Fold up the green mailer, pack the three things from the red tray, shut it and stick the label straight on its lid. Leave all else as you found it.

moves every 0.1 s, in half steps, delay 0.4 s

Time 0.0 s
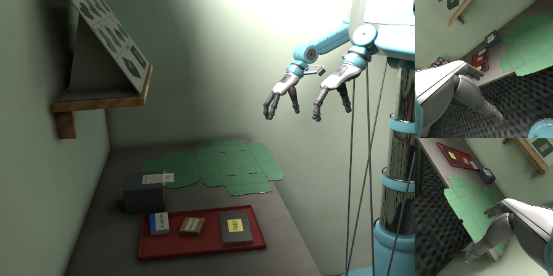C519 R558613628500600500410500455096t515488623i521606624m504606625e638536667 L582594560500600500590500545096t515512623i521394624m504394625e656544518

hold
B500501497
B500504489
B500508477
B501511465
B501514455
B501518446
B502521438
B502522431
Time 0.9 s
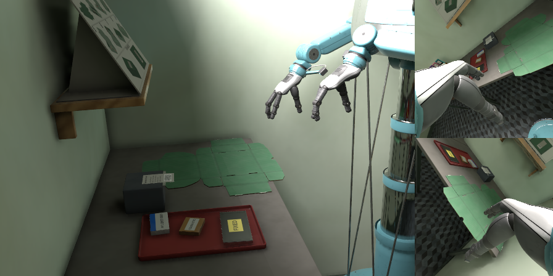C519 R561613630500600500408500460096t515488623i521606624m504606625e642536666 L582594561500600500592500540096t515512623i521394624m504394625e655544516

B502523426
B502525423
B503526422
B503525423
B502524425
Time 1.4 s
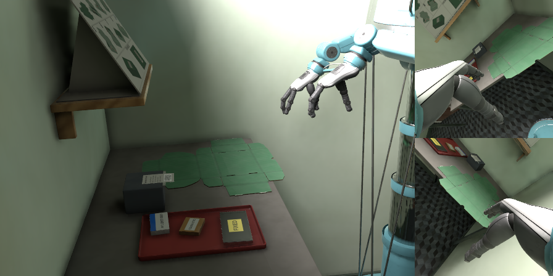C519 R577613639500600500402500482096t515488623i521606624m504606625e663536656 L582594567500600500598500518096t515512623i521394624m504394625e644544507

B502523428
B502521434
B502519441
B501516450
B501513460
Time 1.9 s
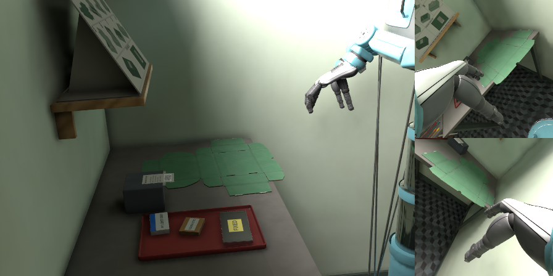C519 R600613644500600500401500511096t515488623i521606624m504606625e688536636 L584594574500600500599500489096t515512623i521394624m504394625e626544499

B500510470
B500506481
hold
hold
hold
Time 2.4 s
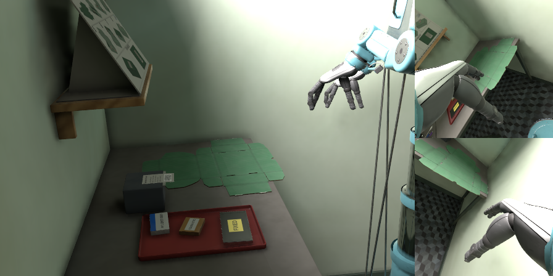C519 R616613644500600500405500530096t515488623i521606624m504606625e701536618 L587594578500600500595500470096t515512623i521394624m504394625e612544497

hold
hold
Lt505507497i501491496m500490498
Lt506516493i502489495m500479493
Lt506518491i503491496m500478492
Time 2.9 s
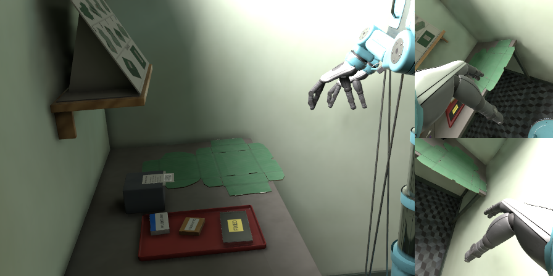C519 R618613644500600500405500532096t515488623i521606624m504606625e703536615 L587594579500600500595500468096t515512623i521394624m504394625e610544497

Lt503513493i502491495m500479490
Li502491495m500483490
Li501491495m500487492
Li501492495m500491495
Li501492495m500494497
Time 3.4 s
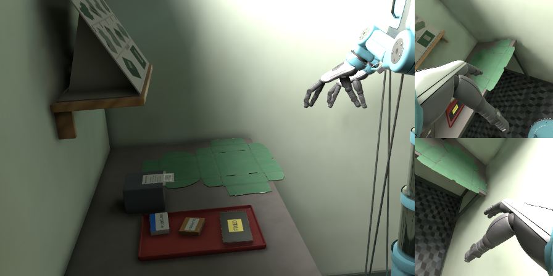C519 R618613644500600500405500532096t515488623i521606624m504606625e703536615 L587594579500600500595500468096t521528616i523387621m504373619e610544497

Li501492494m500494496
Li501492494m501494495
Li501492494m501494495
Li501492494m500495496
Ri500498500m500510498 Li501492493
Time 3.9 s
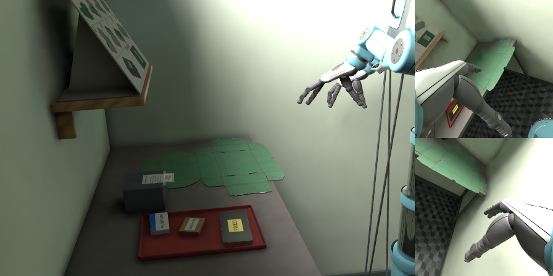C519 R618613644500600500405500532096t515488623i521606624m504606625e703536615 L587594578500600500595500468096t522532614i525377616m504355608e610544497

Ri501494502m500521493 Li500493493
Ri501478504m500522492 Li500493493
Ri501478504m500521490
Ri500478502m500517490 Li501493493
Ri499484500m500513492 Li501493493
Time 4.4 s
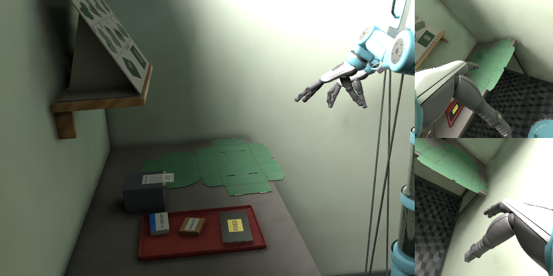C519 R618613644500600500405500532096t515488623i521605624m504608625e703536615 L587594578500600500595500468096t522532614i526368609m504347602e610544497

Ri499489499m501509494 Li501494493
Ri499492498m501506496 Li501495494
Ri500495498m500506497
Ri500494498m500505497
Rm500505497
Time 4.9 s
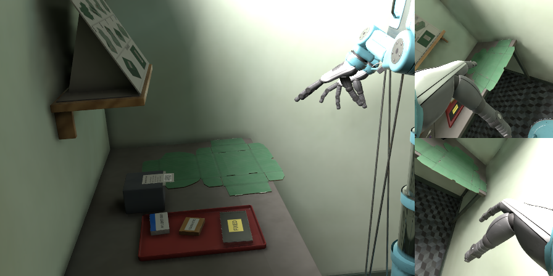C519 R618613644500600500405500532096t515488623i522574629m504642610e703536615 L587594578500600500595500468096t522531614i526359600m504347602e610544497

Rm500505496
hold
R494496500 L494498500
R458478500500494494500 L461482496498500494500
R417460499499488490500 L423466492495500487500
R394448500498486488500 L404458491495500485500
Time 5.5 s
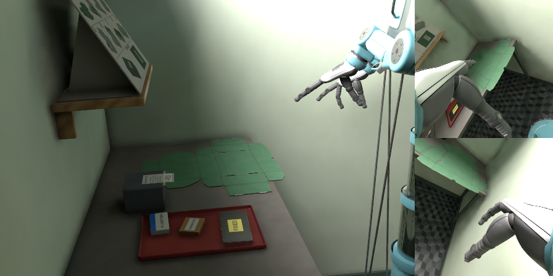C519 R618613644500600500405500532096t515488623i521565626m504652604e703536615 L587594578500600500595500468096t522531614i527356596m504347602e610544497

R392448501497486486500 L402458491495502485500
R396446499497486486500 L404456491495502485500e434472510
R398448499498486488500 L406456490495500485500e432468512
R396448498498486488500 L404458491495500485500
R396448498500484487500 L404460491495500485500
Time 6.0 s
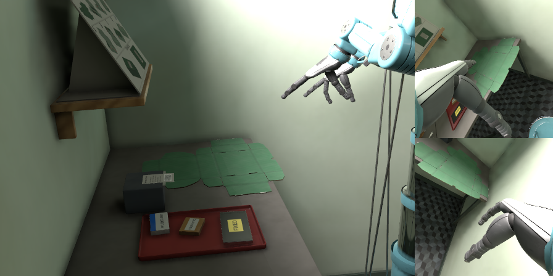C519 R604606644506600500403506525096t515488623i521565626m504654602e692540619 L574588577507600497595493468096t522531614i527356596m504347602e602542497

R396446499500484487500 L404458491495500485500
R396448499498486488500 L410460490495500487500
R396448498498486488500 L445474493497500492500
R396446498498486488500 L480490498
R396446498498486488500
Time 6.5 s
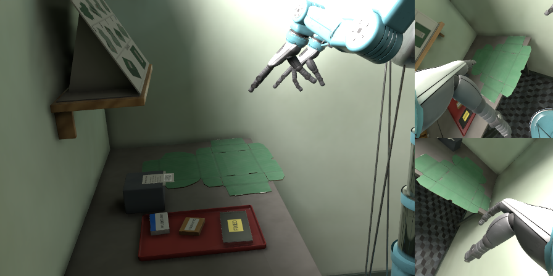C519 R577592644518598500402518512096t515488623i521565626m504654602e662543629 L550577574521597493592478468096t522531614i527356596m504347602e586534501

R398448497498486488500e377416512
R406454498499488490500 L500500500500500500500
R417458503499490492500
R434466499498492494500
R464480500499494496500
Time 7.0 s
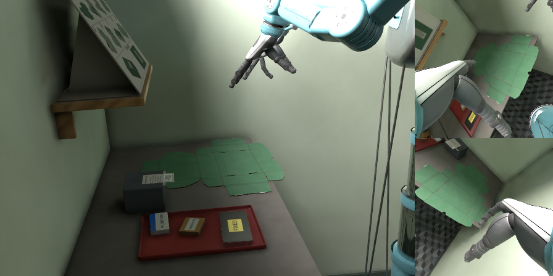C519 R550578643530595502405530499096t515488623i521565626m504654602e628531633 L538571573528596491590471468096t522531614i527356596m504347602e579528504

L502500499
hold
hold
hold
hold
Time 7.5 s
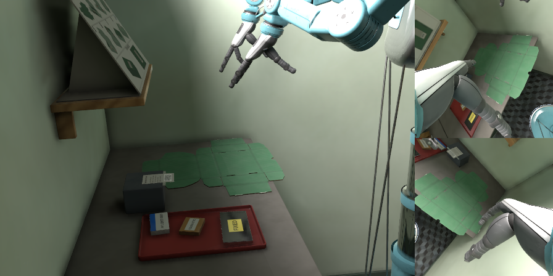C519 R531569643538593503408538490096t515488623i521565626m504654602e605508632 L538571573528596491590471468096t522531614i527356596m504347602e579528504

hold
L498502501
hold
L500500500
hold
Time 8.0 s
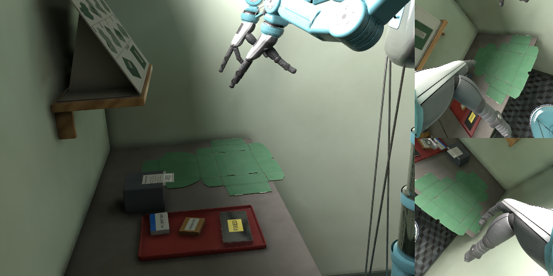C519 R531569643537593504408538490096t515488623i521565626m504654602e605508632 L538571573528596491590471468096t522531614i527356596m504347602e579528504

hold
R500502500 L500504500
R500510500e502512499 L500510500e503512501
R499520498e502524499 L500520500e504524505
R500530500e502536499 L500528500e506536504
R500536500e500542500 L500536500e506544506
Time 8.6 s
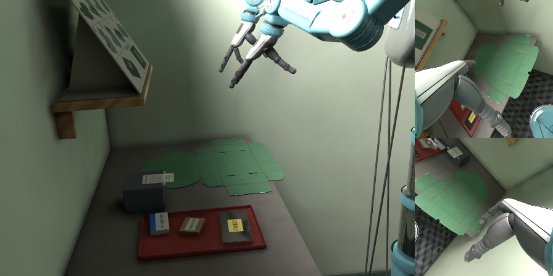C519 R531569643537593504408538490096t515488623i521565626m504654602e605508632 L538571573528596491590471468096t522531614i527356596m504347602e579528504

R500546500e499546498 L500546500e508550506
R500552500e499546498 L500552500e508550506
R500554500e499546498 L500554500e508548504
R500548500e500546500 L500548500e506546504
R500542500e500546500 L500542500e503546503
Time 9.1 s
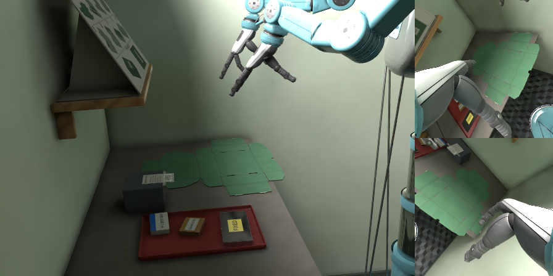C519 R531575643537593503408537490096t515488623i521565626m504654602e605515632 L538577573528596491590471469096t522531614i527356596m504347602e580535505

R500542500e501546502 L500540500e503546503
R500540500e501548502 L500540500e501544504
R500542500e501548502 L500542500e501546504
R500544500e500548500 L500544500e503546503
R500544500e500548500 L500544500e503546503
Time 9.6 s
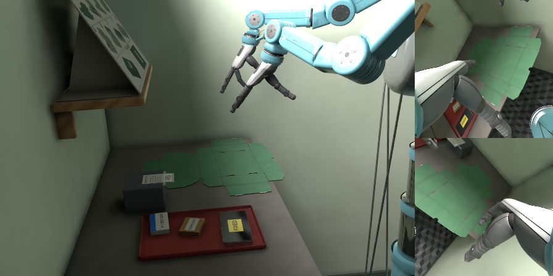C519 R531588643537593504408538490096t515488623i521565626m504654602e605527631 L538590573528596491590471468096t522531614i527356596m504347602e582548506

R500540500e501548502 L500540500e501544502
R500538500e501548502 L500538500e499544503
R498542501e501548502 L500542500e501544504
R500542500e499548503 L501542502e501546504
R500540500e501550504 L500540500e501546504
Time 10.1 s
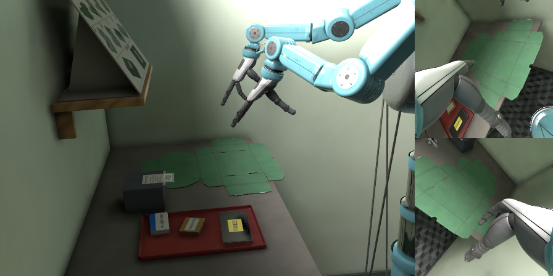C519 R531601643537593503408538490096t515488623i521565626m504654602e605540631 L538603573528596491590471469096t522531614i527356596m504347602e582560507

R500540500e501550502 L500540500e501546502
R500544500e501550502 L500542500e501546502
R500542500e501550502 L500542500e501546504
R500542500e501550504 L500542500e501546504
R500540500e501550504 L500540500e501546504
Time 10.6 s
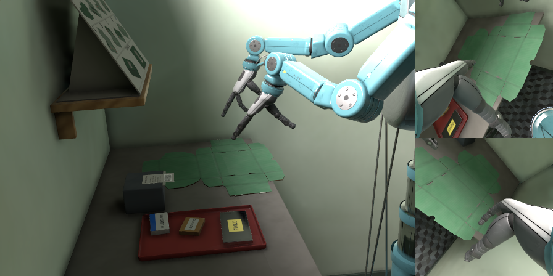C519 R531611643537593504408538490096t515488623i521565626m504654602e605553632 L538614573528596491590471468096t522531614i527356596m504347602e583572507

R500540500e501550504 L500540500e501546504
R501538502e499550504 L500540500e501546504
R501540502e499550503 L500542500e501546504
R500540500e499550503 L500540500e501546504
R499538498e499550504 L500536500e501546504
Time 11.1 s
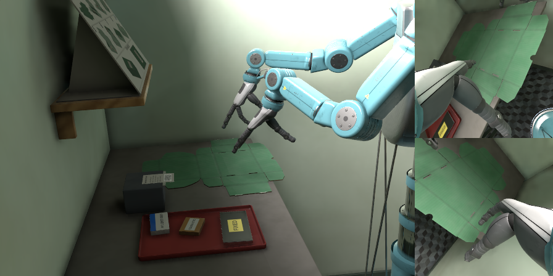C519 R531622643537593504408538490096t515488623i521565626m504654602e605566633 L538625573528596491590471469096t522531614i527356596m504347602e583584508

R500530500e500550506 L500528500e500546506
R500520500e499542504 L500520500e500538506
R500510500e501524502 L500512500e502522506
L500504500e504506505
hold
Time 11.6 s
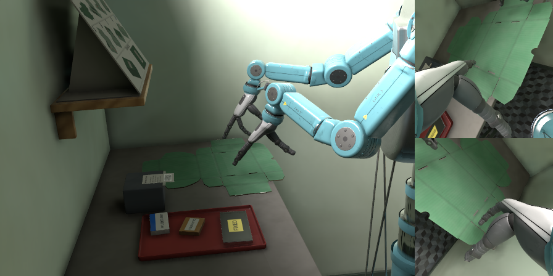C519 R531633643537593504408538490096t515488623i521565626m504654602e605579634 L538635573528596491590471469096t522531614i527356596m504347602e584597509

hold
hold
hold
R496518489 L502526489500498500500e495502479
R493534479502498499500 L504548480498496501500e490502459
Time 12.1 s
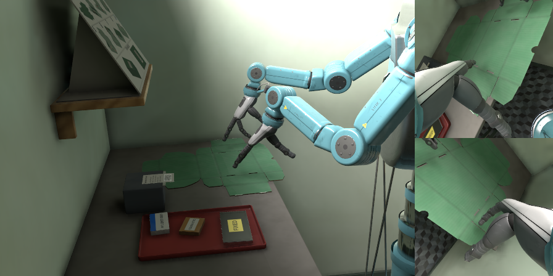C519 R531634643537593504408537490096t515488623i521565626m504654602e605585634 L538637573528596491590471469096t522531614i527356596m504347602e584602510

R496540482 L508552480e491502461
R500536494 L511540490e500504477
R507532502 L510524499e504504488
R509524501 Lm501503503
R507520502500500500500m500501498 Lm503507508
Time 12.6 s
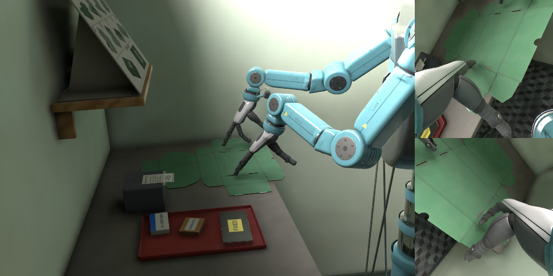C519 R530639640538593505408538490096t515488623i521565626m504654602e605585633 L538643570528596490591471470096t522531614i527356596m504347602e583602506

Rm499502497 Lm504511512
Rm499502496 Lm504515515
Rm499498501 Lm504515515
Rm499494506 Lm504515515
R505506496m499489512 L506510494m503513513
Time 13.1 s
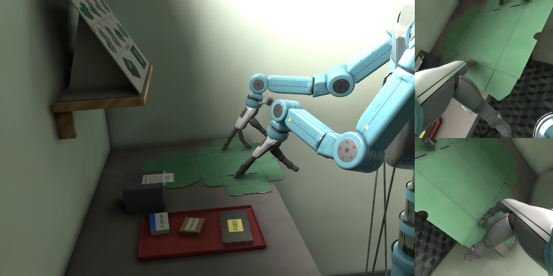C519 R531644640535594505407535490096t515488623i521565626m505656598e607587632 L539646570525596491592474470096t522531614i527356596m504344598e583603502

R521506476m499490512 L521510474m502511512
R538508455m500494509e532532493 L536512452m500511512e512510449
R550508441499502492500m504494509e541534503 L544512436497504491500m496511512
R551508438499502492500m508494509e541526514 L545510434m492512512
R547510440m511489512e536518517 L541512435m488509508
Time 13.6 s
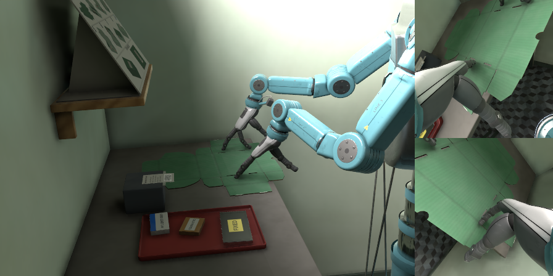C519 R531644640534594505407534489096t515488623i521565626m504656597e607588632 L539646570524597492592475471096t522531614i527356596m506347602e583603502

R546510442m512489511e529516509 L539512440497500491500m487505504
R536510458499500490500m509491509e519512500 L531512454m490503502
R524510473499500490500m504494506 L519510470m496504503
R519512481m497496504 L512508479m505505505
R518512483m491498502 L511508482495500491500m513507508
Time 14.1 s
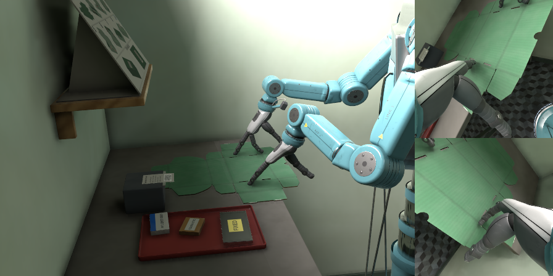C519 R542643625533594505406534492096t515488623i521565626m507655601e618596634 L549646555523597492591475468096t522532614i527356596m502347602e589605486

R518510483m487497502 L513506481m517511511
R518508483499500492500m488494505e501498502 L513506483m517514514
R516508484m493490510e501498504 L514508485m512513513
R515508489m503487514 L514508485m503511512
R512508492m514488514 Lm490510512
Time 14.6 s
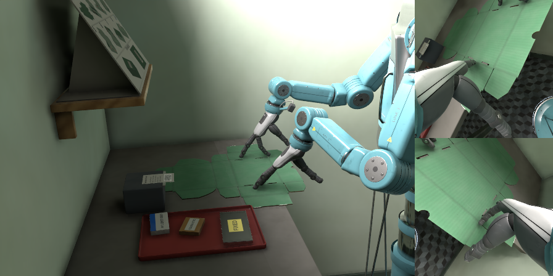C519 R547644619534594504406534492096t515488623i521565626m504656598e623599633 L553646548524597491591474467096t522531614i527356596m504343597e592606479

Rm517489513 L508508493m483510512
Rm517491511 Lm483511513
Rm517491510 Lm483513513
Rm517492508 Lm484515513
R504510494m516492506 Lm483512510
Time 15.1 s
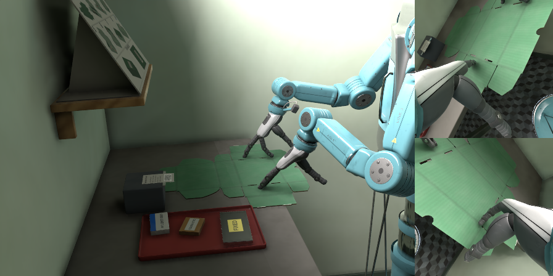C519 R549643616533594504406534493096t515488623i521565626m497653602e624600634 L555646546524597491591474467096t522531614i527356596m513345600e594605475

R502498493m512500498 Lm487509507
R497484491m504507491 Lm496507506
R498468482499492492500m493507492 Lm507505505
R498458469499486498500m484507492 Lm516506505
R504480437498476505500m489501498e492496501 Lm517506506
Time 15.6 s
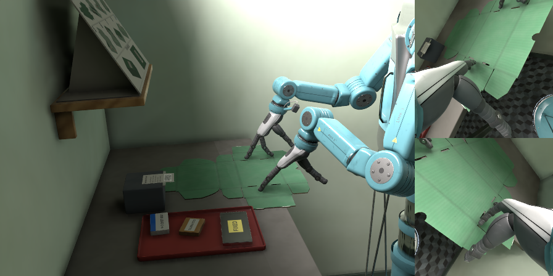C519 R549643616533594503406533494096t515488623i521565626m512650606e625600634 L555645546524597491590475466096t522531614i527356596m496348603e594605475

R508512413497470510500m496498502e502504495 Lm517507507
R510536423497474510500m501497504 Lm517507508
R508544444498482507500 L503508501m511507508
R510544473499490503500 L499496503m502508509
R511536494 L495478504m490509511
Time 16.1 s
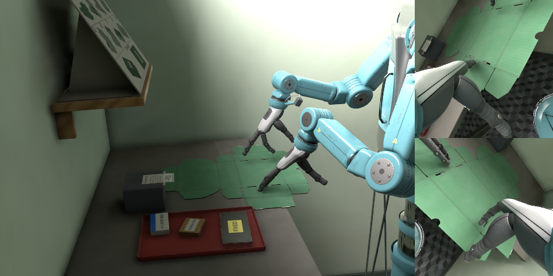C519 R549637608533594506407534484096t515488623i521565626m503657598e621598633 L555646544524597491591475468096t522531614i527356596m503347601e594605475

R510524503 L492458503m483505505
R511522502500500500500i500503500m501499500 L487440494501502496500m483498497
R512528504501500508500i500504500m501499500 L471432478504506499500m492493491
R514532504500500519500i500505501m502499500e553522501 L457436462506514498500m502493492
R514534504500500525500i500507502m502498502e563524500 L452454459508522499500m506493492
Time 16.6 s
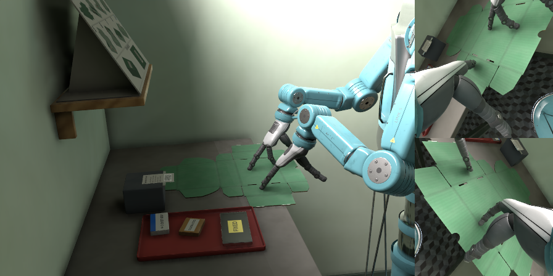C519 R551645596525596509408526470096t515488623i521563625m504654602e624601630 L554643545526596490591472468096t522532614i527356596m510352608e593605476

R512536504499500528500i501506503m502497504 L452472466513528502500
R510538503499500528500m502496506 L454484471516532503500m503496495
R508538504501500527500m502494508 L457490472518532502500
R505540502500500525500i501508502m502493508 L459494474517532501500
R503540503500500525500i501510502m501494507 L462496475517532501500
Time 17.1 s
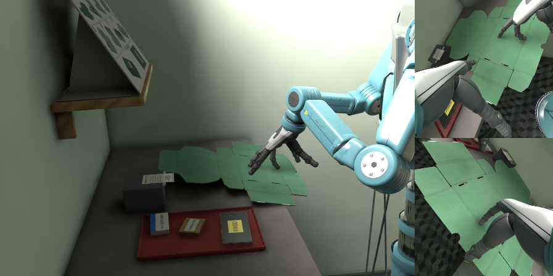C519 R551648596505600506405506470096t515488623i521564624m504654600e635605631 L546628538526596492586474456096t522532614i527356596m502348604e586600471

R501542504500500525500i501513502 L461496477518532502500
R499542503500500525500i501515502m500495505 L461498477516532503500
R494540502500500525500i501517502m500496503 L460498476516532503500
R492540501500500525500i501517502m500500499 L460498476518532502500
R488538502500502525500i501518502m500498501 L460498476517532501500m500495492
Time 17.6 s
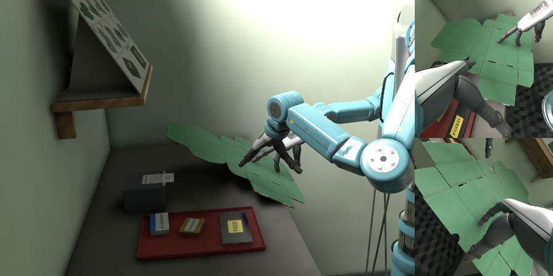C519 R551652596472596503408474471096t515488623i521562625m505653603e651608632 L535625531522597500569484429096t522532614i527356596m504346602e584594460

R485536501500502525500m500496504 L460498476515532501500m500495493
R481532500500502525500i501514502m501492509 L458498476516532503500i500497496m500498497
R479530501500502525500i501511502m501489513 L458500476516534503500i500499498
R477530500500502525500i502507502m501491511 L460498476516534503500i499500500m500501501
R477528500500502523500i502504502m501492510 L461498477515532501500i499502503
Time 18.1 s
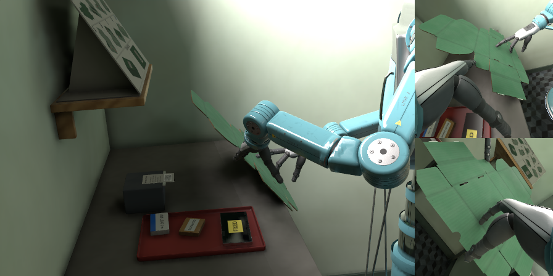C519 R551657596444583501421446471096t515488623i521567625m504656598e662611623 L526624525521597509545498411096t522532614i527356596m504345600e580589456

R478524499501502510500i501503502m501491511 L459500478515532501500i500502502
Ri501502502m501489512 L458500476516532503500
Ri501501501m501487513 L458500476516532503500i500499499
R483516499502502489500i500501500m500491509 L461500477515530501500i500497495
Ri500502499m500493506 L475500488509520501500
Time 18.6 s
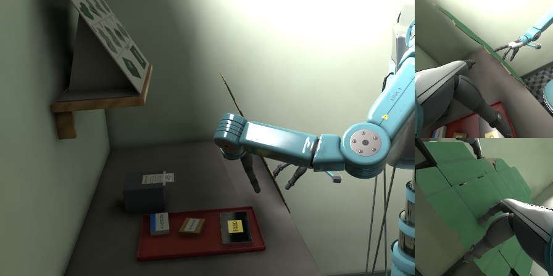C519 R548660596421562499441424473096t515488623i521566626m505655600e661612610 L516622519523596517516513402096t522532614i526355596m504347603e572585461

Ri500504499m500494505 Li500499498
Ri501506500 Li501498497
Ri501506501m501493507
Ri501506502m501492509 L496504499
Ri501504502m501492510 Li500497496
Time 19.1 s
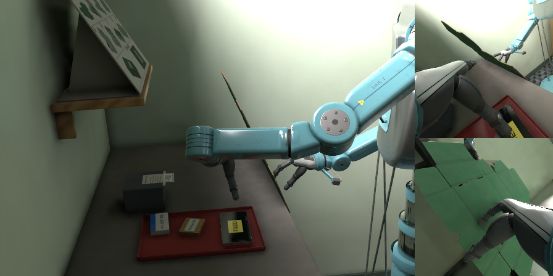C519 R548660596420560499442423473096t515488623i521564625m504654601e660612608 L508621515526594523493526404096t522532614i526357598m504347603e559577472

Ri501500502m501494509 L494504521
Ri501497502m502493509 L492502562
Ri501495501m502491510 L490502594
Ri501498501m502496505 L491502604
Ri500500501m501501498 L492502600
Ri500502500m500506491 L496502592
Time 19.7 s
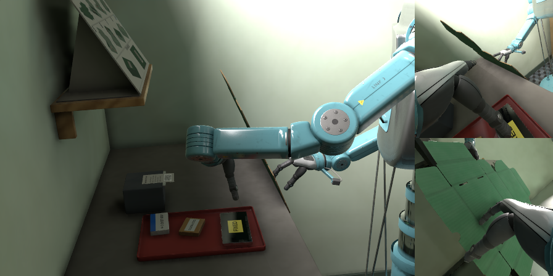C519 R548660596420560499442423473096t515488623i521565625m504655601e659612609 L508622516526594522493525403096t522532614i527357598m504347603e559577473

Ri499504499m499506491 L498498581
Ri499504499m499506491 L503496571501500497500
Ri500502498m499506491 L505494564
Ri501498499m500506491 L508494561500500500500
Ri502495499m501506490 L507496546
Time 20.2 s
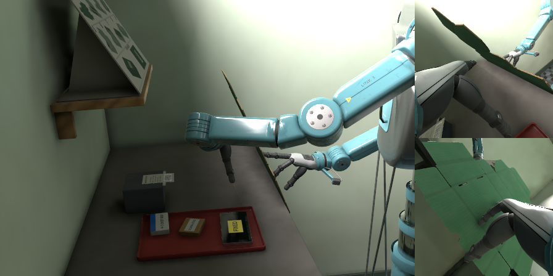C519 R548660596420560499442423474096t515488623i521564626m505654601e660612608 L507621541526594522493525403096t522532614i527357598m504347603e556577487

Ri502492501m501502496 L503500522
Ri501490500m501497504
Ri500490500m502493511
Ri499498501m503490515
R492508503i498509503m503489514
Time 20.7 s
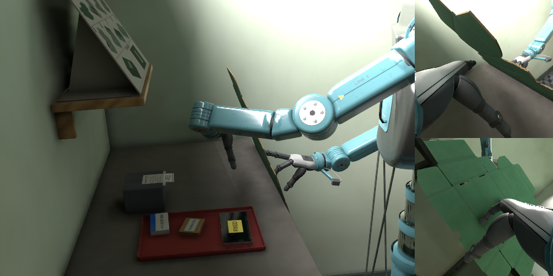C519 R547661596421561499441424473096t515488623i521567624m504663589e659612608 L510619558526594522492525403096t522532614i527357597m504347603e556577496

Ri497521505m501490513
Ri496521505m500489513
R491504505502500489500i497521505m499486516 L500498500498500501500
R493500504502500476500i500521504m499486516 L500496500494498502500
R496496506503502465500i504520504m499483518 L497496499491498503500
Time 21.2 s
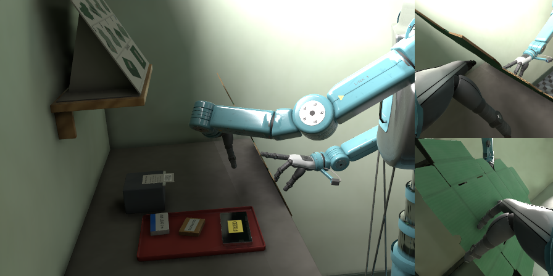C519 R547661595422562500440425473096t515488623i521551622m505659595e659612608 L510619558526594522493525403096t522532614i527357597m504347603e556577496

R495496504504502461500i506518503m499483518 L490500497491498503500
R495496504504502461500i507517503 L486504496491496503500
R495498504503504459500i508517502m498483517 L486508496491496503500
R495500504505504458500i506519503m497483517 L488508496489498504500
R494502502505502458500i503521503m496482517 L489508498489498504500i501496495
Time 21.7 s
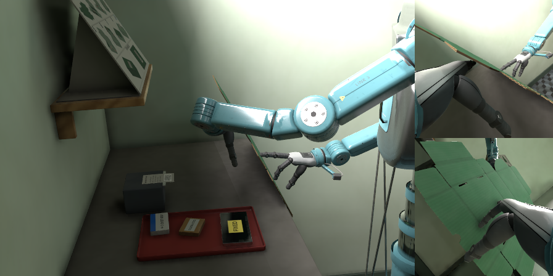C519 R549660596429570500433431472096t515488623i519558624m505658596e662612613 L510618558525595519493521403096t522532614i527356597m504347603e556578495

R497502503502502457500i497522503 L489510499489498504500i502494492
R495502504504504456500i495522503 L491512499491498503500i503495492
R494504506506504456500i494520502 L494512500491498503500i504495492
R494506508505504454500i493515501m500483516 L494512502489498504500i504495491
R495506510505504452500i495511502m503484516 L496514501489498504500i505495491
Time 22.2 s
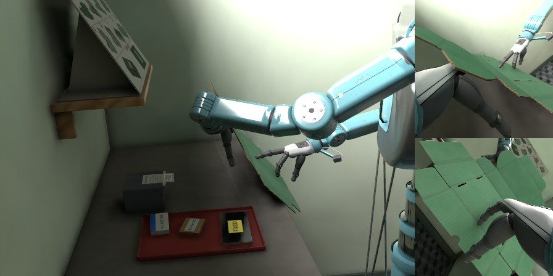C519 R550656596450586502417453469096t515488623i524561624m504656599e660610627 L507620556521597510495512401096t522532614i526356597m504347603e555576496

R493508511505504452500i499506502m506484515 L498516501491498503500
R495510510507502453500i504501502m507485515 L501516502491498503500
R497512510507502453500i506499502m508485514 L501516504491500503500i503498496
R501512508507502451500i505498501m507486513 L503516503491500503500i502500499
R504514505507502451500i505497500m504488511 L505518502490498501500i501501501
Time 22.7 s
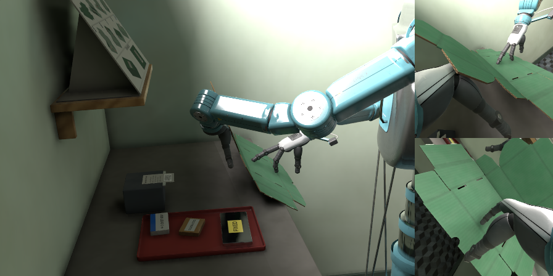C519 R552652595472596503408474469096t515488623i518569625m502654601e650607634 L506622555518598502498503400096t522532614i527351589m504347603e555576496

R504514505507498453500i503498499m499491508 L507518502488498502500i500502503e502502495
R505512509509492457500i501502499m494494505 L510518503489498504500i500501501
R504510511510488461500i498507499m489496502 L524508502489498506500i501499499
R503508516509488463500i496510500m488498501 L550490504490498508500i502497496
R503508516507492470500i495512501m489499501 L568482507486498513500i503495492
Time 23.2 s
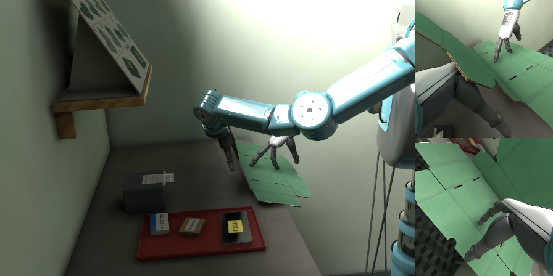C519 R550647596503600506405505470096t515488623i523562626m510651605e635604634 L507626555516598493502493400096t522532614i528351590m504347603e555577497

Ri494512502m493498503 L573484509481498517500i505496492
Ri495506502m497496505 L567494511474500515500i506499497
Ri498499502m503494508 L553508514469502515500i506504505
Ri501494501m508492510 L530520515466502512500i504513516
Ri504492501m512490510 L504528511463502504500i501513516
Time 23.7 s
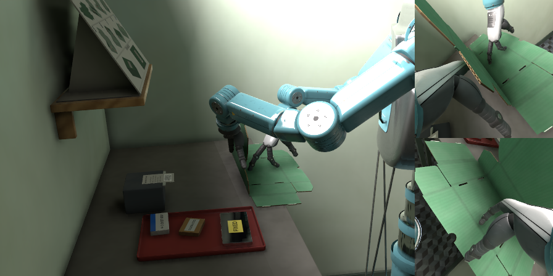C519 R550645597525596511412528462096t515488623i521566624m500655600e623599633 L516626555510598483506482402096t522532614i526351590m504347603e559582490

Ri504495501m514494506 L486532509465502495500i499513515
Ri505499501m512498501 L477530508468502488500i500512513
Ri505505501m507498501 L478522503477502487500i499510510
Ri504510500m502500499 Li491506506
Ri500510500m496499501 Li484501502
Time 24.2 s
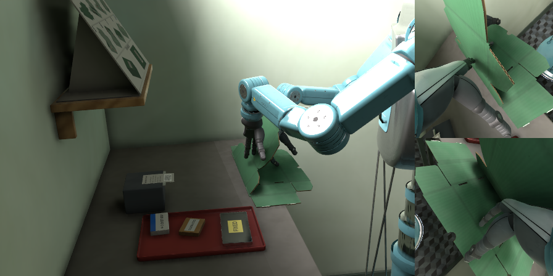C519 R550645598526596512412529462096t515488623i519561625m505654602e622599633 L526628557499590457511457410096t522532614i527356595m504347603e559583494

Ri496510499m490495505 Li489494493
Ri496514501m486490511 Li497489487
Ri495518502m486485515 Li508494493
Ri494514503m488486514 Li516495493
Ri497506502m492486513 Li517495493
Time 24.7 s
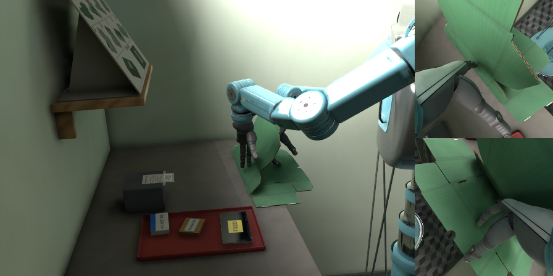C519 R550645599527596512412530463096t515488623i524559624m509657597e623599633 L522631558505584445507445417096t522532614i521363604m504347603e557579505

Ri501499502m497488512 L499500490501500497500t493481509i507525521m500543522
R505518513505504490500i505495502m503489512 L492492469509498495500i500552531m500544523
R506518511i504491501m508491510 L480492448512498492500i498557530
Ri504492500m510493508 L467498441511500490500i498544513m500515503
Ri504496500m510493507 L464502443508502487500
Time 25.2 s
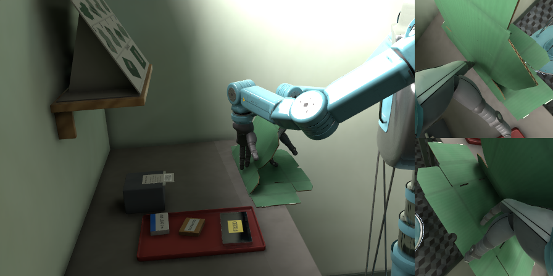C519 R550645597526596512413529461096t515488623i517567624m498653602e622599633 L522631557505582444508443418096t522532614i521356596m504346602e557578505

Ri501503500m509493506 L464504438506504485500i500503500m500503500
Ri498506500m505501498 L480492429504502488500i500482498
Rm501507491 L505474420507496496500i500473496
Ri497506500m496507491 L524464426509486501500i500475495
Ri497508500m493506491 L528468446510474505500
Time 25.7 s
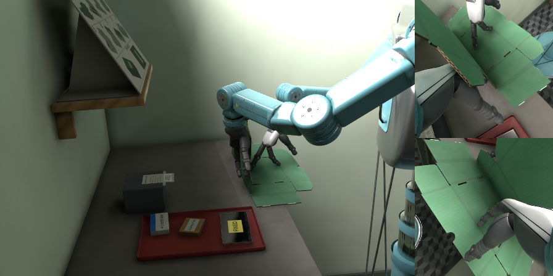C519 R550645598525596512412528462096t515488623i523558625m507653603e623599633 L517630546511587451506450413090t515513623i521422629m504393626e556578495

Ri497510501m490505491 L522476471513466506500
Ri499512502m490504491 L518482490513464508500
Ri502511503m491505491 L515488499511464507500
Ri505508503m495503494 L511492502511464507500
Ri506505503m501500501 L508494506513464506500
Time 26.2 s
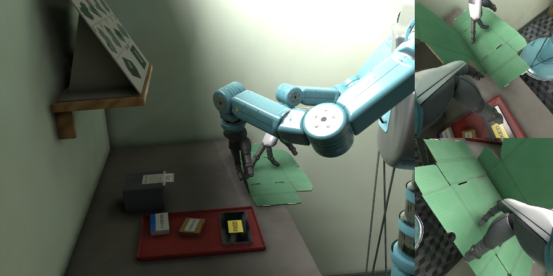C519 R550645598527595512412530463096t515488623i520562624m506659595e622599633 L519624528517590459513457411096t515512623i521397625m504393625e560579476

Ri506503502m506494509 L509496508513464506500
Ri505504502m510488517 L509496508511464507500
Ri502507502m511485519 L507496508511464507500
Ri498510503m511484519 L508498510511464507500
Ri496514503m508483518 L508498510511462507500
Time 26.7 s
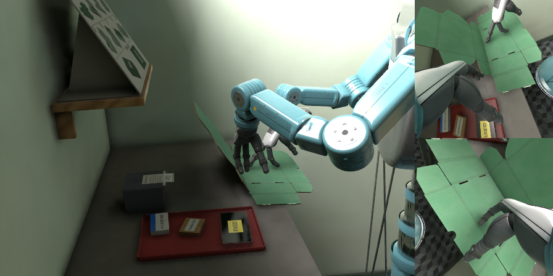C519 R551645598528595513413531462096t515488623i522564625m500664587e622599633 L523621528521595476544469416096t515512623i521396625m504393625e567583466

R510516503i495518502m502483517 L506500511509462508500
R506518506499496492500i494518502m498483517 L504500511509464508500
R507520508497496491500i494516501m493482516 L504502511509464508500
R508522510495496491500i497516501m491483516 L502502512509464508500
R508522512497496491500i502515501m490484514 L499502511507462508500
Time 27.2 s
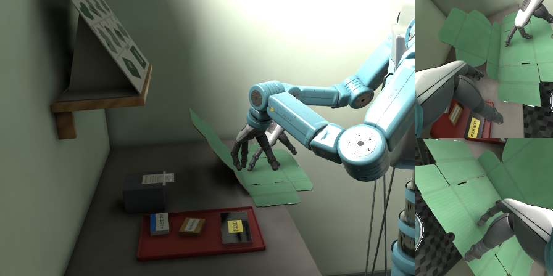C519 R550645598528595512412530463096t515488623i522561625m509655599e622599633 L525620531520598493572481433096t515512623i521396625m504393625e573587462

R507522514499498490500i507515501m492486512 L499504511507462508500
R506522513499500490500i507513502m493487511 L499506511507464508500
Ri507510502m495490508 L498506513507464508500
Ri506503502m496493506 L498506513504462507500e513520525
Ri504498502m498497503 L496506512504462507500
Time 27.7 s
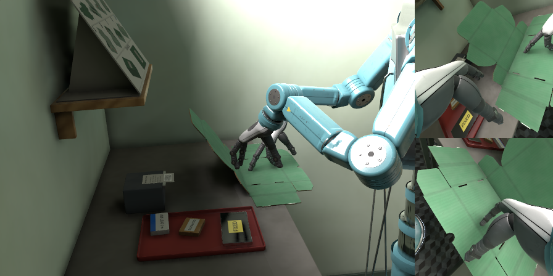C519 R550645598526596507413527458096t515488623i518566625m503652604e623599634 L526620534513599507591491461096t515512623i521396625m504393625e579593463

Ri500493501m499500500 L496506512505462509500
Ri496493500m500503497 L496508512505464509500
Ri495495500m501505494 L494508513503464508500
Ri495499500m503505495 L491510511503462508500
Ri495507500m503503497 L489510512503462508500
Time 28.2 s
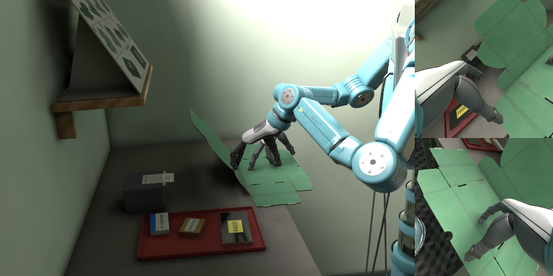C519 R549645599526596506414525456096t515488623i525566625m503650605e623598635 L525621537502599515600499494096t515512623i521396625m504393625e584598469

Ri496512500m503500500 L492510513503462508500
Ri498511500m503496505 L492510513503462508500
Ri502515502m502492509 L490512514503462509500
Ri506520504m501487514 L489514517505462509500
Ri507519504m499486515 L489516517504462507500e502504548
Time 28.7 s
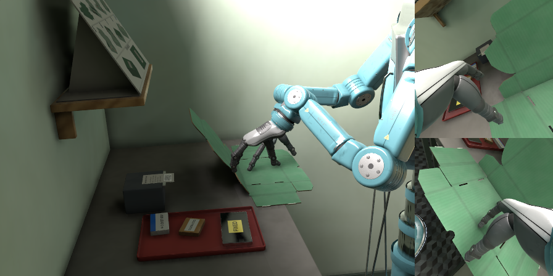C519 R550646599527596506414527457096t515488623i519557624m505657598e623599634 L523623540488598517596506528096t515512623i521396625m504393625e588604480

Ri508516504m497483517 L489518517504462507500
R507518502503500490500i507513503m494482517 L487520519503464508500
R510518503i504510503m493482516 L485530524504468505500
Ri499507503m492483515 L481546530505476502500
Ri495504502m493484513 L481554536504486501500
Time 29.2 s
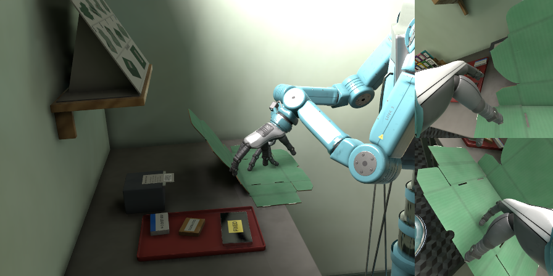C519 R550645599527596506414527457096t515488623i521563623m507655600e623599634 L521626544476596515579511560096t515512623i521396625m504393625e590606494

Ri495502502m495486512 L488552538
Ri494503502m498489510 L500544536
Ri495504501m503492508 L511532532499500503500e498494520
Ri497507501m507495506 L524520526495498504500e495496510
Ri500509500m511496504 L534510520492496507500e495498504
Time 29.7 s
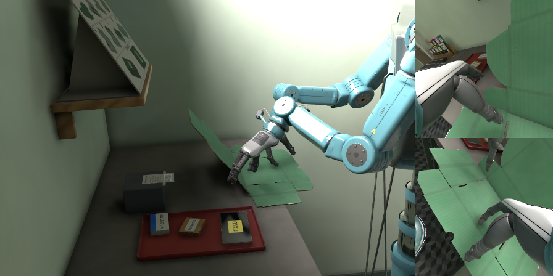C519 R549645598526596506414526456096t515488623i524564625m502652604e623599634 L517634550469594511562511578096t515512623i521396625m504393625e590605507

Ri505511500m512497503 L534512514490496508500e497498503
Ri507512500m512497502 L527524512486494509500i500501500e496494512
R506512504i507511501m510497503 L518530509488494508500e494494515
R502498499i507509503m504496504 L510526505i500505502e499498509
R499482504502502495500i503501502m496496505
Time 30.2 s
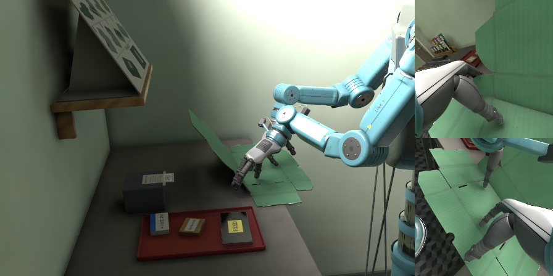C519 R549645598527596505414526457096t515488623i518563625m503653603e623599634 L520642558465594507559516579096t515512623i521393624m504393625e589604512

R502466525503512501500i498493501m488495505 Li500504501
R503458552504522507500i495492500m488500500 L503526503t499503499
R504462573505528513500i496496500m495502497
R492470587505528513500m501504496 Lt499505498i500503501
R474474598503522508500i499500499m503503497
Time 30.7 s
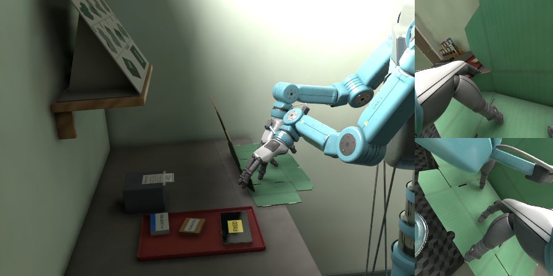C519 R550643599529596507414529459096t515488623i527572626m512651604e622598635 L523643559460591502555523580096t516510623i521392624m504393625e588603513

R454476600501516504500 Lt498506497
R442480598501510502500m501500500
R427492578
R409510548500496500500 Lt498503499i499504501
R420516519 Lt498501500
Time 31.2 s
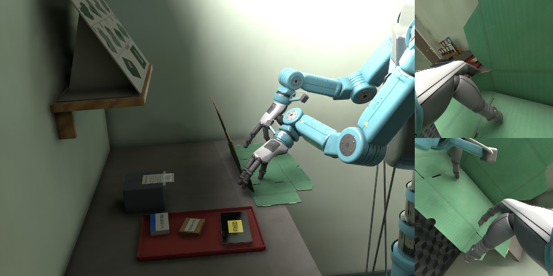C519 R548634618521598504404521480096t515488623i522564626m503653602e628597644 L524643559460592502556522580096t516509623i521394624m504393625e588603513

R457510504 Lt498500501
Lt498498501
R499504503 Lt499497501i500504501
Lt498496501i500506502
Li500507502
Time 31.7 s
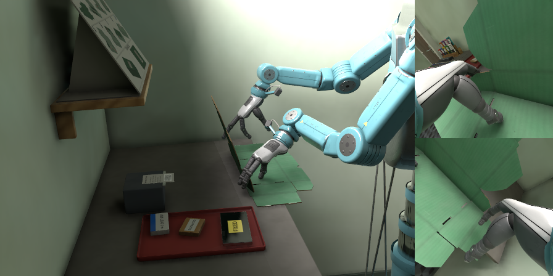C519 R530633635521598503404521482096t515488623i521564625m504653602e613587644 L523643559460592502556522580096t516511622i521395624m504393625e588603513

Li500508502
Lt498498500i500509502
Li500509502
Li500510503
Lt498497501i500510503
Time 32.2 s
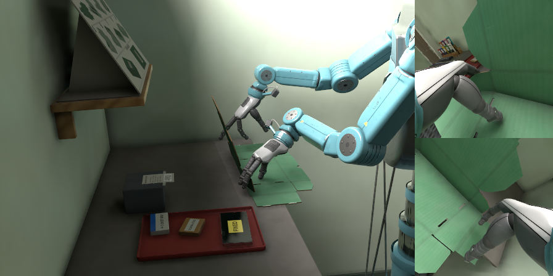C519 R528633635520598504404520482096t515488623i521564625m504653602e612587643 L524643559461592503556522580096t516509623i521396624m504393625e588603513

hold
Li500504500
Lt498498500i501501500
Lt497499499i501498499
Li500497499
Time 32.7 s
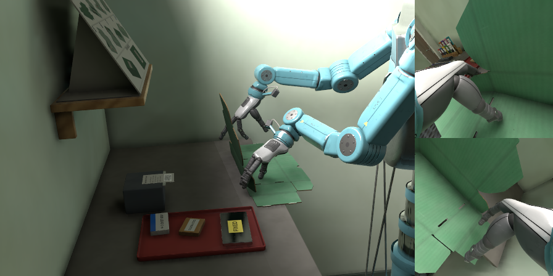C519 R529633635520598504404520482096t515488623i521564625m504653602e612587643 L524643560461592503556521580094t516508623i521405627m504393625e588603513

Lt497499500i500497499
Li500499500
Li500499500
Li499500500
hold
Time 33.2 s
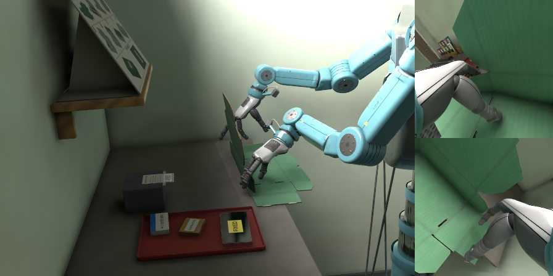C519 R529633635520598504404520482096t515488623i521564625m504653602e612587643 L524643560461592503556521580092t516508623i521407627m504393625e588603513

hold
Li499501500
hold
Li500501501
Lt498499500
Li500501500
Li500501500
hold
Li500499500
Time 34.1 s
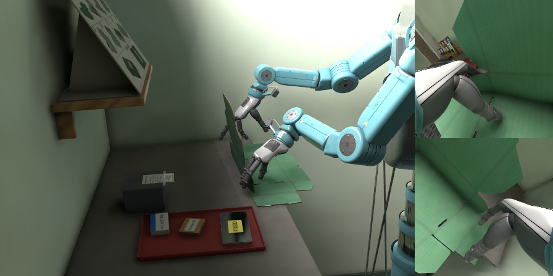C519 R529633635520598504404520482096t515488623i521564625m504653602e612587643 L524643560461592503556521580093t516507623i520405626m504393625e588603513

hold
hold
R497520492501498496500
R504536486502496493500 Li500500499
R527530487502498493500
R552512491 Li500499500
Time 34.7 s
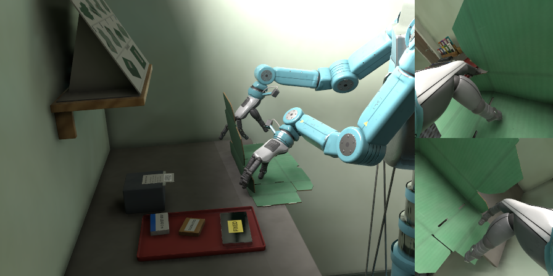C519 R529633635520598504404520482096t515488623i521564625m504653602e612587643 L524643560461592503556521580094t516507623i521403626m504393625e588603513

R563502487 Li499502501
R562498477499496498500
R557500464500492500500m502500500 Li500502500
R553506457499490503500m504499500
R540512449498486505500m506499500
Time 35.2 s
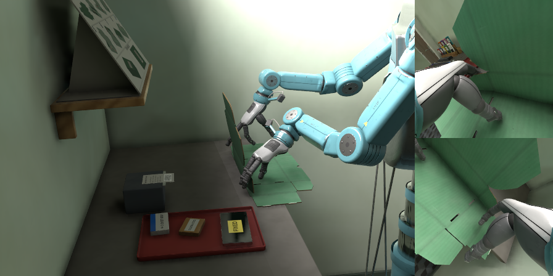C519 R536638632524597505405524481096t515488623i521564625m504653602e616590643 L524643560461592503556521580094t516507623i521402626m504393625e588603513

R524514447496482508500m506499501 Li500501501
R498514452496482508500 Li500501500
R476512460498484507500m502498503
R462510471498488505500m498498503 Li500501500
R462508481499492503500m494499502
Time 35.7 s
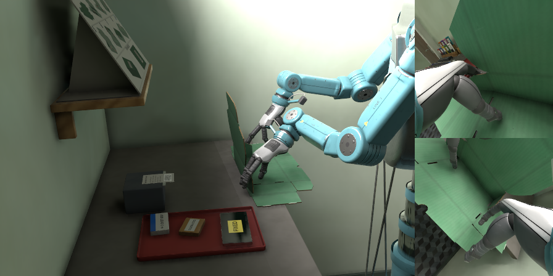C519 R550639622520598506406521473096t515488623i521564625m506653601e630597646 L524643560461592503556521580093t516507623i521404626m504393625e588603513

R465506489m492501499
R474504492500498500500m491504495 Li499502500
R513502500499498503500m494507491
R555500507498500505500m498509488 Li499502501
R577500510496498508500m506507490 Li500503501
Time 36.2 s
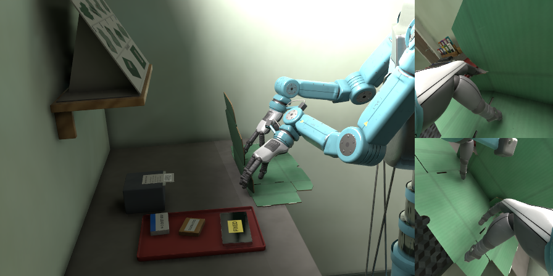C519 R544641613514599507409516462096t515488623i521564625m504650606e627598641 L524643560461592503556521580093t516507623i521404626m504393625e588603513

R583500508496496508500m511506491 Li500502501
R591502507496492508500m507501499 Li500502500
R602506503494488508500m501498503 Li500501500
R608512501494484508500m498495507 Li500500499
R607518497492482509500m498495506 Li500499500
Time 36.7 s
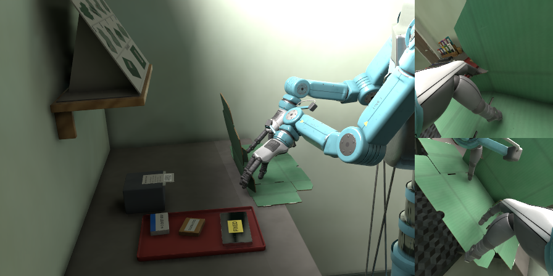C519 R554641613509599505409511460096t515488623i521564625m501658596e635599644 L524643560461592503556521580093t516507623i521405627m504393625e588603513

R602530490493478511500m499496504 Li499500500
R595544482492476509500
R576562474492476509500 Li500501500
R548576469494478506500
R508580468495486504500 Li500501500
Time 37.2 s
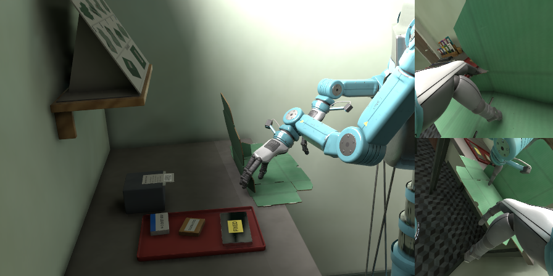C519 R581643613500600501414500449096t515488623i521564625m505654601e663597654 L524643560461592503556521580093t516507623i521404626m504393625e588603513

R473570469497492503500 Li500502501
R449538475
R444502483
R459470491501500497500 Li500501500
R482452496 Li499500500
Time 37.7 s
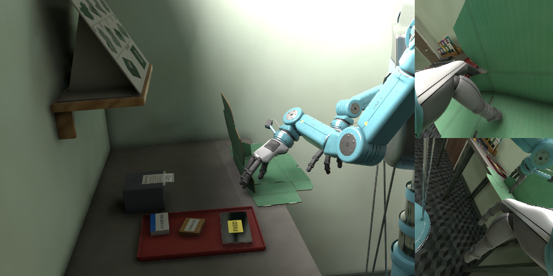C519 R593661606493600495425491435096t515488623i521564625m504653602e676593656 L524643560461592503556521580093t516507623i521405626m504393625e588603513

R489442499503500497500m500502499
R485438501506500494500m499504497 Li500499499
R477438500508500491500m498506493
R469442496509500489500m497509488 Lt496499500
R465446495511502488500m497507491 Li500501501
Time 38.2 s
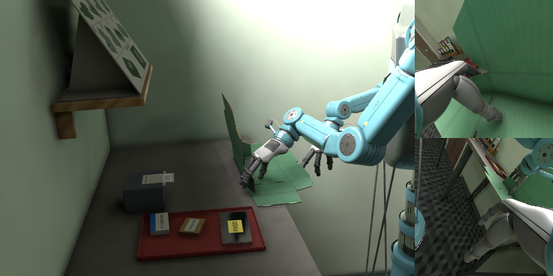C519 R585658602494600495426492433096t515488623i521564625m505651604e667598652 L524643560461592503556521580093t516507623i521404627m504393625e588603513

R460452495513502487500m497507491 Li500503501
R453458493512500485500 Li500503501
R449464492512500485500m496506491 Lt495499500i500502500
R447474493514502485500m496506491
R447482493514502485500 Lt494499500
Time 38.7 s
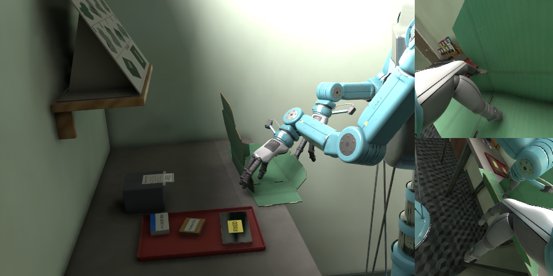C519 R580643602505600505426507433096t515488623i521564625m505651605e657598653 L524643560461592503556521580094t517507623i521403626m504393625e588603513

R451490491514502485500 Li499501501
R456498494513502487500 Lt493499500i499501500
R471502495508502493500
Rm495507491 Lt493500499
R494502502 Lt493500499i500501501
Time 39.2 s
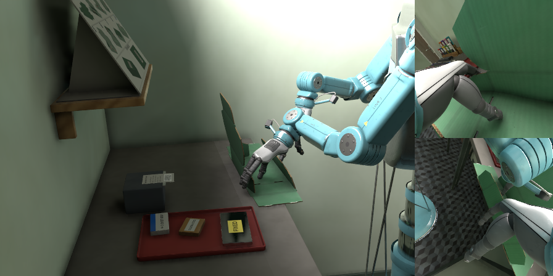C519 R569636601519596518429526435096t515488623i521564625m505651606e636598647 L524643560461592503556521580093t518507623i521404626m504393625e588603513

Rm496506491 Lt492500499
Rm497506491
Rm498506491 Li500502500
R496504501m499506491 Li500501500
Rm500506491 Lt491499500i501500500
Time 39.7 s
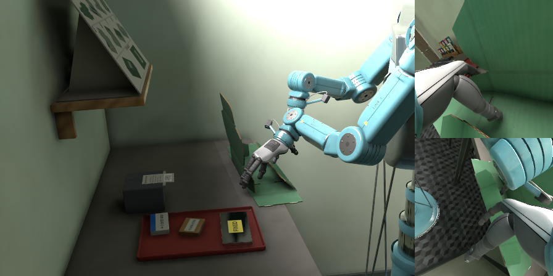C519 R565636600524595522430532436096t515488623i521564625m504655601e628597643 L524643560460592503556522580093t517507623i520404626m504393625e588603513

Rm501506491 Li501499500
Li501499499
Rm501505491
Rm500505491 Li500499499
Rm499505491 Lt491499499i499500500
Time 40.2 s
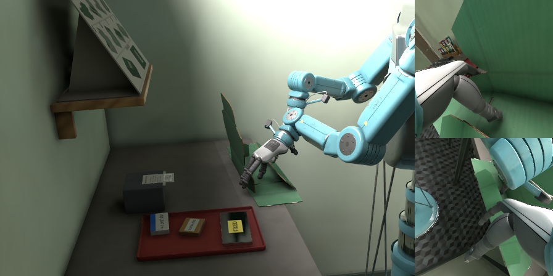C519 R565636600523595522430532437096t515488623i521564625m504657598e628597643 L524643560460592503555522580094t517507623i521404627m504393625e588603513

Rm498506490 Lt491500499i499502501
Rm497506490 Li499504501
Rm496506490 Li499503501
hold
Rm496506490
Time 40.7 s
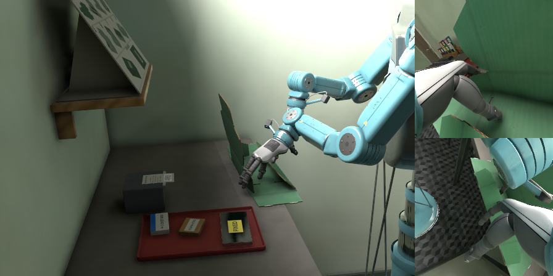C519 R565636601524595522430533437096t515488623i521564625m505657598e628597643 L523643560460592503555521580094t516507623i521402626m504393625e588603513

hold
hold
hold
Rm498505490 Lt490499499
Rm499505490
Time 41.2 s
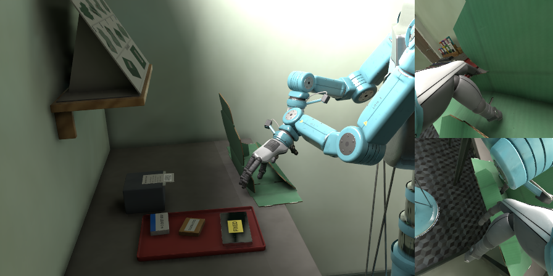C519 R565636601524594522430533437096t515488623i521564625m504657597e628597643 L523643560460592503555522581094t516507623i521403626m504393625e588603514

hold
Rm500506490
Li500501500
hold
R503502501497500503500
R523506511487496513500
R546510524481494519500m499505491
R560518532481500519500m499503495 Li500502501
R558522539487512513500m499500499
R545516552495524504500m498498503
R533508567499534498500m499492511 Li500502500
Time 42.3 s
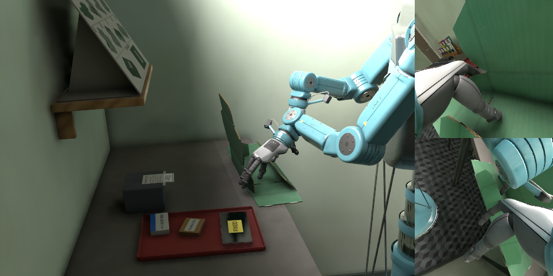C519 R567636601520596519429527435096t515488623i521564625m504661592e632598646 L523643560460592503555521581094t516508623i521403626m504393625e588603514

R525502574502538495500m500491512
R520500571506538492500 Li501500500
R513498563505538490500m501497503 Li500499500
R506500555503540490500
R502502542503538490500m501501500
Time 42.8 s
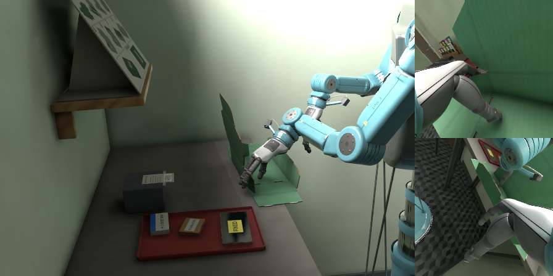C519 R580640613512599508419514444096t515488623i521564625m503660593e656596656 L523643560460592503555521581094t516508623i521404627m504393625e588603514

R493504530503538490500
R481506517502538489500
R467508509502532489500
R448510497503518490500
R435506490501504491500
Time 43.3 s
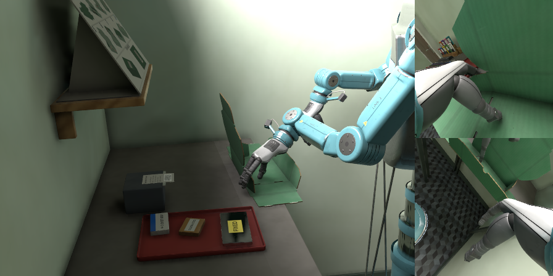C519 R583639629522598505406522476096t515488623i521564625m504653602e662593659 L523643560460592503555521581094t516507623i521403626m504393625e588603514

R434492491501492491500
R439480493501484491500
R444472490502476487500m500502497 Li499500500
R450468483503470484500m500506491
R461470479503466484500m500506491
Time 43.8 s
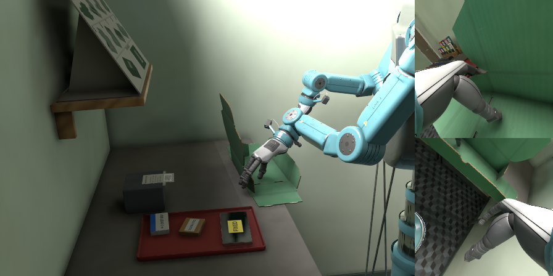C519 R574641630531595501405531497096t515488623i521564625m505654602e649597653 L523643560460592503555521581094t516507623i521403626m504393625e588603514

R474474479505464484500m501505491
R486478477505464484500m502501498
R498482475505464484500m502497504 Li501500500
R511488475506464485500m503494509
R522494478506468487500m503494509
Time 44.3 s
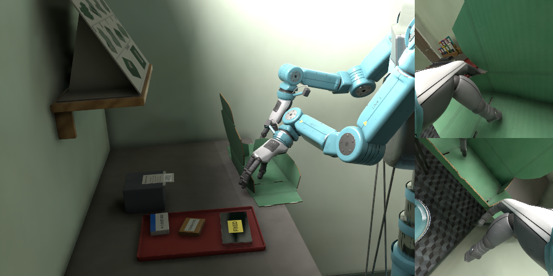C519 R561634627542590511413543478096t515488623i521564625m504656598e628593650 L523643560460592503555521581094t516507623i520402626m504393625e588603514

R530502483504478492500m502494508
R525504492m501493508 Lt491499500
R494502508497510503500m499495505 Lt492499500
R467500520495524510500m498499501 Li499500500
R465506529492532513500m496504495
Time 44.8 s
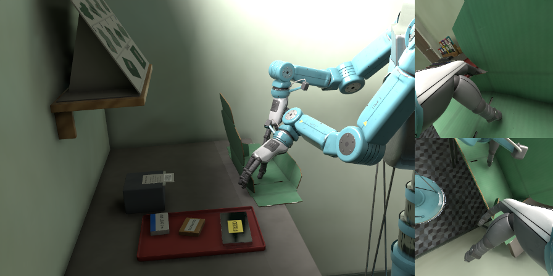C519 R561629622547583529429555457096t515488623i521564625m505655600e619589647 L523643560460592503555521581095t516507623i521402626m504393625e588603514

R481514530491532516500m498507492
R495518529494532519500m500504495
R505520528494532521500 Lt492499499i500501500
R515524526493530522500
R522528526494526525500 Lt493499499
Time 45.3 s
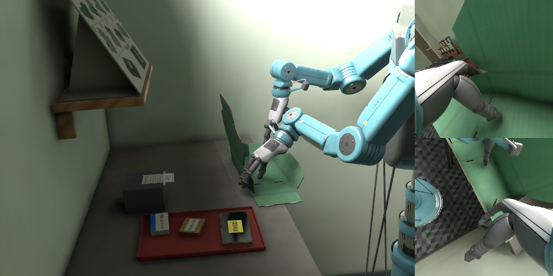C519 R561630623545586524423551461096t515488623i521564625m504650606e621590648 L523643560460592503555521581095t516507623i521401626m504393625e588603514

R525530525497524528500 Lt493499500
R529534522498520530500 Lt494499500i499501500
R528536520496518531500
R526538521496516533500 Lt494499500i499501500
R524542521499516534500 Li500501500
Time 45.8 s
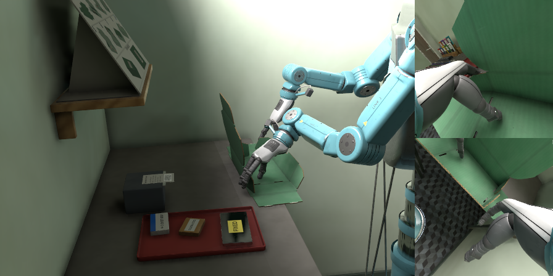C519 R562635629534594508408535480096t515488623i521564625m504654601e637595653 L523643560461592503555521580094t516507623i521402626m504393625e588603514

R523548518499514534500 Li500502501
R518552515500512536500 Li500503501
R511562513502510535500 Li500502501
R501576508502506535500 Li500502500
R494576502503502533500
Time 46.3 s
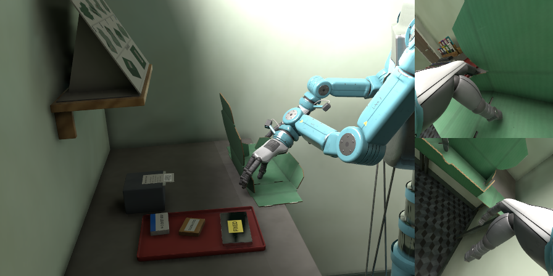C519 R569645635503600501400503498096t515488623i521564625m504654601e661598653 L524643560461592503556521580093t517507623i520403626m504393625e588603513

R494548500503500520500 Li500501500
hold
hold
Lt494499500
hold
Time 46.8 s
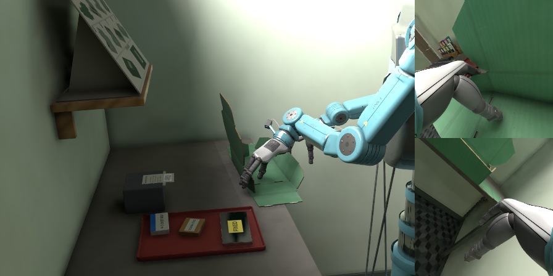C519 R570662638472596502404472505096t515488623i521564625m504654601e675602642 L524643560461592503556521580093t517507623i521404626m504393625e588603513

hold
R496502501 Lt494500499
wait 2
R497500499
hold
Lt495500500
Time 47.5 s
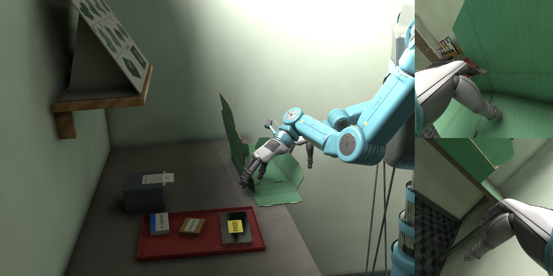C519 R570664638469595503405469505096t515488623i521564625m504654601e675603641 L524643560461592503556521580093t517507623i521404626m504393625e588603513

hold
R498502501
hold
Lt494500500
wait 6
Li499501500
hold
hold
hold
Li500501500
hold
hold
hold
hold
hold
Lt493500499
hold
Li500501501
hold
Re502508480 Li500502501
Re504516461
Re503518453 Li500502500
Re502518449 Li500501500
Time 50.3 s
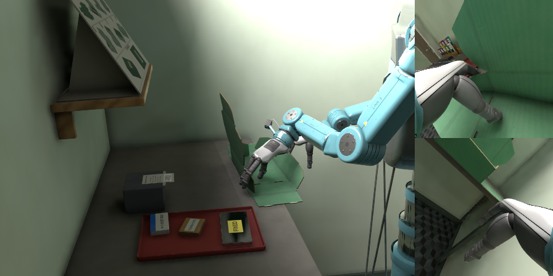C519 R569664638469595502405469505096t515488623i521564625m504654601e675603641 L524643560461592503556521580093t517507622i521405626m504393625e588603513

Re498518444 Li500499499
Re495518441
Re489516438
Re485514437 Li500499500
hold
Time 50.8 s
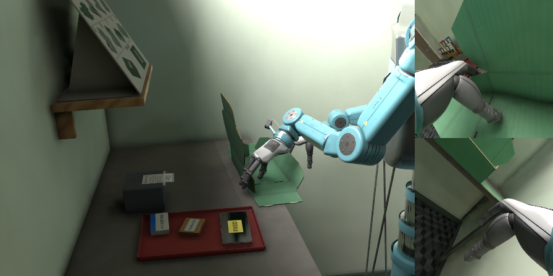C519 R569664638469595502405469505096t515488623i521564625m504654601e676607632 L524643560460592503555522580094t517508622i521405627m504393625e588603513

Re494504483 Li500501500
Li500502501
Li500502501
Li500502501
hold
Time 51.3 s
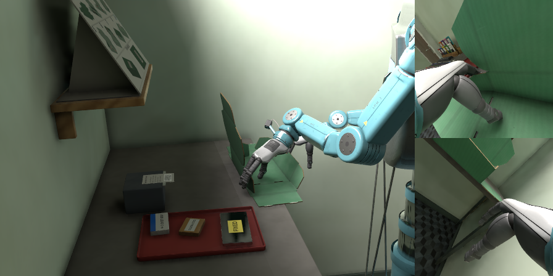C519 R569664638469595502405469505096t515488623i521564625m504654601e674610618 L524643560461592503556521580094t517508622i521403626m504393625e588603513

Li499502500
Li499501500
Li499500500
hold
hold
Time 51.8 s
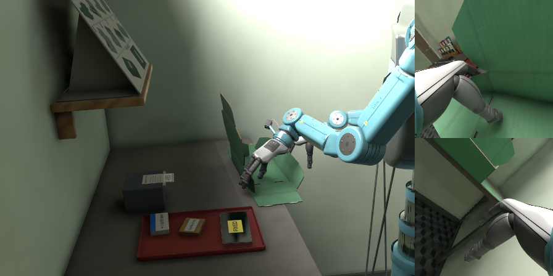C519 R569664638469595502405469505096t515488623i521564625m504654601e673610617 L524643560460592503555522580094t517508622i521404627m504393625e588603513

Li500500499
R494506500
R482516498499502504500e488502515
R468524494498502507500e479502526
R458520493e468502524 Li500501501
R458504493499500503500e466502518 Li500502501
R473480496e486500513 Li500503501
R489462499e504498511 Li500504501
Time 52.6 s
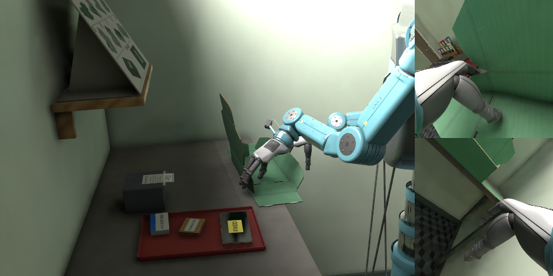C519 R567666638467594502406467505096t515488623i521564625m504654601e672610618 L524643560460592503556521580094t517508622i520403625m504393625e588603513

R495452498500496500500m501500500e508496510 Lt493499500
R493448498500492500500m502501500 Li500503501
R489442498499486503500
R486440496499480504500m502503496
R487440494500474506500m501504495 Li500502500
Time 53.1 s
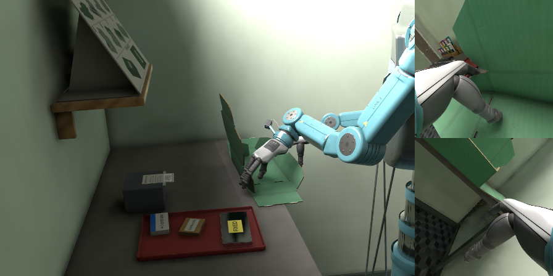C519 R560662636466594502406466506096t515488623i521564625m504653603e668611622 L524643560460592503555522580094t517508622i521404626m504393625e588603513

R487442487499468509500m501506491 Li500501500
R487446481498464511500m500506491
R487454475498464511500m499506491
R488464466497466510500m499506491 Li500499500
R490474459498470505500m499506491
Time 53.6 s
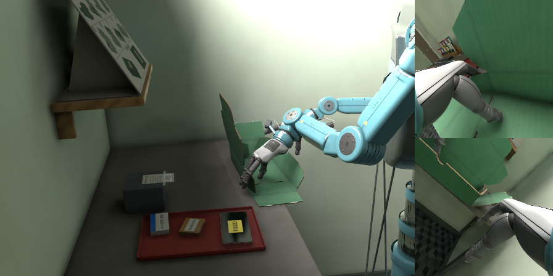C519 R558647635463593496408463490096t515488623i521564625m505653602e669607633 L524643560460592503555522580093t517508622i521406627m504393625e588603513

R493486456499476503500m501506490
R500486462500484500500m503505491
R511474477502490493500i500503501m504503494
R517458494504496486500i501507502m505501497
R518450509506500485500i502510502m504500500
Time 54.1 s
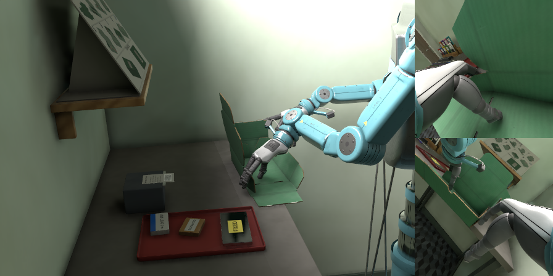C519 R555636626459589482418455465096t515488623i521564625m503660594e665599650 L524643560460592503555521580094t517507622i521404626m504393625e588603513

R515456514506500487500i501503501m501498503e499490515 Lt496500500
R509476508i500498500m498496506e498496507 Lt497500500i499500500
R501494502501500496500i499495499m497495506e499498503
hold
Rm498500500 Lt498500500i500499500
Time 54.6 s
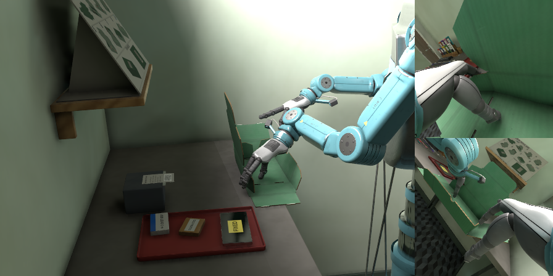C519 R559627624467593483417463459096t515488623i522569626m508660593e664597654 L524643560461592503556521580093t514507622i521404626m504393625e588603513

hold
Lt498501500
Rm500501498
Lt498501500
Lt499501500i500500499
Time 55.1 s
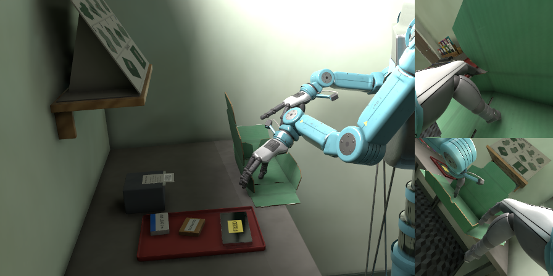C519 R560625624470594484416466458096t515488623i521565625m505653603e664596655 L524643560461592503556521580093t514507622i521403626m504393625e588603513

Rm500503496
Li500499499
Li500500501
Rm500502497 Lt499501500i499503501
Li499503501
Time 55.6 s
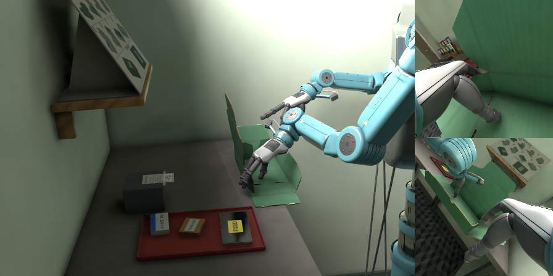C519 R560625624470594484416466458096t515488623i521565625m504652604e664596655 L524643560461592503556521580094t515507622i521402626m504393625e588603513

hold
Rm500503496
Lt499500500i500501500
hold
hold
hold
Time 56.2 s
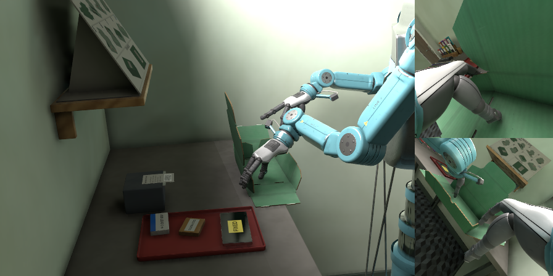C519 R560625624470594484416466458096t515488623i521565625m504653603e664596655 L524643560461592503556522580094t515507622i521402626m504393625e588603513

Lt499501500
Rm500502497 Li500501500
hold
Li500502500
Li500502501
hold
Li500502501
hold
Li499502500
Lt500500501
hold
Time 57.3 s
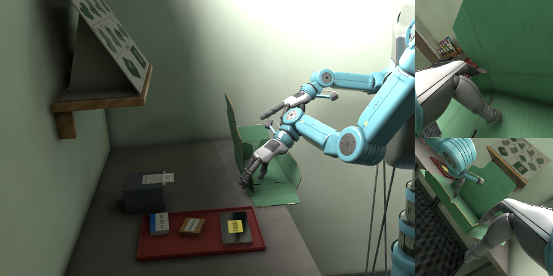C519 R560625624470594484416466458096t515488623i521565625m504652604e664596655 L524643560461592503556522580094t516507622i521403626m504393625e588603513

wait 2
R485500482503502490500t500510501i500530500m500474517
R473498463509506482500i500531500m500445522
R465494453509508478500t500508501m500448518
R466496455509510478500
R466496457509510478500m500490500
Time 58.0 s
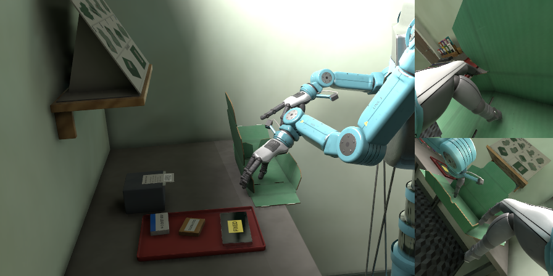C519 R560625624470594484416466458096t515488623i521565625m504652604e664596655 L524643560461592503556521580093t516507623i520404626m504393625e588603513

R468498456509508478500m500497500
R468504456508508480500
R472516461507508485500
R481534475 Li501500500
R488548489501502502500
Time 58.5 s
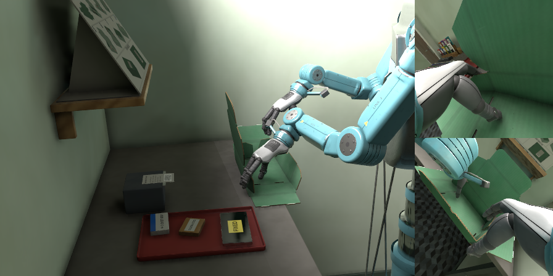C519 R553624612489599494408487463083t515498624i521596625m504597625e646601647 L524643560461592503556521580093t516507623i520404626m504393625e588603513

R490556497499500503500
R489554499501500496500 Li500501500
R476544498506500481500
R465532495509500471500 Lt499501500i499502501
R463526496509500471500 Li499501500
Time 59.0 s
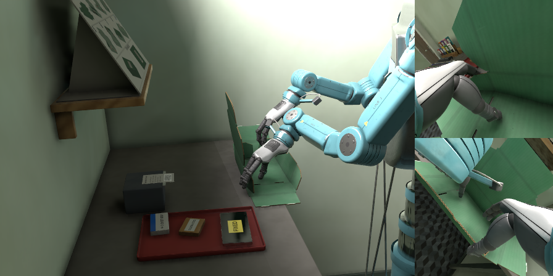C519 R548630605497600499406496467083t515498624i521596625m504596625e636602639 L524643560461592503556521580093t516507623i521404626m504393625e588603513

R472528497508500474500
R482528498506500481500e455480492
R489526499504500488500e473484503 Li499501501
R494518502e489492504 Li499500500
Rt500503501
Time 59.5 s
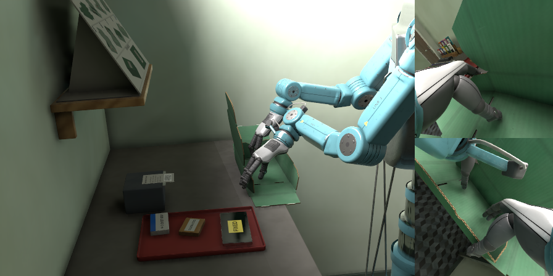C519 R542641604515599505407516467084t515497624i521596625m504596625e626600634 L524643560461592503556521580093t516507623i521405627m504393625e588603513

Rm499503500 Li500501500
Rt500504501m499504500
Rt500505501i500502500
Rt500506501m499504500
Rm499505501
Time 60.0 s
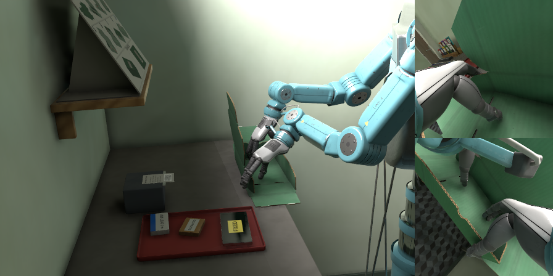C519 R541643604521598507408522468084t515495624i521595626m505594625e619597634 L524643560461592503556522580092t517506623i520405626m504393625e588603513

Rt500506501 Lt498501500
Rt499506501i499503499 Li501500500
Li501500500
Rt499506501m500505500
L498520494i499500500
Rt500507501i500499500m499506500 L496504489491502503500
L495484479489506506500t497501500
Ri501498501 L494466458486514509500
Rm499506501 L498454446485524511500t499503500i500497499
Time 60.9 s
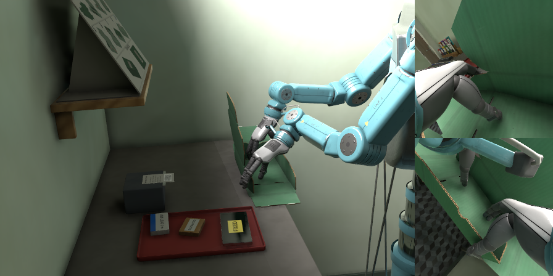C519 R541643604520598507408522468084t515496624i521597625m504595625e619597634 L524643560461592503556522580093t517506623i522404626m504393625e588603513

Rm499506501 L517454456486532507500t500504500i500492498
Ri500497501m499506501 L531456474488536502500t501504500i501491498
L535462486490536495500e515506440
L530468488492536490500
Ri500497500 L524472490494536487500
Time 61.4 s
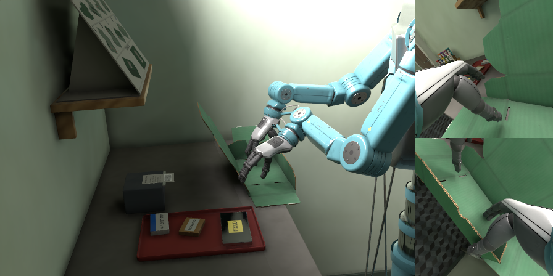C519 R540643604520598507408521468083t515498624i521597625m504596625e619597634 L524635550455589500564532569096t514509623i521402626m504393625e587605502

Rt499505501 L520478491495536485500
L519482494497536484500
L519482494496536482500
Ri500502500 L519482494496534482500
L514484493496534482500
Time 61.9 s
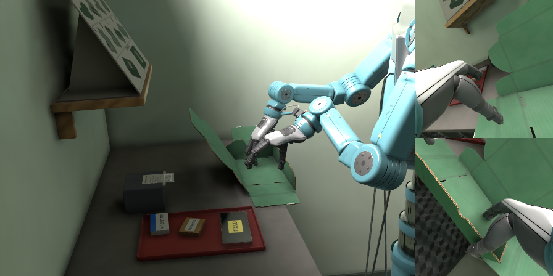C519 R540643604520598507408521468082t515498624i521595626m504596625e619597634 L533626547463592508586531541096t515512623i521394624m504393625e589605485

Rt500505501 L511486490496534482500e479474457
L510486486494534481500
Rt500504501 L507488485492534482500
L504490482492534482500
Ri500501499 L499492479490534482500
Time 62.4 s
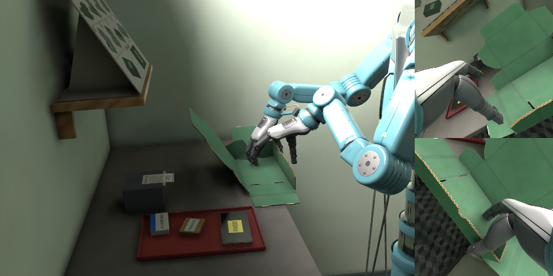C519 R540643604520598507408521468082t515498624i521595626m504596625e619597634 L539621545481597514598518510096t515512623i521394624m504393625e586602473

L496496476488534483500
L495498474486532484500
L492498471486532484500
L490498472485532482500
Rt500506501i500500501 L490498472483532482500
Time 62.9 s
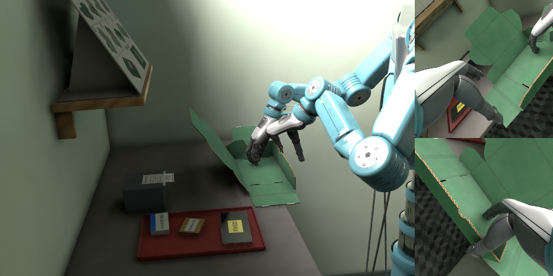C519 R540643604520598507408522468084t515497625i521596625m504596625e619597634 L542618540500600508598502478096t515512623i521394624m504393625e581594463

L492500471484532484500
Rm500505501 L492500471486532484500
Ri500499500 L492500471486532484500e478464486
L490500472484532484500e475464489
L492502469484532484500
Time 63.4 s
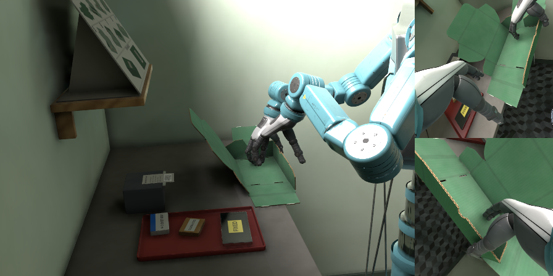C519 R540643604520598507408522468084t515497625i521597625m504596625e619597634 L541617532515598492586483452096t515512623i521394624m504393625e575585456

L492502469484532484500
L492500471486532484500
Rt500506500 L494500475486530484500
L495502485490518491500
Rm499505501
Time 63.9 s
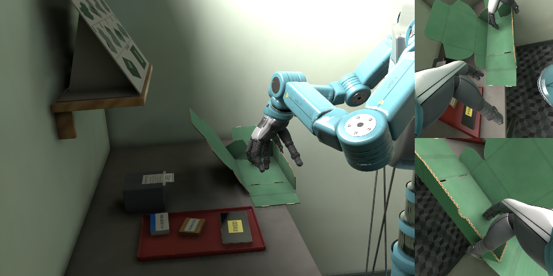C519 R540643604520598507408521468083t515497625i521596626m504596625e619597634 L540617523524593473564464433096t515512623i521394624m504393625e570576453

R503518503502500493500
L498500501500500500500
Rt499503501 Li500502500m500487497
Rt499502501 Li500508502m500478493
Li501522504m500479492
Li501522503m500479489
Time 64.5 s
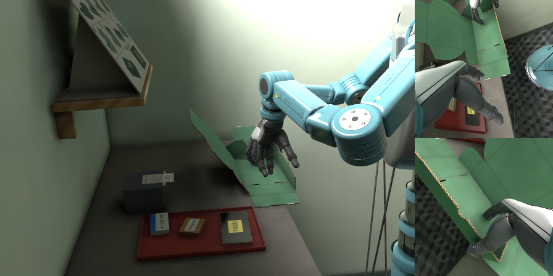C519 R540643604520598507408521468081t516500624i521596626m504596625e619597634 L539616518526588461549453426096t515512623i521394624m504393625e567574454

Li500522501m500484490
Li499518499m500488493
Li499515498m501492495
Li499511498m501494497
Lm500494496
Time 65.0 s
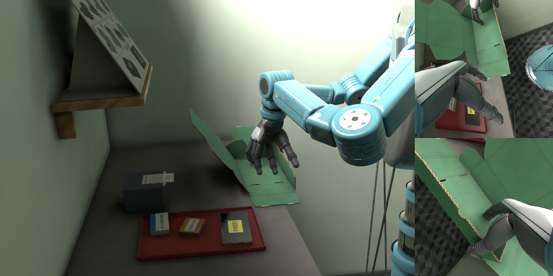C519 R540643604520598507408522468083t515498624i521596626m504596625e619597634 L539616518526589461549453426096t515512623i522416628m504366615e567574454

Li500502499m500494496
Rm498506502 Lm500494495
hold
Rm498506501
Lm500499499
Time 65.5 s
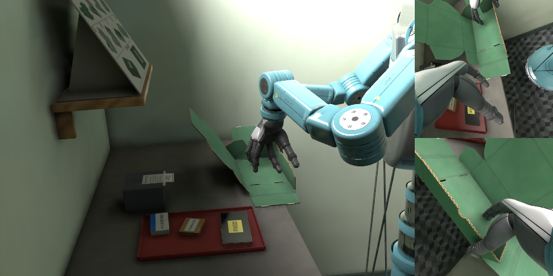C519 R540643604520598507408522468083t515498624i521596626m504596625e619597634 L539616518526589461549453426096t515512623i521435626m504352607e567574454

hold
L497502503
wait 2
L490506501
L456524507494504496500
Rm499507500 L422542514489508493500
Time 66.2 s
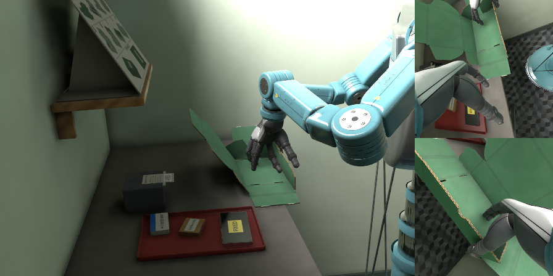C519 R540643604520598507408521467083t515498624i521596626m504596626e619597634 L539616518526589461549454426096t515512623i521435625m504347602e567574454

R501518504t500503501 L414552521487510492500
L429554526489508493500
L460550537
L489542542497504499500
Rt500505501m499506501 L517522532498510494500
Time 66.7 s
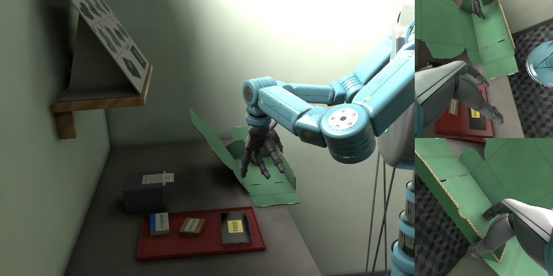C519 R540643604520598507408521467083t515498624i521596626m504596625e619597634 L529622520527586456544448427096t515512623i521435625m504347602e564575461

L538500519499516490500
L549484515499514492500
Rt500506501 L549478521500508494500
L545480538501500497500m503500499
L534484552503490501500m504499499
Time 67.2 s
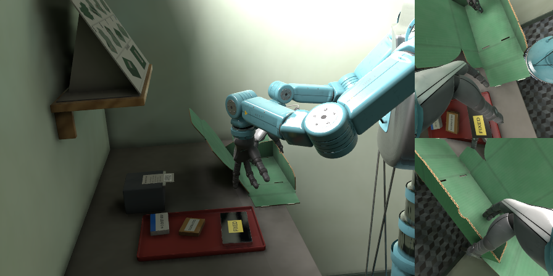C519 R540643604520598507408522468084t515497624i521596625m504596625e619597634 L525631528529582450536442427096t515512623i521435625m504347602e559578475

L524494559504482507500m505498498
L517504562505478509500m504497497
Rt500506500 L508512561506476511500m502497497
L500520557506474511500m499498497
L493524547507476508500m496499499
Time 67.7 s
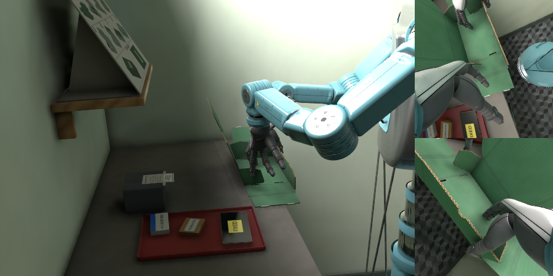C519 R540643604520598507408522468084t515497625i521596625m504596625e619597634 L537626537530582451535443426096t515512623i521435625m505347602e560580477

L488526540506478506500m494498496
L484526533506480504500m494494491
Rt499502501 L485522524504486505500
L498496501501502502500m499494491
Rt499502501 L513468477497518497500m504494491
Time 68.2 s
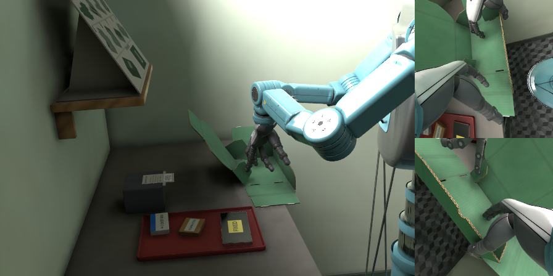C519 R540643604520598507408522468081t516500624i521596625m504596625e619597634 L538630551533587462556450434096t515512623i521435625m505346602e561584486

L523460461494530496500m508494491
L527468455494536496500m510495491
L528482452494538496500m505501501
L527490449494538496500m498505508
L526500438495538498500m495506508
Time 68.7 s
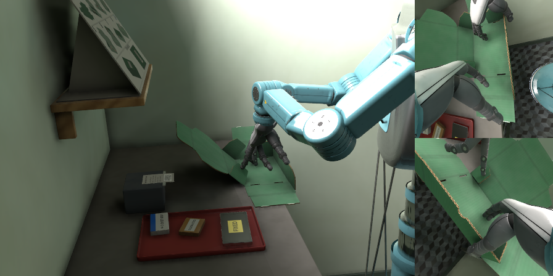C519 R540643604520598507408522468083t515498624i521596625m504596625e619597634 L538630553532588464558452434096t515512623i521435625m501341595e562585487

L522508427496538501500m496504505
L522516416495538504500m498504504
L528518414495534504500m499502503
L551522428496522508500
Rt499505501 L574524450497506510500
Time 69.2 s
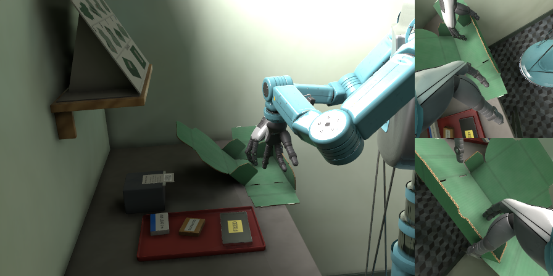C519 R540643604520598507408522468084t515497624i521596625m504596625e619597634 L546625537517585450529448420096t515512623i521435625m506344598e562582475

L590520486499490511500
L592514522501480510500
L558510552501482508500e503540547
L511506564501488502500
L466498550499492496500
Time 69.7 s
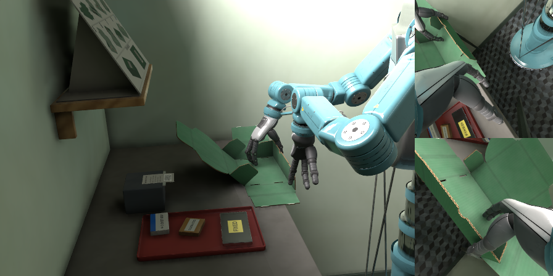C519 R540643604520598507408522468083t515497624i521596625m504596625e619597634 L559630519500584446518446417096t515512623i521435625m504346602e571580455

L440494529495498491500
Rt500505500 L425492517494506487500
L424492519495512485500
L427494527499520484500m498499498
Rt499502500 L431496534501526483500m497497494
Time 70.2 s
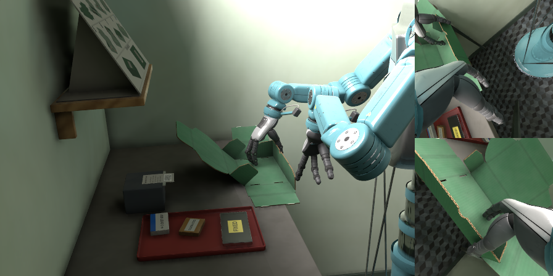C519 R540643604520598507408522468083t515498625i521596625m504596625e619597634 L565631530504584446529447420096t515512623i521435625m504346602e571587465

Rm500505501 L442498541502530482500m496495492
L452502546504532482500m495495492
Rt499501501 L466506548509534482500m496495494
Rt499500501 L480508547509532484500m499499501
L498510543511526488500m503506509
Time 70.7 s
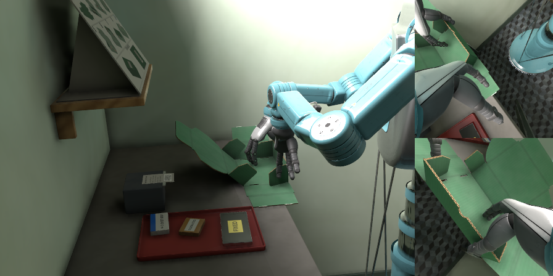C519 R540643604520598508408522468081t515500624i521596625m504597625e619597634 L547629536507581442507442419096t515512623i521435625m505348602e563583475

L507508533512518492500m507506509
L501494508506502500500m510510510
Ri500498500m500500501 L492476484502486506500m511506506
Rt500509501i500495501m500497500 L494458475505474509500m508501500
Rt500514501i500492501m500495500 L504452475510470509500m501493491
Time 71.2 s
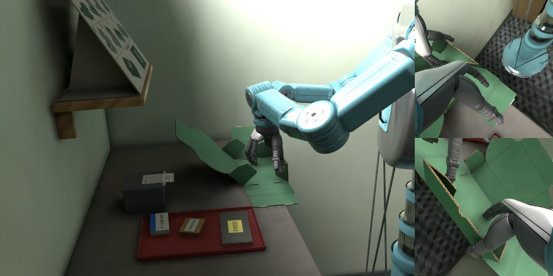C519 R540643604520598508408522468084t515497625i521596625m504597625e619597634 L542631548504585447477449417096t515512623i521435625m501347603e558581489

L512452479510470511500m493492491
Rt500508501i500495500m500497500 L515458482510470509500m488490488
Rt499503500i500497500m500501500 L516466484509468508500m493497496
Rt499500500i500498500m500502500 L518474483508468506500m498500501
Rt499500500m500502500 L520480485508468506500m502503504
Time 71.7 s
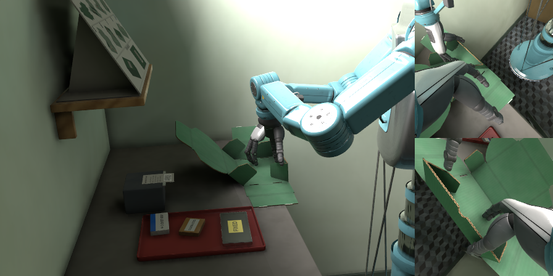C519 R540643604520598507408522468078t516500625i521594626m504594625e619597634 L543622545507588453494454412096t515512623i521435625m512350605e559580482

Rt499500500i500500501m500503500 L520484485508466506500
Rt499500500 L522484484506466506500
Rt499500500i500501500 L520484485506470506500
Rt499500500 L512492492503482503500
Rt499500500
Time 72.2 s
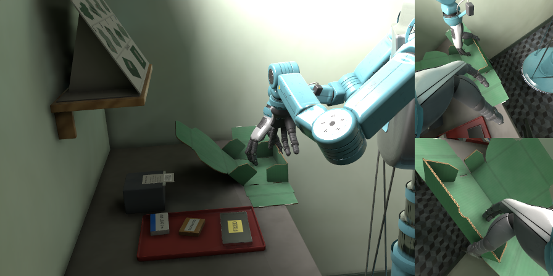C519 R540643604521598507408522468079t516499624i521594625m504593625e619597634 L548614541512592464524462411096t515512623i521435625m504346601e562580471

hold
Rt499500501
L496500501502498499500t500493501i500497500m500522516
Ri500502500 L487502505511488496500t500487501m500555523
L479504507521478493500t500484501i500498500m500555519
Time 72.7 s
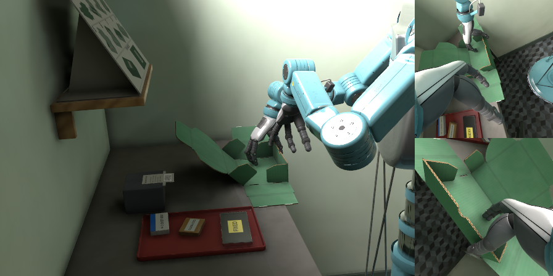C519 R540643604521598507408522468082t516497624i521594625m504595625e619597634 L552611538515594470541466415096t515512623i521435625m504347602e566581465

Rt500506501i500499501m500500501 L473504509525474492500t500487500
Rt500511502i500496501m500498501 L474506511527472493500t500489500m500513501
Rt500513502i500495501 L474506511527472493500t500491500m500509500
Rt500514501i500493500m500497500 L473506509527472493500t500492500m500512500
Rt500514501m500496500 L473506509527472493500t500491500m500512500
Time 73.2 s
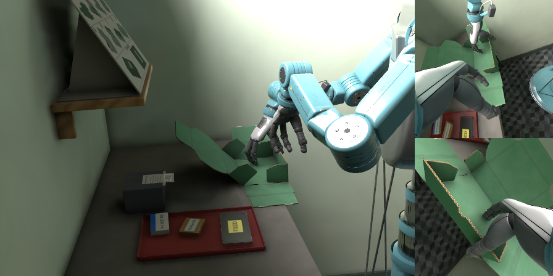C519 R540643604521598507408522468085t515495624i521594626m504595625e619597634 L549612540520596481549473417067t515498624i521433625m504400625e567582463

L473506509527472493500t500490500m500512500
Rt499506501i500497501m500499501 L473506509527472491500t500489500m500512500
Rt499502500i500499500m500502500 L476508510527474491500t500491500m500512500
Rt499500500i500500501 L476508510527474493500t500497500m500510500
Rt499500500i500501500m500503500 L476508510525472494500t500497500m500505500
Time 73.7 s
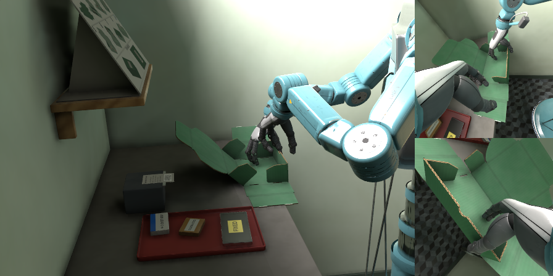C519 R540643604520598507408522468075t517502625i521592626m504592625e619597634 L543613543528595511568489427044t515484624i521433625m504417625e574585457

Rt499499500i500502500m500503500 L476508510525472494500i500502500m499500500
L476508510527472493500t500490498i500507499m500501499
Rt499500500i500503499 L476508510527472493500t500498500i500501500m500501500
Rt499500500m500503500 L476510510527472491500t500501500i500498500
Ri500504500 L479510512527472491500
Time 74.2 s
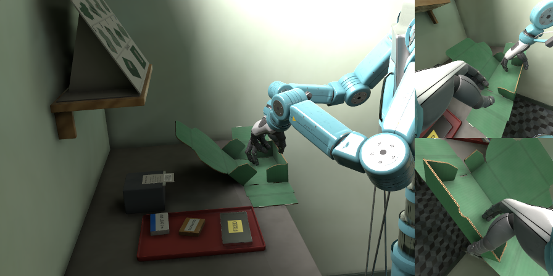C519 R540643604521598507408522468078t516499625i521591626m504593625e619597634 L537614547528587541583499445028t516475624i521433625m504432625e582589455

Rt499500500 L479508512527472493500
L479508512525472494500
L477510512525472494500t500501500
L477510512527472493500
L479510513527472491500
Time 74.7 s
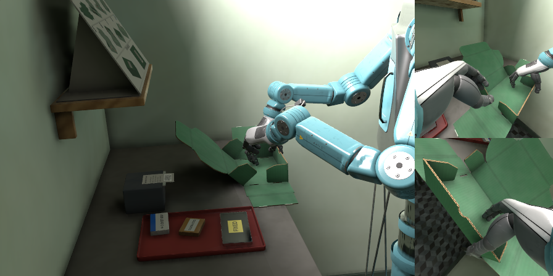C519 R540643604521598507408522468080t516497624i521591626m504593625e619597634 L532615550521573564594503465024t515472624i521434625m504432625e591596457

L479510513527472491500
L479510513527472493500
L479508513525472494500
L479510513525472492500
Rt499500500 L480510515527472491500
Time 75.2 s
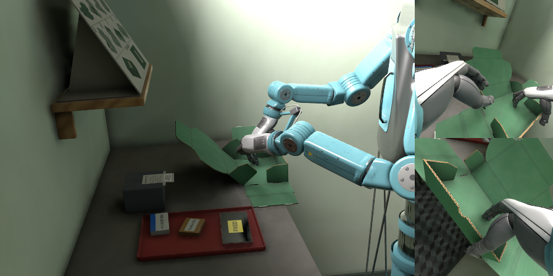C519 R540643604521598507408522468081t516497624i521591626m504594625e619597634 L526616554507554584600502491026t515474624i521433625m504432625e602604465

L480512515527472493500e531514555
L479512518527472493500e528512558
L482518523525474494500
L489530529519480494500
L496538531511486496500
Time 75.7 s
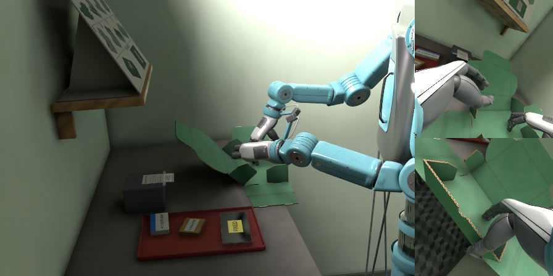C519 R540643604521598507408522468081t516497624i521591626m504594625e619597634 L520618558485530594598492518026t515474624i521433625m504432625e612611480

L507536527506492500500
L518530523501498504500
L528522514499500509500
L532514508499500511500
L534510505499500509500
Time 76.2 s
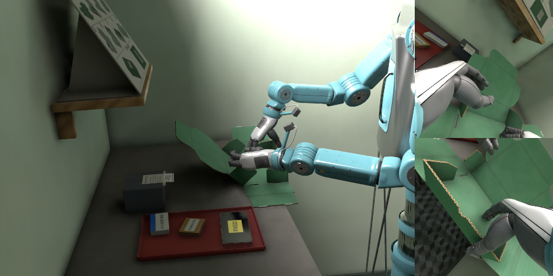C519 R540643604521598507408522468081t516496624i521591626m504594625e619597634 L516624565468515594593484534026t515474624i521433625m504432625e619612495

L535508505498500507500
L535510505500500506500m499501500
L535514503501500508500
L531518504498502513500
L527522504498502518500
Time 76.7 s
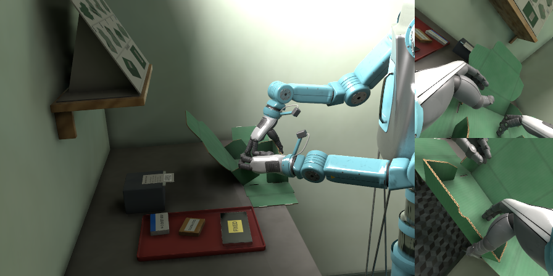C519 R540643604521598507408522468081t516496624i521591626m504594625e619597634 L524627567467512594594491534026t515474624i521433625m505432625e624612496

L516524505499500517500
L506522504499500515500
L499522504499500515500
L498524505498500513500
L497520503498502507500m499498500
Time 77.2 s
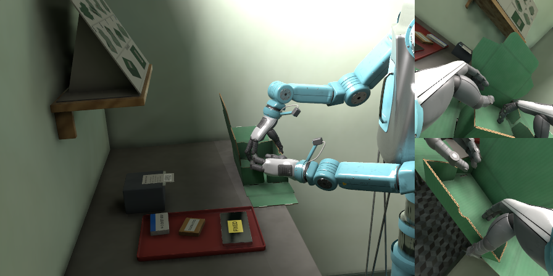C519 R540643604521598507408522468081t516496624i521591626m504594625e619597634 L533631568466509593594504534026t515474624i521433625m504433625e628612492

Lt498500500
Lt496500500m498497501
L496516499501500497500m498497501
Lt495501500m498496501
Lt495501500
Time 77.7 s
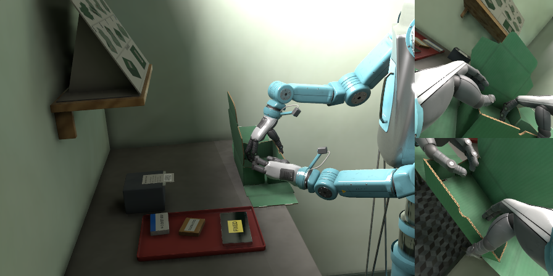C519 R540643604521598507408522468082t515496624i521592626m504595625e619597634 L534632569464506593593516534025t518473624i521433625m505435625e624612491

Rt500502500i500503499m500500501e503510478 L496518499t494501500
Re507520459 Lm498497501
Re508522449 Lt494500500
R503516501e507520447
Rm500501500e505514452 Lt494500499
hold
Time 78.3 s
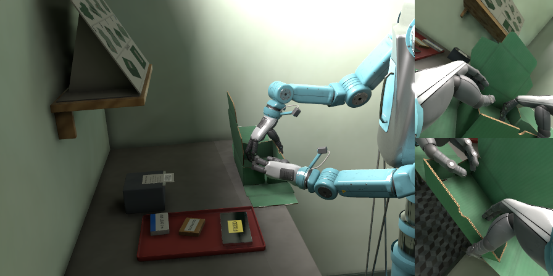C519 R540643604521598507408522468081t515497624i521592626m504595625e619597632 L534632569464506593593516534026t517474625i521433625m504433625e624612491

Lt494499499m498498500
R503516503
hold
hold
R505500502
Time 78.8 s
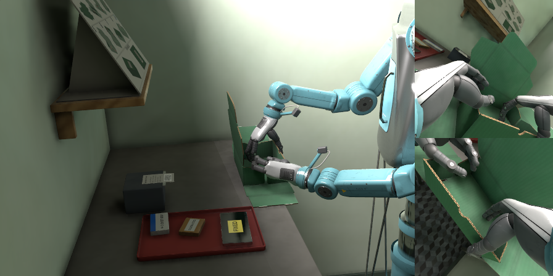C519 R540643604521598507408522468081t515498624i521592625m504594625e621601622 L534632570464506593592516535026t516474624i521433625m504432626e625612491

R510480503501500496500t500499500i500503500m500502501e500496525
R510458503498502505500t500498500i500504500m500503500e508492548
R508442506496502514500t500497500i500504500m500503500e516490560
R514430504494500519500e523492556
R521420506491500522500e532500544
R522418520489502525500 Lt494501500
R518426540490506527500
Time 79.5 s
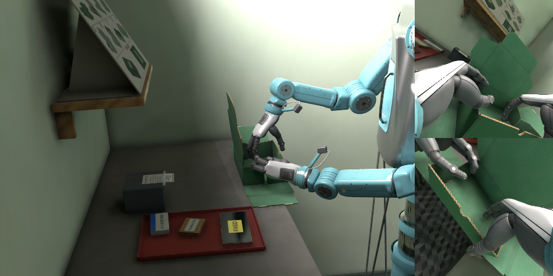C519 R542639604520598507408521468084t515497624i521596625m504597625e622601626 L533632570464506593592516535026t515474624i521433625m504433625e625612491

R507452570492512526500
R498478594493514523500 Lm499498500
R489494605494516521500 Lt495501499
R485502604494514521500 Lm499499500
R478514603497510516500
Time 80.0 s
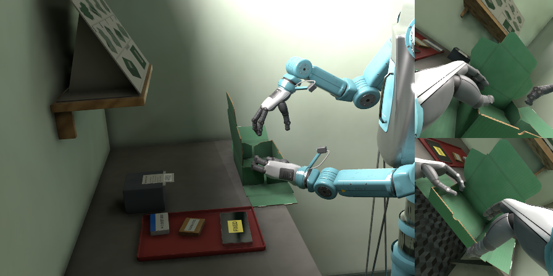C519 R546620607501600500405501469089t515495624i521599625m504599625e631601639 L533632570464506593592516535026t515473624i521433625m504432625e625612491

R475526599498508511500
R470530599499506509500
R472530592499504509500
R481518557500504506500 Lt495502500
R492508520
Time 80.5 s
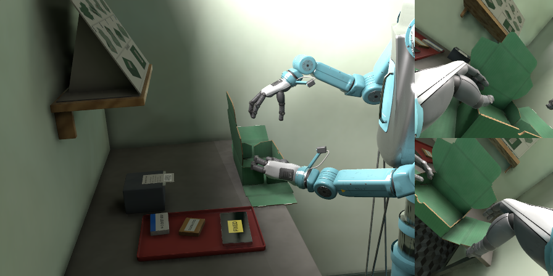C519 R543616634479598495404478482089t515495624i521599625m504599625e643599648 L533632570464506593593516535025t515473624i521433625m504432625e624612491

R498502501 Lt495503500
Lm499499501
R497506499t500504500i500497500m500497500
R489522498500498500500t500509500i500491500m500491500
R479538494499496503500t500513500i500488500m500487500
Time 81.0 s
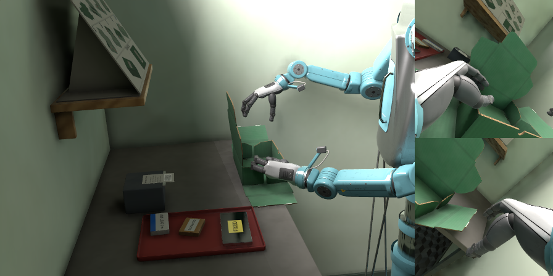C519 R538621652473596495405472485089t515495624i521599625m504599625e643597652 L533632570464506593593515535025t515473624i521433625m504433625e624612491

R475546494499494504500t500512500i500488500m500488500
R477542487500492506500t500512500i500488500m500488500
R480528473498488507500t500505500i500497500m500499500
R484512459498482507500t501518498i500489499m500494499
R486496452497478510500t500502500i500497500m500496500 Lm499499500
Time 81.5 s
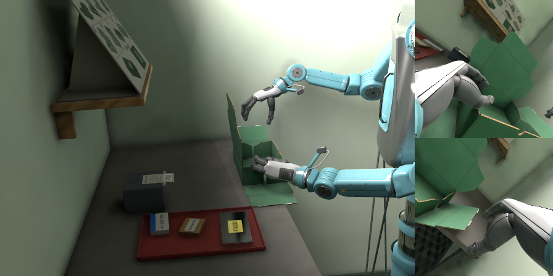C519 R536626651472596495405471484072t516503624i521590625m504591625e642597651 L533632570464506593593515535026t515474624i521433625m504433626e624612491

R488490447497474510500t500506500i501495500m500496500
R491488444496470508500t499496501i501501501m500498501
R491476450496468508500i501501500
R493478454494466508500
R493482456494466508500t500498500 Lm499498500
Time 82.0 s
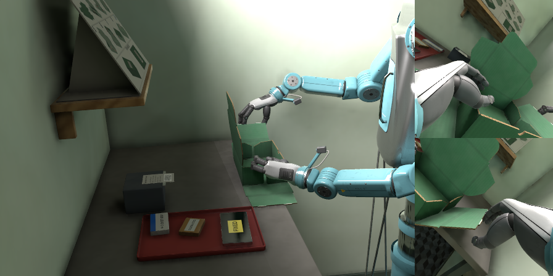C519 R531630644466593489411464473043t516520624i520577625m504579625e639598649 L533632570464506593593515535026t515474624i521433625m504433626e624612491

R495486460494464508500
R493488462495464510500i500501500
R494492464496464512500
R495500466498466511500
R494506470499466511500
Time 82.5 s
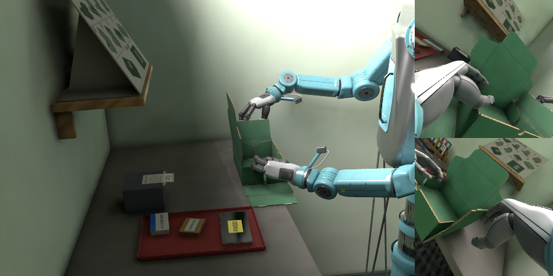C519 R530625630464590475425456450046t515517625i521577625m504578626e634596649 L533632570464506593593515535026t515474624i521433625m504433625e624612491

R494514475500466513500
R493520479500464513500 Lm498498500
R494524483500466513500
R496518489501480508500i501502501
Ri501502501
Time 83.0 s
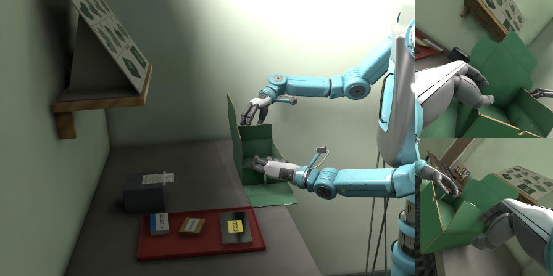C519 R529623620465585461449448431046t515516625i521577625m504578626e624594646 L533632570464506593593515534026t515474624i521433625m504433625e624612491

hold
Lm499498501
R497504499502498499500
R496512493508488504500
R494522487513476508500
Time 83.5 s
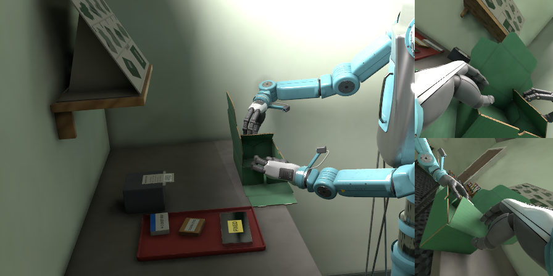C519 R528627616467582454470444423047t515516625i521578626m504578626e615589642 L533632570464506593593516535026t515474624i521433625m504433625e624612491

R495526485520474508500
R495524485524478509500
R495520487529482509500i501500499
R494520487530488509500
R494518487533494510500i501499499
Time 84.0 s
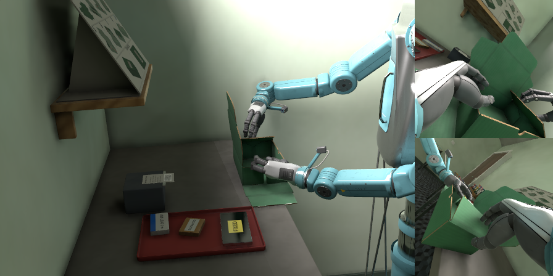C519 R528629615468583455479447418047t515516625i521579626m504578626e610586641 L533632570464506593593516534026t515474624i521433625m504432625e624612491

R494518489535496509500
R493518492534498507500i500499500
R491516492534502507500
R491516492534504507500
R492514494532502508500i500498501
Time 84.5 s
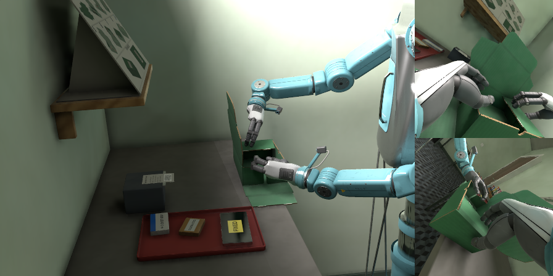C519 R527634612466590472495469405047t515516625i522579625m504578626e608585639 L533632570464506593593515535026t515474624i521433625m504432625e624612491

R492510496521502506500i499498501
Lt495501499
R498502501500500500500
Rt500501500
Lt495502500
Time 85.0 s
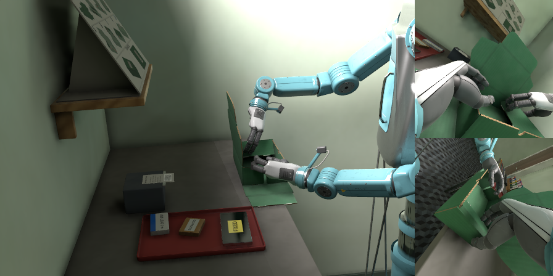C519 R525637611459591501496499400047t515516625i522579625m504578626e612588640 L533632570464506593593515535026t515474624i521433625m504432625e624612491

R496504501501500502500t500503500m500497500 Lt495505500i500497500m499496500
R495506504501500510500t500501500m500495500 L497514499t495506500
R492510507503498520500m500495500 L496510499t495506500m499495500
R491512510502496525500m500495500 L494506500
R490514508503496527500m500494500 L494502500
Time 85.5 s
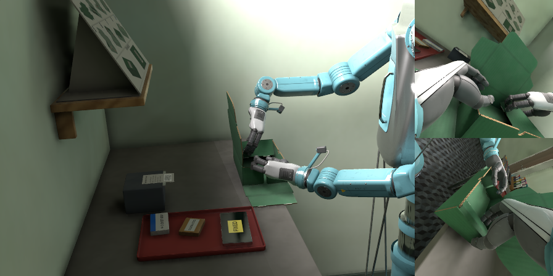C519 R525638611458591503496502400047t515515625i521578626m504577626e612588640 L533632570464506593593515535026t516473624i521433625m504432625e624612491

R490512508505498526500t500507499i500494499m500498499 Lt498502500
R491514510505498526500 L496504499t500499500
R491514510503498527500t500508499i500494499m500498499 Lt503492499i500504499m500502499
R491512510503496527500 Lt503485498i500508499m500505499
R492512509505496526500i500495500m500498500 Lt503482496i499510498m500507499
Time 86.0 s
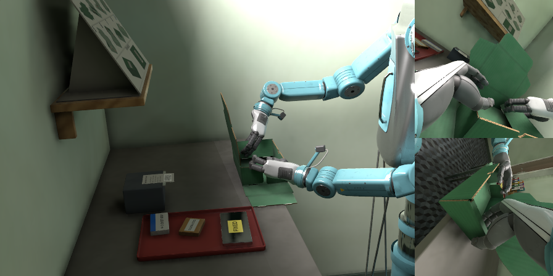C519 R522640612442581504498503400042t515517625i521577626m504571626e617592641 L532631570464506593593515534035t512479624i521430625m504428625e624612491

R492512509504498524500t501503500i500494500m500498500
R495510504501500516500m500498500 Lt500510502i500493501m500498501
R498510501500500506500 Lm500496501
Lm500495501
Ri500497499 Lt499507501
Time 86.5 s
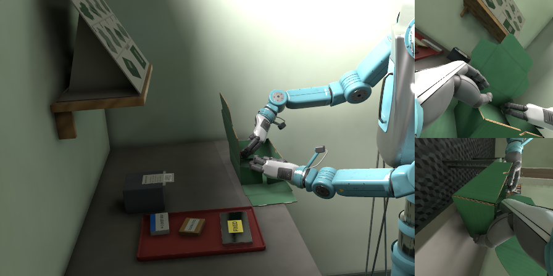C519 R519641615424565504500506400031t515525624i521573625m504568625e623596640 L532632570464506593593515534013t516464622i521439624m504433624e624612491

hold
Lt499503500
Lt498503500
R500510500
Lt498502500
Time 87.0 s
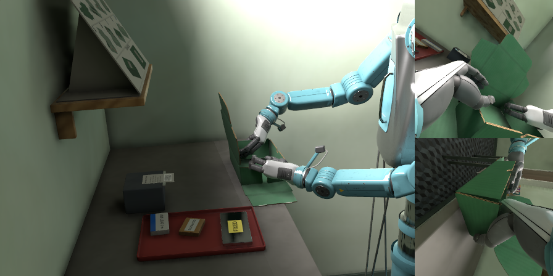C519 R519641615422562504500507400028t515526624i521571625m504567625e624597640 L532632570465506593593515534031t516476624i521431625m504429625e624612491

Lt498501500m499501500
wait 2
Rt501501500 Lt498500500
R499504498496500501500t501502500i500496500
R499502498492500501500t501503499i500495499m500499500
R500502500490500501500t501507499i500492499m500496500 Lt498500500m499501501
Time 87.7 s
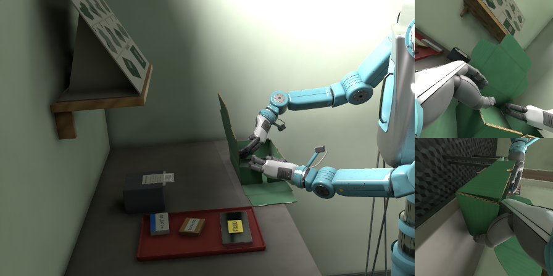C519 R519641615422562505500507400028t515526624i521571625m504567625e624597640 L532631570465506593593515534033t516478624i521430625m504429625e624612491

R500504500490500501500t501507498i499492498
R500504500489500499500t501507499i499492498m500496499 Lt498499500m500501500
R499502498489500499500t501508498i499492498m500495498
R499502498489500499500t501509498 Lm500501499
R501502497489500499500t501510498i500494499m500496499
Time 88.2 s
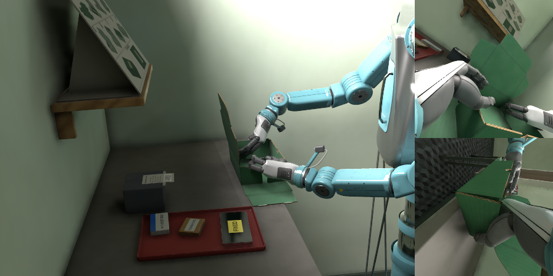C519 R519641615422562502500502400024t516529623i521569625m504565625e624597639 L532631570465506593593515534032t515477625i521430625m504429626e624612491

R499500498489500499500t502511497i500495499m500496499
R499500496489500499500t503512497i500494499m500495499
Rt503513496i500494498m500494498
Rt503514496i500493498m500493498 Lt499501500
Rt503515495i500493498m500493498 Lt499501499
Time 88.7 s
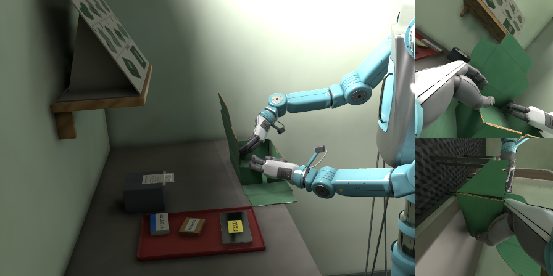C519 R519642616422562496500494400014t515532623i520562624m504561624e623597639 L532631570465506593593515534031t515476625i521430625m504430625e624612491

Rt503516495i500493498m500492498
Rt504517494i500492498m501492497
Rt504519494m501492497 Lt499501500m499499500
Rt504520493i500492497m501491496
Rt503519493i499492497m500490496
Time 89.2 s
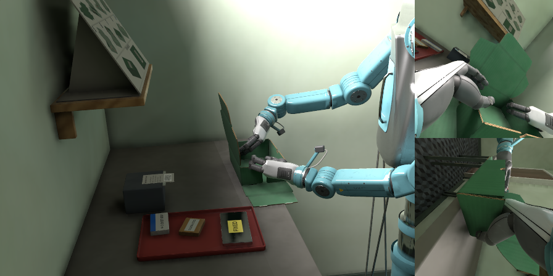C519 R519642615422562493500489401010t515534623i521559623m504560624e623597638 L532631570465506593593515534030t515476624i521430625m504431625e624612491

R501502497500500500500t503520492i499491497m500489495 Lt499501500
R501510497505498502500t504521491m500488495 L500506500500498500500
R502518499510494505500t504519493i500493498m500489496 L498508501500496500500
R502526499512494504500t504515495i500495499m500492497 L498510501500494500500t499502501
R499532498510496503500t504512496i500497499 L497512503499494498500
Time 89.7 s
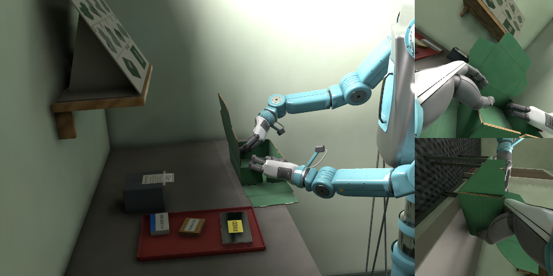C519 R519642615422562493500489401005t515537623i521555623m505558625e623597638 L532631570465506593593515534031t515476624i521430625m504430625e624612491

R499534498506498500500t504510497i500498499 Lm500499500
R500534500t503510497i500497498m501496498
R500538500t503509498i500498499m501496499 Lm500501500
R502540499t503508498 Lt498500500
R503538501m500497499
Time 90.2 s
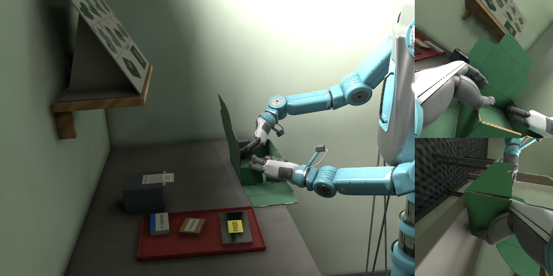C519 R519643615419559495504496400005t513536623i520555624m504557624e622597637 L532632570461506592591516538032t516477625i521430625m504430625e625612494

Ri500499500 Lt498501499m500499500
Rt505508498 L496510501
R500534500500498506500 Lt497502499m499499500
Rt505507498
Lm499498500
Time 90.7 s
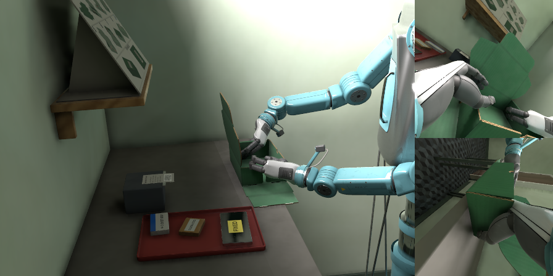C519 R519644615421561496503497400005t511536623i521556623m504557625e621596637 L532632570461506592591515538030t516476625i521430625m504431625e625612494

R496504501500500500500 L494504502
Lt496503500
Lm499498501
Lt497502501
hold
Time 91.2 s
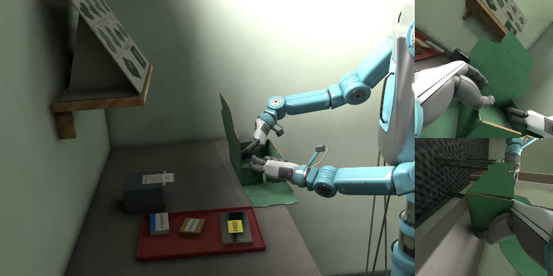C519 R519645615422563496503498400006t512535623i521556624m504557625e621596637 L532632570461506592591515538030t516475624i521430625m504431625e625612494

Rt502508498i500498499m500496499
R498502501500500500500 L498500501
hold
L498502501t499500499
Lt500499499m500501500
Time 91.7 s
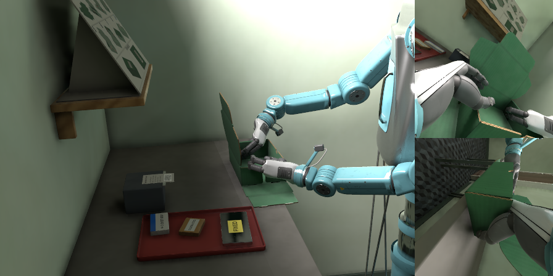C519 R518644615422563496503498400006t513535623i521556624m504557625e621596637 L531632570461507592591515538033t514478625i521430625m504429626e625612495

hold
R500500500500500500500 L500500500t501500500
hold
hold
hold
Rt501506499 Lt501503500i500496500m501496499
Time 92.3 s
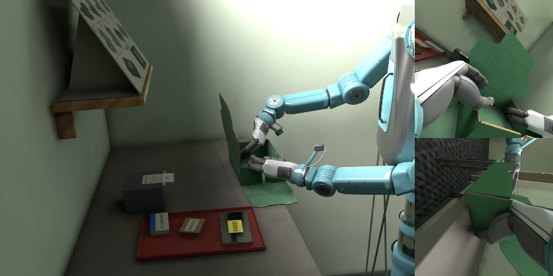C519 R518644615423563496503498400006t513535623i521556624m504557625e620596637 L531631570461506592591515538031t514476624i521430625m504430626e625612495

Rt500502500i500499500m500499500 Lt501508500i500491500m501489499
Rt500499500i500501500m500501500 Lt501514500i500486500m501482499
Ri500502500m500502500 Lt500515500i500485500m500484500
Rt500498500i500502500m500502500 Lt500512500m500491500
Rt500498500i500503500m500503500 Lt500509500m499498501
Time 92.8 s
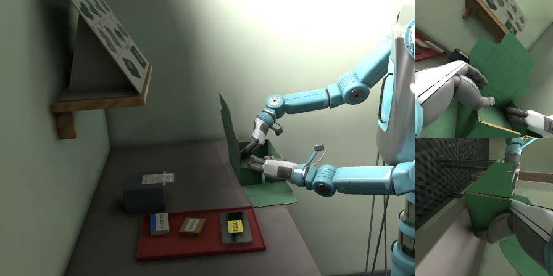C519 R518644615423563496503498400006t513535624i521556624m504557625e621596637 L531631570461507592591515538033t515477624i521430625m504429625e626612494

Rt501494500i500506501m500507500
Rt502488500i500513501m500513500
Rt502484500i500518501m500517500 Lt500499500
Rt501481501i500521501m500518500 Lt500498500
Rt501483501i500519501m500517500
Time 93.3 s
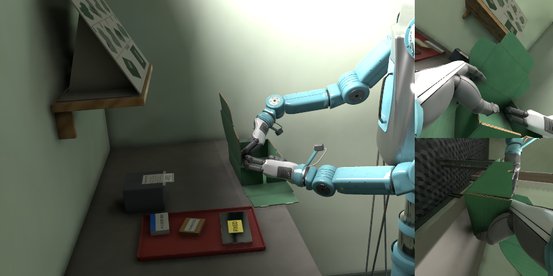C519 R518644615423563496503498400012t513533624i521559624m504560625e621596637 L531631570461506592591515538069t515496624i521412625m504411625e625612494

Ri500511500 Lt500498500
hold
hold
Rt500499499
hold
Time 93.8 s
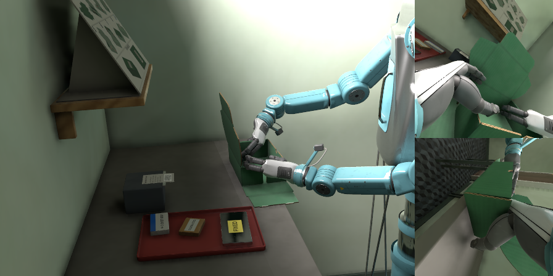C519 R518644615423563496503498400061t515509625i521586626m504585625e621596637 L531631570461506592591515538069t516496624i521412625m504412626e625612494

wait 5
R502502499 L502500499
hold
hold
hold
Lt500513500i500516500m500483500
Lt500514500i501515501m500478498
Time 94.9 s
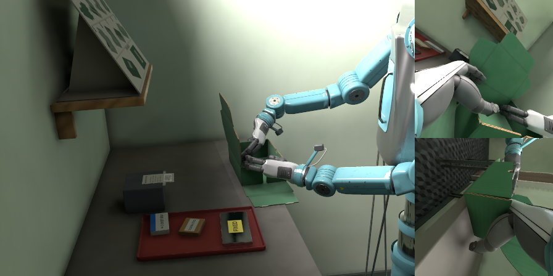C519 R518644615423563496503498400067t515506624i521588625m504588625e621596637 L531631570461506592591515538068t516495624i521412625m504412626e626612494

Lt500515498i500515501m501478497
Li500512500m501478494
Lm501479493
Lm500479491
Lt499503499m500479489
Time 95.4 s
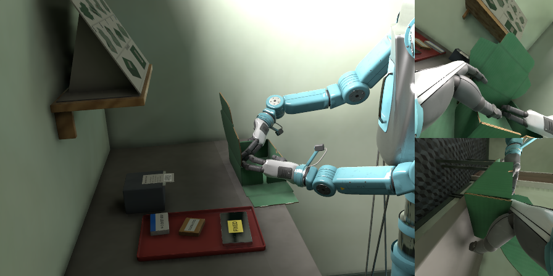C519 R518645615423564496503498400067t515506624i521588625m504588625e621596638 L531631570461506592591515538082t516507625i522425626m504395625e626612494

Lt499504498m499480488
Lm498480487
Lt500501500m497481487
Lt500498501m496481487
Lt501497501m495482486
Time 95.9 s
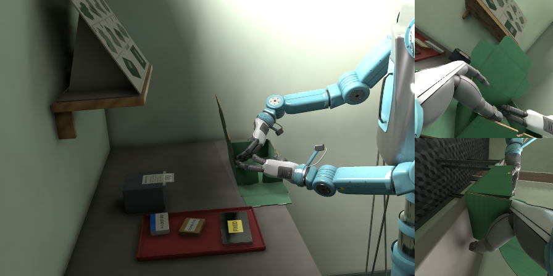C519 R518644615423564496503498400067t515506624i521588625m504588625e621596638 L531631570461506592591515538090t516510624i521435626m505374619e626612494

hold
Lt498515495m503500503
Lt496521493m504502505
Lt495519493m503500503
Lt497509496m500495497
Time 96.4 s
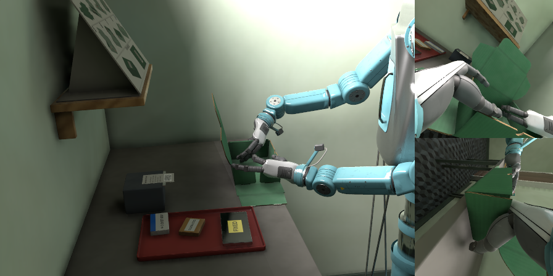C519 R518645615423564496503498400067t515506624i521588625m504588625e621596637 L531631570461506592591515538094t517503625i521435626m502353604e626612494

Lt499499499m500494494
Lt501489503m500494494
R500508500 Lt502486505i500482500m500540521
R504522501 Lt501484505m500558524
R506528500 Lt501483503m500554518
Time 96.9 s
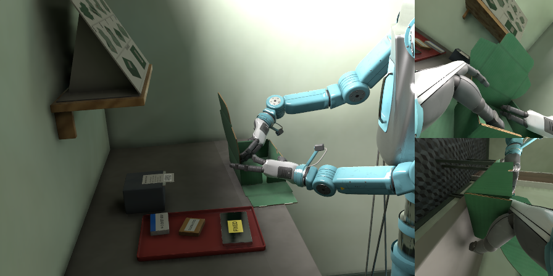C519 R518645615423563496503498400067t515506624i521588625m504588625e621596638 L531631570461506592591515538096t513522619i521435626m504349605e626612494

Lt500485501m501517504
R503526501 L499500504501500502500t500489500
Ri501499501 Lt500492500
L499500503500500500500t500497500i500505499m500506500
Ri502498500 Lt501481499i499516498m500514500
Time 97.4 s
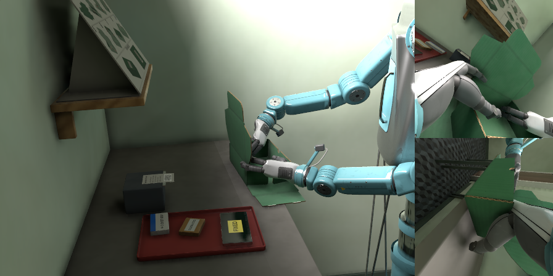C519 R519645614423564496503497400068t515506624i520589625m504588625e620596637 L531631569461506592591515538077t515500625i521418626m504399625e626612494

L496500501t502465494i499525495m501521500
Ri502498500 Lt502463491i499526493m501519499
Lt499513501i501485502m501515500
Lm500511499
R509508501i502496501 Lt498528504i501471504m500511500
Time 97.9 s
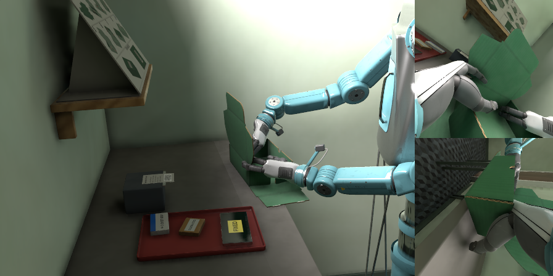C519 R519646615425566496503497400068t515506624i520589625m504588625e620596637 L531631569460506592591515538054t516483625i521427624m503401625e626612494

R518484502 Li501481500m500514499
R520462502498502501500t500499501i502496501 L503490501i500484499m501516499
R516446499495504487500i500499500 L506474498i500484499m501517499
R513450495494504475500i499501499 L511468483492504496500t500501500i500485498m502517498
R508458497493506468500t500501500i499502499 L521474468482510489500t500501500i500485498m502517498
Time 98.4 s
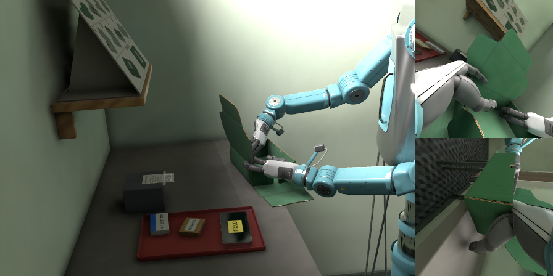C519 R520645615425566496503498400067t515506624i521588626m504588625e620596638 L531631570460506592591515539056t515487625i521423626m503409625e626612495

R505466496493508467500 L531482454472514486500i499485498m502518497
R504470492493510467500 L534486452468516486500m502519497
R504474488493512467500 L534488452467516484500m502520497
R504482486495514466500 L534488450467516484500m502519496
R502488482495518468500i498497501 L533490449468516486500i498490499
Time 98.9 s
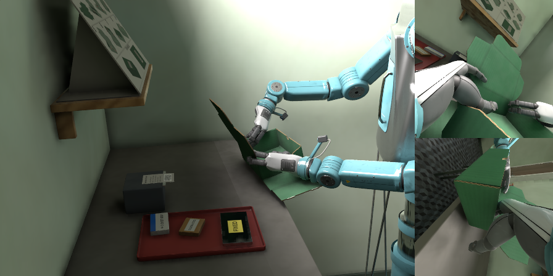C519 R524634615438578496498493400067t515505625i522587625m504588625e622594644 L535626565465516592593514533059t515489624i522418625m503412626e631611491

R502496480496522470500i498494501m501497500 L533492449466516486500i497492499m502517495
R502504476497524472500i497491501 L534496450466516488500i496493499
R501508472497526473500i497490500m501495499 L535504454465516491500t499499500i495495499m502512496
R500510470497526473500i497490500m501494499 L536514458463516496500i494497500m502509497
R500512470499526473500i497490500m501493499 L538520462463518502500i494500500m503507497
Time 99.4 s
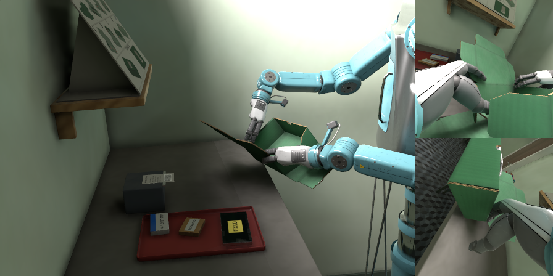C519 R526630610464593497483490402072t515506625i523594625m503591626e615589644 L544624553483547587599508515059t516490624i523412625m503419626e638608477

R501520472500526475500i497491500m501493499 L540526467464518506500i493502500m503506498
R500534470498526475500t500504500i498495501m500498500 L540532474467518507500i494504500m502502499
R499558477500522481500t501510500i498493501m500498500 L540534480468520511500i495507500m502500499
R497582491t501511500i498492500m500497500 L540536482466522512500i495509501m501499500
R498586501504508499500t501506500i496492500m500498500 L543536483468522511500i496511501m502499500
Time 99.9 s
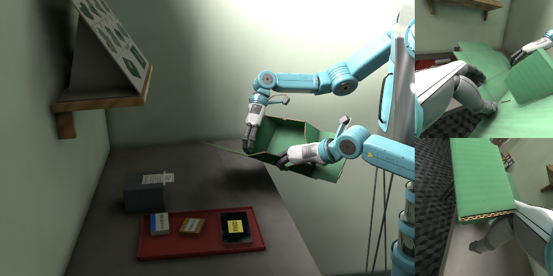C519 R528632601489599500461495408068t515506625i523589625m504590625e610588638 L555627542497572570600507496058t515489624i523408625m505425624e636603463

R504596511t500501500i495496500m500498500 L540536482468522513500i496516501m502499500
R506592517t500496500i493497501m500499500 L540536480467522514500t497501500i495521501m503499499
R497502503500500500500t500490500i493503502m500503501 L485492505509494495500t499500500i494526500m503497499
Ri491504503m500505501 Li493533500m503496500
R492502503i492502501m500505500 Li494533499m502493501
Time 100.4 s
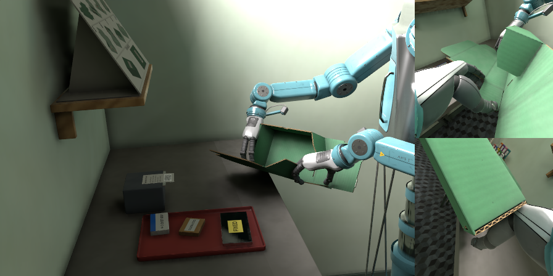C519 R528641594500600493452494413055t516515625i528586624m504586625e606587631 L566636537500588547596513476062t516489624i522402624m504422625e638599455

Ri494501500m500504500 Li495531498m503491501
Ri493501500m500505500 L502502499498500501500i496523498m503490501
Ri493500500m501504500 Lt501500500m503491500
Ri493500499 Li498509498m503493500
Ri493499499 Li498504499m503494500
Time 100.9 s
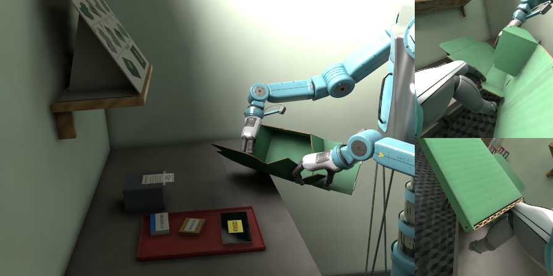C519 R528640594502600491452493412066t515506625i524589626m504587625e605587629 L565636537501587549596512477054t514489624i521416625m504424625e638598455

R496510506m502503500 L497500503498502501500i499502499
R492510509503506503500 L489500504498504501500t502499500i500499500
R491510511503508503500m503503500 L480500505499506503500i500498500m503495500
R492510513503510503500i494497500 L476498504499508503500t502499500i500496500
R491510516502510506500 L473498507499510503500i499494500
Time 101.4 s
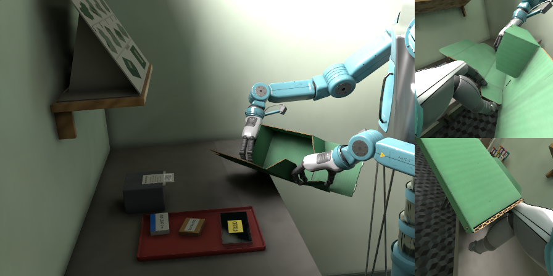C519 R528640594502600491452493412068t515505625i522590625m503588625e605587630 L565636537501587548597512477052t514490624i518429624m504417625e639598455

R489512518502512506500m504502501 L467498509499510504500i500493501m502498500
R487512519504512505500i494496500 L465498510499512504500i500492501m502499500
R487512519503512503500i494496499m505502501 L463498508498512505500t499500500i500493501m501500501
R488510521503512503500 L461498509498512505500i501495500m501501500
R488510521502514506500i494496499 L461500511499512504500i501496500m501502500
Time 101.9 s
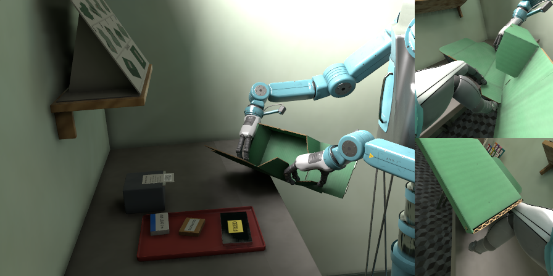C519 R526640596500600490448491415069t515505625i521590625m503589625e606587630 L560636537502588547595513472054t515489624i519426624m505414625e631599454

R488510521502514506500 L461500511499514503500m501502500
R487510519504514505500 L463500508499514503500i502497500m500503500
R487510519504512505500i494496500m505504501 L463500508499512504500
R487510519502512506500m505504500 L463500510499510504500m500503500
R488510521501512504500m506505500 L466500512499510503500i501498500
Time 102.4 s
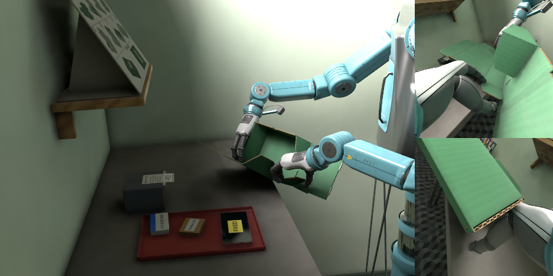C519 R522640602496599489439489422067t515505625i521589625m503587625e607587632 L550636540504589546591516462058t515489624i520418625m505414625e618599452

R489510518503512503500 L470500510499510503500m501503500
R491510516503510503500 L473500507499510503500
R492510513503508503500 L475500506499508503500i500499500
R493510511503506503500i493496500m506505501 L481500506499506503500
L491500505m500502500
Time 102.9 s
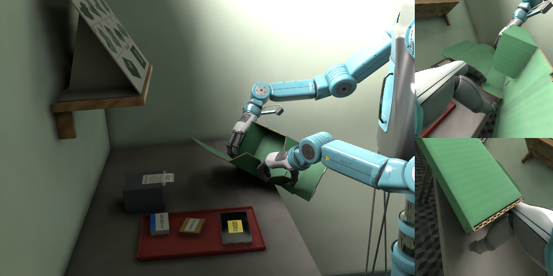C519 R519640606492599489432486428067t515505625i521588625m504587625e607588633 L541636542506589545586517453058t515489624i522416625m504416625e605598452

Rm506506501 L496500501
R499510503m506506500 Li499499500
Li499500500
Ri493495500 Lm501500500
hold
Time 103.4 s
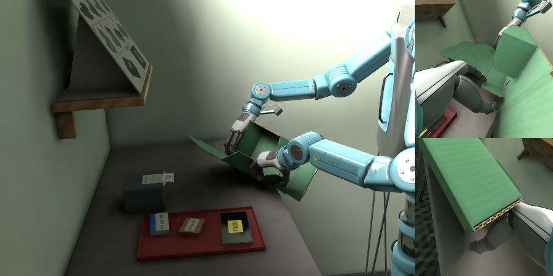C519 R518640608490599489429486431067t515505625i522588625m504587625e608588633 L536636543507589544584519449057t515489624i522416625m504417625e598596452

Rt501510500
Rt502517500 Lm501499500
hold
Li500501500
Lm501499500
hold
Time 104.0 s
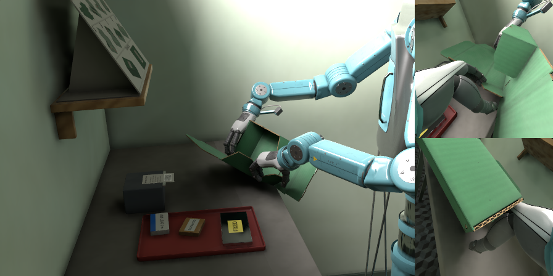C519 R518640608490599489429486431063t516510625i522588626m504587625e608588633 L536636543507589544584519449057t515489624i521416625m504418625e598596452

hold
hold
Lm500499500
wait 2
R496510506503506503500 L489500506499504503500
R493510511503508503500 L480500509499508503500
R491510516503510503500 L472500510499510504500
R489510518502510506500 L470502510498510505500m501499499
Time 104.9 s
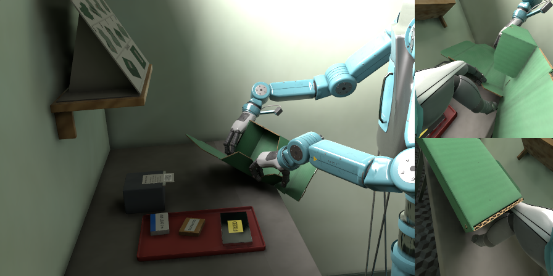C519 R518640608490599489429485431051t517522625i522588626m504587625e608588633 L536636543507589544584519449057t515489624i521417625m504417625e598596452

R491510518501510510500 L470500512499510509500
R491510518502510512500 L471498514498510511500
R491510518503512514500 L471500514498510511500
R492510520501512515500 L467500515498510513500
R492512520501512515500 L467500515499512515500m501500501
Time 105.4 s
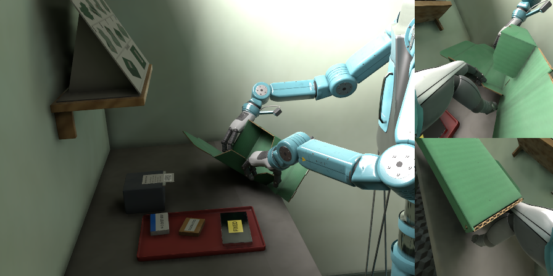C519 R516640611487599489425483436051t517522625i522588626m504587625e608588634 L530636545507590543579521443057t515489624i521417625m504417625e592595454

R489512518503512514500 L465500516499512515500
R489512518503512514500 L465502514498512513500
R491512518503514516500 L465502514498512513500
R491512518505514515500 L465502516499510515500
R491512518505512513500 L467504515499510515500
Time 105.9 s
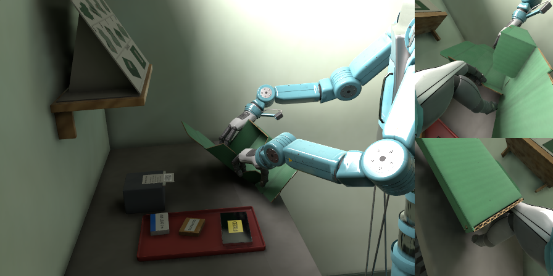C519 R513640615474596489422473444051t517522625i522588626m504587625e613591635 L522636548500591541571529436057t515489624i521417625m504417625e585593457

R491514518505512513500 L471504514500510513500
R494514515503510514500 L477504512500510513500
R501514508503506516500 L492502507499506515500
R506514504504504518500 L506500504498502518500
R510514503503502516500 L511500502499500517500
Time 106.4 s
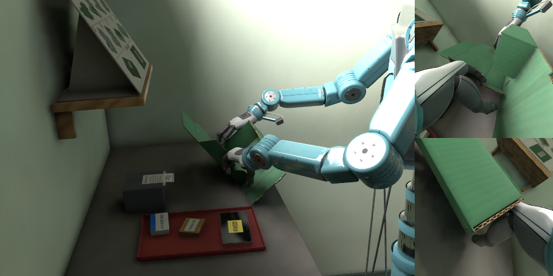C519 R510639620461592493421463452051t517522625i522589626m504588625e617595635 L513637552493591541560537429057t515489624i521417625m504417625e578591462

R508516504503502514500 L509500501499500515500
L504502501
L503502501
hold
hold
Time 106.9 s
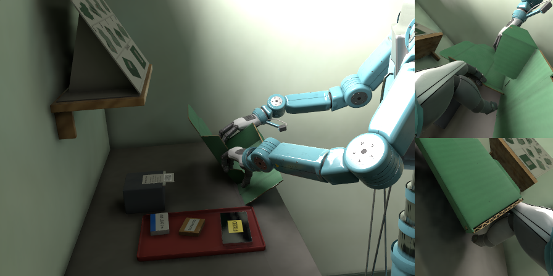C519 R510639621448585493425451454052t517522625i522589626m504589625e622598634 L512637553481589541552545427057t515489624i521417625m504417625e578592463

R501514502504502505500 L503502501500502506500
R505516502504502511500 L507502502498500513500
R507516502503502516500 L511500502498500518500
R508518504502502518500 L513500502498500520500
R510518503503502520500 L513502502499500522500m500499499
R510520503503502522500 L513504502500500523500
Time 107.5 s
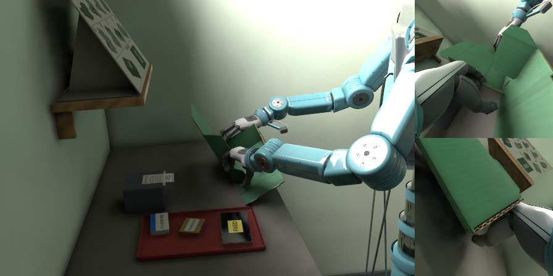C519 R511639621445583493427448455052t517522625i522589626m504589625e623599634 L512637553478588541551546427057t515489624i521417625m504417625e580592462

R509520501501502523500 L513506502498500526500
R509520501501502523500 L515506501498500526500
R509520501501504523500 L515506501498500524500
R509520501503504522500 L513508502498500524500m501500501
R507520502503504520500 L511508502500500523500
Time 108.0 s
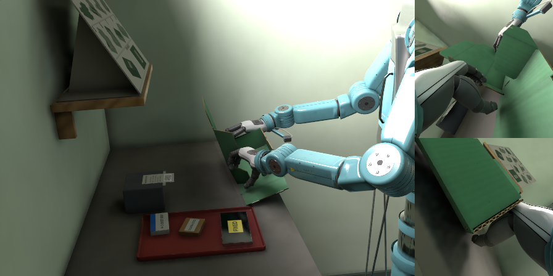C519 R513640621431572492438436455053t517522625i522590626m504590625e627603628 L515637553462583540542554427057t515489624i521417625m504417625e587597462

R506520500502502518500 L511508502499500522500
R504520501503502516500 L509508501498500518500
R502516499502504512500 L507506502498500513500
R502514499502504506500
L500502500499502503500
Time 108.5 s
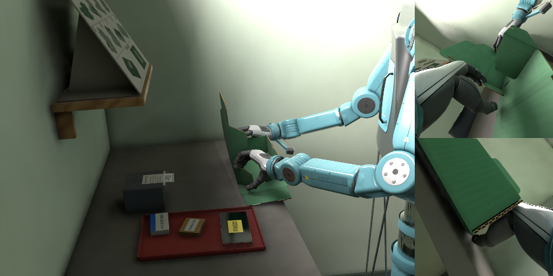C519 R515641622417555492454423456054t517522625i522591625m504591625e626605620 L518638553445573539529561427057t515489624i521417625m504417625e596601463

L500502500
hold
hold
L511498496
L526494489m500499499
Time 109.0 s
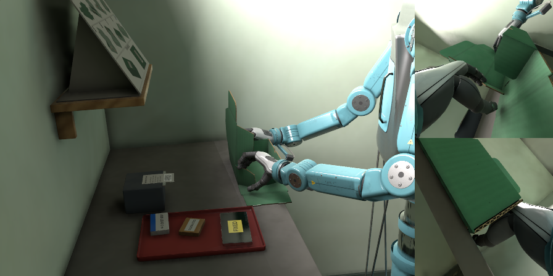C519 R515642622412546491462419456053t517522625i522591625m504591625e623603619 L519638554438568539523564426057t515489624i521417625m504417626e599603464

L533492486
L532492487
L530492488
L530492490499498498500
L528484497500496487500m500501501
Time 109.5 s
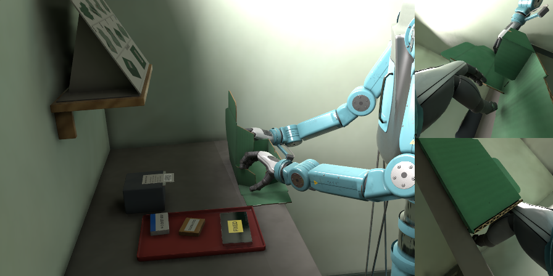C519 R515642622412546491462419456053t517522625i521591625m504591625e623603619 L522638552438568539523563426057t515489624i521417625m504417625e601603462

Rm505499501 L527478506500496475500
L525474512499494466500
L523474513498494463500
L523476513498494463500
L522476514496494463500
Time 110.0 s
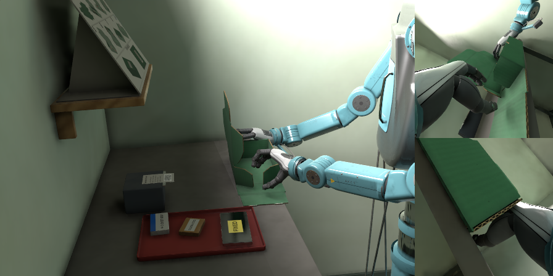C519 R515642621412546492462419456054t517522625i520591626m504594625e623603619 L531635550440570538526562426058t515489624i521417625m504416625e611603460

L522476516496492463500e509516550
L522474516498492463500e500514551
L521476525494492464500
L513478538488494466500
L498484568480494473500e424504575
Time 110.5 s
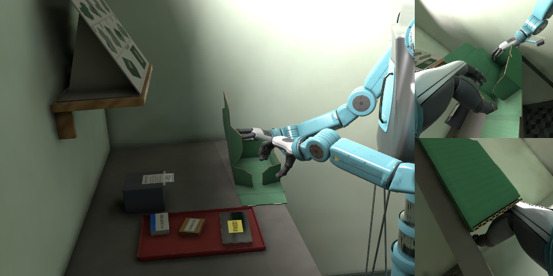C519 R515642621412546492462419456054t517522625i520591626m504593625e623603619 L538629553463587534548549427057t515489624i521417625m504417626e617608468

L481490593471494484500e389490578
L468502604467494490500e373474581
L461514602470494491500e378460582
L450534589477494493500e394452566
L444554572485496493500e414450551
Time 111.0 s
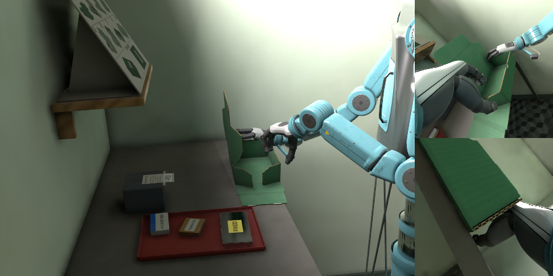C519 R515642621412546492462419456054t517522625i520590626m504593625e623603619 L543623562489596525565526428057t515489624i521417625m504417626e610611485

L451578548493496492500e453468537
L466590531498498494500e489488529
L484578514
L495556504
L502540499
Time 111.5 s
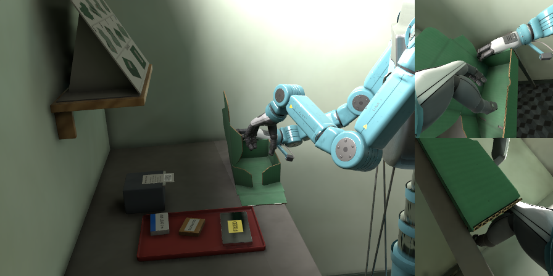C519 R515642621412546492462419456054t517522625i520590626m504593625e623603619 L532630585497600500570503428057t515489624i521417625m504417626e580601504

L501530502500500500500
L502524499
Li500498500m500498500
Lt501498500
Lm500497500
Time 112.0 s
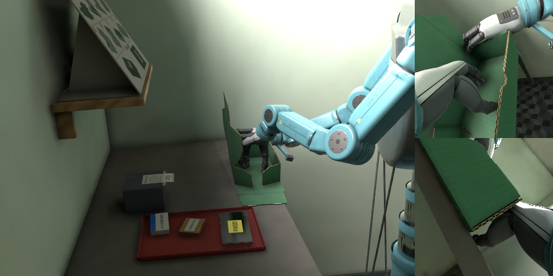C519 R515642621412546492462419456054t517522625i520590626m504593625e623603619 L528646589499600500570501429056t515490624i521418625m504418625e580599508

Li501497500
R503510501 Lt502497501
R504508501 Li501496501
R507506502 Lm500498501
R507502502 Lt502496501
R509498501 Li501495500
R511494502 Lt503495500
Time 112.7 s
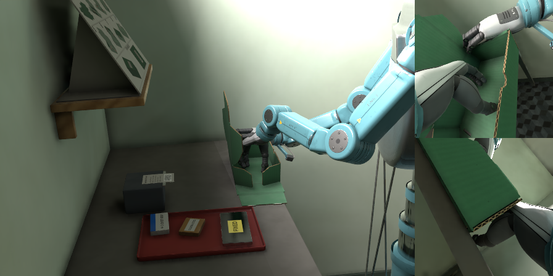C519 R515642621412546492462419456054t517522625i520590626m504593625e623603619 L528646589499600500571501429058t514491624i521419625m504417625e580599509

R511490507 Li501495500
R511484509 Li500497500
R511482507
R510482505 Lt503494500m499500500
Li500498500
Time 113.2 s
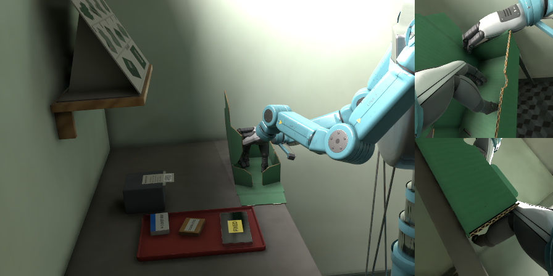C519 R517641621412547492461419455053t517522625i517588626m508593626e626605618 L528646590499600499570500429060t514491625i522416625m504416625e579599509

hold
R498502501 Lt504494500i500499500m500501501
hold
Lt504493500
L498502501500500500500
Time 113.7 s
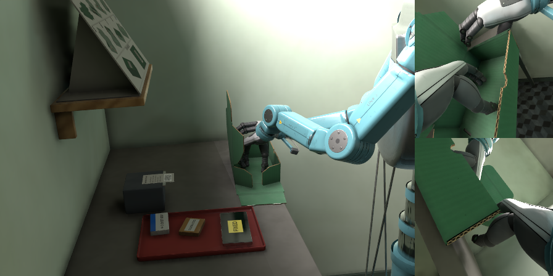C519 R520636622412546493461419455051t517522625i517585626m507591626e632607617 L528646590499600499570500429060t514491624i522416625m504416625e579599509

Li499500500m500501500
Lt501497500i499501500
Lt498503500i500502500
Lt498504500
R500500500 L502506499t498505500
R502496499500496500500 L502516495501500497500t498505500
R504492499499494498500 L504524492501498497500t498505500
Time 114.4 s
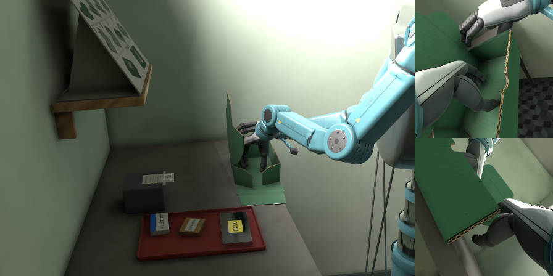C519 R519636622412546493461419456051t517522625i517585626m507591626e632607617 L527646590499600499570500429053t518485624i521415625m504417625e579599509

Lt498505500
R498500501500498500500 L504524492t498506500
hold
Lt498507500
hold
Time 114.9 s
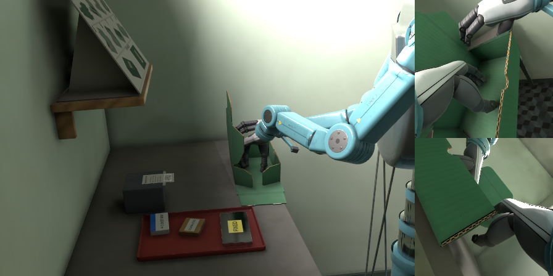C519 R520635622412547491462419455051t517522625i517585626m507591626e633607618 L528646590500600501571501429054t516486624i521417625m504417625e580599509

Lt498508500
Lm500499501
Lt498509501
hold
Lm500498501
Lt498510500
R498500501t498499500i501500500m499500500 Lt499507500i500501500m500500501
R506486504504496494500t498501500i504496500m497494500 L505506490t500498500i500507500m500505500
R517464507511488488500i504491500m497489500 L505478490t500497500i500510500
R522462503517482482500i503490500m498489500e542496572 L505450490502498499500t500492500i500505500
R518474498520478478500i501489500m499488500 L507426489504496499500t500496500i500505500m500505500e485492482
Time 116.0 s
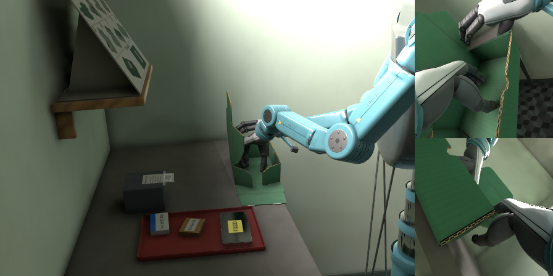C519 R520635622412547490462419454051t517522625i517585626m507591626e632607618 L528646590500600501571500430054t515487625i521417625m504418625e580599509

R511486496519476476500i500494500m500488500 L514420474508488497500t500496500m500505500e473488458
R506490494519476475500i500496500m500494500 L524414458513482495500t500498500i500501500m500501500e472490438
R508492493519476475500m500499499 L529418450514476493500t501482496i499511497m500506498e491500442
R509492495519476476500m500498500 L529424450514470493500t500497500i500501500m500501500e509508459
R507492496519476476500m500497500 L521440457513466495500t500501500i500498500
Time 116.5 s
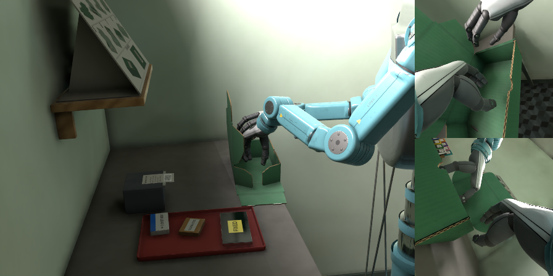C519 R524629623420558487459430441038t516523625i521574626m504579626e639606631 L529637588500600501572501431044t515483625i521425625m504423625e578599506

R506492494521476476500m500497500 L511456463511464496500m500499501
R506492494521478476500 L504470469509464497500
R506494494521478474500 L501476472508464497500t500501500
R507496496521476474500 L500480475508464497500
R504496494521476476500 L498482475508462499500
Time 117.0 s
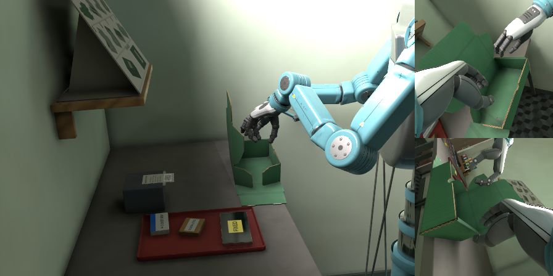C519 R527627621438577484461452422032t516523625i521570626m504571626e634598646 L535616577502599514586505450032t515476624i521430625m504428625e577599494

R506498492519476476500 L498484475506462500500e506504504
R506500492519476476500 L500484477506464498500e492496501
R506510492519478476500 L498484475506464498500e492496503
R504520492518482479500 L496484476506464498500e501500510
R502532495512488485500 L499482477506464498500e506502517
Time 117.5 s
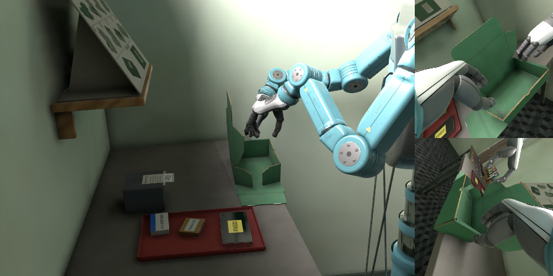C519 R529626620458590489470474408032t516524625i521570626m504570626e623588651 L536610570499598522597506478037t515479624i521427625m504428625e582602495

R502542499 L499482477508464499500
R502548499 L499484477508462499500
R500546500500500500500 L499484477506462498500
R500532500 L497482480506464500500e537514553
R500514500 L495482480506464500500e562520572
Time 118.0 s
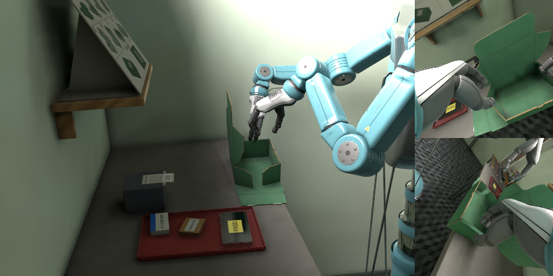C519 R531630618479598499485496401032t515524625i521570626m504570626e611581648 L535605563491596527599505515037t515479624i521427625m504428625e582602497

L495484479506464498500e560512577
L487482479506464498500e542498568
L462484488504470499500e502486548
L434484499504478499500e455472524
L440488504502488499500e449476507
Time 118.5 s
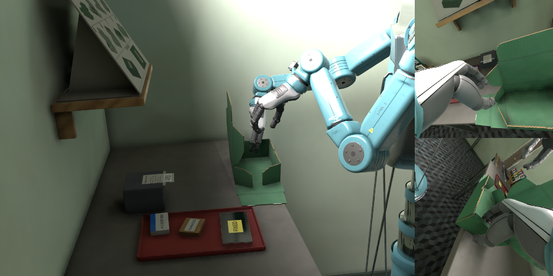C519 R531640618479598499486497401032t515524625i521570626m504570626e611583645 L534600558482594529588502548037t515479624i521427625m504428625e590605508

L471494501501494502500e474488498
hold
hold
hold
hold
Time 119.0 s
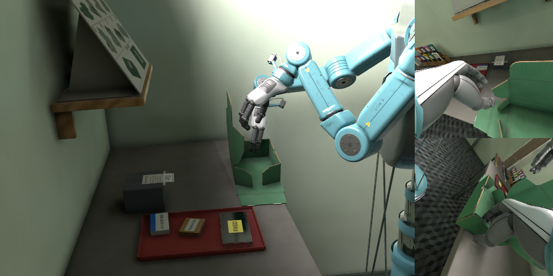C519 R531639618479598500486497401032t515524625i521570626m504570626e611583645 L523596555477593528574498567037t515479624i521427625m504428625e588601518

Rt500505500i500495500m500495500
Rt500506500i500494500m500494500
Ri500494500m500494500
Rt500505500i500493500m500494500
Rt499505500i500494500m500494500
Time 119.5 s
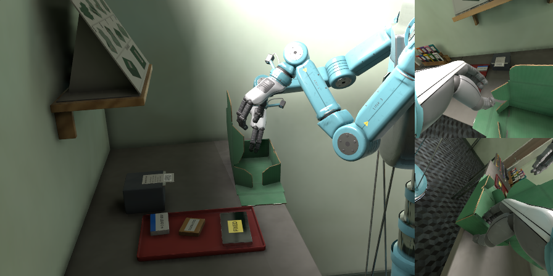C519 R531639618479598500486497401032t515524625i521570626m504570626e611583645 L522596555476593528574499568037t515479624i521427625m504428625e587601518

Rt499505500i500493500m500494500
Rt500505500i500493500m500494500
Rt500506500i500493500m500494500
Rt500501499i500493499m500499499
Rt501509497i500495498m500496498
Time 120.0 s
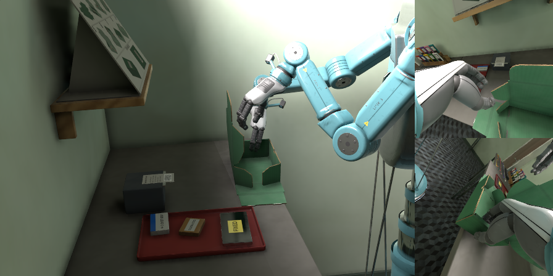C519 R531639618479598500486497401015t515531625i521561626m504561626e611583645 L523596555476593528574499568037t515479624i521427625m504428625e587601518

Rt502519493i499490495m500493496
Rt503528488i498485492m500491495
hold
Ri499484493m501490496
hold
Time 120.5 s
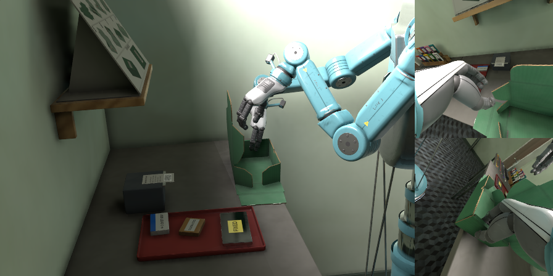C519 R531639618479598500486497401007t515533625i521554626m504557626e611583645 L523596555476593528574499568037t515479624i521427625m504428625e587601518

Rt504525490i502482492m501491496
hold
hold
R500500500500498500500
R503500503500492500500
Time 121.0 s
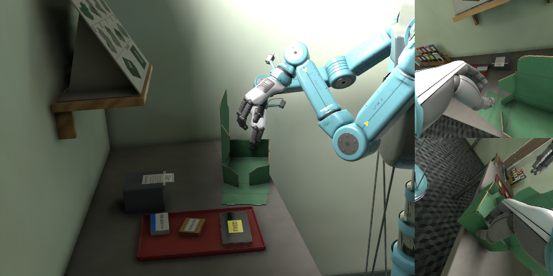C519 R531640618479598499486497401004t514537624i516555625m504556625e611583645 L523596555476593528574499568037t515479624i521427625m504428625e587601518

R506500504500488500500
R503500503500490500500
hold
Rt500525490
hold
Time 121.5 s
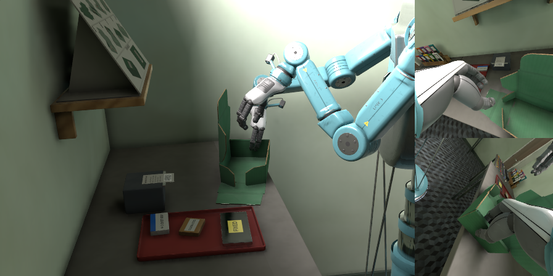C519 R531639619479598499488496401003t516537624i520555626m504555625e610583645 L523596555476593528574499568037t515479624i521427625m504428625e587601518

hold
hold
R501500497
hold
hold
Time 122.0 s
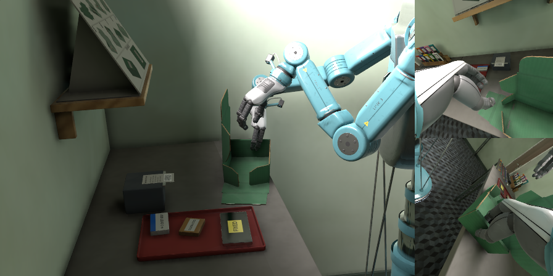C519 R532640619479598498493496400003t516536624i520555626m504555625e609582644 L523596555476593528574499568037t515479624i521427625m504428625e587601518

Rt500522491i500483493m501494497
Rt500510497i500492498m500497499
Rt499500500i499500500m499500500
Rt499499500i497501500m500501500
Rt499499499i499502499m500502499
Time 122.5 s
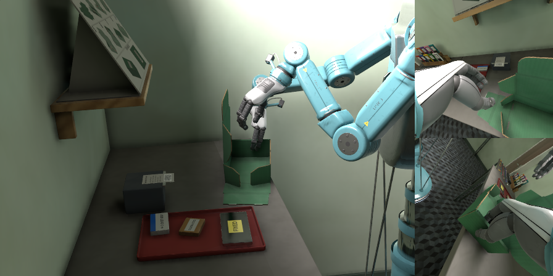C519 R532640619479598498493496400003t516536624i520555626m504555625e610582644 L523596555476593528574499568037t515479624i521427625m504428625e587601518

Rt500499499i499502499m500502499
Rt500497500i499504500m500504500
Rt500491500i500511499m500509500
Rt500486500i501515500m500514500
Rt500484500i501517500m500517500
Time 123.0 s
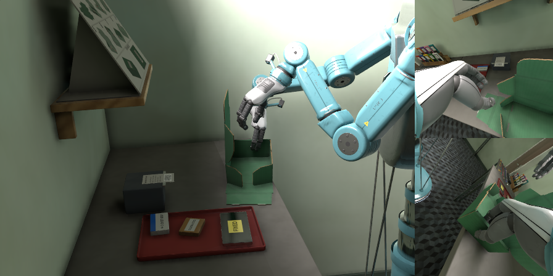C519 R532640619479598498493496400008t516534624i520557626m504557625e610582645 L523596555476593528574499568037t515479624i521427625m504428625e587601518

Rt499483500i501517500m500518500
Rt499484500i500516500m500517500
Rt500489500i500511500
hold
hold
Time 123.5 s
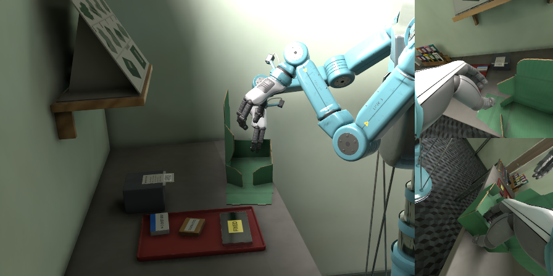C519 R532640619479598498493496400040t516519624i521575626m504574625e610582645 L523596555476593528574499568037t515479624i521427625m504428625e587601518

hold
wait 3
R500482500
R500456500
R499438498500502500500
R501436496499506498500
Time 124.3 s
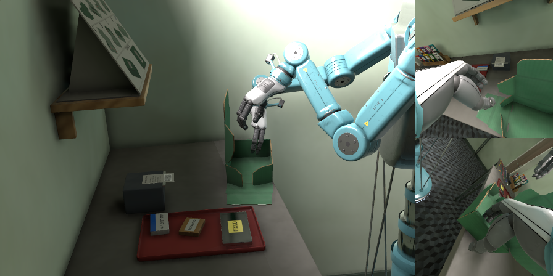C519 R532639619479598498493496400068t515505624i521588626m504588625e610582645 L523596555476593528574499568037t515479624i521427625m504428625e587601518

R495456480498514494500
R492480465498524488500
R491498455497530486500
R490506453497534486500
R490508453497534486500
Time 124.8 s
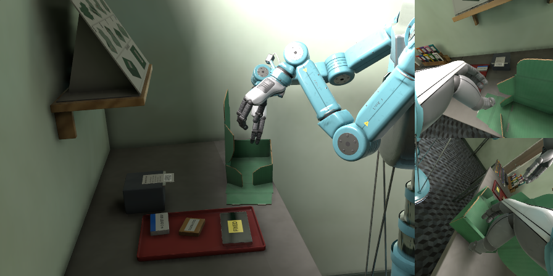C519 R532628618480598498491496401068t515505624i521588626m504588625e611580648 L523596555476593528574499568037t515479624i521427625m504428625e587601518

R489508455497532486500
R490524457497530486500
R493544460498528488500
R495566474499520492500
R499582490
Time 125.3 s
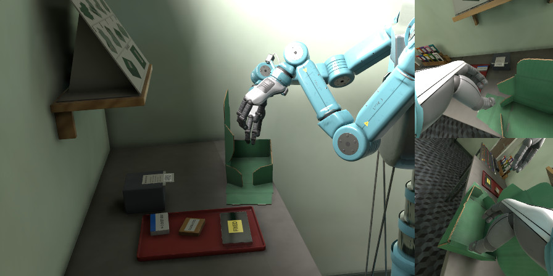C519 R530627607491600500464497407068t515505624i521588626m504588625e609582644 L523596555476593528574499568037t515479624i521427625m504428625e587601518

R499578498
R500560500
R500532500
R503520503
Rm501501501
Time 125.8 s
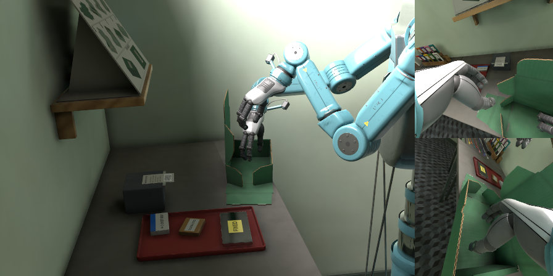C519 R529640599501600500446500416068t515505624i521588626m504588625e608586636 L523596555476593528574499568037t515479624i521427625m504428625e587601518

Rt499502500i500502500
hold
Ri500503500 L502506506497512499500e492502484
L506516513494526500500e482504460
Rt498503501 L510522516492534501500e478504446
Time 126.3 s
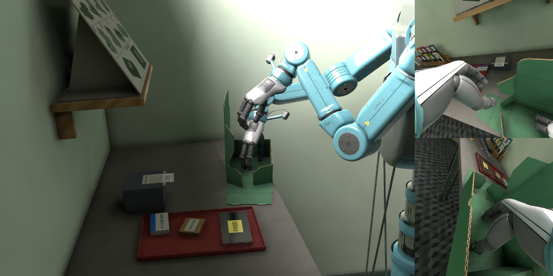C519 R528646599500600499446499416068t516504624i521587625m504588625e607587633 L523596555476593528574499568037t515479624i521427625m504428625e587601518

L512522517491536499500e485504455
Ri499503500m500502501 L514522516489538499500
Rt498504500 L515522518489538499500
R505518502t499503500i499500500m500501501 L513522519491538499500
Rt499509500i500494500m500498500 L512522517491536499500
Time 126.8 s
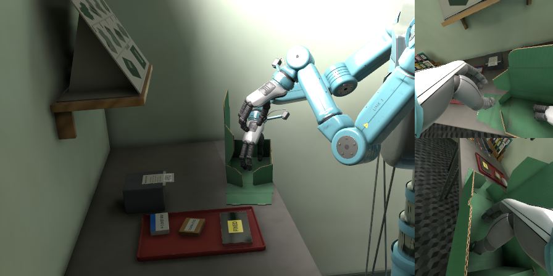C519 R528646599500600499446499416068t516504624i521588626m504587625e608587634 L525599557481594528585502553037t515479624i521427625m504428625e584602511

Rt500515500i500489500m500495500 L512522517491536499500
Rt500517500i500489500 L514522516492538501500e492498469
Rt500515500m500496500 L513522519492538501500e478490459
Rt500509500i500496500m500501500 L513524519492536501500e477490463
R503518503t500504500i500499500 L515528518489536499500
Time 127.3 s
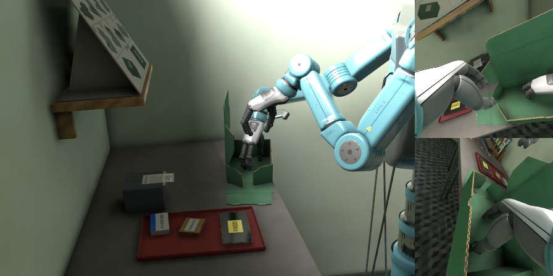C519 R528646599500600500446500416068t516504625i521588625m504587625e608587634 L529605562490597524598505521037t515479624i521427625m504428625e584603503

Rt500501500i500502500m500503500 L515530520489536499500
R506516504t500499500i500503500 L518538521488536502500
Rt500498500m500502500 L518548521487536505500
Rt500497500i500503500 L520564523486534507500
Rt500496500i500504500 L525578523484530508500
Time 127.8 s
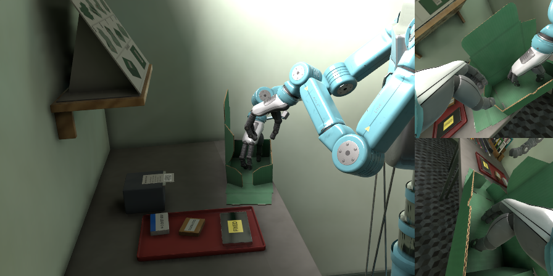C519 R528646599500600500446500416057t515511625i521582625m504585625e607587634 L534611566496599517599506486037t515479624i521427625m504428625e581602495

Rm500501500 L521576518487522506500
Rt500496500 L511564509
L505554502
R504514505t500495500 L506552500500500500500
L510538499
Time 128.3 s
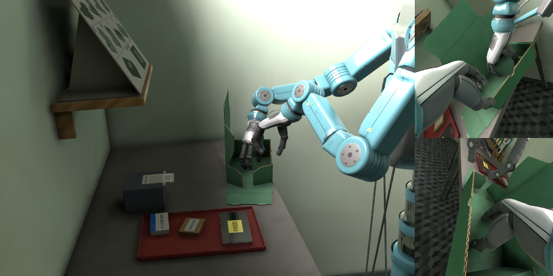C519 R528646599500600500446500416058t515512625i521583625m504587625e607587634 L540627572495600504590507457037t515479624i521427625m504428625e582603492

L516518499e508502491
R506514504500496500500 L518504502500496500500
R508514504500492500500 L516500505500492500500
R510514505500488500500 L518502509500488500500i500501500
R510514505500486500500 L518500509500486500500
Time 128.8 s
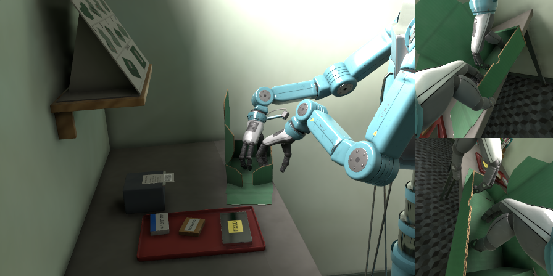C519 R528646599500600500446500416059t515511624i521584625m504587625e607587634 L542639572494600503589507455037t515479624i521427625m504428625e587605490

R510514505500486500500 L518500509499488498500i500503500
R510512503500486500500 L518500509500488500500
R510514503499486498500 L518502511500488500500i500504500
R510512503500486500500 L517502511500486500500i500504500
R508512504500490500500 L504494507i500505500
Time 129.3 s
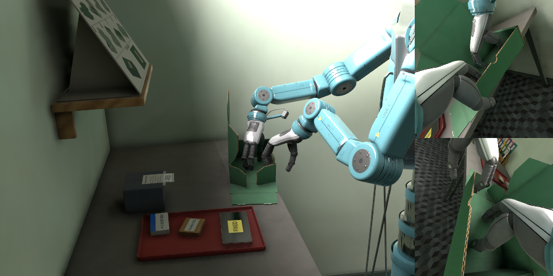C519 R529646599500600500453500412061t516510624i521586625m504587625e607586633 L546640573493600503592507462037t515479624i521425625m504428625e590606492

L490480501499496498500
L482448498502498499500i501503500
L484416497502494499500i501500500
R503504503 L486414490506484500500i500498500
R501492504 L483436482511474501500e490494514
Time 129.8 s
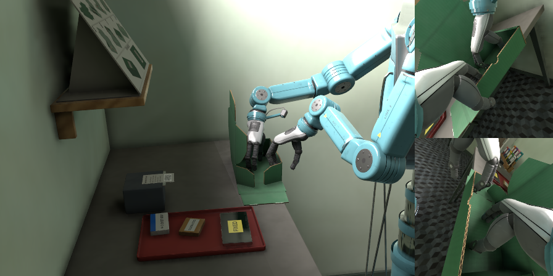C519 R531646599500600500463500407064t516507624i521586625m504587625e605585633 L550639575493600502596507472036t515479624i521428626m504428625e594608497

R494488502500510500500 L481454475513466500500
R485488501500522500500t500499500 L483462474513464500500i500499500
R484500501500524500500t500499500i500501500m500501501 L485468475513464502500
R486510503500520500500 L483470476513464502500
R492518501500514500500 L483470474515466501500
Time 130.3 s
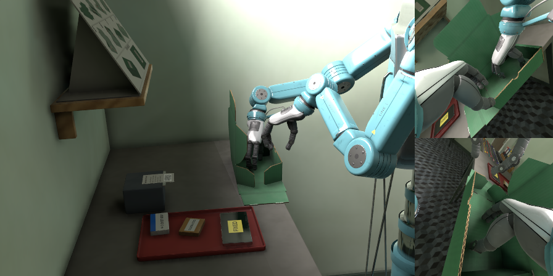C519 R531645599500600500462500407065t515507625i521587625m504587625e605585633 L546621572493599507599508487036t515479624i521428626m504428625e590606501

R496522499 L483468474515466499500
R500522500 L485468475513464500500
Rm499502500 L484470478513464500500
Rm499503500 L480470477513466502500
Rm499504501 L479470475515466501500
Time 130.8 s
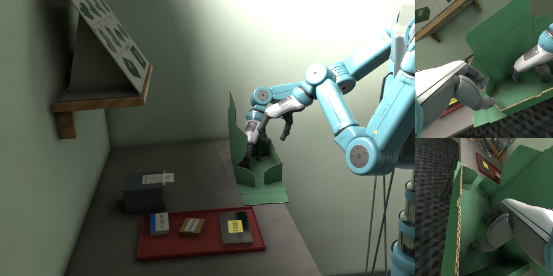C519 R527646599500600500447500415066t515506625i521588625m505587625e606586633 L541612566488598518598508520036t515479624i521428626m504428625e592606504

Ri500501500 L475468477515464501500e510496537
Rt499502500m499504501 L469466477513464500500e515494550
Ri500502500 L446470478510472499500e485484537
Rt499503500 L418472482506482500500e441474507
Rm499504501 L428480487503492501500e440476493
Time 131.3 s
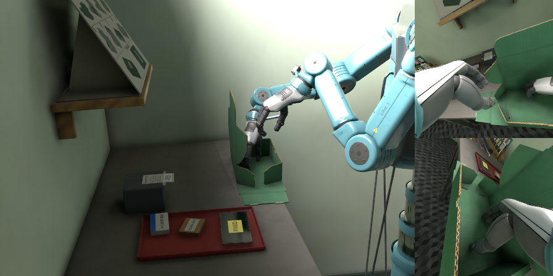C519 R527646599500600500447500415068t516504624i521587625m504587625e606586632 L537603560481595526586504551036t515479624i521428626m504428625e593606509

L465492495e470488493
Rm499505501
Rt498503500
hold
Rt498503500
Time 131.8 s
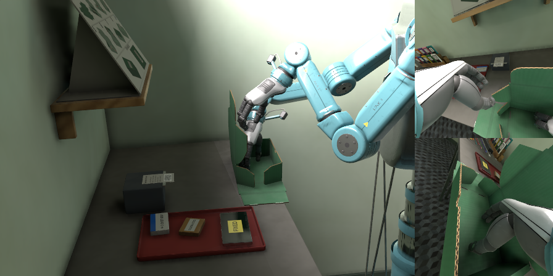C519 R527646599500600500447499415068t516504624i521587625m504587625e606586632 L522596555476593528575499566036t515479624i521428626m504428625e586601516

Ri500502500 L496502501
L494502500
Rt498504501
Rm499505502 L496502501
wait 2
Ri500499500 L492518509501502502500e499502485
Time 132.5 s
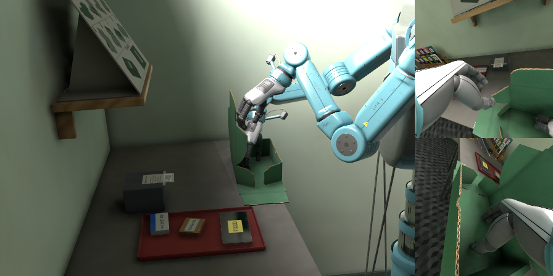C519 R527646599500600500447499415068t516505624i521588625m504588625e606586632 L522596555476593528575500566036t515479624i521428626m504428625e585601515

Rt498504500 L487536517499506504500e497506472
L485544518499508504500e501508472
Ri500499500 L486542515499508503500
Rm499506501 L488536515
Rt497505499 L489532512
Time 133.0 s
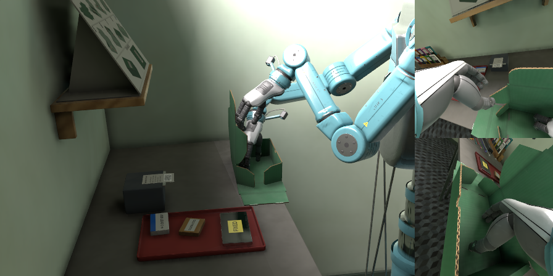C519 R527646599499600500447500415068t516505625i521589625m504588625e606586632 L521598556475592529576501565036t515479624i521428626m504428625e585601514

L489530510
L490528508
Rm500506501 L493518504
L495508504
hold
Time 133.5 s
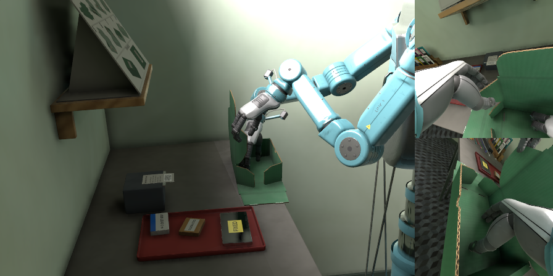C519 R527646599499600500447499415068t515505624i521588625m504588625e606586632 L518607560474592529579503561036t515479624i521428626m504428625e586603510

Rt498503501m499506502
Lt500498500i500504500m500503500
Rt499502501 L497502499t500495500i500506500m500505500
Rt499501500 Li500506500m500505500
Rt499501500m499507501 Lt500496500i500506500m500505500
Lt500496500i500506500m500505500
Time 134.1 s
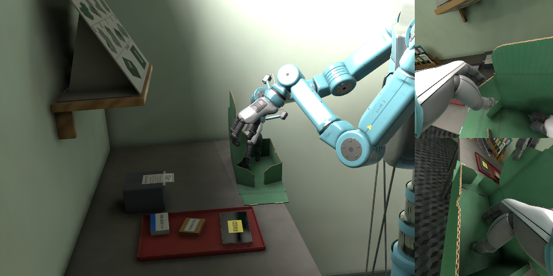C519 R527646599499600500447499415066t514507624i521588625m504588625e606586632 L518610561474592529579503561036t515479624i521428626m504428625e587603510

Rt499500500 Li500506500m500505500
Lt500496500i500506500m500505500
Lt500496500i500506500m500505500
Rt500499500 Lt500496500i500506500m500506500
Rm499508501 Lt500496500i500507500m500506500
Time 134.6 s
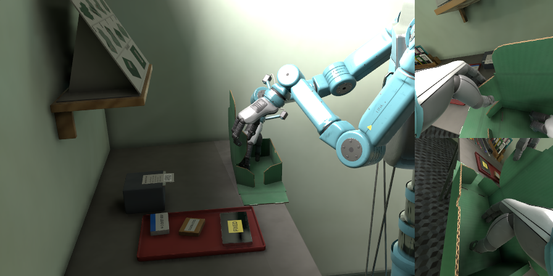C519 R527646599499600500447499415066t514507624i521588625m504588625e606586632 L518610561474592529579503561023t515474624i521436626m504435625e587603510

Lt500496500i500504499m500506499
Lt500496500i500501499m500506499
Rt500499500 Lt500496500m500505500
Rt500498500 Lt500495500m501500500
Lt499495500m500499500
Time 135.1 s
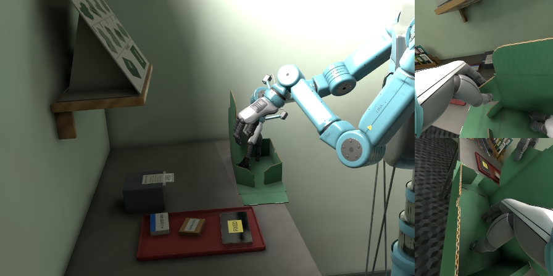C519 R527646599499600500447499415066t515507624i521588625m504587625e606586632 L517610561474592529579503561009t515468624i521444626m504443626e587603510

Rm499509501 Lt500496499i500502499m500503499
Lt501489496i499509497m500508497
Rt500497501 Lt502480491i499514494m501511495
Lt503477489i499515493m501511494
Lt503476489
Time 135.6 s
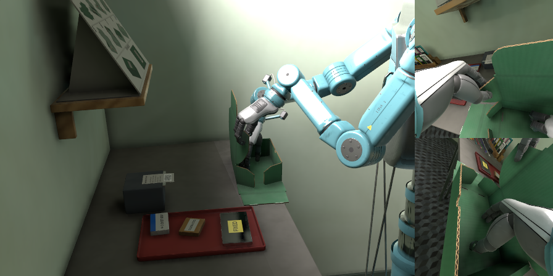C519 R527646599499600500447499415066t515507624i521588625m504588625e606586632 L518610561474592529579503561002t516463625i521446625m504446626e587603510

Rm499506501 L498500501500502500500
L494500500500516500500i495513494m500510495
Rt500497499 L491498499500530500500
R506522504m499505501 L489498498500536500500e480498448
L486500496500536500500e467492435
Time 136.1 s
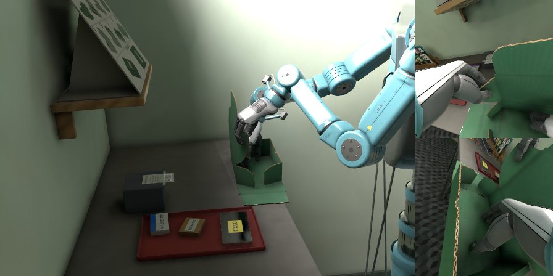C519 R526646599499600500447500415068t515506625i521588625m504590625e606586632 L517611560474592529579503562000t516461624i525450624m505448625e587603510

Rm500504501 L486500496500538500500e465486434
L489500498500538500500e473488446
Rm500503501 L487500498500536500500e481488456
L487500498500536500500
L485500499497536499500
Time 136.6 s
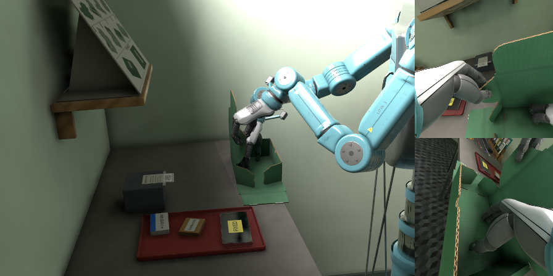C519 R527646599499600500447499415068t515506624i521588625m504590625e606586632 L516610560482592534591503541000t517461624i524449625m505449625e583603500

Rm500502501 L485502501497536499500
L485502501500536500500
L485502501500538500500
L486502503497538499500
Rm500501501 L486502503497536499500
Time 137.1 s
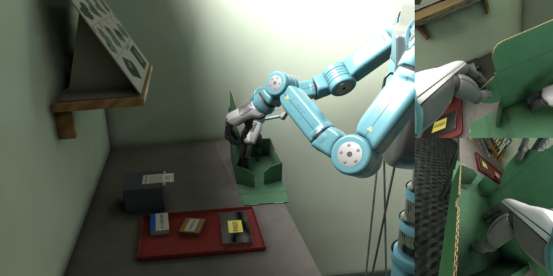C519 R526646599499600500447499415069t515505624i521588625m504590625e606586632 L513610559494593537600503509000t517461624i524449625m505450625e578599489

L487502505500536500500
Rm500501500 L487502505500536500500
L487502505500536500500t502475489i496515493m500508496
Rm500500501 L487502506497536499500
Rm500500501 L487502506497536499500
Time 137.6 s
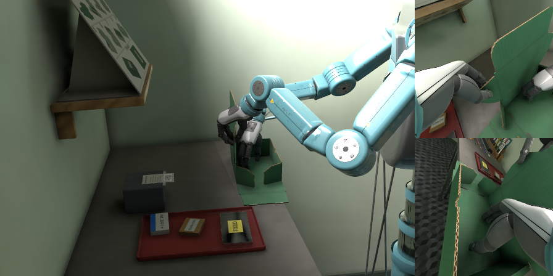C519 R526646599499600500447499415069t515505624i521588625m504590625e606586632 L511610559507593536597503475000t517461624i524449625m505450625e572594482

L490502508500534500500
Rt500499500m500500501 L491500505500522500500i503514494m500506497
L495500504
Rm500499501
hold
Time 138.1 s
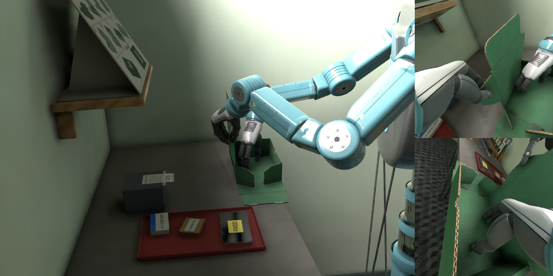C519 R526646599499600500447499415069t515505624i521588625m504590625e606586632 L508610560517593531585502448000t516461624i517448624m505451624e566589481

hold
Rt500500501 L491500505500510500500i495514493
L481500506499520498500
L475500506499524498500
Rm500498501 L477500508500524500500
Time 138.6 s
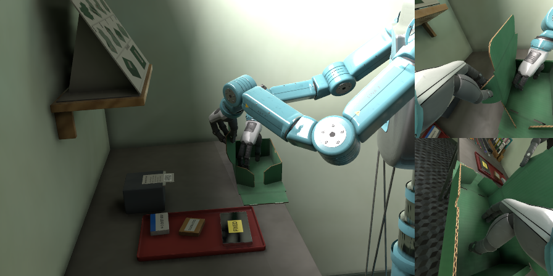C519 R526646599499600500447499415069t515505624i521588625m504589625e606586632 L507610561521593529578502437000t518462624i525449625m505451625e564587482

Rt499500500
L494498502500506500500
Rt499500499m501498500
Rm502498500
L498498501500496500500t500481492i500512495m499504498
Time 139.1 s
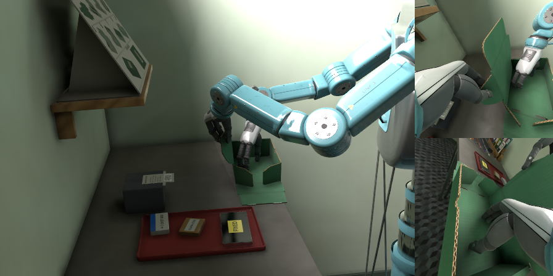C519 R526646599499600500446500416068t516505625i521588625m503589625e606586632 L504610562526593525567501426000t517461624i520448625m505451625e560583486

Rt499501500m502497501 L503500497500484500500t500493498i500504498m500501499
L509500495500472500500t500501500i500499500m500499500
L513500494500466500500t500501500i499499500
L513502494500464500500t500501500i500498500m500498500
L513502494500464500500t500501500i500498500m501497500
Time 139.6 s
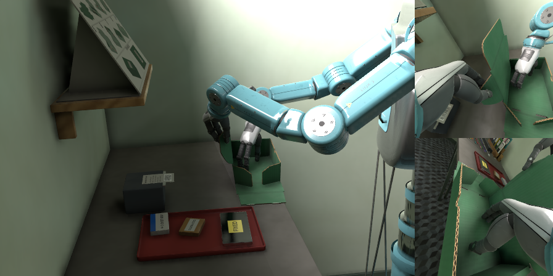C519 R526646599499600500446499416069t515505624i521588625m504589625e606586632 L503610562526593525565501424000t517461624i520448625m505451625e559582487

L513502494502464499500t500505499i500494499m501492500
L514502491502462499500t498512499i500488500m500485500
Rm502497501 L515502489500462500500t498516499i501484500m499484500
Rt498502501 L516502490500462500500t498518501i501482501m499483501
Rm502496501 L515504489502462499500t499517501i501482501m499481501
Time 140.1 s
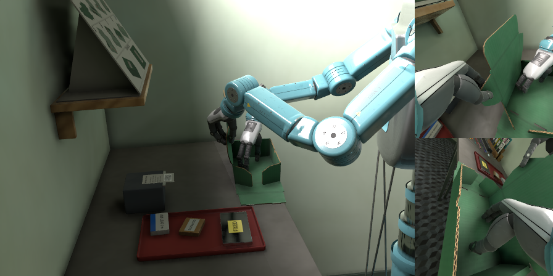C519 R526646599499600500446499416068t515505624i521588625m504589625e606586632 L506610560517593531585502447002t517464625i520445625m505449625e565588482

L512506473501466497500t500513500i500485500m499483500
Rm501497500 L511506452499472498500t500507500i500491500
Rm500497500 L513510428497484499500
L519514420493500498500e525492426
Rt499502500 L526514438490518495500
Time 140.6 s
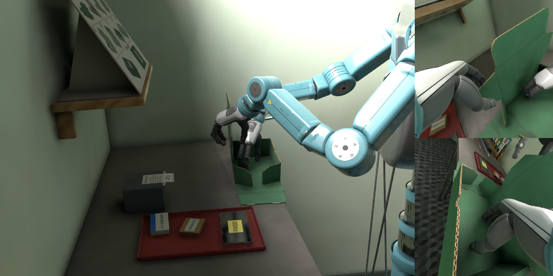C519 R526646599499600500446499416068t515505625i521588625m505588626e606586632 L510610557505593537598503479045t515485625i521424626m505426625e573594481

L533512466487530494500
L536510481487536492500
L540510486487536492500
Rt499502499 L538508487487536492500
L538510487485536493500
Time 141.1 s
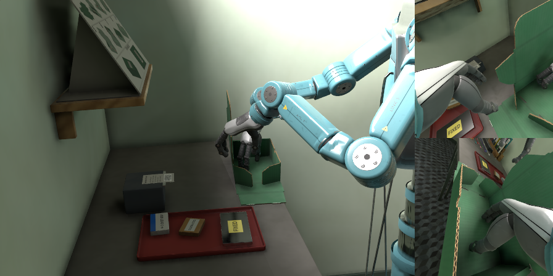C519 R526646599499600500446500416068t515505625i521588625m505588625e606586632 L515613541504594534599501487062t515492625i521415626m504415625e579594467

Rt500502500 L539510485483536493500
Rm500498501 L541510484483534493500
L542510481483532493500
L542512481481532494500
L544510481477532495500
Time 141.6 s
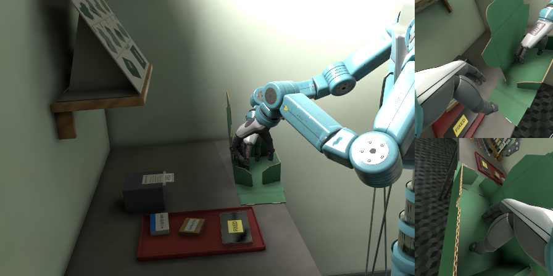C519 R526646599499600500447499416068t515505624i521588625m505588625e606586632 L526615536518597518590491456062t515492625i521415626m504415625e578589459

L544510481477530495500
Rt500503500 L546512480477530495500
Rm499497501 L546512480475530496500
L545512478475530496500
L542510479477528495500
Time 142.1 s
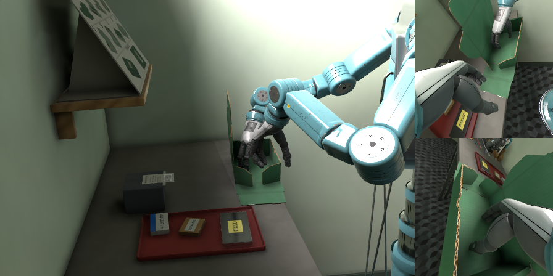C519 R526646599499600500447499415068t515505624i521588625m504588625e606586632 L538618530525597494572477434062t515492625i521415626m504415625e577585455

L528508488486518496500
Rt501503501
hold
Rm500498501
L498500501t500508500i500508500m500492500
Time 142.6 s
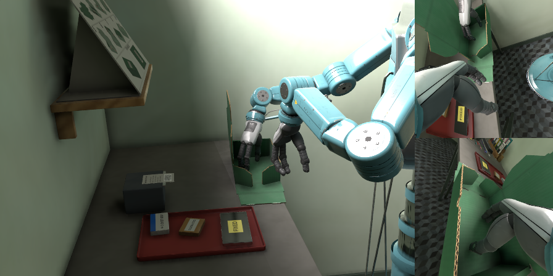C519 R526646599499600500447499415068t514505624i521588625m504588625e606586632 L550620523523592467551460424062t515492625i521415626m504415625e575583455

Lt501516500i501515501m500479500
Rt501503500 Lt501516499i501515500m500478498
Rt502503500m500498500 Lt500513498i500514500m501478497
Lm501478494
Lm500479492
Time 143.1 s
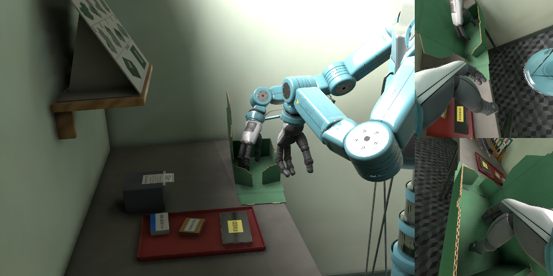C519 R526646599499600500447499415067t515506625i521588625m504588625e606586632 L552621523523591465549458424066t515496625i521419626m504410625e575583455

Lm500479490
Lm500484492
Lm500489494
Rt502502500 Lm500492496
Lm500493496
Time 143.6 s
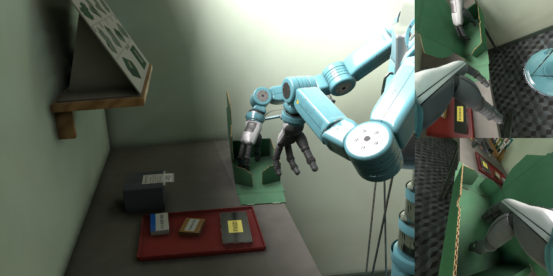C519 R526646599499600500447500415068t515506624i521588625m504588625e606586632 L552621523523591465549458424092t515512623i521435626m504374618e575583455

Rm500497501 Lm500494497
Lm500494497
Lm500495496
Lm500494495
Lm500495495
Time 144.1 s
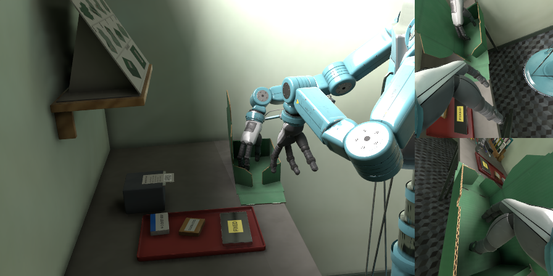C519 R526646599499600500447499415068t515505624i521588625m504588625e606586632 L552621523523591465549458424096t515512623i521436626m504356609e575583455

Rt502503501
Lm500499499
hold
hold
hold
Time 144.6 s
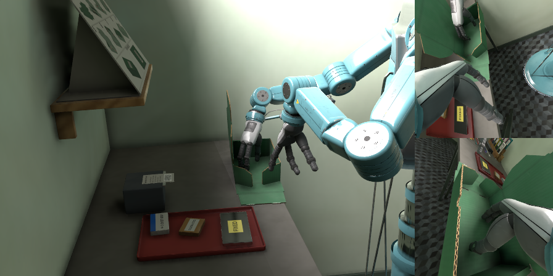C519 R526646599499600500447499415068t515505624i521588625m504588625e606586632 L552621523523591465549458424096t515512623i521436626m504347602e575583455

R508524506 L460520514493510492500
L420538527487522486500
R506526504 L410536533487524486500
L424526530488518489500
Rt502503500 L434516529489516491500
L443510530491514492500
Rm500499501 L463506534494510496500
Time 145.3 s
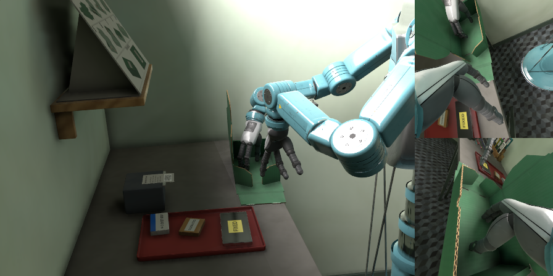C519 R526646599499600500447499415067t515505625i521588625m504588625e606586632 L542625526525587457538450422096t515512623i521436626m504347602e570584462

Rt502504500 L487506536495506498500
Rm499499501 L514504542498498501500
L533504548501488504500
L535506554505482509500
L528510558506476511500m500499499
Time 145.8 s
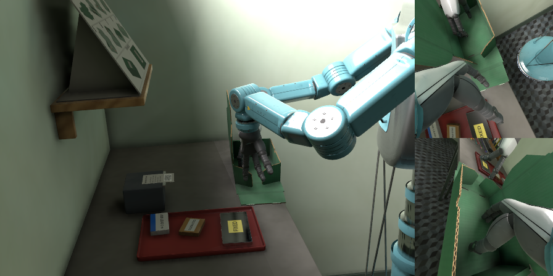C519 R526646599499600500447499415068t515505624i521588625m505587625e605586632 L528628533526581447525441423096t515512623i521436626m504347602e560581480

Rt502505500m499500501 L516510560508474510500m501499499
L507512557508474510500m501498499
L496510550507474508500m502499499
L489508542506478506500
Rt502505501 L490498527505488502500
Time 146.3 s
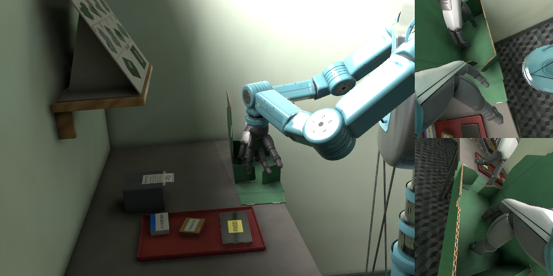C519 R526646599499600500447499415068t515505624i521588625m504588625e605586632 L536630547528584453539445426096t515512623i521436626m504347602e562585487

L498486507503498501500i500499499m499498498
L512470485497512499500m498498497
L521460468495526498500m496498498
L520460453494534496500m496500499
L514468442494536496500m497501500
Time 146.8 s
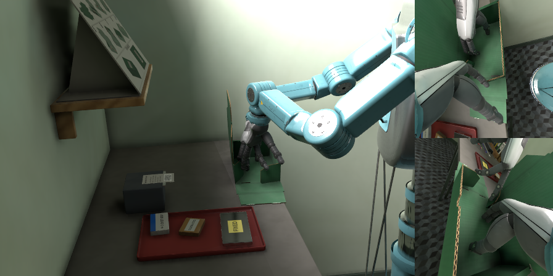C519 R526646599499600500447499415068t515505624i521588625m504588625e606586632 L535631557531587462554451432096t515512623i521436626m506347602e563587494

L503482423493536498500m501502501
L500498407494534500500m502501501
Rm499500502 L515524408495526504500m503500501
L532546428498518505500
L543546473498510507500
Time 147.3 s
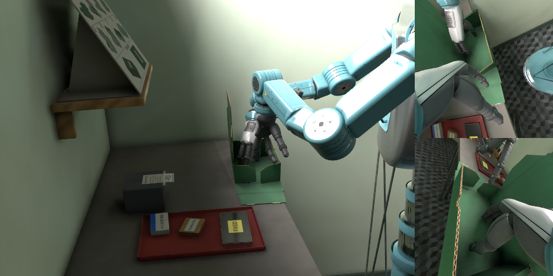C519 R526646599499600500447499415068t515505624i521588625m504588625e605586632 L540621546521585452535448422096t515512623i521435625m501346601e561585487

L537534517498506507500
Rt502506500 L507516540494510500500
L472502543491518492500
L451496542493526486500
Rm499501501 L448496539494530483500
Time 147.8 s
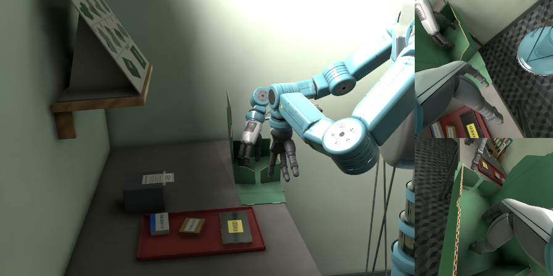C519 R526646599499600500447499415068t515505624i521588625m504588626e606586632 L546629529508584447523447419096t515512623i521435625m504347602e568585468

L452498540499532484500
L459500541503534484500
Rt502505501 L471506544507532483500
Rm499500501 L482508546509530482500m499499499
L498510543510526486500m499499498
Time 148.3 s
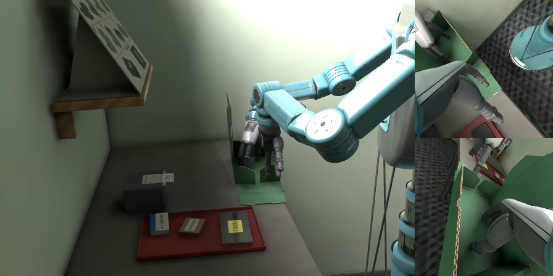C519 R526646599499600499447499415068t515505624i521588625m504588626e606586632 L538629540504580441501441419096t515512623i521435625m505347602e562584482

L508510535511520490500
L507508521507512496500m500498497
Rm499501500 Lm502497496
Lm503497497
Rt502505500 Lm504498498
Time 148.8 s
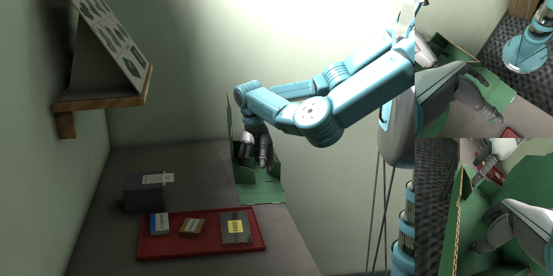C519 R526646599499600500447499415067t515506625i521588625m504588625e606586632 L534630551500584446471448420096t515512623i521435625m503347603e558580496

Lm503500501
Lm502503504
Lm500505506
R506524504m499500501 Lm499506506
R506516504 L503502501m497505504
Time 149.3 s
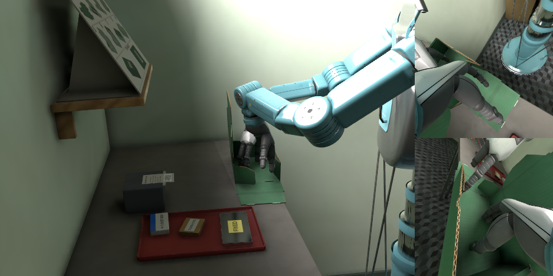C519 R526646599499600500447500415067t515506625i521588625m504588625e605586632 L535631553499585448468450420096t515512623i521435625m506344599e558581498

R508508504499500498500 L504502501499500498500m497501500
R506506504499492498500i500499500 L506502500m497496495
R505506502500484500500m500499501 L508500499m499491490
Rt501501500m501498501 L511500501m502490489
Rm501498501 L509500501m506493492
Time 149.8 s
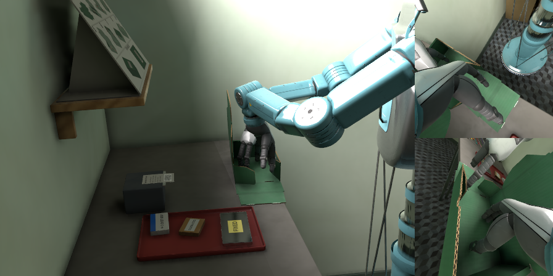C519 R527646599500600500447500415067t515507624i521588625m504589625e605586632 L535631553499585448468450419096t515512623i521435625m504352607e558581498

R503506501501498497500t499500500 L509502501m508497496
Rt499499500 L509502501m510502502
Rt498498500 Lm510507508
Rt499497500m500501500 Lm509512513
Lm505514513
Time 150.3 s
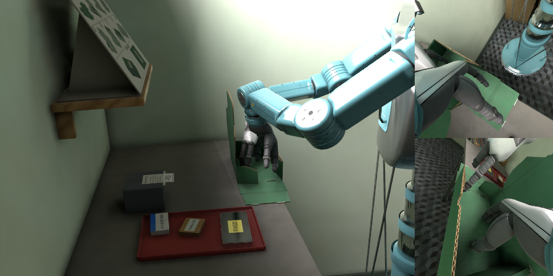C519 R527646599499600500453499412064t517509625i521588625m504588626e605585632 L537631553500585447468450420096t515512623i521435625m503342596e559581497

Rt499498500 Lm498510509
R501506502m499502500 Lm491501501
L500500500m485491491
R501506502 Lm484487485
Rm499503500 Lm488485481
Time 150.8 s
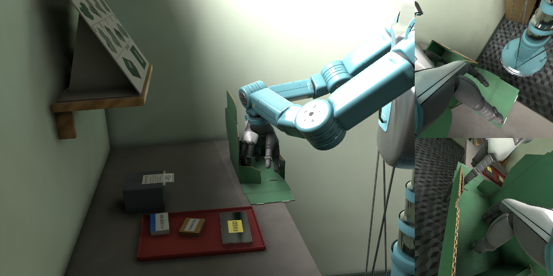C519 R527646599500600500454499411065t516507625i521588625m505587625e604585632 L538631553500585447468450419096t515512623i521435625m511355610e559582497

Lm499487482
Rt501499499 Lm513491488
Rm500503501 Lm518499500
Rt502499499 Lm518504506
R503506501500500500500t501500500m500503501 Lm517508510
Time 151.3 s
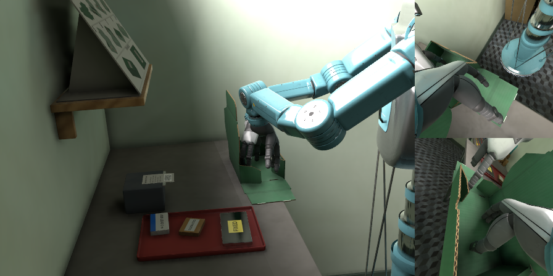C519 R527646599500600500454500411066t514506625i521588625m504587625e604585632 L538631553500585447467450420096t515512623i521435625m491343595e559582497

Lm515509510
Rm499503501 Lm508504504
Rt500500501 Lm497497496
Lm485493491
R501508502t500500501 L503500501500496500500m483493491
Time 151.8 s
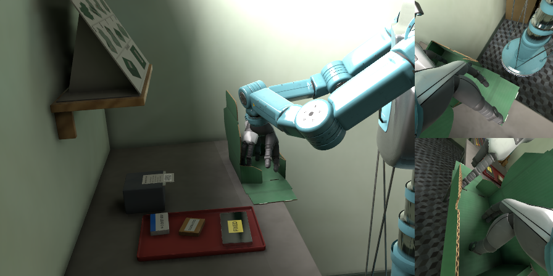C519 R527646599499600499454499411068t516505624i521588625m504588625e605585632 L538631553500585448468450419096t515512623i521435625m512345600e559582497

R501512502501504497500m499501501 L506498506497480503500m482494491
R501516502502506499500 L508496499494468506500m485495490
R501520504500506500500 L506494479492466509500m493495490
R501524504 L507494459491466511500m506497495
R503524503501504497500 L516496454492466513500m512500502
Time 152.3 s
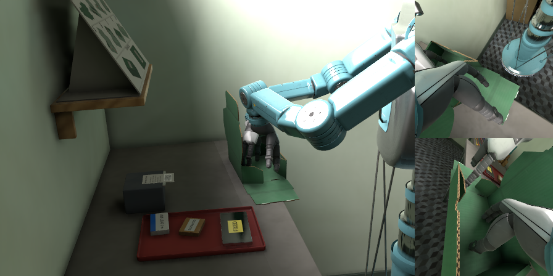C519 R527646599500600500453499411068t515506625i521588625m504589625e605585632 L539631553501585447470450419096t515512623i521435625m501345600e559582497

Rt500502499 L526498457494466515500m512502504
Rm499502501 L530498458496466514500m507502503
Rt501504500 L523498456499466509500m503501501
L506496456499464503500
Rt501505500 L480496465499466496500
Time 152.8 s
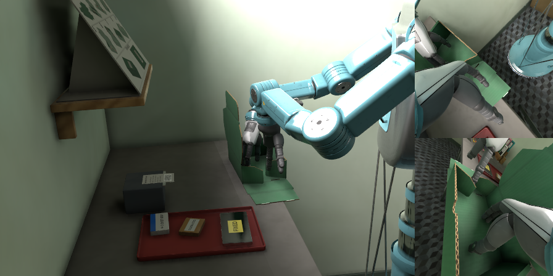C519 R527646599499600500450499413070t514503625i521588625m504588625e605585631 L543629545510582444502443418096t515512623i521435625m499343597e561585489

Rt501505500 L446498485499474490500
Rt502506500 L436500511499480490500
Rt502506501m498502501 L459502535500484494500
L491504547503484501500
R504522505t502507501 L512506555503480508500
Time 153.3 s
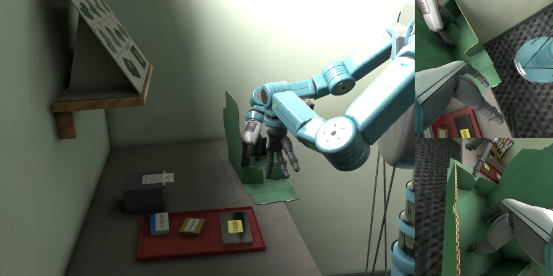C519 R527646599499600499450499414070t514503624i521588625m504588625e605586632 L545628535524582447529442424096t515512623i521435625m504347603e566587477

L519508557504476511500m500494492
Rt502507501i500500501 L514510559506474511500m501493491
Rt502508501m499500502 L502510556506474511500
L492512551506474511500m502494491
Ri500500499m500499501 L485510543507476508500m502495491
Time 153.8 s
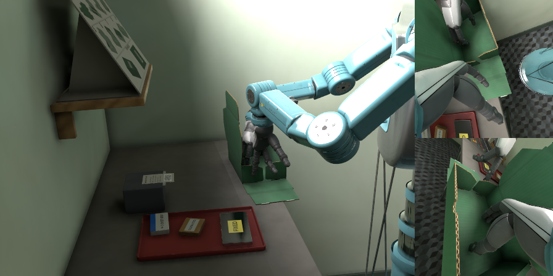C519 R527646599499600500450499414070t515504624i521588625m503589625e605585632 L540629545533582454542443429096t515512623i521435625m504347603e563586486

L481510532506480506500m501495491
Rt501508500 L478508522503484503500m499495491
L475506515501488502500m496495491
Rt501508500m501498501 L478502510501492502500m491495490
L484500503m487495490
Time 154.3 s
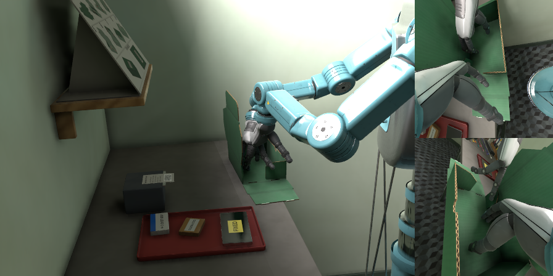C519 R527646599499600500450499414069t515504625i521588626m504590626e605585632 L540631559535587466562451439096t515512623i521435625m506340594e565589494

Rt501504500m502497501 L489500499i500501501m485496491
Lm485497492
Rt501502500m502496500
Rt500501500 Lm488497492
Rt501500500 L494494489498500501500m491496492
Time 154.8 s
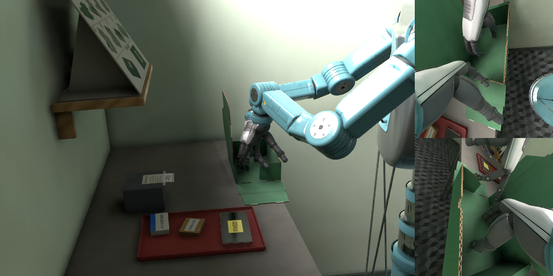C519 R526646599499600500449499414065t516509624i521588625m503590626e605585632 L537632562537588469566452442096t515512623i521435625m505340594e565589498

Rt501499500m501496500 L500480477497514499500m494496491
Rt501499501m501496501 L508468468496526499500m500496492
Rt501499501 L516464465495532498500m508498497
Rt501499501 L521464461494534496500m515500500e486484467
L521464455494534496500m516502502e486480458
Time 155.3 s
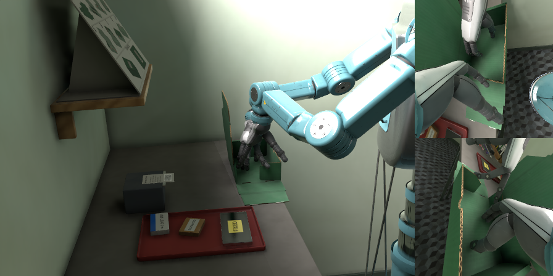C519 R526646599499600500449500414064t515509624i521588625m504589625e605585631 L537631561536588468564452440096t515512623i521436626m498340593e565589497

Rt500498500 L527478442500526500500i500499500m504504506e491480431
L539502428511510507500m496503505e517496395
Rt500497500m501498500 L551524419520496510500m492502503e550510369
L557534419525488512500m495502502e578512362
Rt500497500m501499500 L558540434527484516500m497503503e593510375
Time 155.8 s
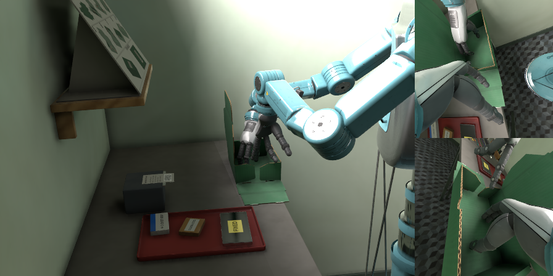C519 R526646599499600500449500414065t515508625i521588625m504587626e605585631 L542622550526586456543449426096t515512623i521436626m512342595e562585489

Rt501496500 L555546458525480519500m499502502e592508403
Rt501496500 L554548478523478518500
Rm501500501 L551550489521478518500
Rt501495500 L551550493521478518500
L551552495521476518500
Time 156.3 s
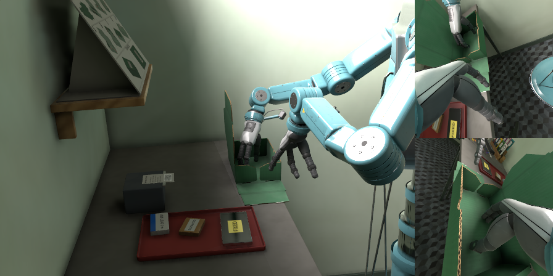C519 R526646599499600500449500414065t515507625i521588625m504587625e605585631 L554628532517595473552468421096t515512623i521435626m505346601e576586457

Rm500501501 L551552495522476520500
Rt501494500 L551552495522476520500
Rt501494499 L542542494516482516500
Rm500502500 L522522497507490508500
Rt501493499
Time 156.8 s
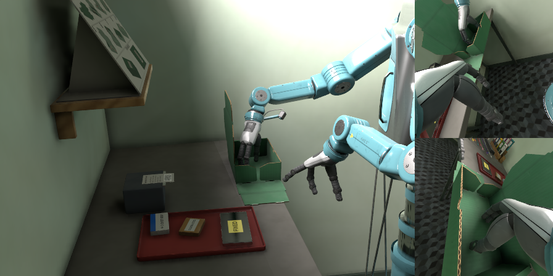C519 R526646599499600500449500414065t515507625i521588625m505587625e605585631 L569643529502600497572497431096t515512623i521435626m504347602e598588443

Rm500502501
hold
L501518502501500502500
Rt501498501i500500501 L505556502503500503500
Rt501499501 L499574504504500505500
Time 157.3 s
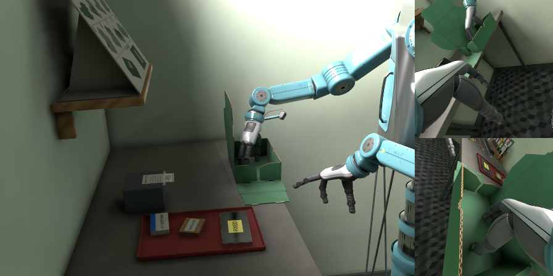C519 R526646599499600500449499414069t515504624i521588625m504588625e605585631 L575649529492599507579510440096t515512623i521435626m504347602e616590441

Rt501500501 L482560508
Rm500502501 L465538514
Rt501500500 L457518521
Rt500501500 L463498521
Rm500503501 L479474512
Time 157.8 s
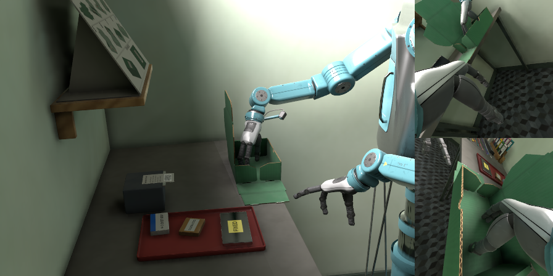C519 R526646599499600500449499414070t515503624i521588626m504588625e605585631 L575660530490599508579513440096t515512623i521435626m504347602e619593444

Rt500502500i500500499 L489458504
L487450500e475484483
Rt500502500 L482448504503500501500m499499499
Rt500502500 L476448510503496503500m497497497
Rt500503500 L476450523504492507500m496496495
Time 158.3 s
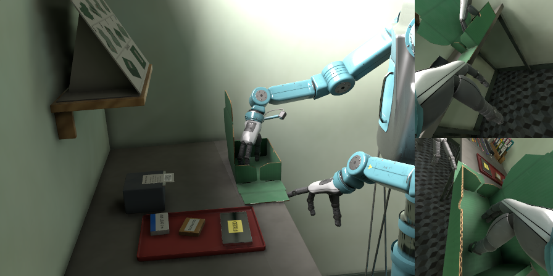C519 R526646599499600500449499414070t515503624i521588626m504588625e605585632 L568660533490599508579513440096t515512623i521435626m505347602e615596448

L479454537508488510500m497495494
L483462548508486512500
Rt500504501 L486472553509484514500m502498496
Rm500501502 L490482544506488511500m506499498
L493492523504494505500m509499498
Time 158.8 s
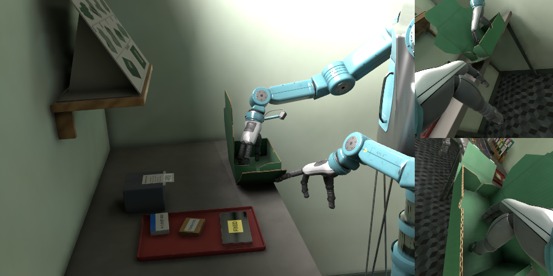C519 R526646599499600500449499414069t515504624i521588625m504589625e605585632 L563647537486598510580517443096t515512623i521435626m502346601e610595447

Rt500504500 L496498508m510502501
Rm500501501 Lm508504504
Rt500505500 Lm503506506
Lm497505506
Lm492504506
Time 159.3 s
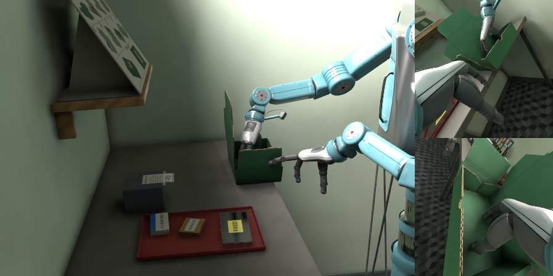C519 R526646599499600500449499414069t515504625i521588625m504588626e605585632 L560641546477596514584527453096t515512623i521435626m506345599e615603458

Rt500506500 L498504501m488504505
Lm489501501
Lm493493492
Rt499506501 Lm502486484
Rm500500501 Lm512488486
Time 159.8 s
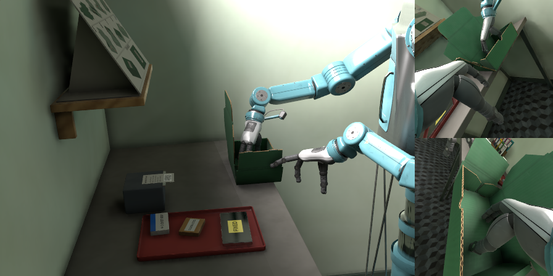C519 R526646599499600500449499414069t515504624i521588625m504589625e605585632 L560641546477596514584527453096t515512623i521435626m504352608e615603458

Rt499507501 Lm517494491
Lm518495490
Lm517498492
Lm509504503
Rt499507500 Lm497511514
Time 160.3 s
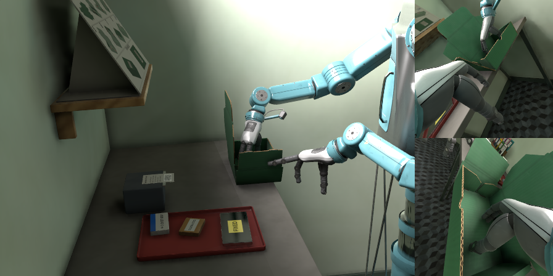C519 R526646599499600500449499414069t515504625i521588625m504589625e605585632 L560642546477596514584527453096t515512623i521435626m501342597e615603458

Rm500499501 Lt500497501i500497500m485511516
L489496499499498503500t500489502i500487500m488555529
Rt499508500 L477486500501496504500t500484501m494556522
L466478501502494506500m500545512
L464476500502492506500t500490500m500517501
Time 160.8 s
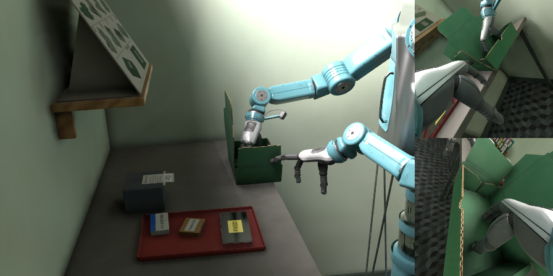C519 R526646599499600500449499414069t515505625i521588625m504589625e605585632 L560641546477596514584527453096t515512623i521435626m514347600e615603458

L464476500502492506500t500491500m500509500e484504508
Rm501498501 L464476500502492506500t500491500m500511500e482504508
Rt499508500 L465478502502492506500t500492500m500512500e485504511
L465476502504492505500t500498500m500512500
Rt499508499 L463478502504490505500t500497500m500505500
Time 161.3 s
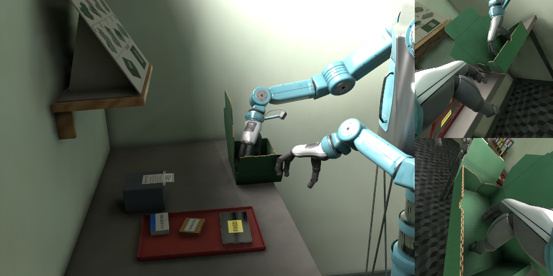C519 R526646599499600500449499414069t515505625i521588625m504589625e605585632 L554637546473595514585531457067t515496624i521422626m504405625e614603460

L457480504502490506500t500501500m500501500
L450482509502490506500t500492499i500506499m500501499
Rm500498501 L443484513502490506500t501483498i500511498m500505499
Rt500503501 L448484522502500506500t501477496i500514497m500508499
Rt500502501 L463484534503516508500t500504500i500494500m500501500
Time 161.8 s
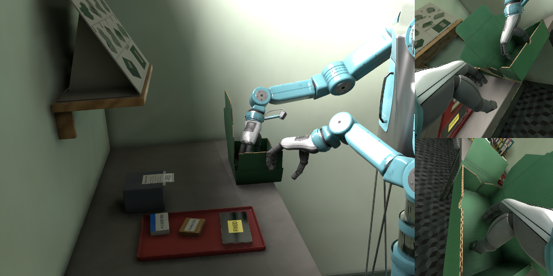C519 R526646599499600500449499414066t515507624i521588625m504589625e605585632 L544630546466593514587537466050t515486625i521422626m504420625e610605463

Rt500501501 L476484540503528509500i500487502m500498501
Rt500500501 L483484542506534511500i500484502m500497501
L486488541504538511500i500490501e452476478
Rt501499500m500499500 L489494537502538512500e452472476
Rt501498500 L489502531500536513500i501498500
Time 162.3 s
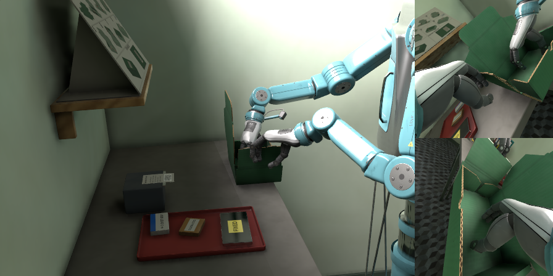C519 R526646599499600500449499414063t514509624i521588625m504588625e605585632 L532626552461590517583543464032t516474623i521429624m504424625e602606469

L491510529500536513500
Rt501497500 L492518526498538513500i501500500
Rm500500501 L493524523498538513500i501501500
Rt501496501 L494520515499528509500
Rm500501501 L496512506i501503499
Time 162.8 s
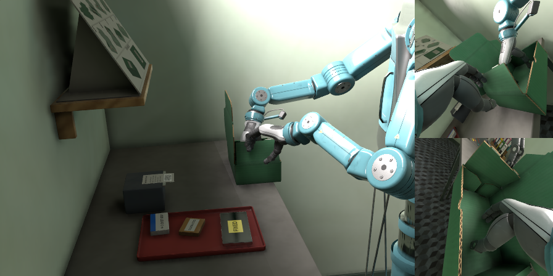C519 R526646599499600500449500414064t514509624i521588625m504587625e605585631 L529623562459586532562552441049t515484624i521418626m504422625e591600464

Rt502495501
Rt502495500 Li501504499
Rt502494499 L499504503498500501500
Rt502493499 L498508505494508502500i500503500
Rt502493499m500502500 L495518510489520504500i500503501
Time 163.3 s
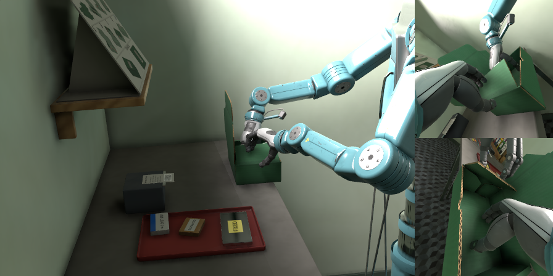C519 R526646599499600500449500414064t514509625i521588625m504587625e605585631 L528627566460582541542556428048t515484624i521419625m504422625e583594462

Rt502493500m500503501 L490524514481526506500i500503501
Rt502492500 L491526516475524506500
L490522514472520505500i500503500
Rt502491500 L492520513470514504500
Rm500503501 L492518513465508503500
Rm500503501 L493516511465504503500
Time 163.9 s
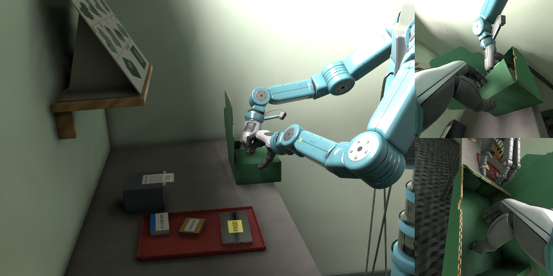C519 R526646599499600500449500414064t515508624i521588625m504587625e605585631 L527630567462584539532551420047t515484624i521422626m504422625e576589462

L492514509465502503500
Rt501498499m500503501 L492514509465500502500i500499500
Rt501500499 L491514510463500502500
Rt501501500 L490514508465498502500
Rt501502501 L491512505473498503500
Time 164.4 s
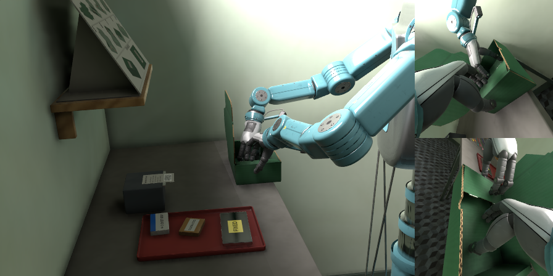C519 R526646599499600500449499414071t516502624i521588625m504588625e605585631 L525635570462591518520528406046t515484624i521424625m504422625e562580470

Rt500503501 Le490490520
R508522504t500504501m500502502
Rt500504500
Rt500505500 Lm500501500
Rt500505500 L497504499498500505500t500494501m500506500
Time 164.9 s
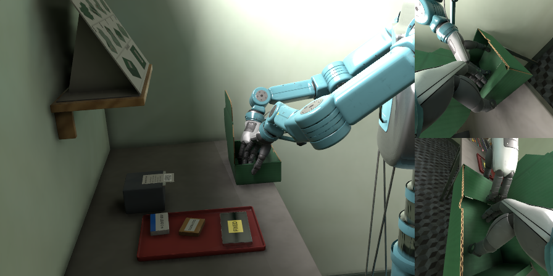C519 R526646599499600500449499414072t516501624i521588625m504589625e605585632 L524637571460591491520499402047t515484624i521423625m504422625e556575482

Rt500506500 L494508496494502515500t500490501m500510500
Rt500507500 L493512492493504523500t500494499i500505499m500501499
L490514491492504526500t500497499
Rt499508501 L490516491492502526500t500494498i500510499m500502499
Rm501500502 L490514491494502525500i500508500
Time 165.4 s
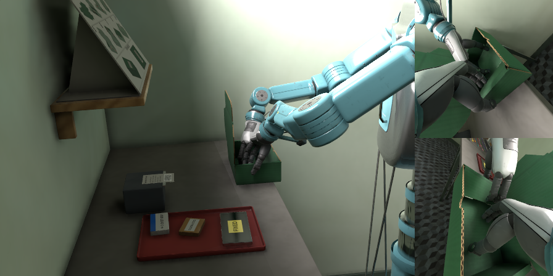C519 R526646599499600499449499414072t516502624i521588625m504589625e605586632 L524638570458590489520498402045t516483624i521422625m504424625e555575482

Rt499507501 L490514491494502525500t500496500
Rm501500501 L488512489492504526500
Rt499507501m500500501 L490514489491504524500t500498500i499504499m500501500
Rt499507500 L490514491491502524500t500498500i499504499m500502500
Rm500500501 L494512494494502519500t500497499i500505499m500502500
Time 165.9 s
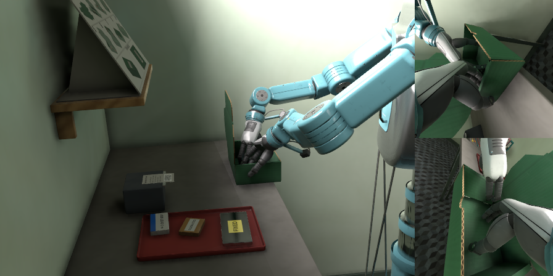C519 R526646599499600499449499414070t516504624i521588625m504590626e605586632 L522640568439578486518496402031t516475623i521428625m504428625e558579482

L494508494497500510500t500497500m500502500
Rm500499500 Lt500497499i500506499m500502500
Rt499504500 Lt500496499i500507499
R498502501500500500500m501498500 L498502501500500500500t500496499
Lt500496499i500508499m500501499
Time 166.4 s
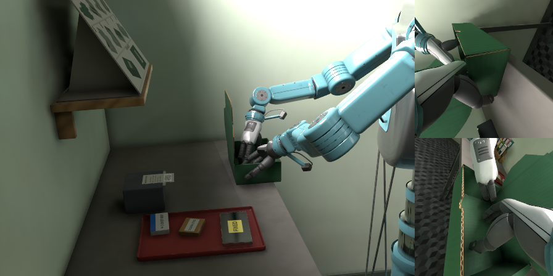C519 R526646599499600500449499414067t515507625i521588625m504589626e605585632 L520642567424562484516494402026t516471623i521430625m504431625e561584483

Rt499502500 L497502499t500494499i500509499m500503500
Rt499499500m500499500 Lt500491498i500509498m500503499
Rt500498500 Lt501490497i500510498m500504499
R500506500t500497500m499500500 L497504499t501489497i499511497m500504499
R505518502499498498500t500496500 L496506495497500499500t501488497i499512498
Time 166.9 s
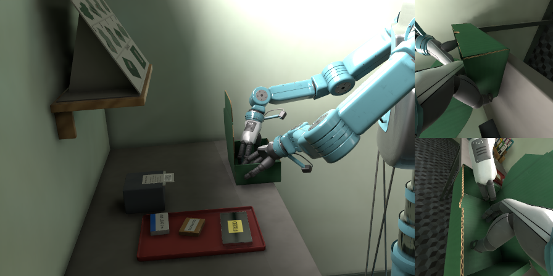C519 R526646599499600500449499414064t515509624i521588625m505588626e605586632 L519642567423561484516494401021t516469623i521432625m504433624e562584483

R508524504501498496500t500496500 L494508494t501491498i500510498m500501500
R508526506t500495500 L494508496497498499500t500496499i500507499m500500501
Lt500499500i500505499m500499501
Rt501494500 Lt500501500i500504499m500499501
Rt501493500m501501500 L494508496t500501500i500503499m500499500
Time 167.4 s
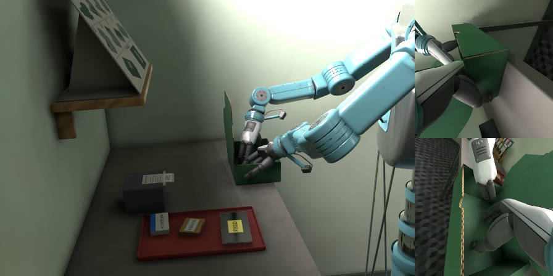C519 R526646599499600499449499414064t514509624i521588625m504588626e605585631 L519642566423561484516494401018t516468623i521433625m504436624e562584482

Lt500494498i500507498m500501499
Rt502492500 Lt502480493i500515496m500506498
Rm500501501 Lt502479492i500517495
Rt502491500 Lt502479492i500518495m500507498
Ri500500501m500502501 Lt502479492i499519495
Rt502490500 Lt502478491i499519494
Lt503477491m501507497
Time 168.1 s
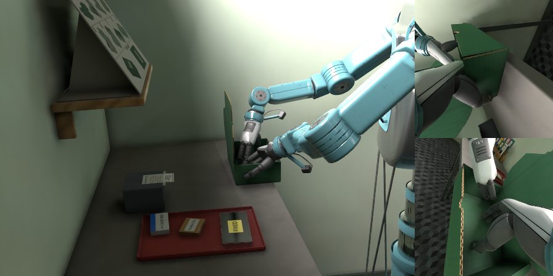C519 R526646599500600500449500414064t514509624i521588625m504588625e604585631 L519642566423561484516494401018t516467623i521433625m504436624e562584483

Rt502491500m500502501 L494504496502498499500t503476490i500520494
Ri500499500 L494502496506498500500t503475489i500520493
L494502496508498499500
Rt501498500 L495502498508500499500t503472488i499522492m500510496
L496502499509500501500
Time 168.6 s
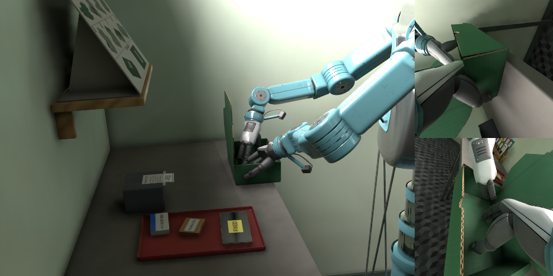C519 R526646599500600500450500414069t515505625i521589626m504588625e604585631 L519642566423561484516494401017t516467623i520434625m504437624e562584482

Rt500502500 L496500501511500501500t503474488m500509497
Rt500503500i500498500m501502502 L498500505511500501500t504474488i500516494m500509497
Rt500504500 L498500505511500501500t504473487m500510497
Rt500505500 L498500505511500501500t505471486i500517493m500511496
Rt499506500 L496500506508500499500t505470484i500518492
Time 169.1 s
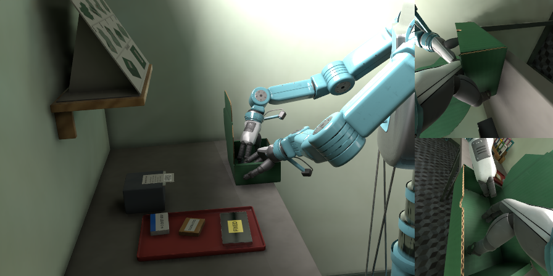C519 R526646599499600499449499414074t516499625i521589626m504588625e604585631 L519642565422562488516502401004t515461621i520442623m504441623e563585479

Rt499507500
Rt499508500i500501500 L496498506t506469483i501519491m501512494
Rt499509500
Rt499509500
Rt499509500
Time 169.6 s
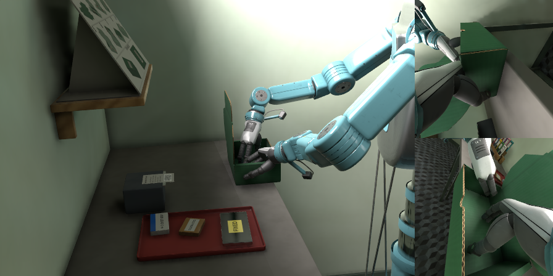C519 R526646599499600499449499414073t516500624i521587625m504589625e605585631 L519642565422562493516509402004t514461622i519443624m504441624e565586477

hold
Rm500500501 L496502506500500500500t506473486i501516493m500510495
Rt499507501 L493510504494500502500t505480491i502511496m500507497
Rt499506501 L493518504491500503500t504485495i502507498m500505498
Rm500499501 L492526503489500504500t504489496i501505498m501504498
L492530501492500501500t503491497i500506498m501503499
Rt500504500m501498501 L494534500t503492498i500505499m501502500
L494536500496498499500t503493498i500503499m500501500
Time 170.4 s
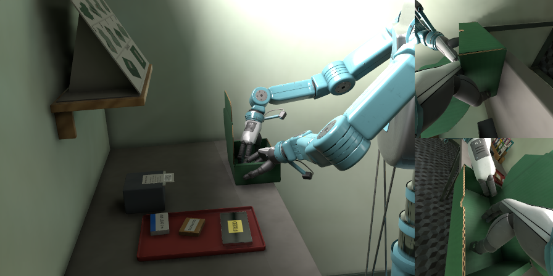C519 R526646599499600499449499414067t515507624i521588626m504590625e605585631 L519642565421561491516507402004t514461622i520443624m504441624e565587478

Rt501504501 L495538498
Rt501503501m501497501 L494540496t504493498
Rm502497501 L494538496i500501499
Li500501500
R505526502t502503500 Lt504493498
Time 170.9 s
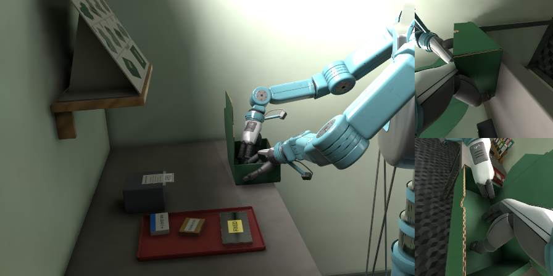C519 R526646599499600500449499414067t514507624i521588626m503590625e605585631 L519644566422561489516503401006t512464623i521444624m504442624e565587480

Lm500499500
Rt502502500 L494534494
Rm501497501 L494536494
L494538494
hold
hold
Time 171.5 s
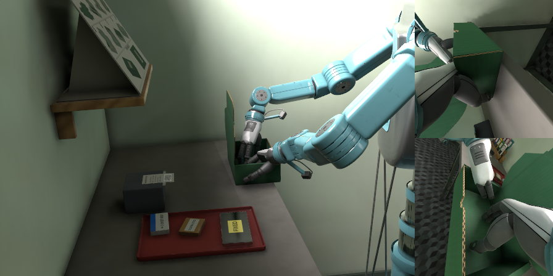C519 R526646599499600500449499414067t515506625i521588625m504589625e604585631 L519645566424564489517503401007t511465623i521445624m504442624e565587480

R503514503499502496500 L494530494497500510500
R501502504499504496500t502502500m502497500 L496520495498500507500t505487497i500503499m500502500
R498490505501506497500 L497510499498500505500t505485495i500504498m500503499e501500502
R492480503501508497500t501500500m501497500 L496504499499502504500t505484495i500506498m500504499
R484482491500510500500t499498500m499501500 L484502495499506504500
R476492479500512500500 L470502487499508504500i499507498
R472498474500514500500 L464504481499510504500i499508497m500504499
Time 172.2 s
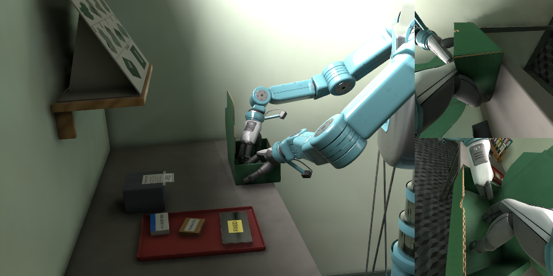C519 R526646600500600499447499415065t516508625i521588625m505587626e605586632 L519645566426566489517502402006t511465623i521445624m504442624e564586480

R470500474500514500500m499501500 L464504481501512504500i499509497
R472502474500514500500 L464504481501512502500m500505498
R472502474500514500500 L464504481501512502500
R472502474500514500500 L464504481501512502500
R475502477500512500500 L464504481501512502500
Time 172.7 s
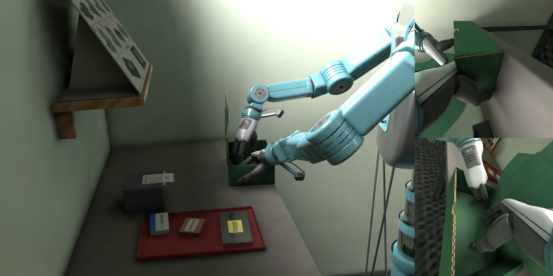C519 R521642596500600500438500421066t516506625i521588625m505587626e603584630 L514645563425565493511502401005t512463623i521444624m504442624e562583478

R484502484 L462504481501510502500
L466504482501510502500
L477504489
hold
R500502500500502500500
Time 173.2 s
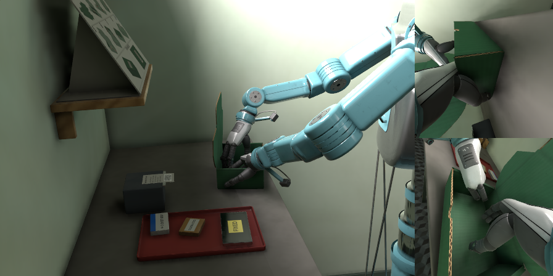C519 R514643589501600499430500429066t515506625i521588625m504588626e598581622 L505645559424565501501503400005t512463623i521445624m504443624e560579474

hold
R498502501500500500500
hold
hold
R500500500 L500500500500500500500
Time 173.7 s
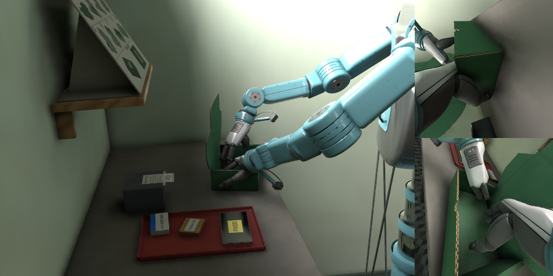C519 R514643589500600500429500429066t515506625i521588625m504588626e597580621 L501645557424565504498503400005t512464623i521445624m504443624e559577473

hold
hold
hold
R502502493500510500500 Lt503488496i499507497m501504499
R504502486500522500500 Lt501495499i500503499m500502500
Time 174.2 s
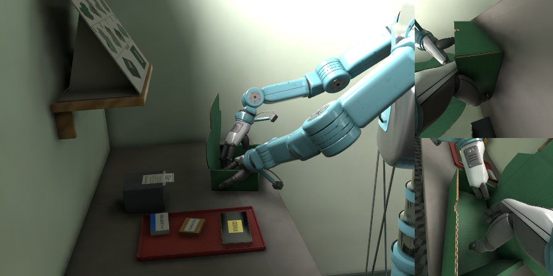C519 R514643589500600500429500429066t515506625i521588625m504588626e597580621 L501645557425566503498502400005t512464623i521445624m504443624e559577473

R504500482500526500500 Lt500501500i500499500m500499500
R503500484500524500500 Lt500501500
R501500491500514500500 Lt500501500i500498500m500498500
L500498500t500502500i500498500m500497500
L508478499499502503500t501504500i500495500m500495500
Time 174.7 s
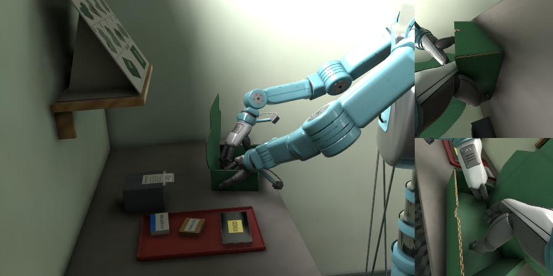C519 R515643587500600500423500437067t515506625i521588625m504588626e599582621 L501645557425566503498502400006t512465623i521445624m504443625e559577473

L515454499501500502500t502511500i500488500m500489500
L516444499505496490500t503516501i500483501m500485501
L518448496507492478500t502516501i500482501m500484501
L515452495509490471500
L513458495510488467500t501506500
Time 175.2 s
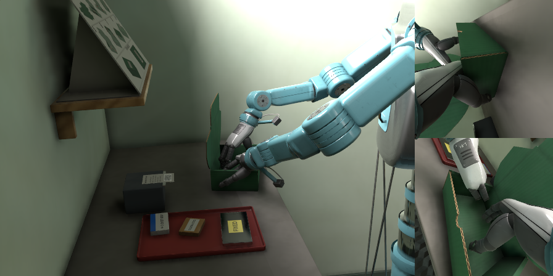C519 R515643585500600500418500443067t515506625i521588625m504588626e601585621 L502642557424565504497502400014t512468623i521440624m504438624e559576472

L511460494512486466500m500498500
L509462495512486466500i500499500
L504466494512482468500
L500466494514480472500
L495470491512478475500
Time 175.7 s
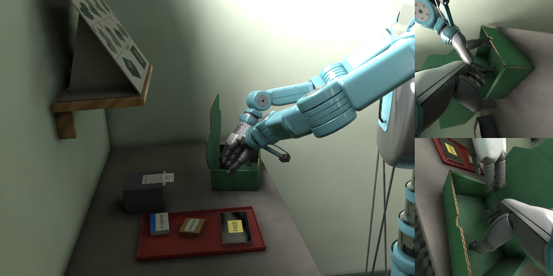C519 R515643585500600500418500443067t515506625i521588625m504588626e601585621 L507629556440580503507510401050t515486624i521421625m504420625e555564467

L492472490513476477500
L489474491514474478500e499486492
L486476490514472480500e501488491
R500500500 L483478489513470481500
L483478489513470481500
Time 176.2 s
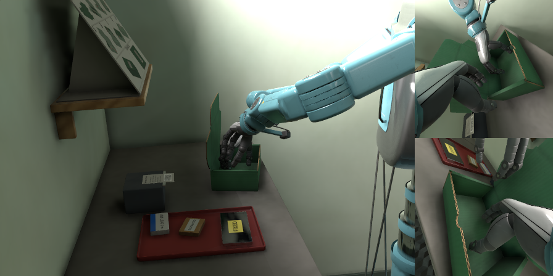C519 R515643585500600500418500443067t515506625i521588625m504588626e601585621 L508621554462592505528517405052t515487624i521420625m504420625e553555464

L483480489513470481500
L483478489513470483500
L483478489513470483500
L485480488513470483500
L483480487513470483500
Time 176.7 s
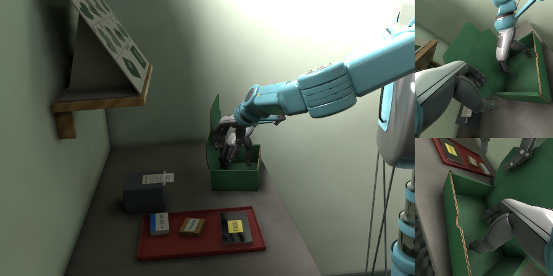C519 R515643585500600500418500443067t515506625i521588625m504588626e601585621 L505615551477597509555520419052t515487624i521420625m504420625e553553462

L483480487513472483500
L483480489513472483500
L483478489513470481500
L483478489513470481500
L485480488513470483500
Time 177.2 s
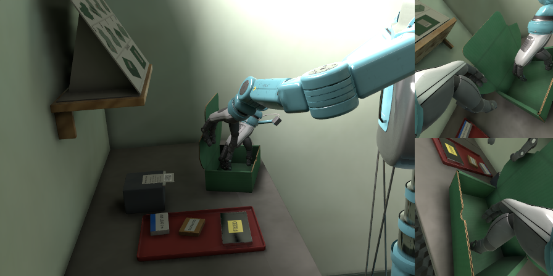C519 R515643585500600500418500443067t515506625i521588625m504588626e601585621 L501609548490598517578518440052t515487624i521420625m504420625e554553460

L485480488513470483500
L485480486513470483500
L483478487513470483500
L485482488513472483500e497488499
L492488494509484489500
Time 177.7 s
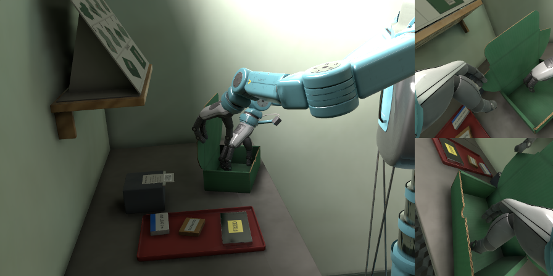C519 R515643585500600500418500443067t515506625i521588625m504588626e601585621 L497604546500596528593510465052t515487624i521420625m504420625e554552459

hold
hold
hold
hold
hold
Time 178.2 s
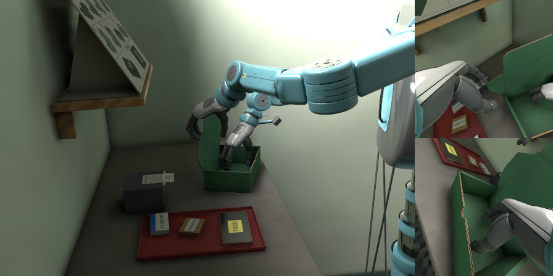C519 R515643585500600500418500443067t515506625i521588625m504588626e601585621 L494599543506592538599499486052t515487624i521420625m504420625e554550459

L502498499
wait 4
R503502503500502500500 L501500504 B501501500
R506502506 L504500507 B501503501
R510500511 L508502512 B502505502
R513500514 L511502515 B504507503
R517500519 L515500520 B505509503
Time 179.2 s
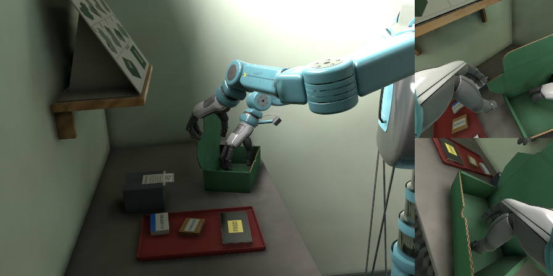C519 R515643585500600500418500443067t515506625i521588625m504588626e601585621 L495599543506592538599500486052t515487624i521420625m504420625e554550459

R518502523500502500500 L515500525500502500500 B505510503
R520500527 L518500528 B506511504
R524500528500502500500 L522500528500502500500 B506512505
R525500530 L521500531500502500500 B507513505
R525502530500502500500 L522500533500502500500 B507514504
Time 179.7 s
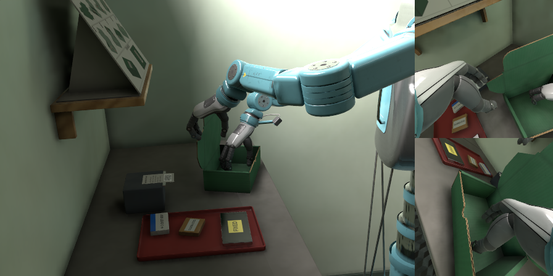C519 R515643585500600500418500443067t515506625i521588625m504588626e601587622 L495599543506592538599500486052t515487624i521420625m504420625e552550457

R526500531 L524500532500502500500 B507514505
R526500531499502498500 L524500532500502500500 B507514505
R525500530499502498500 L523500530500502500500 B507513505
R524500528500502500500 L521500531500502500500 B506512504
R522500526 L520502527 B506511504
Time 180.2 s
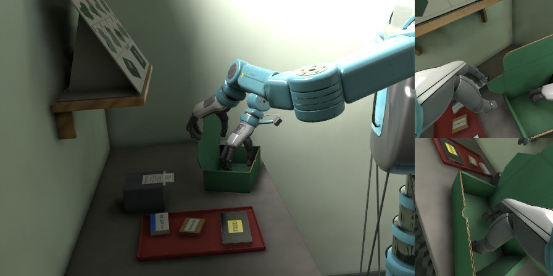C519 R515643585500600500417500444067t515506625i521588625m504588626e601591624 L494599543505592538599500486052t515487624i521420625m504420625e546552454

R518500523500502500500 L517500524500502500500 B505510504
R515502518 L513500521e494496515 B505509503
R513500514 L511500515 B504507502
R510500511 L508500512 B503505502
R507500508 L507500508 B501503501
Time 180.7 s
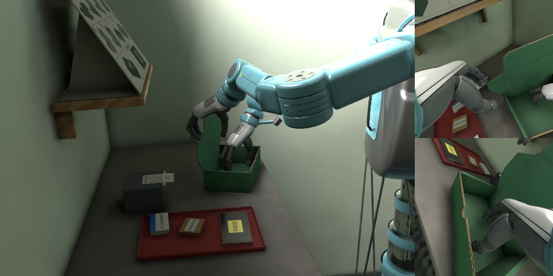C519 R515643585500600500417500444067t515506625i521588625m504588626e601593625 L495599543505592538599500486052t515487624i521420625m504420625e540554452

hold
hold
hold
hold
hold
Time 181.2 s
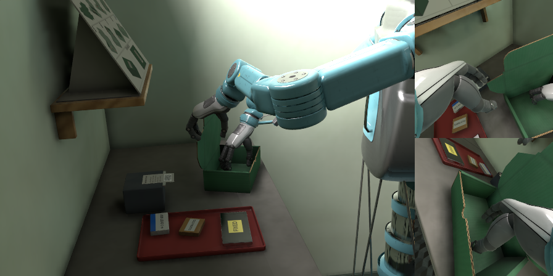C519 R515643585500600500418500443067t515506625i521588625m504588626e601593625 L494599543505592538599500486052t515487624i521420625m504420625e537553451

hold
R500498500 L500498500
Re498512507 Le496506499
Re497522510 L500498500e493514498
Re496530512 Le490520497
Re494530513 Le490518497
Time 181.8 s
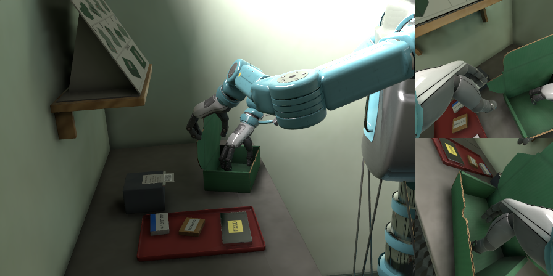C519 R515643585500600500418500443067t515506625i521588625m504588626e601593625 L495599543505592538599500486052t515487624i521420625m504420625e537553451

R501498502e492532513 Le489522498
Re490534514 Le489522499
Re489532512 Le489522499
R500500500e491530511 L500500500e489520499
R500500500e492524509 Le492516501
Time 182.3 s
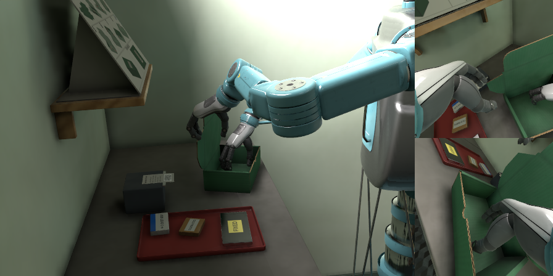C519 R515643585500600500417500443067t515506625i521588625m504588626e600599627 L495599543505592538599500486052t515487624i521420625m504420625e536557450

R500502500e494518506 L500502500e494512500
Re497510503 Le496506501
hold
hold
hold
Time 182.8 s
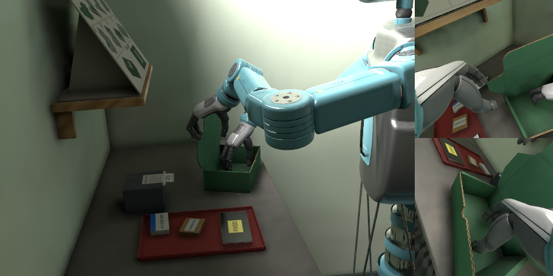C519 R515642585500600500418500443067t515506625i521588625m504588626e598607630 L495599543505592538599500486052t515487624i521420625m504420625e533563450

hold
Le501514502
Le504538507
L501500502e506558513
Le510564518
Le512566521
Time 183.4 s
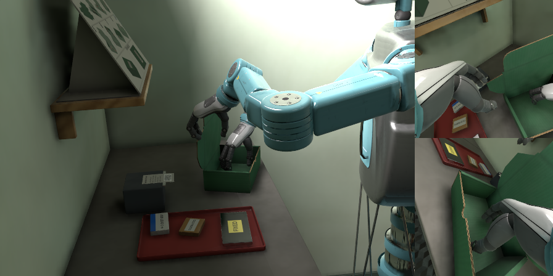C519 R515643585500600500417500444067t515506625i521588625m504588626e597608630 L495599543505592538599500486052t515487624i521420625m504420625e532563450

Le515566526
Le517566530
Le519564536
Le521562542
Le524560547
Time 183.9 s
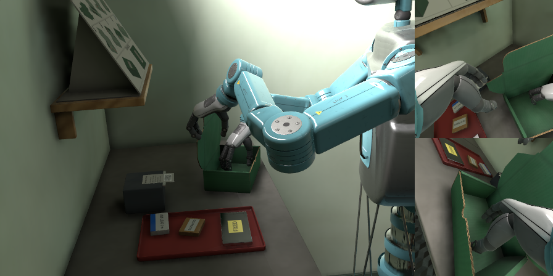C519 R515643585500600500418500443067t515506625i521588625m504588626e597608630 L495598543505592538599500486052t515487624i521420625m504420625e534577453

Le519542536
hold
hold
hold
R489508493500510500500 L458496514501508496500
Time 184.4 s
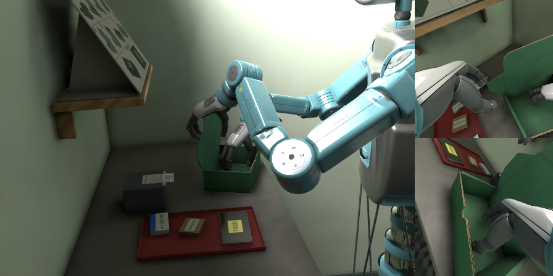C519 R515643585500600500418500443067t515506625i521588625m504588626e597608630 L495599543506592538599500486052t515487624i521420625m504420625e539593463

R479516488500520500500 L415494529504516492500
R482528491500516500500 L395494538505520490500
R495532498 L402502535505520490500
R503524501m500501500 L435532526506516485500
L467566520505512484500
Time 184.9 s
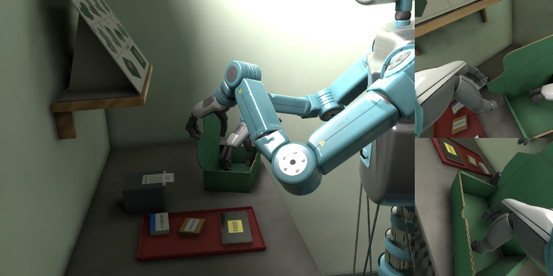C519 R514643585500600500416500446067t515506625i521588625m504588626e597608629 L492598544507592538599499484052t515487624i521420625m504420625e539594467

Rm500502500 L484586514504510482500
L494588513504510482500
Rm500503501 L501582510504508486500
Rm500503501 L511568507506506492500
Rm500504501 L523542500507504502500
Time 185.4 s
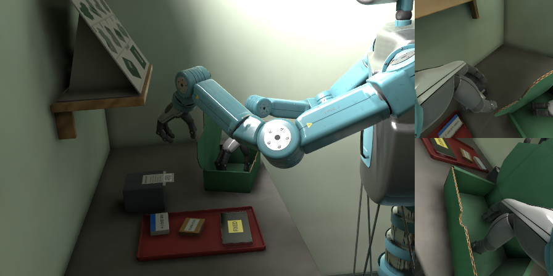C519 R512646583500600500412499452067t515505624i521588625m504586625e596610626 L473604552525589539594487468052t515487624i521420625m504420625e534586479

L536518494510502509500
Rm500505501 L542504494511498513500
L546500497515494512500
Rt499500500 L546494505521490512500
Rm500506501 L544488512527488510500
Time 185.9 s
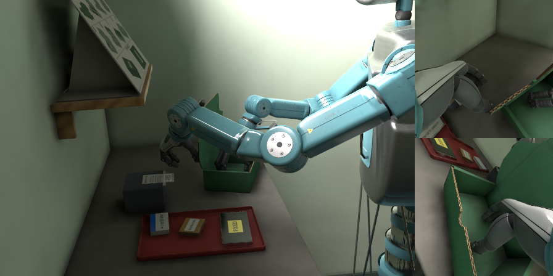C519 R512646583500600500412499452067t515505624i521588625m504586625e596610627 L476623554536584541590480461052t515487624i521420625m504420625e537592482

L537482523532486506500t502505501
L529482530533484504500t503506501
Rm499506501 L519484538532484502500t504506501
L510488543531488498500t505504500
Rm499506501 L503494546526492495500
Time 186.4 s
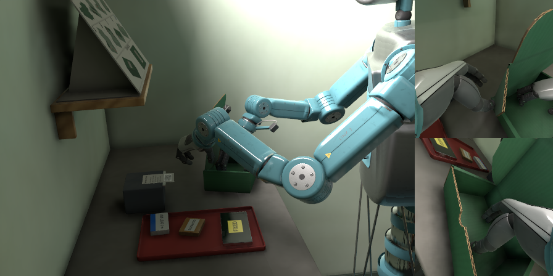C519 R512646583500600500412499452067t515505624i521588625m504587625e596610627 L487621554523580556594497465048t513483624i521420625m504420625e548606470

L498498543520496495500t504501500
Rm500507501 L497500528512500498500t504499500
L496500514
Lt502497500
hold
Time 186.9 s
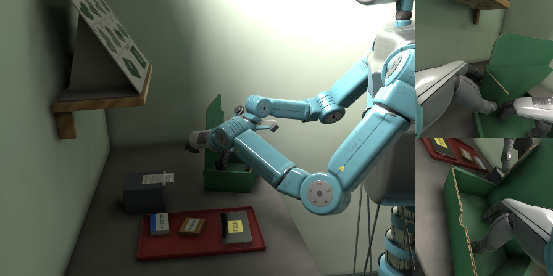C519 R512646583499600500412499452067t515505624i521588625m504587625e596610627 L491617563515563576597505476054t514489625i521420625m504420625e557614473

Lt500499500i500503500m500503500
L498502501t499500500i500505500m500505500
Rm500505502 Li500505500m500505500
Rt500500501 Lt499500500i500505500m500505500
Li500505500m500505500
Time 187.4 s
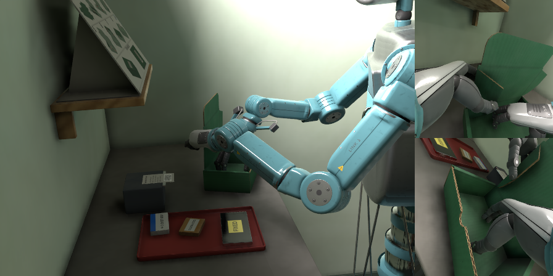C519 R512646583499600500412499452068t515506624i521588625m504589625e596610627 L491617568516557580597506477054t517489624i521420625m504420625e558615476

Rm500505501 Li500505500m500505500
Li500505500m500505500
Li500505500m500505500
Rm500504501 Li500505500m500505500
Li500505500m500505500
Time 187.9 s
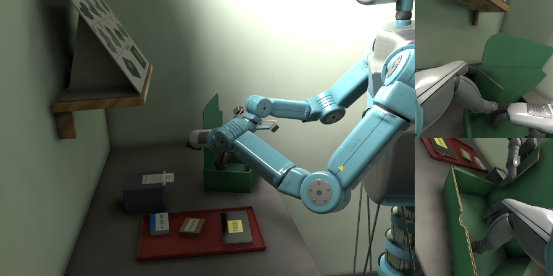C519 R512646583499600500412499452068t515506625i521588625m504589626e596610627 L491617567516557581597506477047t515489624i521427625m504427625e558615476

Li500505500m500505500
Rt499500499m500504500 Li500505500m500505500
Li500505500m500505500
Li500505500m500505500
Li500505500m500505500
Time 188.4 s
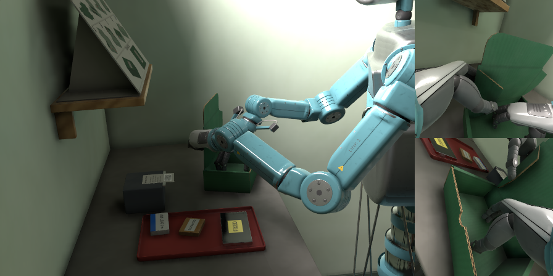C519 R512646583499600500412499452068t515506625i521588625m504589626e596610627 L491617567516557580597506477040t515490624i521435625m504435625e558615476

Li500506500m500506500
Lt500495500i500503500m500501500
Rm500503501 Lt501479497i499509496m500504497
Lt503463492i498517491m501509495
Rt499500501 Lt504456486i498524486m501514492
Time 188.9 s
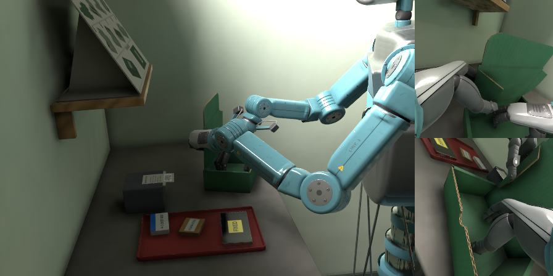C519 R512646583499600500412499452068t515505624i521588625m504589625e596610627 L491617567516557580597506477033t515490624i521442626m504442626e558615476

Lt503470489i499521487m501512493
Lt503473489i500524488m501515493
Li498524488m501515494
Rm499503501 Lt503471488i497525488m501516494
Lt502473489i498522488m501514493
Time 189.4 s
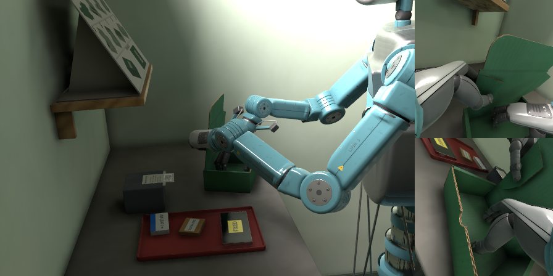C519 R512646583499600499412499452068t515505624i521588625m504589625e596610627 L491617568516557580597506477003t516468621i519451622m504449623e558615476

Rm499502501 Lt503468486i497523487m502514492
hold
R498502501500500500500
Rt499501500
Rm500502501
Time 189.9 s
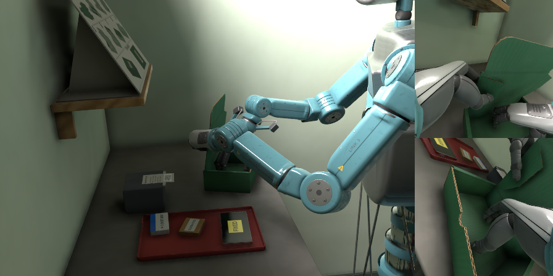C519 R512646583500600500412499452068t515505625i521588625m504589625e596610626 L491617567515557581597506477002t515471623i521455623m504452624e558615476

Rt501500500
hold
R500500500
Rm501501500
hold
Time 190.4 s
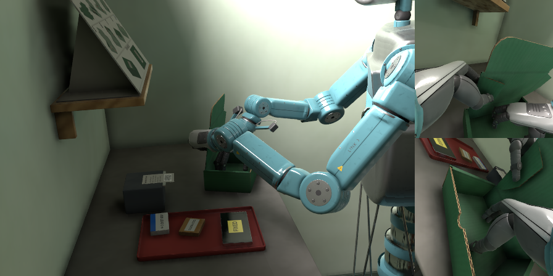C519 R511646583499600500412499452068t514506625i521588625m503589626e596610626 L491617568516557581597506477002t515471623i521455624m504453624e558615476

Rm501500500
Rt500497500i500502500m500502500 Lt502473491i498517491m501509495
Rm500501500 Lt500491497i499506497m500503498
Ri500502500 L500500500t500501500i500499500m500499500
Lt500501500m500499500
Rm499500499 Lt500501500i500498500m500498500
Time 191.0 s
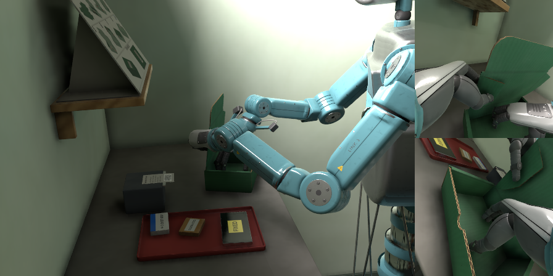C519 R511646583499600500412499452069t515505625i521589625m505590626e596610627 L491617568516557581597506477002t516471623i521455624m504453624e558615476

L498498501t500502500i500498500m500498500
Lt500504500i500492500m500492500
L501496502t500509500i500484499m500481500
L499496498t500514500i500475499m500477500
L495494487496500501500t500519500i500468498m500477501
L491492473490500501500t500516500i500479501
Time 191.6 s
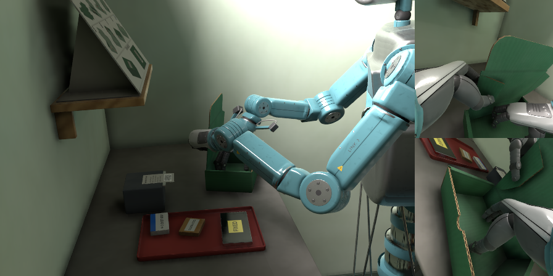C519 R511646583499600500412499452072t515503625i521590626m504591625e596610626 L491616568516557580597506477009t516475624i521451624m504450624e558615476

L491490467488500502500t500507500i500492501
L493490467489500504500t500499500i500502502m500497500
L495490460489500504500t500495501
L495486453486500503500t500495501
L497480448484500503500t500495500
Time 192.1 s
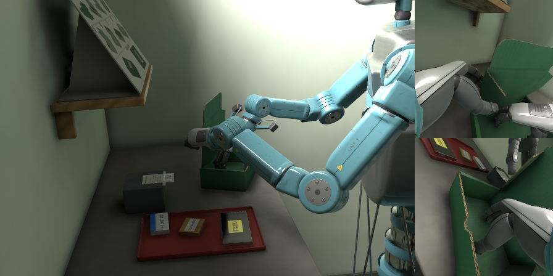C519 R511646583499600500412499452072t515503625i521590626m504591625e596610626 L490615565515560578597506477060t515495624i521418623m504422625e556614474

L505474447482500504500t500495500
L528476452477504508500t500495500
R500498500 L550480462472510512500
R503484501 L567492473470516512500
R505466502 L575502479470520512500
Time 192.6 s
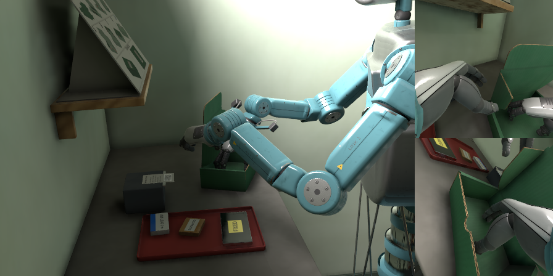C519 R511646583499600500412499452072t515503625i521590626m504591625e596610626 L489612553513569571597506476057t515491625i521420625m504420625e554611467

R505450502 L581510483471522514500
R503438503 L582512487471522514500
R504434505499502498500 L578512493473522513500
R510434511499506496500 L571514499473522513500
R527432529495516498500 L556516517476524517500
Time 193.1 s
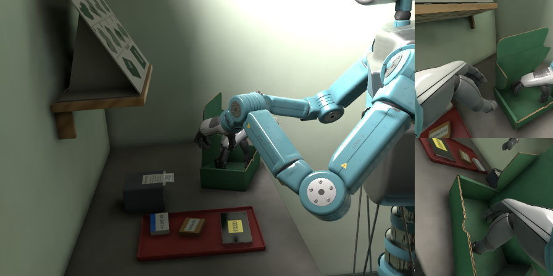C519 R512642583499600500412499452072t515503625i521590626m504591625e596609627 L502609543511585551593509466052t515487625i521420625m504420625e553607457

R543430547489526498500 L544518536479526518500
R554434558485532494500 L531522553483528518500
R553440562485534494500 L521524562485530518500
R542446562484534495500 L509528571485530518500
R527450561482534496500 L495530578484528516500
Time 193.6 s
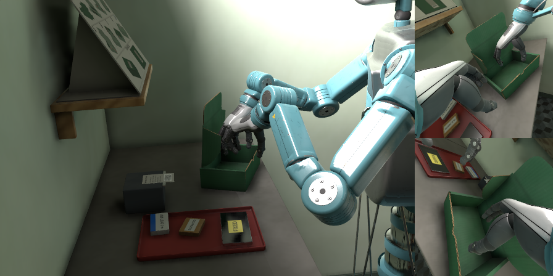C519 R515625586500600498410500457073t515503625i521590626m504591625e594605632 L521613541505596527583511445052t515487625i521420625m504420625e554607454

R505454559482532496500 L471534582486522507500
R487458555480532498500 L447536581486514496500
R467462553478532499500 L432536580487510492500
R454466552479532501500 L435534575489508491500
R447468550479532501500 L457522548494504494500
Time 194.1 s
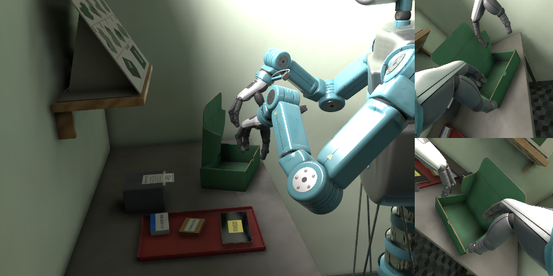C519 R527609602501599483401498486073t515503625i521590626m504591625e603603641 L525620558494599511564512424052t515487625i521420625m504420625e549607468

R450470545480528503500
R469480527488518502500
hold
hold
hold
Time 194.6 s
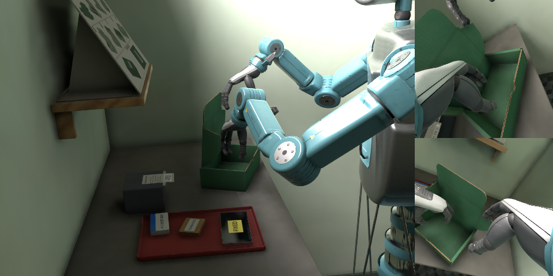C519 R518599615494593465401500516073t515503625i521590626m504591625e600599643 L511628576500600500556500417052t515487625i521420625m504420625e543600489

R460500518499500498500t500501500i500498500m500497501 L494536508500504500500
R419502536497500497500t500506500i500492500m500491501 L491570516500508500500
R402506540496498495500t500510500i500490500m500495500 L491582518500508500500
R409514535496498493500i500496500m500495500 L494572513500506500500
R438540521493496492500t500502500i500497500m500496500 L498556507
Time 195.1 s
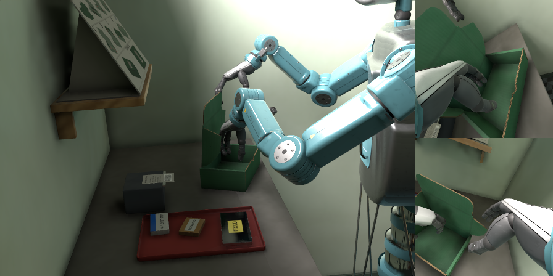C519 R514596618491591460403500523073t515503625i521590626m504591625e598598642 L511628576500600500556500417052t515487625i521420625m504420625e543600489

R466570505490494489500t500502500i500498500 L501542502
R482586498489492487500t500506499i500493499m500497499 L502524499
R485586494489490487500t500500499i500499500
R493582492490490491500t500504500i500497500m500498500 L501524496
R503570490492492494500t500498500i500502500m500501500 Lt501497500i501499500
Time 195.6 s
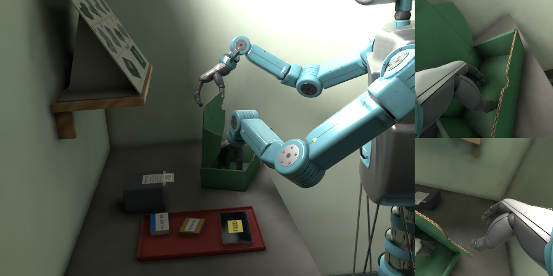C519 R493600626497590456403507521056t515512625i521582626m504583626e583587637 L509646580500600500552500414052t515487625i521420625m504420625e547604492

R518546490495496504500m500501500 Lm501499501
R530518488498500513500i500502500
R541504484496504518500 Lt501496500m501498501
R542498479492506520500t500499500 Li500498501m500498501
R537492473486508522500 Lt500495500
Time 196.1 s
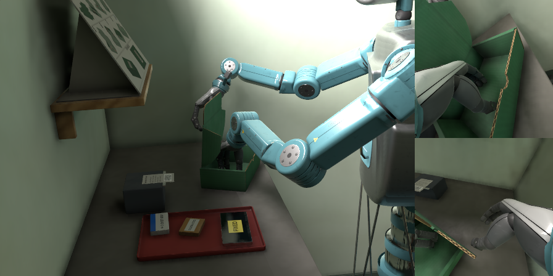C519 R492621624510585448402519511049t515515624i521578625m504580625e580588632 L509646580500600500552500414053t515489624i521420625m504420625e547603492

R531488466480512522500
R521486461475514521500t503493501 Lt500494500m500497501
R510484461473514520500t504493501
R497486459472512516500t505493501 Lt501494500i500497500
R486490460473512513500t506495500 Lt501493500
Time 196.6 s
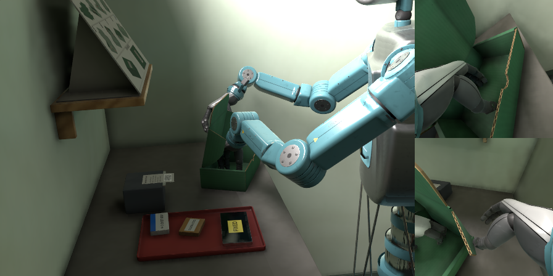C519 R501622619494582443401503515047t512518624i521580625m504581625e596604634 L509646580500600501552501414053t515489624i521421625m504421625e547604492

R478494461476508510500t505497500
R478498465481502506500t504499500
R482500479488500502500t503501500 Lt501493500
Rt502502500
R496500499498500501500t502503500
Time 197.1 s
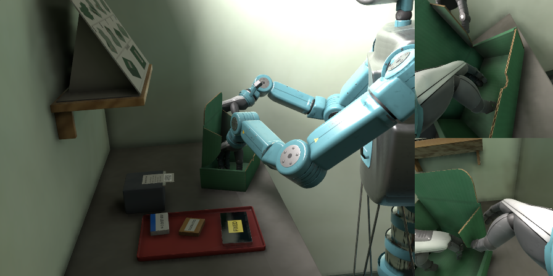C519 R502618609474565428404492527055t514511625i521580625m504581625e605614628 L509646580500600501552501414053t515488624i521420626m504420625e547604492

Rt501504500 Lt501492500
R496502501
Rt500504500
hold
R494504502t499504500 Lt501492500
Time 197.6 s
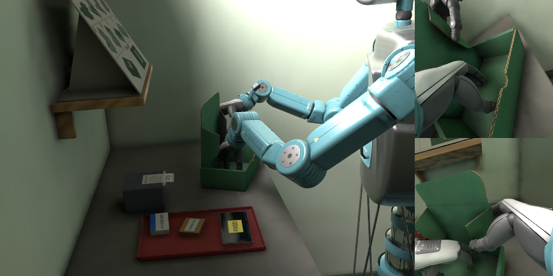C519 R500617604472557423405491529056t517509624i521580625m504581625e604616624 L509646580500600501552501414053t515488624i521420625m504420625e547604492

R493504504
hold
Rt499503500 Lt501492500
R496504501
Rt498503500 Lt501491500m499498501
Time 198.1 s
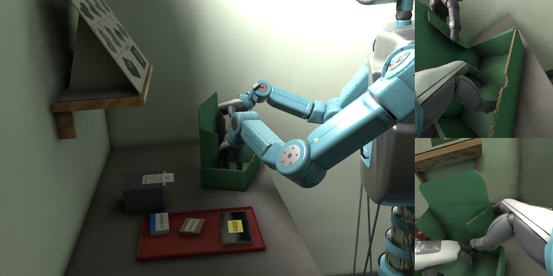C519 R499617604472557423405491528053t517512624i521580625m504581625e604615624 L509646580500600501552501414053t515487624i521419625m504419625e547604492

Rt499501500i500496500m500496500
Rt499500500i500495500m500495500
Ri500495500 Li501499500m500499501
Ri500495500m500496500
Ri500495500m500496500
Ri500495500m500496500
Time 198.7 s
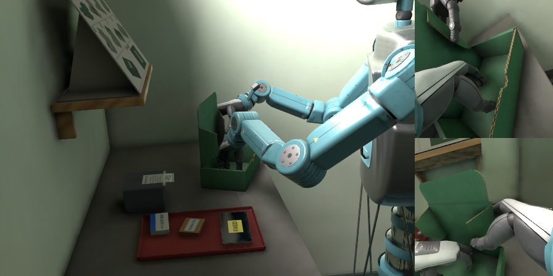C519 R499617604472557423405491528051t516514625i521579625m504580625e603615624 L509646580500600500552500414053t515487625i521419625m504419625e547603492

Ri500495500m500496500 Lt501491499
Ri500495500m500496500
Ri500495500m500496500
Ri500495500m500496500 Li499500500
Ri500495500m500496500
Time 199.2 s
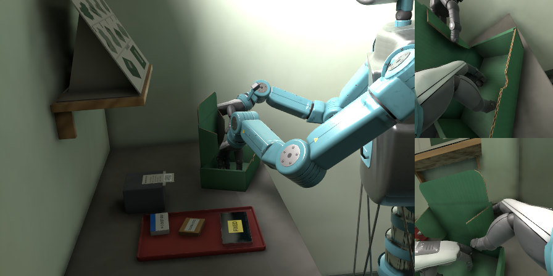C519 R499617604472557423405491528044t515513625i521571625m504573625e603615624 L509646580500600500552500414053t515487625i522419625m504419625e547603492

Ri500495500m500496500 Lt502490499
Ri500495500m500496500 Li500501500
Ri500495500m500496500
Ri500499500m500496500
Rt500501500m500496501 Lt501494500
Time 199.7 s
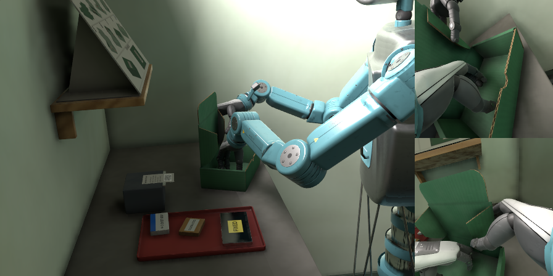C519 R499617604472557423405491528037t515513625i521564625m504567625e603615624 L509646580500600500552501414053t515487624i521419625m504419625e547604492

Rm500495501
Rm500495500 Lt500497501
Rm500494500 Lt500498501
Rt501517498i500491497m500495497 Lt500499501m501498501
Rt502534493i499482493m501491495 Lt500501500
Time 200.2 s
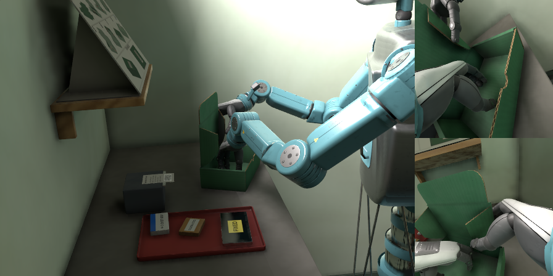C519 R499617604472557423405491528033t515512625i521560626m504561625e603615624 L509646580499600501552501414047t516482624i521420625m504420625e547604492

Rt504545485i498475488m501487492 Lt500502500m501497501
Rt503534487i498479489m501488493 Lt499503500m500497501
Rt503526489i498478489m501486494
Rt501519493i498482492m501488496 Lt499504501
Rt502522491i498481490m501488495 Lt499505501m500496501
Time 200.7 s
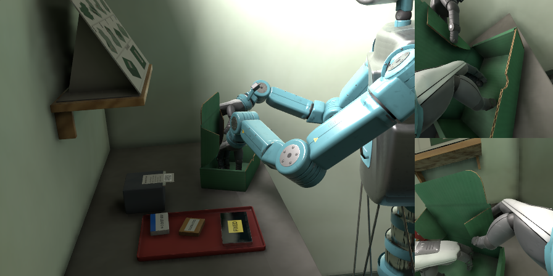C519 R499617604472557423405491528015t516524624i521554624m504555624e603615624 L509646580500600500552500414047t516482624i521420625m504420625e547603492

Rt501518493i499485492m500491495
Lt498506501i500499500
Rt502522491i499483491m501490494 Lt498507501
Rt502514496i500490495m502494497 Lt498508500m500495501
R499502503t501503499i500498499m501499499 Lt498509500
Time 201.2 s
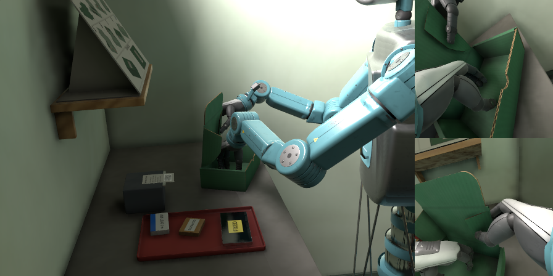C519 R499617604472557423405491529002t516531623i520549623m506549624e603615624 L509646580500600501552501414047t516482624i521420625m504421625e547603492

R499500503t500499500i500501500m500501500
Rt500499500i500502500m500502500 Lt498509500
R499500503t500499500i500502500m500502500 Lt498510500
R498498501t500498500i500502500m500502500 Lt498511501m500495501
R498498501t500494500i500512500m500511500
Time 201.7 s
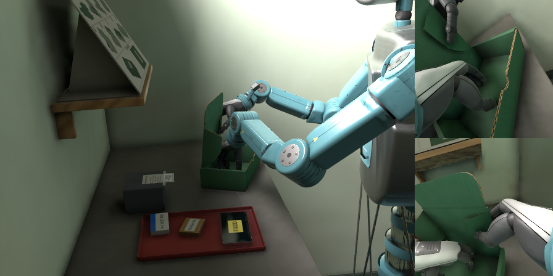C519 R499617604472557423405491528004t515530623i519549623m504550624e603615624 L509646581500600501552500414048t515483624i521420625m504420625e547603492

R498498501t500487501i501521501m500521501 Lt498511501
R499496504502500499500t501481501i501526501m500522501 Lt499512500
R503494516506502498500t501482500i501516501m501516500 L503526490
R505494528509502497500t501487500m501507500 Lt499513500
R507494533511502496500 Lm500498501
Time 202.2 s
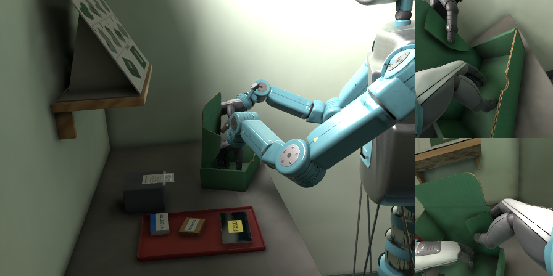C519 R499616604472557423405491529014t515525623i520555624m503555624e603615624 L509646581500600501552501414050t515484624i521420625m504419625e547603492

R510492535511500496500t501498500 Lt499513500
R515488539513500495500t500503500 Lt499514500
R519484544513502495500t500507500
R524480545515502495500t499509500
R531472540518502496500t499508500 Lt500501500i500502500m500501500
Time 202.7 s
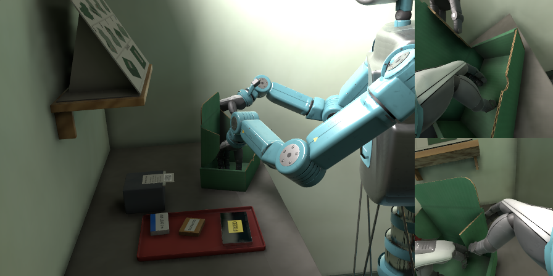C519 R500615609472562427405491529060t515503624i521578625m504577625e604614627 L509646581500600501552501414051t515485624i521419625m504418625e547603492

R543456526522504497500t500507500 Lt501487499i500507499m500504499
R551442508529504499500 Lt502473497i500514498m500508499
R558430491533506504500 Lt503462492i499521496m500512498
R554428478532506508500 Lt503466493i499515497
R538436470532506512500 Lt502479497i500502500m500503500
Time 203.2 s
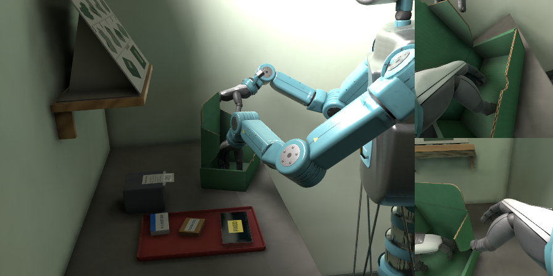C519 R506610620473572436405490529052t515511624i521578625m504578625e607610635 L509646581500600501552501414059t514493624i521420625m504418625e547604492

R518442466531504517500 Lt500504502i500491503m500497502
R502444461531504521500 Lt498522505i501481504m500493504
R488452460529502522500 Lt498529505i501473504m500487504
R476458462527500523500 Lt498530504i501472503m500485504
R470462462527500524500 Lt499529502i501477501m500486502
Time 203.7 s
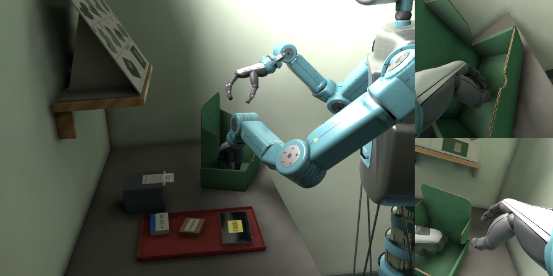C519 R520593619466585461408477530048t515515624i521578625m504578625e612607642 L509647580500600500552500414010t517461619i520441621m504431622e547604492

R467464458528500526500 Lt499526500i500487499
R465468459526500527500 Lt499524499i500505500m500493501
R461478460526498527500 Lt499520499i499511500
R454494463524496528500 Lm499496501
R445516468522494528500 Lt499506500i500506500m499498501
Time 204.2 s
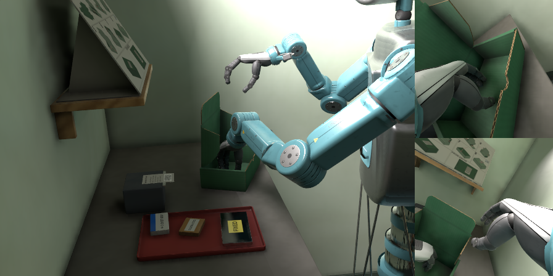C519 R516580610447584485416451523047t515515624i521578625m504578625e604605640 L509646581499600502552502414050t515480624i522411626m504419626e547604492

R449528475517492526500 Lt500501500
R470522485509494514500 Lt500498500i500503500m499499501
Lt500495500
R498502501500500500500 Lt500492501m500500502
Lt500490501m500501502
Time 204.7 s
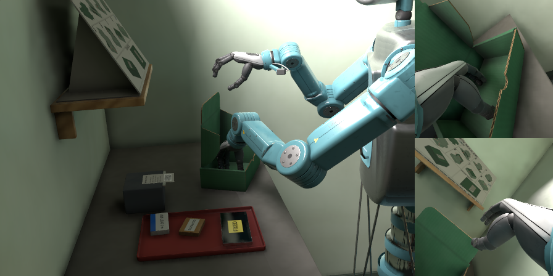C519 R506575601429571501429430509047t515515624i521578625m504578625e599607633 L509646581499600502552502414068t515500624i521418625m504416625e547604492

R496508501t500504500i500496500m500496500 Lt500488500i500503500m500502501
R492524503m500495500 Lt500486500i500501500m500503501
R491538503t500504500i500496500m500495500 Lt501485500i500499500m500504501
R489542504t500504500i500496500m500495500 Lt501486500m500505501
R489542504i500496500m500495500 Lt501486500m500506501
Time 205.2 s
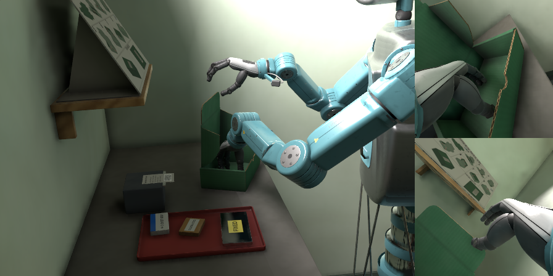C519 R501578598423564503436423502047t515515624i521578625m504578625e600609632 L509646581499600502551502414066t515499624i521420625m504415625e547604492

R491542503t500503500i500496500m500495500 Lt501487500m500507501
R492536503t500503500i500496500m500495500 Lt501488499
R494520502t499503500i500496500m500495500 Lm500508500
Rt499503500i500496500m500495500
Rt500503500i500496500m500495500 Lt501493500m500508499
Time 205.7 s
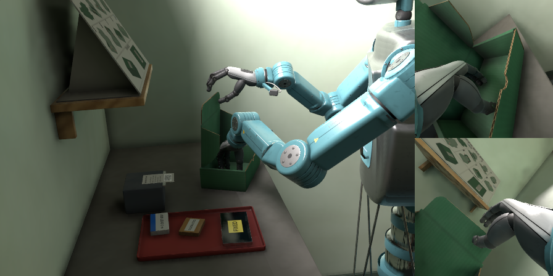C519 R499586598423564503436423502035t516521624i521572625m504570625e604612630 L509646581499600501551502414057t515489624i521420625m504416626e547604492

Rt500504500i500496500m500495500 Lt500495500m499509499
Ri500496500m500495500 Lt500497500
Rt500504500i500496500m500495500 Lt500500501m500504500
Rt500504500i500496500m500495500 Lt500501501
Rt500504500i500496500m500495500 Lt500502501m500501500
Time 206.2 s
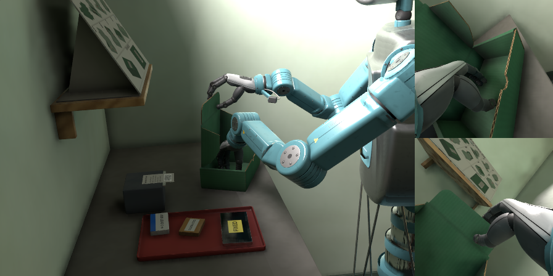C519 R498590599423564502436423502024t515525624i521566625m504563625e606614629 L509646581499600502551502414048t515482624i521420625m504418626e547604492

Rt500499500i500501500m500495500 Lt500503501m501500500
R496504501t500504499i500498499m500499499 Lt500505501m500499500
Rt502520494i500488496m500495497 Lt500506501m500498500
Rt504534486i499478491m500491494 Lt500507501i501499500
Rt504538481i499475488m500489494 Lt499508501m500497500
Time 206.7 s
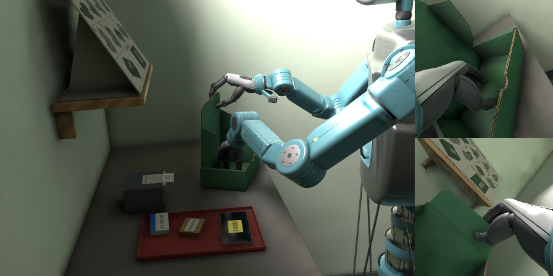C519 R499590599423564502436423502014t515529624i521561625m504555625e606614629 L509646580500600501552501414044t516481624i521420625m504424625e547604492

Rt503532483 Lt499510501m500497500
R496500501t503532483i499479490m502489494 Lt499511501i500499501m500497501
Rt503532483i500479490m503489494 Lt499512501m501497501
R489500504501500508500m503489494 Lt499513501
R468504511501500521500t503533483 Lt499513501
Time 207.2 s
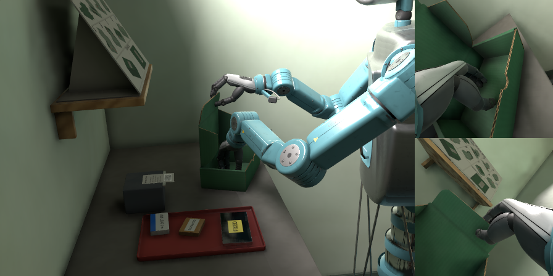C519 R499591599424565502435424502000t516537622i520554623m503550623e606614629 L509646580500600501552500414044t516481624i521420625m504422625e547603492

R453512516503502527500 Lt499514501i500497500
R449524517503504520500 Lt499515500
R454534514501506510500 Lt500516500
R461548511499512504500 Lt500516500i500500499m499499500
R469558508500514500500t502531484m501487492 Lt500514500
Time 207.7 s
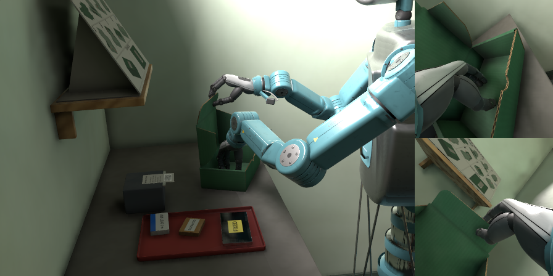C519 R496591599420561502440420503000t517538622i520553623m504549623e606615627 L509646581500600501552501414047t515482624i521421626m505420625e547603492

R474566505499514498500
R477566506500514500500t502527485i499478489m501483490
R479564505500512500500e501514434 Lt500506500
R484554503499508498500t503530484i499482491 Lt500503500m500501501
R492536503 Lt500499500
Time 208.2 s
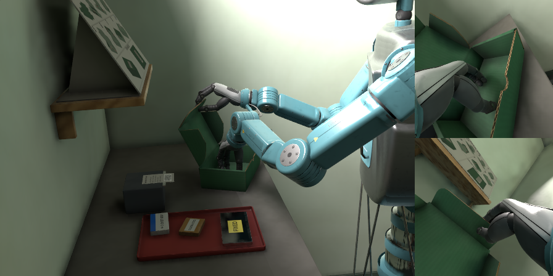C519 R485597603415552509448415505000t516541622i520554623m504551624e604619615 L509646581500600501552501414056t515490625i521419625m504418625e547603492

Lt500497500i500501501
R502516499t503532482i498484492 Lt500495500
Lt500493500
L498502501500500500500t500491500m499502501
Lt500489500
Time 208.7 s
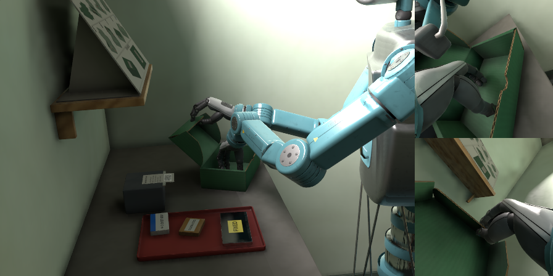C519 R480608604415550516450414509000t516539623i521551622m505551624e603622601 L509646581500600501551501414063t515497625i521419625m504419625e547603492

Lt501491500
Ri497485492 Lt501492499
R501510497499500498500
L500500500t500496500
Rm501483489 Lt500501501m500499500
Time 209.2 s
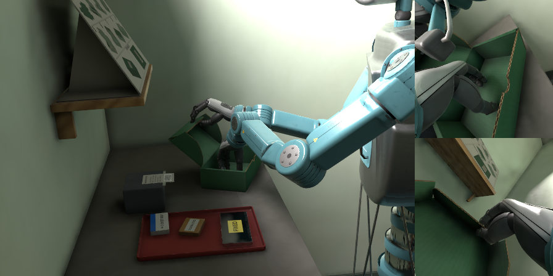C519 R480609604415551516450414509000t516539623i522550623m505550624e603622601 L509646581499600501551501414055t515490624i521420626m504421626e547604492

Lt499503501
hold
Rt501521491i498491496m501490494 Lt500505500i500497500m501497500
R502506499t500504499i500498500m500498500 Lt500506500
R504498499499500496500t500499500i500501500m500501500
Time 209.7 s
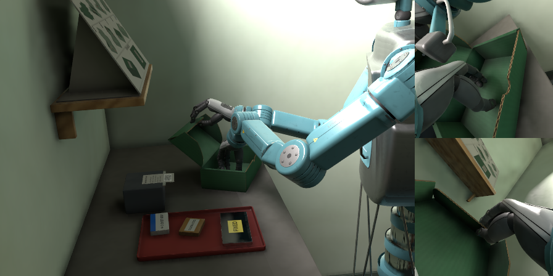C519 R480609604415551516450414509000t516538623i522550622m505550624e603622601 L509645581499600501551501414047t516483624i521420626m504421626e547604492

R509486497498498494500t500499500i501501500m500502500 Lt500504500
R515478495497496491500t500499499i500502499m500502499
R518474492498494488500t500498500i500502500m500502500
R520472491497494486500t500493500i500509500m500511500
R521468493497496484500t499487501i501518502m500515500
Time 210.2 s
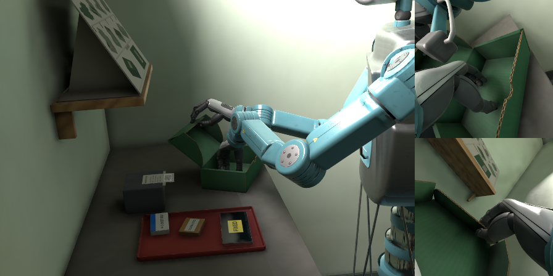C519 R481609604416551516449414509000t516537624i522552623m504551624e604622602 L509645581499600501551501414057t515490625i521417626m504418626e547604492

R523466492498496482500t499483501i501527501m500521500 Lt500500499
R523462492498494482500t499481501i499524501m500520501 Lt500499500
R525462492497496480500t500483500i498516500m500518501 Lt500498500
R527458491497498478500t500489500i498506500
R531452492497498478500i499501500 L499496498
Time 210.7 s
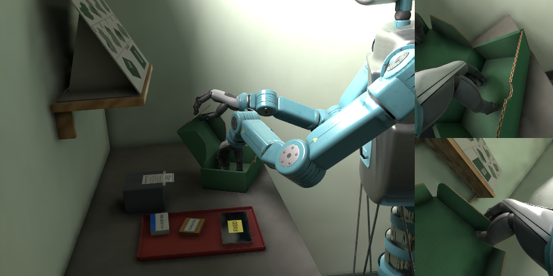C519 R485602602420559512442419509011t516533623i522559623m504559624e603619615 L509645581500600501551501414059t515491625i521417626m504418626e547604492

R537450492496498476500 L500482494497500499500
R547454490498498475500e467468520 L502466493
R563458491498498475500 L501450496
R580468498497498473500 L502442495500498500500
R592480504497496473500 L506438492
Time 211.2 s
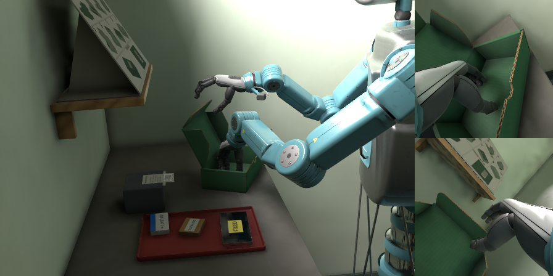C519 R493591600433574508426433509062t515509624i521586625m504585625e597612623 L509645581500600501551501414057t515490624i521417626m504418626e547604492

R591502518497494473500 L514440480503496503500
R569536540497494473500 L531442456508492506500
R541564558497496473500 L545446434511488507500
R523580566498496475500 L549452420511486507500
R512582568499496479500 L534460414510484505500
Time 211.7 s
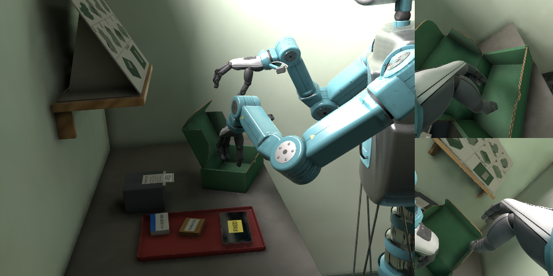C519 R509582599450586505414449508062t515508624i521586625m504586625e592606628 L509634579500600500552500415057t515490624i521417626m504418626e544600491

R509584569499496479500 L503470410504482501500
R507572559501498483500 L473480408497480497500
R503540533499498492500 L454486410494482494500
L447488412493482492500
R500500500 L444488411493482492500
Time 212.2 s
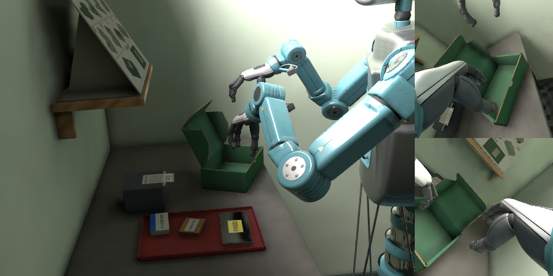C519 R524598613471596501404471504062t515508624i521586625m504586625e606609637 L519618562493599509561512421057t515490624i521417626m504418626e546605474

L442490412492482494500
L442490412492482494500e497468448
L453490425494484494500
L473494458
hold
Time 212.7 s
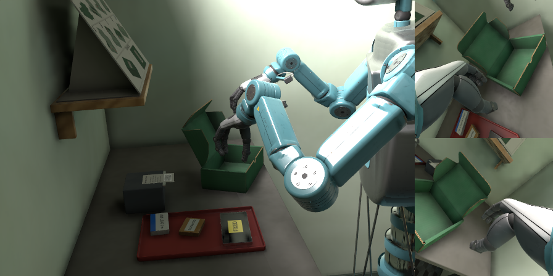C519 R525607620479598500402479502062t515508624i521586625m504586625e613610639 L510614541496600505572507431057t515490624i521417626m504418626e546601458

hold
hold
hold
hold
R502498499
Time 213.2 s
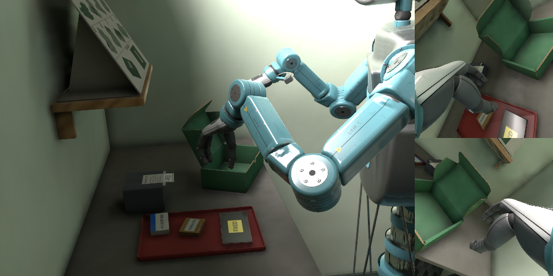C519 R525607620479598500402479502062t515508624i521586625m504586625e613610639 L499612524500600500580500440057t515490624i521417626m504418626e546596449

R503498497
hold
R500500500
hold
Lm500499500
L504504488500490500500t500506500i500494500m500493500
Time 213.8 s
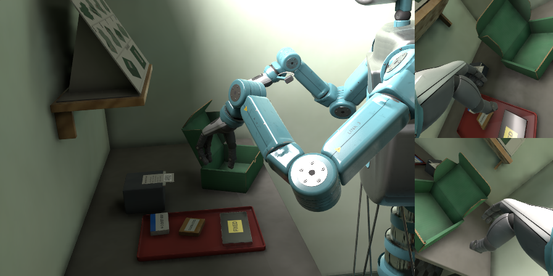C519 R525607620479598500402479502062t515508624i521586625m504586625e613610639 L499612524500600500580500440057t515490624i521417626m504418626e546596449

L508512468500476500500t500512500i500488500m500488500
L512520454500468500500t500514500i500486500m500487500
L513522451500464500500i500491499m500491499
L511522452500464500500
L511522452498464501500t500501500
L513524451498464501500
L513528451500464500500
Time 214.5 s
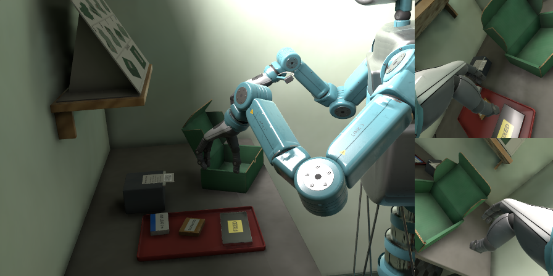C519 R525607620479598500402479502062t515508624i521586625m504586625e613610639 L501614518500600500588500452078t515500625i521406626m504407626e549597446

L512538454499464498500
L512550454499464498500
L509542465500474500500
L505520484
hold
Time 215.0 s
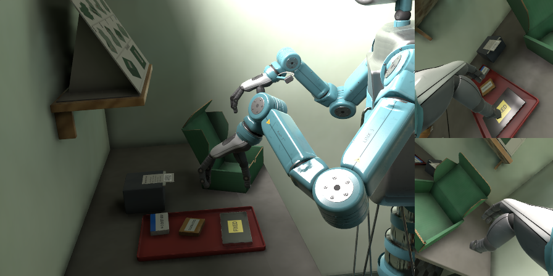C519 R525607620479598500402479502062t515508624i521586625m504586625e613610639 L504621505499600500599501484087t515504624i521403625m504402625e557600439

hold
L500500500
hold
L500514500
L500536500
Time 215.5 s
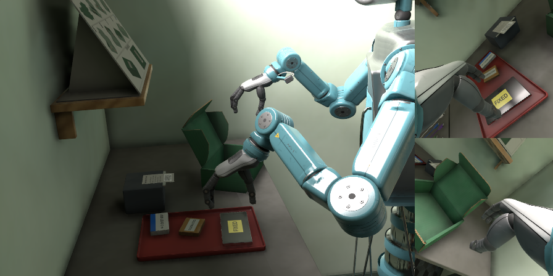C519 R525607620479598500402479502062t515508624i521586625m504586625e613610639 L506628498500600500600500502087t515504624i521403625m504402625e562602436

L499550498500498500500
L499550498
L500544500
L500536500
L500532500
L500532500
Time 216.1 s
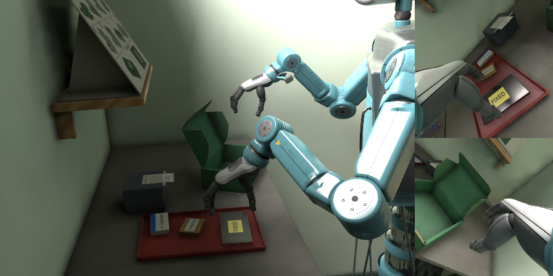C519 R525607620479598500402479502062t515508624i521586625m504586625e613610639 L506633498500600500600500502087t515504624i521403625m504402625e565604436

L501524502
hold
hold
Lt500497500i500505500m500504500
Lt500495500i500506500m500506500
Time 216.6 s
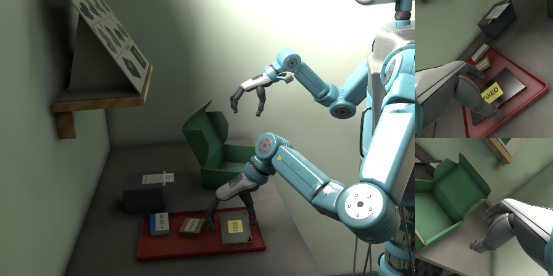C519 R525607620479598500402479502062t515508624i521586625m504586625e613610639 L506644498500600500600500502087t515504624i521403625m504402625e568606436

Li500506501
Lt500499500i500506500m500506501
Lt500502500i500506500m500506501
Li500504500
Li500505500m500505500
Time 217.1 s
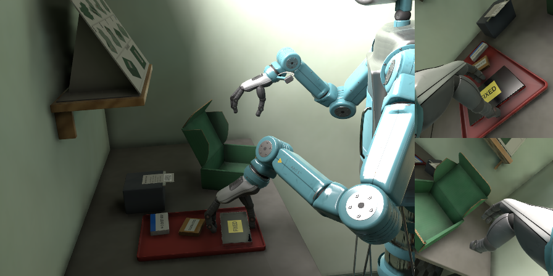C519 R525607620479598500402479502062t515508624i521586625m504586625e613610639 L506645498500600500600500503079t515501625i521407625m504406625e569607436

Li500505500m500505500
Li500505500m500505500
Li499500500m500505500
Li500499500m500505500
Lm500505500
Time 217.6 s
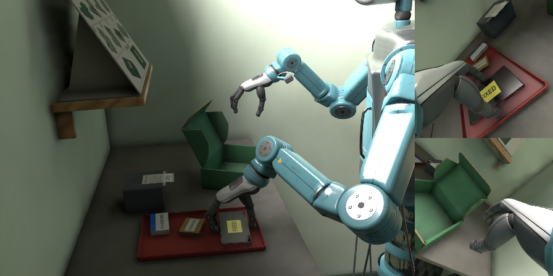C519 R525607620479598500402479502062t515508624i521586625m504586625e613610639 L506645498499600500600501503075t515502624i521414625m504411625e569607436

Lm500505500
Lm500505500
Lm499500500
Lt500493501i500504500m500501500
Lt500486501i500508499m500503499
Lt501483501i500511499m500505499
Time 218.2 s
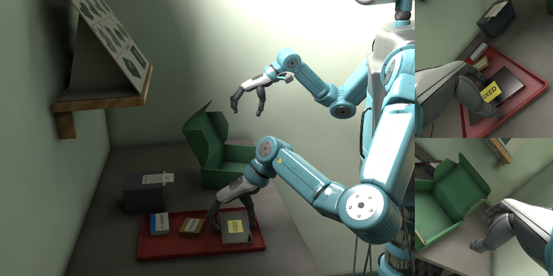C519 R525607620479598500402479502062t515508624i521586625m504586625e613610639 L506645498499600500600501503070t515503624i521416625m504418625e569607436

Lm500506499
Lt500485500i499510499m500507499
L500498500e494494496
L500482500
L499458498
L500428500
L500410506500502500500
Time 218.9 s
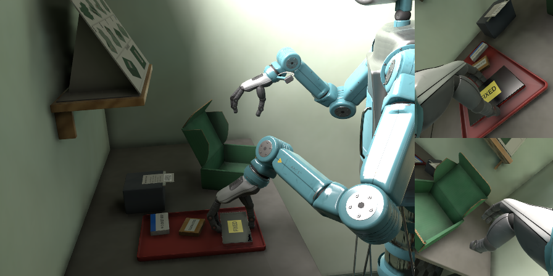C519 R525607620479598500402479502062t515508624i521586625m504586625e613610639 L506645498500600500600500503066t515500625i521419625m504418625e569607436

L504410530500506500500
L510424560500512500500
L517452587499520498500
L518476604497524499500
L518490610500524500500
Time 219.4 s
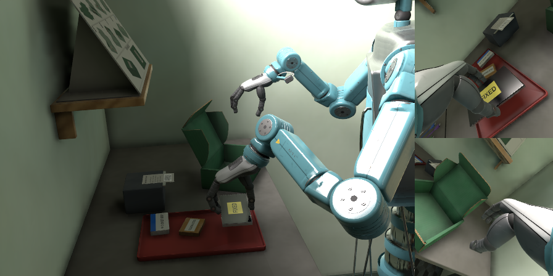C519 R525607620479598500402479502062t515508624i521586625m504586625e613610639 L506630499500600500600500502066t515500624i521419625m504419625e564603436

L519494612500524500500e469506582
L519496612500524500500e471500582
L517496611503522501500
R500500500499500498500 L513500607502518499500
R500500500 L510504602500512500500
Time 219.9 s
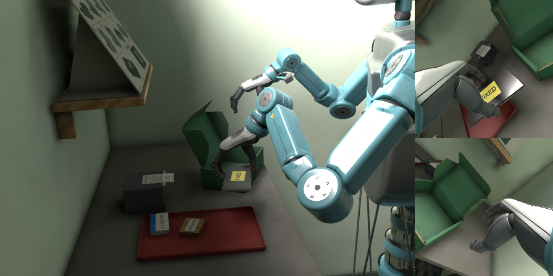C519 R525607620479598500402479502062t515508624i521586625m504586625e613610639 L510621524500600500599500483066t515500624i521419625m504419625e552605454

L505508595500506500500e489490578
L502510592503504501500e480476566
L497510590e485474567
L497510590e498478575
L497512592
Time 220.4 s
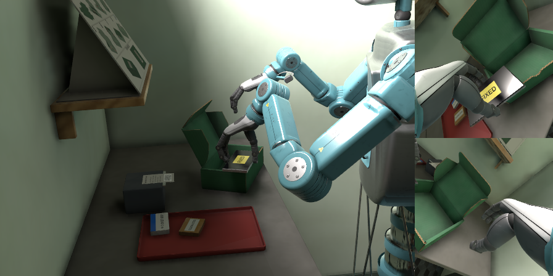C519 R525607620480598500402480503062t515508624i521586625m504586625e612609639 L514621552500600499595500467066t515500624i521419625m504419625e547605477

L499510583
L498506549
hold
hold
hold
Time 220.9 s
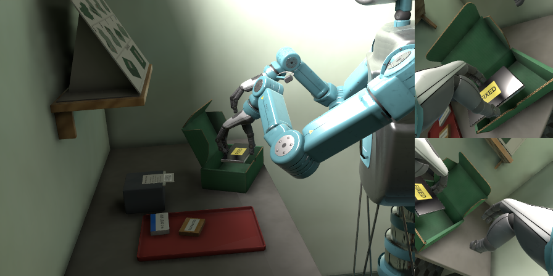C519 R525607620479598500402479502062t515508624i521586625m504586625e612609639 L513624574500600500594500466066t515500624i521419625m504419625e545599497

L496522501
L495548504500498500500
L496562501
L498562501
L500556500
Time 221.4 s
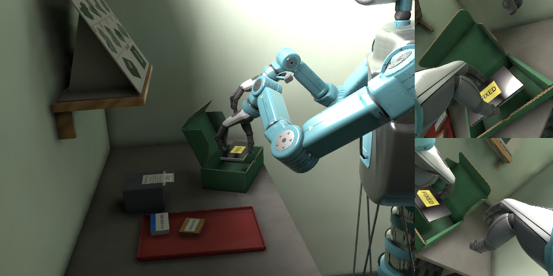C519 R525607620479598500402479502062t515508624i521586625m504586625e612609639 L513625581500600501594501466066t515500624i521419625m504419625e546598502

L500548500t499484501
L500538500
L500526500e501504497
L502514499
hold
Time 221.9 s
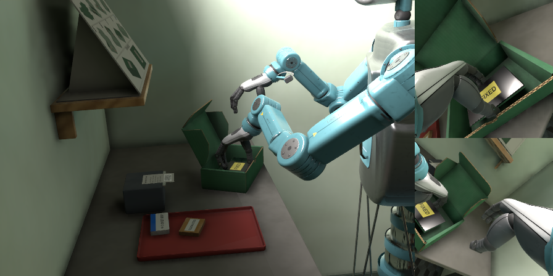C519 R525607620479598500402479502062t515508624i521586625m504586625e612609639 L512641581500600500594500467066t515500624i521419625m504419625e550603501

hold
L500500500t500488501i500507500m500505500
Lt500496500i500502500m500502500
Lt500501500i500499500m500499500
Lt500501500i500499500m500498500
Lt500501500i500498500m500497500
Lt500502500i500497500m500497500
Lt500505500i500492500m500492500
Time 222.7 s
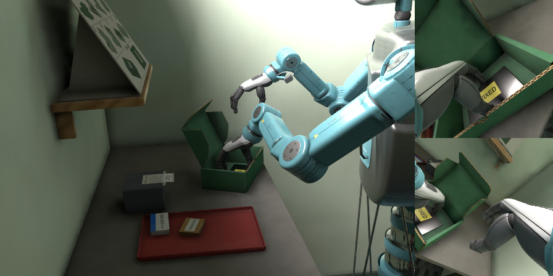C519 R525607620479598500402479502062t515508624i521586625m504586625e612609639 L512646581499600500594501467067t514501624i521419625m504419625e551604500

Lt501505500i500488500m500486500
Lt501502500m500485500
Lm500488500
L500496500t501498500m500496500
L500470500t501497500
L500442500t500493502i500505501m500504501
L500420500t500498500i500499500m500502500
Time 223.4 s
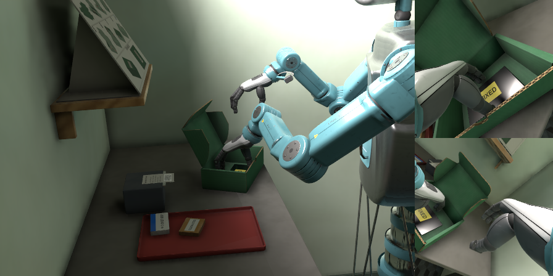C519 R525607620479598500402479502062t515508624i521586625m504586625e612609639 L512646581500600500594501467086t514507624i521406625m504405625e551604500

L502414495t500498500i500501500
L506416473t500493500i500504500m500502500e475476488
L507426447t500487501i500509501m500504500
L504452418t500502500i500498500m500501500
L504478399t500506499m500501500e475498407
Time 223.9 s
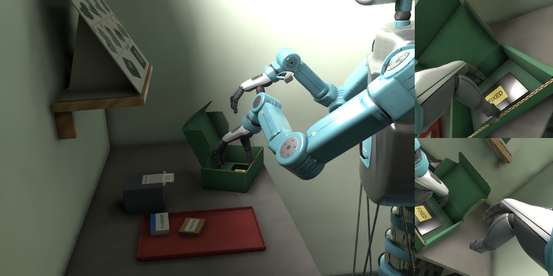C519 R525607620479598500402479502062t515508624i521586625m504586625e612609639 L512635581500600501594501467082t515502626i521407626m504402626e548602501

L502494389i500493499e478496393
L496496389t500503499e492498395
L482498392499498498500
L466500395499496498500
L450504403497494499500
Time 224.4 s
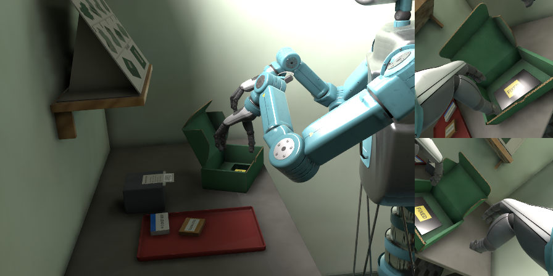C519 R525607620479598500402479502062t515508624i521586625m504586625e612610639 L514619565499600501594501467078t515499626i521408626m504404625e542599489

L437506409497494499500
L432508413499494498500
L430508414500494500500
L431512416500492500500
L432520418500492500500
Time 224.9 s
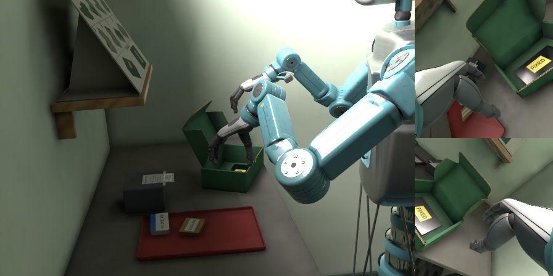C519 R525607620479598500402479502062t515508624i521586625m504586625e612609640 L507619537499600500595501469082t515502625i521405625m504405625e543598462

L435534421500494500500
L444546428501494502500
L466532457
L489512485
L497500499498500501500
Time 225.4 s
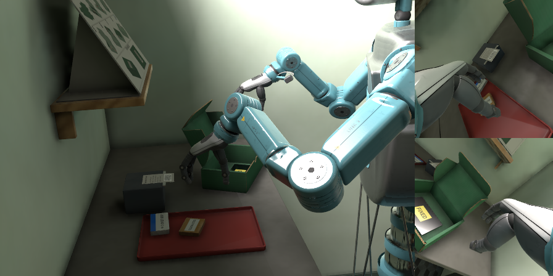C519 R525607620479598500402479502062t515508624i521586625m504586625e612609639 L489622515501600500597500475082t515502625i521405625m504405625e546594446

hold
L500504500t500498500i500503500m500503500
L501522497t500496500i500505500m500505500
L502540493t500496500i500505500
L501550489t500496500i500505500m500505500
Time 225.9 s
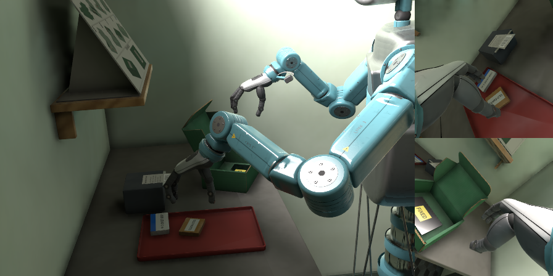C519 R525607620479598500402479502062t515508624i521586625m504586625e612609640 L482628505500600500597500478082t515502625i521405625m504405625e549594442

L499548490t500501500i500501500m501500500
L500542494t500495500i500504500m500502500
L499532498t500499500i500501500
L500530500t500497500i500503500
L500528500t500491500i500506500m500504499
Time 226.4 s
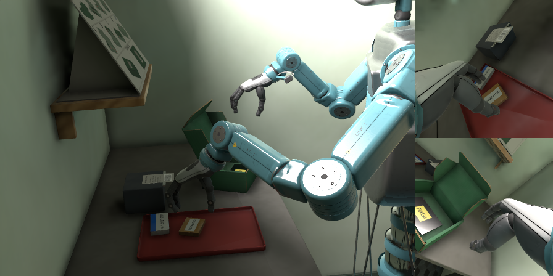C519 R525607620479598500402479502062t515508624i521586625m504586625e612609640 L482635503500600500597500478072t515497625i521410625m504410625e551596441

L500518500t500499500i500499500m500501500
hold
Lm500498500
Lm500499500
Lt500498500i500503500m500503500
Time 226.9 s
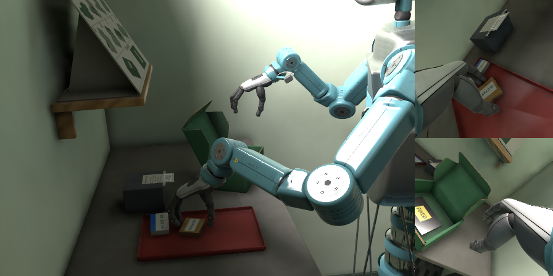C519 R525607620479598500402479502062t515508624i521586625m504586625e612609640 L481644502500600500597500478065t515493625i521414625m504412625e553599442

Lt500496500i500505500m500505500
Li500505500m500505500
Lt500496500i500505500m500505500
Lt500496500i500505500m500505500
Li500505500m500505500
Lt500496500i500505500m500505500
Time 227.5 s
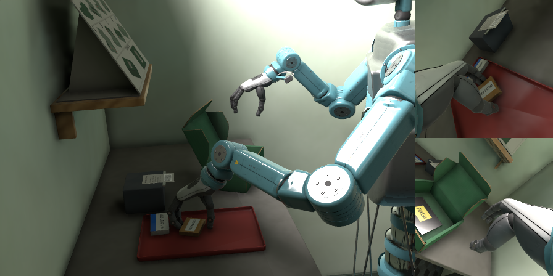C519 R525607620479598500402479502062t515508624i521586625m504586625e612609639 L481645502500600500597500478064t515493625i521413625m504414625e554599442

Lt500496500i500505500m500505500
Lt500501500i500505500m500502500
Lt500497500i500501500
Lt500492499i500503499
Lt500490499
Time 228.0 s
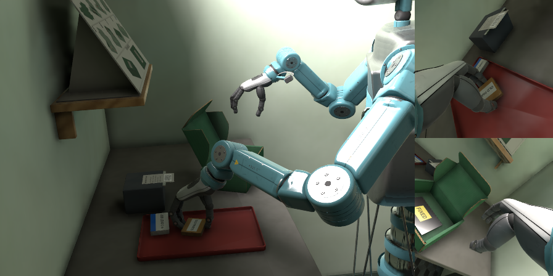C519 R525607620479598500402479502062t515508624i521586625m504586625e612609640 L481645502500600500597500478051t515487625i521422625m504422625e554599442

Lt500490499i500505499m500503499
Lm500504499
L500498500i500506500
L500482500t501492499
L500462500
L500436500
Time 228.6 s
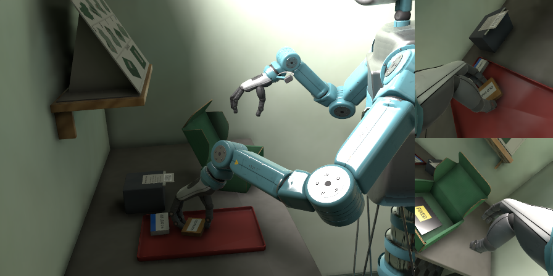C519 R525607620479598500402479502062t515508624i521586625m504586625e612609640 L481645502500600500597500478048t515486624i521423625m504423625e554599442

L503416503500502500500
L516412522
L532424544500504500500
L549450568500504500500
L561476579500506500500
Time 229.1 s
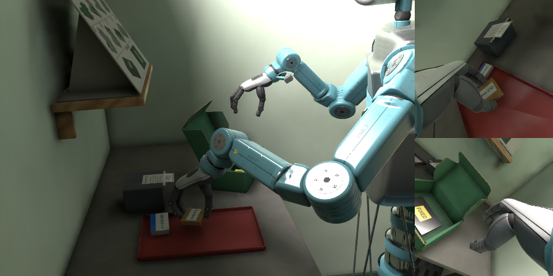C519 R525607620479598500402479502062t515508624i521586625m504586625e612609640 L481635503500600500597500478048t515486624i521424626m504423625e552597441

L565492586499506498500e485514549
L566496587499506498500e483514556
L566496589500508500500
L566498587500508500500
L560496589500506500500
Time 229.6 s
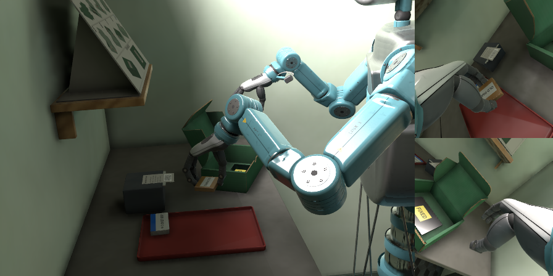C519 R525607620480598500402480502062t515508624i521586625m504586625e612609639 L493621517499600500596501474048t515486624i521424626m504423625e547595447

L555498593502506499500
L542502593
L530504589
L519506587500502500500e495494580
L511508587
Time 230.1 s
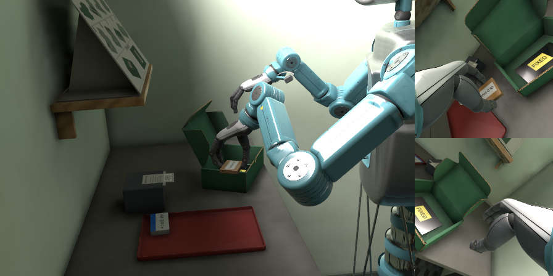C519 R525607620479598500402479502062t515508624i521586625m504586625e612609639 L510620541500600500595500468048t515486624i521424626m504423625e544600464

L507510588
L505510589
L505508589
L507510588e504470573
L506510587e493450568
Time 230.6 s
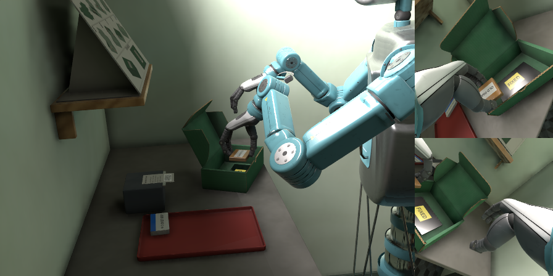C519 R525607620480598500402480502062t515508624i521586625m504586625e612609639 L516622565500600500594500466048t515486624i521424626m504423625e543600486

L504508581e492442562
L502504550e495460540
L502502518
hold
L499500498
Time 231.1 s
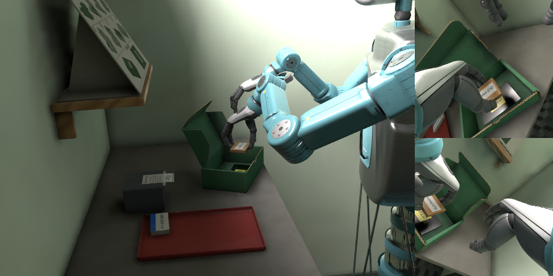C519 R525607620479598500402479502062t515508624i521586625m504586625e612609639 L517624586500600500594500466048t515486624i521424626m504423625e544593506

hold
hold
L498520501500498500500e498498501
L496542501e497496499
L494554502e497498499
L496556501e497500499
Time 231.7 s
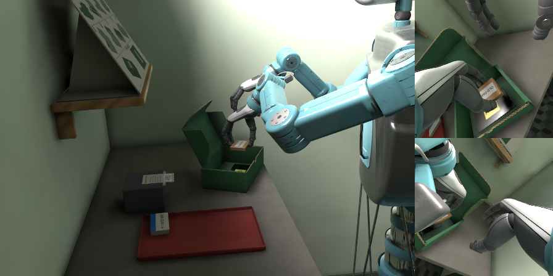C519 R525607620479598500402479502062t515508624i521586625m504586625e612609639 L517625593500600500594500466048t515486624i521424626m504423625e544589511

L500550500e497498499
L500540500e498494501
L500530500e501498502
L500524500e503504501
L500514500
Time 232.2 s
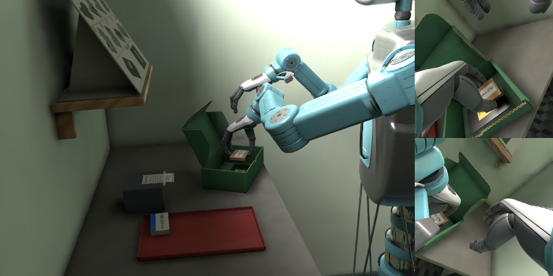C519 R525607620480598500402480502062t515508624i521586625m504586625e612609639 L517635593500600500594500467048t515486624i521424626m504423625e543588511

hold
hold
hold
hold
Lt500496500i500503500m500502500
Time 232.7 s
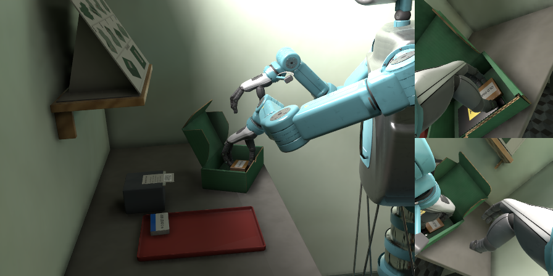C519 R525607620480598500402480502062t515508624i521586625m504586625e612609639 L517643593500600500594500467048t515486624i521424626m504423625e543588511

Lt500501500i500501500m500501500
Li500499500m500499500
Lt500501500i500498500m500498500
Lt500501500i500497500m500497500
Lt500503500i500497500m500497500
Lt500506500i500492500m500493500
Lt500504500
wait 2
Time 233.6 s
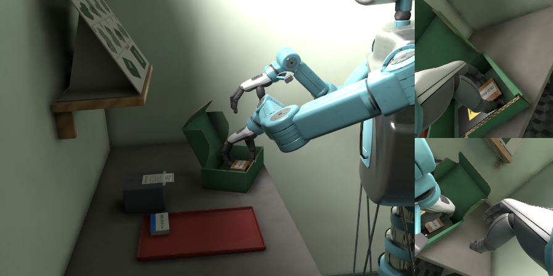C519 R525607620479598500402479502062t515508624i521586625m504586625e612609639 L517643593500600500594500467052t515488624i521421626m504421625e543588511

L500484500
L500456500e483472499
L501430497e473452496
L504412494e469436496
L504414473e463438477
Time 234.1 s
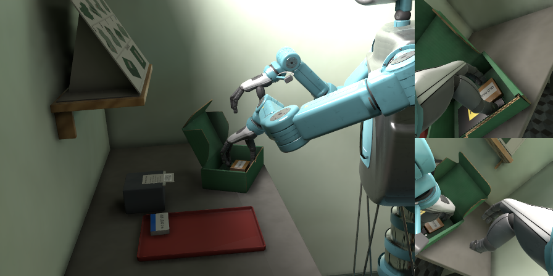C519 R525607620479598500402479502062t515508624i521586625m504586625e612609639 L517643593500600500594500467063t515493624i521414626m504414625e543588511

L501434441e460460446
L498462412e463484417
L495482398e470498405
L495492392e478502398
L494496390e485502393
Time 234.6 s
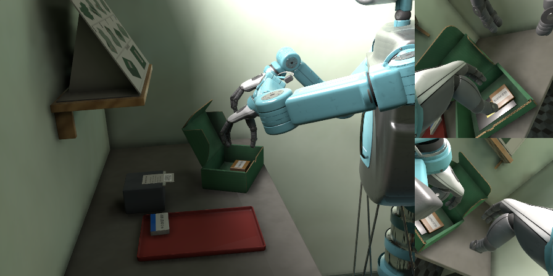C519 R525607620479598500402479502062t515508624i521586625m504586625e612609639 L517625591499600501594501467064t515493624i521414626m504414625e537576509

L488496390499498498500e495508394
L480498393499496498500
L464500400497492499500
L446502411497488499500
L429502421500484500500
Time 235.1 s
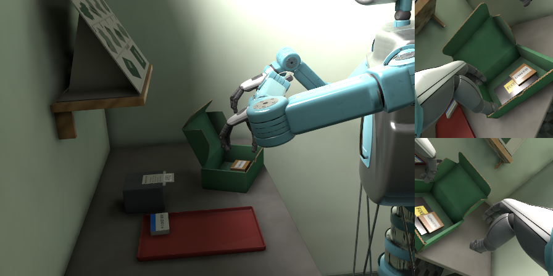C519 R525607620479598500402479502062t515508624i521586625m504586625e612609639 L516619562499600501594501467064t515493624i521414626m504414625e529574484

L417504431500480500500
L413506437500478500500e507486464
L412506439498478501500
L409504438498478501500
L411506437500480500500
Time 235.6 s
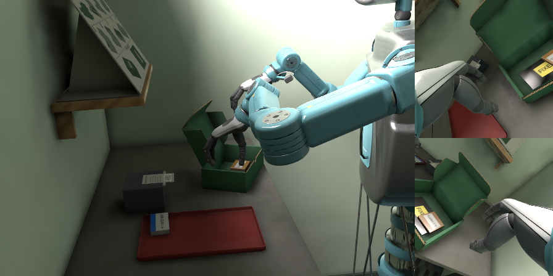C519 R525607620479598500402479502062t515508624i521586625m504586625e612609639 L503619538500600501597500477064t515493624i521414626m504414625e531574460

L411510437501480502500
L414516439501480502500
L415528442500480500500
L417540444500480500500e495506516
L439536457499484503500e495504516
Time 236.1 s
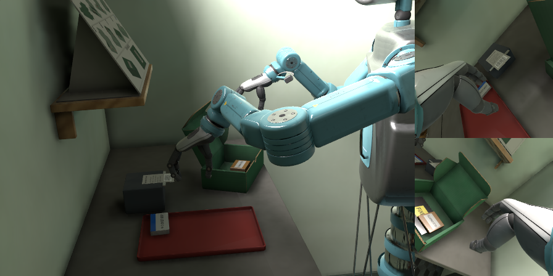C519 R525607620479598500402479502062t515508624i521586625m504586625e612609639 L479620522501600500600499496064t515493624i521414626m504414625e533572453

L471518478
hold
L501500502
hold
L499514503
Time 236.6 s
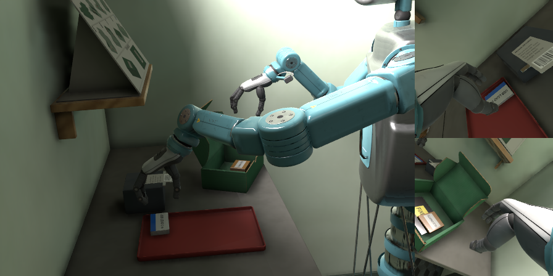C519 R525607620480598500402480502062t515508624i521586625m504586625e612609639 L460628508500600500599500512064t515493624i521414626m504414625e532573455

L500540500
L499556498
L499556498
L499548498
L500542500
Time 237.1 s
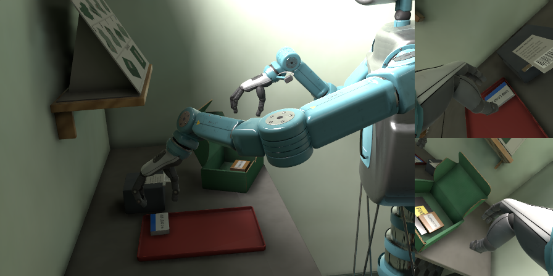C519 R525607620479598500402479502062t515508624i521586625m504586625e612609639 L460629508500600500599500512064t515493624i521414626m504414625e533574455

L500530500
L500514500
hold
hold
hold
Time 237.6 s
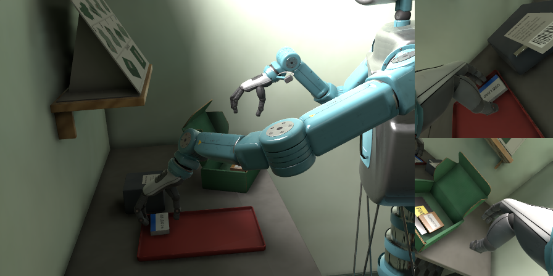C519 R525607620479598500402479502062t515508624i521586625m504586625e612609639 L460643508500600500599500512064t515493624i521414626m504414625e534580458

Lt500494500i500504500m500505500
hold
Lm500505500
Lt500496500i500504500m500505500
Lt500496500i500504500m500505500
Lt500496500i500504500m500505500
Lt500496500i500505500m500505500
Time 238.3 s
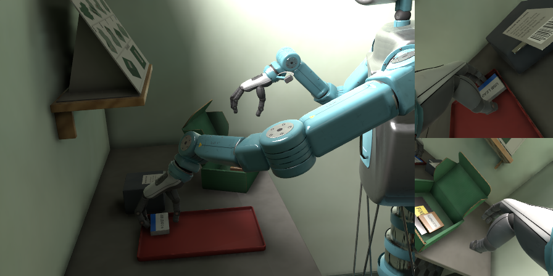C519 R525607620479598500402479502062t515508624i521586625m504586625e612609639 L460644508500600500599500512057t515489624i521416626m504418626e534581459

Lt500501500i500505500m500501500
Li500506500
Lt500499500i500501500m500501500
Lt500493499i500502499m500503499
Lt501489499i500504499m500504499
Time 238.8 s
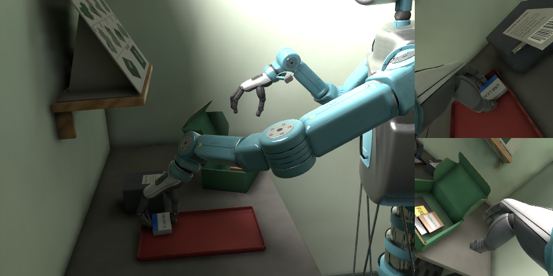C519 R525607620479598500402479502062t515508624i521586625m504586625e612609639 L460644508500600500599500512046t515484625i521422626m504424626e534581458

hold
Lt500491499i500505499
L500488500m500504499
L500470500
L502440499
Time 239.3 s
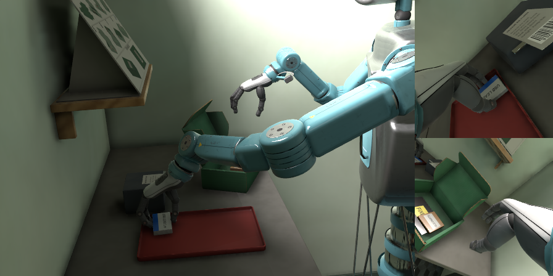C519 R525607620479598500402479502062t515508624i521586625m504586625e612609639 L460644508500600500599500512045t515484624i521425625m504425625e534581458

L504410501e491458480
L522404516500504500500e493456479
L550426536500512500500e497470480
L576454555499518498500e501486485
L588478561499522498500e502498493
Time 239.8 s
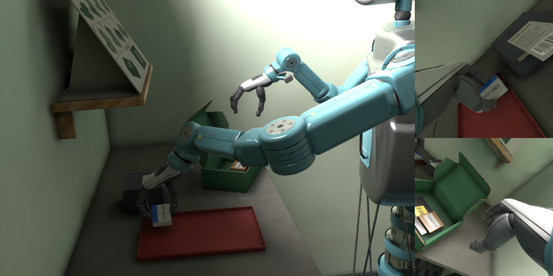C519 R525607620479598500402479502062t515508624i521586625m504586625e612609639 L460635508500600500599501512044t515484624i521425625m504425625e534578457

L594492565499524498500e502504499
L596498565502524499500e500508506
L595498567502524499500e498508513
L594498565499522498500e495508523
L593498568499522498500e492510532
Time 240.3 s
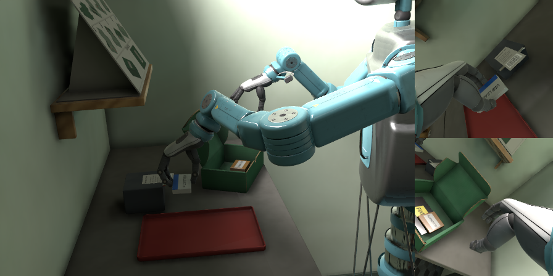C519 R525607620479598500402479502062t515508624i521586625m504586625e612609639 L477621519499600500600501498043t515484624i521425625m504425625e533572452

L591498568499522498500e490512539
L580502574499522498500e489512554
L560506583500518500500e490512571
L533510590500510500500e492512583
L511514594502506499500e496510588
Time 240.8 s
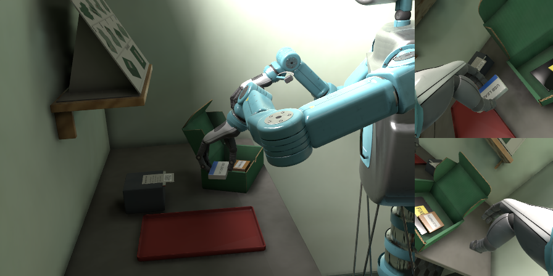C519 R525607620480598500402480502062t515508624i521586625m504586625e612609639 L501620537499600500597501478043t515484624i521425625m504425625e532574457

L494516593
L487516591
L488512570500500500500
L493506534
hold
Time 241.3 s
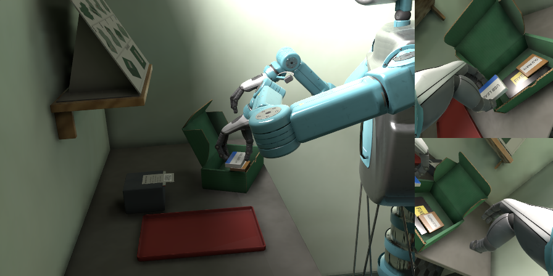C519 R525607620480598500402480502062t515508624i521586625m504586625e612609639 L512623560500600500594500467043t515484624i521425625m504425625e530577475

hold
hold
L500500500
L500504500
L498520501
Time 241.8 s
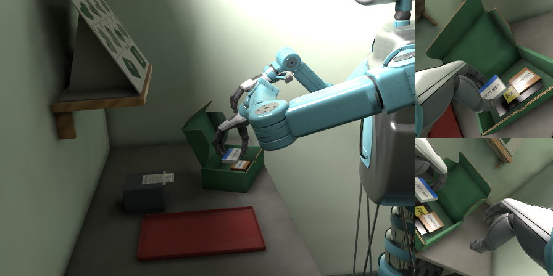C519 R525607620479598500402479502062t515508624i521586625m504586625e612609639 L510625571500600500594500466043t515484624i521425625m504425625e531578489

L497538503
L497550503
L498554501e508520504
L500548500e507516502
L500536500
L500528500
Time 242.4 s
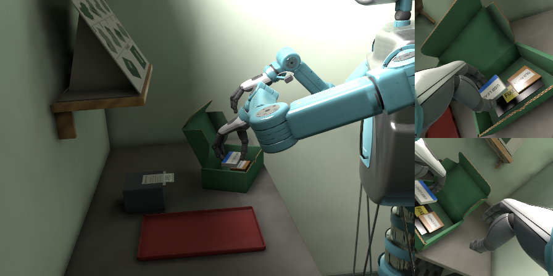C519 R525607620479598500402479502062t515508624i521586625m504586625e612609639 L510628571500600500594500467043t515484624i521425625m504425625e532580489

L500522500
L500512500
hold
L500500500500498500500
L500500500
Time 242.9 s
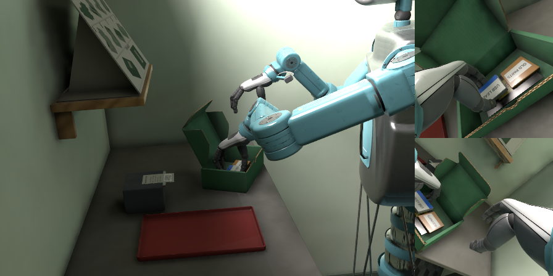C519 R525607620479598500402479502062t515508624i521586625m504586625e612609639 L509640572500600500594500467043t515484624i521425625m504425625e534585490

hold
Lt501494500i500503500m500503500
Lt500498500i500501500m500501500
Lt500501500i500499500m500499500
Lt500501500i500499500m500499500
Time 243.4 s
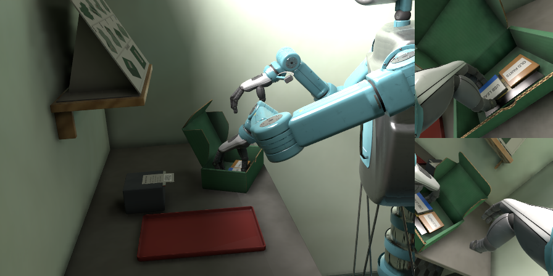C519 R525607620479598500402479502062t515508624i521586625m504586625e612609639 L509642572500600500595500467043t515484624i521425625m504425625e534586490

Lt500502500i500498500m500498500
Lt500502500i500497500m500497500
Lt500505500i500494500m500493500
Lt500510500i500489500m500488500
Lt500511500i500488500m500487500
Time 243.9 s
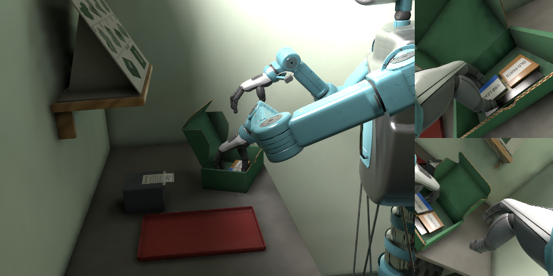C519 R525607620479598500402479502062t515508624i521586625m504586625e612609639 L509642572500600500595500467047t515485625i521423625m504424626e535586490

Li500491500
hold
hold
L500496500
L500472500
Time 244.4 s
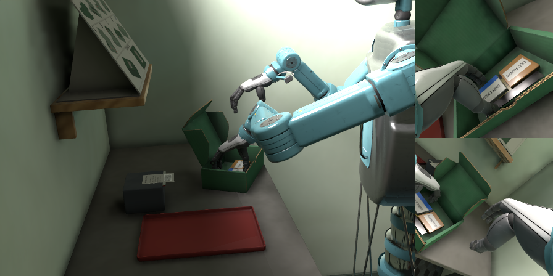C519 R525607620479598500402479502062t515508624i521586625m504586625e612609639 L509642572500600500595500467067t515494625i521413625m504412626e534586490

L500444500
L503418497e481460494
L506408487e480454486
L511424458e482464460
R500496494501502502500 L515450425
R494478464501506504500 L514472404502502499500
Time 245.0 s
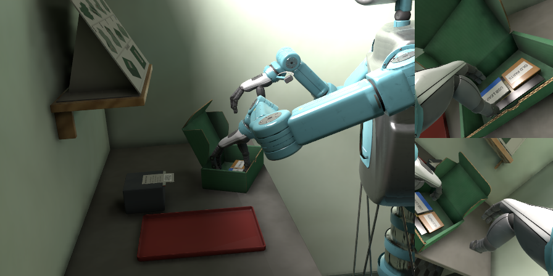C519 R525607620479598500402479502062t515508624i521586625m504586625e612609639 L509636572500600500595500467075t515498625i521408625m504408626e533583490

R486454433502510506500 L509484397506504498500
R482442415502512506500 L496490400514510497500
R481442413501512508500 L480490412522516497500e529490363
R482444415501512508500 L472490429528518497500e540486375
R480446416500512506500 L467492448530518496500
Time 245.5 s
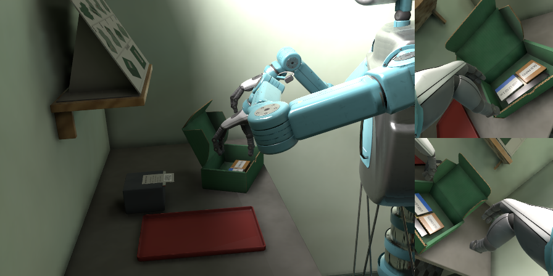C519 R525605618478598501403478504062t515508624i521586625m504586625e610610638 L512619558499600501594501467075t515498625i521408625m504408626e530576476

R468448418499512504500e417456448 L464498464530520494500
R453454423500512500500e415432468 L459502474529520492500
R433464434499514496500e419414479 L454508488528522490500
R420472445497516492500e428406480 L452514502526522489500
R411478450497516491500e436402473 L449524517523522486500
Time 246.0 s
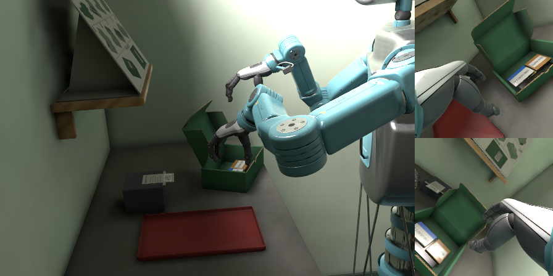C519 R520590595472596504405472515062t515508624i521586625m504586625e589605625 L508616538503598521589507455075t515498625i521408625m504408626e538574444

R416480457497514491500e447406469 L445528531522522484500
R445488474496508493500e471440478 L444532540521524482500
L450530540520522485500
R498500501498500501500 L471520527514514491500
hold
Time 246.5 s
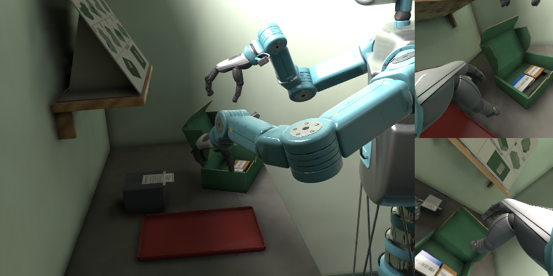C519 R502581578477597508407476528062t515508624i521586625m504586625e569583617 L496619537519589541580511440075t515498625i521408625m504408626e541574438

hold
hold
hold
hold
R500502500
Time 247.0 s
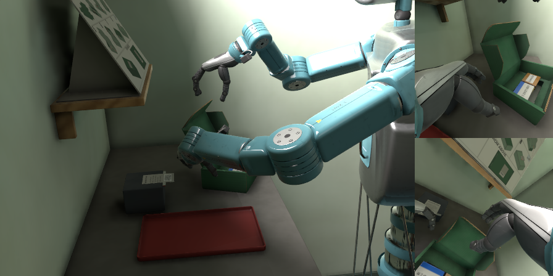C519 R495579575481598507408479532062t515508624i521586625m504586625e565575614 L487625545535580549571511431075t515498625i521408625m504408626e536581453

R498502501
hold
hold
hold
R468508511499500498500e495480510 L494528521502506495500
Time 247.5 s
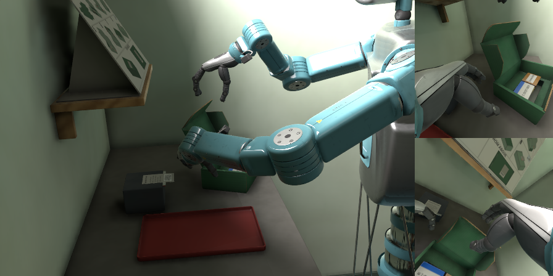C519 R495579575480598507408479532062t515508624i521586625m504586625e565576614 L487625544535580549571512431075t515498625i521408625m504408626e537581452

R436516524499500496500e491468505 L491554541506510492500
R420520532498500494500e489470491 L497564554508510491500
R420518527496500495500 L506552549505506496500
R424520524496500493500 L517542538
R429522522497500491500 L520528529
R461528511495500485500e490468470 L522518514
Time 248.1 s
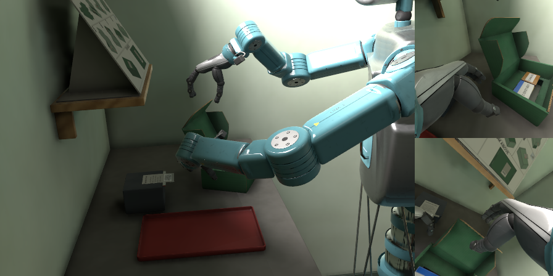C519 R489581577482598507407481532062t515508624i521586625m504586625e564572615 L486630548539578549569511428075t515498625i521408625m504408626e536585459

R497532499492500482500e492476488 L522506501
R523526492492500484500 L515500495
R533518491495500487500
R536510488497500492500
R538508487498500494500
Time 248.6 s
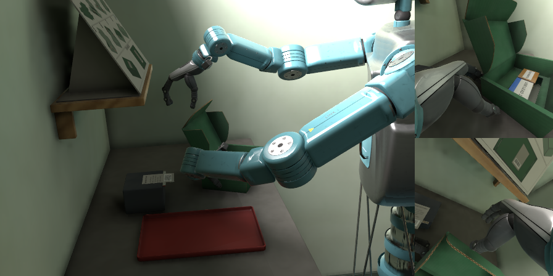C519 R472588583492600503406492533062t515508624i521586625m504586625e561564606 L490640558542576550567511427075t515498625i521408625m504408626e537591469

R540508486498500494500
R537510485498500494500
R535512486498500494500t500499500
R533512486498500494500
R532516489498500494500
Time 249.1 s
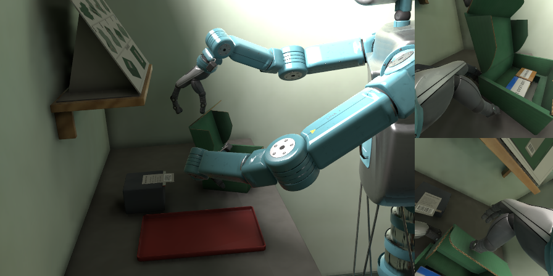C519 R480592580503600499406503533062t515509624i521586625m504586625e562566609 L492640557542576550567511427076t515498625i521408625m504408626e537591466

R530518490498500494500e505506515
R523522492497500492500t501499501e503498514
R515522495497500491500e502498506
R508516497497500492500e501500502
Rt501501500
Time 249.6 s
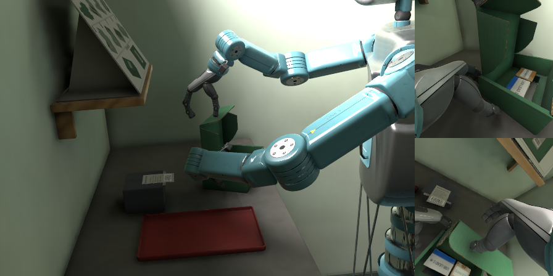C519 R490595577507600497406508533062t515508624i521586625m504586625e563572612 L492640557542576550567511427075t515498625i521408625m504408626e537591466

hold
Rt501502500
R502502499500500500500t501501500i500496501m500497501
R505508496497500492500t500506500i500493501m500492501e498494501
R511516494495500485500t500510499m500490500e496486501
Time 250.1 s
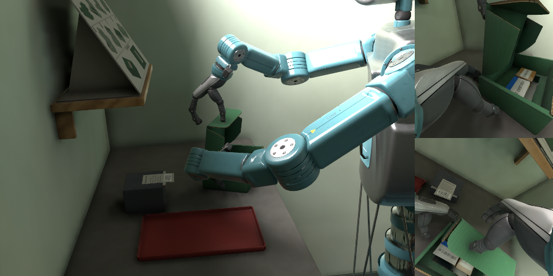C519 R494599575513599495407514533064t515506625i521586625m504586625e564571614 L492640557542576550567511427075t515498625i521408625m504408626e537591466

R513520494494500483500t500511500i500495500m500495500
R515520495494498483500t501499500i500498500
R517520494495498487500t501509499i500491499m500496499
R517520494m500495499e505504509
R521518493503500508500t501506499i500496499m500497499e511506526
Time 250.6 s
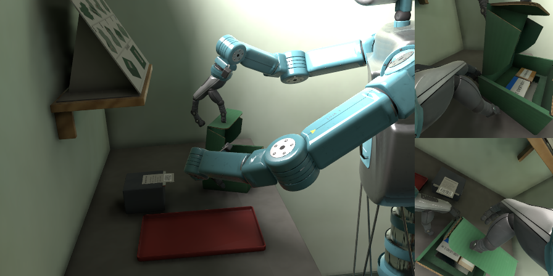C519 R495600575519598493408520532054t514510625i521580626m504579626e563570614 L492640557542576550567511427075t515498625i521408625m504408626e537592466

R525518492506500519500e516516535
R527520491510500528500t501501501i500504501m500502501
R525518492511500532500i500503501
R527520491512500534500t501503501
R528524490512500534500t501504501
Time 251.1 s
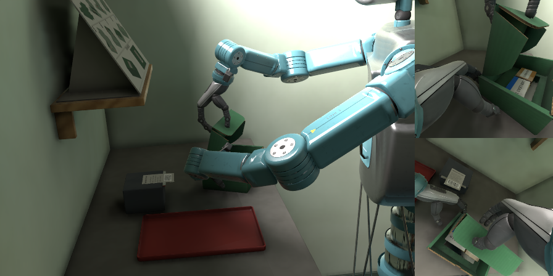C519 R500604573526596491409527531039t515518624i521571625m504573625e564570616 L492640557542576550567511427075t515498625i521408625m504408626e537591466

R530534490510500530500t501505501
R528542490509500527500t501505500
R527546491508500525500
R525546492508500525500t501505499
R523544492508500525500
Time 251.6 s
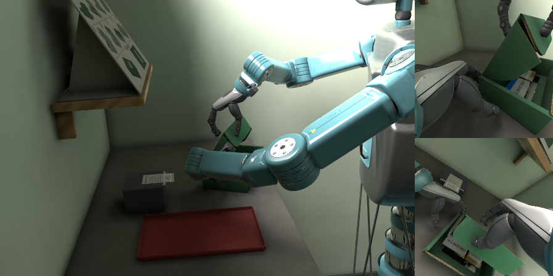C519 R506608571501600500405501532044t515516625i521575626m504575626e569578623 L492640557542576550567511427075t515498625i521408625m504408626e537591466

R521544493508500523500
R519540494508500523500t502506499
R517536494507500521500
R509524497505500513500
Rt501507499i500499499m499497499
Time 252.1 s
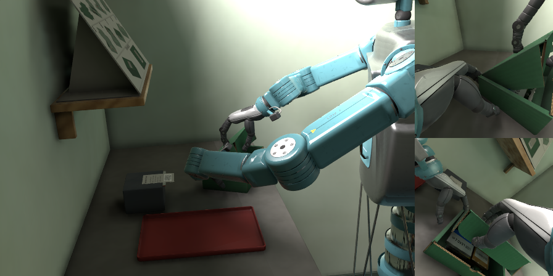C519 R513619569476597508409474531044t515517625i521576626m504576626e574586625 L492640557542576550567511427075t515498625i521408625m504408626e537591466

Ri500498499m499496499
hold
Rt500506499i500499500m500498499
R500504500499500498500t500505499i500498500m500498500
R505504496497500491500t500502500i500499500m500499500
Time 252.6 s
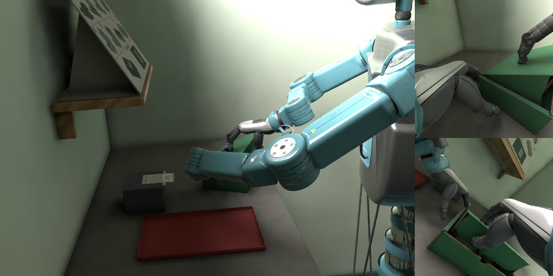C519 R516625568461591513414459529045t516517625i521576625m504577626e577592625 L492640557542576550567511427075t515498625i521408625m504408626e537591466

R513504494494500483500t500499500i500501500m500500501
R516504490492500475500t500499500i500501500m500501500
R518504490490500472500t500499500i500501500
R514506493489500468500t500498500i500501500m500500499
R511508496488500466500t500494500i500505500m500503499
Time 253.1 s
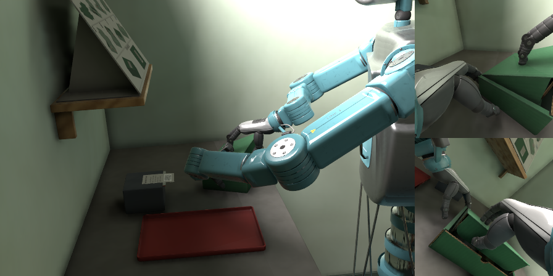C519 R516625567465593512412463530047t515516625i521577625m504579626e577592624 L492640557542576550567511427075t515498625i521408625m504408626e537591466

R506510498488500466500t500491500i500509500m500508499
R504512499489500468500i500508500m500507500
R502516499489500474500i500507500m500506500
R500518500492500484500
R498514501497500492500i500501500m501503500
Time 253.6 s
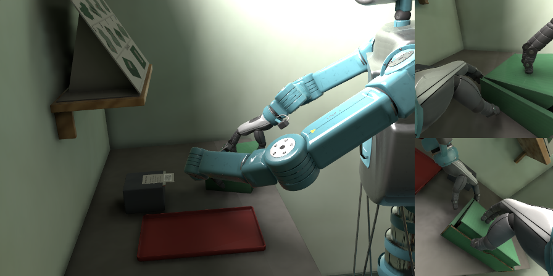C519 R521627565491600503406491532057t515512625i521582625m504585625e576592623 L492640557542576550567511427075t515498625i521408625m504408626e537591466

Ri500499500
R500506500499500498500m501502501
hold
Ri500498500m500501501
Re512528485
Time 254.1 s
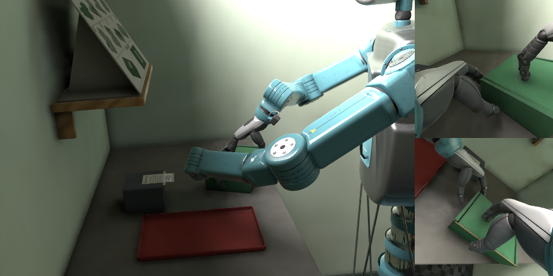C519 R522629565507600497406508532069t515506625i521589625m504590625e576592622 L492640557542576550567511427075t515498625i521408625m504408626e537591466

Re527558468
R500506500i500500501m501500501e536572452
Ri500501500e539570442
Re541564435
Re541558429
Re541550423
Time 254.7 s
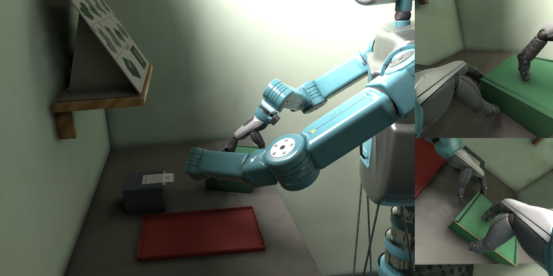C519 R522629565508600497406508532068t515505625i521587625m504590625e579597619 L492640557542576550567511427075t515498625i521408625m504408626e537591466

Re542542418
Rm500500501e540532419
R500508500
Re509506478
Rm501499501
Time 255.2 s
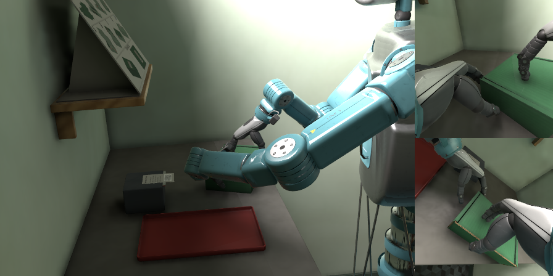C519 R522629565508600497406508532068t515505625i521588625m504590625e589613603 L492640557542576550567511427075t515498625i521408625m504408626e537591466

hold
hold
R503482501t500504500i500494500m500495500e482488515 L497488484500494500500t500496500i500505500m500505500
R501456504t500510500m500489500e464474531 L495474468500490500500t500490500i500511500m500510500
R496442514501494502500t500510500i500494501e458466550 L492460458500492500500t500489500i500512500m500512500
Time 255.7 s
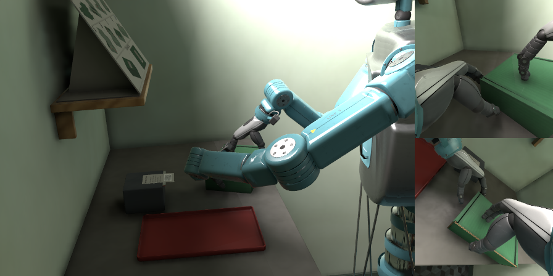C519 R522629565507600497406508532068t515505625i521588625m504589625e594617592 L492640557542576550567511427075t515498625i521408625m504408626e537591466

R497448528501486502500t500504500i500495500m500495500e466468567 L495450460498496501500t500490500i500512500m500512500
R495466548499476504500t500503500i500495500m500498500e484474588 L504436461491498510500t500490500i500508500m500512500
R493480561498468507500t500507499i500494499m500497499e501476603 L515428463483496518500t500491500i500497500m500506500
R495488565498466507500t500501500i500498500m500499500e516476602 L518434471481488524500t500491500m500506500
R495490565498466507500t500505500i500496500m500497500e525482586 L512448479483480525500t500498499i500506499m500503499
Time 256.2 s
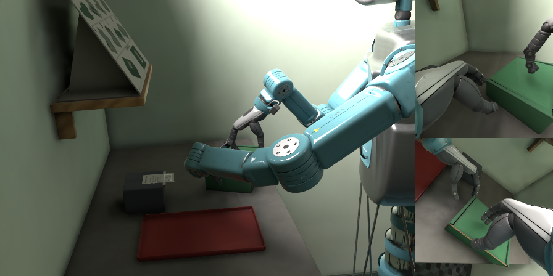C519 R522621566507600498405507529052t515514625i521582626m504579625e588613598 L491634551539576552571511430056t515489625i521419625m504418626e538589459

R493490566498466507500t500498500i500501500m500501500 L502466489489476523500t501486497i500519498m500507498
R493490566498466507500i500501500 L496480495492472520500t500498500i500504500m500501500
R493490568501466508500 L489490499494468519500i500502501
R493492568501466508500 L484492503496466520500
R493492568498466507500 L480496505498466520500
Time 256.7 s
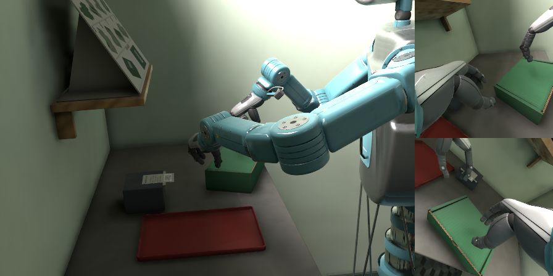C519 R520616583502600498400502500043t515518624i521576625m504577625e589607622 L493618542518588543576515437037t515478624i521424625m504429625e537573444

R493490566498466507500 L480500505498466518500
R493490566500466506500 L479502505498466518500
R493490561500470506500 L479502507498466520500
R495494540499482504500 L479502507498466520500
R499498515499492503500 L479504507498466520500
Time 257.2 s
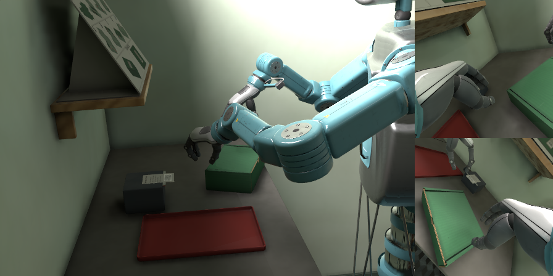C519 R518614600496600497405495469046t515516624i521577625m504578625e597603637 L488616542490591540588527460031t515476624i521430626m504430626e539576443

L479506507500466519500e497530547
L480506509500466519500e496526550
L480504509498466520500
L482504508498468518500
L487504506499480511500
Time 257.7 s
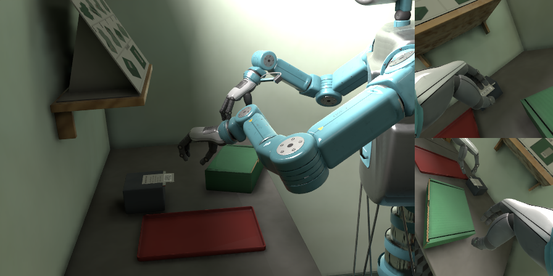C519 R517612611492600495412491452046t515516624i521577625m504578625e601599644 L482617544464588532590541488031t515476625i521430626m504430626e539586452

hold
hold
hold
hold
hold
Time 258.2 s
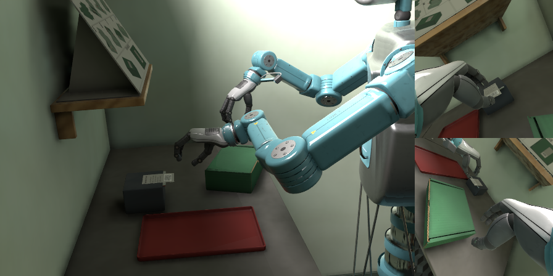C519 R517612611492600495412491453046t515516624i521577625m504578625e601599644 L477618545446582521584553509031t515476625i521430626m504430626e538592465

L497528497499500515500t500499500i500503500m500501500
L492556496495502529500t500491498i500508498m500504499
L490564497495502535500t500498500i500504500m500503500
L485550499497502535500t500493498i500506498m500503499e518526515
L481534500499502528500t501484495i499510497m500505498
L476518498498502518500t500499500i500501500m500501500
L476508498t500496500i500502500m500502500
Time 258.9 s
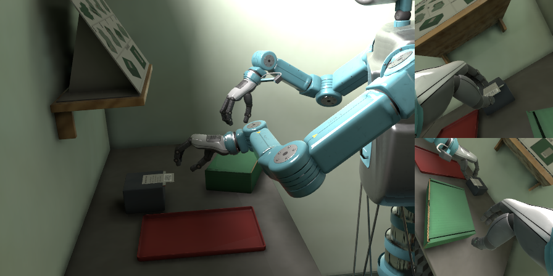C519 R517612611492600495412491453046t515516624i521577625m504578625e601599644 L476623545438576520578562508027t515474624i521433625m504431625e540596465

L474500498501500502500t499510503i501492502m500498501
L473498496
L476500498i500495501
L485500499
hold
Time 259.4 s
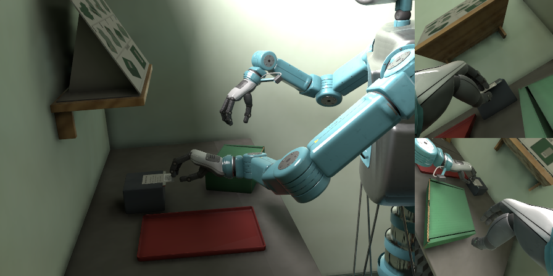C519 R517612611492600496412491453046t515516624i521577625m504578625e601599644 L470630544424562519564577505013t515465623i521440624m504435625e543600469

hold
hold
Lt500495500i500505500m500504500
hold
Li500505500m500504500
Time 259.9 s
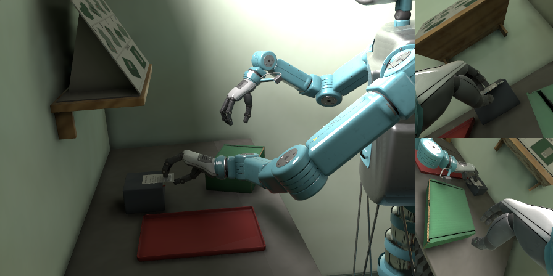C519 R517612611492600495412491453046t515516624i521577625m504578625e601599644 L465630544424562519564577506023t515472624i521434625m504434625e542599470

Lt500496500i500505500m500504500
Lt500496500i500505500m500504500
Lt500496500i500505500m500504500
Lt500496500i500505500m500499500
Lt500496500i500505500
Lt500495500i500505500
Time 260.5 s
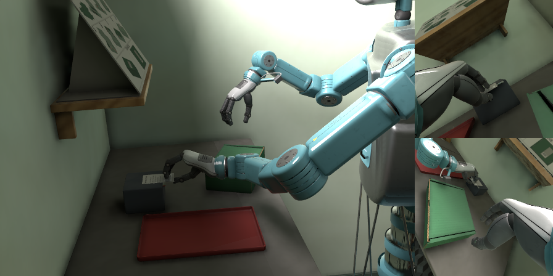C519 R517612611492600495412491453046t515516624i521577625m504578625e601599644 L465630544424562519564577506013t515467624i521440625m504439625e542599470

Lt500498499i500502499m500501500
Lt501494498i500504498m500502500
Lt501490496i499506497m500504499
Lt501489496i499507497
hold
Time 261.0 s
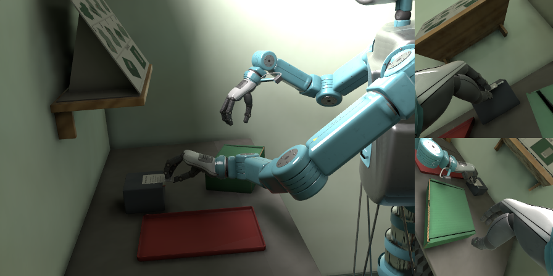C519 R517612611492600495412491453046t515516624i521577625m504578625e601599644 L466630544424562519564577506006t515464625i521446626m504439625e542599470

Li500508497m501503498
Lt501493498
L502498499
L506486500i499508497m500502500
L511476501
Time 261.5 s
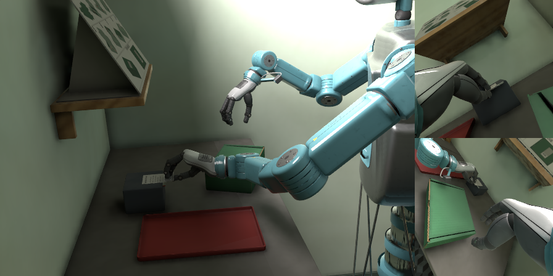C519 R517612611492600495412491453046t515516624i521577625m504578625e601599644 L465630544424562519564577506002t515460623i521446625m504440625e542599470

L513470502
L517460501499500504500t500498500i499504499e492488488
L522448503499500509500e490486489
L528440503498500513500t500498499m500501499e494488487
L530436502498500513500t501500500i500502499e494490489
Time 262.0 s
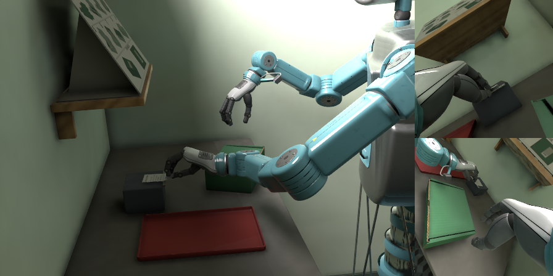C519 R517612611492600495412491453046t515516624i521577625m504578625e601599644 L466627544424562519564577506000t515459623i521448625m504442624e542598469

L524452502499500511500e496492493
L511476501m500499500
Lm500499501
Lt500498499
hold
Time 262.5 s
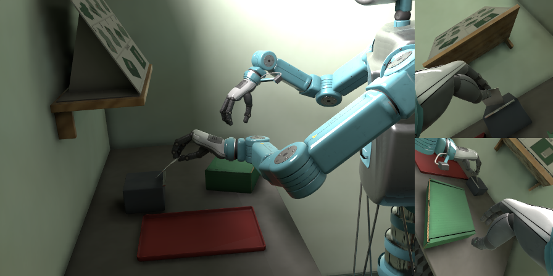C519 R517612611492600495412491453046t515516624i521577625m504578625e601599644 L473613544419556519558582505000t515460623i521449625m504443624e540595465

R496500495502492499500 L522502507499506503500t500496499i500503499m500501500
R492498484503478497500 L563504517500516506500
R490496476504468494500 L592506522501524510500
R491496473506464494500 L603506524501528510500t501495498i499504498e517514475
R489498474506462494500 L602508527501528510500t501494498i499505498m500502499e515512482
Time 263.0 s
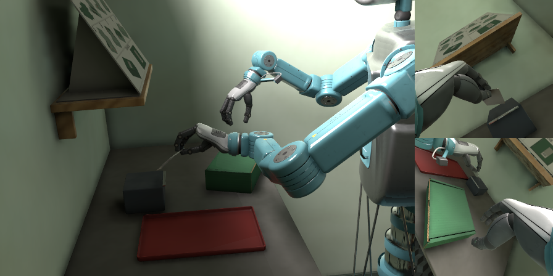C519 R517612611492600495412491453046t515516624i521577625m504578625e601599644 L474610544418554519556583505000t515460624i521449625m504442625e540595465

R489498474504462494500 L601506529501526510500t501492498i499506498e515514489
R491498480502472495500 L595508537501524510500t501491497i499507498m500503499e514520504
R497498491501486497500 L587508551502522512500t501490496i499508497m500503499e513524525
L573510570503518514500t502489496i499509496e512528553
L553512588503510514500t502488496i500510496m500504499e512530578
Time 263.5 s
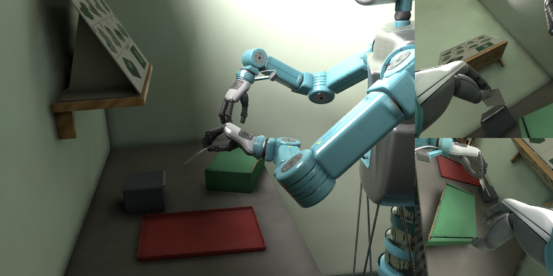C519 R515611605498600499428497430046t515516624i521577625m504578625e593595641 L496611551419547535549587495000t515459623i521449625m504442625e544599460

L534518588504504511500e514528586
L521528573503502509500e519524576
L512528547m500503498e517516549
L505516520501500502500t501492497i498506497m500502498
L499504504
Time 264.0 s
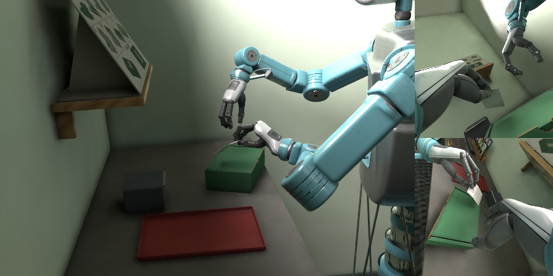C519 R514611603500600500438500421046t515516624i521577625m504578625e588592639 L517613567422538549537592489000t515459623i521449625m504443625e547605470

Lm500502499
hold
hold
L500504500510500499500
L502506499521498495500
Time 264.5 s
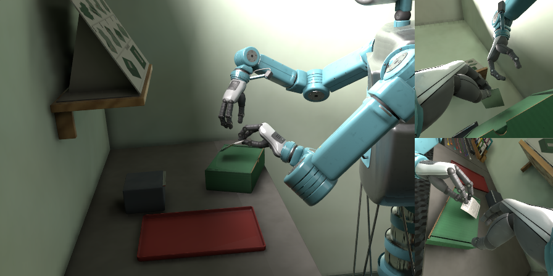C519 R514611603500600500438500421046t515516624i521577625m504578625e588593639 L520618578420533550533594490000t515459624i521449625m504444624e551609481

L502508499528498495500
L502506499528498495500
L502508499527498493500
L502506499525498494500
L500504500516498497500
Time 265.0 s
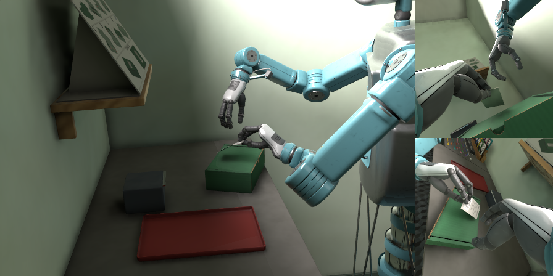C519 R514611603500600500438500422046t515516624i521577625m504578625e588593639 L520618578420531552534594497000t514458624i521449625m504443624e552610482

hold
hold
hold
L502506499
R498504494 L502512499
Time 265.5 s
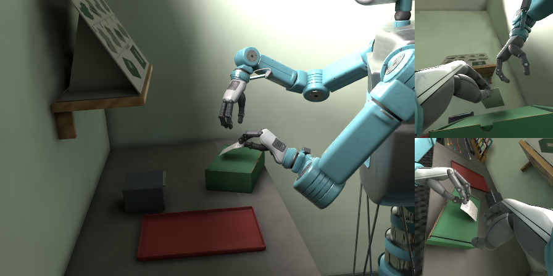C519 R514611603500600500438500422046t515516624i521577625m504578625e588593639 L520619578421522557538590519000t514458624i521449625m504443624e557614486

R493522467 L502514499
R486542439 L502514499e499498504
R486552435 L504514499
R490552446 L506514498
R495550466 L508514497
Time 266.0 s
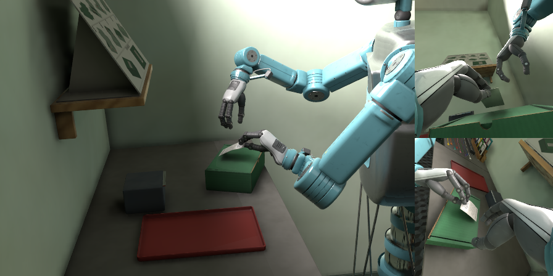C519 R513611602500600500438500422046t515516624i521577625m504578625e588593639 L520621578421522557538590519000t514458624i521449625m504443624e557614486

R501546483 L508514497
R502538493 L506516498
R501532497 L506514500
R499526498 L506508500
R500524500
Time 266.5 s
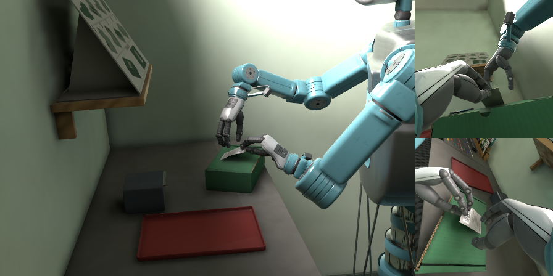C519 R511624589500600500438500422046t515516624i521577625m504578625e587598631 L521624577421522557538590519000t514458624i521449625m504443624e558614487

R501522502
R503520503503500497500i500502501m500501501 L500500500t502491497i500508497m500503499
Lt502490496
R503520503i500502501 Lt501493498i500507498
Rm500502502
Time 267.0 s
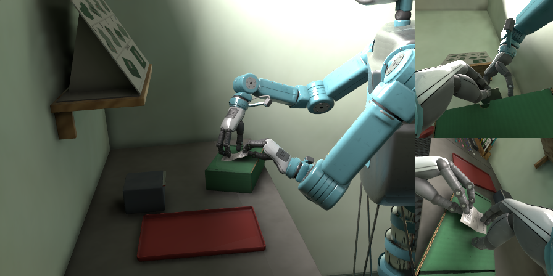C519 R511630587499600499438498422045t515516624i521576625m504577624e589601630 L523627577420522556538590519000t514459624i521449625m504444624e560615487

hold
hold
L496500501
Ri500503500m500503501
Rm500503502
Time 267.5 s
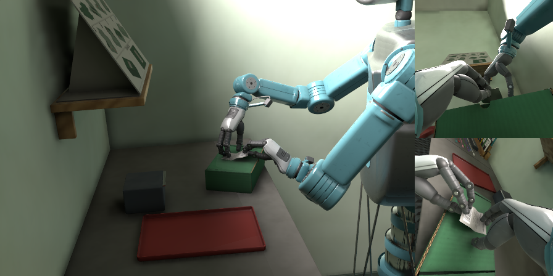C519 R511630587498600499438498421046t515516624i521577625m504577625e589601630 L523627577421522557538590519000t515459624i522450625m504444624e560615487

Rt500500501m500504502 Lt501491497
Rt500500501
Lt501496499i499504499m500502500
L496500501t500501500i500501500m500501500
Rm500504502 L496498501i500499500m500499500
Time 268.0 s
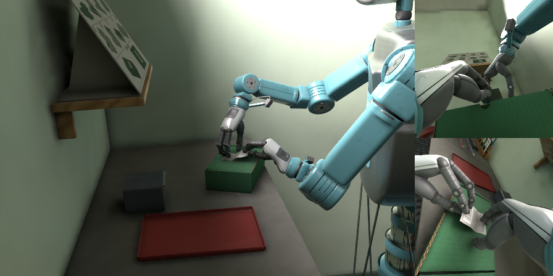C519 R511630587498600499438498421046t515516624i521577625m504577625e589601630 L523627577421522557538590519000t515459624i522450625m504444624e559615487

L496498499t500502500i500497500m500498499
Ri500501500 L497498499t500502500i501493502m500497500
L497496499i501494500m500496500
Rm500505502 L497496499t500509500i500490499m500491501
Rt500499499i500500501 L497494497t500512499i500487499m500491500
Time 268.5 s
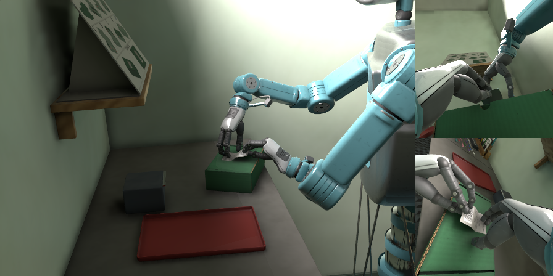C519 R511630587498600499438499421046t515516625i521579625m504577625e589601630 L523627577421522557538590519000t514461624i522450626m504444625e559615487

Lt501512499i499488500m500494500
L500498500t501509499m500499500
Ri500499500
Rm500506502 Lt502502500
Lt503500500
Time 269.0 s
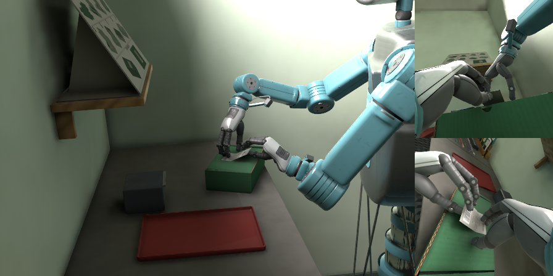C519 R511630587498600499438499421046t515516625i521579625m504577625e589601630 L522625576421522557538590519016t514469624i522441625m504435625e559615486

L503500501t503499501
Ri500500499 L506500500t503498501
Rt500501500m499507502 L510502499t503497501
Rt500501501 L512500498t503496500
Rm499507502 L514500497t503495500
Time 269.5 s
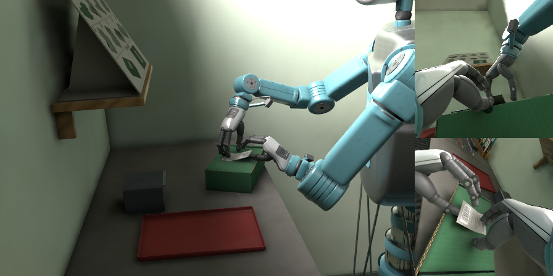C519 R511630587498600498438497422047t515515624i521578626m504577625e589601630 L522625576420522556538591519029t514477623i521434625m504434625e559615486

L514500497t503495500
L514500497t502496500
L515500495t499499500
Rm500504502 L515498495
Ri500500501 L517498494
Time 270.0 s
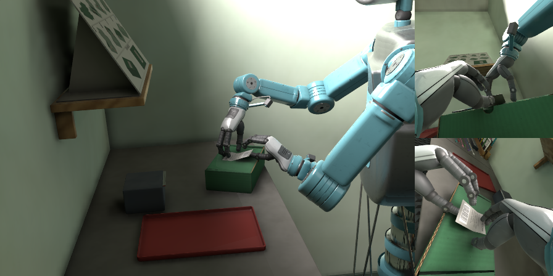C519 R511630587498600499438498421047t515516624i521578625m504579625e589601630 L524625576420522556538591519026t515475625i521434625m504434625e559615485

Rm500503503 L513500495
hold
hold
Rm500503502
Rt500500499
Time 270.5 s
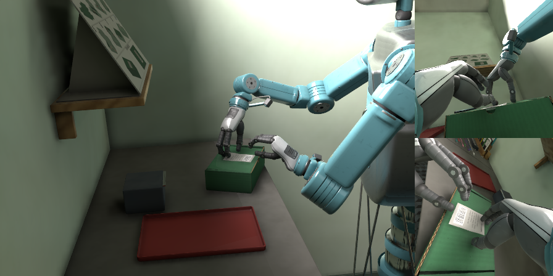C519 R511630587498600499438499421048t515516625i521578625m504580625e589601630 L529624574421522557538590519023t516472625i521434625m504434625e561616484

Rm500503502 L492496488496502495500
L482486460492506488500e471482445
Rm500502502 L474484450487508481500e462474426
L473490463485510475500e467470433
L476496481483512470500e471470446
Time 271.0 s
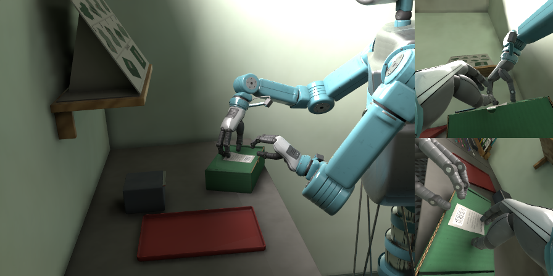C519 R510630587498600499438498421048t515515624i521578626m504579625e589601630 L530624574421522557539590518023t516472625i521434625m504434625e561617484

L477500487481514470500
L477502489481514470500
Rt500500501i500500499 L478502491481514469500
L478502491481514469500
L476502491481514470500e468454473
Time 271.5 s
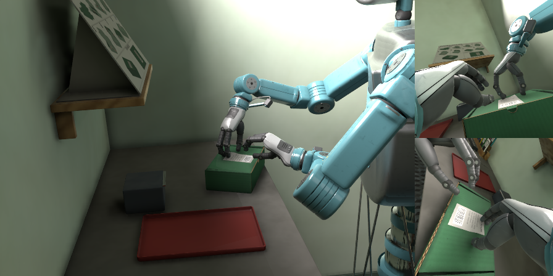C519 R510630587497600498438497422047t515516624i521578626m504578625e589601630 L525622565433545559558581503023t516472625i521434625m504434625e553610469

Rm499502501 L476504491481514470500e464450476
Ri500500501 L476504491481514469500
L476504491481514469500
Rt500499500m500501502 L476504491481514469500
L476506491479512469500
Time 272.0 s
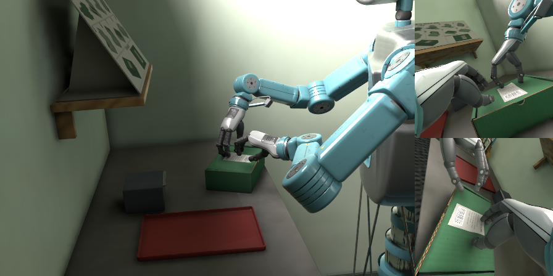C519 R510630587498600499438498422047t515516625i521578625m504579626e589601630 L520623562457570556577562482023t516472625i521434625m504434625e546601459

L477504493481512469500
L477506493481514469500e473438501
L476506491481514469500
R506518504508502491500i500500499m500501501 L477510493481512470500
R510512503516504484500 L482518496485510475500
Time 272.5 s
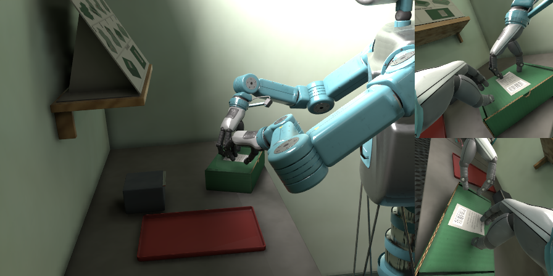C519 R510630587498600499438498421047t515516625i521578626m504578625e589601630 L515625559485588546587534463023t516472625i521434625m504434625e538587455

R509510497519506481500 L489522498490506484500
R508508487517506482500m501498501 L495526498
R505508484514504487500i500500501 L500522500499500498500
R501510489m501499502
R501510504 Lm500498503
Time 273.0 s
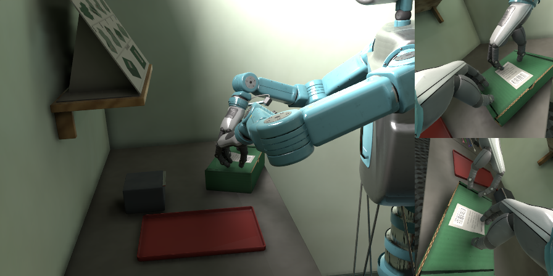C519 R511629587503600505437505423048t515516625i521577625m503581625e587600630 L510628557512594532587506451023t516472625i521434625m504434625e532574456

R510510522m501503502 Lm500497503
R514512535i500503500
R515512544m500502501 Lm500496503
R510512537i500501500
R506512523 Lm500496504
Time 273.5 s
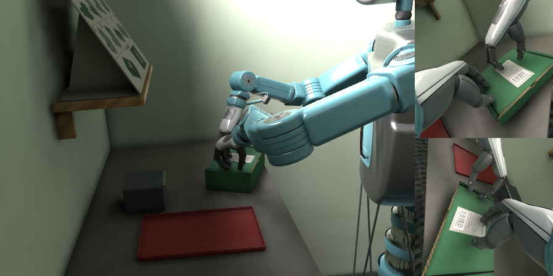C519 R512629586508599511435514425046t515516625i521576626m504576626e583598627 L510629557513594532586505450022t516472625i521434625m504436623e532574457

Ri500499500m499500500 Lm500495504
Lm499495504
Rm499499500 Lm499494504
R503512497
R506512479502502499500m499499501 Lm499493504
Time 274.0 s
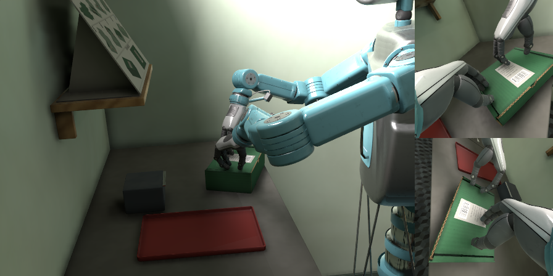C519 R514629592508599511436514425048t515516625i521578626m505579626e586598631 L510629557513594532586505450022t516472625i521434625m505436624e532574457

R510514461503500503500m499499501
R512512454504498505500 Lm499492504
R513512464503500503500i501504501 Lm500491504
R518512485503500501500i501506501m500503501
R523512507m501504501 Lm500491504
R530514526i501506500m501503500 Lm499490504
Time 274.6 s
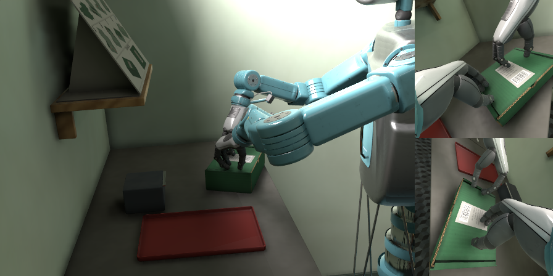C519 R515629588506599512435513425044t515516625i521574625m504575625e587599630 L510629557513594532587505450022t516472625i521434625m504436625e532574457

R531514528i501503500
R525514519503500497500m500500499 Lm499490504
R518514498i500495500m500499499 Lm499489504
R513514477i501494501
R512514466i501494500
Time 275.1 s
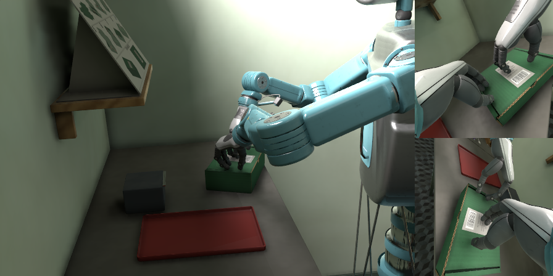C519 R519629585502599512434511425050t515516625i521582625m504579626e590602632 L510629557513594532587505450023t516472625i521434625m504436625e532574457

R512512468i501497500 Lm500488504
R516512484
R522512509i501503501
R527512531
R529512536i501502501 Lm499488504
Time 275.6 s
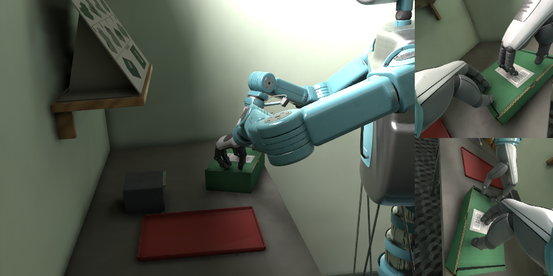C519 R523629583502599513434511426046t515515625i521576625m504578625e593603632 L510629557513594532587505450023t516472625i521434625m504435625e532574457

R520514521 Lm499488504
R506514492i501497500
R496514470i501495500 Lm499487504
R494514458i501497500
R495512466
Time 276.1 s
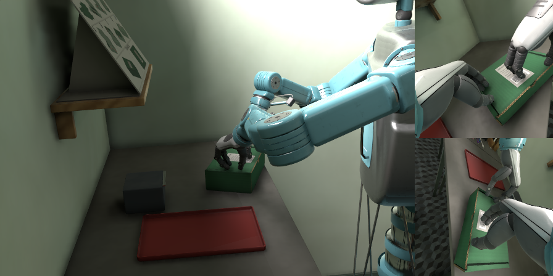C519 R528629585502599512434510425049t515515625i521581626m504578625e597604635 L510629557513594532587505450023t516472625i521434625m504435625e532574457

R498510482i501505501
Ri501507501m500501501 Lm500487505
Ri501509501m500502501
Ri501510502
R500494500t500496499i501516501m500507501 L500506500t499506500i500495500m500481505
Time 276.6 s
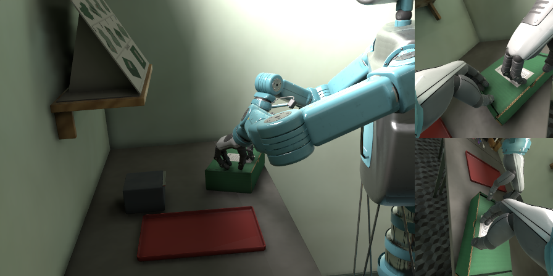C519 R528630579502599513434511426043t515515625i521571625m504577624e594605631 L510629557513594532587505450023t516472625i521434625m504434624e532574457

R498468501t500490500i501523500m500515501 L500482500t499511500i500489500m500473503
R499448511500506500500i501521499m500512501 L501460496498502501500t500516500i500485500m500468501e494470494
R505446528496516506500i499505500m500505500 L505444484496506506500t500517500i500483500m500480497
R513456544492526509500i499496500 L508446468492510513500m500499498
R514468552491532510500i499493500 L509454457488514521500m500508499
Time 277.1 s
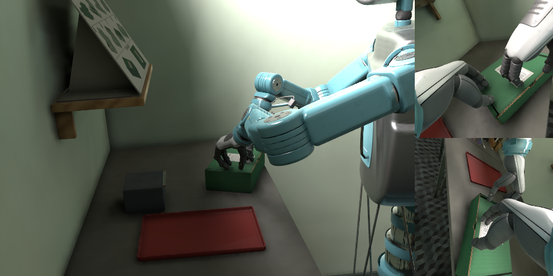C519 R528629578503599513435512425052t515514624i522582626m504581625e593605631 L510628557513594531587504450031t515475625i521431625m504427627e532574457

R512476555491534510500 L508460449485516524500m500509499
R512478555491536511500 L509462446485516524500
R514480554493536511500i500499500 L509462446485516524500
R514480554491536511500 L509464446485518524500
R514478554491534511500 L507472459487514517500
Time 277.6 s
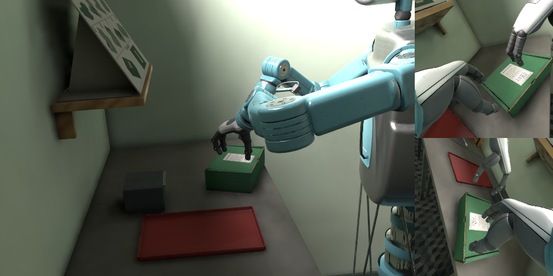C519 R530617587499600507420504439068t515505625i521589625m504589626e597603637 L511616549504597524581510443068t515493625i521412626m504409626e532565451

R514478554491534511500 L504486480
R513480557491534510500
R513480557491536510500 L500502500500500500500
R510484543494528508500 Le499494503
R506492519
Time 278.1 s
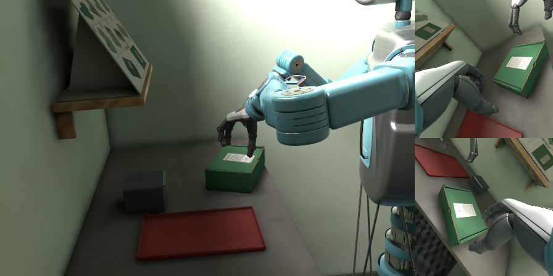C519 R533611600491600501407492465068t515505625i521588625m504588626e609604644 L513607537488598513570518431067t515494625i521412625m504411625e537558440

hold
R500502500500500500500
hold
hold
hold
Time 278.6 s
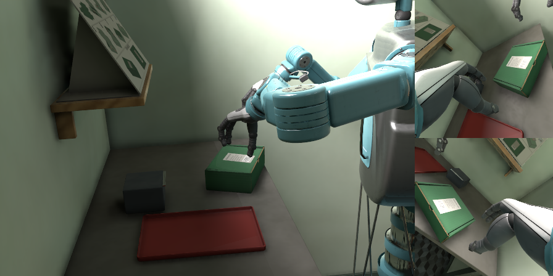C519 R536607612483598498402483491068t515505625i521588625m504588626e618604648 L513607536488598512570518431067t515494625i521412625m504411625e537557439

hold
R499500498
hold
hold
hold
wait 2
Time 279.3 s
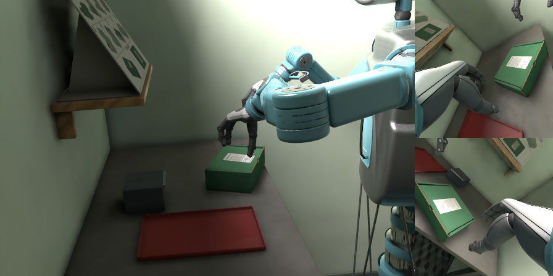C519 R535607612483598498402483491068t515505625i521588625m504588626e618604647 L513607536488598512570517431067t515494625i521412625m504411625e537557439

hold
hold
hold
hold
hold
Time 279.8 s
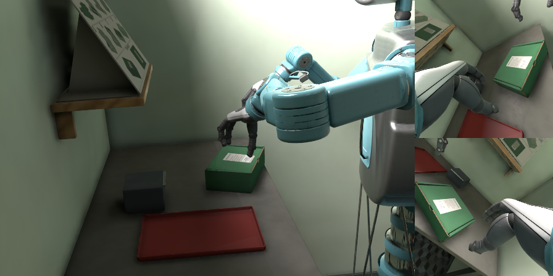C519 R535607611483598498402483491068t515505625i521588625m504588626e618604647 L513607536488598512570517431067t515494625i521412625m504411625e537557439

hold
hold
hold
hold
hold
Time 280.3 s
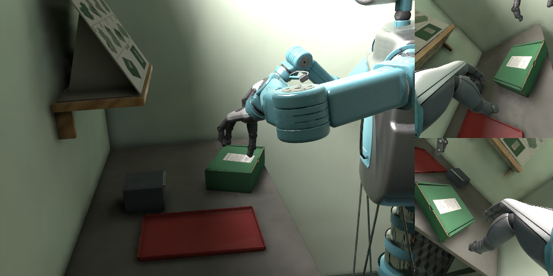C519 R535607611483598498402483491068t515505625i521588625m504588626e618604647 L513607536488598512570517431067t515494625i521412625m504411625e537557439

done
